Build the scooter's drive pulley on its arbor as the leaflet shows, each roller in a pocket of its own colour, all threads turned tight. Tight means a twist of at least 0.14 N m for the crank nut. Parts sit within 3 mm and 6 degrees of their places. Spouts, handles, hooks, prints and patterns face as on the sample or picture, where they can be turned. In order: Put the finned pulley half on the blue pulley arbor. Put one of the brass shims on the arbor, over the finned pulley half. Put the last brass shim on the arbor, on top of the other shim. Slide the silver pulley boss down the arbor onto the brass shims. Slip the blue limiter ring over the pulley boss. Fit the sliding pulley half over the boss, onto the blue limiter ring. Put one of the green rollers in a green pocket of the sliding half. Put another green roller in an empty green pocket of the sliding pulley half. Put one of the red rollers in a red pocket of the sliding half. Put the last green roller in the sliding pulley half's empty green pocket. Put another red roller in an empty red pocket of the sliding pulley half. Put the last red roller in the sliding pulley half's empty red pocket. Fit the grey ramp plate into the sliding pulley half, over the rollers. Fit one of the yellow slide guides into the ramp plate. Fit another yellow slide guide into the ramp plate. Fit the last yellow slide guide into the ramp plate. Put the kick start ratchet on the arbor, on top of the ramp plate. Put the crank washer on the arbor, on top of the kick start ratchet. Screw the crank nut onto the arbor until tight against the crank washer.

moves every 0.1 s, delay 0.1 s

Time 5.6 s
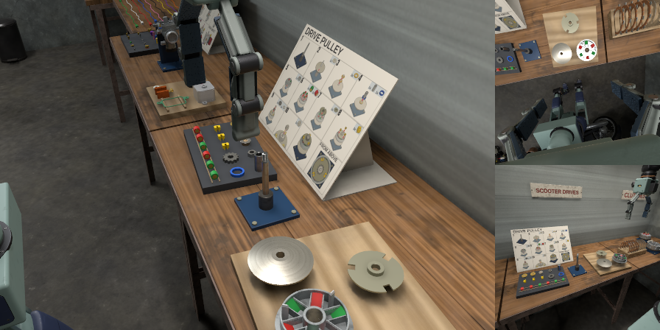C533 R490553362501600500542500409138e402486368

hold
R502502502
R505506505
R511513510
R517521516
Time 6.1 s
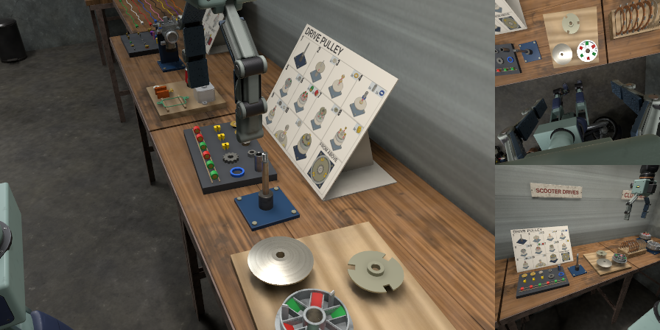C533 R491555364500600500542500409138e403487368

R523528522
R527532525
R527531524
R524528522500500500500
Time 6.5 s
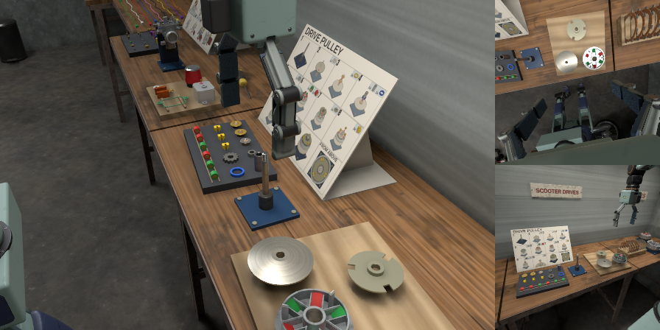C533 R501567374500600500542500409138e413489370

R518522517
R511514512
R505507506
R502502502
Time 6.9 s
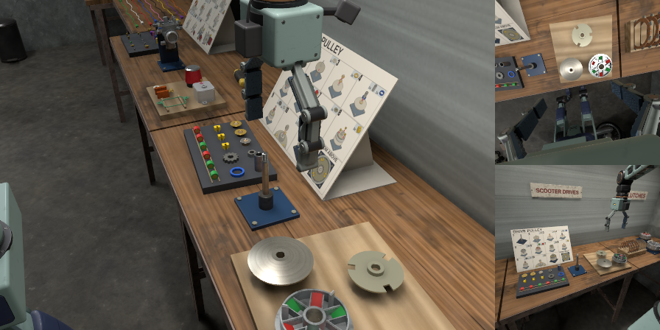C533 R508575381499600500542500409138e422492373

hold
hold
hold
B500501500
B502505500
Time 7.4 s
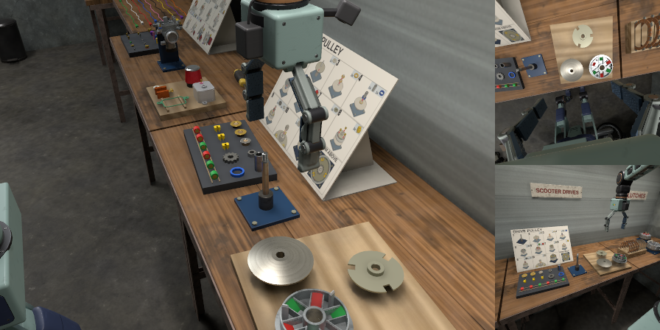C533 R508576381500600500542500409138e422492373

R500500500 B505513500
B509521500
B512527500
B513530500
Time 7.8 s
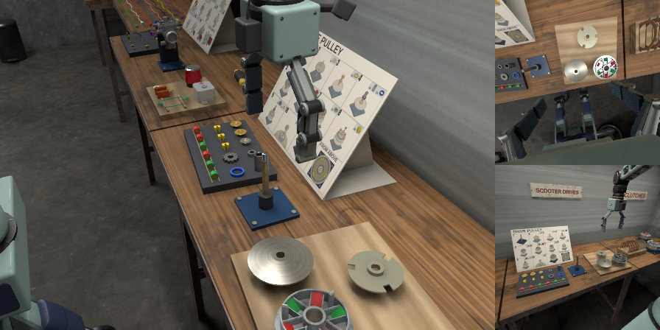C533 R508576388500600501542501409138e422492378

B512530500
B511527500
B509521500
B506514500
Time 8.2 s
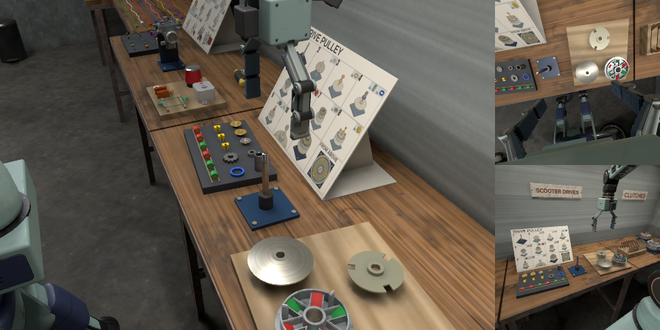C533 R507576401500600500542500409138e422492392

hold
hold
hold
hold
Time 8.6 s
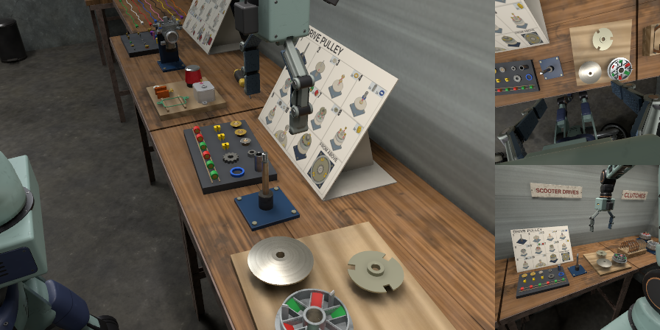C533 R507576404500600500542500409138e422492396

hold
hold
hold
R500506498500500500496
R500513496500499500500
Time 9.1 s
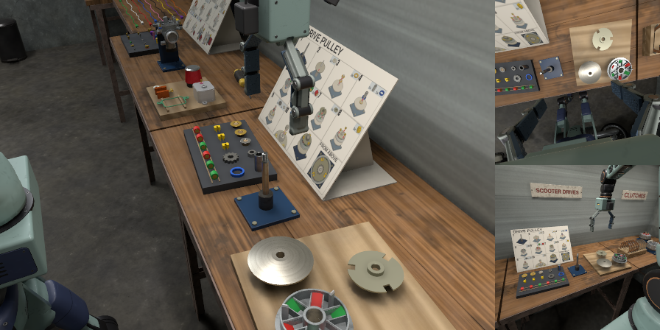C533 R507576404500600500542500409138e422492396

R501525492500496500500
R501535489500492500500
R501544486500489500500
R501547485500488500500
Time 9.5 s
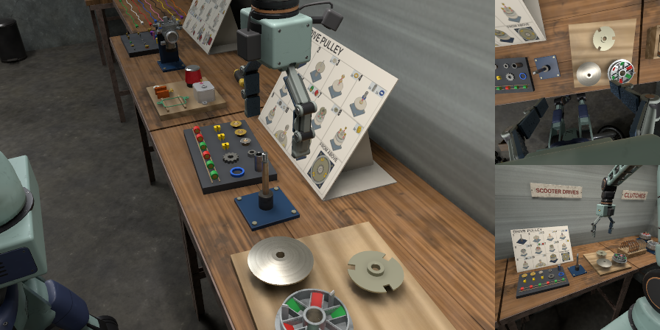C533 R508586400500600500547500412134e424493395

R500549485500489500500
R501549485500490499500
R501548486500490499500
R500549486500490500500
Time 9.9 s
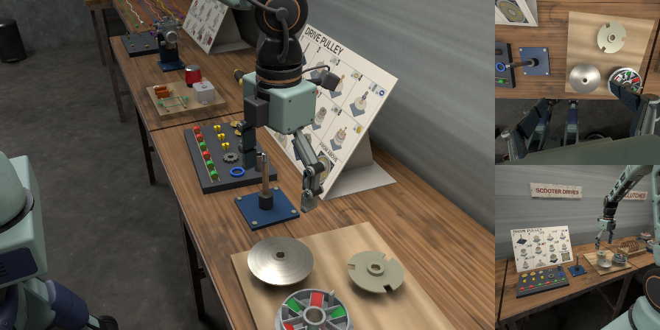C533 R509607394500600500561501421134e432497393

R500546489500490500500
R500540492500491499500
R500528495500495499500
R500517498
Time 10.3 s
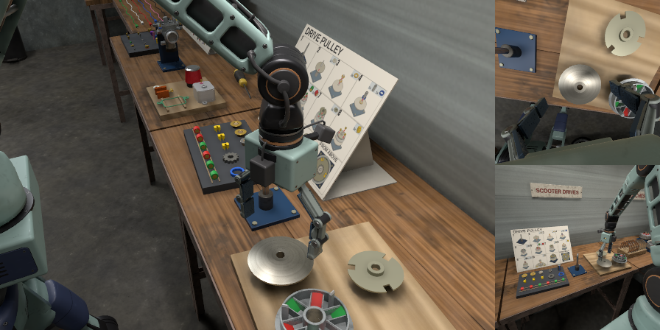C533 R509627389499600500573501431134e441503390

R500508500
hold
hold
hold
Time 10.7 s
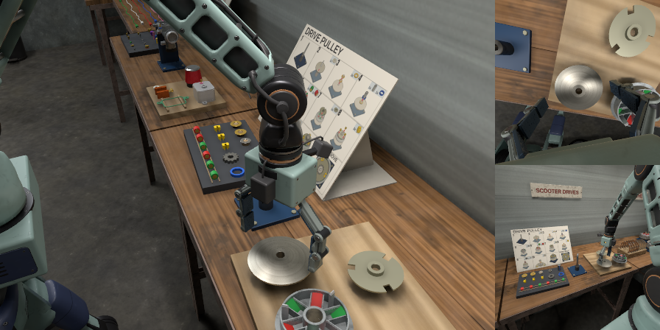C533 R509632389500600500573500432134e444504390

hold
R500503499
R501507499
R501513499
R501516499
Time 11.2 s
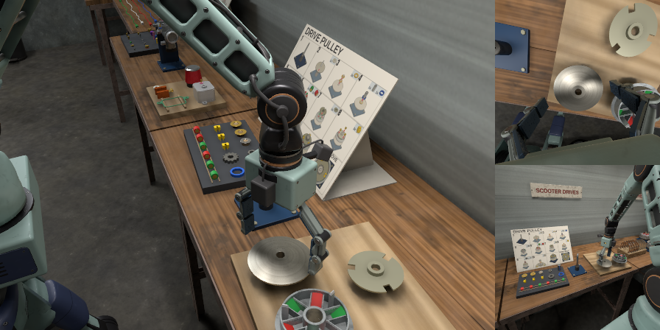C533 R510634388500600500573500432134e444505390

R500514499
R500509500
R500504500
hold
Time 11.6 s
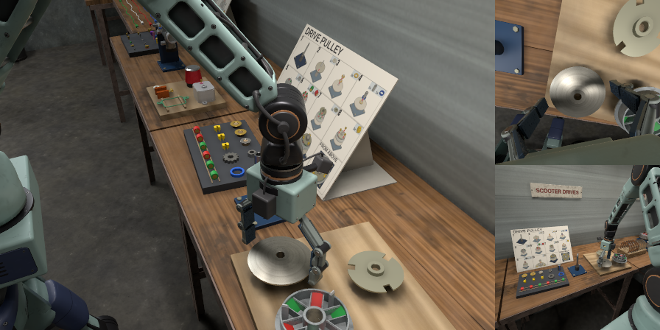C533 R510639388500600500573500432134e447508390

R500500500
hold
R500500500500500500460
R500500500500500500460
R500500500500500500460
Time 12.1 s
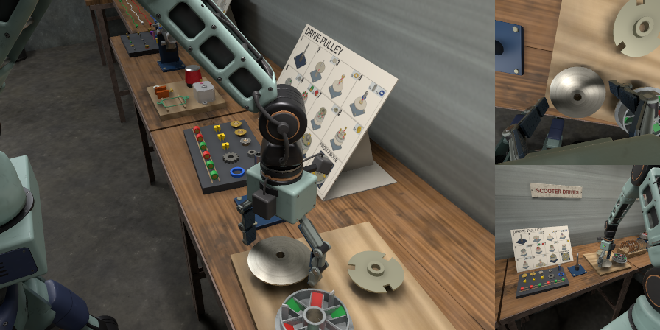C533 R510639388500600500573500432128e448508390

R500500500500500500460
R500500500500500500490
R500500500500500500490
R500500500500500501490
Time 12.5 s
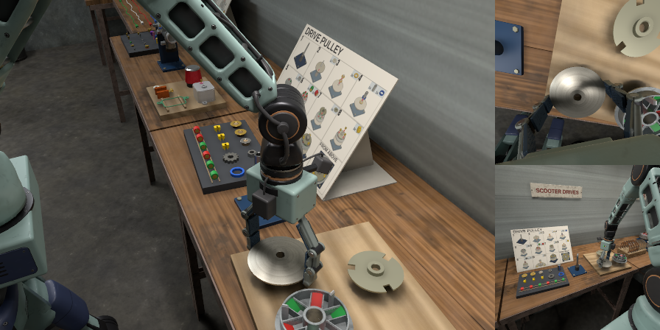C533 R510639388500600500573500432112e448508390

R500498500
R500496500500500500500
R500491500
R500487501
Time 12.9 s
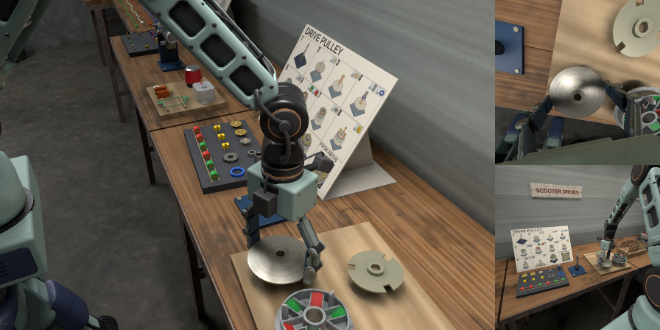C533 R510638388499600500573501432112e447508390

R500481506
R500476514500499500500
R499471525500498500500
R499470535500498500500
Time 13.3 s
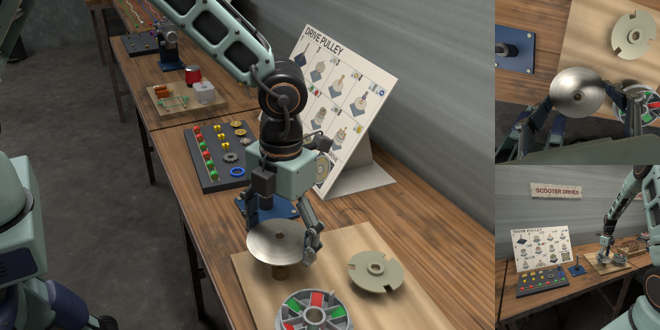C533 R509629392500600500574500433112e443504391

R499470540500498500500
R498471541500498501500
R498475542500497501500
R498480545500497500500
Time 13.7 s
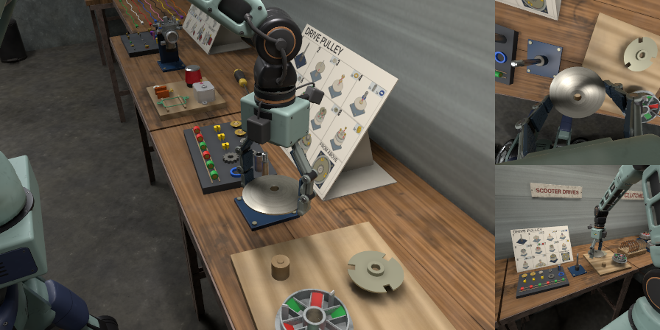C533 R508616409499600500576501435112e436499397

R498487547500498500500
R498494548501498500500
R498500544501498500500
R498503536500498500500
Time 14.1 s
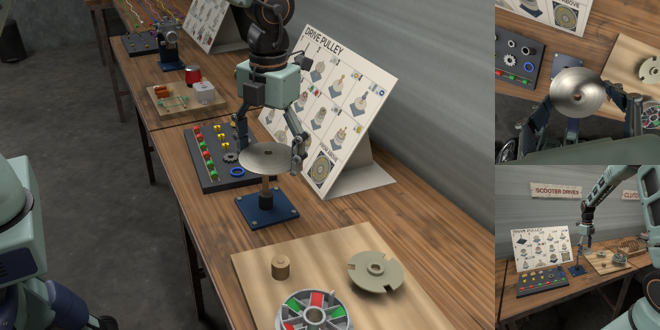C533 R506612430499600500578500438112e434499404

R499504524
R499504513
R500502505
hold
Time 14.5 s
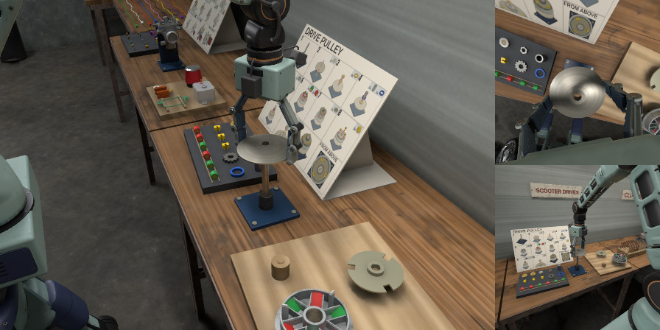C533 R505614439499600500579500439112e436501408

hold
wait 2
R499504500
R499509501
R500515501501499499500
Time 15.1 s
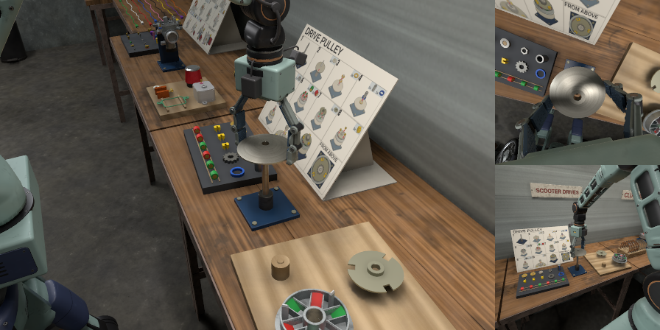C533 R505614439499600500579500439112e436501408

R500518500
R499520500500500500500
R500521500
R500527500
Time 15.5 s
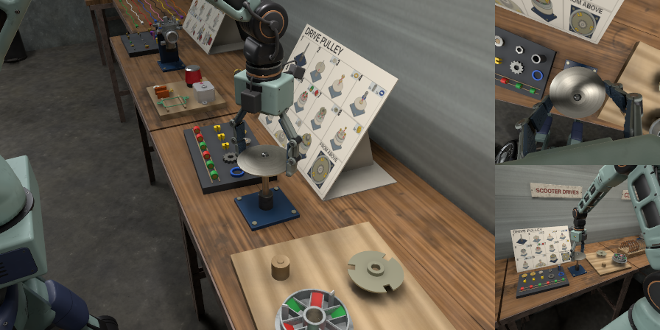C533 R505622439500600501580500439112e439503409

R500533500
R500533500
R500527500
R500519500
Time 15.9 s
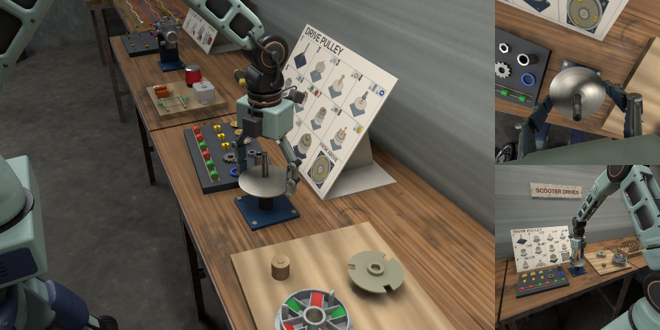C533 R505635439500600500579500439112e445508412

R500511500
R500504500
hold
hold
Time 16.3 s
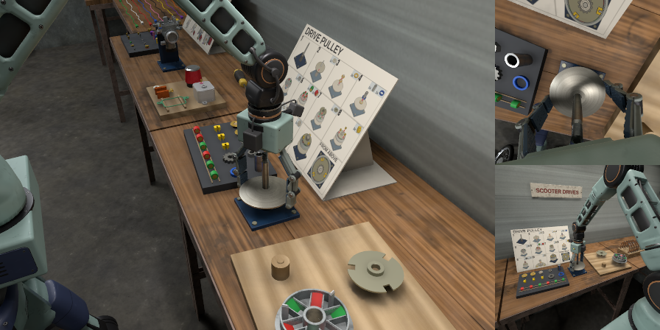C533 R505641439500600500579500439112e447511413

R500501500500500500516
hold
hold
hold
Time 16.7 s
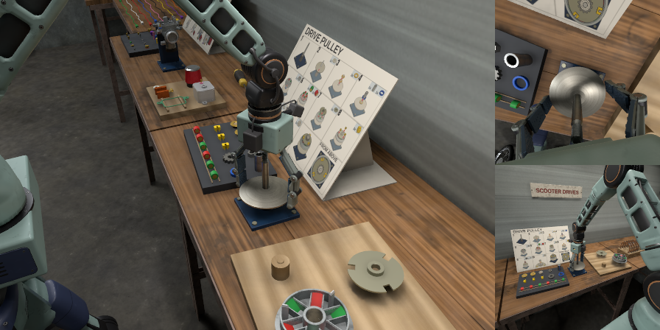C533 R505641439500600500579500439124e447511413

hold
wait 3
R500494500
R500486500
R499473502
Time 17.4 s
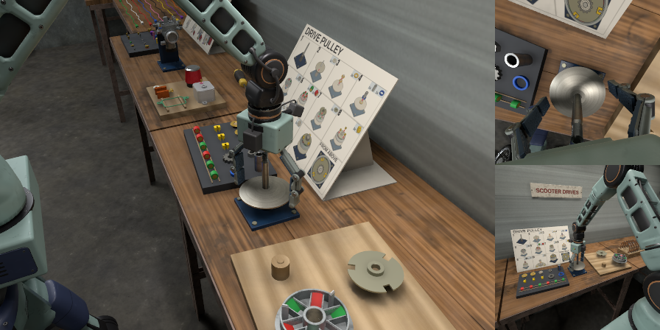C533 R505640439500600500579500439128e447511412

R499464507500500500460
R497465518500498500460
R496473530500495500460
R494486541500494500460
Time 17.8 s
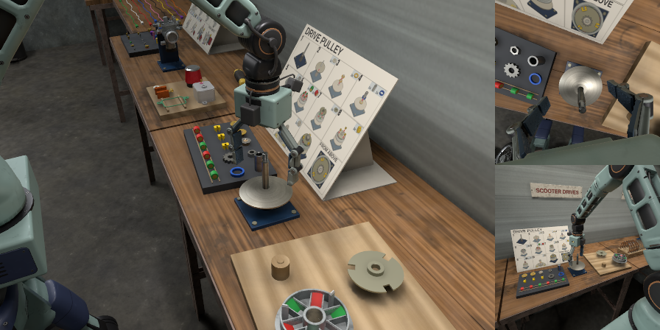C533 R504627443500600501580500440122e441505412

R493497548500493500460
R492505552500493501460
R492507553500494500462
R492507551500494500500
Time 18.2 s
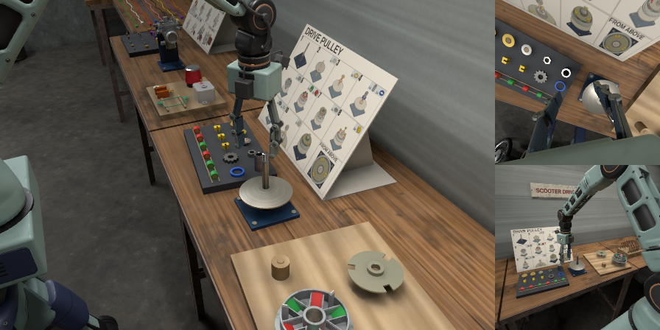C533 R500624463500600501586501449068e440507419

R492506552500494500500
R492506552500494500500
R492507552501494499500
R492507551501494499500
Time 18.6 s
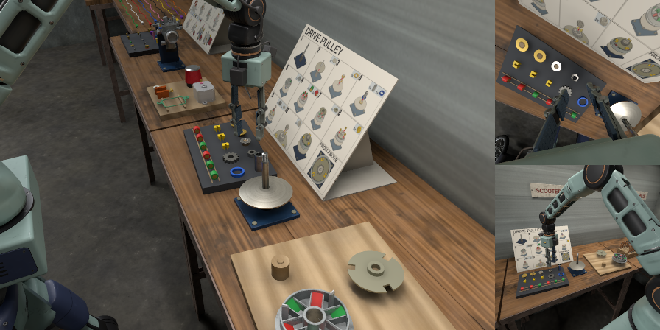C533 R496627485499600500590500456044e442515431

R492507550501495500500
R493510546500495500500
R494513538500496500500
R496514524
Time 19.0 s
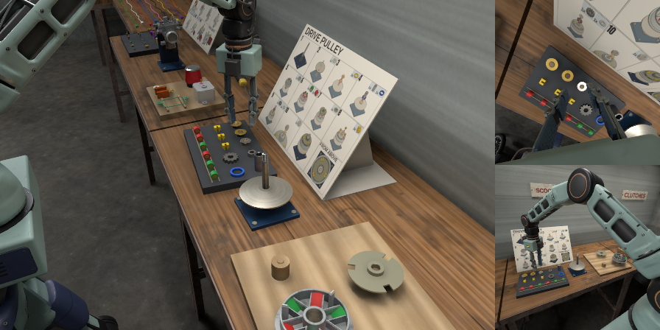C533 R491630507500600500593500464044e442525443

R499512510501499499500
R500507502
hold
hold
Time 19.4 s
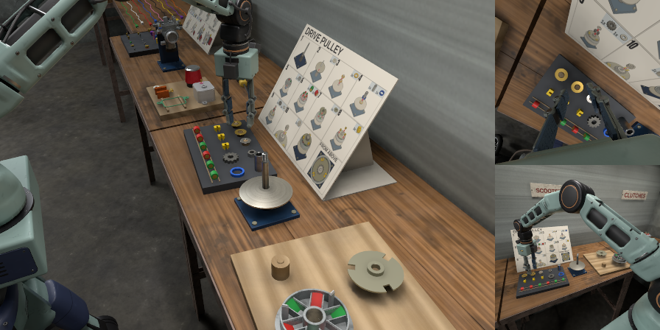C533 R490635513500600500594500466044e442531448

hold
hold
R500503500
R500507500
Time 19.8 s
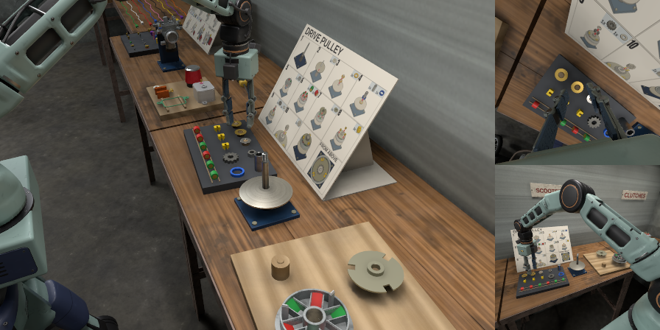C533 R490635513500600500594500466044e442531448

R500512500
R500514500
R500512500
R500507500
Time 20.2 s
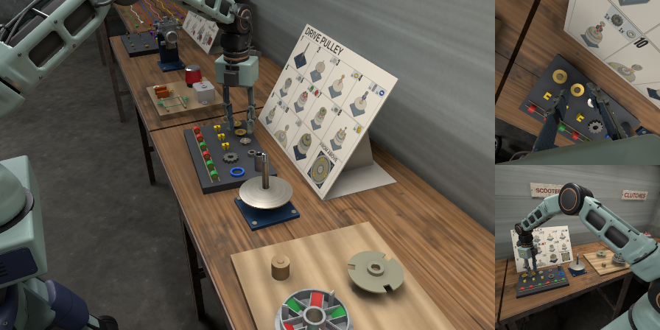C533 R490640513500600500594500466044e443533449

R500504500
hold
hold
hold
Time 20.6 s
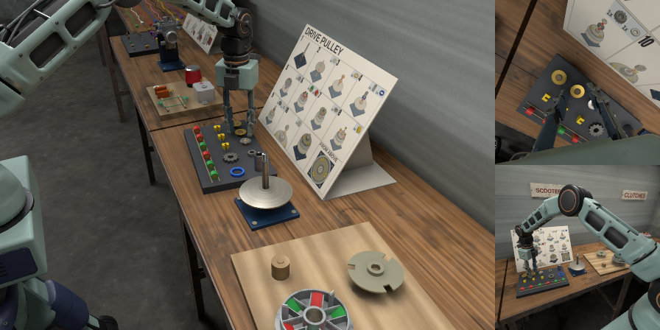C533 R490642513500600500594500466044e444534449

R500499500500500500460
R500499500500500500460
R500500500500500500460
R500500500500500500462
hold
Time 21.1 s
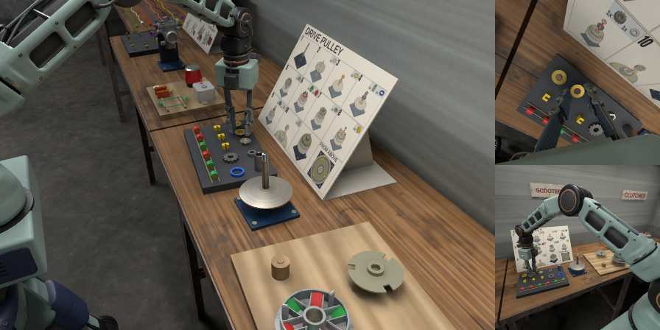C533 R490641513500600500594500466031e444533449

hold
R500499500
R500498500
R500494500
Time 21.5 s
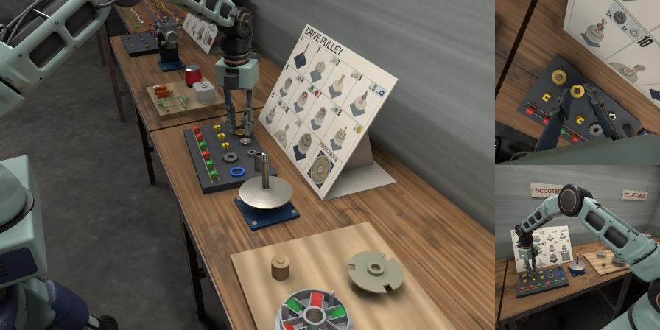C533 R490641513500600500594500466030e444533449

R500490500
R501485496
R502480489
R504477478
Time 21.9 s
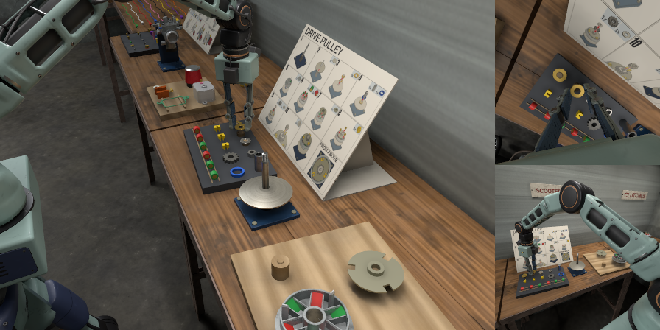C533 R490636512500600500594500466030e443531448

R505476466
R506476457
R506477454500500501500
R507477454
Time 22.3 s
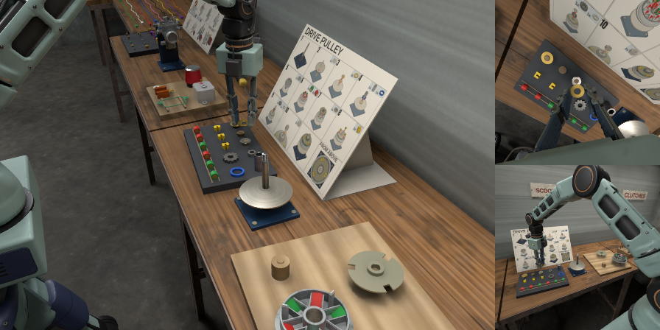C533 R493626497501600501594500466030e442520438

R507478454
R507478454
R507478454
R507478454
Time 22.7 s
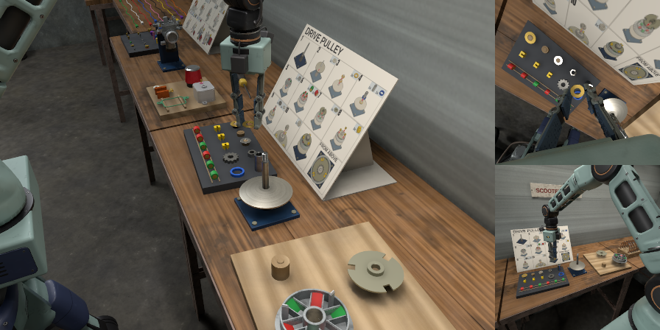C533 R497616477500600501594500466030e439509425

R507479454
R508481453
R508485452
R507494454
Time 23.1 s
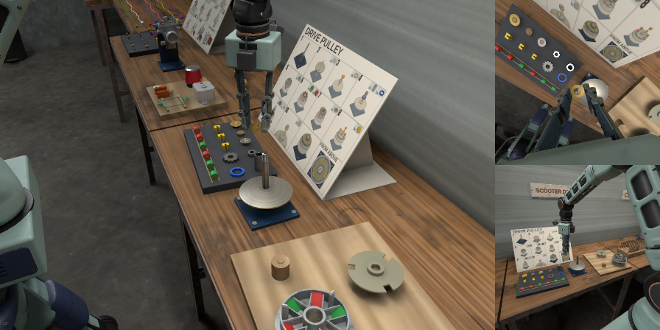C533 R501607457500600501594500466030e435502413

R506504458
R505509469
R504509482
R501506491
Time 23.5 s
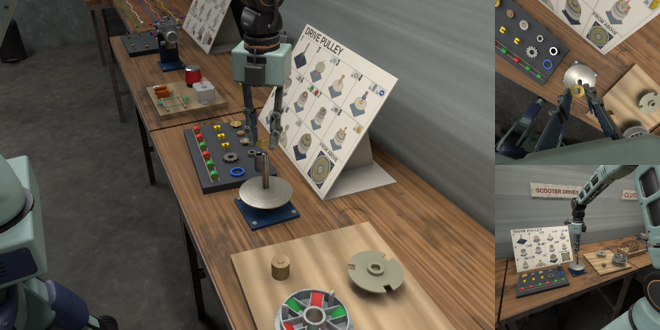C533 R504609441500600501594500466030e434499406

R501503496
hold
hold
hold
hold
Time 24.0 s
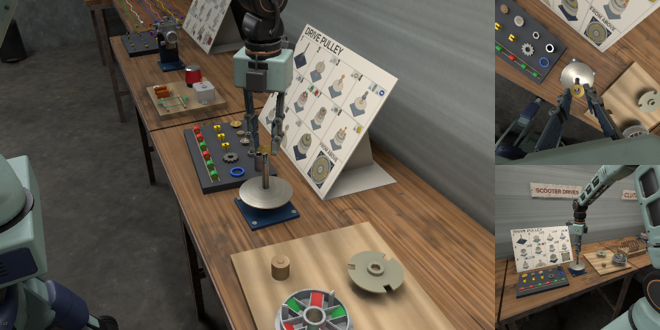C533 R505610439500600500594500466030e435500406

R499504501
R499508500
R500513500
R500517500
R500518500
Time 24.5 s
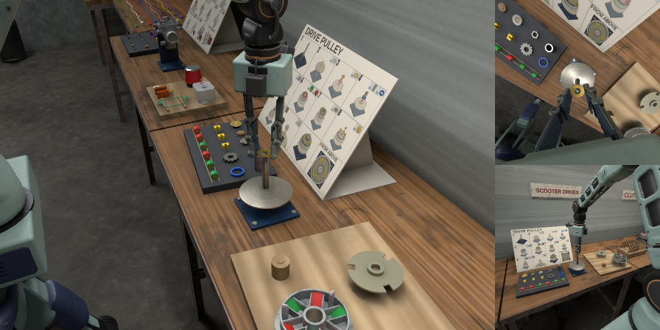C533 R505613439500600500594500466030e436500406

R500517500
R500522500
R500527500
R500527500
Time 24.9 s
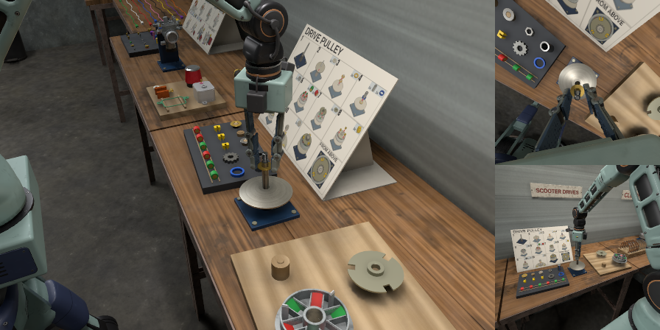C533 R505622439500600500594500466030e440503407

R500522500
R500516500
R500509500
R500504500
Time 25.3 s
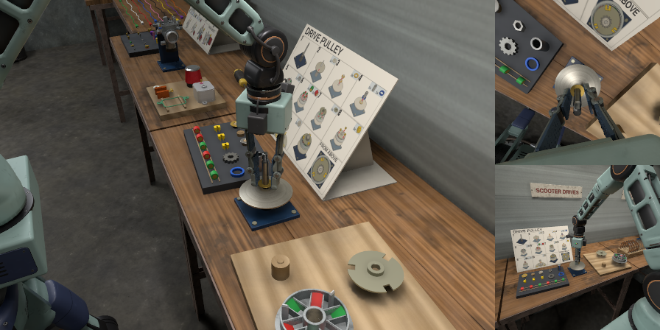C533 R505632439500600500594500466030e444507409

hold
hold
R499500500500500500510
R499500500500500500508
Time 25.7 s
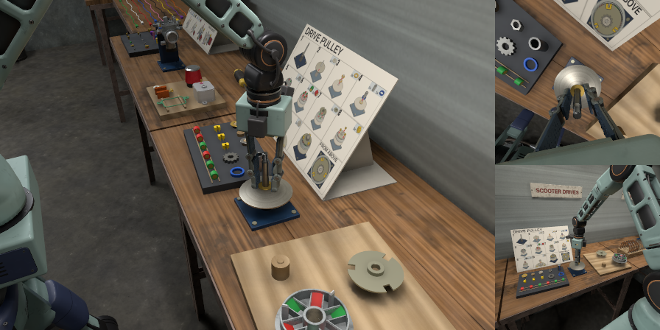C533 R505633439500600500594500466030e444507409

R500500500
hold
hold
hold
R500495500
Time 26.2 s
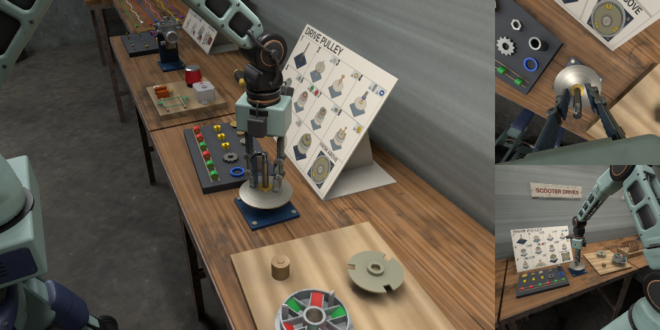C533 R505633439500600500594500466038e444507409

R500487500
R500474500
R500463500
R500456502
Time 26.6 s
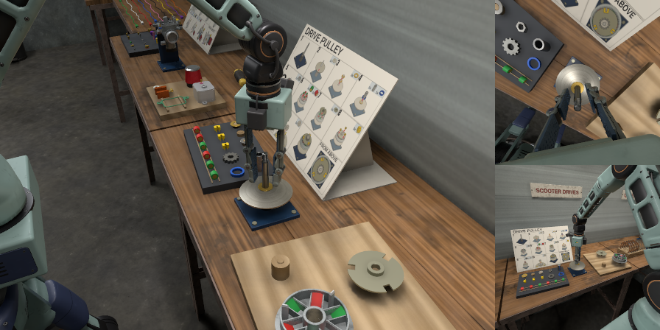C533 R505627439500600500594500466038e441505408

R499454506500500500506
R498462513
R497473521
R495490532
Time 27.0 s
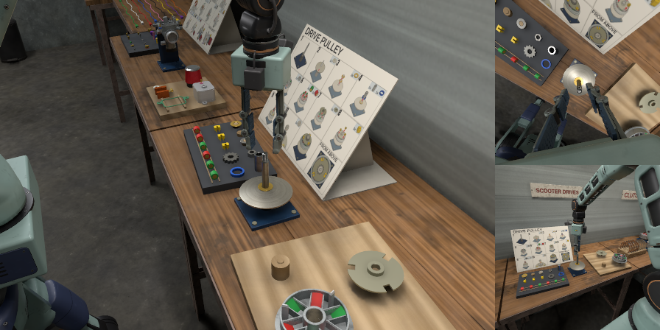C533 R504608442501600501594500466044e434499406

R493502541
R493510546
R493514548
R492516548
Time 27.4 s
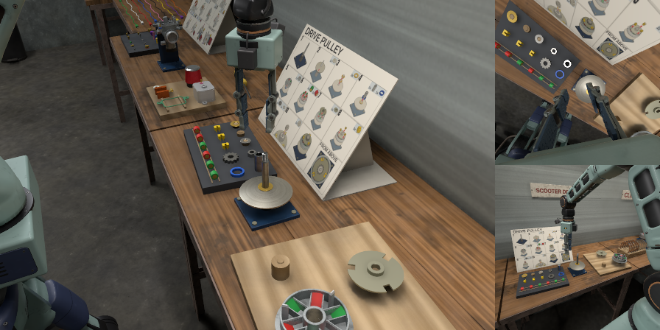C533 R501607458500600500594500466044e435501413

R492516548
R492516548
R492517548
R492517547
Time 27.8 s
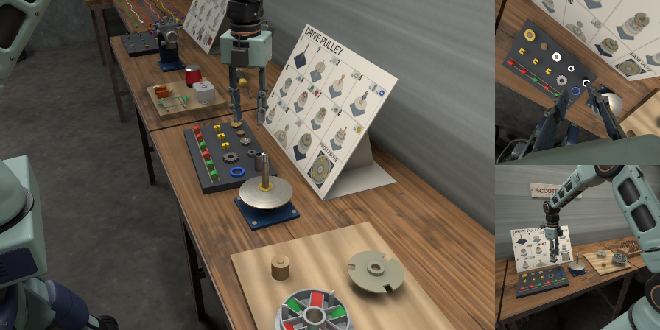C533 R496614479500600500594500466044e438508424

R492516548
R493516548
R492517548
R492517547501501500500
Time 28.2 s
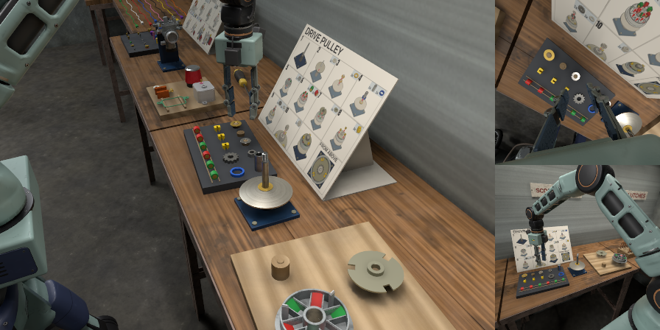C533 R492621500500600500594500466044e441518437

R492518547
R494519541
R495520534
R497517520
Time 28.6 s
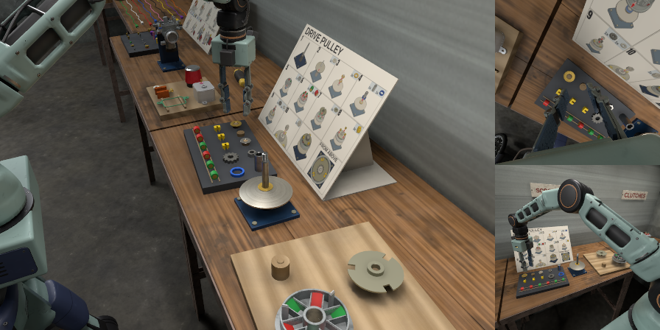C533 R488629520499600500594501465044e441532451

R498514509
R500507502
hold
hold
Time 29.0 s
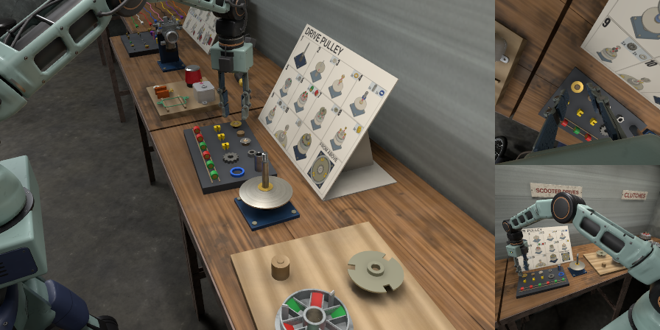C533 R487635525500600500594500465044e441539455

hold
hold
R500503500
R500507500
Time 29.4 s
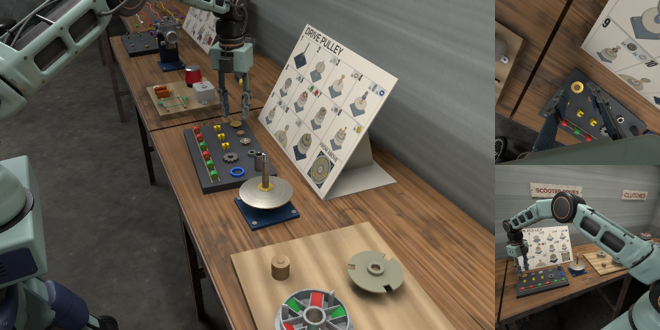C533 R487635525500600501594501465044e441539455

R500512500
R500514501
R500512501
R500508500
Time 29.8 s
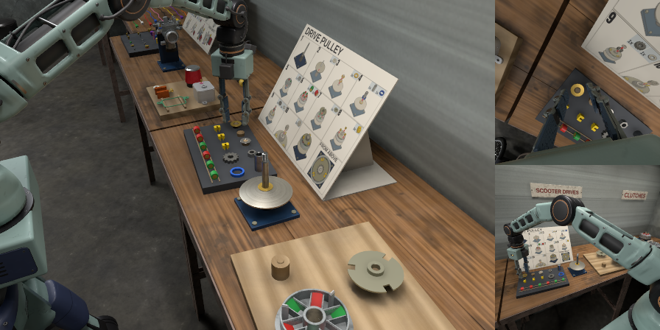C533 R487640525500600501594501465044e442541455

hold
R500501500
hold
hold
R500500500500500499460
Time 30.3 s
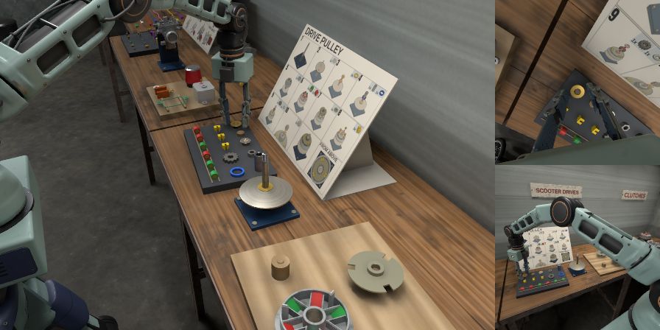C533 R487641525500600501594501465044e442542456

R500500500500500499460
R500500500500500500460
R500500500500500500462
hold
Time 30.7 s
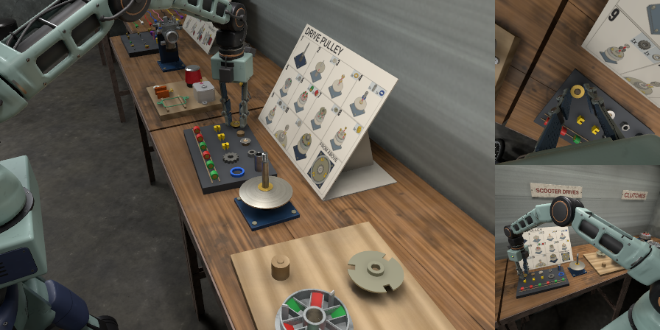C533 R487641525500600501594500465030e442541456

hold
R500499500
R500497500
R500493500
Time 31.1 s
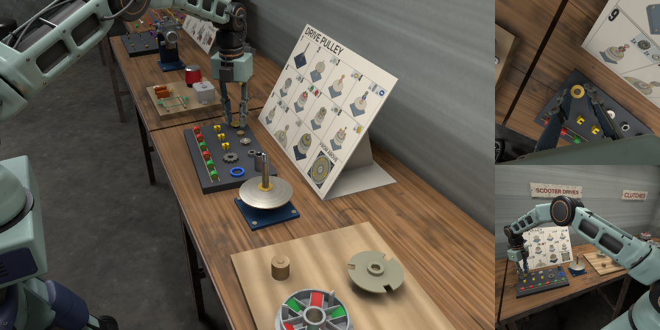C533 R487641525501600501594500465030e442541456

R500489500
R501485495
R502480487
R504478474
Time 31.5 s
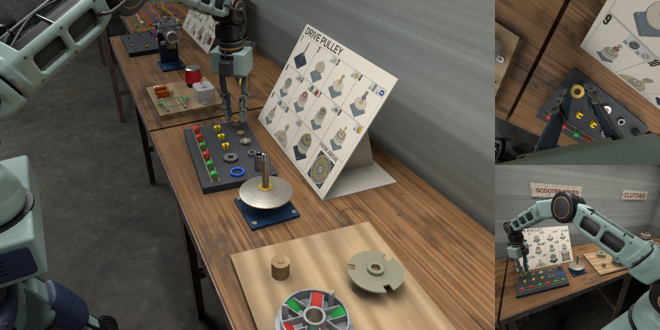C533 R487636524501600501594500465030e441538454

R507478462
R508479454499500501500
R508479452
R508480451
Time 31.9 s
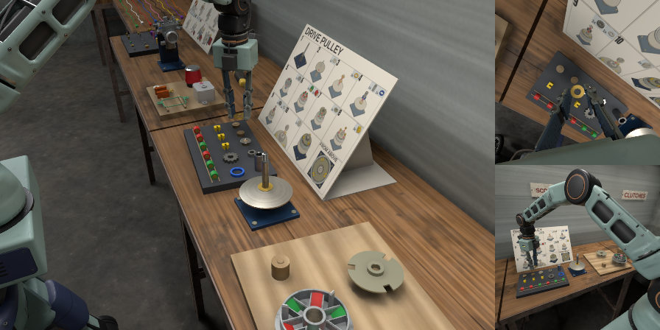C533 R491626507501600501594500465030e441525444

R508480451
R508480451
R508480451
R508481451
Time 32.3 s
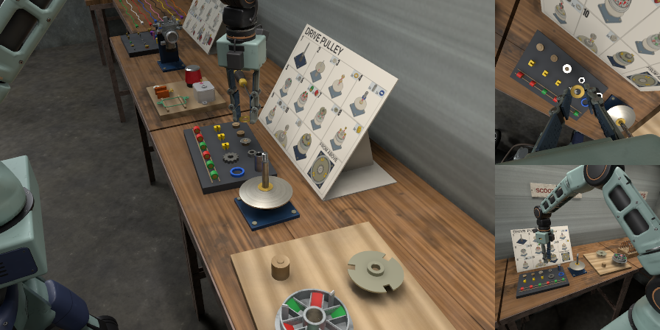C533 R495618486501600501594500465030e440512430

R508481451
R508481451
R509481450
R509483451
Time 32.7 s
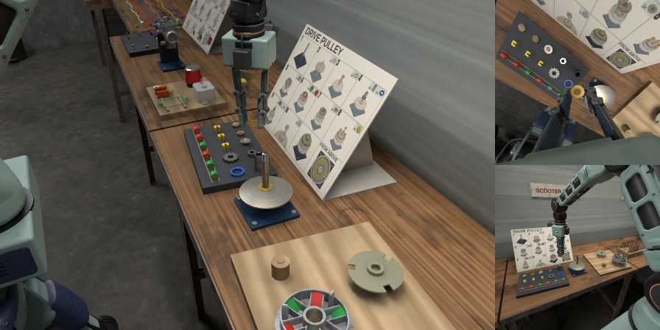C533 R499609464501600501594500465030e436504417

R508486450
R507493454
R506504463
R505512475
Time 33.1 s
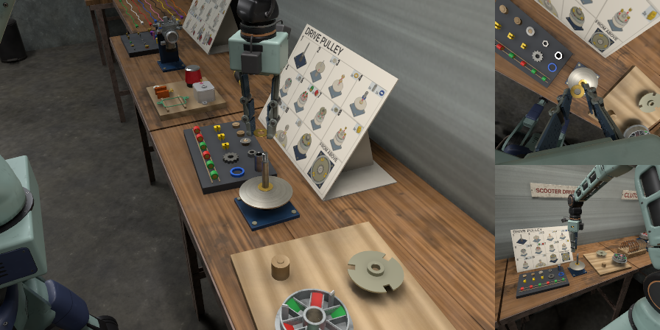C533 R504605444501600501594500465030e433499408

R502514488
R500511497
R500505500
hold
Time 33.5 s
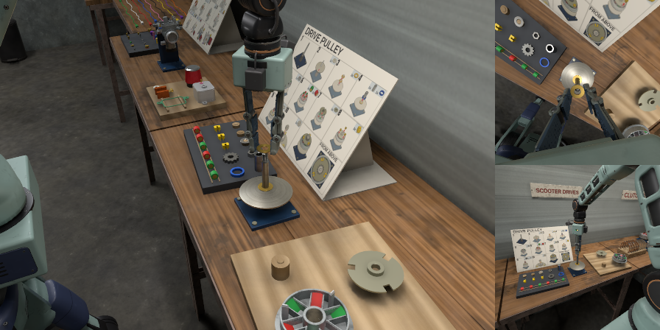C533 R505610439500600500594500465030e434499406

hold
R500500501
hold
hold
hold
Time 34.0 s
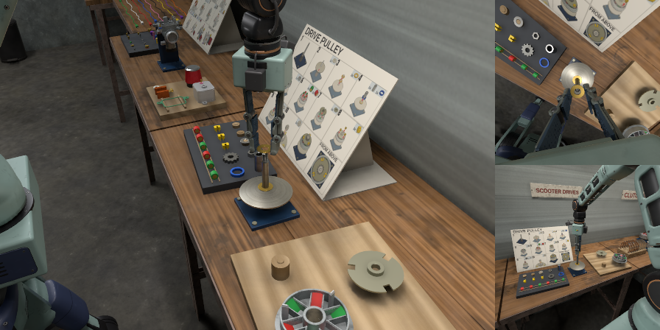C533 R505610439500600500594500465030e435500406

R500504500
R500508500
R500514499
R500517499
R500518500
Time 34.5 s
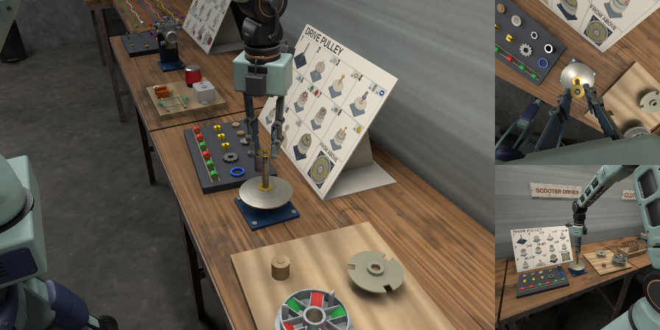C533 R505613439500600500594500465030e436500406

R500517500
R500522500
R500527500
R500527500
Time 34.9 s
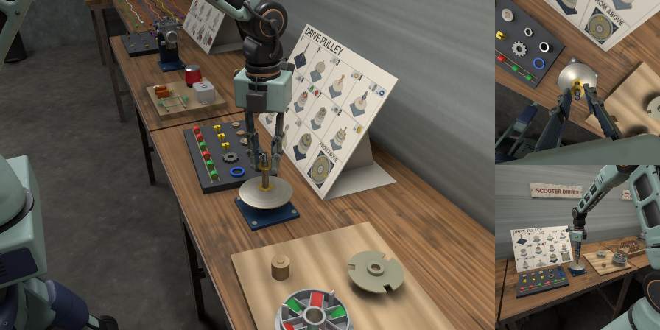C533 R505622439500600500594500465030e439503407

R500523500
R500515500
R500509500
hold
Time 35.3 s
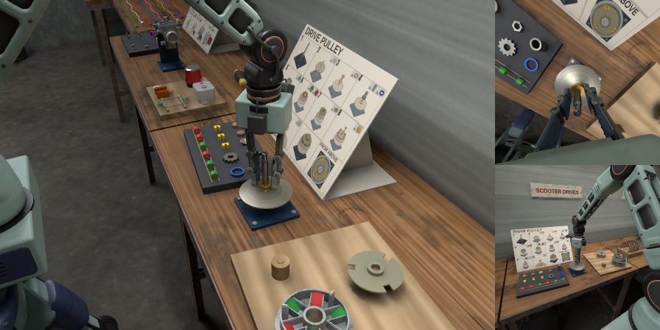C533 R505632439500600500594500465030e444507409

hold
R499502500500500500510
R499502500500500500508
hold
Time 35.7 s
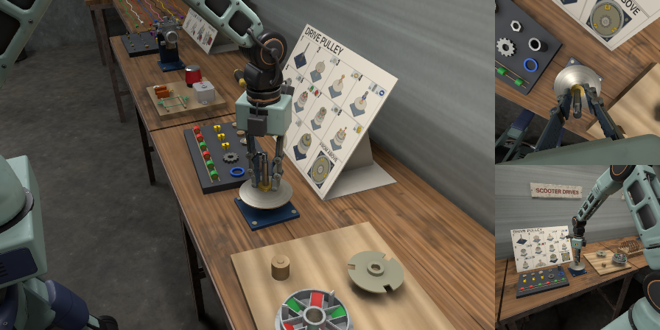C533 R505632439501600500594499465031e444507409

R500501500
hold
hold
R500495500
R500487500
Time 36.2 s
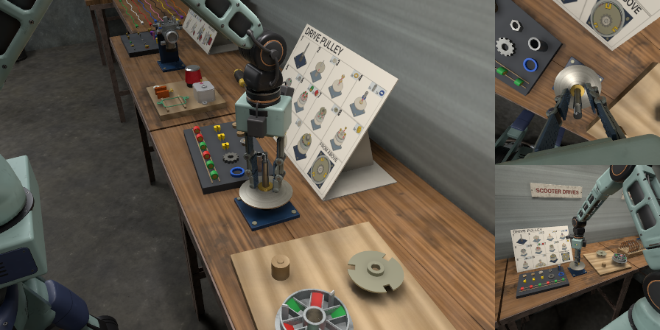C533 R505633439501600500594500465038e444507409

R500476500
R500466500
R500457501
R500453502500500500497
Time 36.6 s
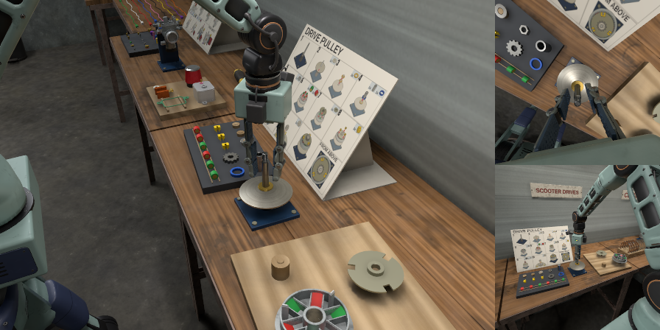C533 R505623439501600500594499465038e440503407

R500458506
R500466512
R499483521
R499499528
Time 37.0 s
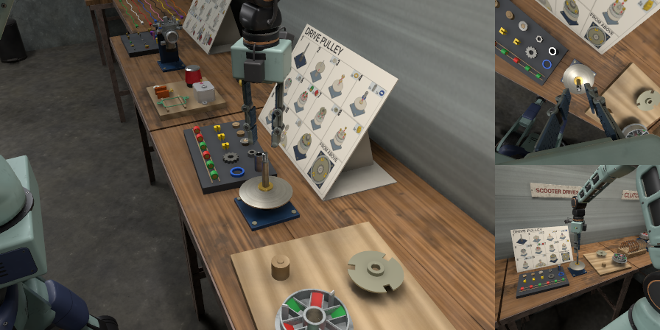C533 R504605442501600500594499465035e433499406

R499514534500501501500
R499523539
R498530540
R498532537
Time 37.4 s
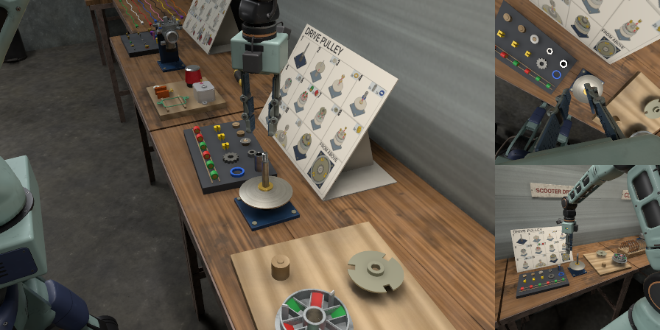C533 R503609456500600500593500464035e437503413

R498532530
R499529523
R499522513
R500514505
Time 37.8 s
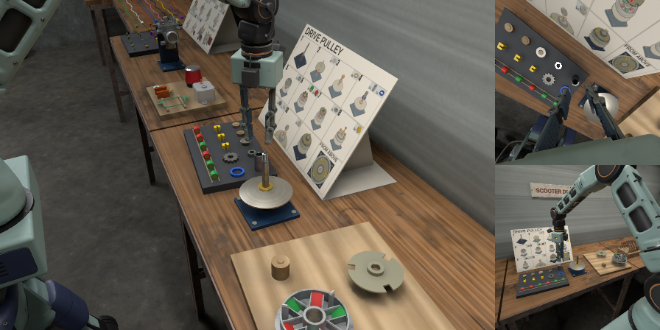C533 R502623470500600500593500464035e443510422

R500507501
hold
R500500500
hold
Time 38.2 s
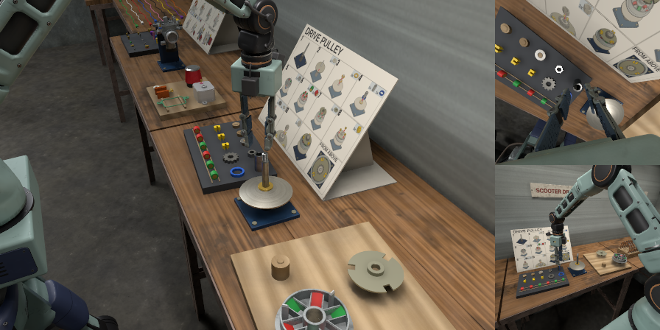C533 R502627471500600500593500464035e444512423

hold
R500505500
R500511500
R500516500
R500519500
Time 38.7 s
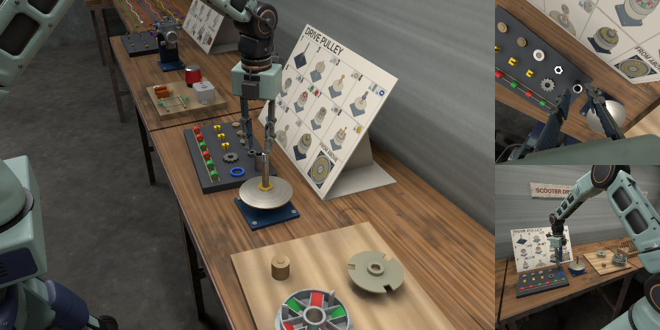C533 R502630471500600500593500464035e445513423

R500517499
R500513499
hold
R500502500
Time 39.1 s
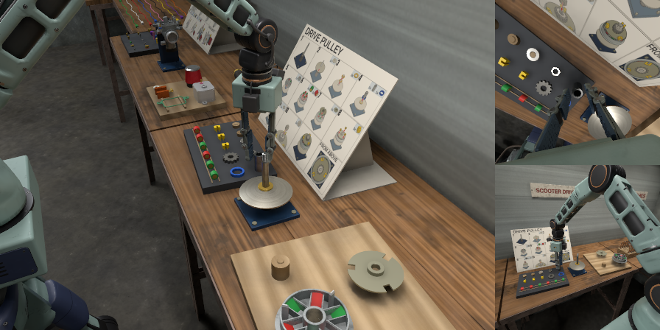C533 R502636471500600500593500464035e447516425

hold
R500500500
R500499500500500500465
hold
R500500500
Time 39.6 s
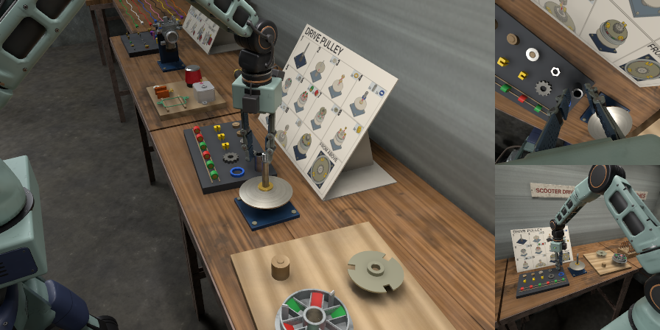C533 R502636471500600500593500464033e447516425

hold
hold
hold
R500500500
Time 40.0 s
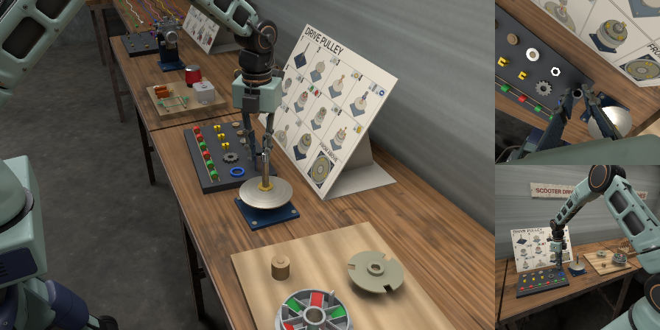C533 R502636471500600500593500464022e447516425

R500495500
R500489498
R501478493
R501469487
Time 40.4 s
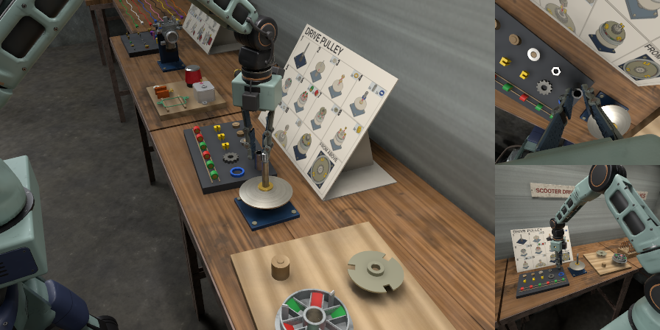C533 R502634471500600500593500464022e446515424

R501462481
R501459477
R501458474
R501460472
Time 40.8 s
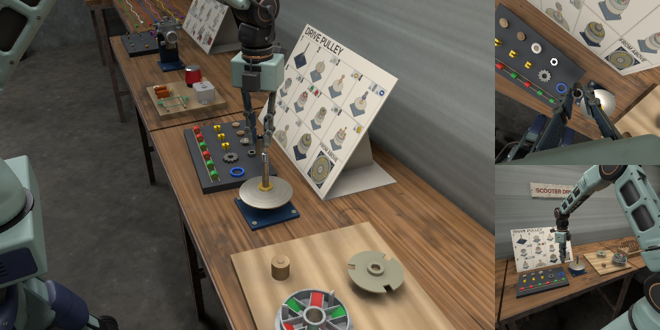C533 R503619463500600501593500464022e441507417

R501464469
R501471466
R501484466
R501495469
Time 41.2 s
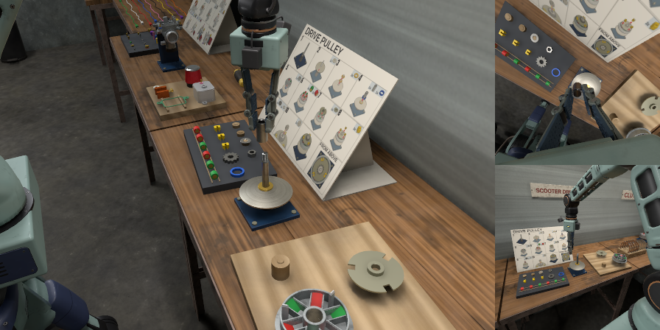C533 R504603450500600501593500464022e433499409

R502501478
R501503488
R500502495
hold
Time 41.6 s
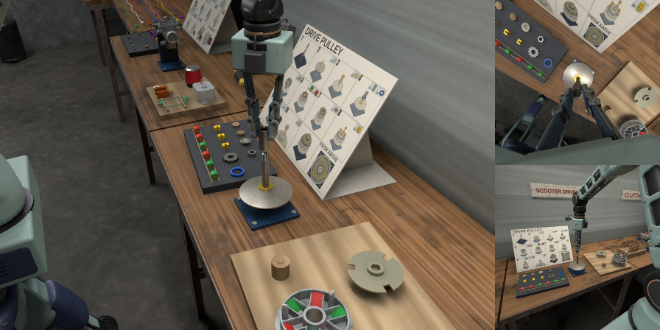C533 R504603440500600501593500464022e432498405

hold
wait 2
R500504500
R500508500
R501513500
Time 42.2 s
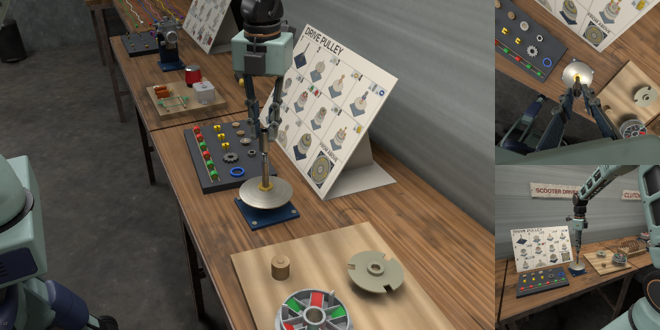C533 R504603439500600500593500464022e432498405

R500517500
R500518500
R500517500
R500521500
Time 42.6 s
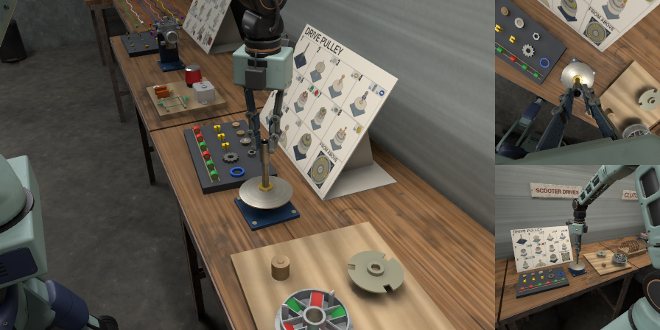C533 R505610439500600500593500464022e435500406

R500526500
R500526500
R500522500500500499500
R500515500
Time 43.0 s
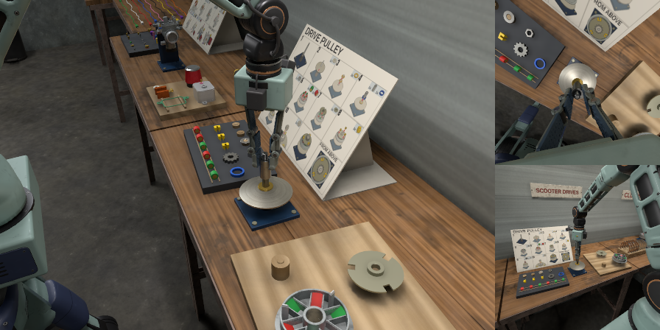C533 R505621439500600500593500464022e439503407

R500509500
R500504500
hold
hold
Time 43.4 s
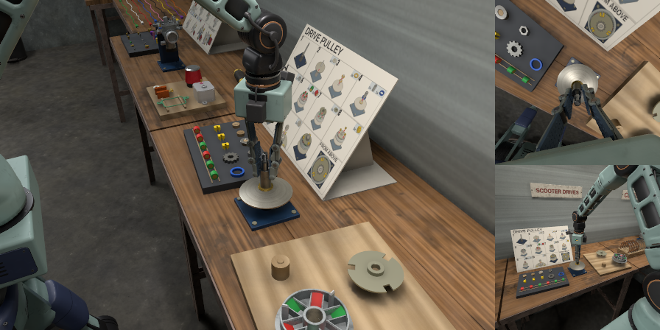C533 R505625439501600500593499464022e441504408

R500500500500500500510
R500500500500500500507
hold
hold
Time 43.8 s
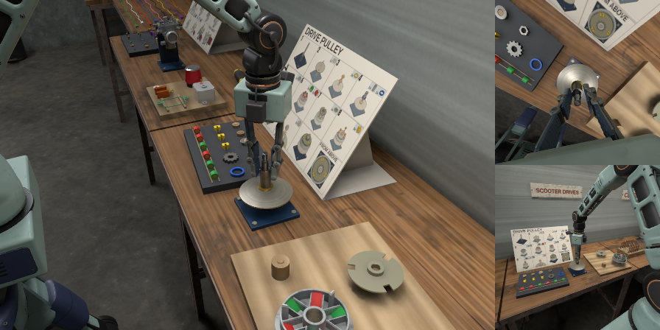C533 R505625439501600500593499464032e441504408

hold
hold
R500495500
R500487500
R499474501
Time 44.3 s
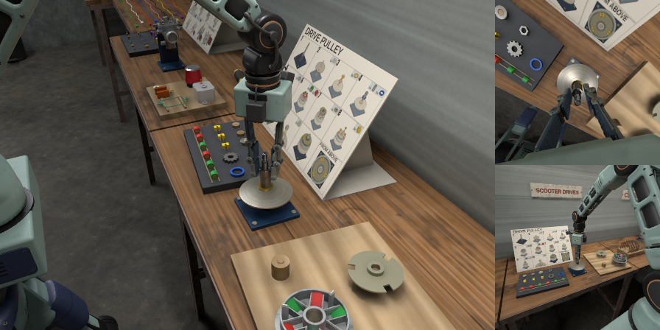C533 R505625439501600500593499464029e440504408

R499465502500500500517
R496464507500502500500
R493471513500503501500
R489487522500505501500
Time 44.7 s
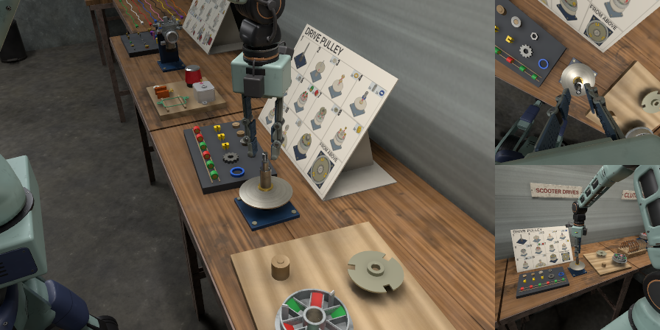C533 R504611440501600500593499463040e434499406

R486505528500506500500
R484521532500506500500
R483531533500505500500
R484536532500505500500
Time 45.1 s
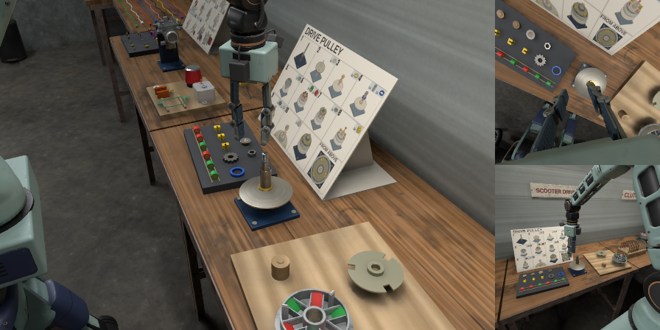C533 R498612452501600500590500456046e432499411

R484539530500505500500
R487538526501504500500
R491534520501504500500
R494525512
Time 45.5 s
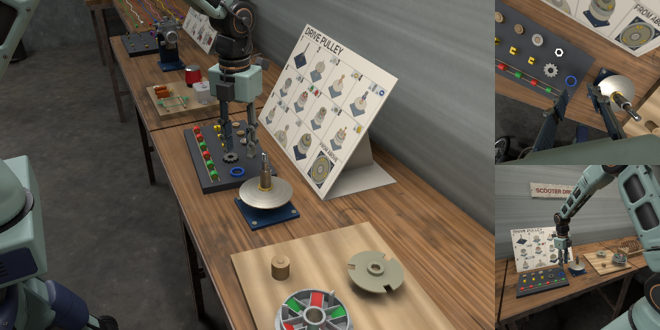C533 R491628464500600500586500450046e437505420

R497516505
R499507500
R500502500
R500500500
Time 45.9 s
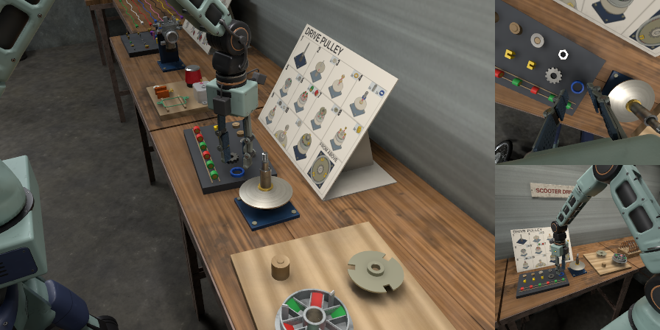C533 R489636467500600500585500448046e439508424

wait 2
R500503500
R500507500
R500511500
R500514500
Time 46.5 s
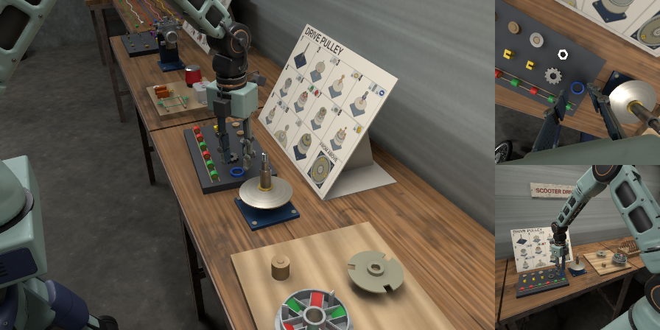C533 R489637467500600501585500448046e440509424

R500512500
R500508500
R500504500
hold
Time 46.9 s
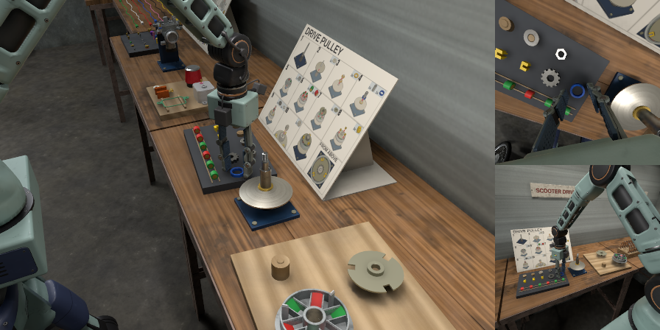C533 R489642467500600501585500448046e442511425

hold
hold
R500500500500500500460
R500500500500500500460
R500500500500500500460
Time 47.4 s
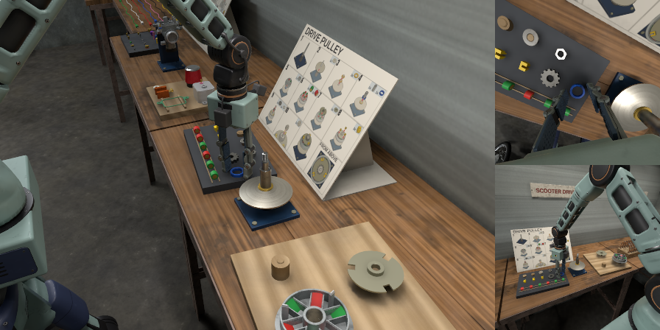C533 R489643467500600501585500448043e442512425

R500500500500500500461
hold
hold
R500497500
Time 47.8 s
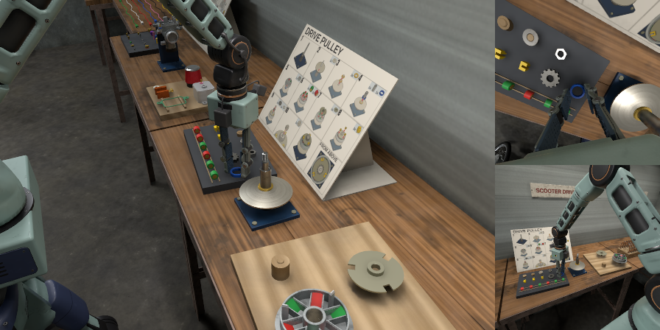C533 R489643467500600501585500448032e442512426

R500492500
R501482499
R502472496
R505463490
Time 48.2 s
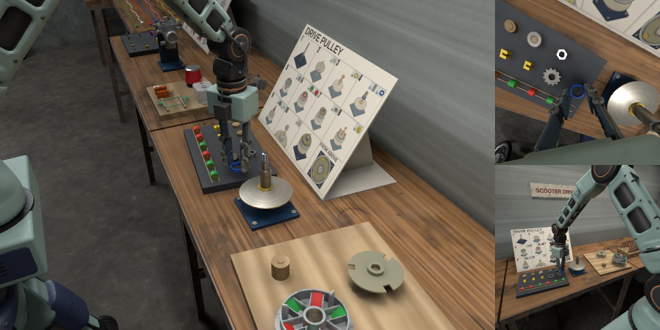C533 R489637467501600501585500448032e440510424

R508459483
R512458478
R514461474
R516465470
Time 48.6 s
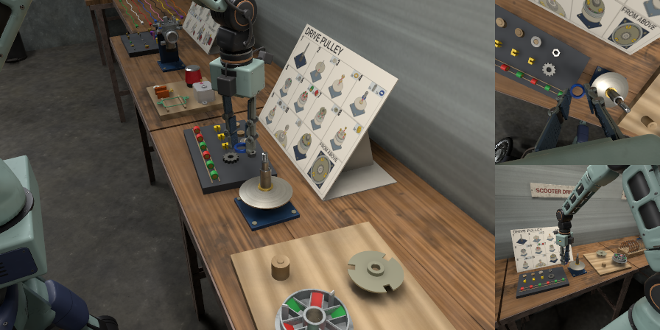C533 R493619459501600501585500448032e435502417

R517470467
R517479466
R517490468
R513499475
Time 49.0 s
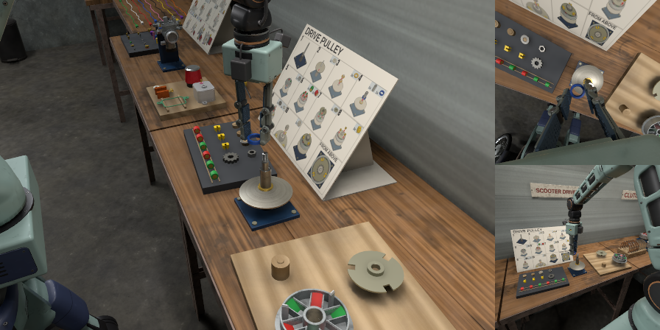C533 R501608445500600501585500448032e432499409

R508503485
R504503492
hold
hold
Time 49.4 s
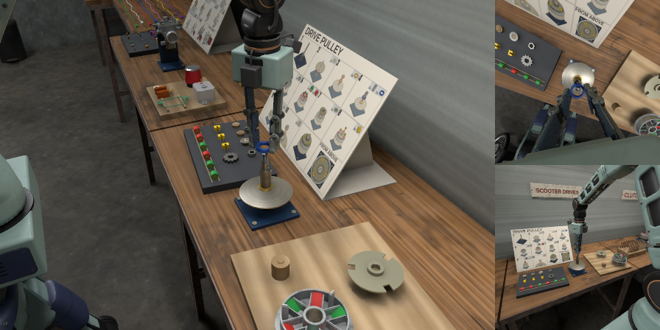C533 R505609439500600501585500448032e434499406

R500500500
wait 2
R500504500
R500509500
R500517500
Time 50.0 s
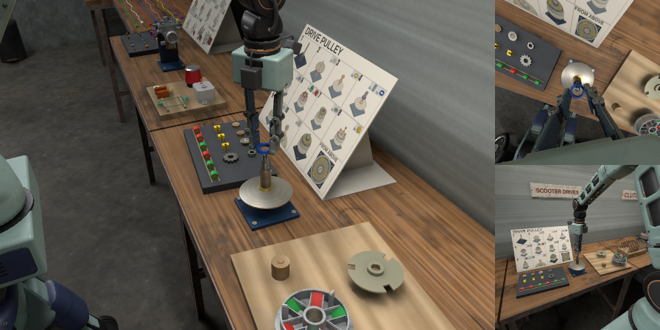C533 R505610439500600501585500448032e434499406

R500522500
R500522500
R500519500
R500518500
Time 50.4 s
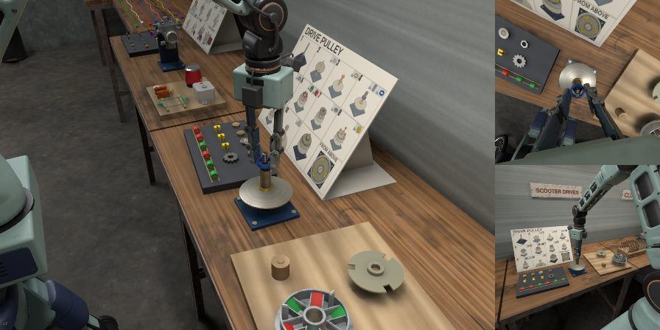C533 R505619439500600501585500448032e437502407

R500520500
R500521500
R500521500
R500516500
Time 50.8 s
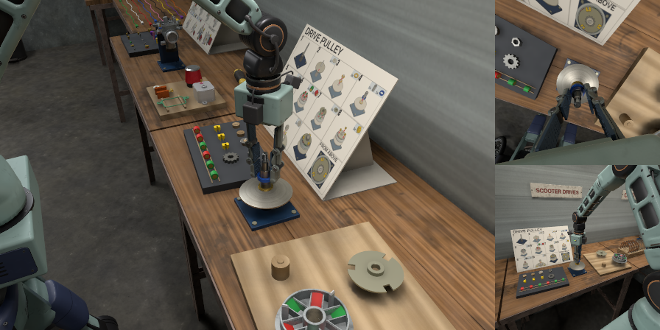C533 R505628439500600500585500448032e441505409

R499510500
R500504500
hold
hold
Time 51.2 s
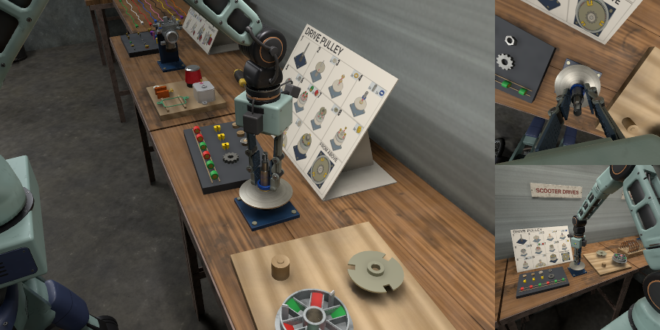C533 R505631439501600500585500448032e443506410

R500500500500500500510
R500500500500500500507
hold
hold
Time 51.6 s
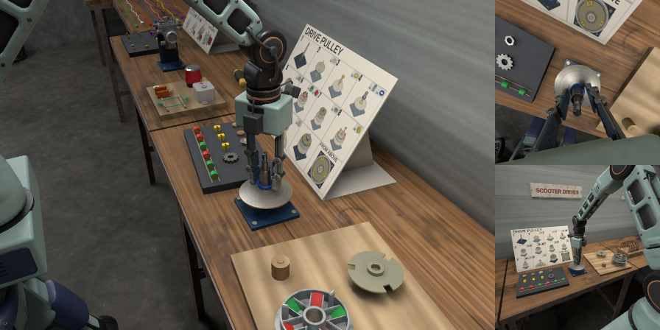C533 R505631439501600500585500448039e443506410

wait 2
R500494498500500500540
R500489494500500500540
R502487482500500500540
R504489468500500500540
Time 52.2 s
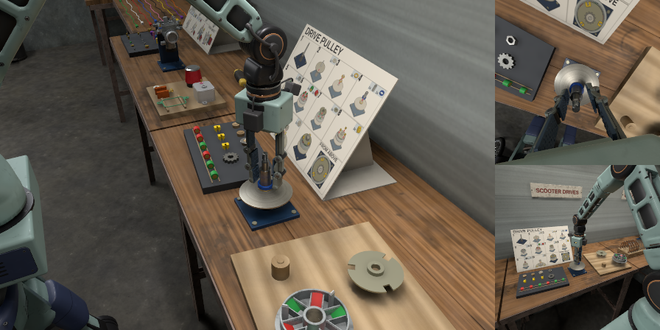C533 R505629438501600500585500448046e442505409

R506491456500500500540
R507494450500500500540
R507496448500500500532
R507497447
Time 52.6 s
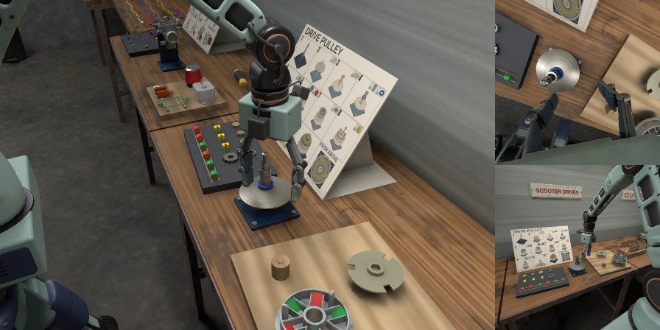C533 R508625421501600501585500448100e440503401

R507496448
R507497449
R507497449
R507497448499501500500
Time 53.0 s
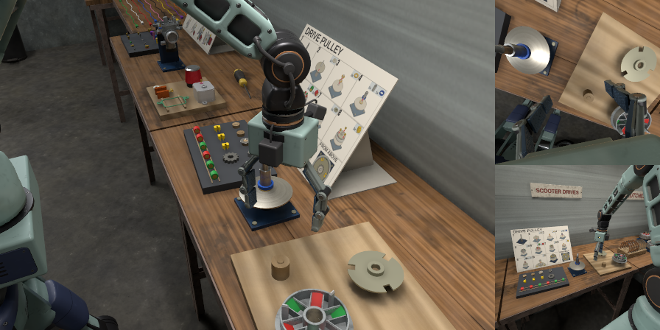C533 R512624399501600501585500448118e441502391

R506497448
R507497448
R507497449
R506498450
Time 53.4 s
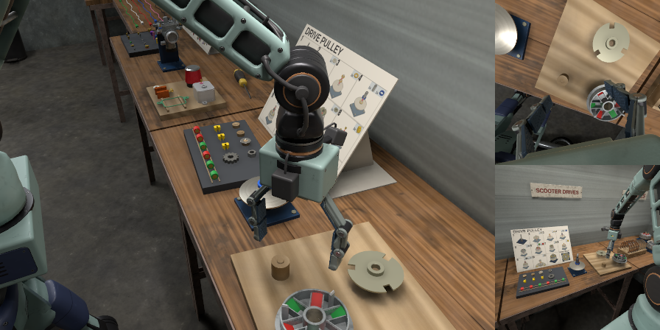C533 R516622376501600500585500447118e443504382

R505502454
R504506463
R503509478
R502510491
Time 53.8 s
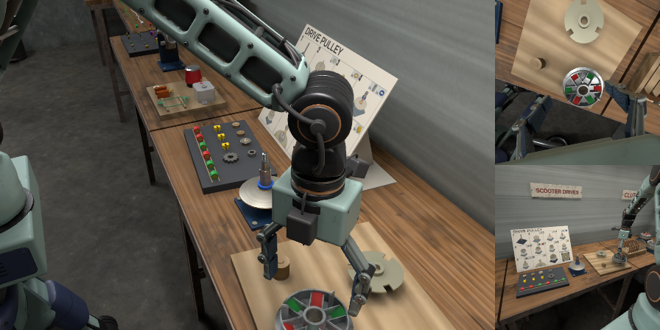C533 R519623356501600501585500447118e445508374

R501507498
hold
hold
hold
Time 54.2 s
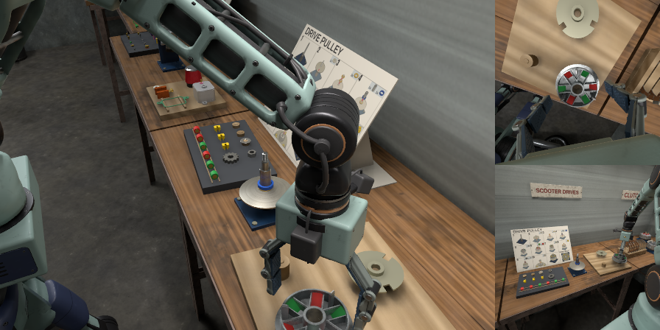C533 R520626354501600500585499447118e447510372

hold
R500503500
R500508500
R500513500
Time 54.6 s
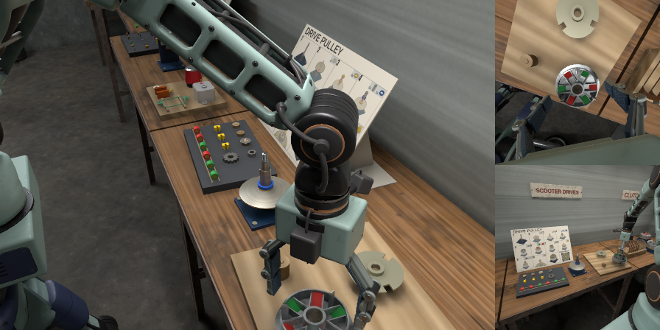C533 R520627354501600500585499447118e447510372

R500516500
R500514500
R500510500
hold
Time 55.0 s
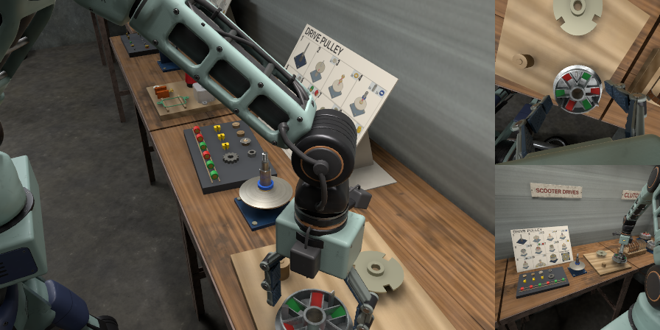C533 R520632354501600500585499447118e449512372

hold
R500500500
hold
R500500500500500500460
R500500500500500500460
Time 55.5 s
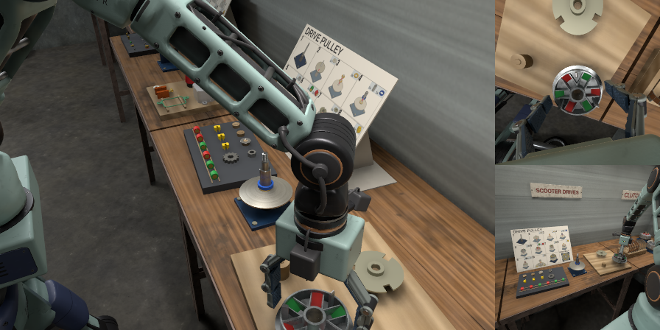C533 R520633354501600500585499447118e450513372

R500500500500500500460
R500500500500500500460
R500500500500500500460
R500500500500500500490
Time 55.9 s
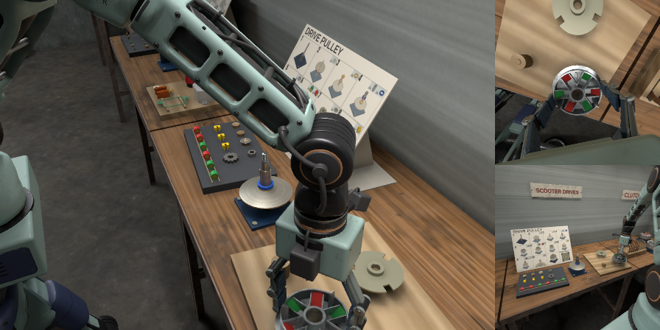C533 R520633354501600500585499447099e450513372

R500500500500500500490
R500498500500500500490
R500496500
R500491500
R500486501
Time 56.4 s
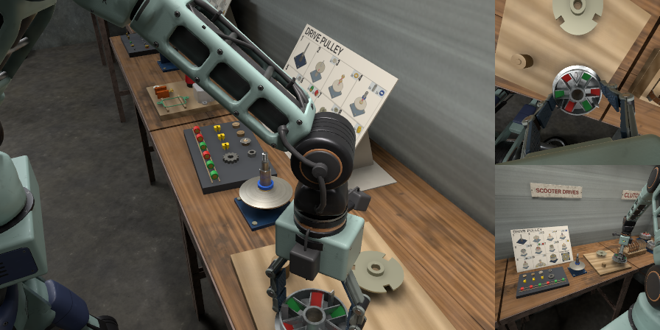C533 R520633354501600500585499447099e450513372

R500483507
R499479516
R496479529500499501500
R495480539
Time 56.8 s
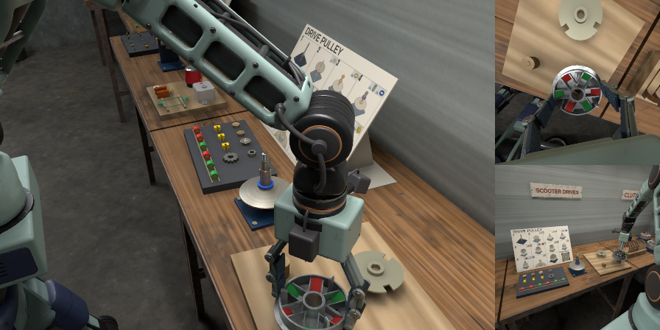C533 R519626357501600500585499447099e446509374

R494482546500499500500
R493483547500498500500
R493484547501498500500
R494484547501498500500
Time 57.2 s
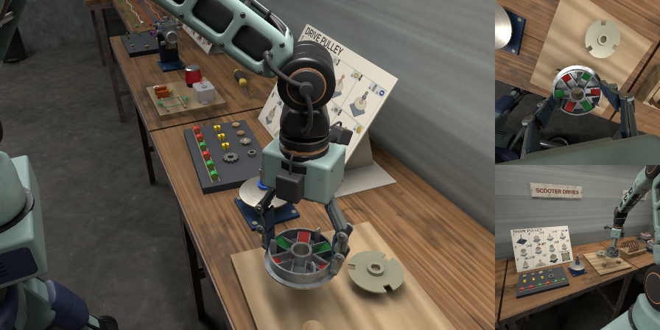C533 R516618376501600499586499449099e441503383

R494484548
R494484547500498501500
R494485547
R494485548501499500500
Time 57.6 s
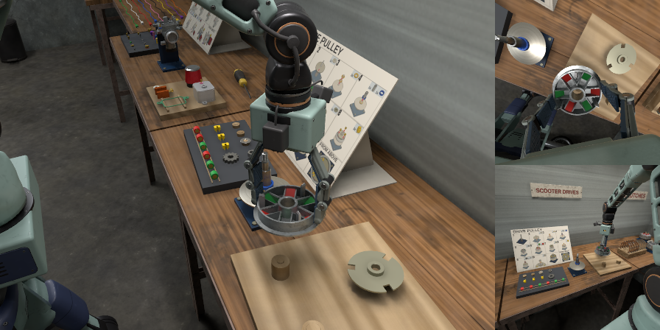C533 R512612396501600500587499451099e436499390

R493486548501498500500
R493488548
R494493549500498500500
R494496549
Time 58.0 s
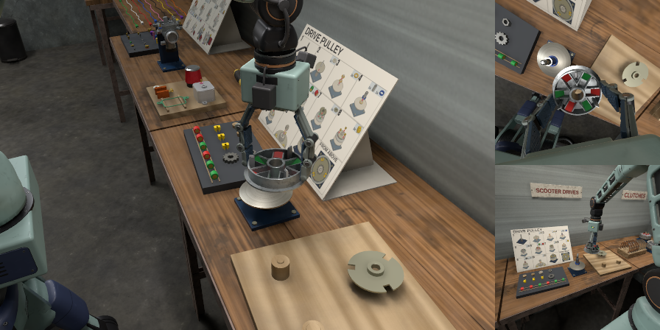C533 R508606417501600500588500453099e432497397

R495498543
R496500535501499500500
R497502524
R498502513
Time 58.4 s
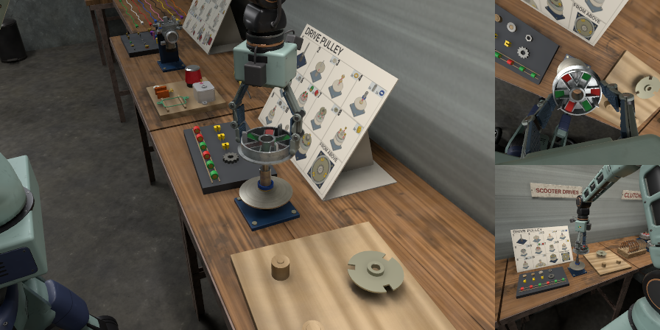C533 R505606436500600500589500455099e433498403

R499501505
hold
hold
hold
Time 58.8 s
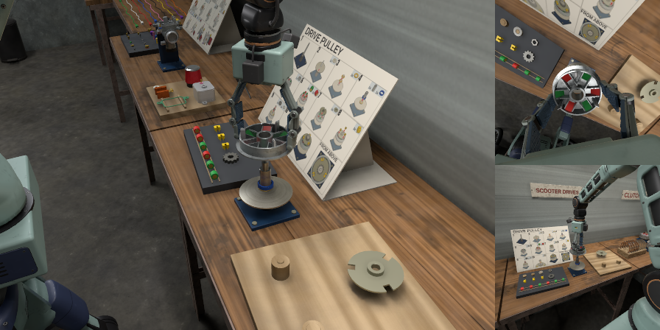C533 R505607439500600501589500455099e433499405

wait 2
R500502500
R500507500
R499514500
R499519500
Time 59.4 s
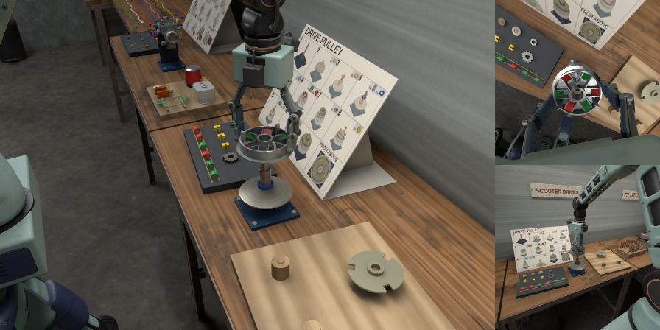C533 R505609439500600501589500455099e434499405

R500520500
R500518500
R500516500
R500515500
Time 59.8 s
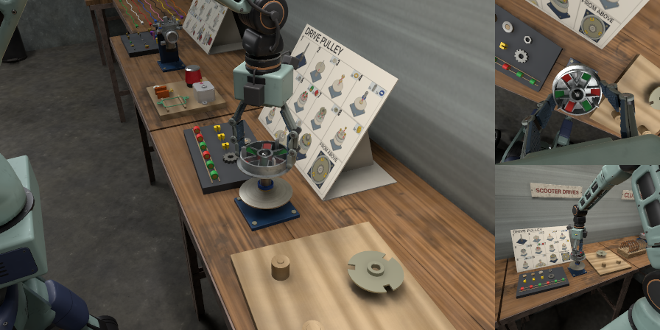C533 R505618439500600501589500455099e438501406

R499517500
R500517499
R500513499
R500508500
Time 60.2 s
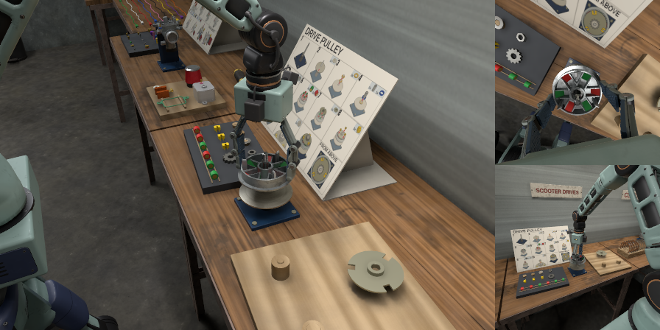C533 R505626439500600501589500455099e441504407

hold
R500500500
hold
hold
R500500500500500500511
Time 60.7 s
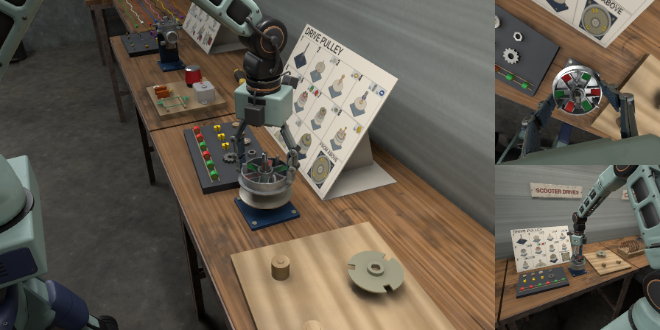C533 R505627439500600501589500455099e442505407

hold
hold
hold
hold
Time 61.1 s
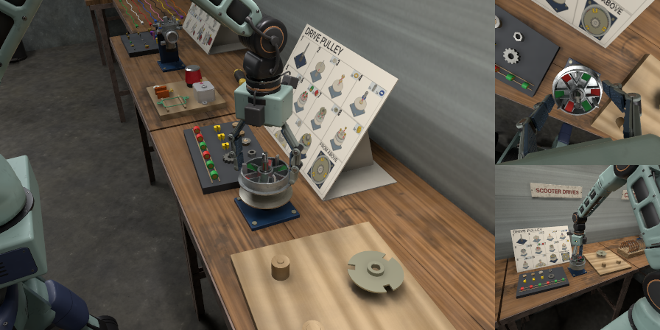C533 R505627439500600501589500455110e442505407

hold
R499495500
R499487500
R499474501
R497465503500499500500
R492464507500496500500
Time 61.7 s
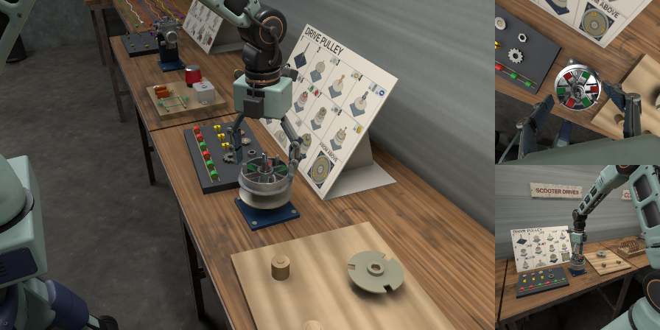C533 R505621439501600501589500455110e439503406

R487469511500493500460
R483480515499488500460
R481491518499484500460
R479503520500482501460
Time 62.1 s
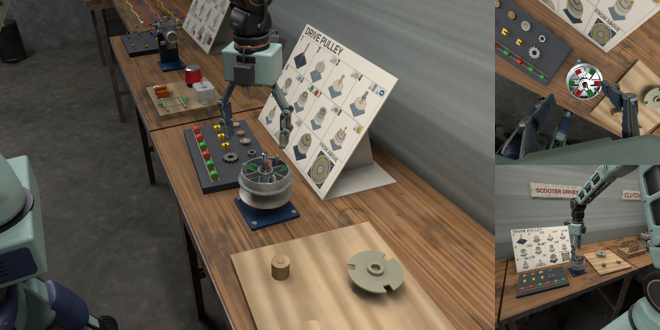C533 R499608443501600501594499465099e431497405

R477513521500482501460
R475522523500483500460
R474527524500483500472
R474530523500483500500
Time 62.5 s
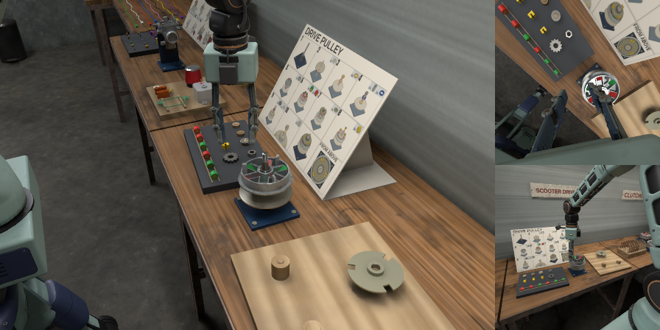C533 R489613452501600500600499491043e429497408

R475532522500484501500
R479531519500484500500
R483529515501484500500
R490522509501489500500
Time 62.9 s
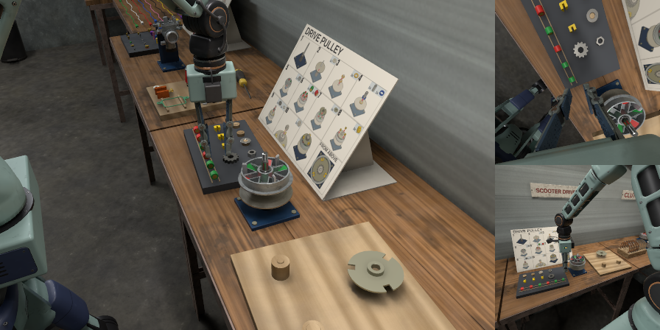C533 R478626461501600500599499516030e432500413

R496515503501495500500
R499508500
R500502500500500500500
hold
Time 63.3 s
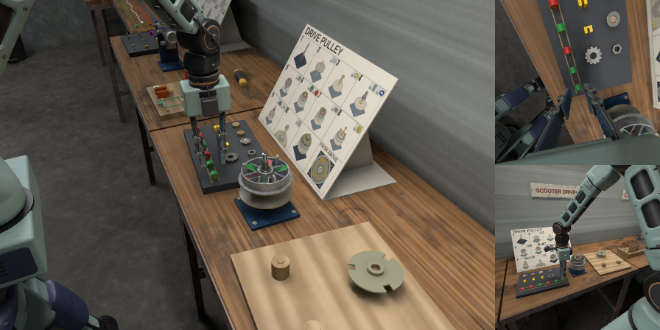C533 R475634464501600501596499527030e435502415

hold
hold
R500504500
R500508500500499500500
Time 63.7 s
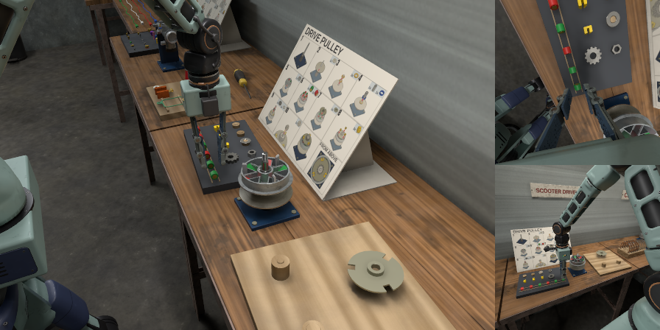C533 R475634464501600501596499526030e435502415

R500513500
R500516500500499500500
R500515500
R500510500
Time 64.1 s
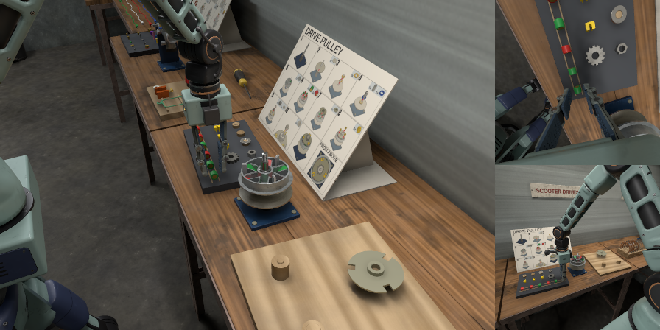C533 R475640464500600500596499528030e438505417

R500505500
hold
hold
R500500500500500500470
hold
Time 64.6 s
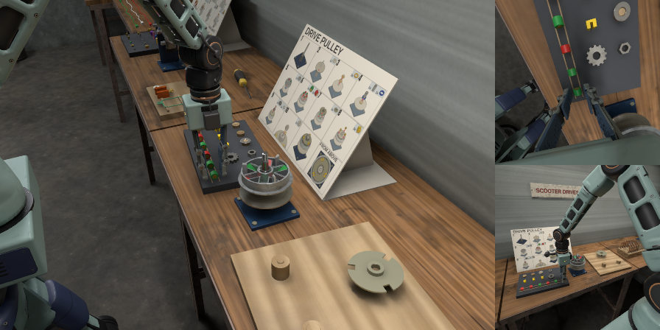C533 R475642464501600500596499528030e439506418

hold
hold
hold
hold
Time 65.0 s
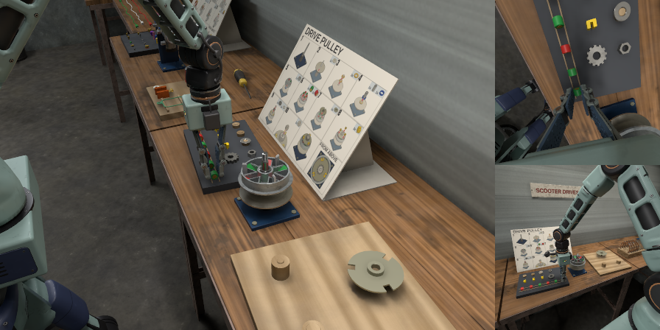C533 R475642464501600500596499528017e439506418

R501499500
R501494499
R501487498500499500500
R504480494500493499500
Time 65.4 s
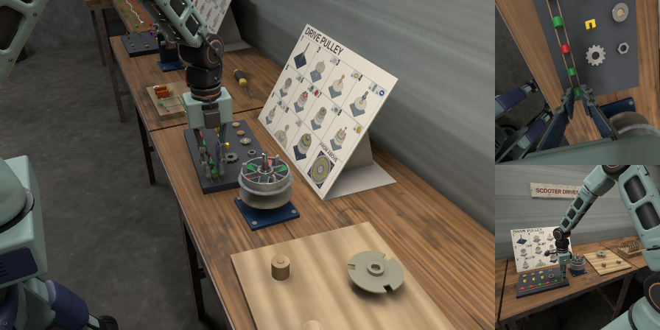C533 R476640463501600500596499528016e439506418

R508475489500487499500
R512470483501484499500
R515467481501483499500
R515469480500483499500
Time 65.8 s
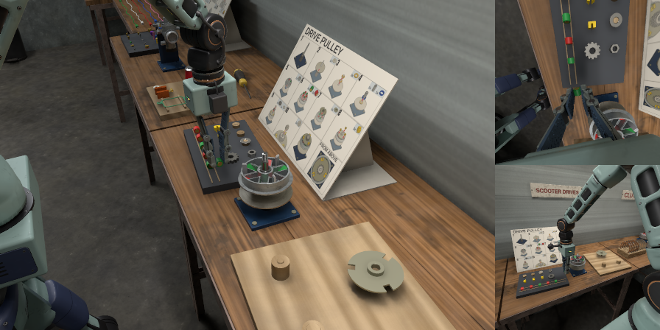C533 R480628458502600502589497546016e435501410

R514472481500483499500
R514473481501482499500
R515474480501482499500
R516478480501482499500
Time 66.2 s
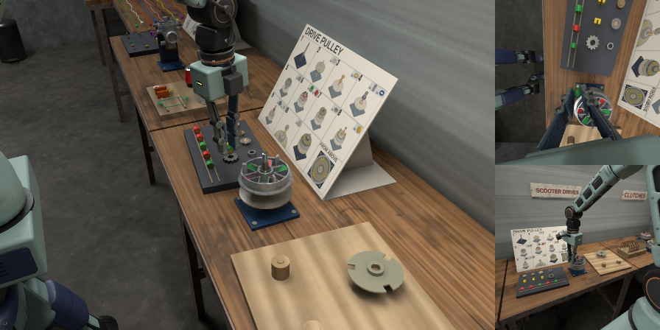C533 R486616450504600504573495568016e430496401

R517482479501482499500
R516489478501482499500
R516494479501482499500
R517501477501483499500
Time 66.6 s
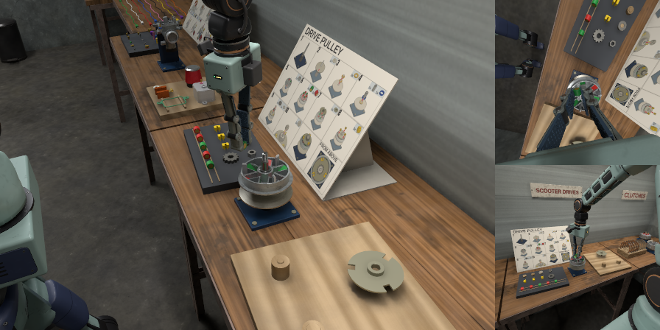C533 R494609441504600506552493585016e428495394

R518506477501483499500
R517511478501483499500
R514515482501483499500
R509520489501485499500
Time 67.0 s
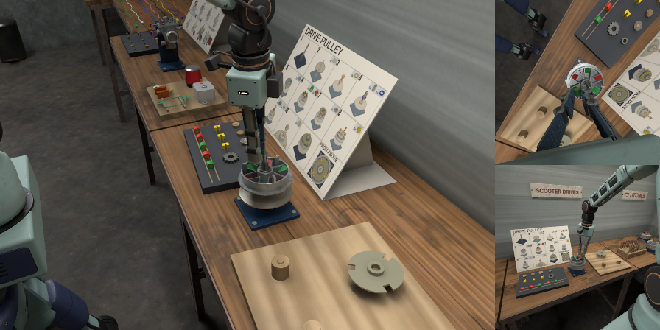C533 R502612431503600509529491595016e433498388

R504522495501489499500
R501519499500494499500
R500513499500498500500
R499507500
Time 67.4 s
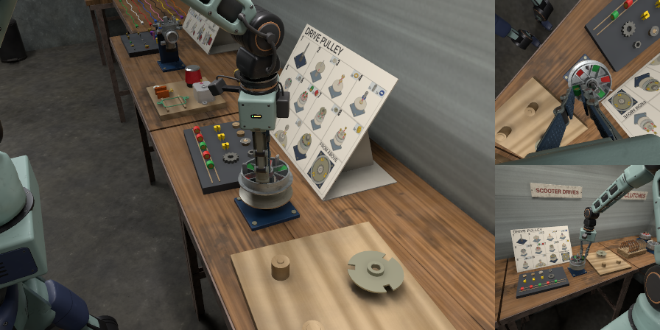C533 R504620429502599510515490598016e439502385

hold
hold
R500500500
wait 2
R500500500500500500510
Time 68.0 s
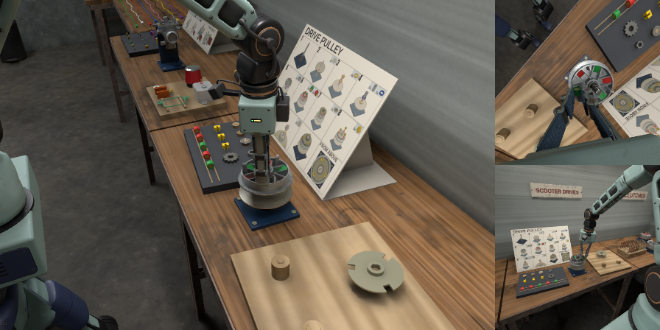C533 R503622429502599510515490598016e440502385

R500500500500500500505
hold
hold
hold
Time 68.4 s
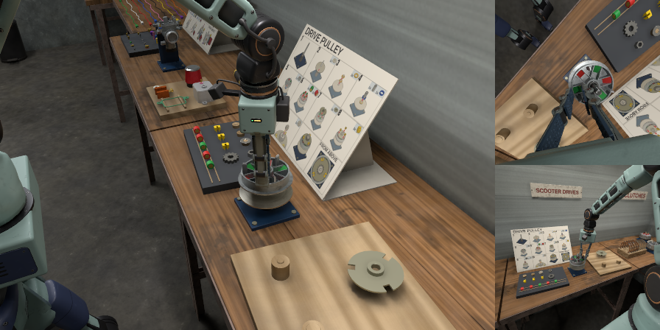C533 R503622429502599510515490598022e440502385

hold
hold
hold
hold
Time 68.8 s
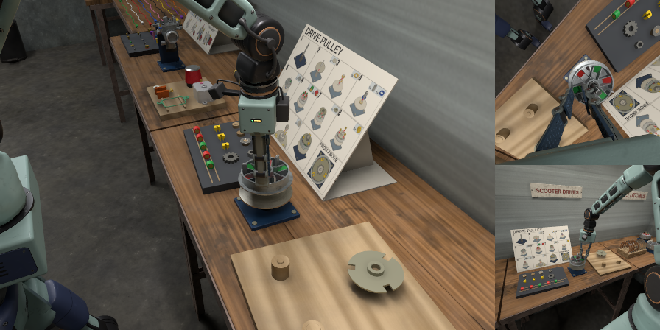C533 R503622429502599510515490598022e440502385

hold
hold
R500494500
R500487501
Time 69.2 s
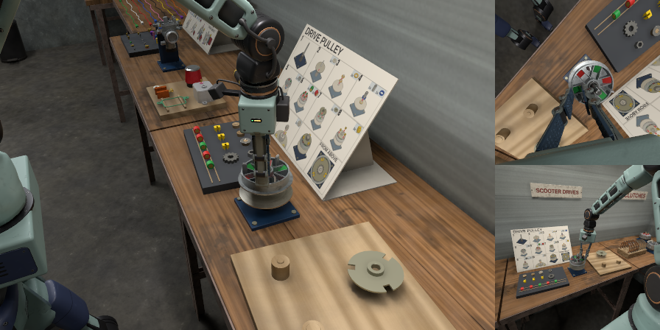C533 R503621429502599510515490598022e440502385

R499476502
R497469505
R493472511500504500500
R489480517499508500508
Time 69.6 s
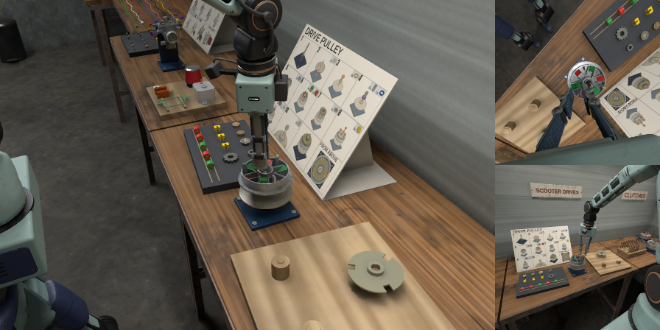C533 R502610431502599510516490598022e435499385

R488491519499513501500
R487499521499516501500
R486504522499518501500
R486507523498518501500
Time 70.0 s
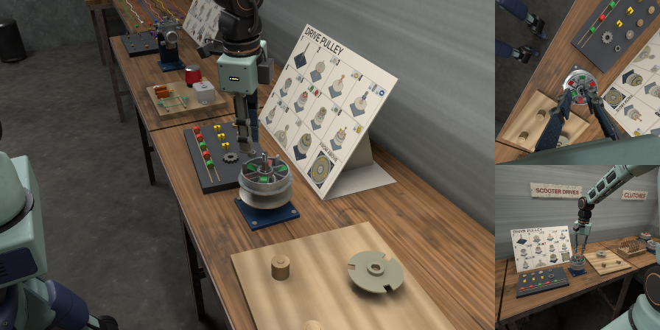C533 R496607439504600508536491593030e430496390

R485509524498518501500
R485511525499517501500
R484513525499517501500
R484516525499518501500
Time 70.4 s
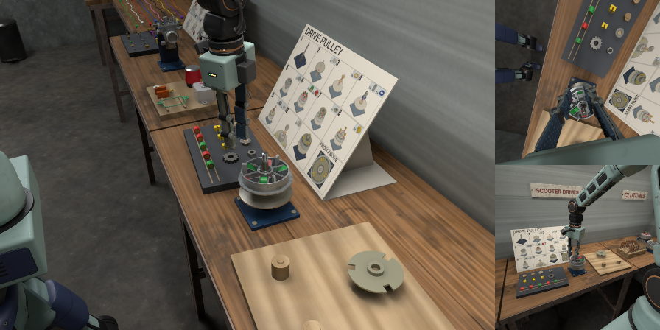C533 R489611450504600505559494580030e430496397

R484516526499518501500
R484516525499518501500
R485516525500517501500
R485517525500517501500
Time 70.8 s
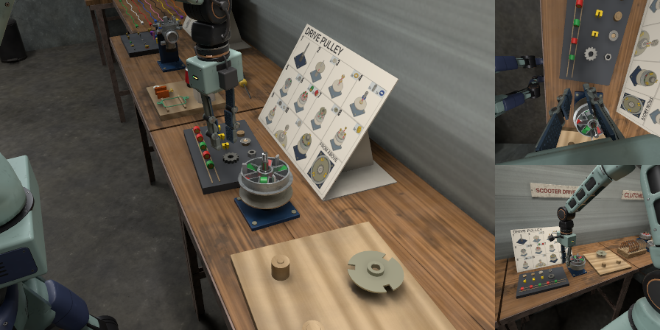C533 R482619460503600502579496561030e431498405

R484519525500517501500
R483521526500517502500
R486520522499517502500
R490518516499516501500
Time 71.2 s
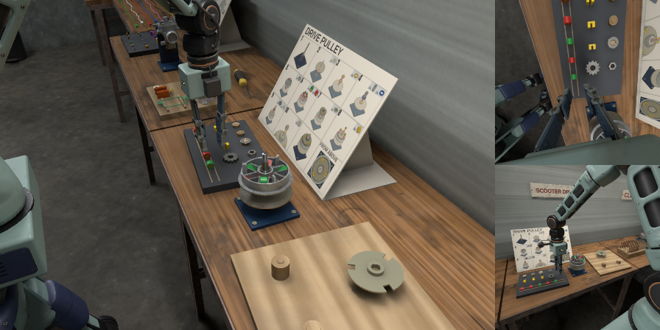C533 R475627471501600501592499539030e434501415

R494515509500511501500
R497512504501505500500
R499507501
hold
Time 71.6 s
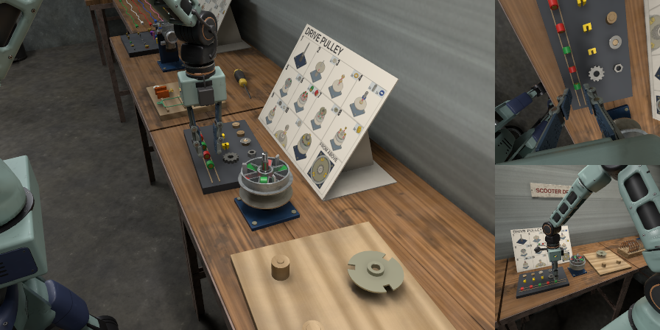C533 R472633475501600500596499526030e435504421

hold
R500500500
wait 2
R500504500
R500508500
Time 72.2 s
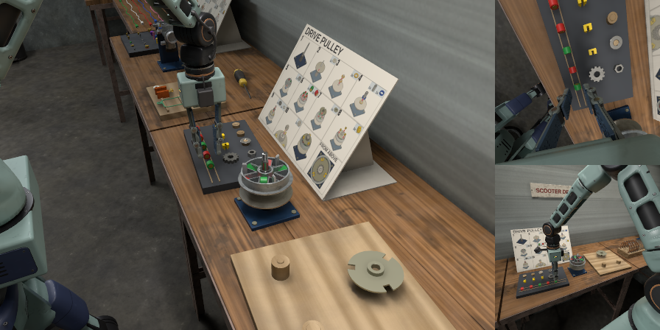C533 R472634475501600501596499527030e436505421

R500514500500499500500
R501516499
R501514499
R500510500
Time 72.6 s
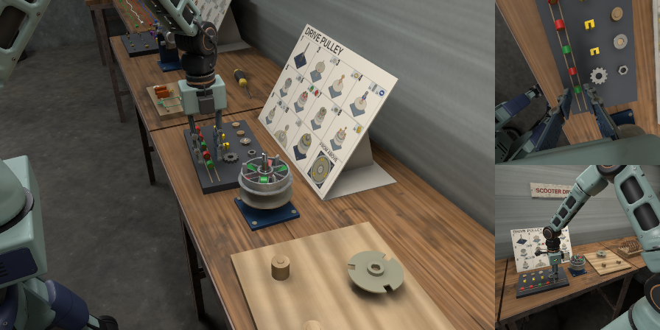C533 R472639475501600501596499528030e438507423

R499505501
hold
R500500500
hold
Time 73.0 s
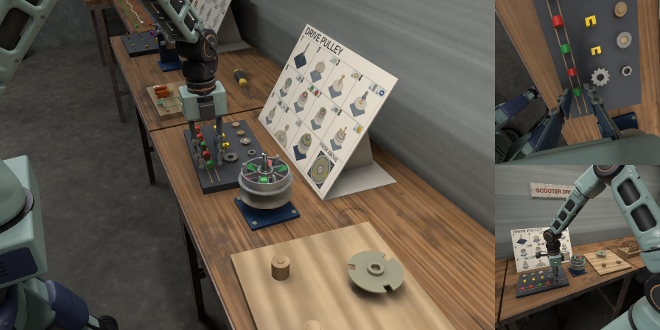C533 R472642475501600501596499527030e439508424

R500500500500500500470
hold
hold
hold
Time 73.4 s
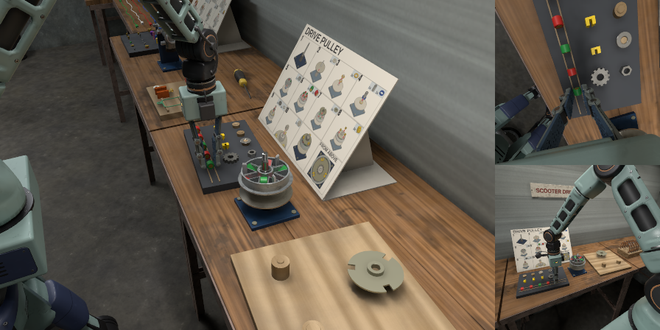C533 R472642475501600501596499527017e439508424

hold
hold
R500499500
R501494499
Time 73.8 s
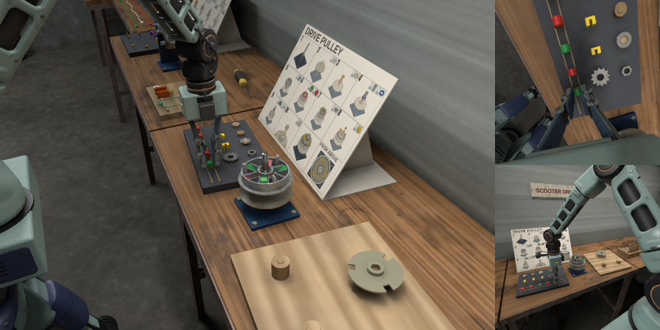C533 R472642475501600501596499527016e439508424

R504488497
R512480490500499501500
R521473482499499502500
R529471476499499502500
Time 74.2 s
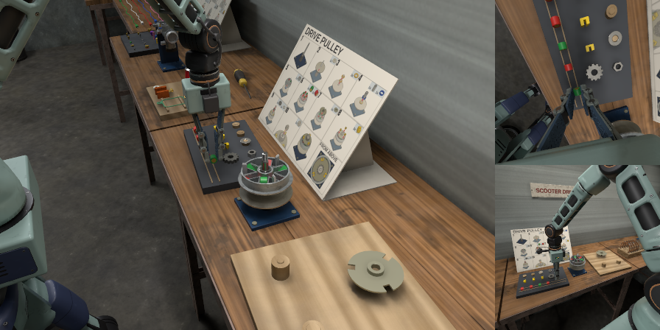C533 R476635472500600500596500528016e438506420

R534471473500498502500
R535473471499498502500
R536473470499498502500
R535473471499498502500
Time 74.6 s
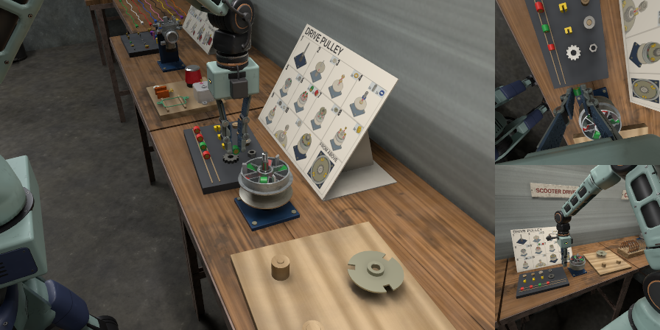C533 R491622460497600499595503531016e440504411

R535474471499498502500
R535475472499498502500
R533479473499498502500
R527491478499498502500
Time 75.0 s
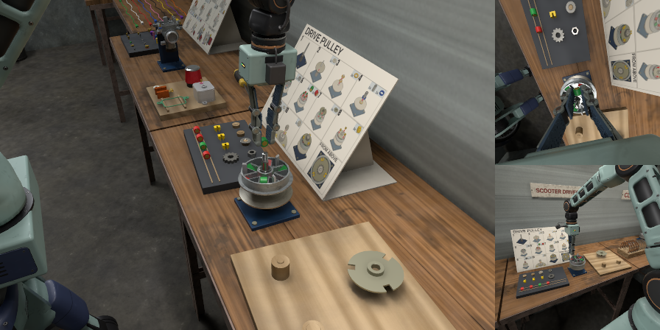C533 R506611449494600498594507534016e444506405

R520505483499499502500
R511521491499499501500
R504530497
R500527500
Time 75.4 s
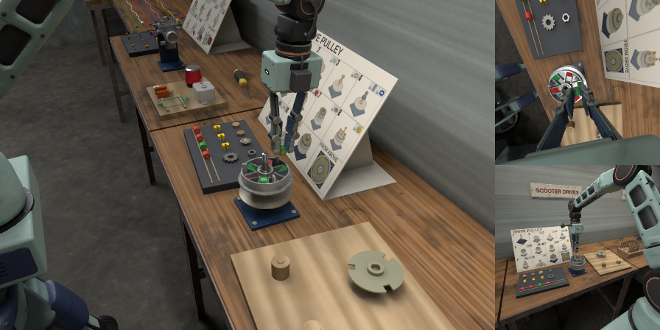C533 R514615443491600497593510536016e450511403

R500517501
R500507500
hold
R500500500
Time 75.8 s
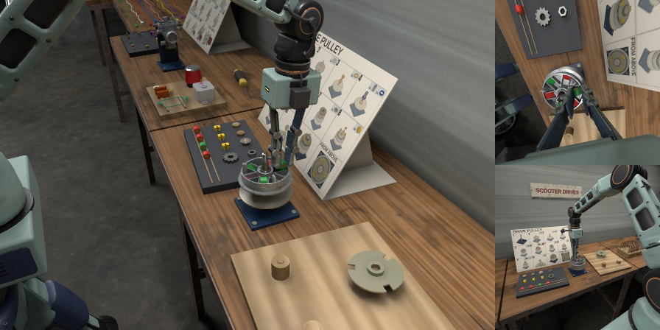C533 R514621443491600497593509536016e453514404

hold
hold
R500500500500500500510
R500500500500500500505
hold
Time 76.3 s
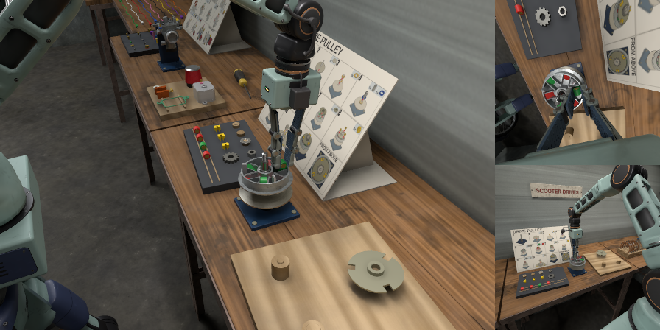C533 R514621443491600497593509536019e453514404

hold
hold
hold
R500495500
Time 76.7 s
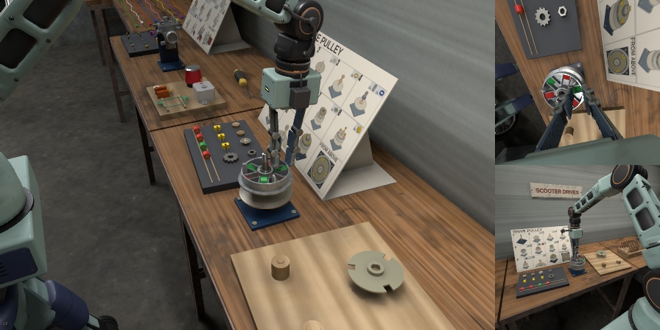C533 R514621443491600497593509536022e453514404

R499488500
R498477502
R496470504500500500508
R491471510
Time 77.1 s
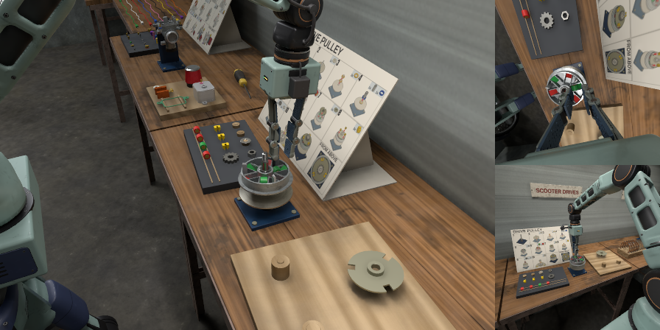C533 R513614443491600497593509536022e451512404

R485479516500501499500
R478493523500502498500
R472505529501503498500
R469513533501503499500
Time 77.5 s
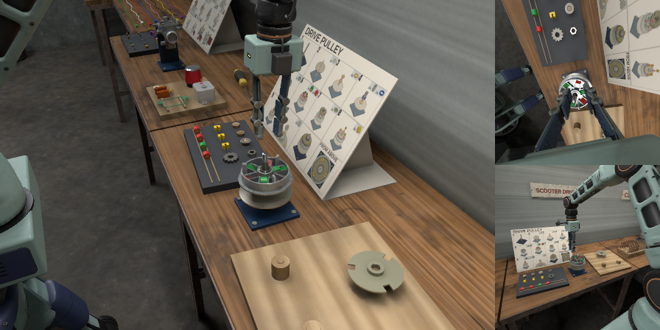C533 R505608451494600498594507534030e444506405

R468516534501503499500
R469518532501502498500
R469519532501502498500
R469519532500502498500
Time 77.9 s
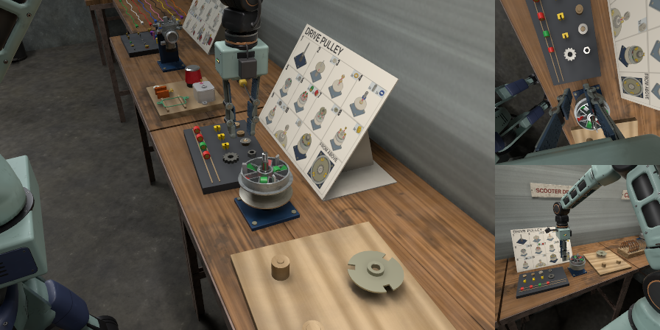C533 R491615465496600499595504530030e439504411

R469520532500502498500
R469521532501502498500
R470521531501502499500
R474521527501502499500
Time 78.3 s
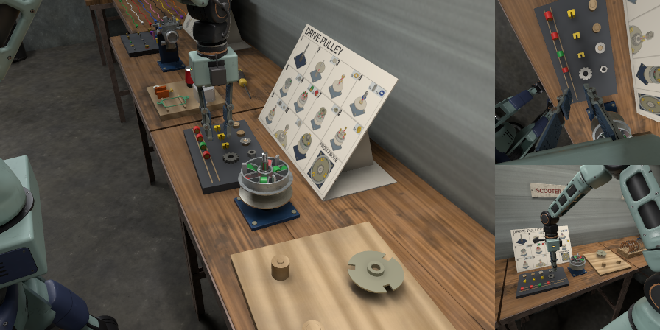C533 R477624478499600500596501527030e436504419

R479522521
R488518512501501499500
R495513505
R499507501
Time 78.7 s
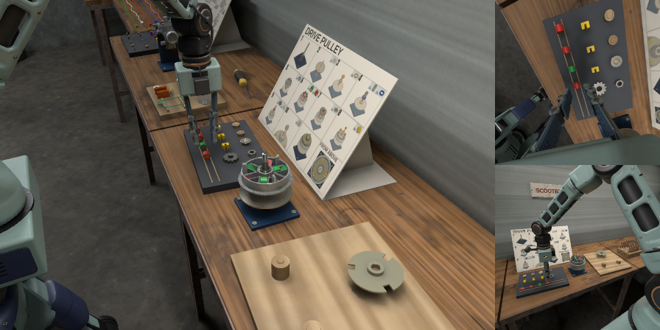C533 R469632486501600500597499525030e435507426

hold
hold
hold
hold
R500504500500499500500
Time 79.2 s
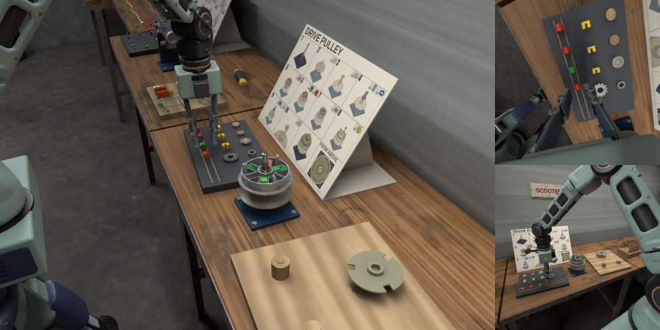C533 R469634486501600501597499525030e436507427

R500508500500498500500
R500513500
R500516500500499500500
R499515500
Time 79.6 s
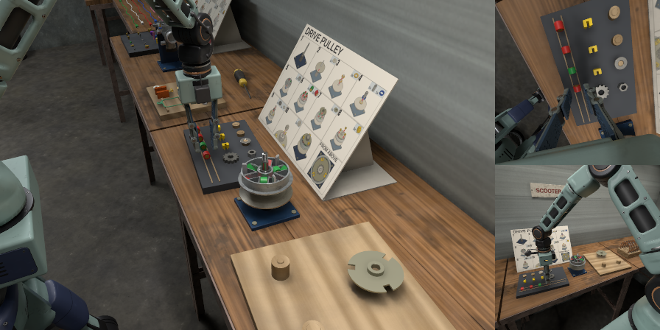C533 R469638486501600501596499527030e437509428

R500511500500499500500
hold
R501501500500500500500
hold
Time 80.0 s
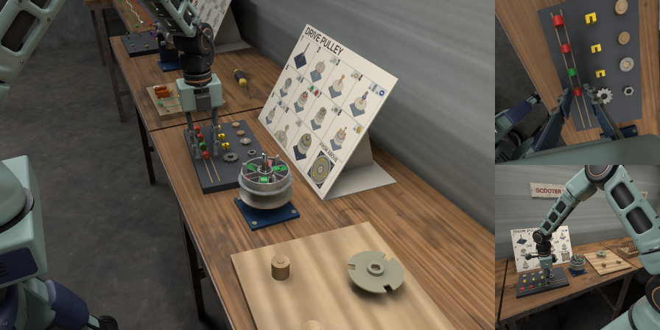C533 R469642486500600500596500528030e439511430

R500500500
R500500500500500500470
hold
hold
hold
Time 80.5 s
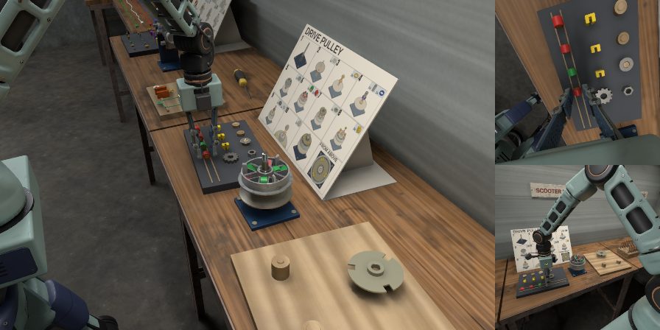C533 R469641486500600500596499528018e439511430

hold
hold
hold
R500495499500499500500
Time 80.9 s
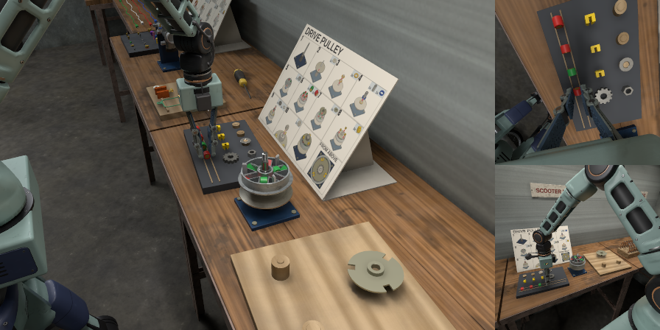C533 R469641486500600501596499528016e439511430

R502490498500497500500
R506486493500492501500
R511485488499486502500
R517484482499483502500
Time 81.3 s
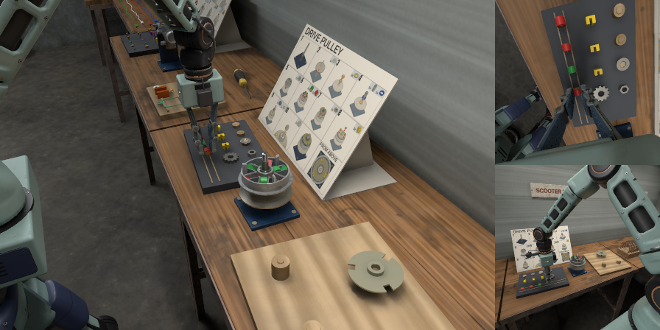C533 R470638484500600500594500533016e439510427

R521484478499483501500
R522485477500483501500
R521487477499483502500
R520489478499483502500
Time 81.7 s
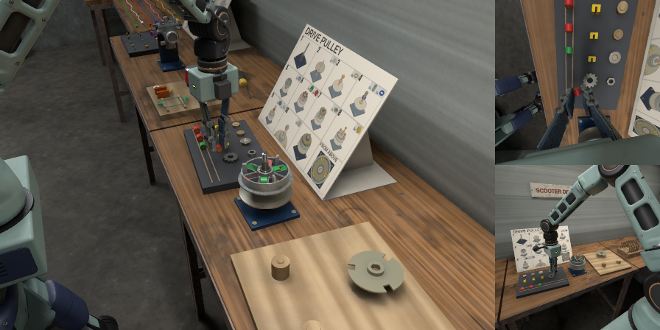C533 R479631476498600499583502556016e442508418

R520489479499483501500
R520489479499483501500
R520489478498483501500
R520489478498482501500
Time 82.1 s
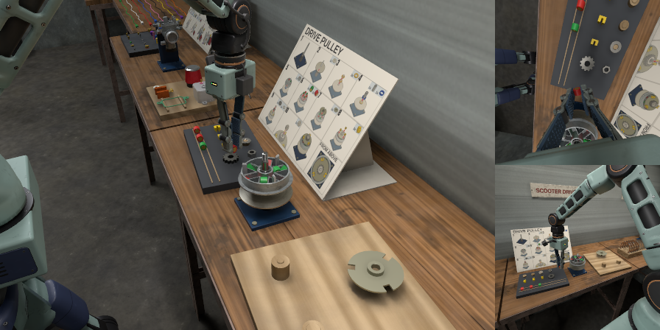C533 R488626467497600497565504576016e445508411

R520489478499482500500
R522488476499484500500
R524487475499485500500
R522490477498484501500
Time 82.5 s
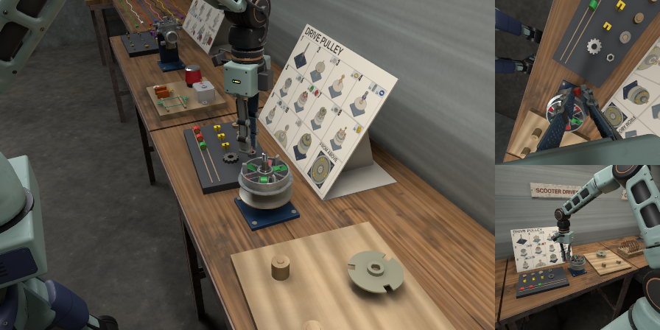C533 R498621457497600494543507590016e447509405

R517494482498483501500
R511500489498485500500
R506506494499489500500
R502509498500494500500
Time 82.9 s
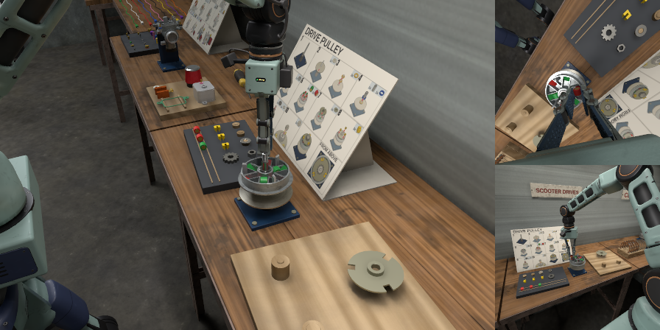C533 R506618449498600491521509597016e450510402

R500509499
R499506500
R500503501500500499500
hold
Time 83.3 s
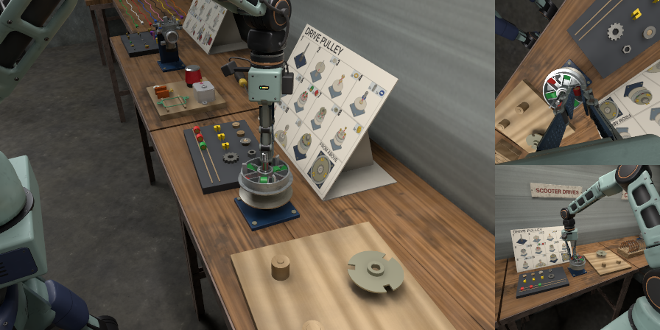C533 R506621449498600491516509598016e451512401

hold
hold
R500500500500500500510
R500500500500500500505
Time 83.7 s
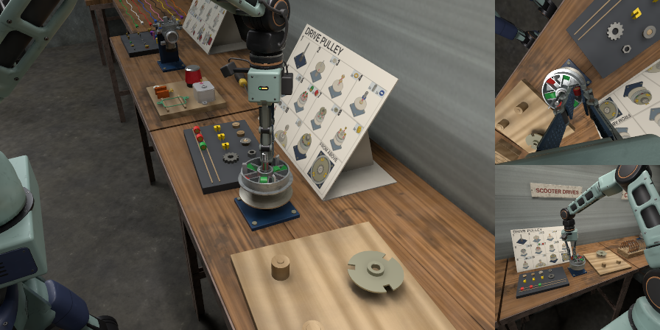C533 R506622449499600491515509598016e451511402

hold
hold
hold
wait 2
R499495501
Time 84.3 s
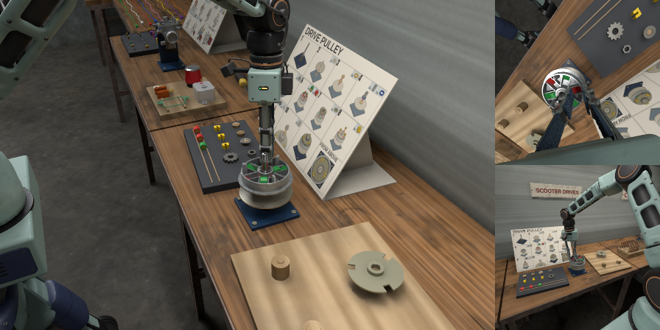C533 R506622449499600491515509598022e451511402

R497491503500501500500
R493491509500507500500
R488495516501513500500
R483500523501515500500
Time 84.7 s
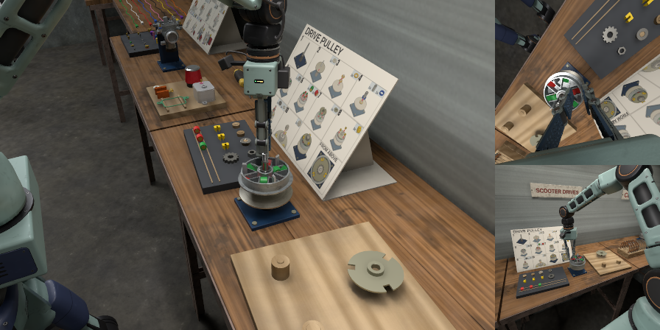C533 R504619452499600491522509597022e449510402

R478503527501516500500
R478505528501517499500
R479506527502517499508
R480506526502517499500
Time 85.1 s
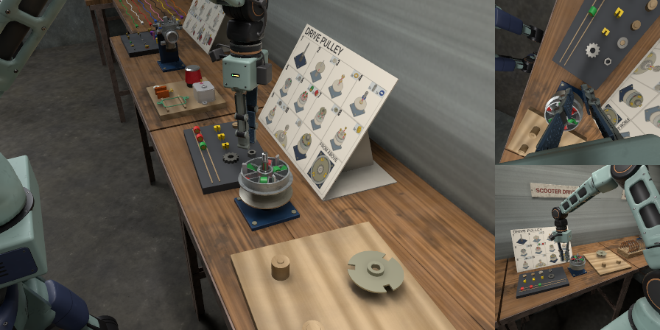C533 R494620463497600494546507589022e446509408

R481506525501517500500
R481506525501517500500
R481506525501518499500
R480506525501518499500
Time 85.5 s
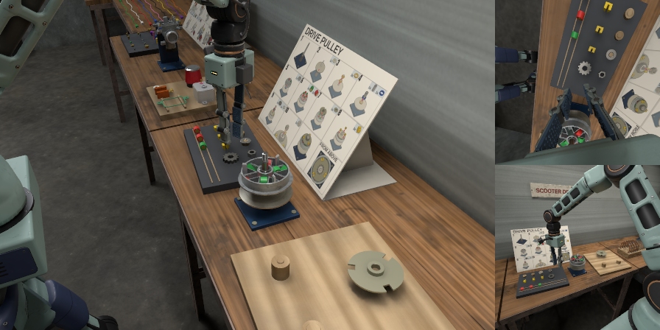C533 R486623473497600496567505574030e444508414

R480506526502517499500
R480507526501517499500
R480506526501517499500
R479508527501517499500
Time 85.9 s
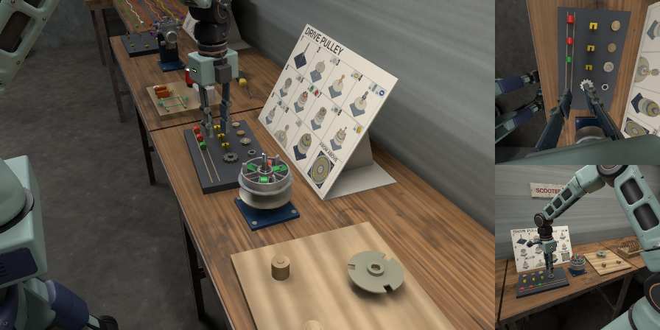C533 R476625484498600498584503554030e440508421

R478510528501517498500
R481511524501517498500
R486511518501516499500
R493511509500511499500
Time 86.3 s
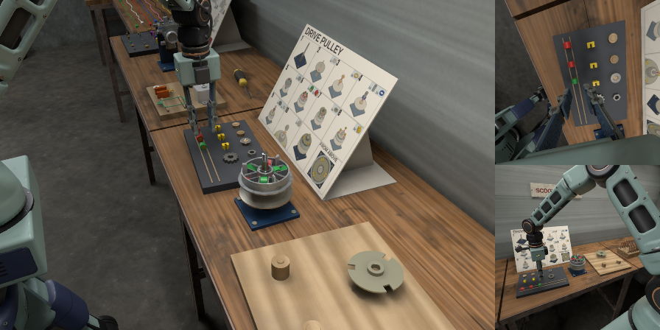C533 R467630495500600500595500531030e436509430

R497511505
R499507502500501500500
hold
R500500500
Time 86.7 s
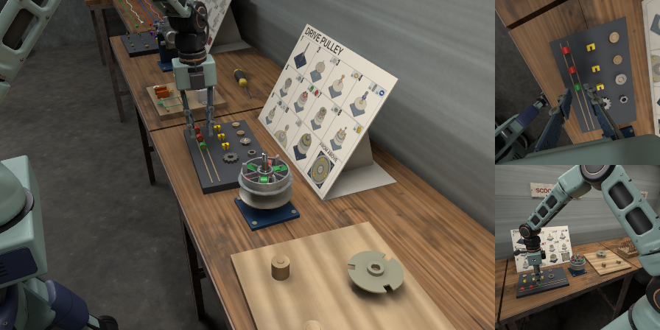C533 R466634497500600500597500524030e436511433

hold
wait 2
R500503500501499500500
R500508500501497500500
R500513500500497500500
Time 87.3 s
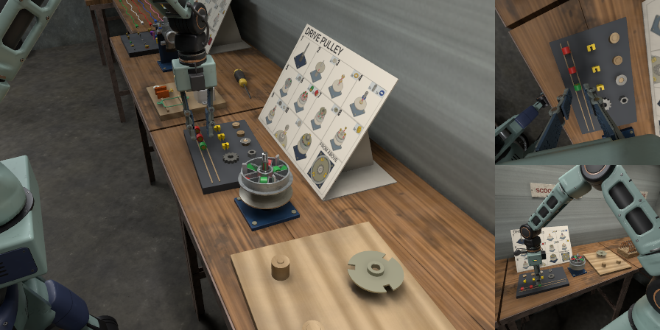C533 R466635497500600501597499525030e436511433

R500516500500498500500
R500514500500499500500
R500510499
R500505500
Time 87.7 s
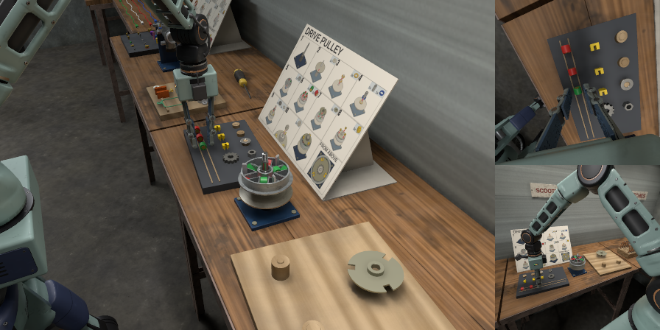C533 R466640497500600501596500528030e438514435

R500502500
hold
hold
R500500500500500500470
hold
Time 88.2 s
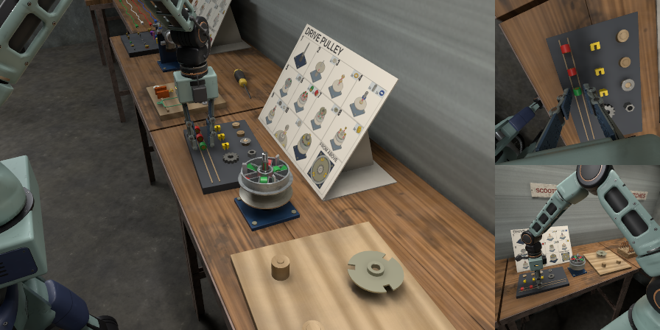C533 R466641497500600501596499528029e438515436

hold
hold
hold
hold
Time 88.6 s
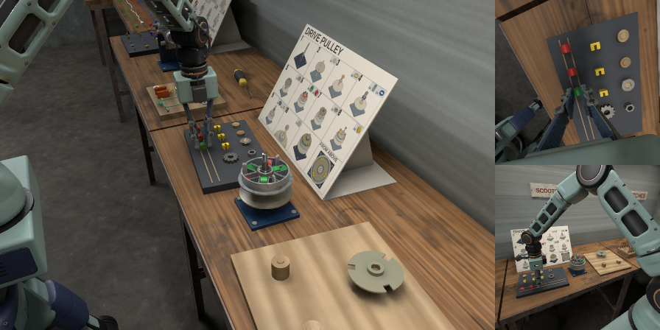C533 R466641497500600501596499528017e438515436

R500497499
R501492498
R504487493500505500500
R509484484500512499500
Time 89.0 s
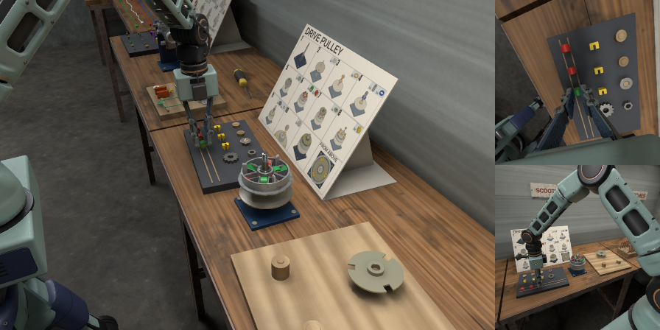C533 R466639496500600501596499527016e438514435

R514482474500515499500
R519482467500516499500
R520484464500516498500
R520485464499517498500
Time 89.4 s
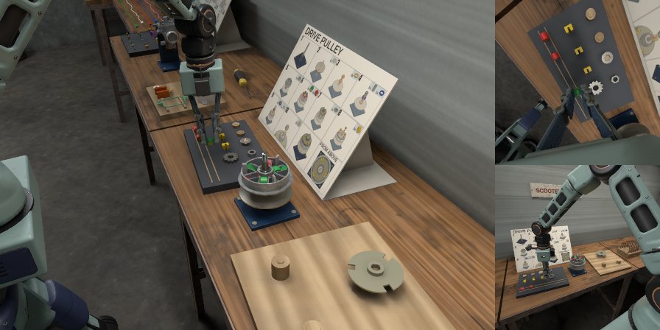C533 R473632485503600501600497504016e435508428

R519486465499517498500
R519487466499518499500
R519487466499518499500
R520487465499517498500
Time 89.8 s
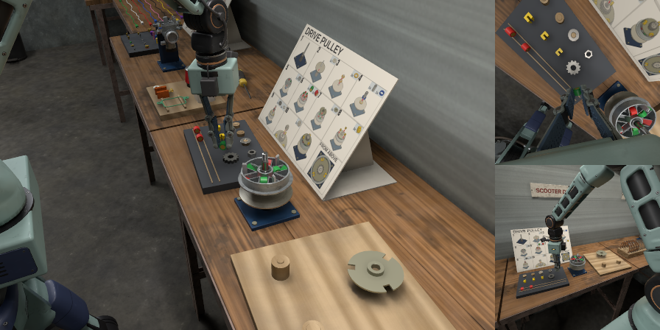C533 R482626470505600500597495478016e432502420

R519487465499516498500
R520486464499516498500
R520487464499516499500
R518489467499515499500
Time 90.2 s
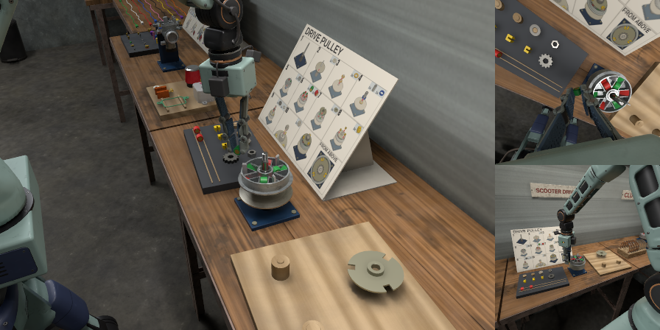C533 R492620455507600497589492455016e430499414

R514496476498514499500
R508503487498511499500
R503508495499507499500
R501510498
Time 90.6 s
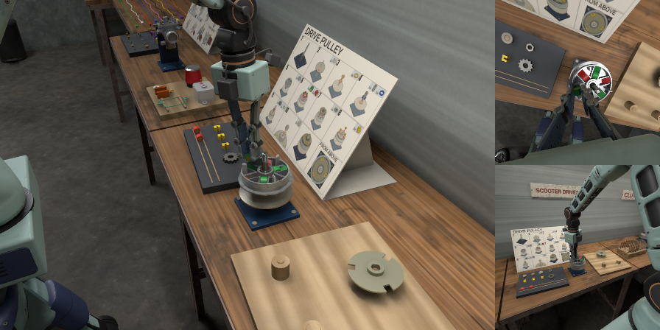C533 R497619446508600494579491439016e431499412

R500508499
R500504500
hold
hold
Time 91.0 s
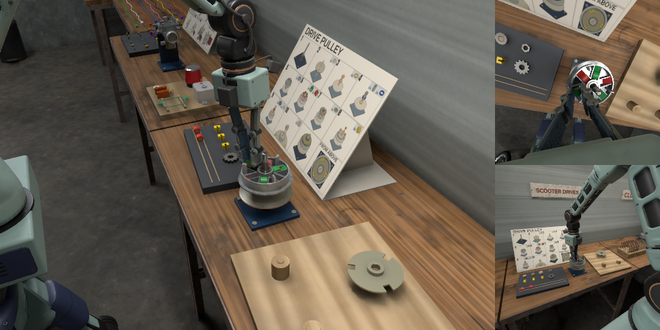C533 R497622446508600494578490438016e432500413

hold
hold
R500500500500500500510
R500500500500500500505
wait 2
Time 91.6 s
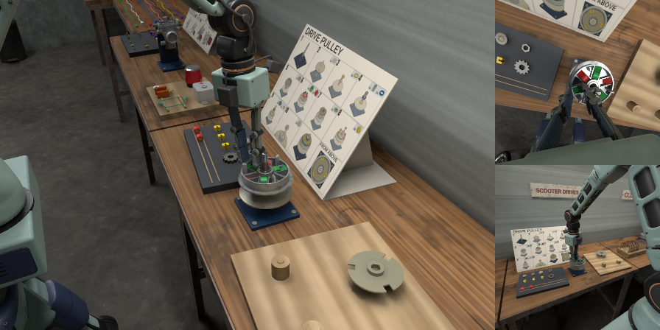C533 R497621446508600494578490438022e432500413

hold
hold
hold
R499495502
R498491505500499500500
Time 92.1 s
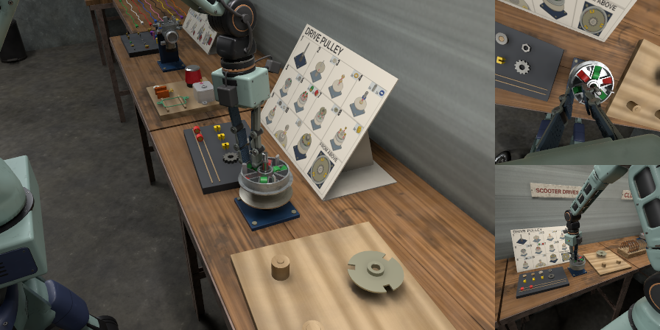C533 R497621446508600494578490438022e432500413

R492491516500494500500
R486496528501488501500
R481502538501484502500
R479506543501483502508
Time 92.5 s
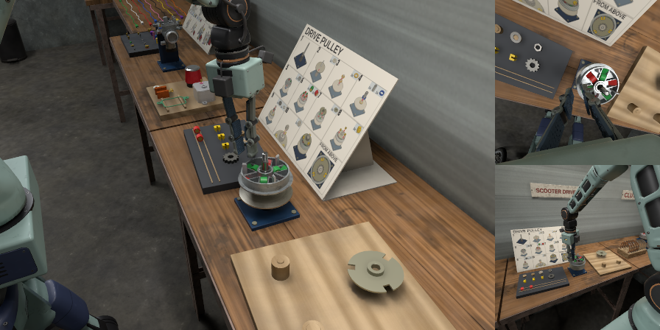C533 R494618452508600496583491445022e430499414

R478508545501483502500
R479508543501483501500
R479508542501482501500
R478508543501481502500
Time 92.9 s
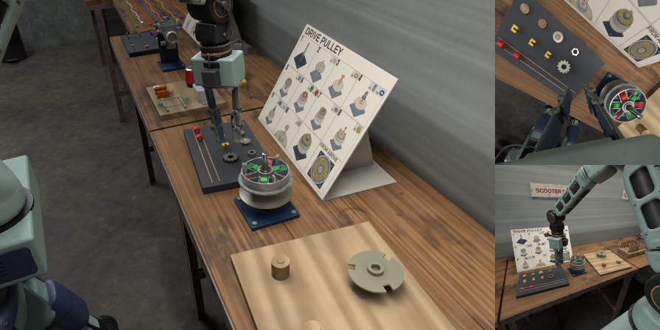C533 R484621470506600498595493468030e430501420

R478508543501482502500
R479508544501482502500
R479508543500483502500
R478510543500484502500
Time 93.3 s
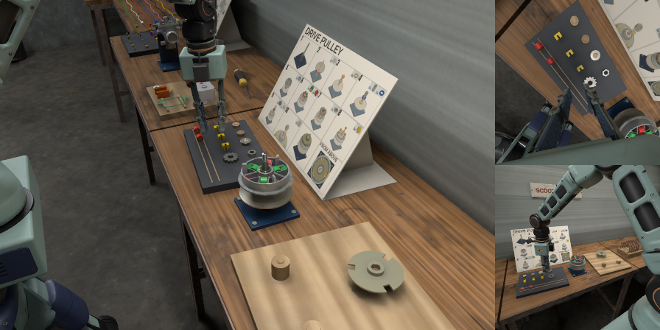C533 R473625489504600500600496496030e432506428

R480513540501483502500
R483515533501484502500
R490514520500489501500
R496512509500495500500
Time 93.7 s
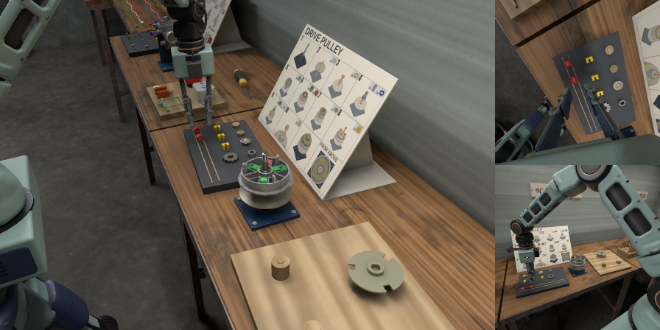C533 R464630506500600500598499521030e434513438

R499507503
R500502500501500500500
hold
hold
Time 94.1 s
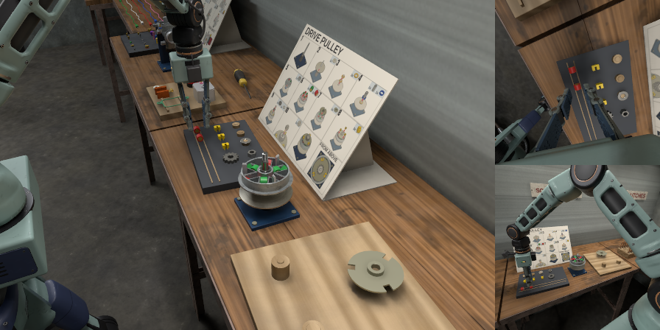C533 R463634508500600500597500525030e435516440

hold
R500504500
R500508500500499500500
R500514500
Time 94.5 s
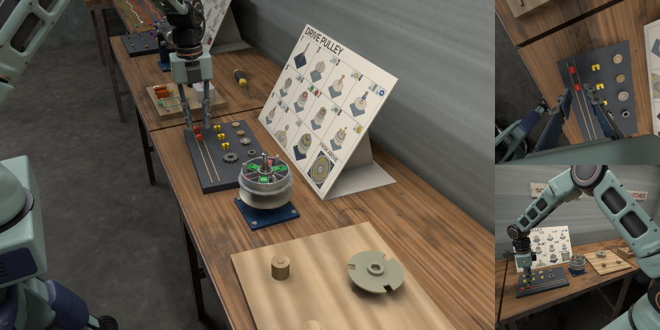C533 R463634508500600501597499525030e435516440

R500517500
R500515500
R500510500
hold
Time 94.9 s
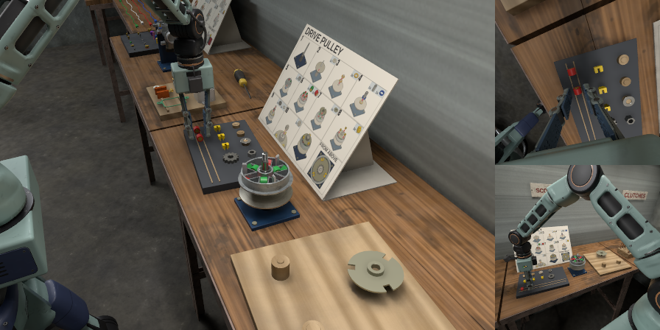C533 R463641508500600500597500526030e437519442

hold
R500500500
hold
R500500500500500500470
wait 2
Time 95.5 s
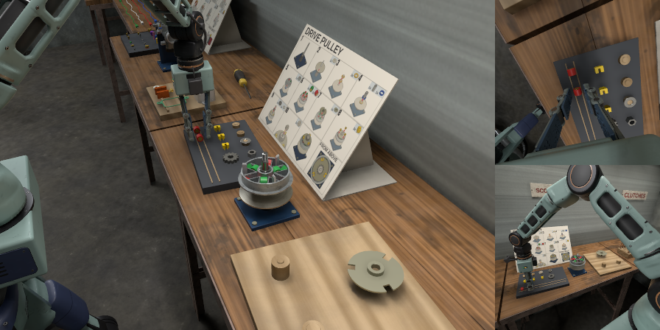C533 R463641508500600500597499526029e437519442

hold
hold
hold
hold
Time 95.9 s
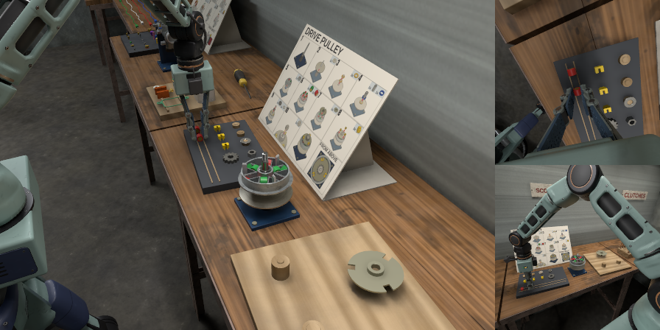C533 R463641508500600500597499526017e437519442

R501495499
R502489496
R505483487
R509479476500499500500
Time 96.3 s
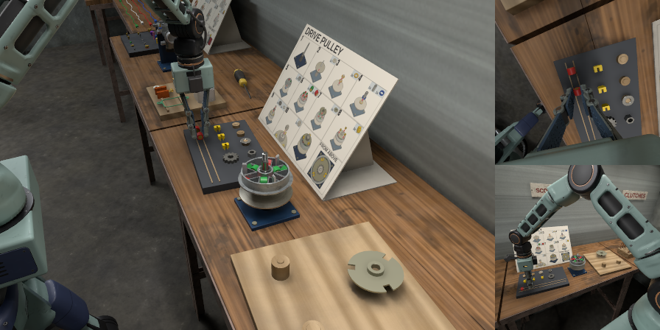C533 R463639507501600501597499526016e437518441

R514477467
R516477461500499499500
R517479458500498499500
R516480458500498499500
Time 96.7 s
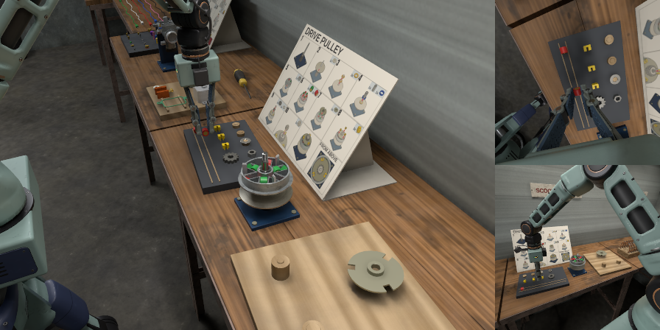C533 R469630494502600501596498527016e435509430

R517480458500498498500
R517480458
R517480458499499499500
R517480458499498499500
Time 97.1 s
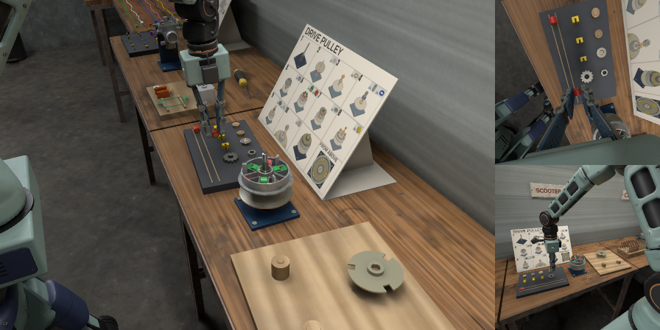C533 R477621476504600502595495530016e432501416

R517479458500498498500
R517480458
R518481457500499499500
R517483458500498499500
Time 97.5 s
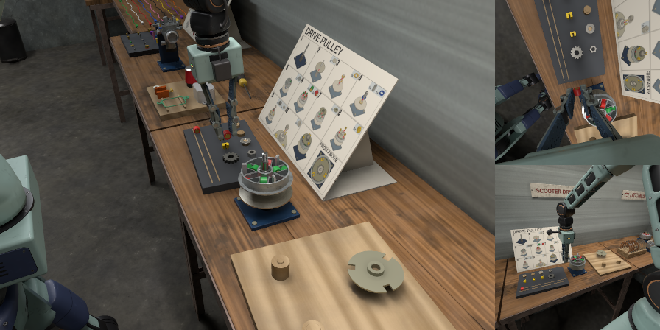C533 R485612458506600503594493532016e427495406

R516487459500498498500
R515493462500499498500
R512506472500499499500
R508519482500499499500
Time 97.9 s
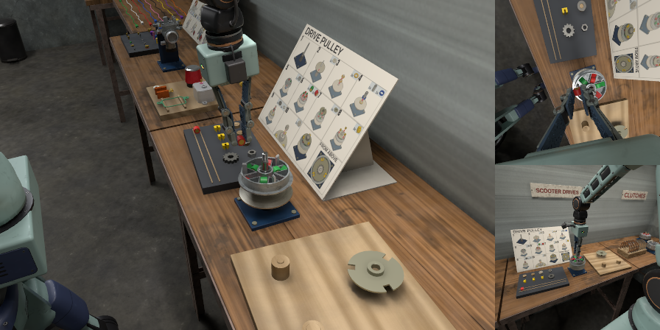C533 R493606441509600504593491534016e423493398

R504530492499499499500
R501533498
R500526500
R500515500
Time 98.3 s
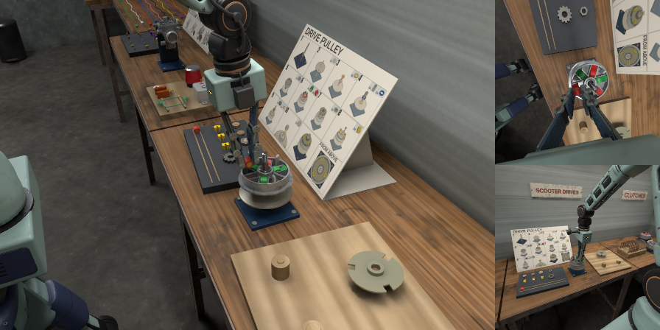C533 R496617436509600504593490536016e429495398

R499506500
R500502500
hold
R500500500
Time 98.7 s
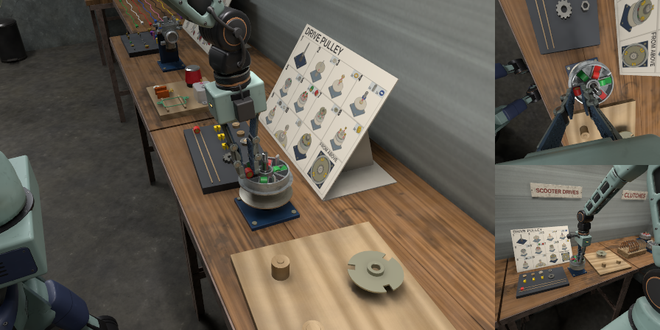C533 R496622436510599504593490536016e431496399

hold
hold
R500500500500500500510
R500500500500500500505
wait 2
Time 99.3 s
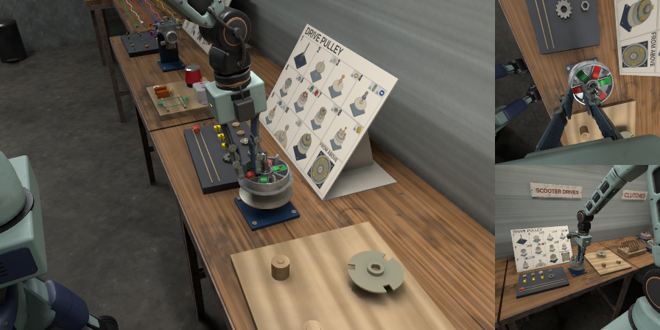C533 R496622436510599503593490536022e431496399

hold
hold
hold
hold
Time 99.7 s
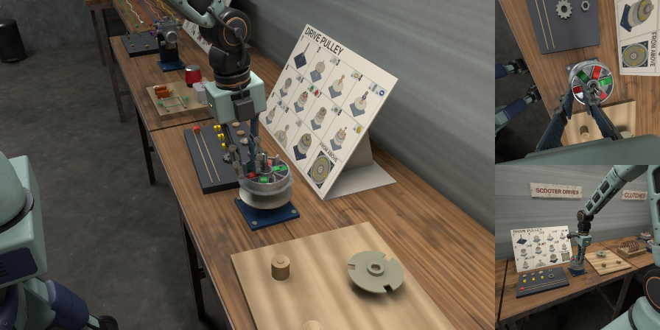C533 R496622436510599503593490536022e431496399

R500494500
R500487500
R499474502
R498466505500500500508
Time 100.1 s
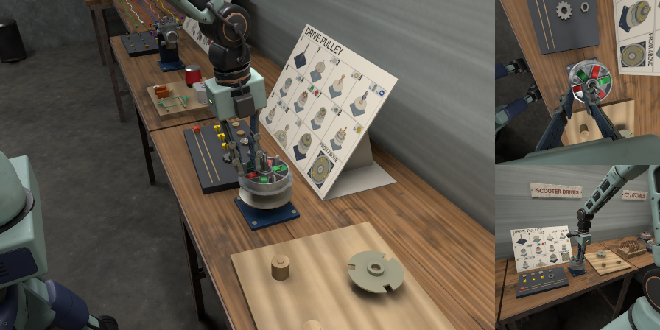C533 R496619436510599503593490536022e429496398

R496468512
R492477521500501501500
R488490532500501502500
R485502540500502502500
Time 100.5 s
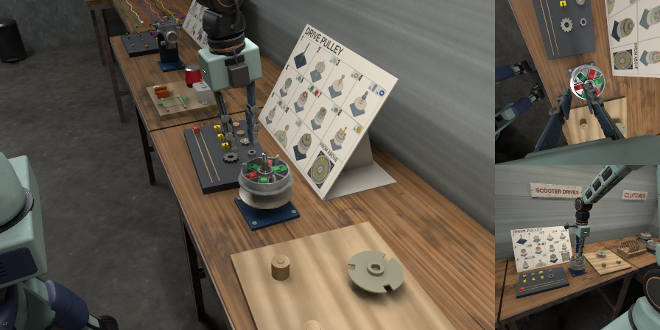C533 R493606441509599504593490535030e422492398

R484510545499502502500
R483513547
R482515547500502501500
R482515547500502501500
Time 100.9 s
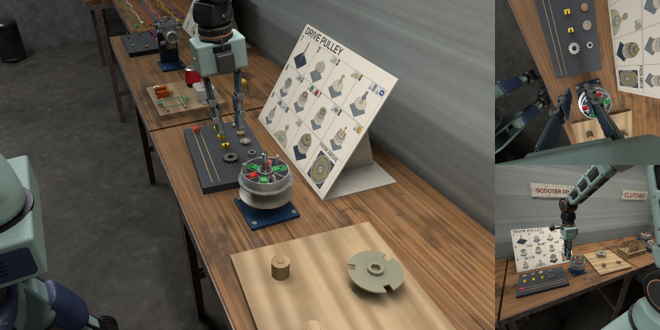C533 R486609459507600502594493533030e426495406

R482515546500502502500
R482515546
R482515547501502501500
R482515548500502502500
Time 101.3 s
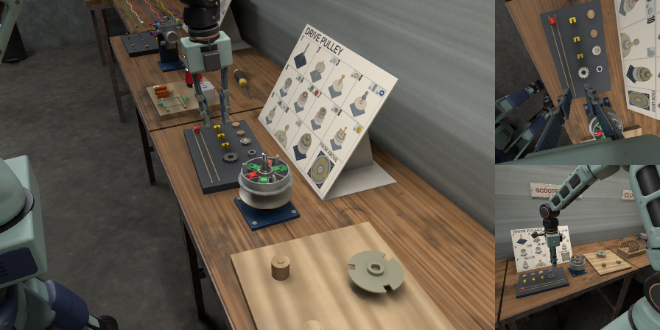C533 R477615479505600501595495530030e430500417

R482515547500502502500
R482516546500502501500
R482515546501502501500
R483516545501501501500
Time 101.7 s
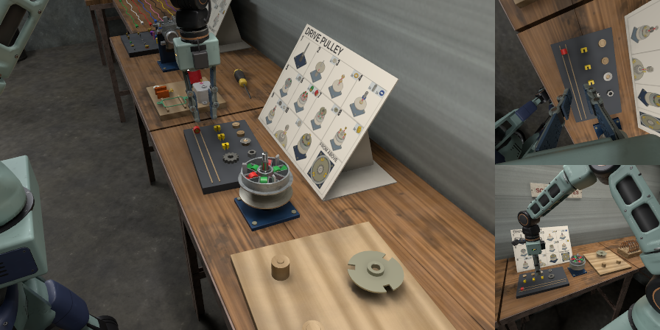C533 R468622499502600500596498527030e434508431

R485518541501501501500
R487519534500501501500
R492517520
R497513508
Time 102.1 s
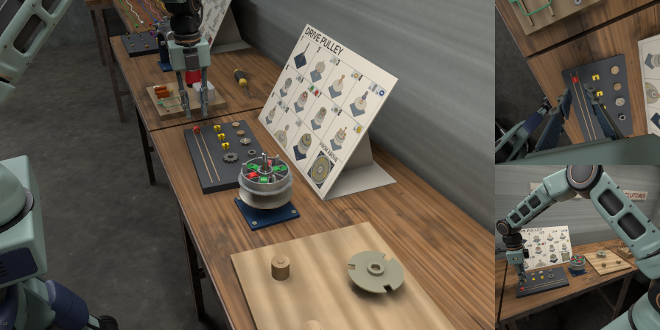C533 R460630517500600500597500525030e434519444

R500507501
R500502500
hold
R500500500
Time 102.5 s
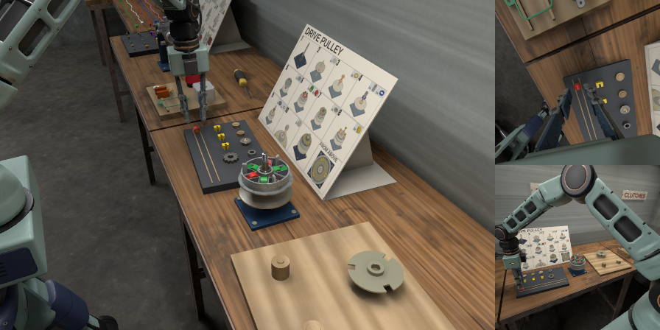C533 R459633519500600500597500525030e435521447

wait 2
R500504500
R500508500
R500514500
R500516500
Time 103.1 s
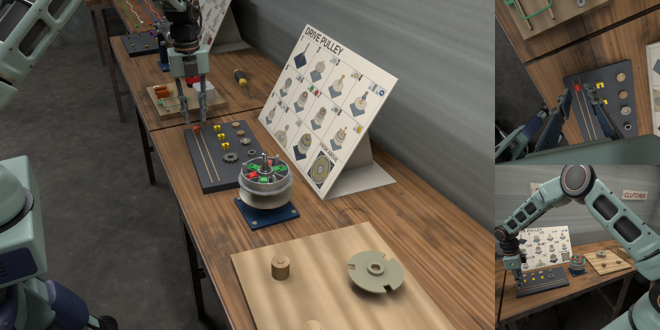C533 R460635519500600500597500525030e435522447

R500514500500499500500
R500510500
R500505500
hold
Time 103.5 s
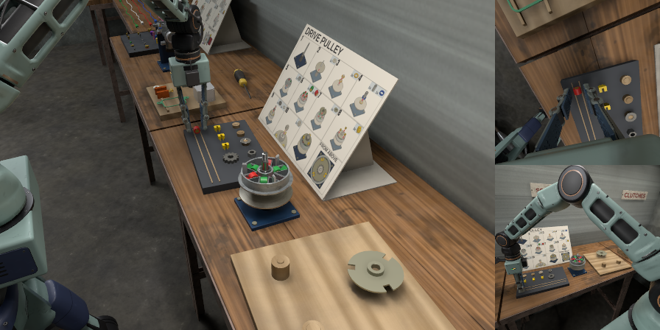C533 R460641519500600500597500526030e436525449

hold
R500500500500500500470
hold
hold
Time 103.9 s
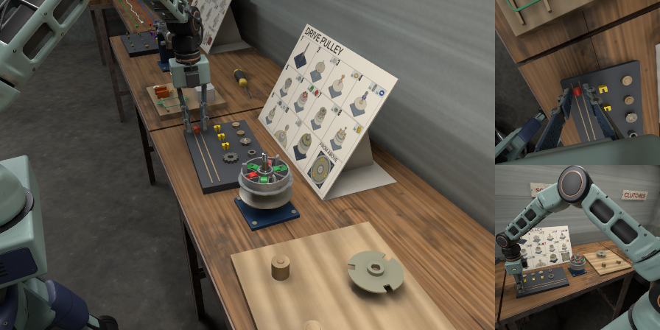C533 R460641519500600500597500526024e436525449

hold
hold
hold
R500499500
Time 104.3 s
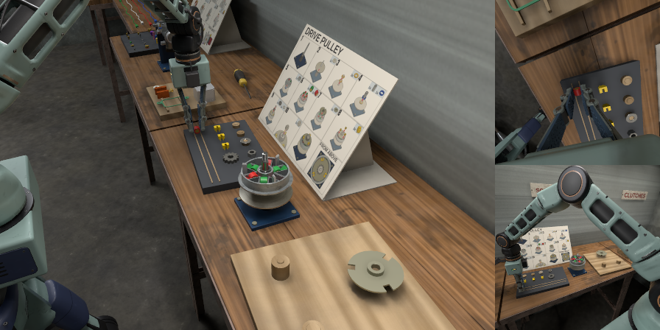C533 R460641519500600500597500526016e436525449

R500494499
R502489496500501500500
R508483486500503500500
R514480475500505501500
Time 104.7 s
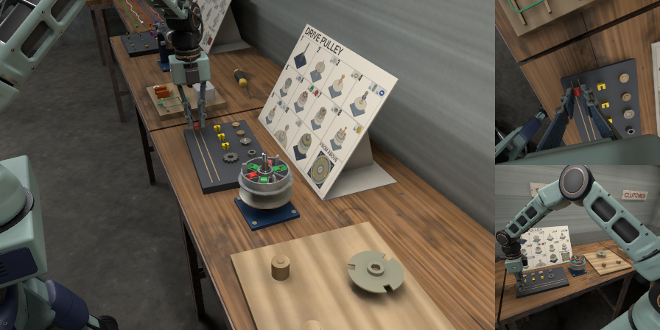C533 R460638518500600500597500525016e436523448

R520478465500508501500
R523480460500511502500
R524482458500512502500
R524482457499513502500
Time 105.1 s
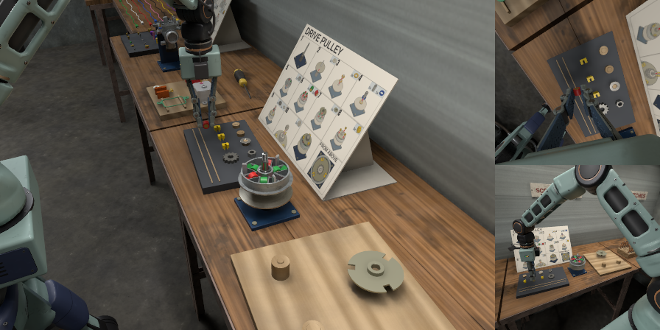C533 R470629503499600501599501512016e437515437

R523482458499513501500
R523482458499513501500
R524482457500513502500
R525482457500514502500
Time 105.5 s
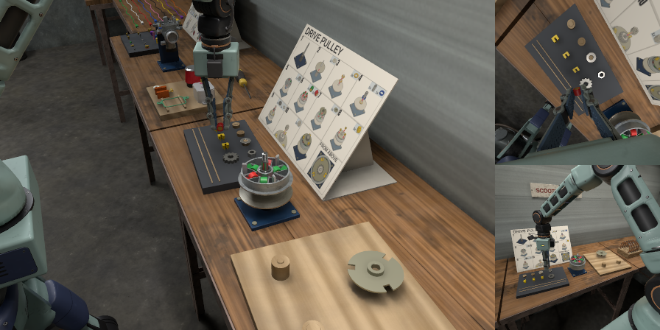C533 R481621484497600501600503492016e437508425

R524483458500514502500
R523483459500513501500
R524483458500513501500
R523482458500513502500
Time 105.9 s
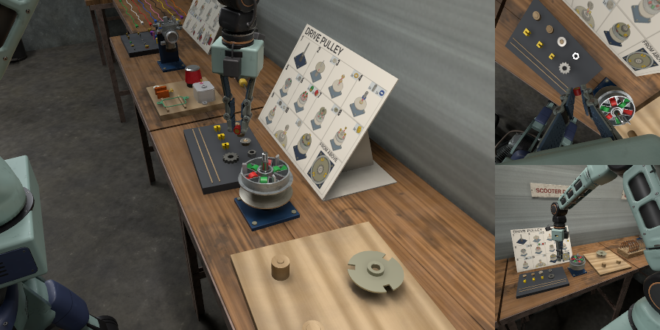C533 R492614466495600503596506472016e437503415

R524483457500513502500
R524484457500512501500
R524488457500512501500
R524496458500513501500
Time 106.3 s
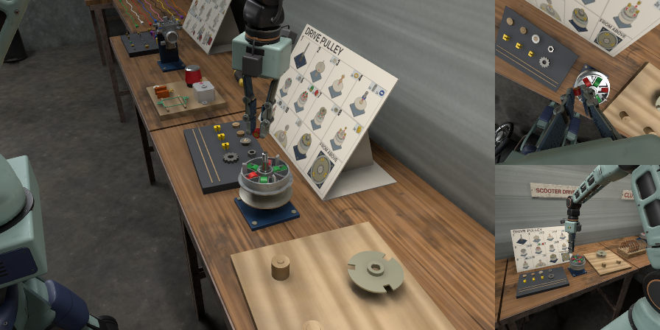C533 R503606448493600505589508454016e437502407

R521510464500513501500
R516522472500511501500
R509529484500507500500
R504531492500504500500
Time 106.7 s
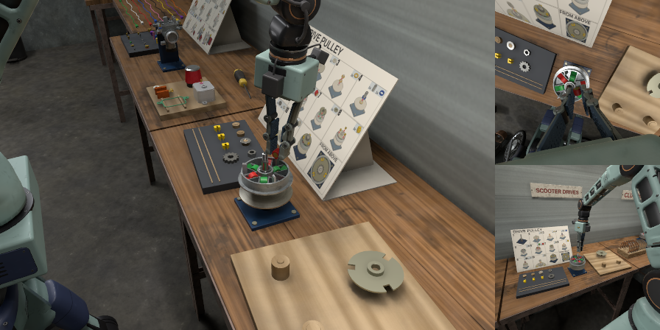C533 R512612434492599507579510440016e443504402

R501525497
R501516499
R500507500500500499500
hold
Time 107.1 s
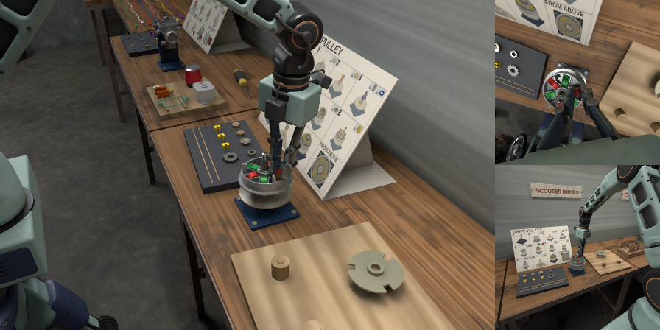C533 R513621433492599507578510438016e447508402

hold
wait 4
R501500501
hold
R500500500500500500510
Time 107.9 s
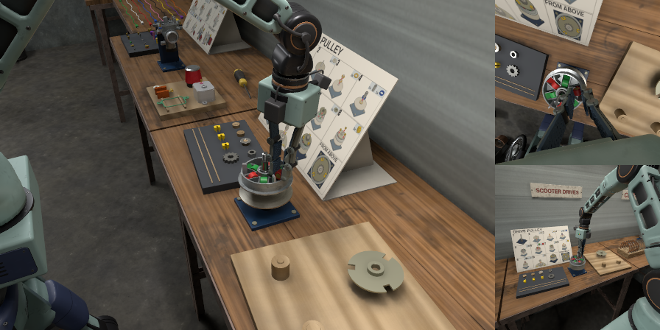C533 R513621433493600507578510438016e447508402

R500500500500500500505
hold
hold
hold
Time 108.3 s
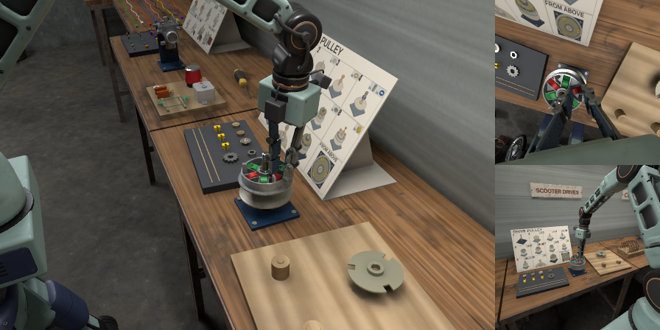C533 R513621433493600507578510438022e447508402

hold
R500495500
R500488500
R500476499
R502468496500500500517
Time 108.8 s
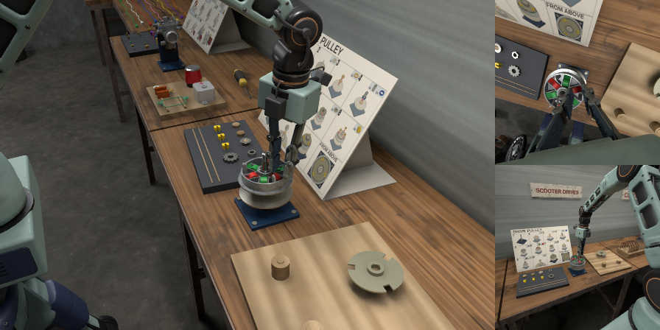C533 R513619433493600507578510438022e446507402

R506468490
R511475483499500500500
R516489475498500499500
R521500467498500498500
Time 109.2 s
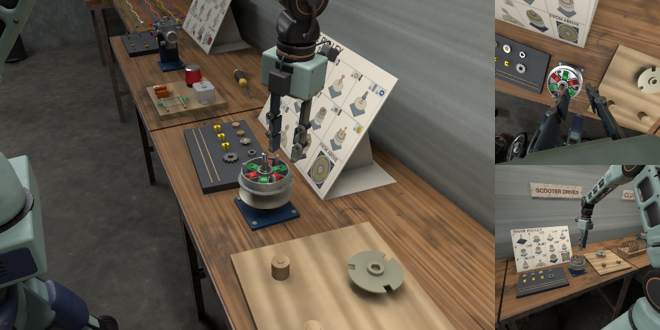C533 R515606429493600506578509438038e443504400

R524509461
R526514460499501499500
R526516460498500498500
R525517461498500498500
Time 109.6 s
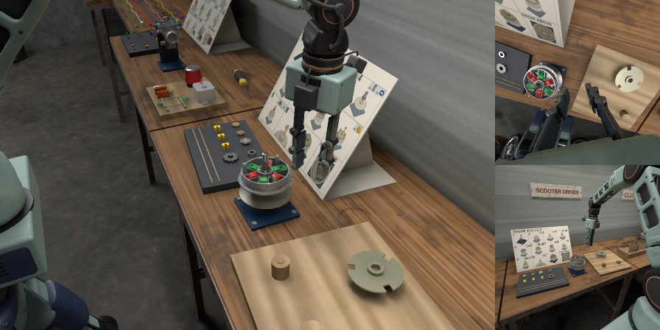C533 R526609414495600504578506437039e449509396

R525517461499500498500
R526518460499500498500
R525518461498500498500
R524518463498501498500
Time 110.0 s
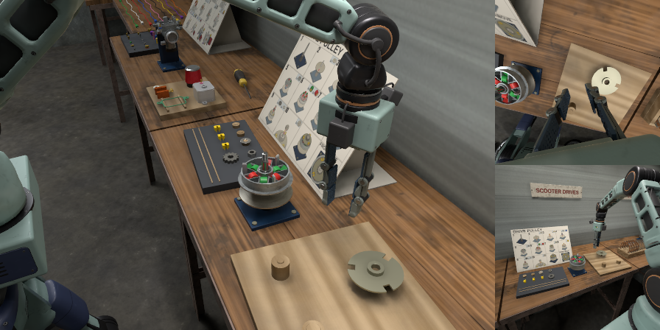C533 R538616397497600503578504437039e457518390

R521520467499501498500
R517520473499500498500
R511517484
R505512494
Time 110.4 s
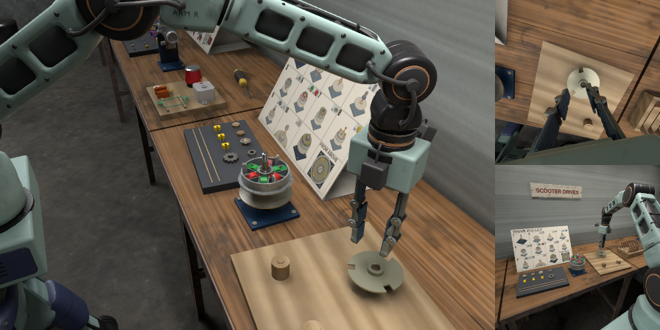C533 R548625383499600501577501437039e465528384

R501507499
hold
hold
hold
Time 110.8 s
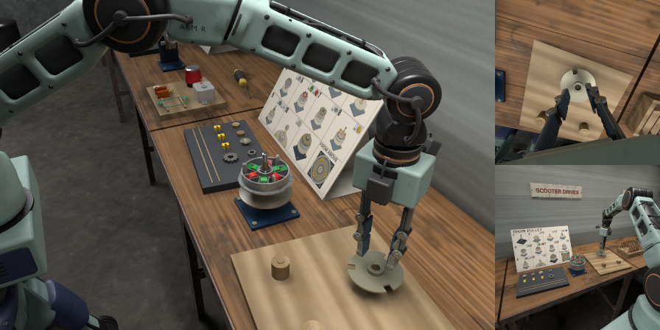C533 R549628382500600501578500437039e466531384

hold
R500503500
R500506500
R500511500
R500514500
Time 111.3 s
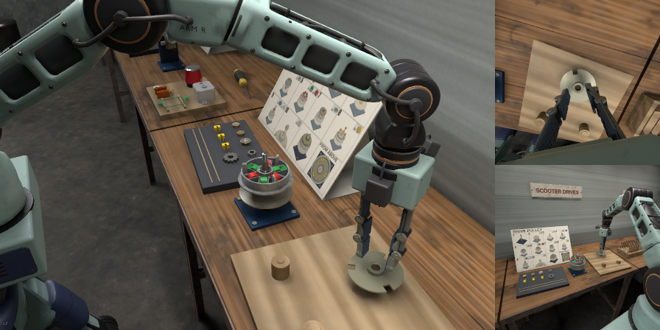C533 R549629382500600500578500437039e466531384

R500513500
R500508500
R500504500
hold
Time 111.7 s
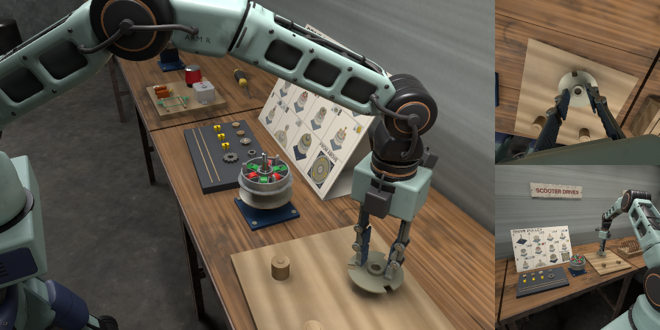C533 R549634382500600500578500437039e467533384

hold
hold
R500500500500500500461
hold
hold
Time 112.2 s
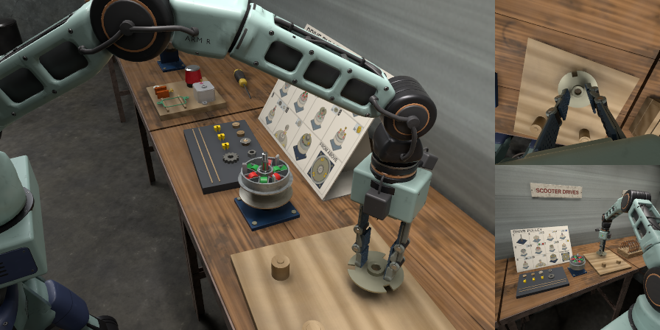C533 R549635382500600500578500437037e467533384

hold
hold
hold
R500499500
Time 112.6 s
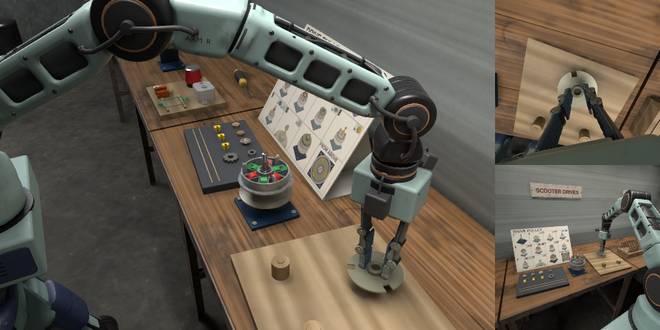C533 R549635382500600500578500437027e467533384

R500497500
R500493500
R500489500
R498486503
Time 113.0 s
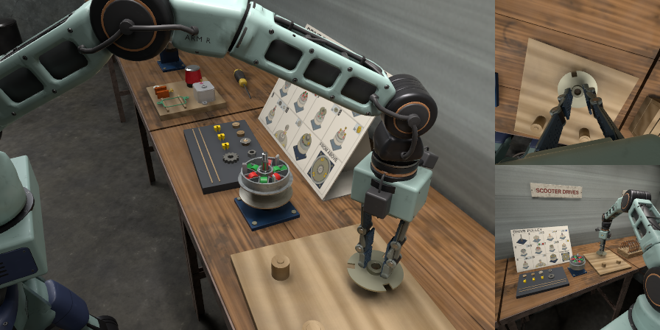C533 R549634382500600500578500437027e467533384

R495482508
R488480516500499500500
R482479526
R477481534500498500500
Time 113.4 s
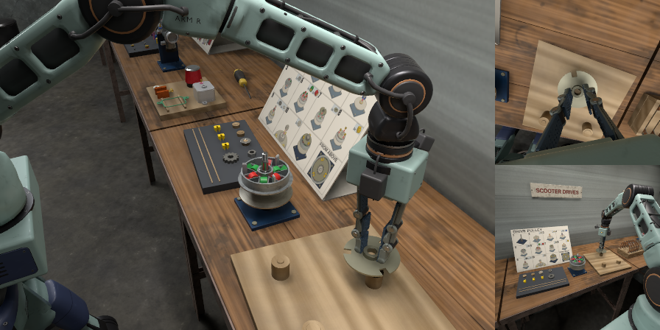C533 R546627385500600501578500437027e464527385

R474482538
R473483537500498501500
R473484537500498501500
R474484538
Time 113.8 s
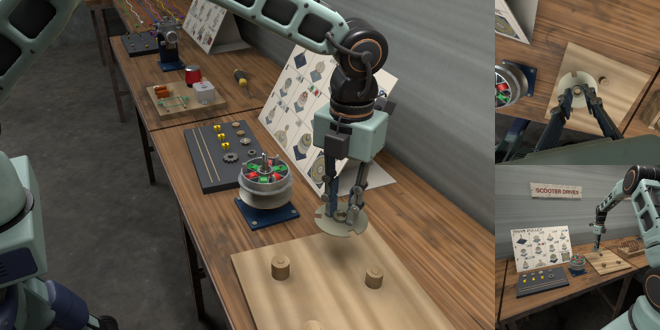C533 R535619400501600500579500439027e454514392

R474484538500498500500
R473484538
R473484538500498501500
R474485538
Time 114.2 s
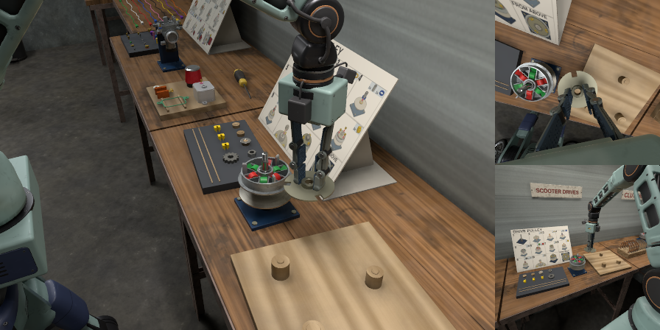C533 R522612416501600500581499441027e444505398

R474487539501498501500
R474492536
R477497532500499500500
R484500524500499500500
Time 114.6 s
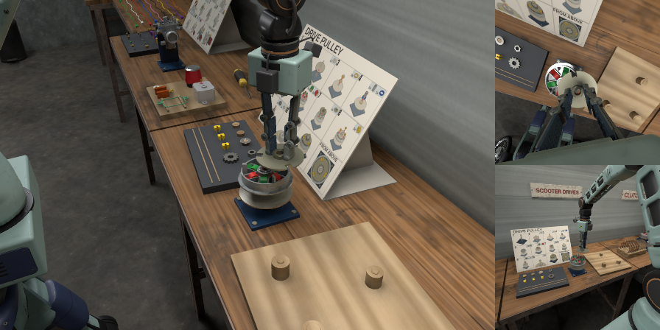C533 R510607432501600501582500443027e436500403

R490502515
R495502506
R499501502
R500500501
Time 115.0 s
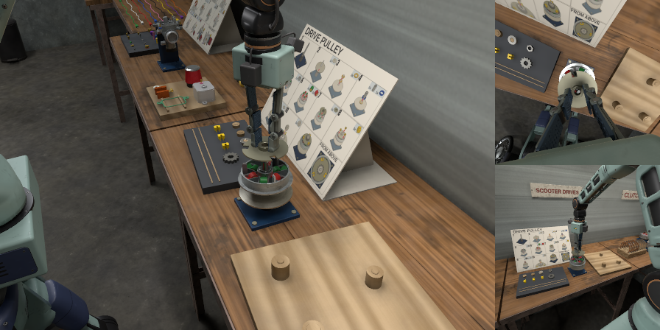C533 R505608439501600500583500444027e434499405

hold
hold
hold
R500503500
R500508500
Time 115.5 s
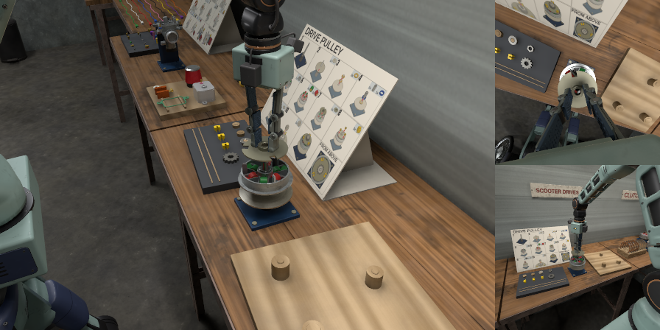C533 R505608440501600501583500444027e434499405

R500514499
R500516500
R499517500
R500515500
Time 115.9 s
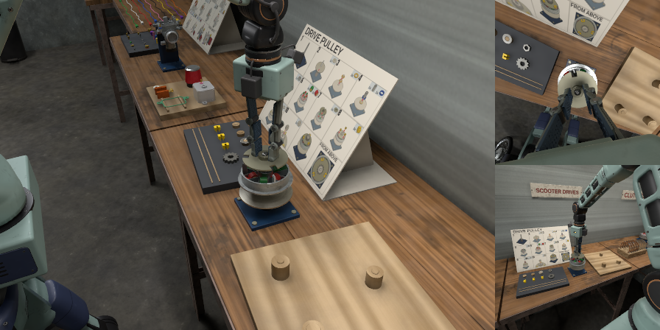C533 R505615440500600501583500444027e436501406

R500512500e506504498
R500508500
R500504500
hold
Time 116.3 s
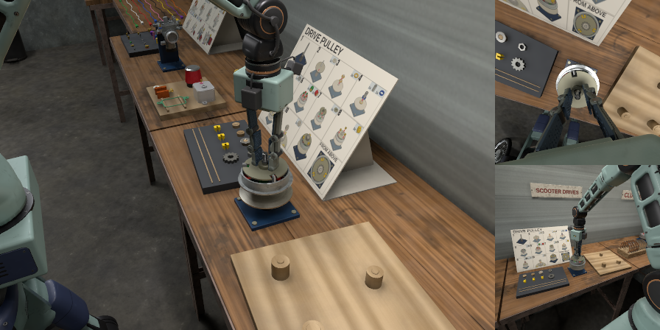C533 R505620439500600500583500444027e439502406

hold
R500500500500500500510
R500500500500500500506
hold
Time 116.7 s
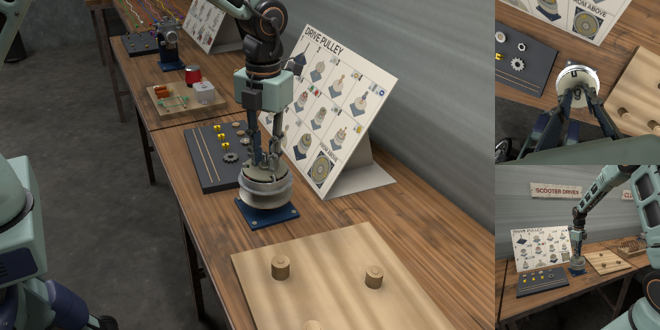C533 R505620440500600501583500444033e439502406

hold
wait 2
R500494499
R500487500
R499474500
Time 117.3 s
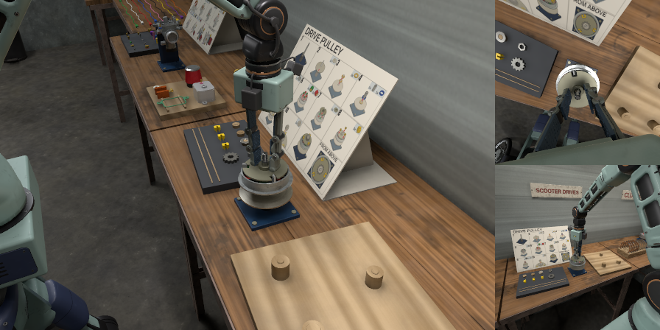C533 R505619439500600500583500444033e438502406

R499465501
R498462507
R495466514500499500496
R492480522500493500500
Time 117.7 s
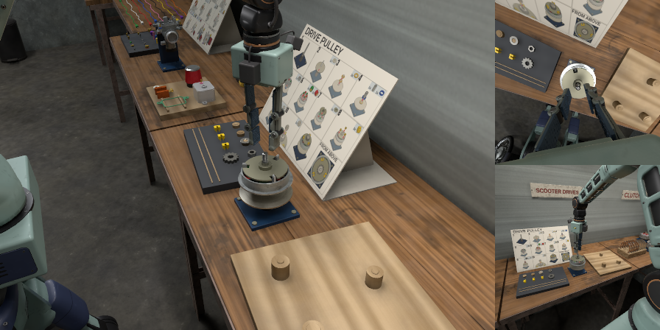C533 R504605440501600501583500444033e433498405

R489495529500487500500
R487508535500484501500
R486515538500482501500
R485519540500482500500
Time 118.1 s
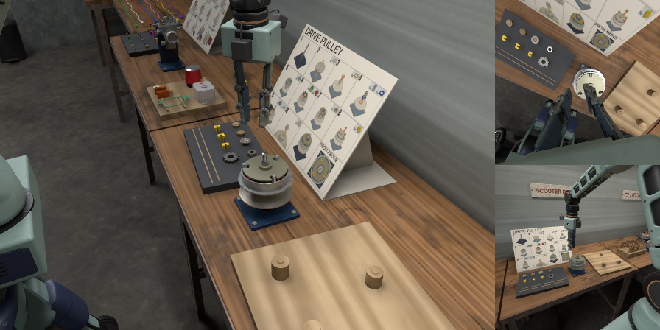C533 R499601452500600501591500458029e431498407

R484521542500482500500
R484522543500482500500
R484523543500483500500
R485522541501483499500
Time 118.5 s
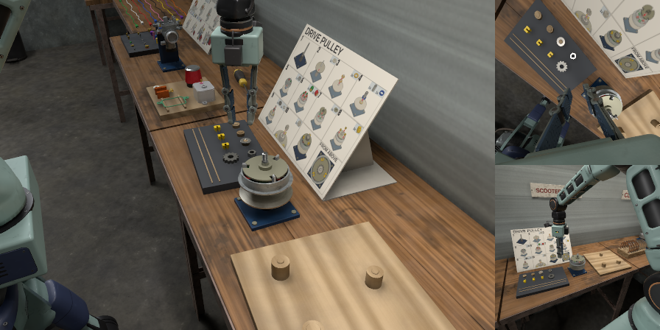C533 R492610470500600500599500485029e435502415

R485522541501483500500
R484525540500483500500
R487527537500484500500
R489529528501486500500
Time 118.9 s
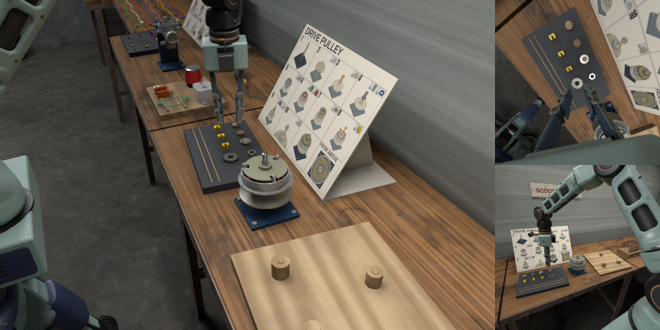C533 R484620488500600500599500510029e439509425

R493530517501489500500
R497524508501494499500
R499515503
R500507500
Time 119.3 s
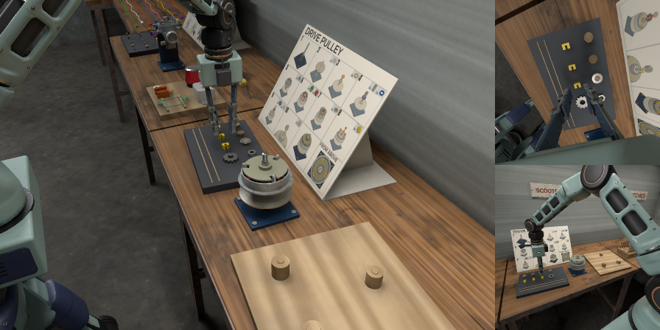C533 R481633496500600500596500527029e443516432

hold
hold
hold
hold
hold
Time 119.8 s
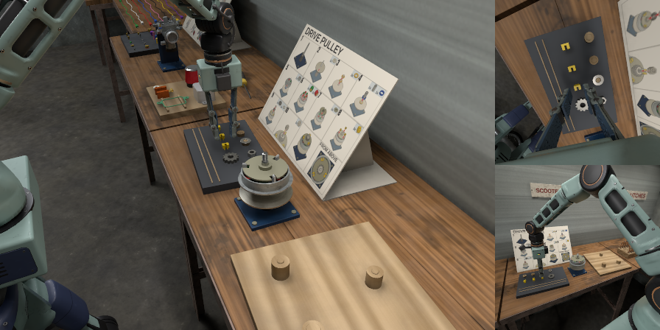C533 R481634496501600501596499526029e443517433

R500503500
R500507500
R500512500
R500514500
R500512500500501500500
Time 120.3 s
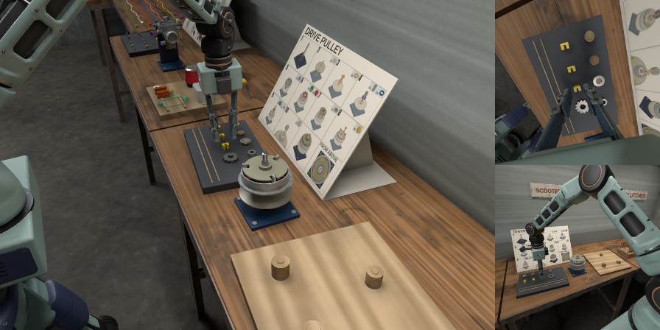C533 R481637496501600501596499526029e444518433

R500508500
R500504500
hold
hold
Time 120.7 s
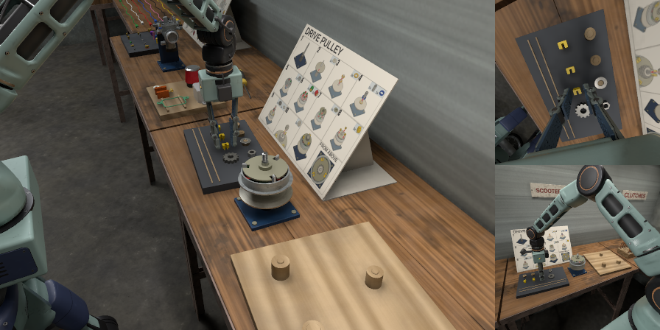C533 R481641496501600500597499525029e445520434

hold
R500499500500500500471
hold
R500500500
hold
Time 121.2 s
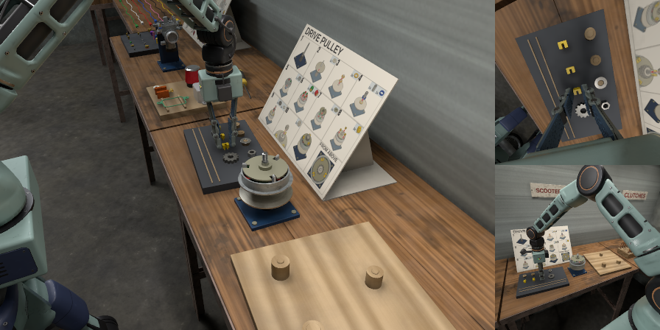C533 R481641496501600500597499525017e445520434

hold
hold
R500497500
R500492499
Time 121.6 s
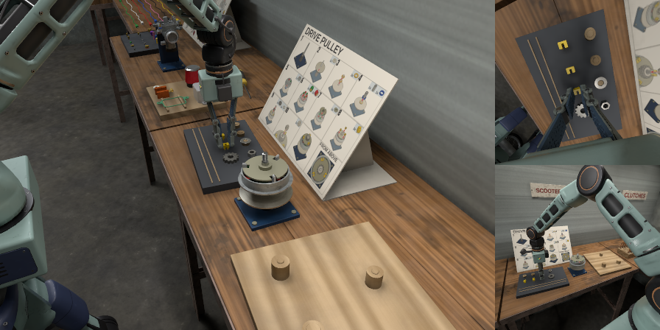C533 R481641496501600501597499525016e445520434

R503485492
R507480482500499500500
R511476472500498501500
R513474464
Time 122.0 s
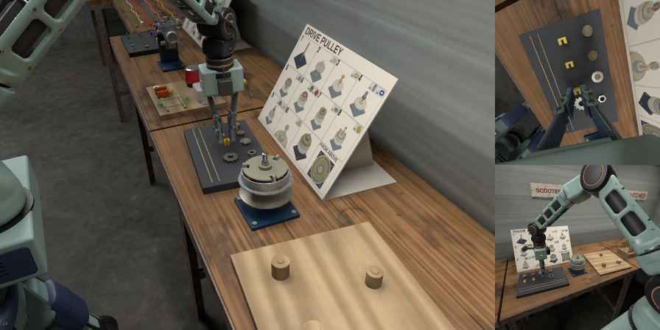C533 R482635493501600501597499526016e443516431

R514475460500499501500
R515476459500498500500
R515477459499497500500
R515476459
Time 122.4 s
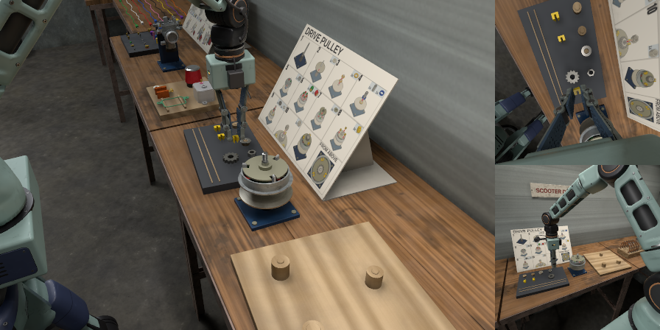C533 R489624476500600501596499529016e442508418

R516476459499498500500
R516476459500498500500
R516477458500498500500
R515477459
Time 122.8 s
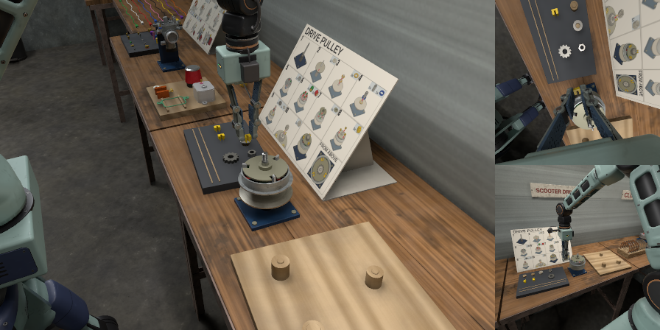C533 R497614458501600501595499532016e438502407

R516478458499498500500
R516481458499498500500
R514489462499498500500
R511500469500498500500
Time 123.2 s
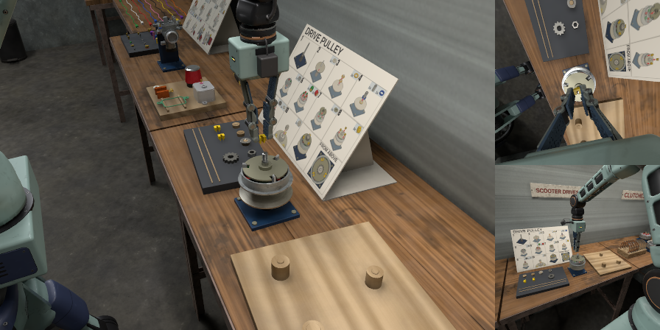C533 R504604441501600501594499534016e435499399

R508513478
R505526487
R503528494499500500500
R501521498
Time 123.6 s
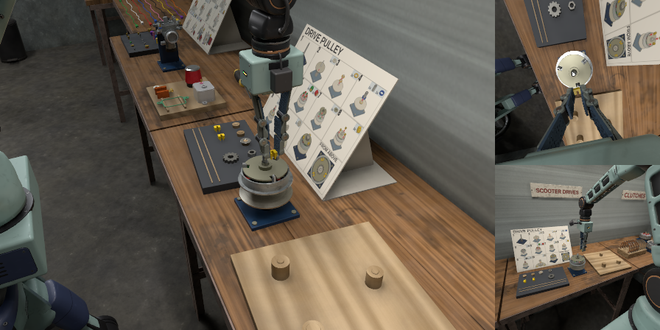C533 R508609430500600501593499536016e438500395

R500511500
hold
R500501500
hold
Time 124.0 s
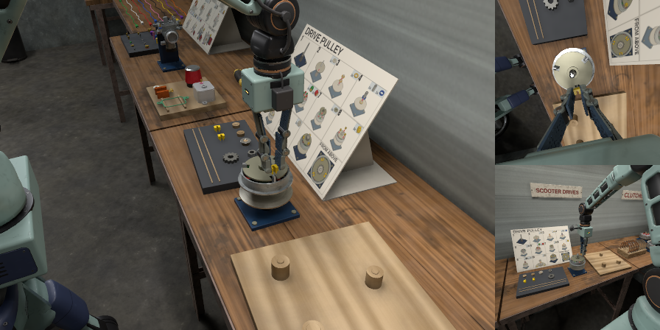C533 R508615430500600500593500536016e440502395

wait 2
R500503501
R500506501
R500507500
R500507499501500500500
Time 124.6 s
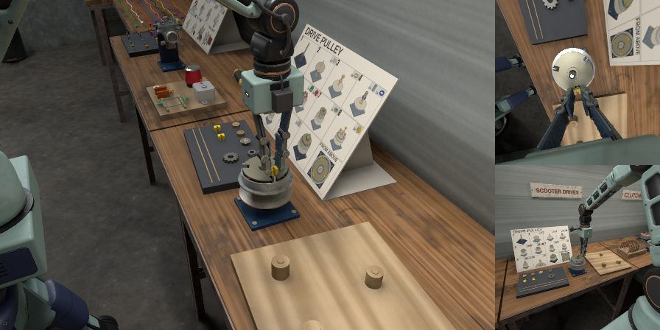C533 R508616430500600500593500536016e441503396

R500506499504500501500
R501506498508500503500
R501506498507500503500
R501506499504500501500
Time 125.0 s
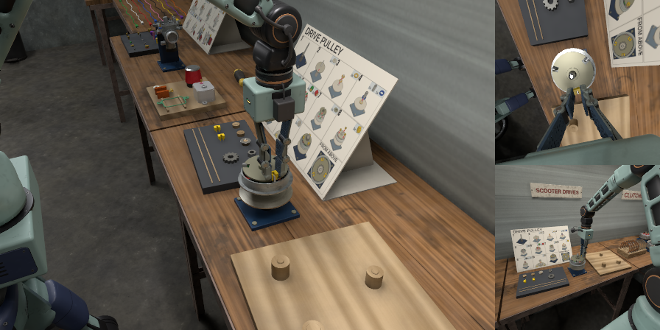C533 R509619430498600506593500536016e443504393

R500506500
R500505500
R500505500
hold
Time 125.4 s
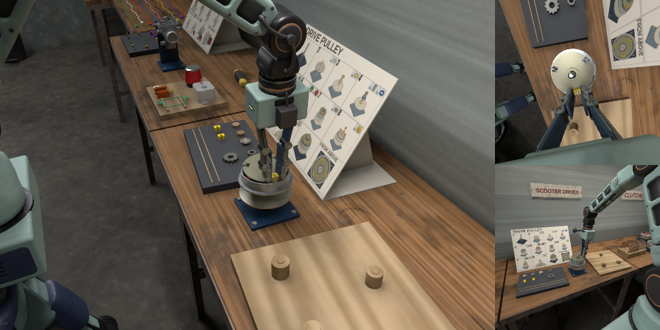C533 R509620429497599510593499536016e444505391

hold
R500502500498500500500
R500500500497500500500
R499499501495500499500
R499498501493500498500
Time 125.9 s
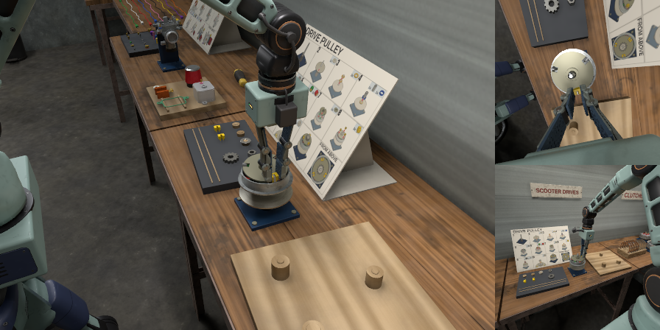C533 R509620430498600507593500536016e443504392

R499498501494500498500
R500499501497500499510
R500500500499500499507
hold
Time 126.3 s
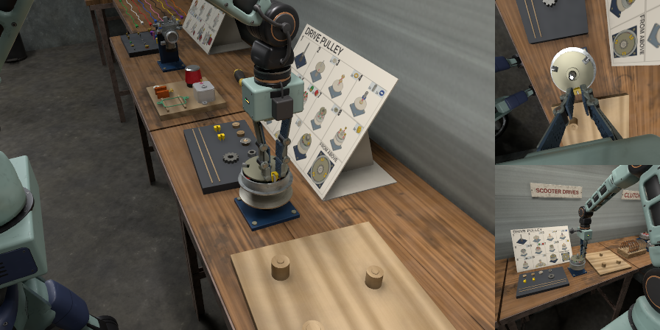C533 R509619430500600500593500536021e442503396

hold
hold
hold
R500494501
R500487502500500501506
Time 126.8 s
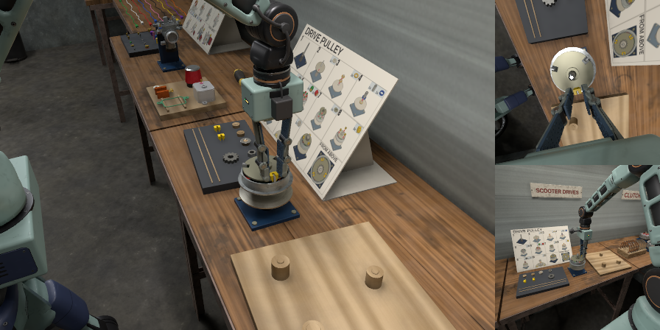C533 R508619430501600500593499536023e442503396

R498477506
R496471513500500500500
R491476524500501499500
R488487534500502500500
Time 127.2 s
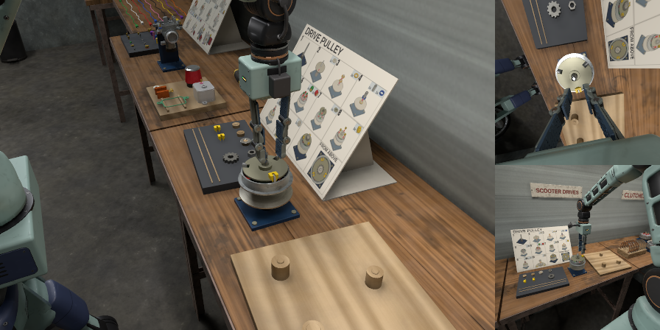C533 R507609434501600500593499536029e438501396

R486499542
R485508546500501500500
R483514547500502500500
R483516547
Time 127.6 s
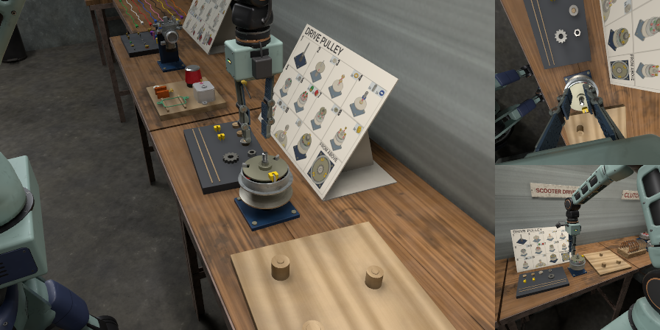C533 R500609452501600500594499534029e437500403

R484516546500502500500
R484516546
R484516546501502500500
R484516546
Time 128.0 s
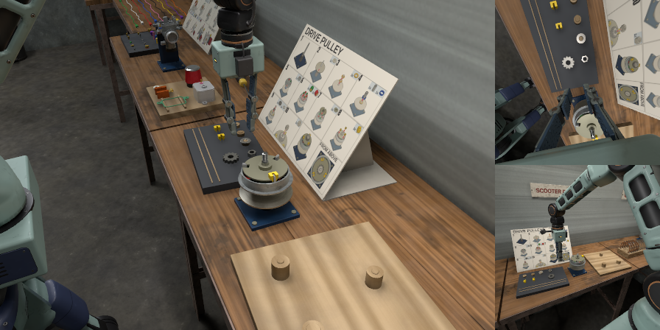C533 R492616472500600500595500531029e439505414

R485516545501502500500
R484516546
R484517546500501500500
R484518545500501500500
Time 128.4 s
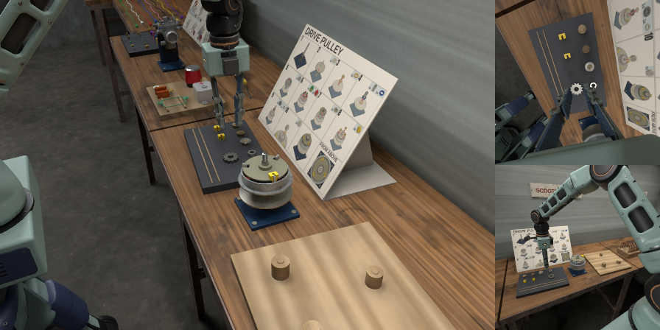C533 R484623492500600500596500529029e441511426

R485519540501502499500
R489519532
R493517519
R497514508
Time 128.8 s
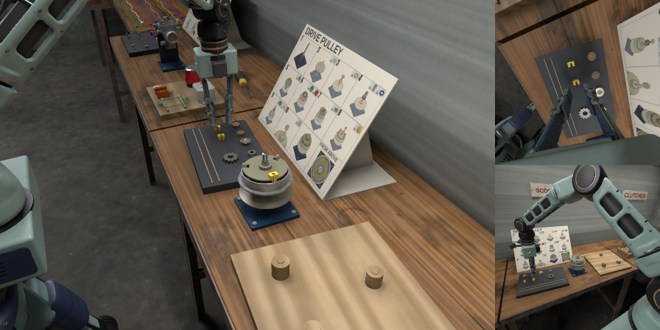C533 R478631507500600500596500527029e441519438

R500507502
hold
hold
hold
hold
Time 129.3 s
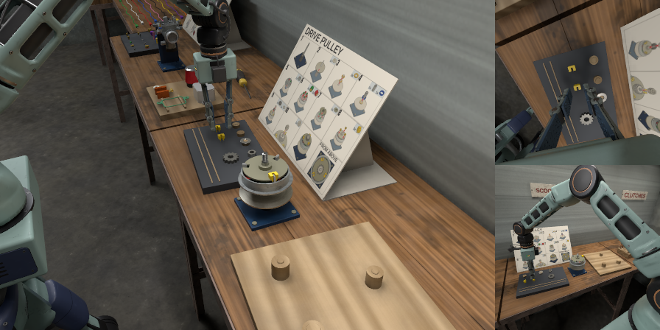C533 R477634508501600501596499527029e442522440

R500503500
R500507500500501500500
R500511500
R500513500500501500500
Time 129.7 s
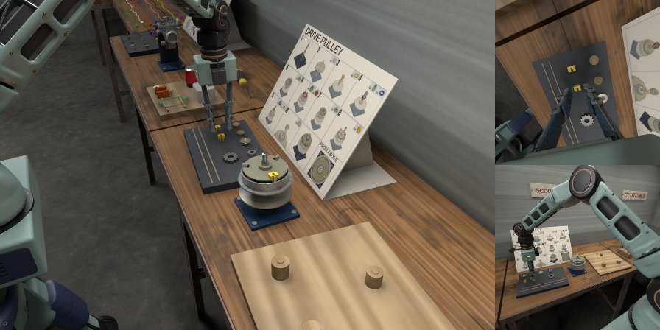C533 R477636508501600501597499526029e442522440

R500512500
R500509500
R500504500
hold
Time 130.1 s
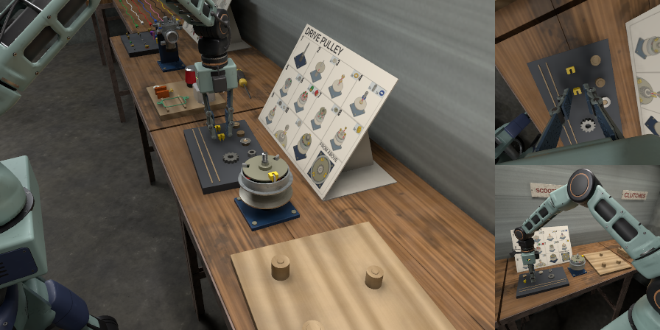C533 R477641509501600501597499525029e443525442

hold
R500500500500500500471
hold
hold
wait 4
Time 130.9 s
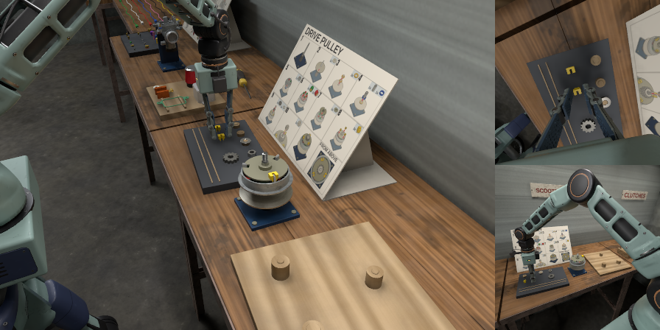C533 R477641508501600501597499525023e443525442

hold
hold
hold
R500499500
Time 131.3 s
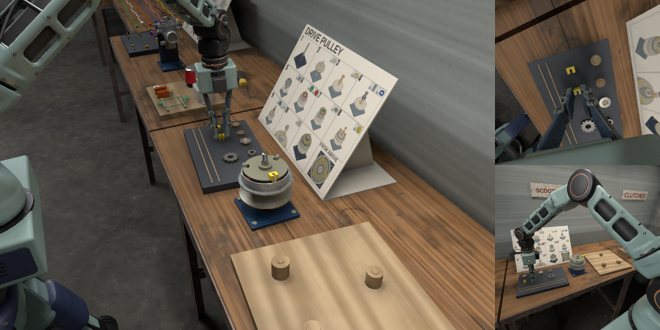C533 R477641508501600501597499525016e443525442

R500494499500501500500
R501489497500503500500
R502486493500509500500
R502486488500515501500
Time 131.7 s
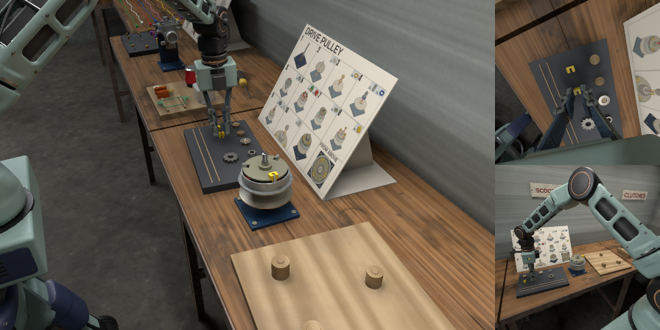C533 R477638508501600501597499523016e443523441

R503485484500517501500
R505484480500518500500
R505483476499518500500
R505483475499517500500
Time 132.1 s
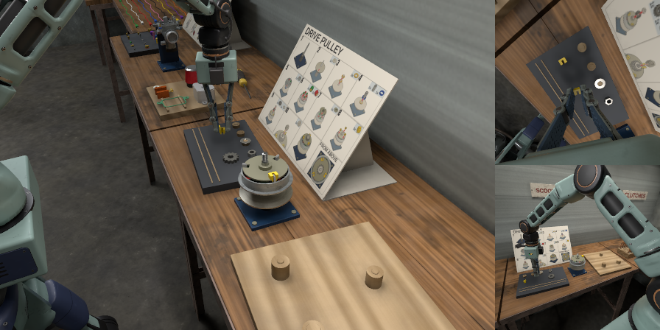C533 R479632501500600501600500499016e440517436

R505485477500517501500
R506487477500518501500
R505488478500518500500
R504488479499518500500
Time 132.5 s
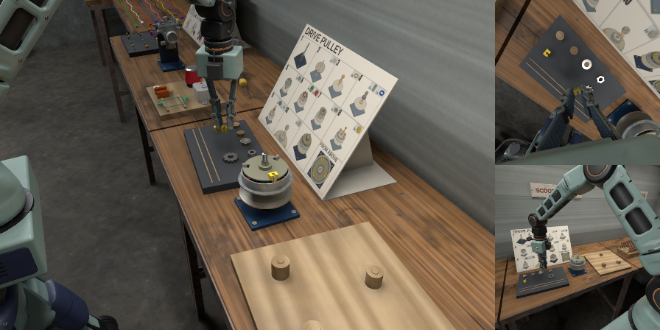C533 R482625491500600501596500473016e437510430

R504487479499518500500
R505487479499518500500
R505487479500518500500
R504488479500518500500
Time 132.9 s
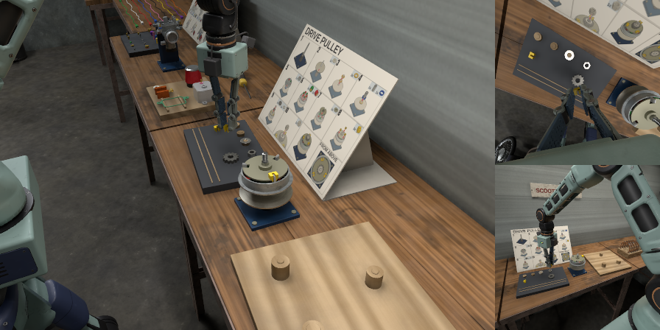C533 R484620482500600500585500448016e433505425

R505488479500518500500
R505487479499518501500
R505487477499518501500
R505488477500518500500
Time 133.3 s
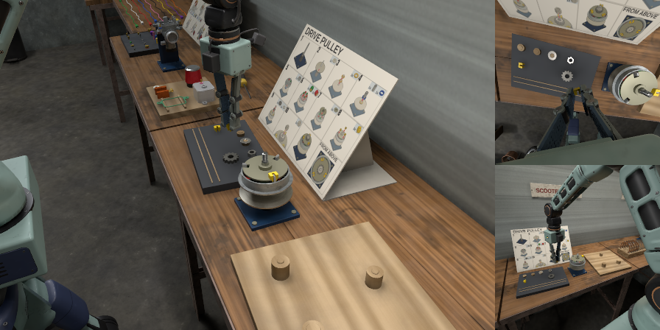C533 R486614473500600501568500426016e430501421

R505489477500518500500
R505491477500518500500
R505494477499518500500
R505497478499518500500
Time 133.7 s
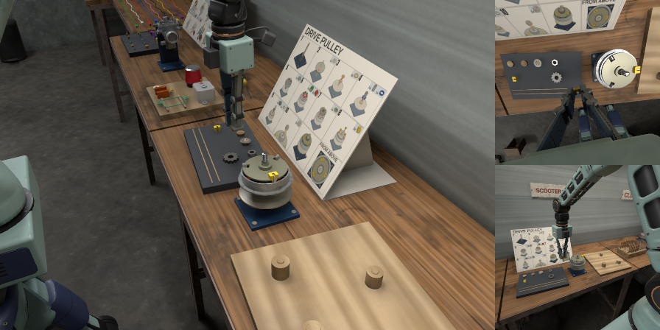C533 R489609463500600501545501411016e427498417

R504499479500518500500
R505502479500518500500
R504504480500517500500
R505507480500516500500
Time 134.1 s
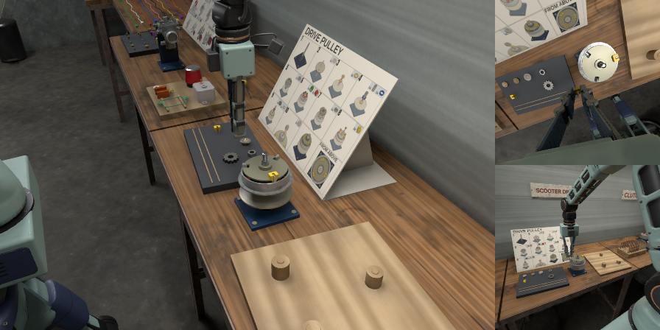C533 R491609453500600501519501402016e426497414

R506510477500516500500
R505512475500517500500
R503510482500514500500
R502507490499510500500
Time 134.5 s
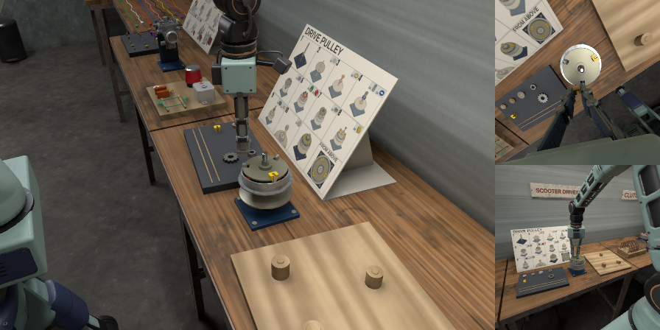C533 R494613444500600501494501400016e427497412

R501504496
R501502499500501499500
hold
R500500499500500500500
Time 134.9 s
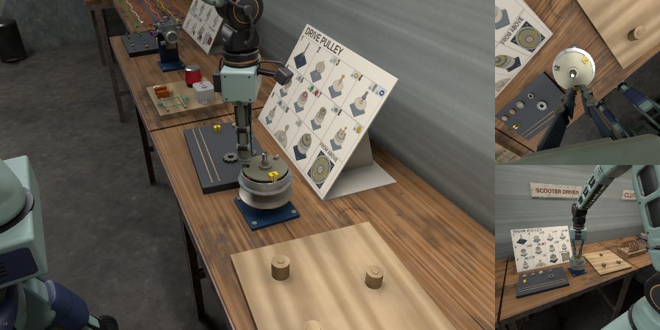C533 R495615441500600501485501401016e427497412

hold
R500500500
hold
hold
R500503500
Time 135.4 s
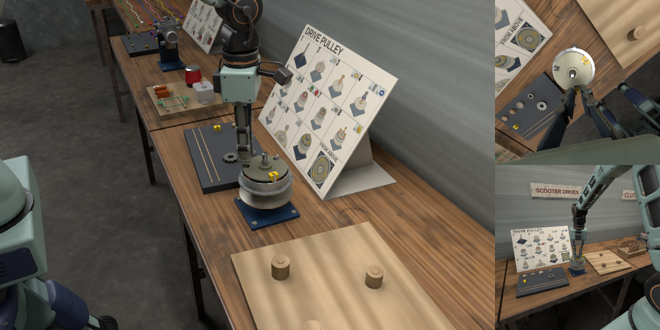C533 R495615441500600501485501401016e427497412

R500506500
R500507500
R500507500500500499500
R499506500499500496500
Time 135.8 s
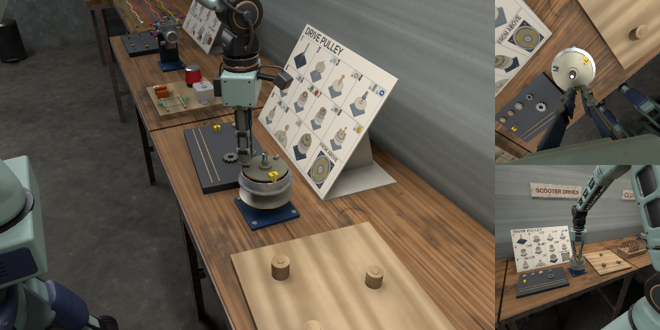C533 R495618441500600500485501401016e428498413

R498505501499500492500
R498505501499500493500
R498506500499500496500
R499507500
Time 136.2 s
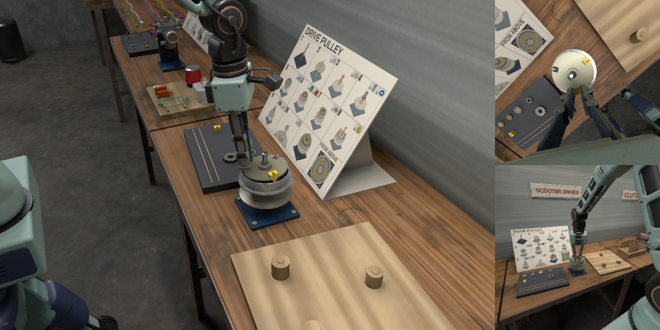C533 R494619441510599499485501401016e425496413

R499506500
hold
hold
R500502500500500502500
R500500500500500503500
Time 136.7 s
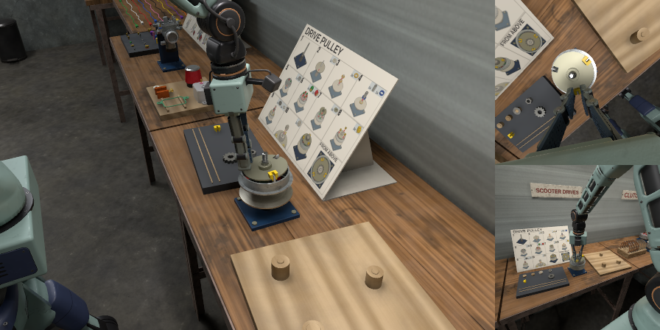C533 R494620441511599499485501401016e425496414

R501498499501500506500
R501498499502500507500
R501499500501500505500
R501499500500500503510
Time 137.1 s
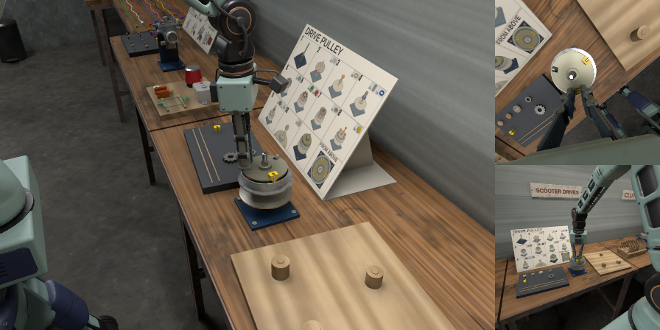C533 R495620441503600500485501401016e428498413

R501499500500500501507
R500500500
hold
hold
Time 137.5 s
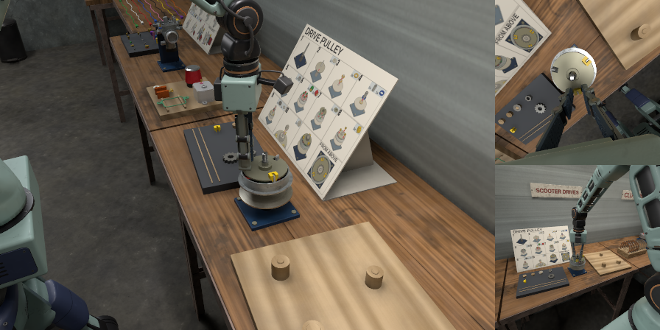C533 R495619441500600500485501401023e429498413

hold
R500495501500500500506
R499489503500501500500
R497483514500506500500
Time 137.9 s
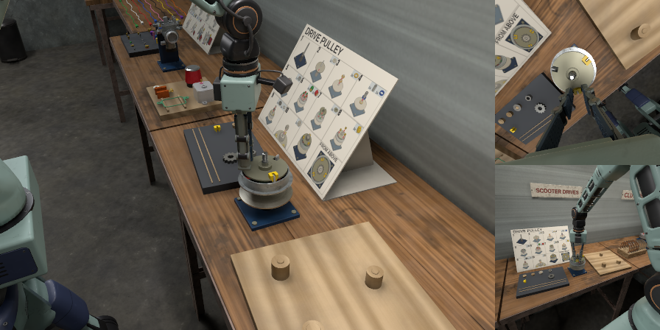C533 R495619441501600500485500401024e429498413

R495481525500512500500
R493485534500515500500
R492490537500516500500
R491497540500517500500
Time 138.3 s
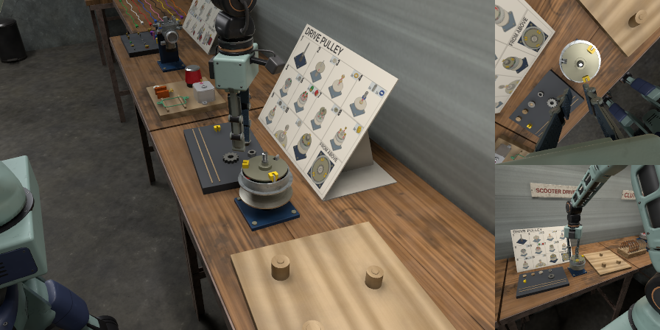C533 R492611450501600500470501405029e425497416

R490503543500517500500e503507517
R490508545501517500500e505509520
R490512546501517500500
R490514545500518500500
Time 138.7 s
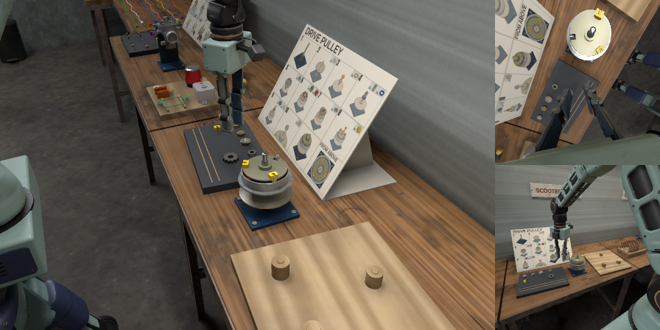C533 R487612469500600500447500415029e425500424

R491515544500518500500
R491515543501518500500
R491515543501518500500
R490514544501518499500
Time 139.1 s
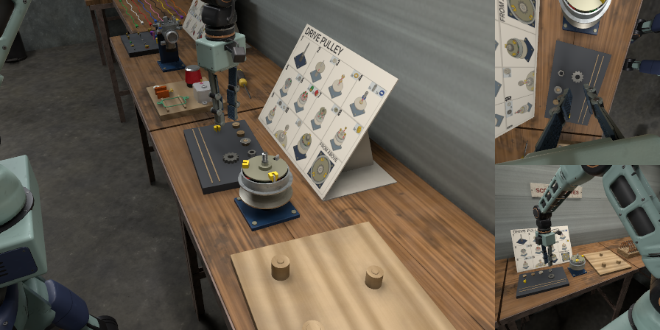C533 R482618488500600500426500432029e426507436

R490515543501517499500
R490515544501516500500
R491516543501516500500
R491519539500516500500
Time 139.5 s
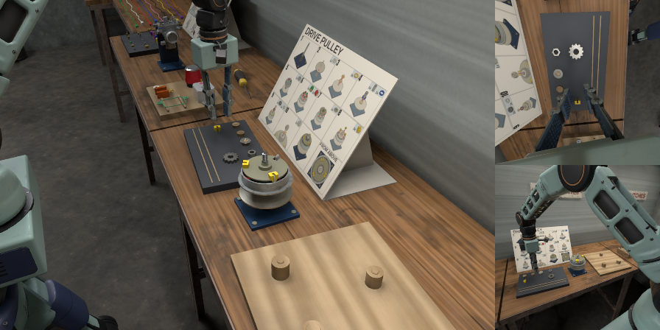C533 R477625507500600500411500454029e425516449

R493519531500515499500
R496517519501509499500
R498513508501504500500
R501506501
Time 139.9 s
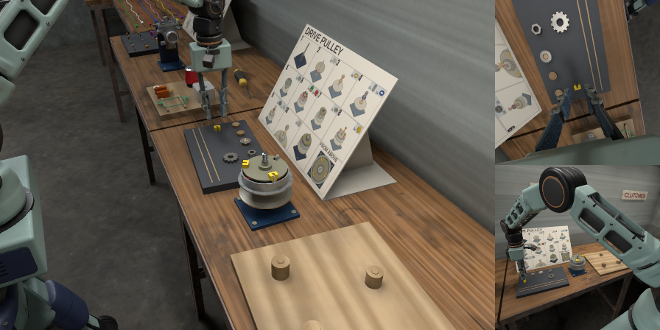C533 R473633520500600500404500472029e423526458

R501502500
hold
hold
hold
hold
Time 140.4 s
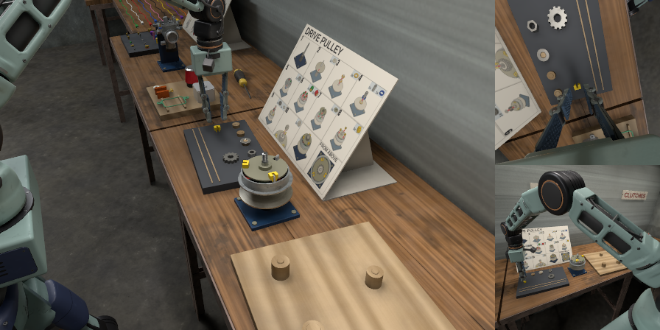C533 R474634521500600501404500474029e424527459

R500503500
R500507499
R500511499500499500500
R500514500
R500513500
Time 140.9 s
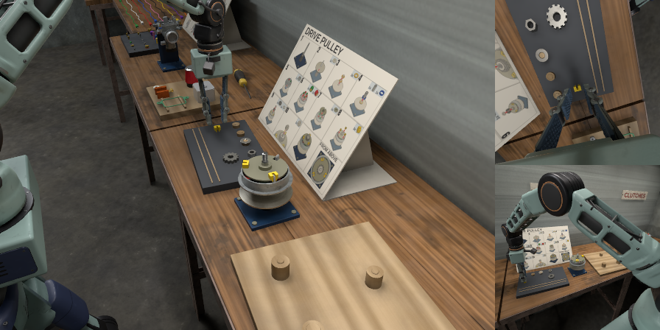C533 R474637521500600501404500473029e424528459

R500509500
hold
hold
hold
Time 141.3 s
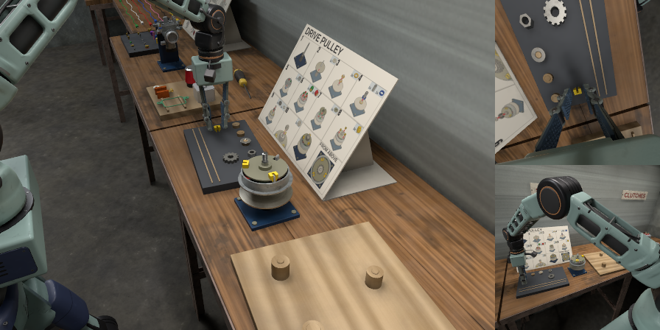C533 R474641521500600501404500473029e425530460

R500500500500500500471
hold
hold
hold
hold
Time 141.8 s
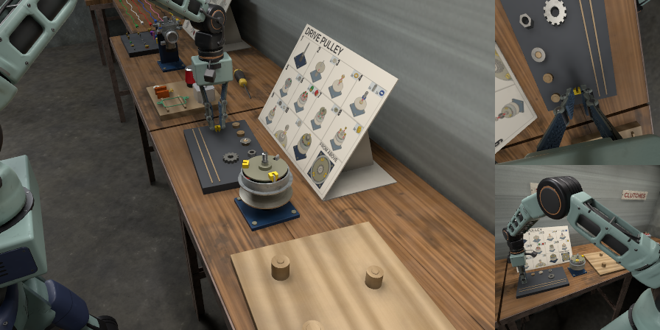C533 R474641521500600501404500473016e425530460

hold
R500497499
R501491498500498500500
R502487495500494500500
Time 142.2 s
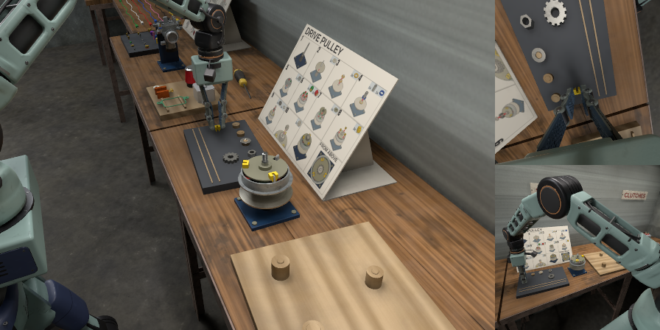C533 R474640520500600501404500472016e425530460

R505486490500487500500
R507486484500483500500
R509484480500482500500
R511484476500481500500
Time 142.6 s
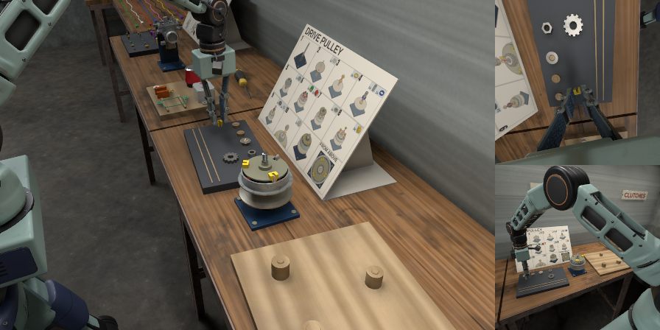C533 R476634515500600501411501454016e426525456

R511486475500482501500
R512487475499482500500
R510488477499482500500
R510488478500481500500
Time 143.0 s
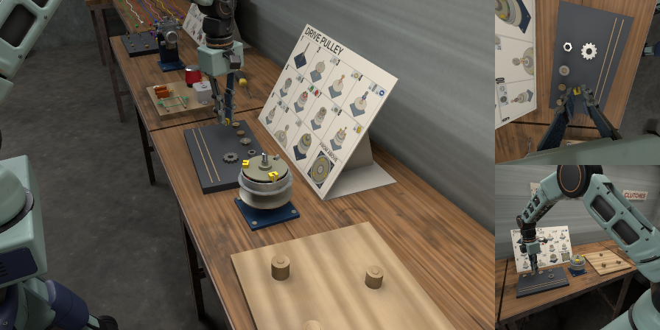C533 R482627505500600501427501431016e429518448

R510489478500481501500
R510489478499482500500
R510489479499482500500
R510488479500481500500
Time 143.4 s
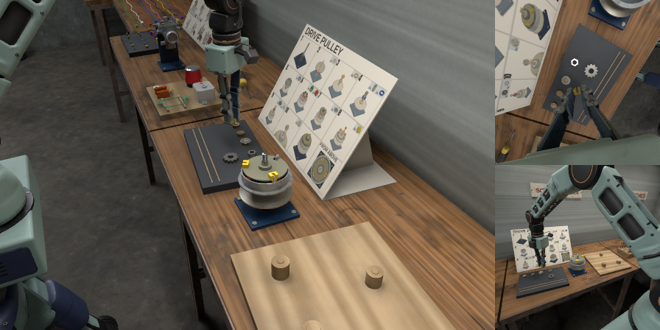C533 R486623495500600501449501414016e431513441

R510489477500481500500
R510489478500481500500
R510489478499481500500
R510489479499482501500
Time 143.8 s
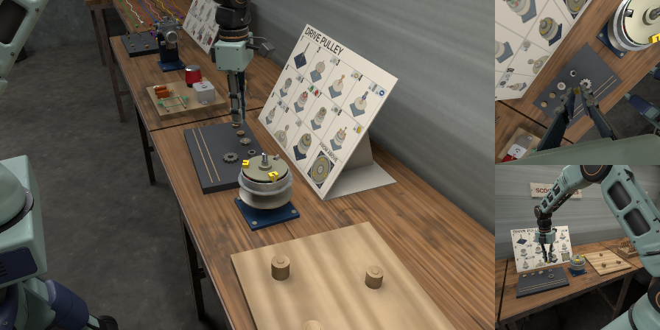C533 R491618486501600501476501403016e433509434

R510488478500482501500
R511488478500481500500
R510488477500481500500
R510490477500482500500
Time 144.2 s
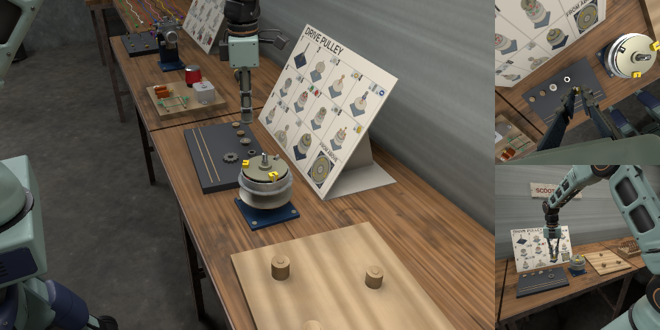C533 R496612476500600500505500400016e434506427

R511491476500482500500
R511493476499481500500
R511495477500481500500
R510497478500481500500
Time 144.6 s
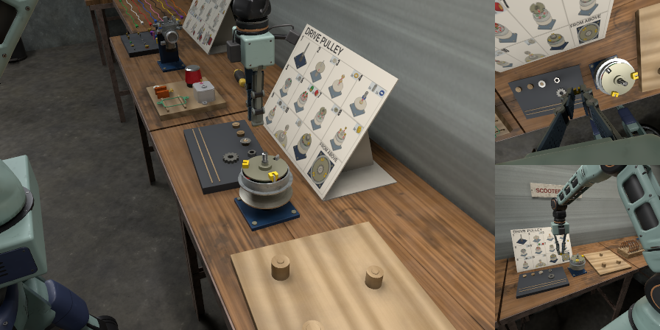C533 R501609466500600500532500405016e436504420

R510499479500482500500
R509503480499482500500
R509506481500482500500
R509509480500482500500
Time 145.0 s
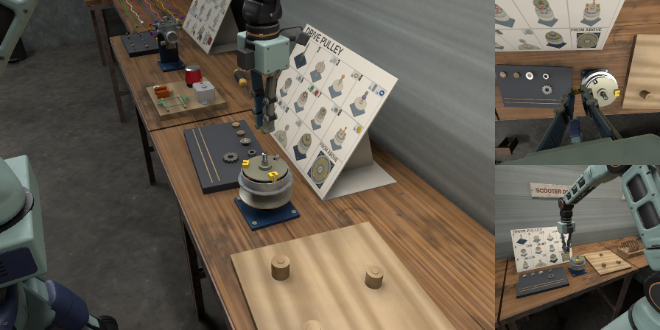C533 R506609457500600500557500418016e438504415

R511511476500483500500
R510512478500485500500
R507510485500488500500
R503506492500492500500
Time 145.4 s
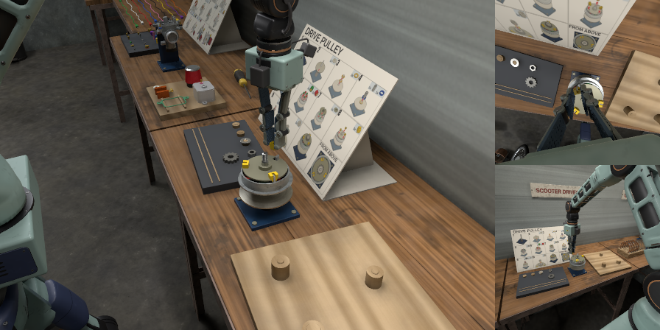C533 R510614448500600501575500434016e441505410

R501502498
hold
R500500500
hold
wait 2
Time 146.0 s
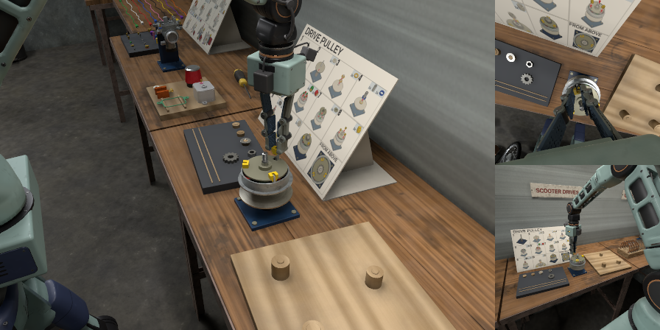C533 R511615447500600501578500438016e443506409

R500503500
R500506500
R500508500
R500508500499500500500
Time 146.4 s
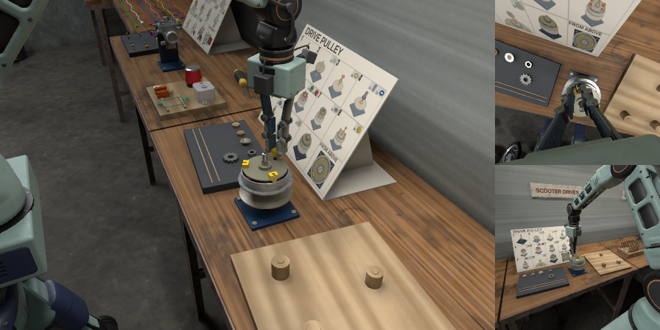C533 R511617447500600501578500438016e443506409

R501507501496500502500
R501506502494500505500
R501506502495500505500
R501507501497500502500
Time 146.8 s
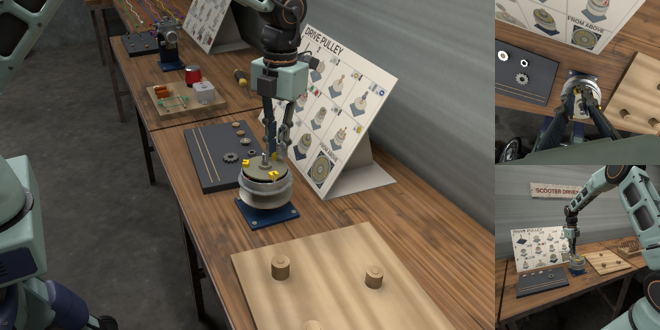C533 R511619448495600494578500438016e446509412

R501506501
R500505500500500500500
R500505500
hold
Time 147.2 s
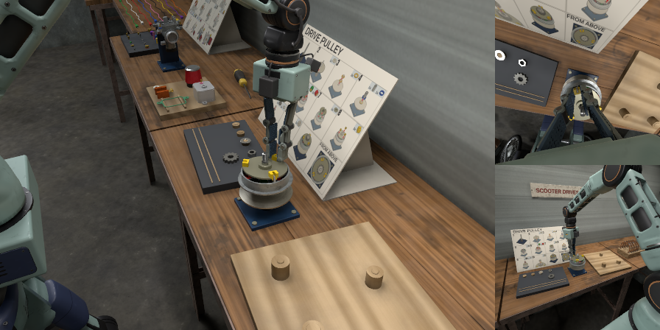C533 R511620448494600493578500437016e448511414

hold
R500502500501500499500
R500500500502500499500
R500499500504500497500
R499498499505500495500
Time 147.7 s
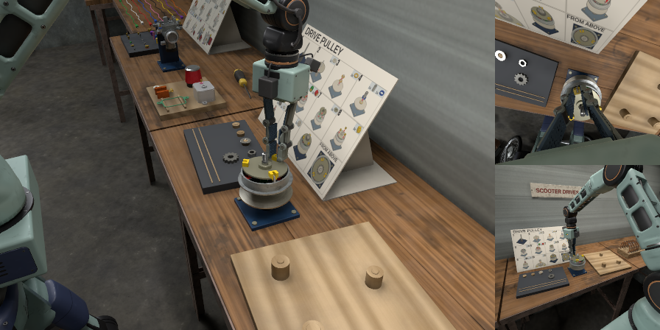C533 R511620448495600494578500437016e447511413

R499498499505500496500
R499499499502500498510
R500500500501500500507
hold
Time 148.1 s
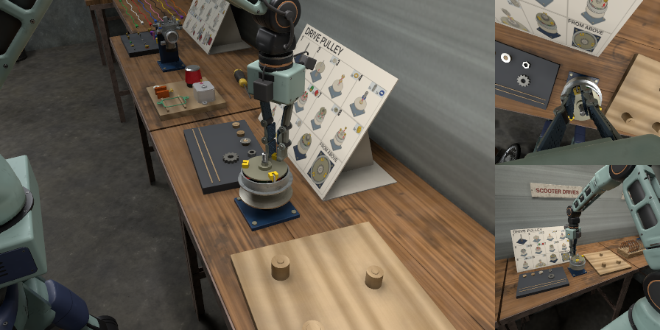C533 R511619447501600500578500437017e444507410

hold
hold
hold
R500495500
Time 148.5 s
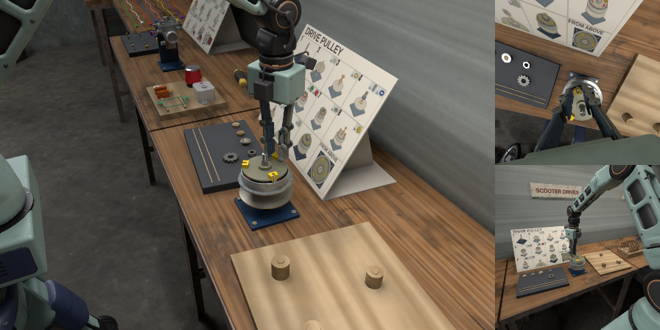C533 R511619447500600501578500437023e444507410

R499489501500500500528
R495482507500499500500
R490480515500498500500
R484486523499497500500
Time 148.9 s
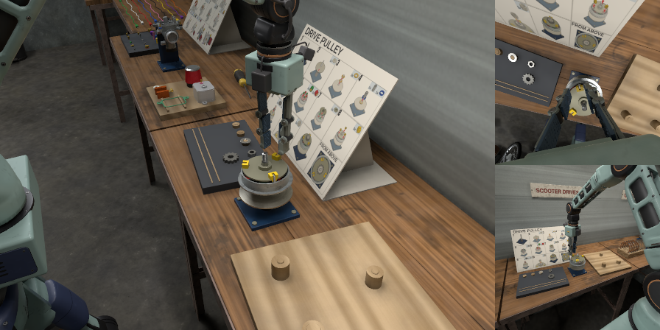C533 R509614449500600501579500438039e442505409

R480496528499496500500
R479508532500496500500
R478518534500496500500
R477524534500496500500
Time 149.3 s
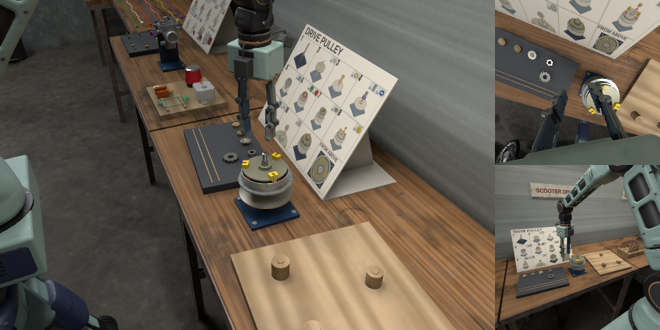C533 R500614461500600500582500443051e438503413

R477525534500496500500
R477526533501496500500
R478527532501496500500
R482527527500497500500
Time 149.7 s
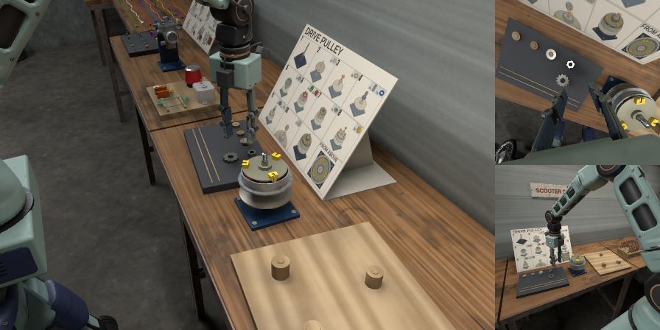C533 R490625476500600500585500448051e438507422

R486525521500497500500
R492519512
R497513504
R500506501
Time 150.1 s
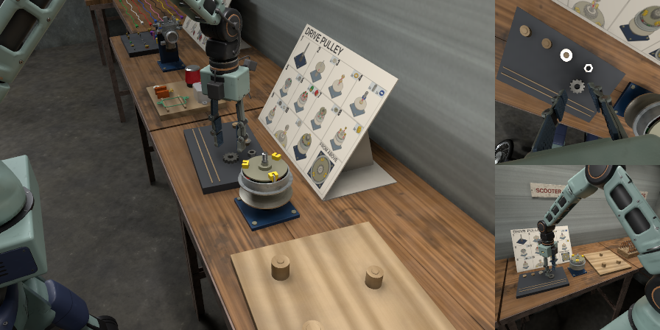C533 R484635483500600500587500451051e440512429

R500502500
hold
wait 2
R500503500
R500506500
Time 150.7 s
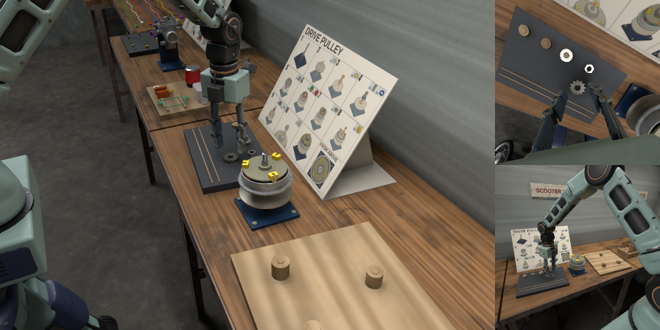C533 R484636483500600500587500450051e440512429

R500511500
R500514500
R500512500
R500508500
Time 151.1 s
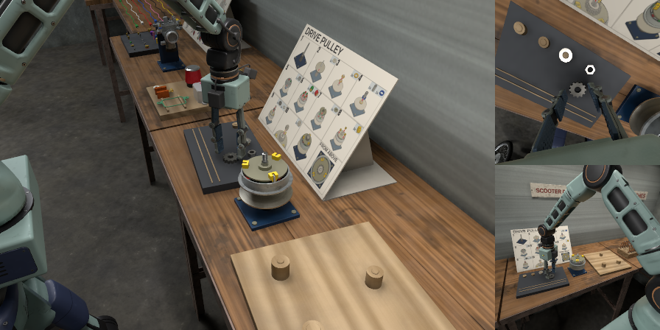C533 R484640483500600500587500451051e442514430

R500504500
hold
hold
R500500499500500500460
R500500500500500500460
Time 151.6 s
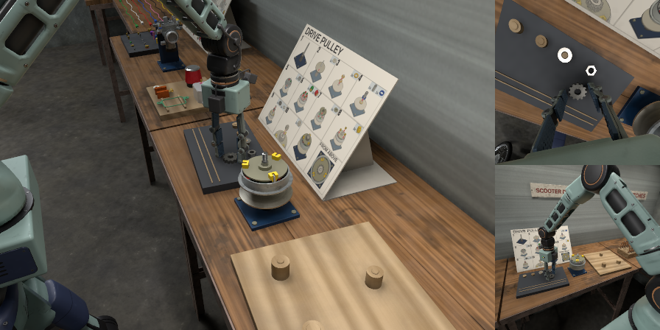C533 R484642483500600500587500450051e443515431

R500500500500500500460
R500500500500500500460
R500500500500500500490
R500500500500500500490
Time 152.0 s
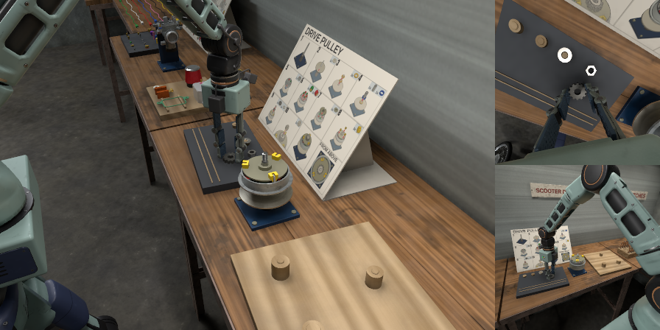C533 R484642483500600500587500450038e443515431

R500499500500500500490
R500495499
R501489497
R504481490500499500500
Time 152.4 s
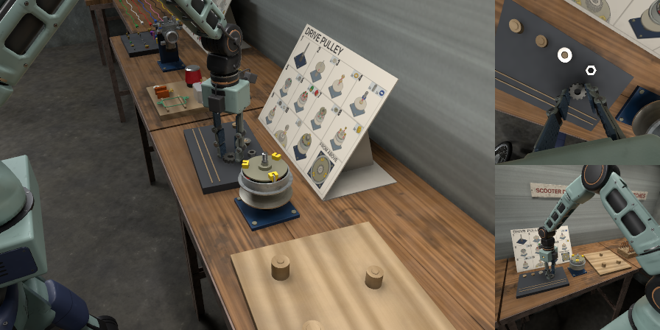C533 R484641483500600500587500450037e442515431

R507474483
R511469475500498501500
R513468469500497500500
R514468466500497500500
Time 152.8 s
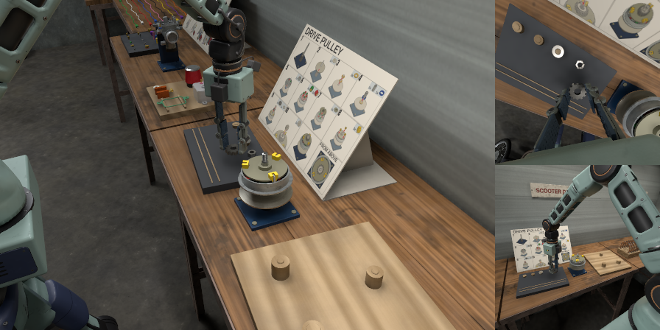C533 R488631476500600501588500452037e440509424

R514468465
R515469466499498501500
R515470465499497500500
R516473463500497500500
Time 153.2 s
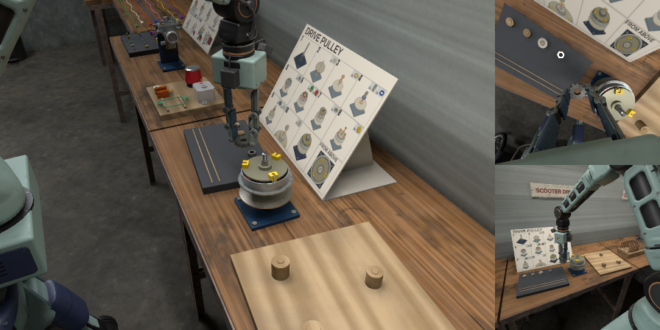C533 R494617461500600501589500455037e436502413

R515478462500497500500
R515488465
R514496470499498500500
R509501479
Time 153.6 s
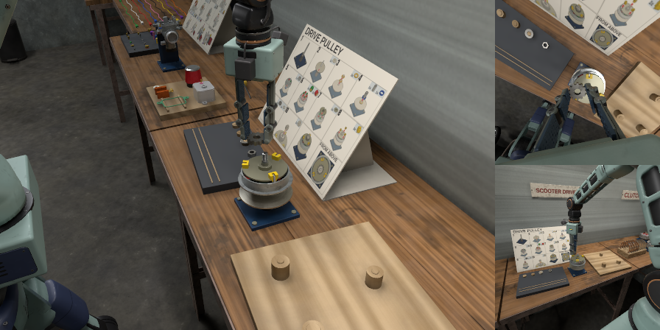C533 R502608446500600501591500459037e434499405

R505503488
R502503495
hold
hold
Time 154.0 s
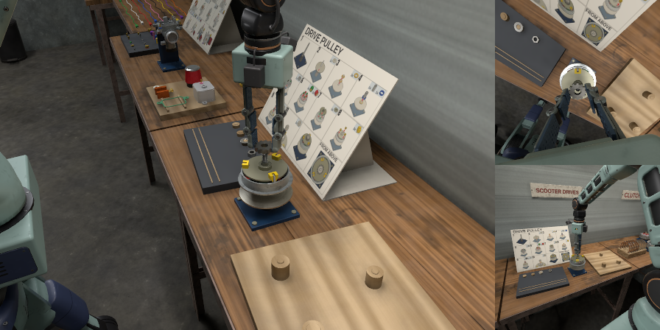C533 R505609440500600500592500460037e435499403

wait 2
R500503500
R500508500
R500515500
R500519500
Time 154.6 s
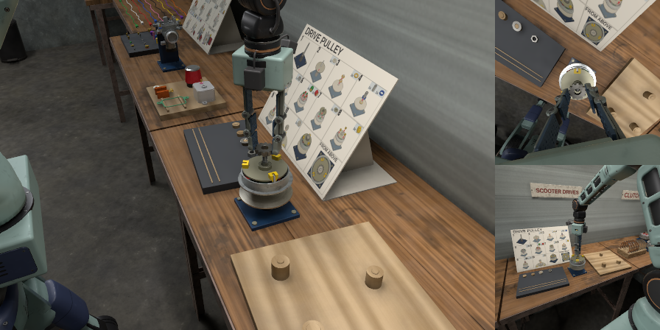C533 R505610439500600500592500460037e436500403

R499516500
R500510500
R500504500
hold
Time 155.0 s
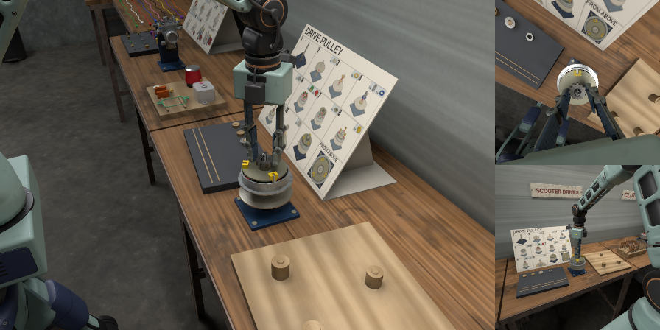C533 R505617439500600500592500460037e438502404

R500500500
hold
R500500500500500500510
R500500500500500500508
hold
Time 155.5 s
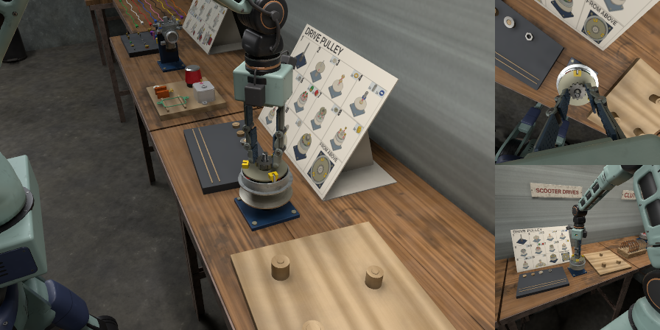C533 R505617439500600500592500460042e439502404

hold
hold
hold
R500495500
R500488501
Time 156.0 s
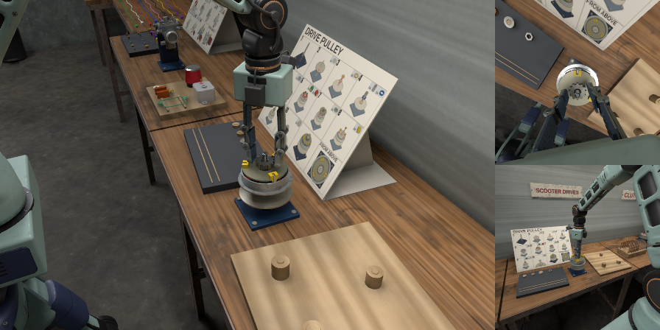C533 R505617439500600500592500460045e439502404

R499478503
R499472507500499500495
R498476516500497500500
R497486526500495500500e500501504
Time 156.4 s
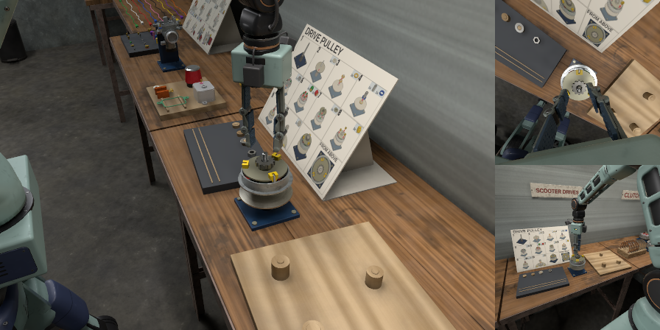C533 R504607442501600500592499461043e435499404

R495500536500491500500
R494510541500488500500
R494517545500488500500
R494520546500489500500
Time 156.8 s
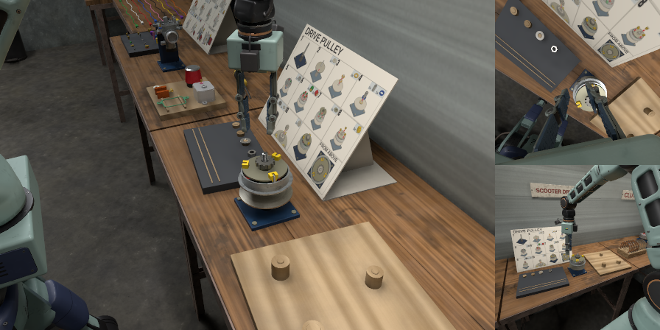C533 R501608457501600500597499475040e437501408

R494522543500489500500
R494522544501488500500
R494522544501487500500
R494522544501487500500
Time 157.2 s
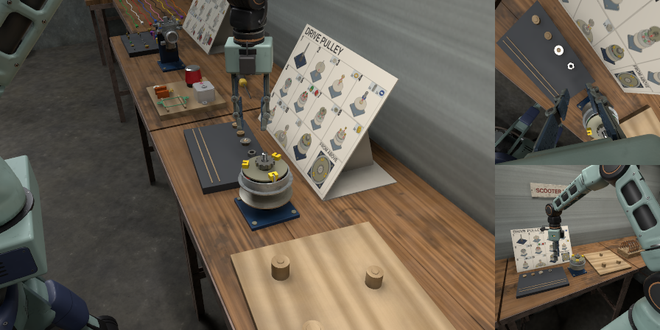C533 R498617477500600500600500492040e443509418

R494522543500489499500
R494523541500490499500
R495524536501491500500
R496523528501492500500
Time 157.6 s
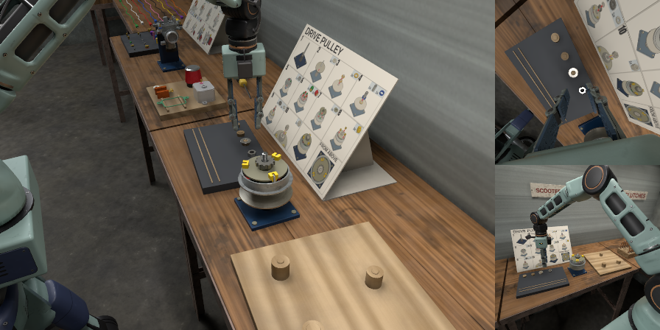C533 R494627495500600500600500509040e447519430

R498518516
R499513507501498499500
R500507501
hold
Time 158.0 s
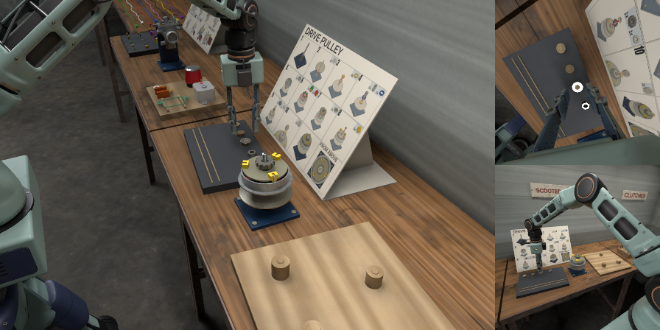C533 R493635501500600500599500515040e449526436

hold
hold
hold
R500503500
R500507500
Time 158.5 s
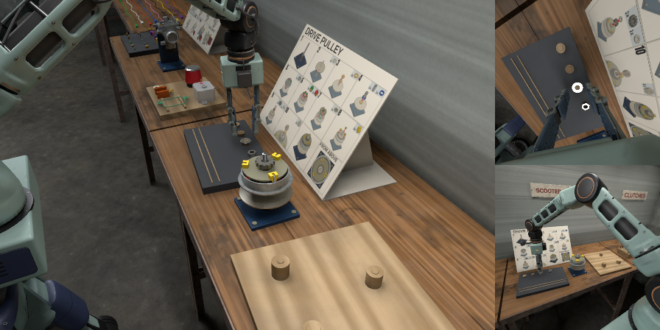C533 R494635501501600501599499515040e449526435

R500511500
R500514500
R500512500
R500508500
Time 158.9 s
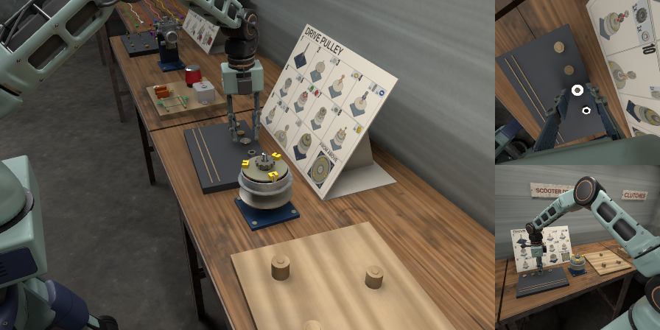C533 R493640501500600501599499515040e450528436

R500504500
hold
hold
hold
R501500500500500500460
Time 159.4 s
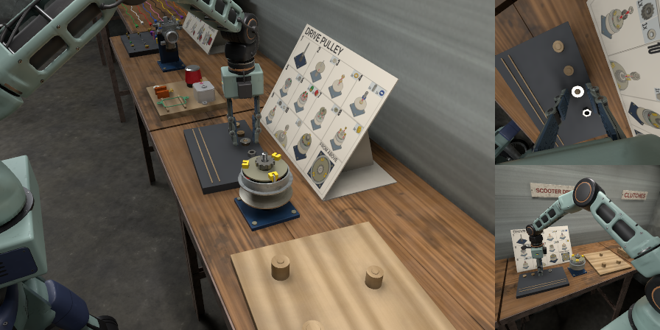C533 R493642501501600501599499515040e451529437

hold
R500500500
hold
hold
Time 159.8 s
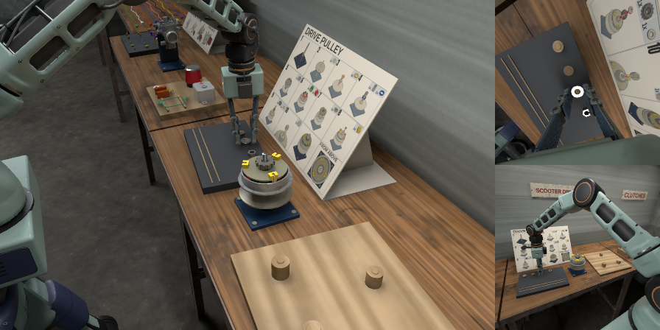C533 R494642501500600501599499515026e451529437

hold
R500499500500494500500
R500499501500483500500
R500498500500473500500
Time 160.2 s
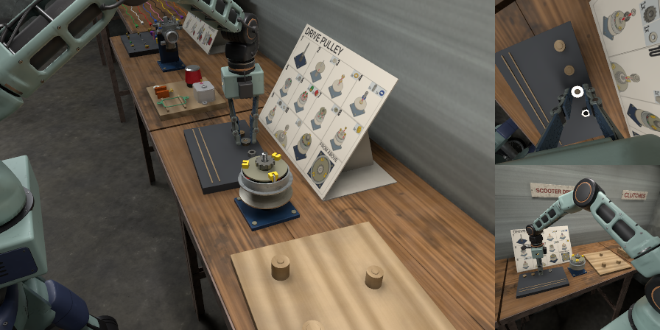C533 R494641501501600500598499522026e451529437

R500498500500467500500
R500498499500466500500
R500498500500469500500
R500496500500477500500
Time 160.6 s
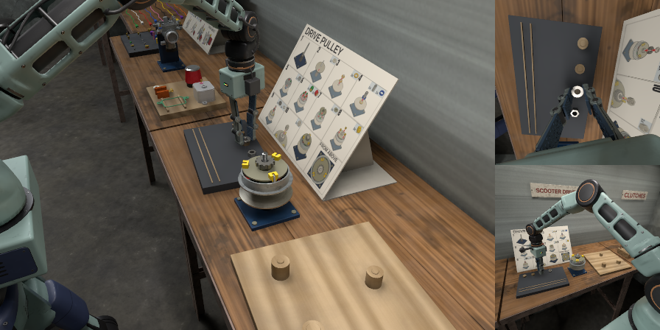C533 R494640501501600501576499564026e453530434

R500491500500489500500
R501484493500496500500
R502477482500497501500
R504472470500495501500
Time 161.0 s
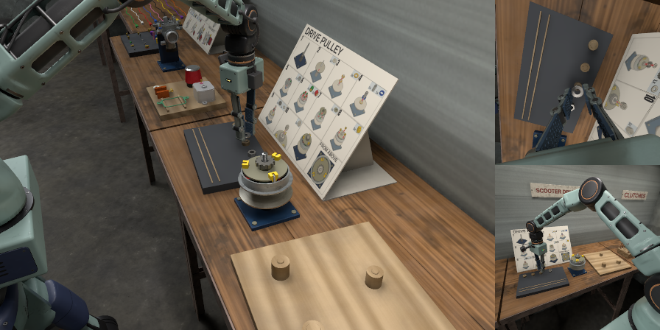C533 R494636499501600501565499576026e454528432

R506472461500494500500
R506472457500492500500
R506472456499491501500
R506473456499491501500
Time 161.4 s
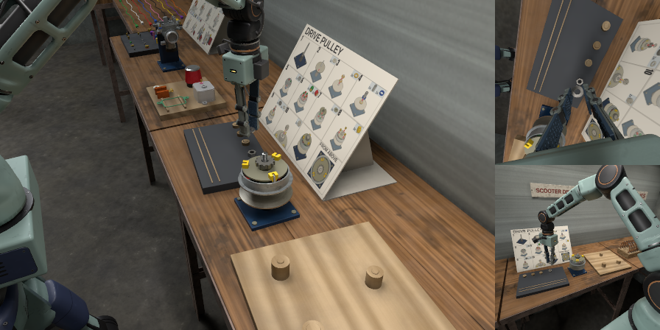C533 R497623482501600501556499583026e451517418

R506474456499491501500
R506473455499491500500
R506474455499492500500
R506476454500492501500
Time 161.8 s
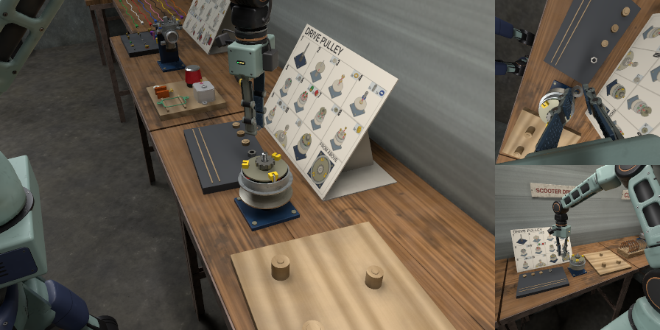C533 R500611463501600501544499590026e447508404

R507481452500491501500
R506491456500491500500
R505503464499494500500
R504511477499497500500
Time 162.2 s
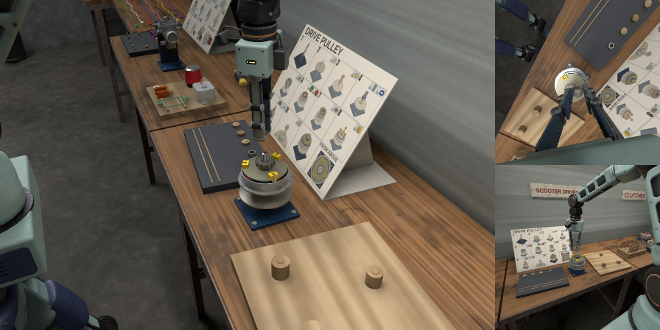C533 R504605443501600501533499594026e441502393

R502514489
R500511497
R500505500
hold
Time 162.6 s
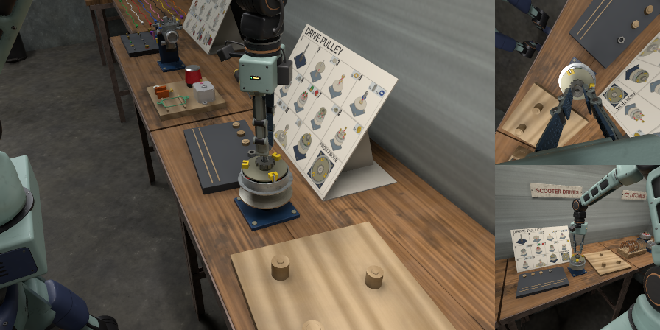C533 R505610439500600500531500595026e442503390

R500500500
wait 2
R500503500
R501506499
R501510500
R500511500
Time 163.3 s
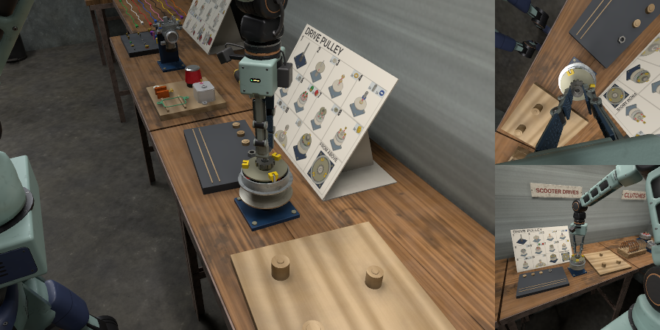C533 R505612439501600500531500595026e442503390

R500510500500499500500
R500508500
R500504500
hold
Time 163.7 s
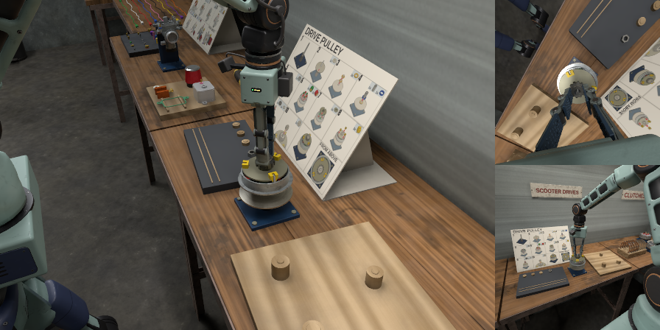C533 R505616439500600500530500595026e444505391

hold
R500500500500500500510
R500500500500500500508
hold
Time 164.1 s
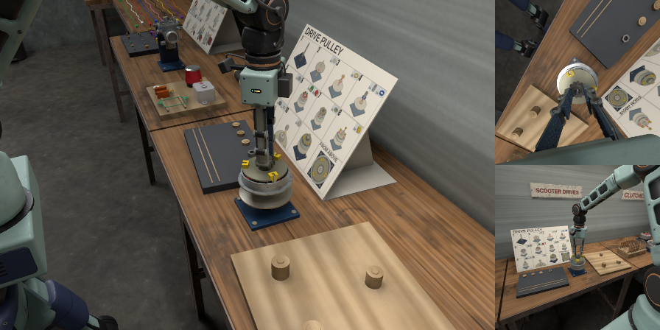C533 R505616439500600500530500595031e444505390

hold
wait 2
R500495500
R500487501
R500475502
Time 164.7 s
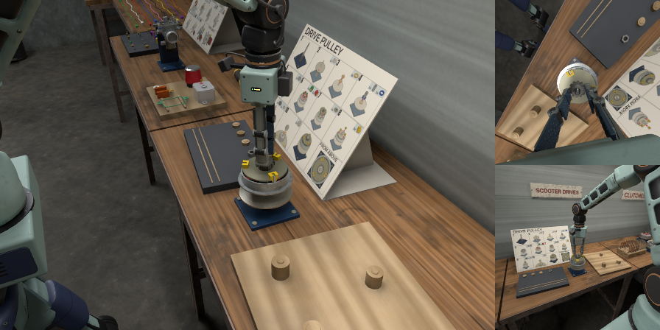C533 R505614439500600500531500595034e444505390

R500467504
R499470512500501500500
R497480521500503500497
R496497532500507500500
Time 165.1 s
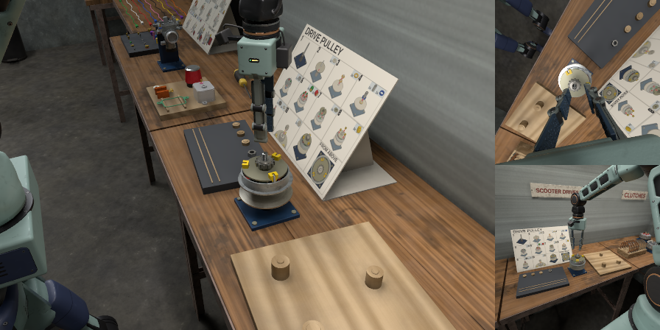C533 R504602443501600500532499595034e440501391

R496513539500512500500
R496524543500513501500
R496528543500513500500e519518524
R496530541500513500500
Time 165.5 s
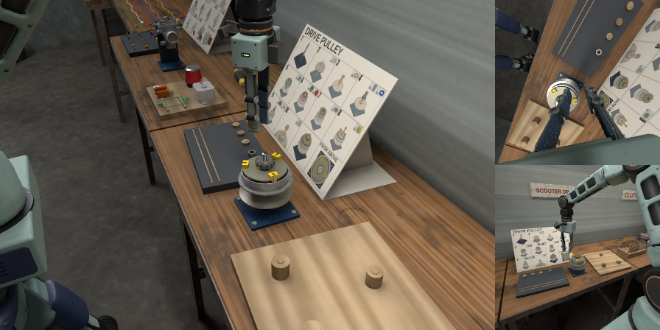C533 R502608460500600500547500588031e444505400

R495532541501513500500
R495533540501511499500
R495534538500510499500
R496533532500509500500
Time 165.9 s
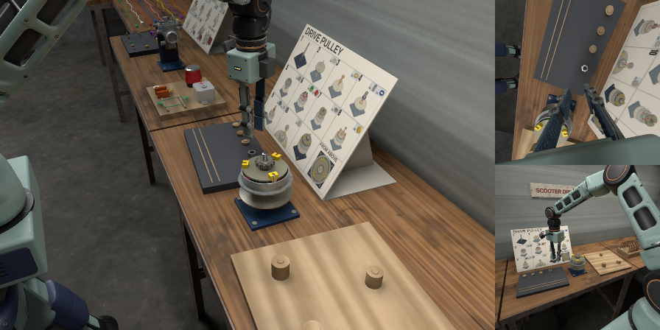C533 R499622477500600500562500578031e450514412

R498531526501509500500
R499524515
R499515507501502499500
R500507501
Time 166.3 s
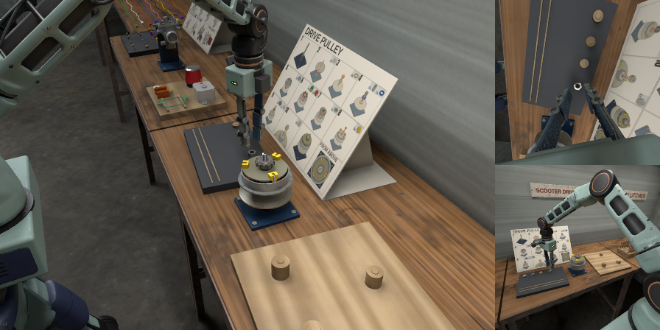C533 R498634487500600500570500572031e454522422

hold
hold
hold
hold
R500504500
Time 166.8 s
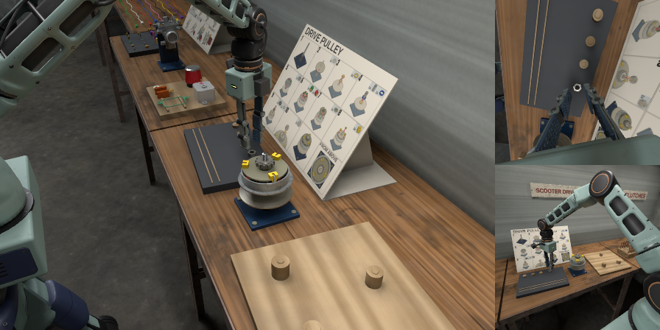C533 R498635487500600501570499571031e454523422

R500508500
R500512500
R500515500500499500500
R500513500
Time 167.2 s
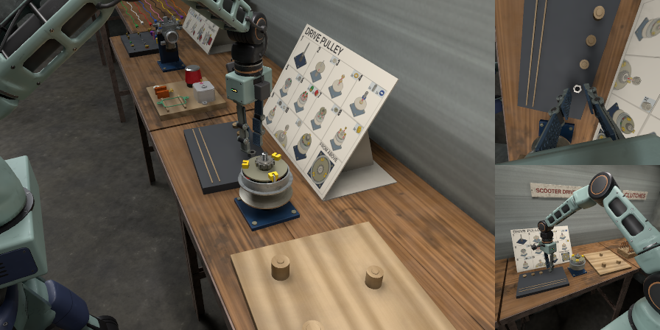C533 R498638487500600501570499571031e455524423

R499510500
hold
hold
hold
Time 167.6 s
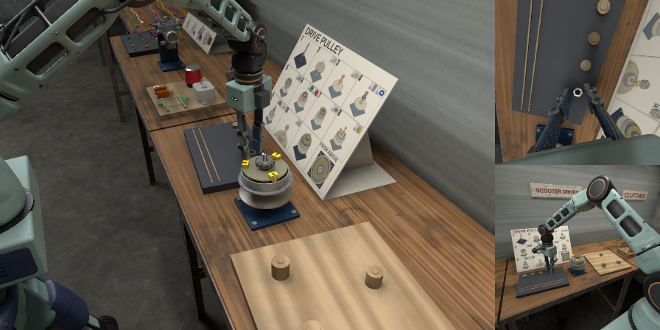C533 R498643487500600501569500572031e456526424

R500500500500500500469
hold
hold
hold
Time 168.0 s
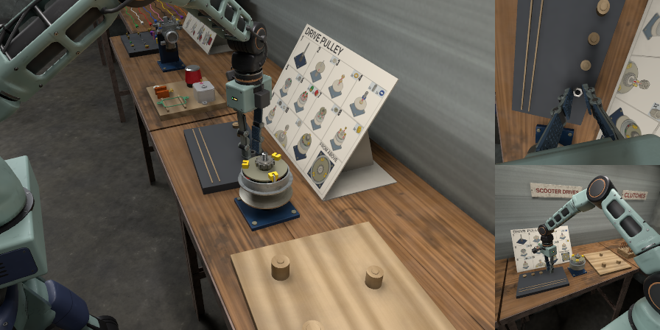C533 R498643487500600501569499572020e456526424

hold
hold
R500497500
R500492499500499500500
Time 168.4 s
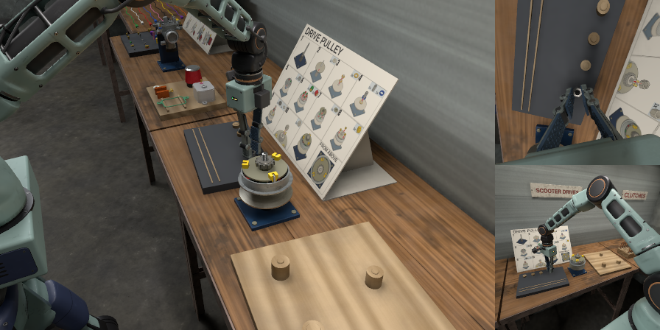C533 R498643487500600501569499572018e456526424

R501486495500495500500
R501483491500488500500
R502480485500483500500
R502477479500482500500
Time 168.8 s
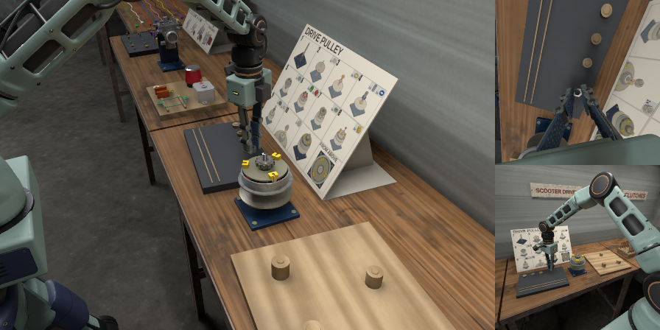C533 R498637485501600501563499578018e455523421

R503476475500482500500
R503477475499483501500
R503479476499484501500
R503480477500483500500
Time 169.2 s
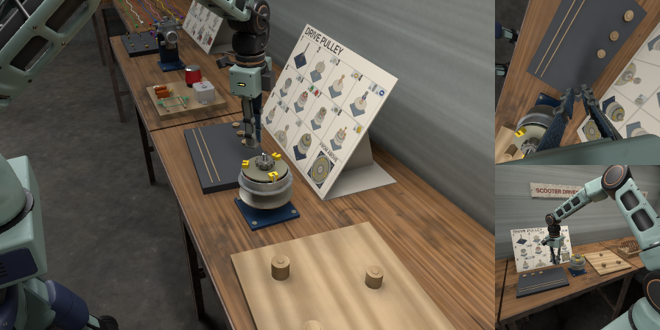C533 R499627475500600501540499592018e454517411

R502481477500482500500
R502481478500482500500
R503481476499483500500
R503479474499483500500
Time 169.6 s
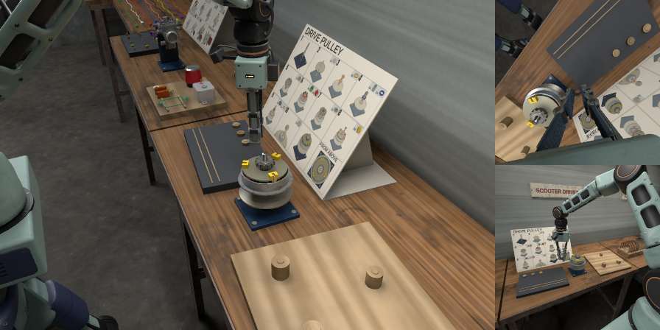C533 R501619465501600501514499599018e451512402

R503480473500483501500
R502483473500482501500
R503488476500482500500
R503492478499482500500
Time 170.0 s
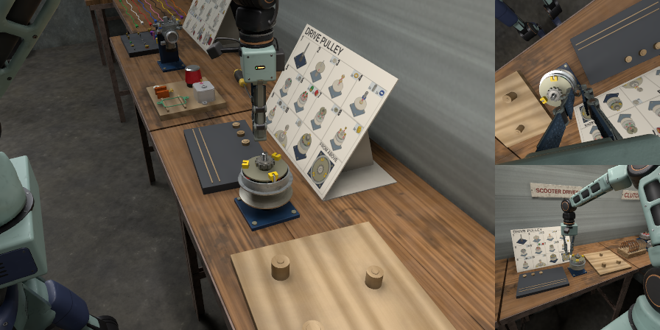C533 R502610453500600501488499599018e447508393

R502496479499483500500
R502499477500485500500
R502501479500488500500
R502504485500491501500
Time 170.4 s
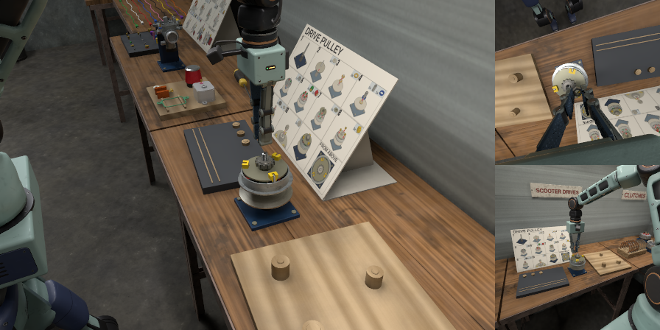C533 R504608443501600500463500593018e445506386

R501504493500495501500
R501502497500498500500
hold
hold
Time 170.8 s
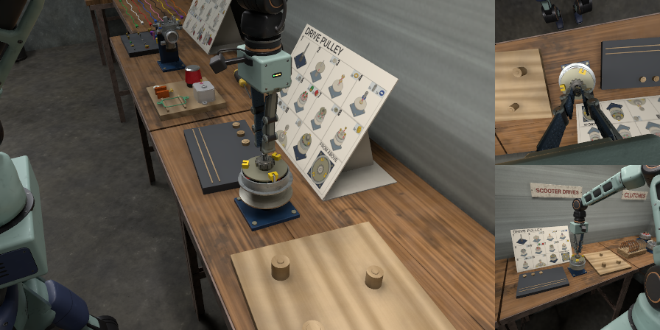C533 R505609439500600500455500589018e445507383

hold
hold
R500502500
R500505500
R500508500
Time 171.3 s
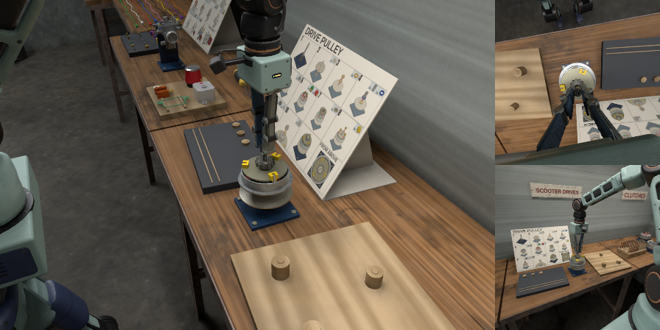C533 R505610439500600500455500589018e445507383

R500509500
R500508500
R500509500
hold
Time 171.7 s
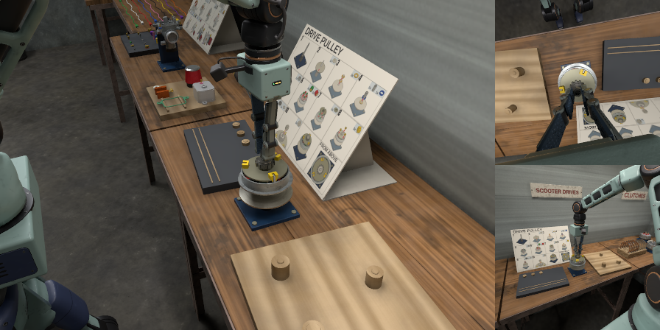C533 R505613439500600500455500589018e447508383

hold
R500501500500513499500
R500501500500528499500
R500501500500540500500
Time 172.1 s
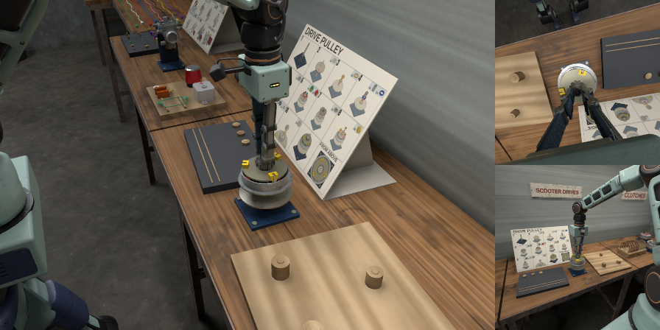C533 R505614439500600500467500594018e447507384

R500501500500548500500
R500501500500552500500
R500501500500552500500
R500501500500552500500
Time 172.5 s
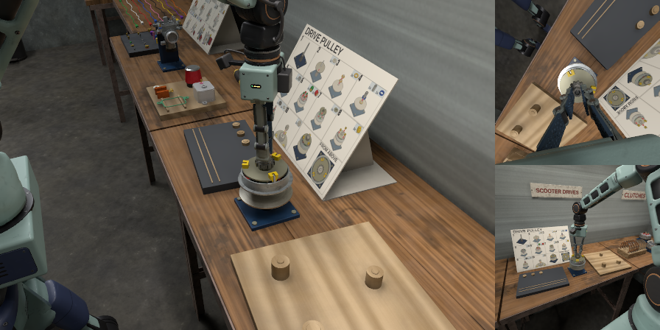C533 R505614439501600500537499593018e443505389

R500501500500553500500
R500501500500552500500e497497510
R500501500500551500500
R500501500500552500500
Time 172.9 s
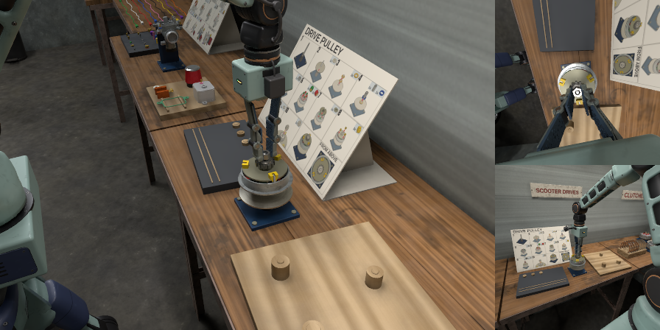C533 R505614439501600500592499539018e441503395

R500501500500552500500
R500501500500552500500
R500501500500552500500
R500501500500552500500
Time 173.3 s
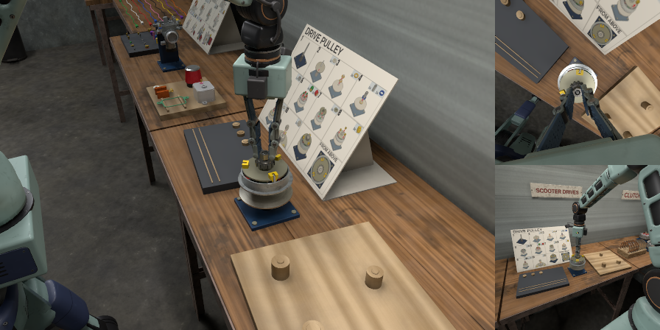C533 R505614439501600500593499463018e439501400

R500501500500552500500
R500501500500552500500
R500501500500551500500
R500501500500552500500
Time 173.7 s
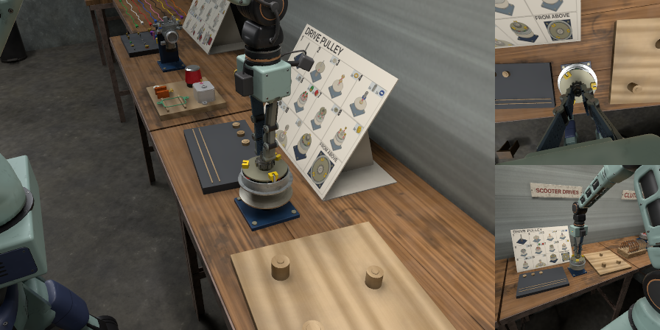C533 R505614439500600500540500409018e437501405

R499501500500553500500
R499501500500552500500
R499501500500552500500
R500501500500551500500
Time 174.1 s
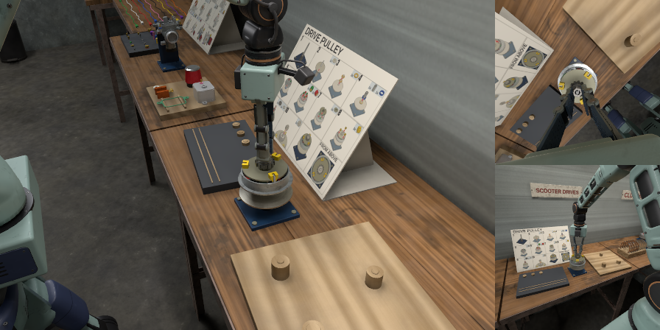C533 R505614439500600500463501407018e435500410

R500501500500552500500
R500501500500552500500
R500501500500552500500
R500501500500551500500e497501508
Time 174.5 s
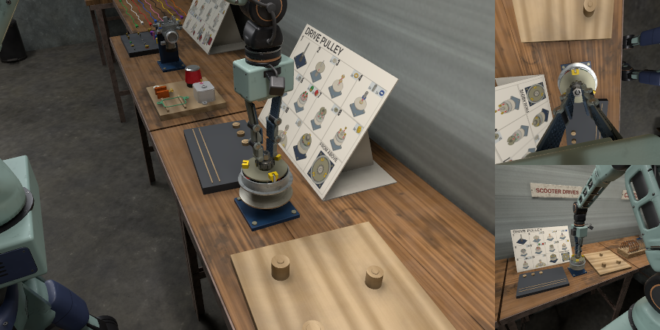C533 R505614439500600501409500459018e433501414

R500501500500552500500
R500501500500552500500
R500501500500552500500
R500501500500552500500
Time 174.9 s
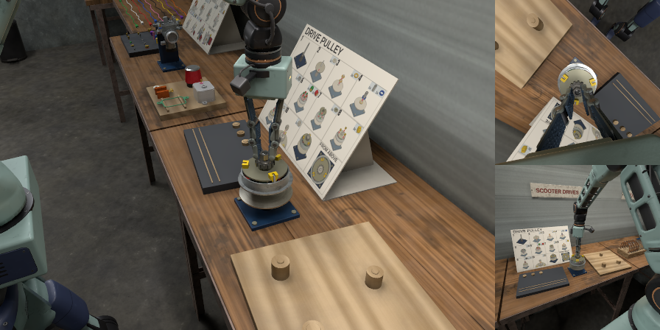C533 R505614439500600501407500535018e431501419

R500501500499551500500
R500501500499544500500
R500501500500534500500
R500501500500519500500
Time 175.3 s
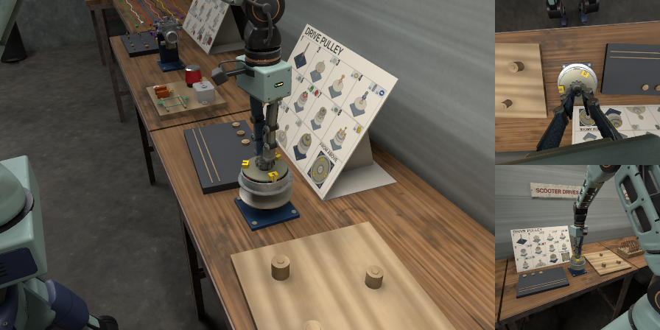C533 R505614440500600501452499587018e429502424

hold
R500501500500501500500
hold
hold
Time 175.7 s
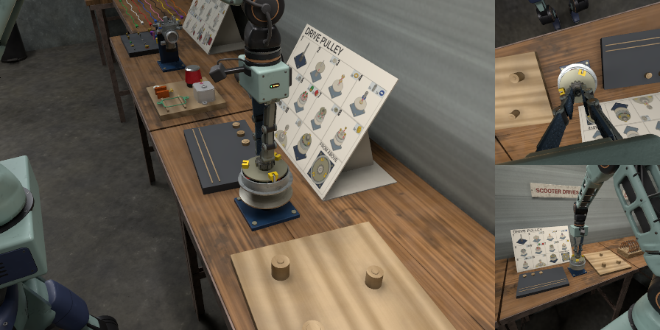C533 R505614440500600501462499592018e429502425

R500501500500499500511
hold
hold
hold
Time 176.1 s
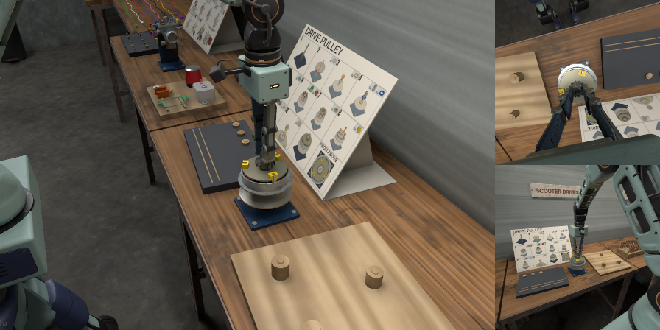C533 R505614440500600501461499592029e429502425

R500499500500497500500
R500499500500486500500
R500500500500472500500
R501500500500458500500
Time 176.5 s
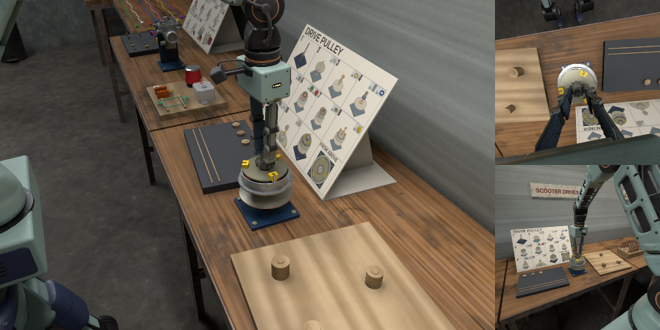C533 R504614440500600501448499586029e429502424

R500500500500449500500
R500500500500446500500
R500500500500446500500
R501500500500446500500
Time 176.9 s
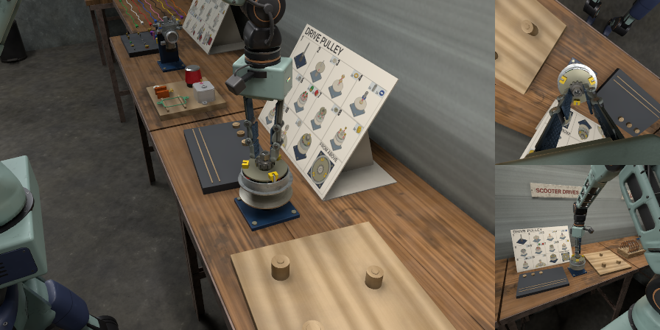C533 R505614439500600500404500527029e431501420

R500500500500445500500
R500500500500445500500
R500500500500446500500
R500500500500445500500
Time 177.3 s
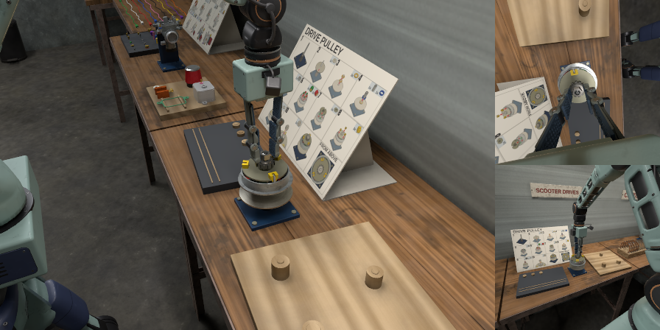C533 R505614439501600500415501448029e433501415

R500500500500445500500e505499485
R500500500500445501500
R500500500500446501500
R500500500500445500500
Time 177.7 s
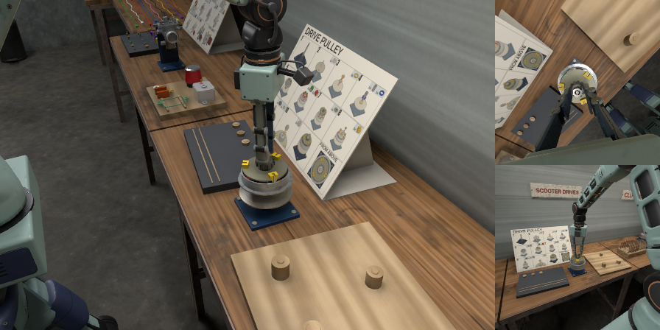C533 R505614439500600500480500402029e435500409

R499500500500445500500
R500500500500446500500
R500500500500445501500
R500500500500445501500
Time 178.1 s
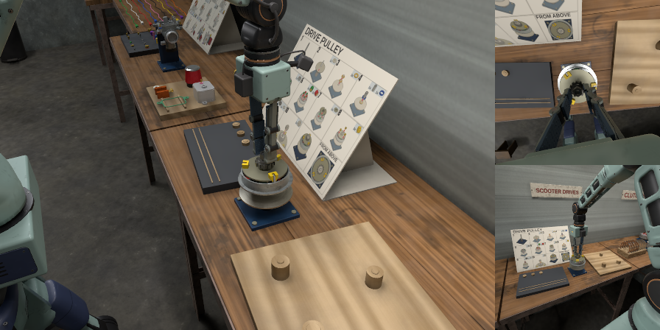C533 R505614439501600500558500419029e437501405

R500500500500445500500
R500500500500445500500
R500500500500445500500
R500500500500446500500
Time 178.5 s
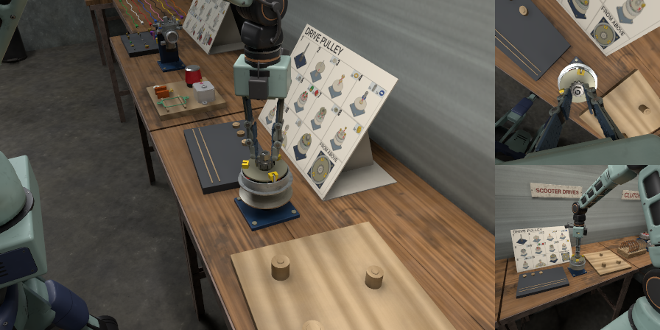C533 R505614439500600500599500488029e439501400

R500500500500446500500
R500500500500445500500
R500500500500445500500
R500500500500445501500
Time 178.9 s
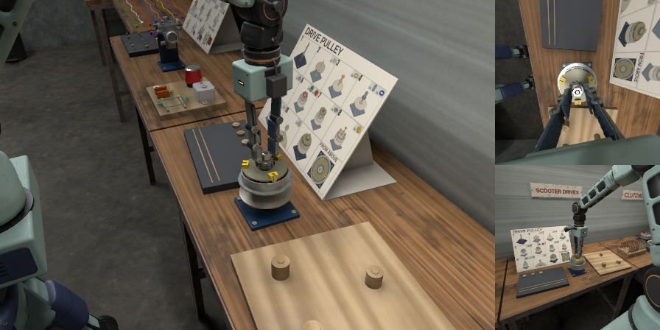C533 R505614439501600500576499565029e441503394

R500500500500446501500
R500500500500446500500e508507482
R500500500500446500500
R500500500501453500500
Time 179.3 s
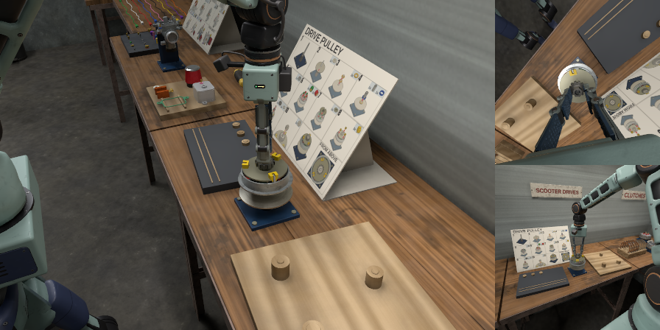C533 R505614439500600500504500600029e445505388

R500500500501465500500
R500500500500480500500
hold
hold
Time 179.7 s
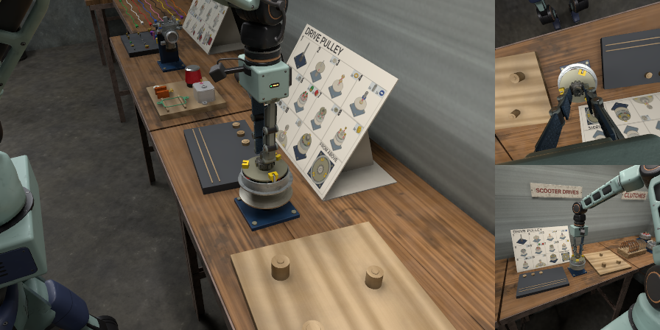C533 R505614439500600500461500592029e447508383

hold
R500500500500500500471
hold
hold
hold
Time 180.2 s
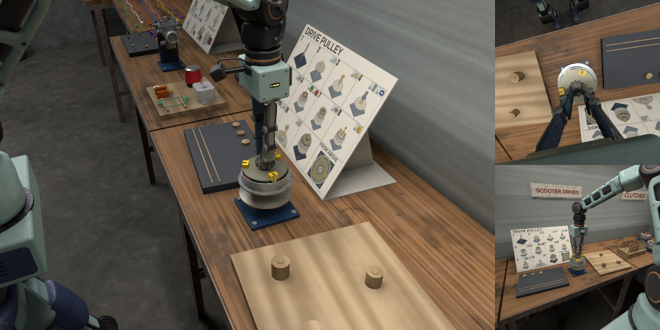C533 R505614439500600500461500592019e447508383

hold
hold
R500500500500503500500
R500500500500514500500
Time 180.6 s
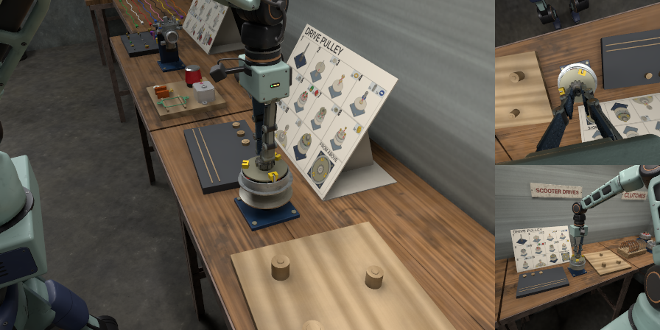C533 R505614439500600500462500592018e447508383

R500500500500528500500
R500500500500542500500
R500500500500551500500
R500500500500554500500
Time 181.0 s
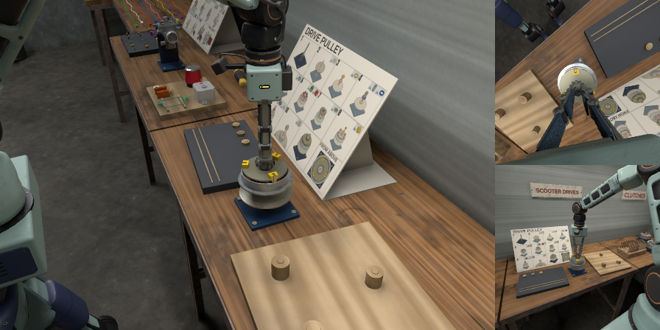C533 R505614439500600500509500600018e445506386

R500500500500555500500
R500500500500554500500
R500500500500555500500
R500500500500555500500
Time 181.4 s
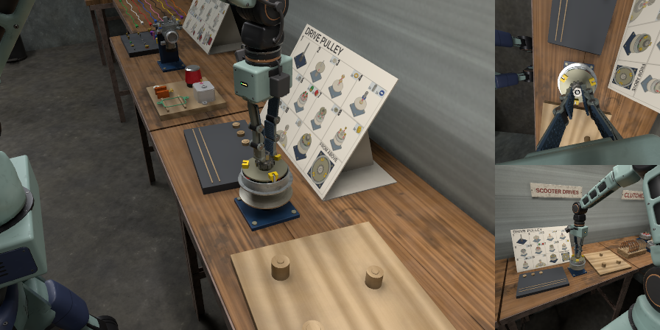C533 R505614439500600500579500561018e442503393

R500500500500555500500
R500500500500555500500
R500500500500555500500
R500500500500555500500
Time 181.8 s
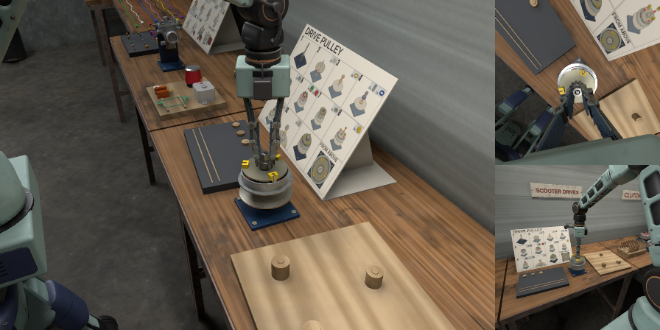C533 R505614439500600501599500483018e439502399

R500500500500554500500
R500500500500555500500
R500500500500555500500
R500500500499555500500
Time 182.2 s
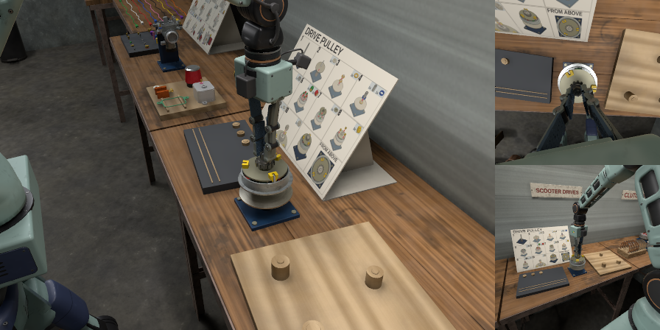C533 R505614439500600501555501416018e437501404

R500500500499555500500
R500500500500555500500e497500508
R500500500500554500500
R500500500500555500500
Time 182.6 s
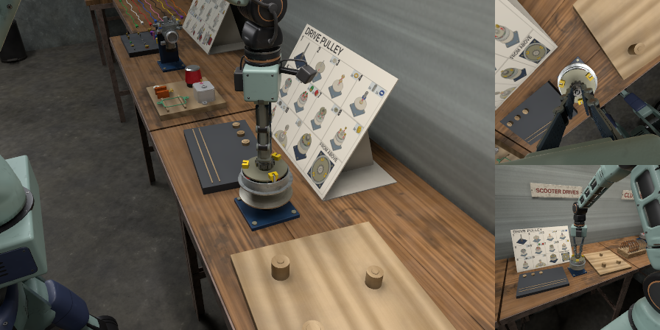C533 R505614439500600501476501403018e435500409

R500500500500555500500
R500500500500555500500
R500500500500555500500
R500500500500554500500
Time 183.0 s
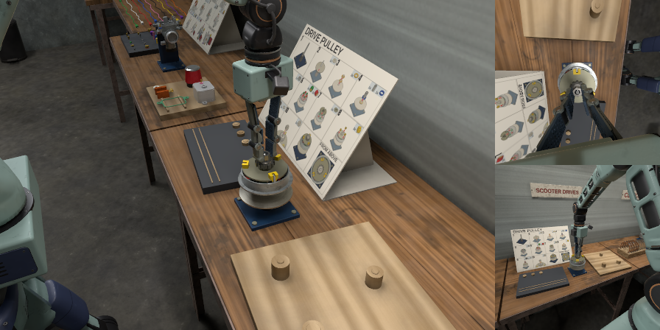C533 R505614440500600501412501452018e433500413

R500500500500554500500
R500500500500555500500
R500500500500555500500
R500500500500554500500
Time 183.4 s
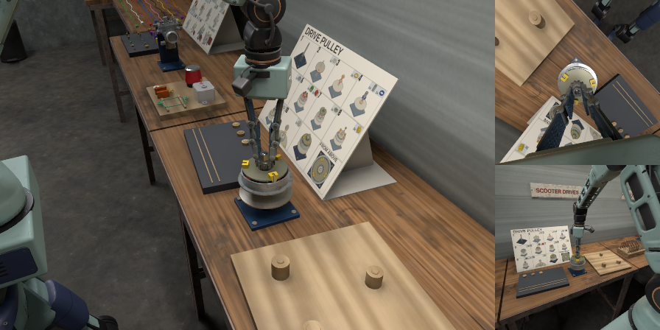C533 R505614440500600501405500532018e431501419

R500500500500553500500
R500500500500547500500
R500500500500536500500
R499500500500520500500
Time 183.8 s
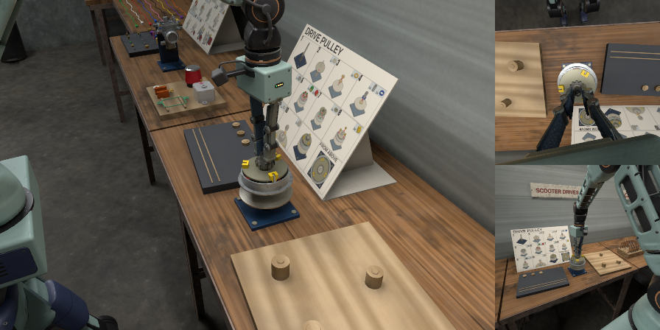C533 R505614440500600501451499587018e429502424

Re501500498
hold
R500500500500500500500
hold
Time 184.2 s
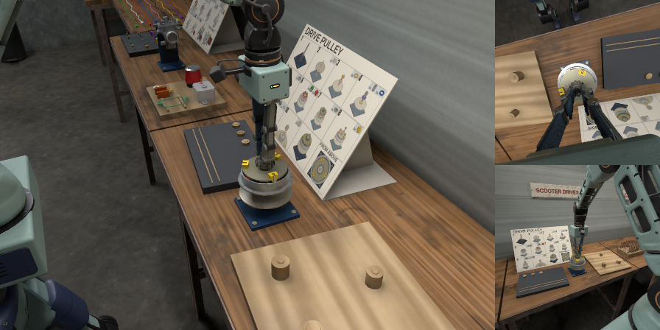C533 R505614440500600501461499592018e429502424

R500500500500500500511
hold
hold
hold
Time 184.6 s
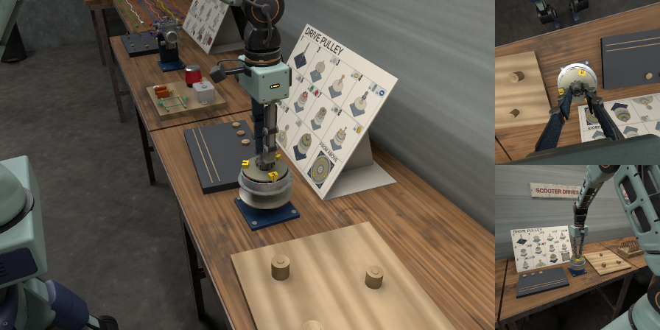C533 R505614440500600501461499592029e429502424

R500500500500498500500
R500500500500486500500
R500500500500471500500
R500500500500458500500
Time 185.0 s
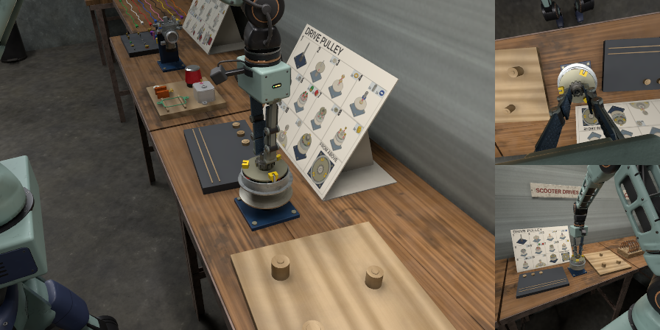C533 R505614440500600501448499585029e429502424

R500500500500450500500
R500500500500446500500
R500500500500445500500
R500500500500445500500
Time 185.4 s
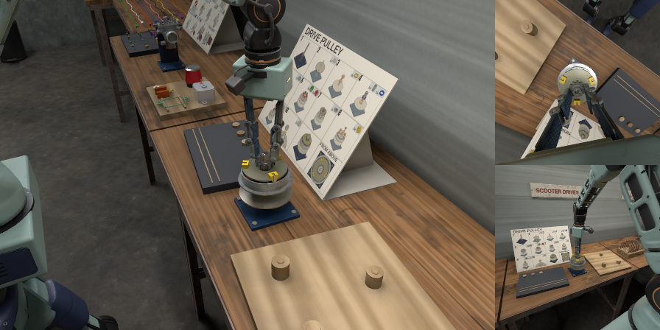C533 R505614440500600501404500527029e431501419

R500500500500446500500
R500500500500445500500
R500500500500445500500
R500500500500445500500
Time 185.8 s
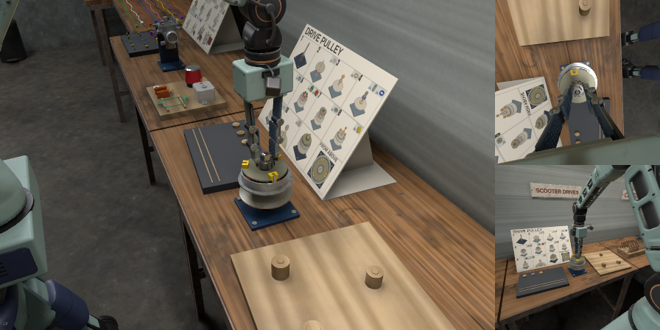C533 R505614440501600500415501448029e433501414

R500500500500445500500
R500500500500445500500
R500500500500445501500
R500500500500446501500
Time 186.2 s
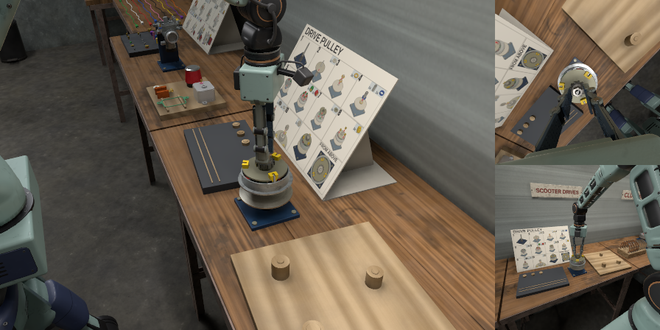C533 R505614439501600500481501402029e434500410

R500500499500446500500
R500500499500445500500
R500500500500445500500
R500500501500446500500
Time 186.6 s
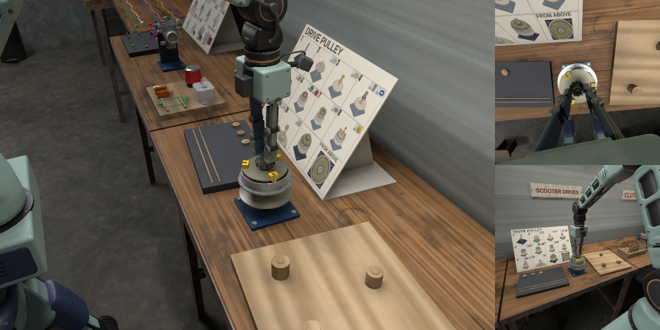C533 R505614439500600500559500420029e437501405

R500500500500446500500
R500500500500446500500
R500500500500445500500e507503484
R500500500500445500500
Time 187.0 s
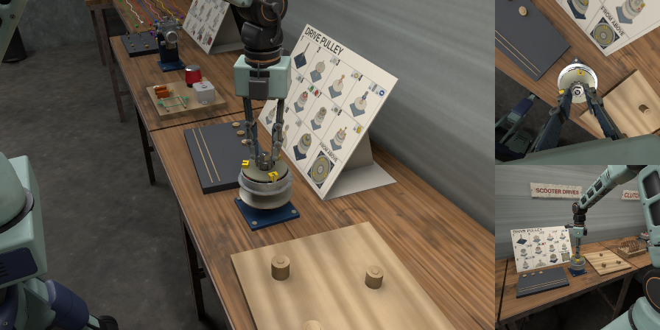C533 R505614439501600500599499488029e439501400

R500500499500445500500
R500500500500446500500
R500500500500445500500
R500501500500445500500
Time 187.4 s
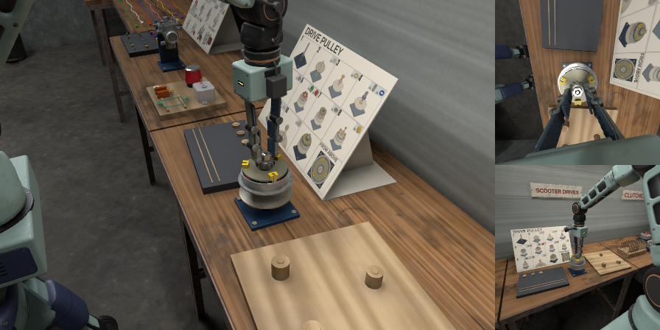C533 R505614439501600500576499565029e442503394

R500500500500445500500
R500500500500446500500
R500500500500447500500
R500500500500454500500
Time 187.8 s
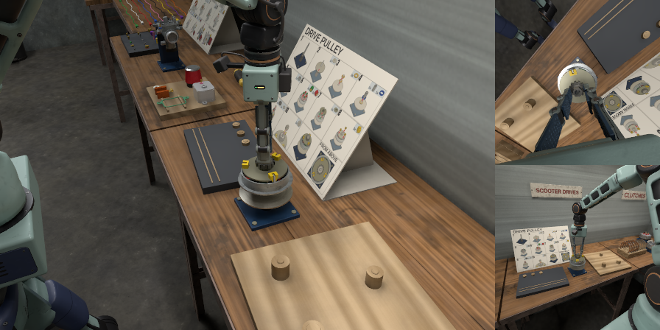C533 R505614439501600500504500600029e445505388

R500500500500464500500
R500500500500479500500
hold
hold
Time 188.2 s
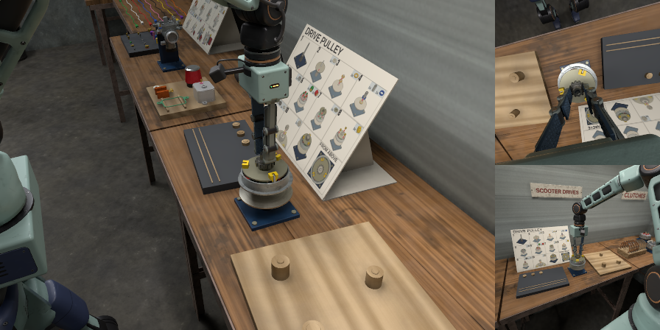C533 R505614439501600500461500592029e447507384

R500500500500501500471
hold
hold
hold
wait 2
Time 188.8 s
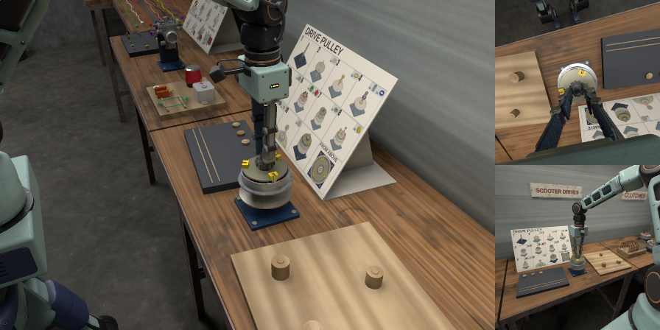C533 R505614439501600500461500592022e447507384

hold
hold
R500500500500502500500
R500500500500514500500
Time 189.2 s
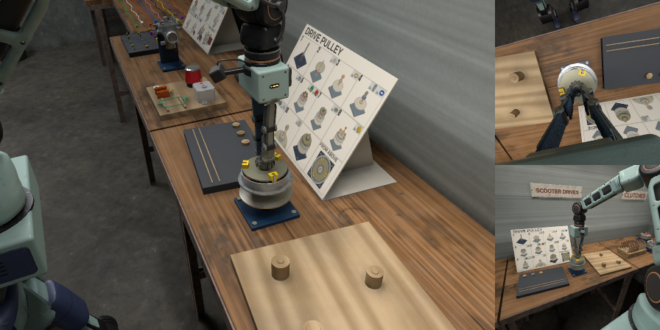C533 R505614439501600500461500592018e447507384

R500500500500528500500
R500500500500541500500
R500500500500550500500
R500500500500554500500
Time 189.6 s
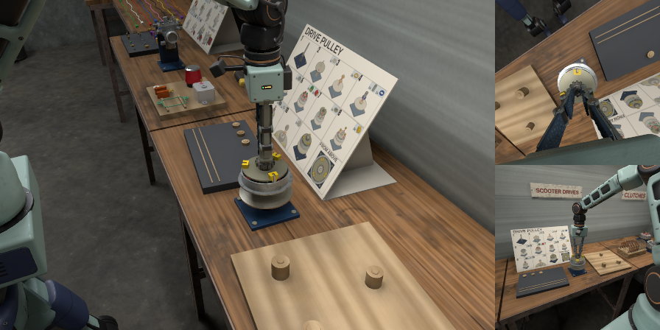C533 R505614439501600500499500600018e445506387

R500500500500555500500
R500500500500555500500
R500500500500554500500
R500500500500555500500
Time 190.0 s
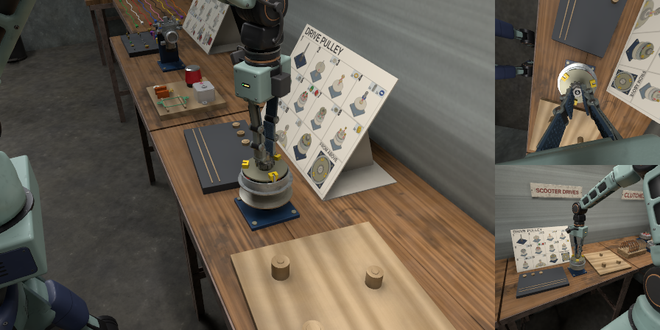C533 R505614439501600500572500569018e442503393

R500500500500555500500
R500500500500555500500
R500500500500555500500
R500500500500554500500
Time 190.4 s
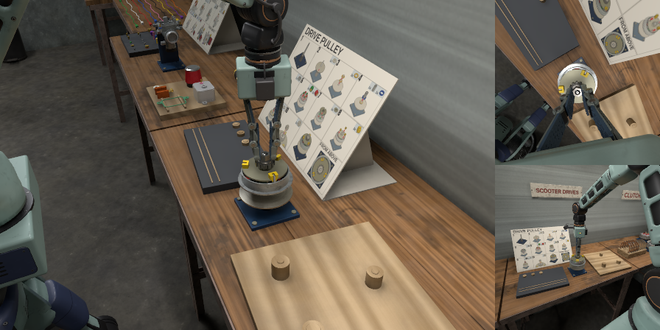C533 R505614439500600500600500493018e439502399

R500500500500554500500e496499509
R500500500500554500500
R500500500500555500500
R500500500500555500500
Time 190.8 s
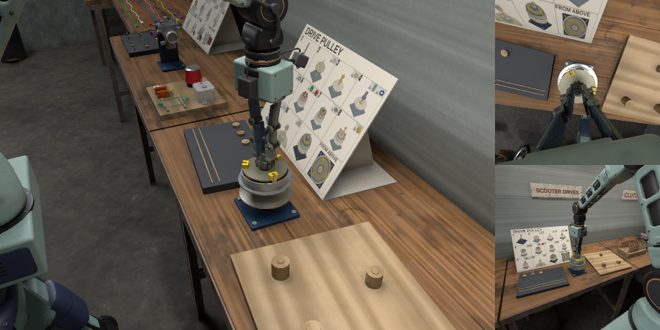C533 R505614439500600500563500423018e437501404

R500500500500555500500
R500500500500555500500
R500500500500554500500
R500500500500555500500
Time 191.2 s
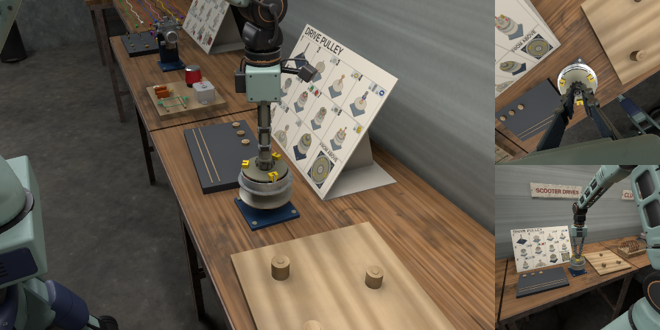C533 R505614439500600501486501401018e435501409

R500500500500554500500
R500500500500555500500
R500500500500555500500
R500500500500555500500
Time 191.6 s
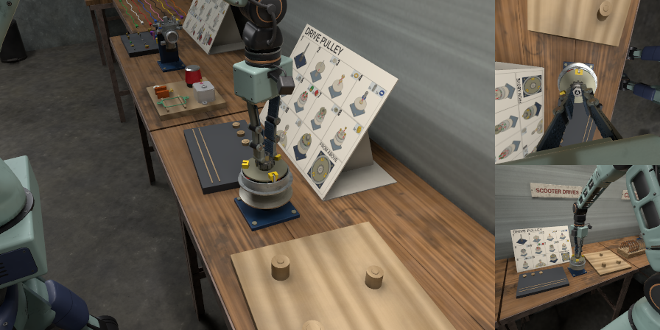C533 R505614439500600501418501443018e433501414

R500500500500555500500
R500500500500555500500e497501509
R500500500500555500500
R500500500500555500500
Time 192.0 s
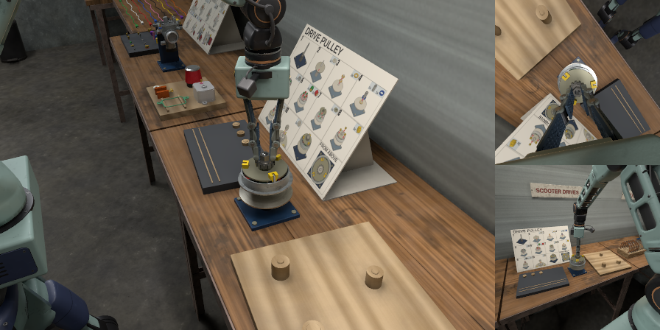C533 R505614439500600501402500521018e431501419

R500500500500552500500
R500500500500546500500
R500500500500536500500
R500500500500520500500
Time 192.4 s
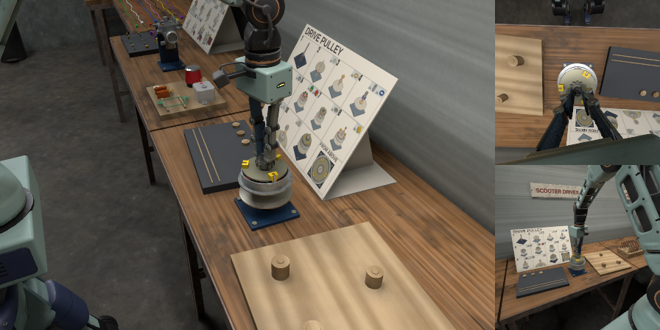C533 R505614440500600501445499583018e429502424

hold
R500500500500501500500
hold
hold
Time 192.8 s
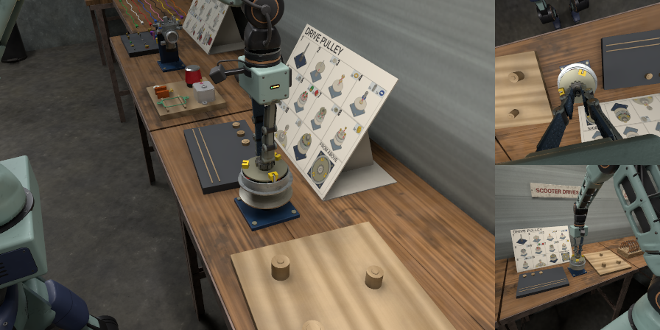C533 R505614440500600501461499592018e429502425

R500500500500500500511
hold
hold
hold
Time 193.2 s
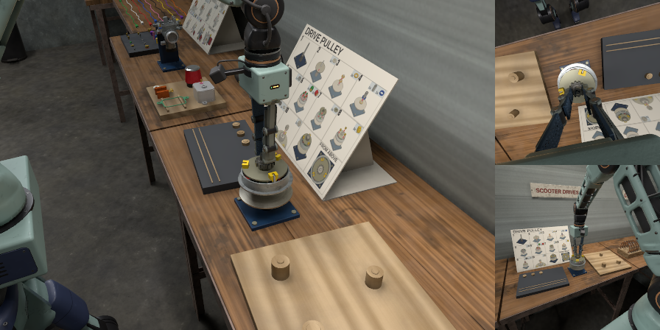C533 R505614440500600501461499592029e429502425

R500500500500497500500
R500500500500486500500
R500500500500472500500
R500500500500458500500
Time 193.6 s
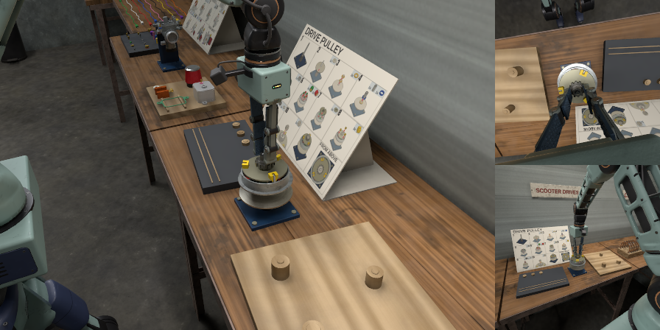C533 R505614440500600501448499585029e429502424

R500500500500449500500
R500500500500446500500
R500500500500445500500
R500500500500445500500
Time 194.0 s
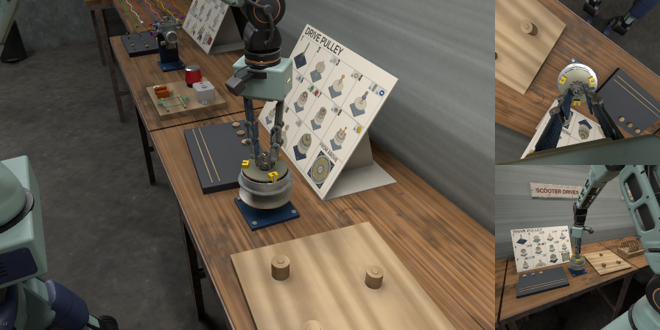C533 R505614440500600501404500526029e431501420

R500500500500446500500
R500500500500445500500
R500500500500445500500
R500500500500446500500
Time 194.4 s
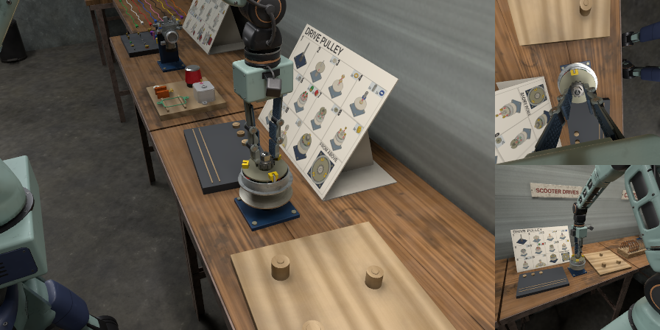C533 R505614439501600501415501447029e433501415

R500500500500445500500
R500500500500445500500
R500500500500445500500
R500500500500446501500
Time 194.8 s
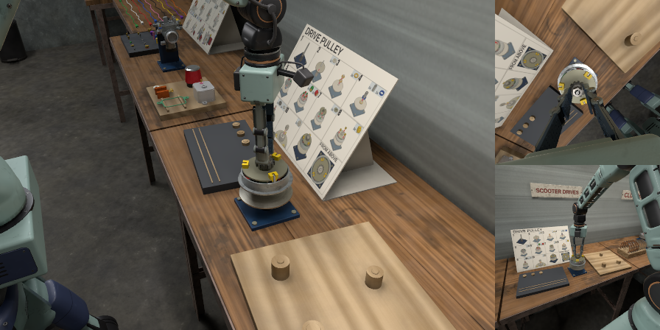C533 R505614439501600501481501402029e434500410

R500500500500446501500
R500500500500445500500e506501485
R500500500500445500500
R500500500500445500500
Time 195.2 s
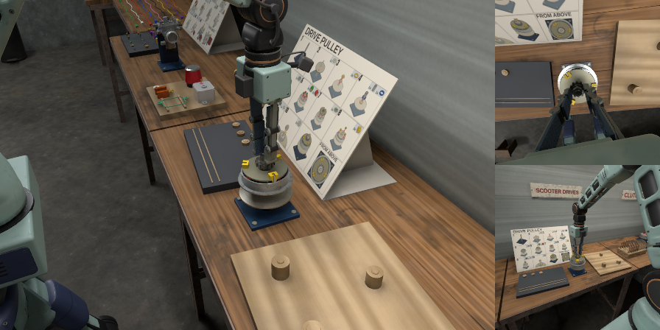C533 R505614439500600500559500419029e437501405

R500500500500445500500
R500500500500445500500
R500501500500446500500
R500501500500445500500
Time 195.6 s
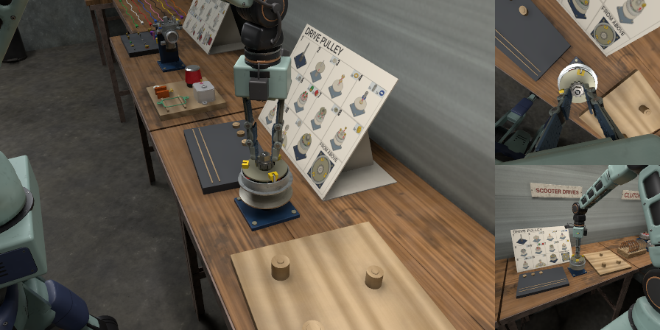C533 R505614439500600500599500488029e439502399

R500500500500445500500
R500499500500446500500
R500500500500446500500
R500500500500446500500
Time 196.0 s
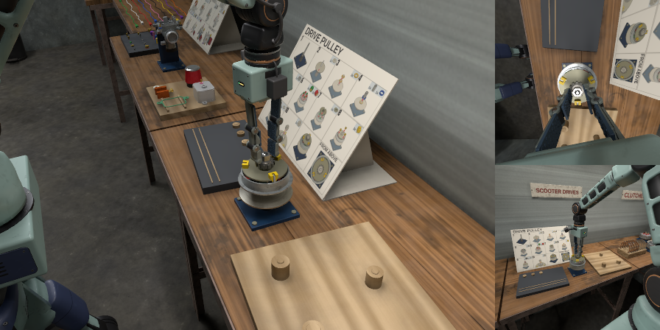C533 R505614439501600500576500565029e442503394

R500500500500445500500
R500500500500445500500
R500501500500447500500
R500500500500454500500
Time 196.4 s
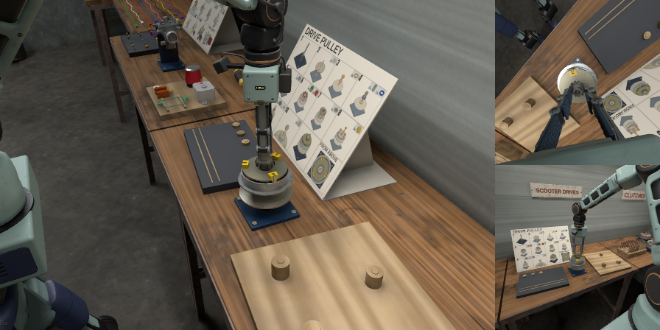C533 R505614439501600500504500600029e445505388

R500500500500464500500
R500500500500480500500
hold
hold
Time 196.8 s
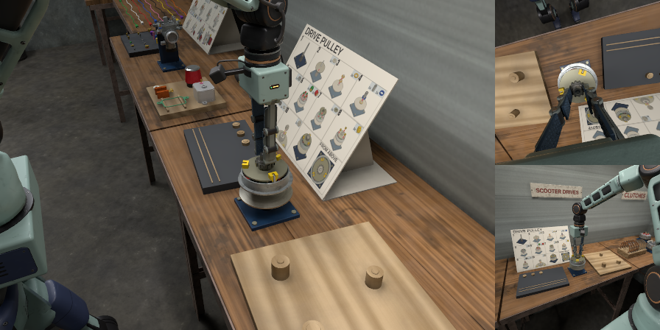C533 R505615439501600500461500592029e447507384

hold
R500500500500500500471
hold
hold
hold
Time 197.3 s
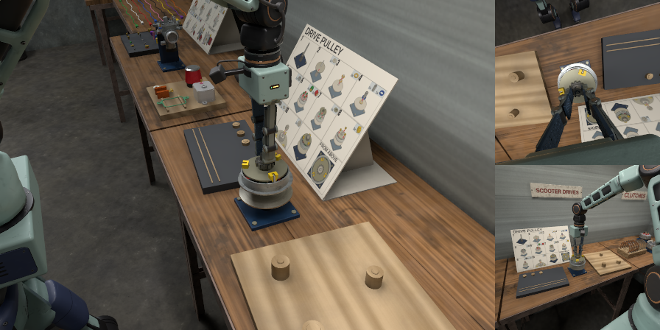C533 R505615439501600500461500592019e447507384

hold
hold
R500500500500508500500
R500500500500521500500
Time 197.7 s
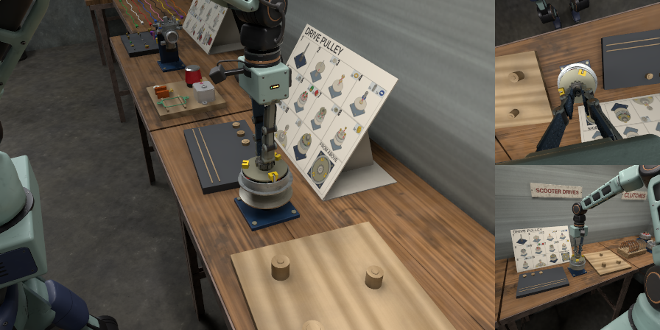C533 R505615439501600500462500593018e447508384

R500500500500535500500
R500500500500547500500
R500500500500553500500
R500500500500554500500e495496511
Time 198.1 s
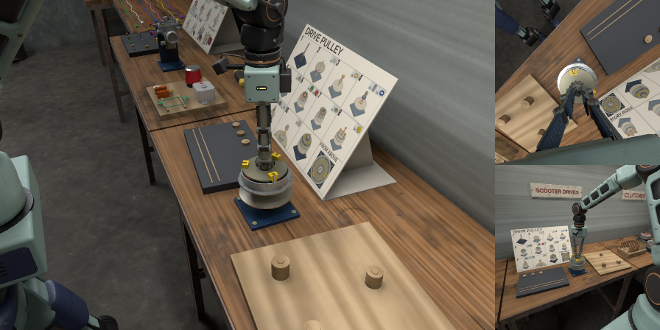C533 R505615439501600500519500598018e445505388

R500500500500555500500
R500500500500555500500
R500500500500554500500
R500500500500554500500
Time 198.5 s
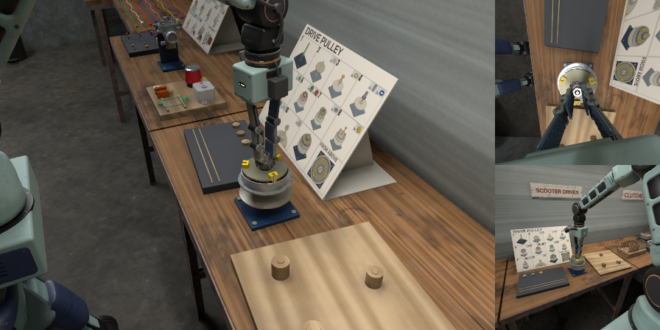C533 R505615439500600500585500553018e442503393

R500500500500555500500
R500500500500556500500
R500500500500555500500
R500500500500554500500
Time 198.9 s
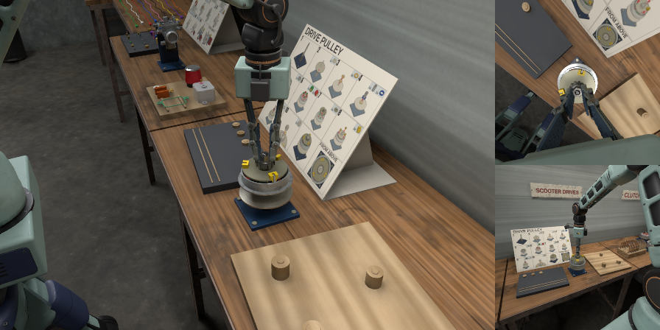C533 R505615439500600500597500474018e439502399

R500500500500555500500
R500500500500555500500
R500500500500555500500
R500500500500554500500
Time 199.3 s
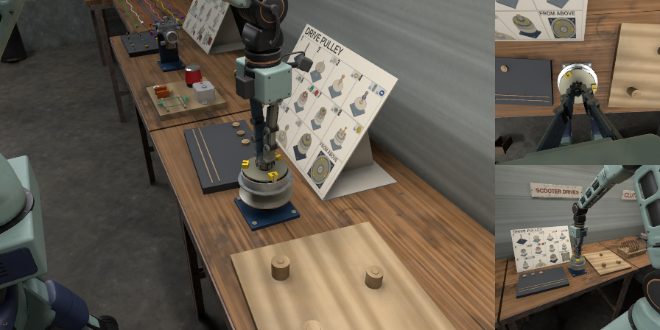C533 R505615439500600501546500411018e437501405

R500500500500554500500
R500500500500555500500
R500500500500555500500
R500500500500555500500
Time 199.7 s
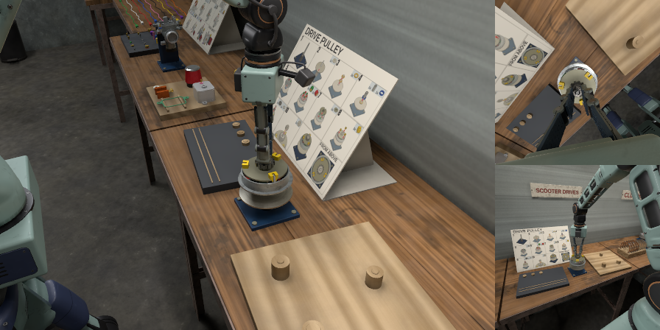C533 R505615439500600501467501406018e435501410

R500500500500555500500
R500500500500554500500e497500509
R500500500500554500500
R500500500500555500500
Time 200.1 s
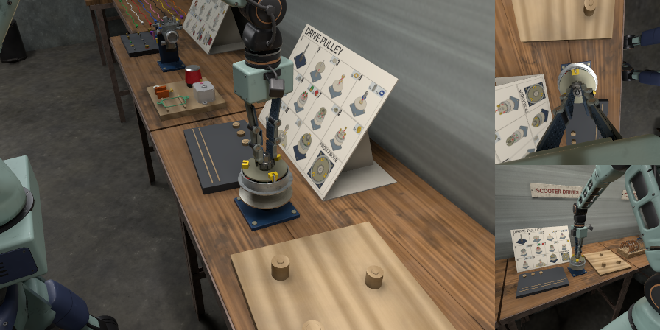C533 R505615439500600501408501460018e433501414

R500500500500555500500
R500500500500555500500
R500500500500555500500
R500500500500555500500
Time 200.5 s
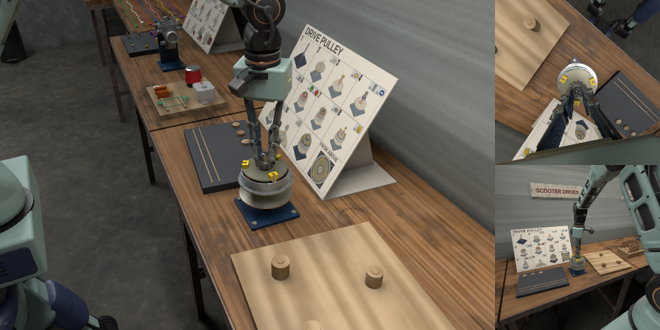C533 R505615440500600501408500540018e431501419

R500500500500551500500
R500500500500542500500
R500500500500528500500
R500500500500513500500
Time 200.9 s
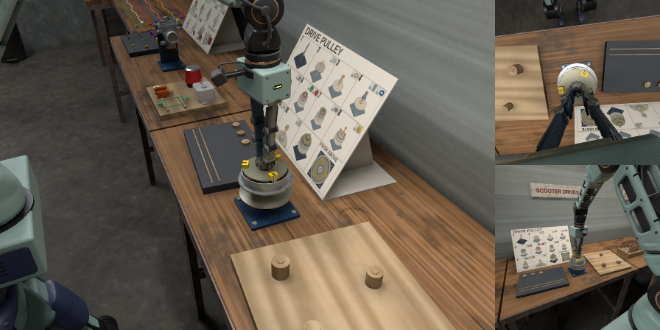C533 R505615440501600501455499589018e429502425

hold
hold
R500500500500500500511
hold
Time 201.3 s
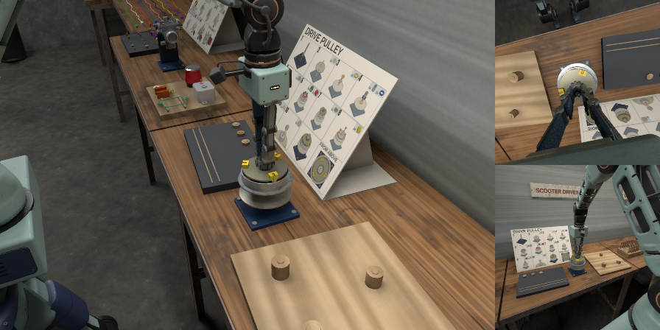C533 R505615440501600501461499592018e429503425

hold
hold
R500500500500497500500
R500500500500485500500
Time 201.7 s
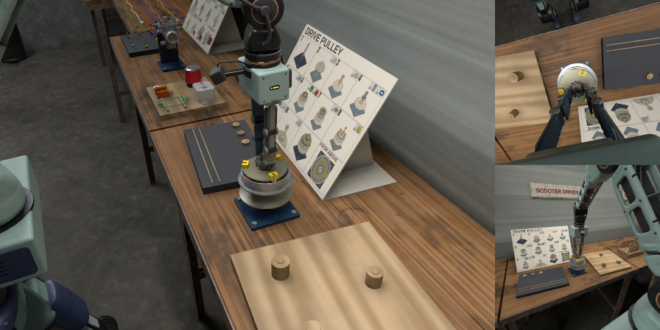C533 R505615440501600501460499592029e429503425

R500500500500472500500
R500500500500459500500
R500500500500450500500
R500499500500447500500
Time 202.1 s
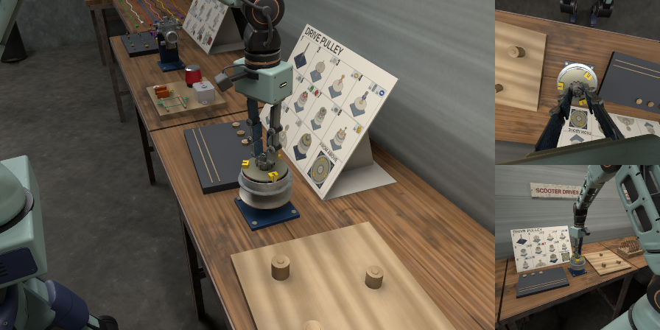C533 R505615440500600501422500563029e430502423

R500500500500446500500
R500500500500445500500
R500500500500445500500
R500500500500446500500
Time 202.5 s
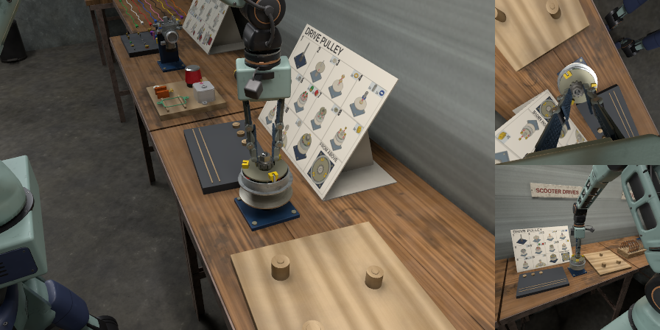C533 R505615440500600501401501486029e432501418

R500500500500446500500e505499485
R500500500500446500500
R500500499500446500500
R500500500500446500500
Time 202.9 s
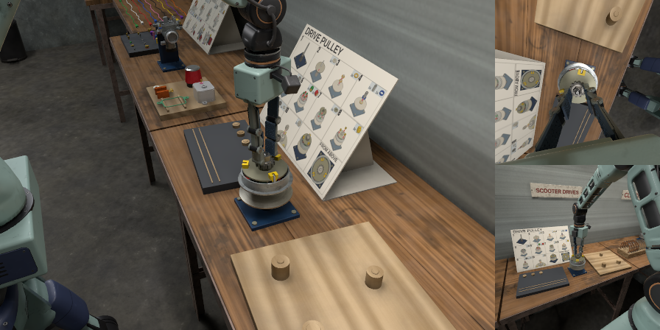C533 R505615439501600501442501418029e434501412

R500500500500446500500
R500500500500446500500
R500500500500445500500
R500500500500446500500
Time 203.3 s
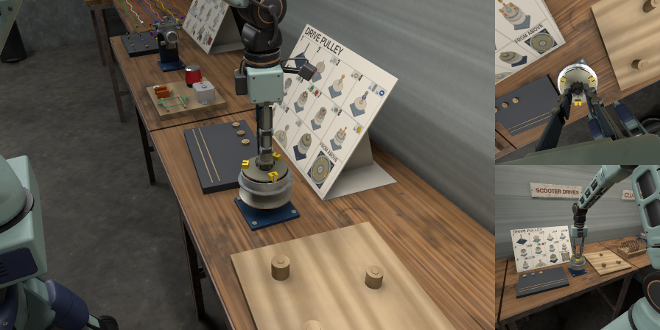C533 R505615439501600501520501402029e436501407

R500500500500446500500
R500500500499446500500
R500500500499447500500
R500500500500455500500
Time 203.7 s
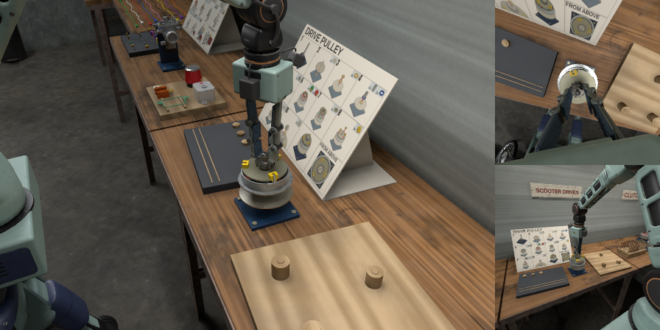C533 R505615439501600500585499447029e438501402

R500500499500464501500
R500500500500479501500
hold
hold
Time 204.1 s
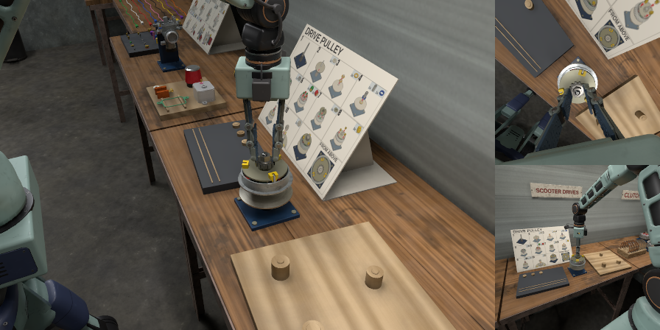C533 R505615439500600500599500489029e440502399

hold
R500500500500500500471
hold
hold
hold
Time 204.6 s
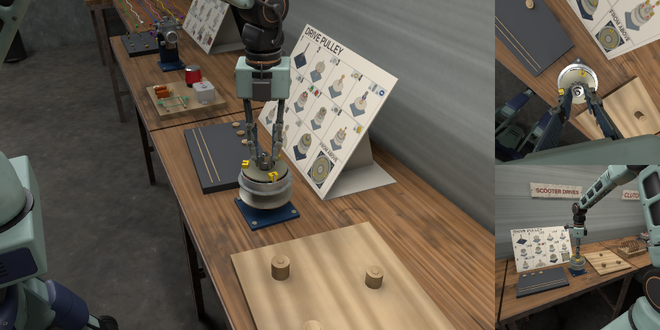C533 R505615439500600500599500489023e440502399

hold
hold
R500500500500508499500
R500500500500522500500
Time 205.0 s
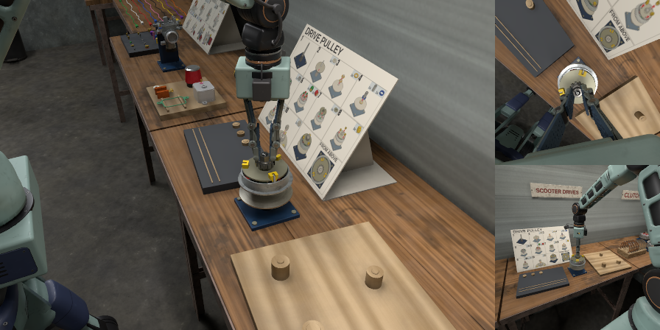C533 R505615439500600500599500489018e440502399

R500500500500535500500
R499500500500546500500
R499500500500553500500
R499500500500554500500
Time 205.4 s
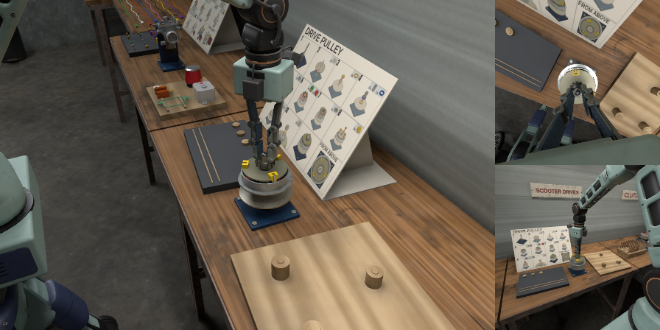C533 R505615439500600500582500443018e438501402

R499500500500554500500
R499500500500555500500
R499501500500555500500
R499501500500554500500e497500508
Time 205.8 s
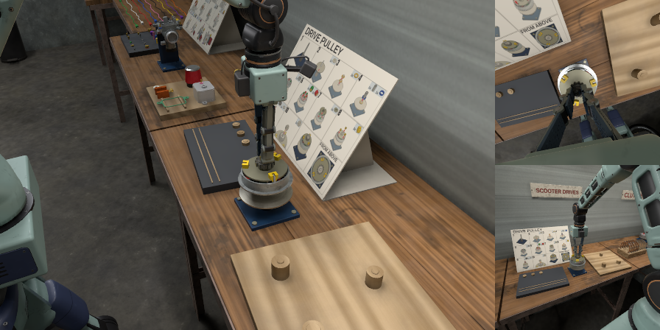C533 R505615439500600501515501401018e436501407

R499501500500555500500
R499501500500555500500
R499501501500555500500
R499501501500556501500
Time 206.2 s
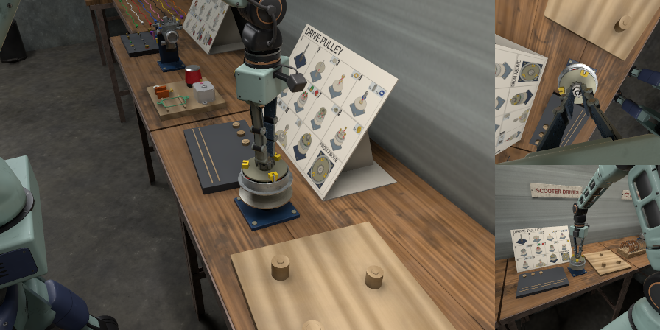C533 R505615439501600501439501421018e434501412

R499501501500551501500
R500501501500543500500
R500500501500530500500
R500500501500515500500
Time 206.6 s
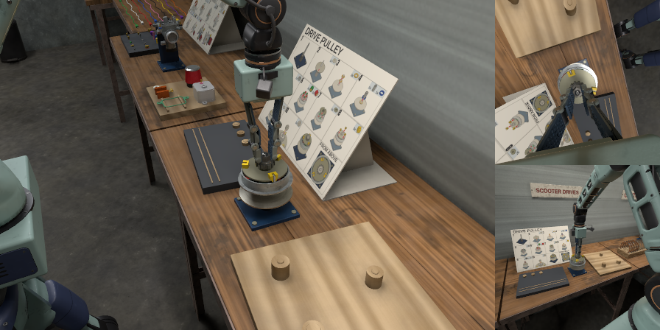C533 R505615439500600501402501481018e432501416

hold
hold
R500500500500502500511
hold
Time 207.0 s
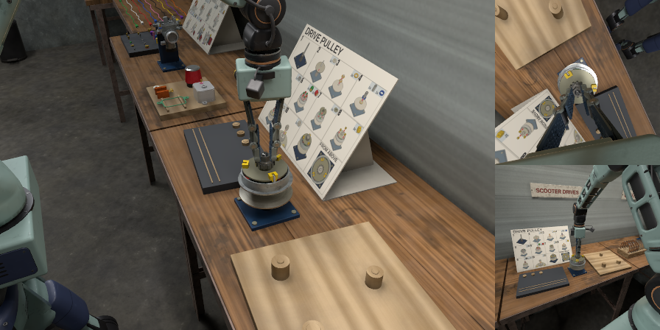C533 R505615439500600500400500493018e432501417

hold
R500500500500500500500
R500499500
R500494500
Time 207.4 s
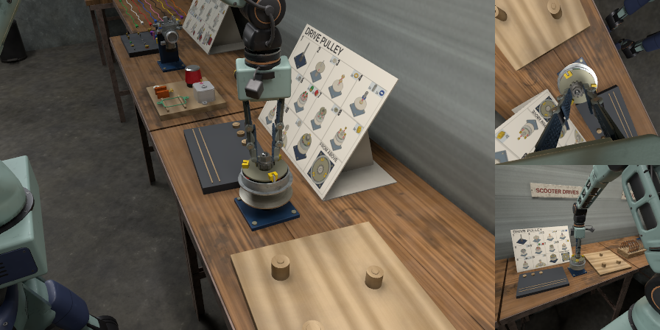C533 R505615440500600500400500494029e432501417

R500486500500500500511
R497473499
R494462497
R492457496
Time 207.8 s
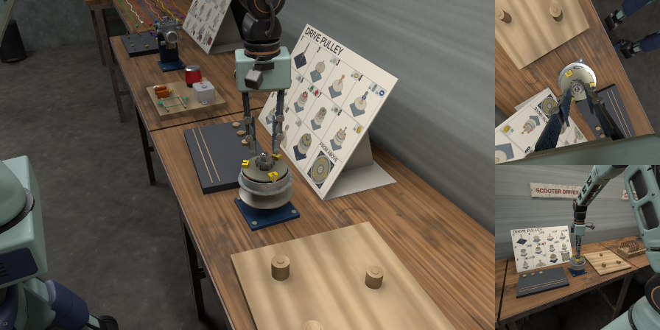C533 R504609439500600500400500494036e429499416

R491459496
R492471497
R495483498
R498493499
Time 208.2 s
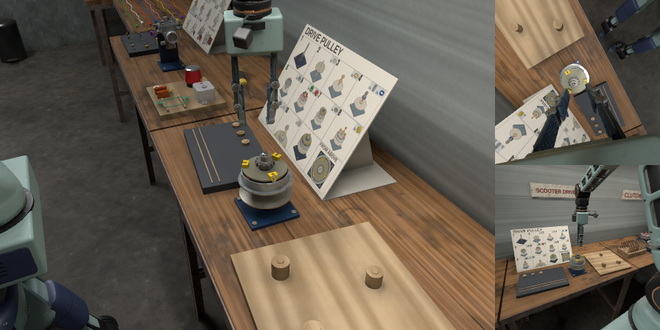C533 R500592438501600501400501494040e421494411

R500497500
hold
hold
hold
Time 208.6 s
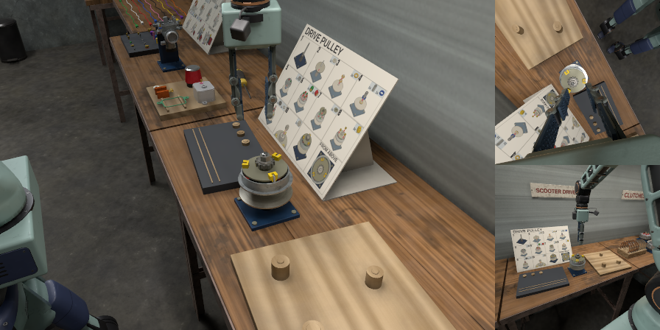C533 R500590437500600500400500494040e420494411

hold
hold
hold
hold
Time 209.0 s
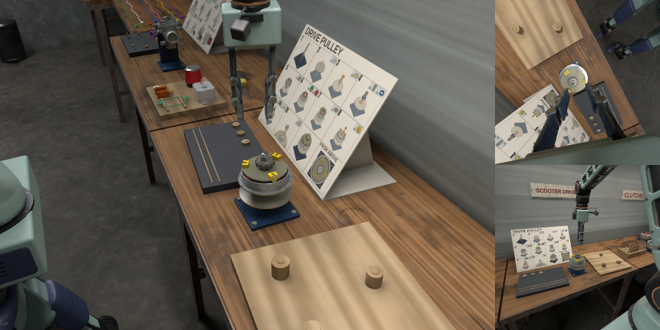C533 R500590437500600500400500494040e421494411

hold
hold
hold
hold
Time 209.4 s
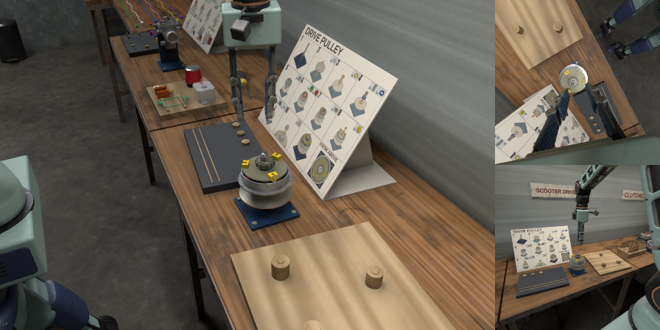C533 R500590437500600500400500494040e421494411

done
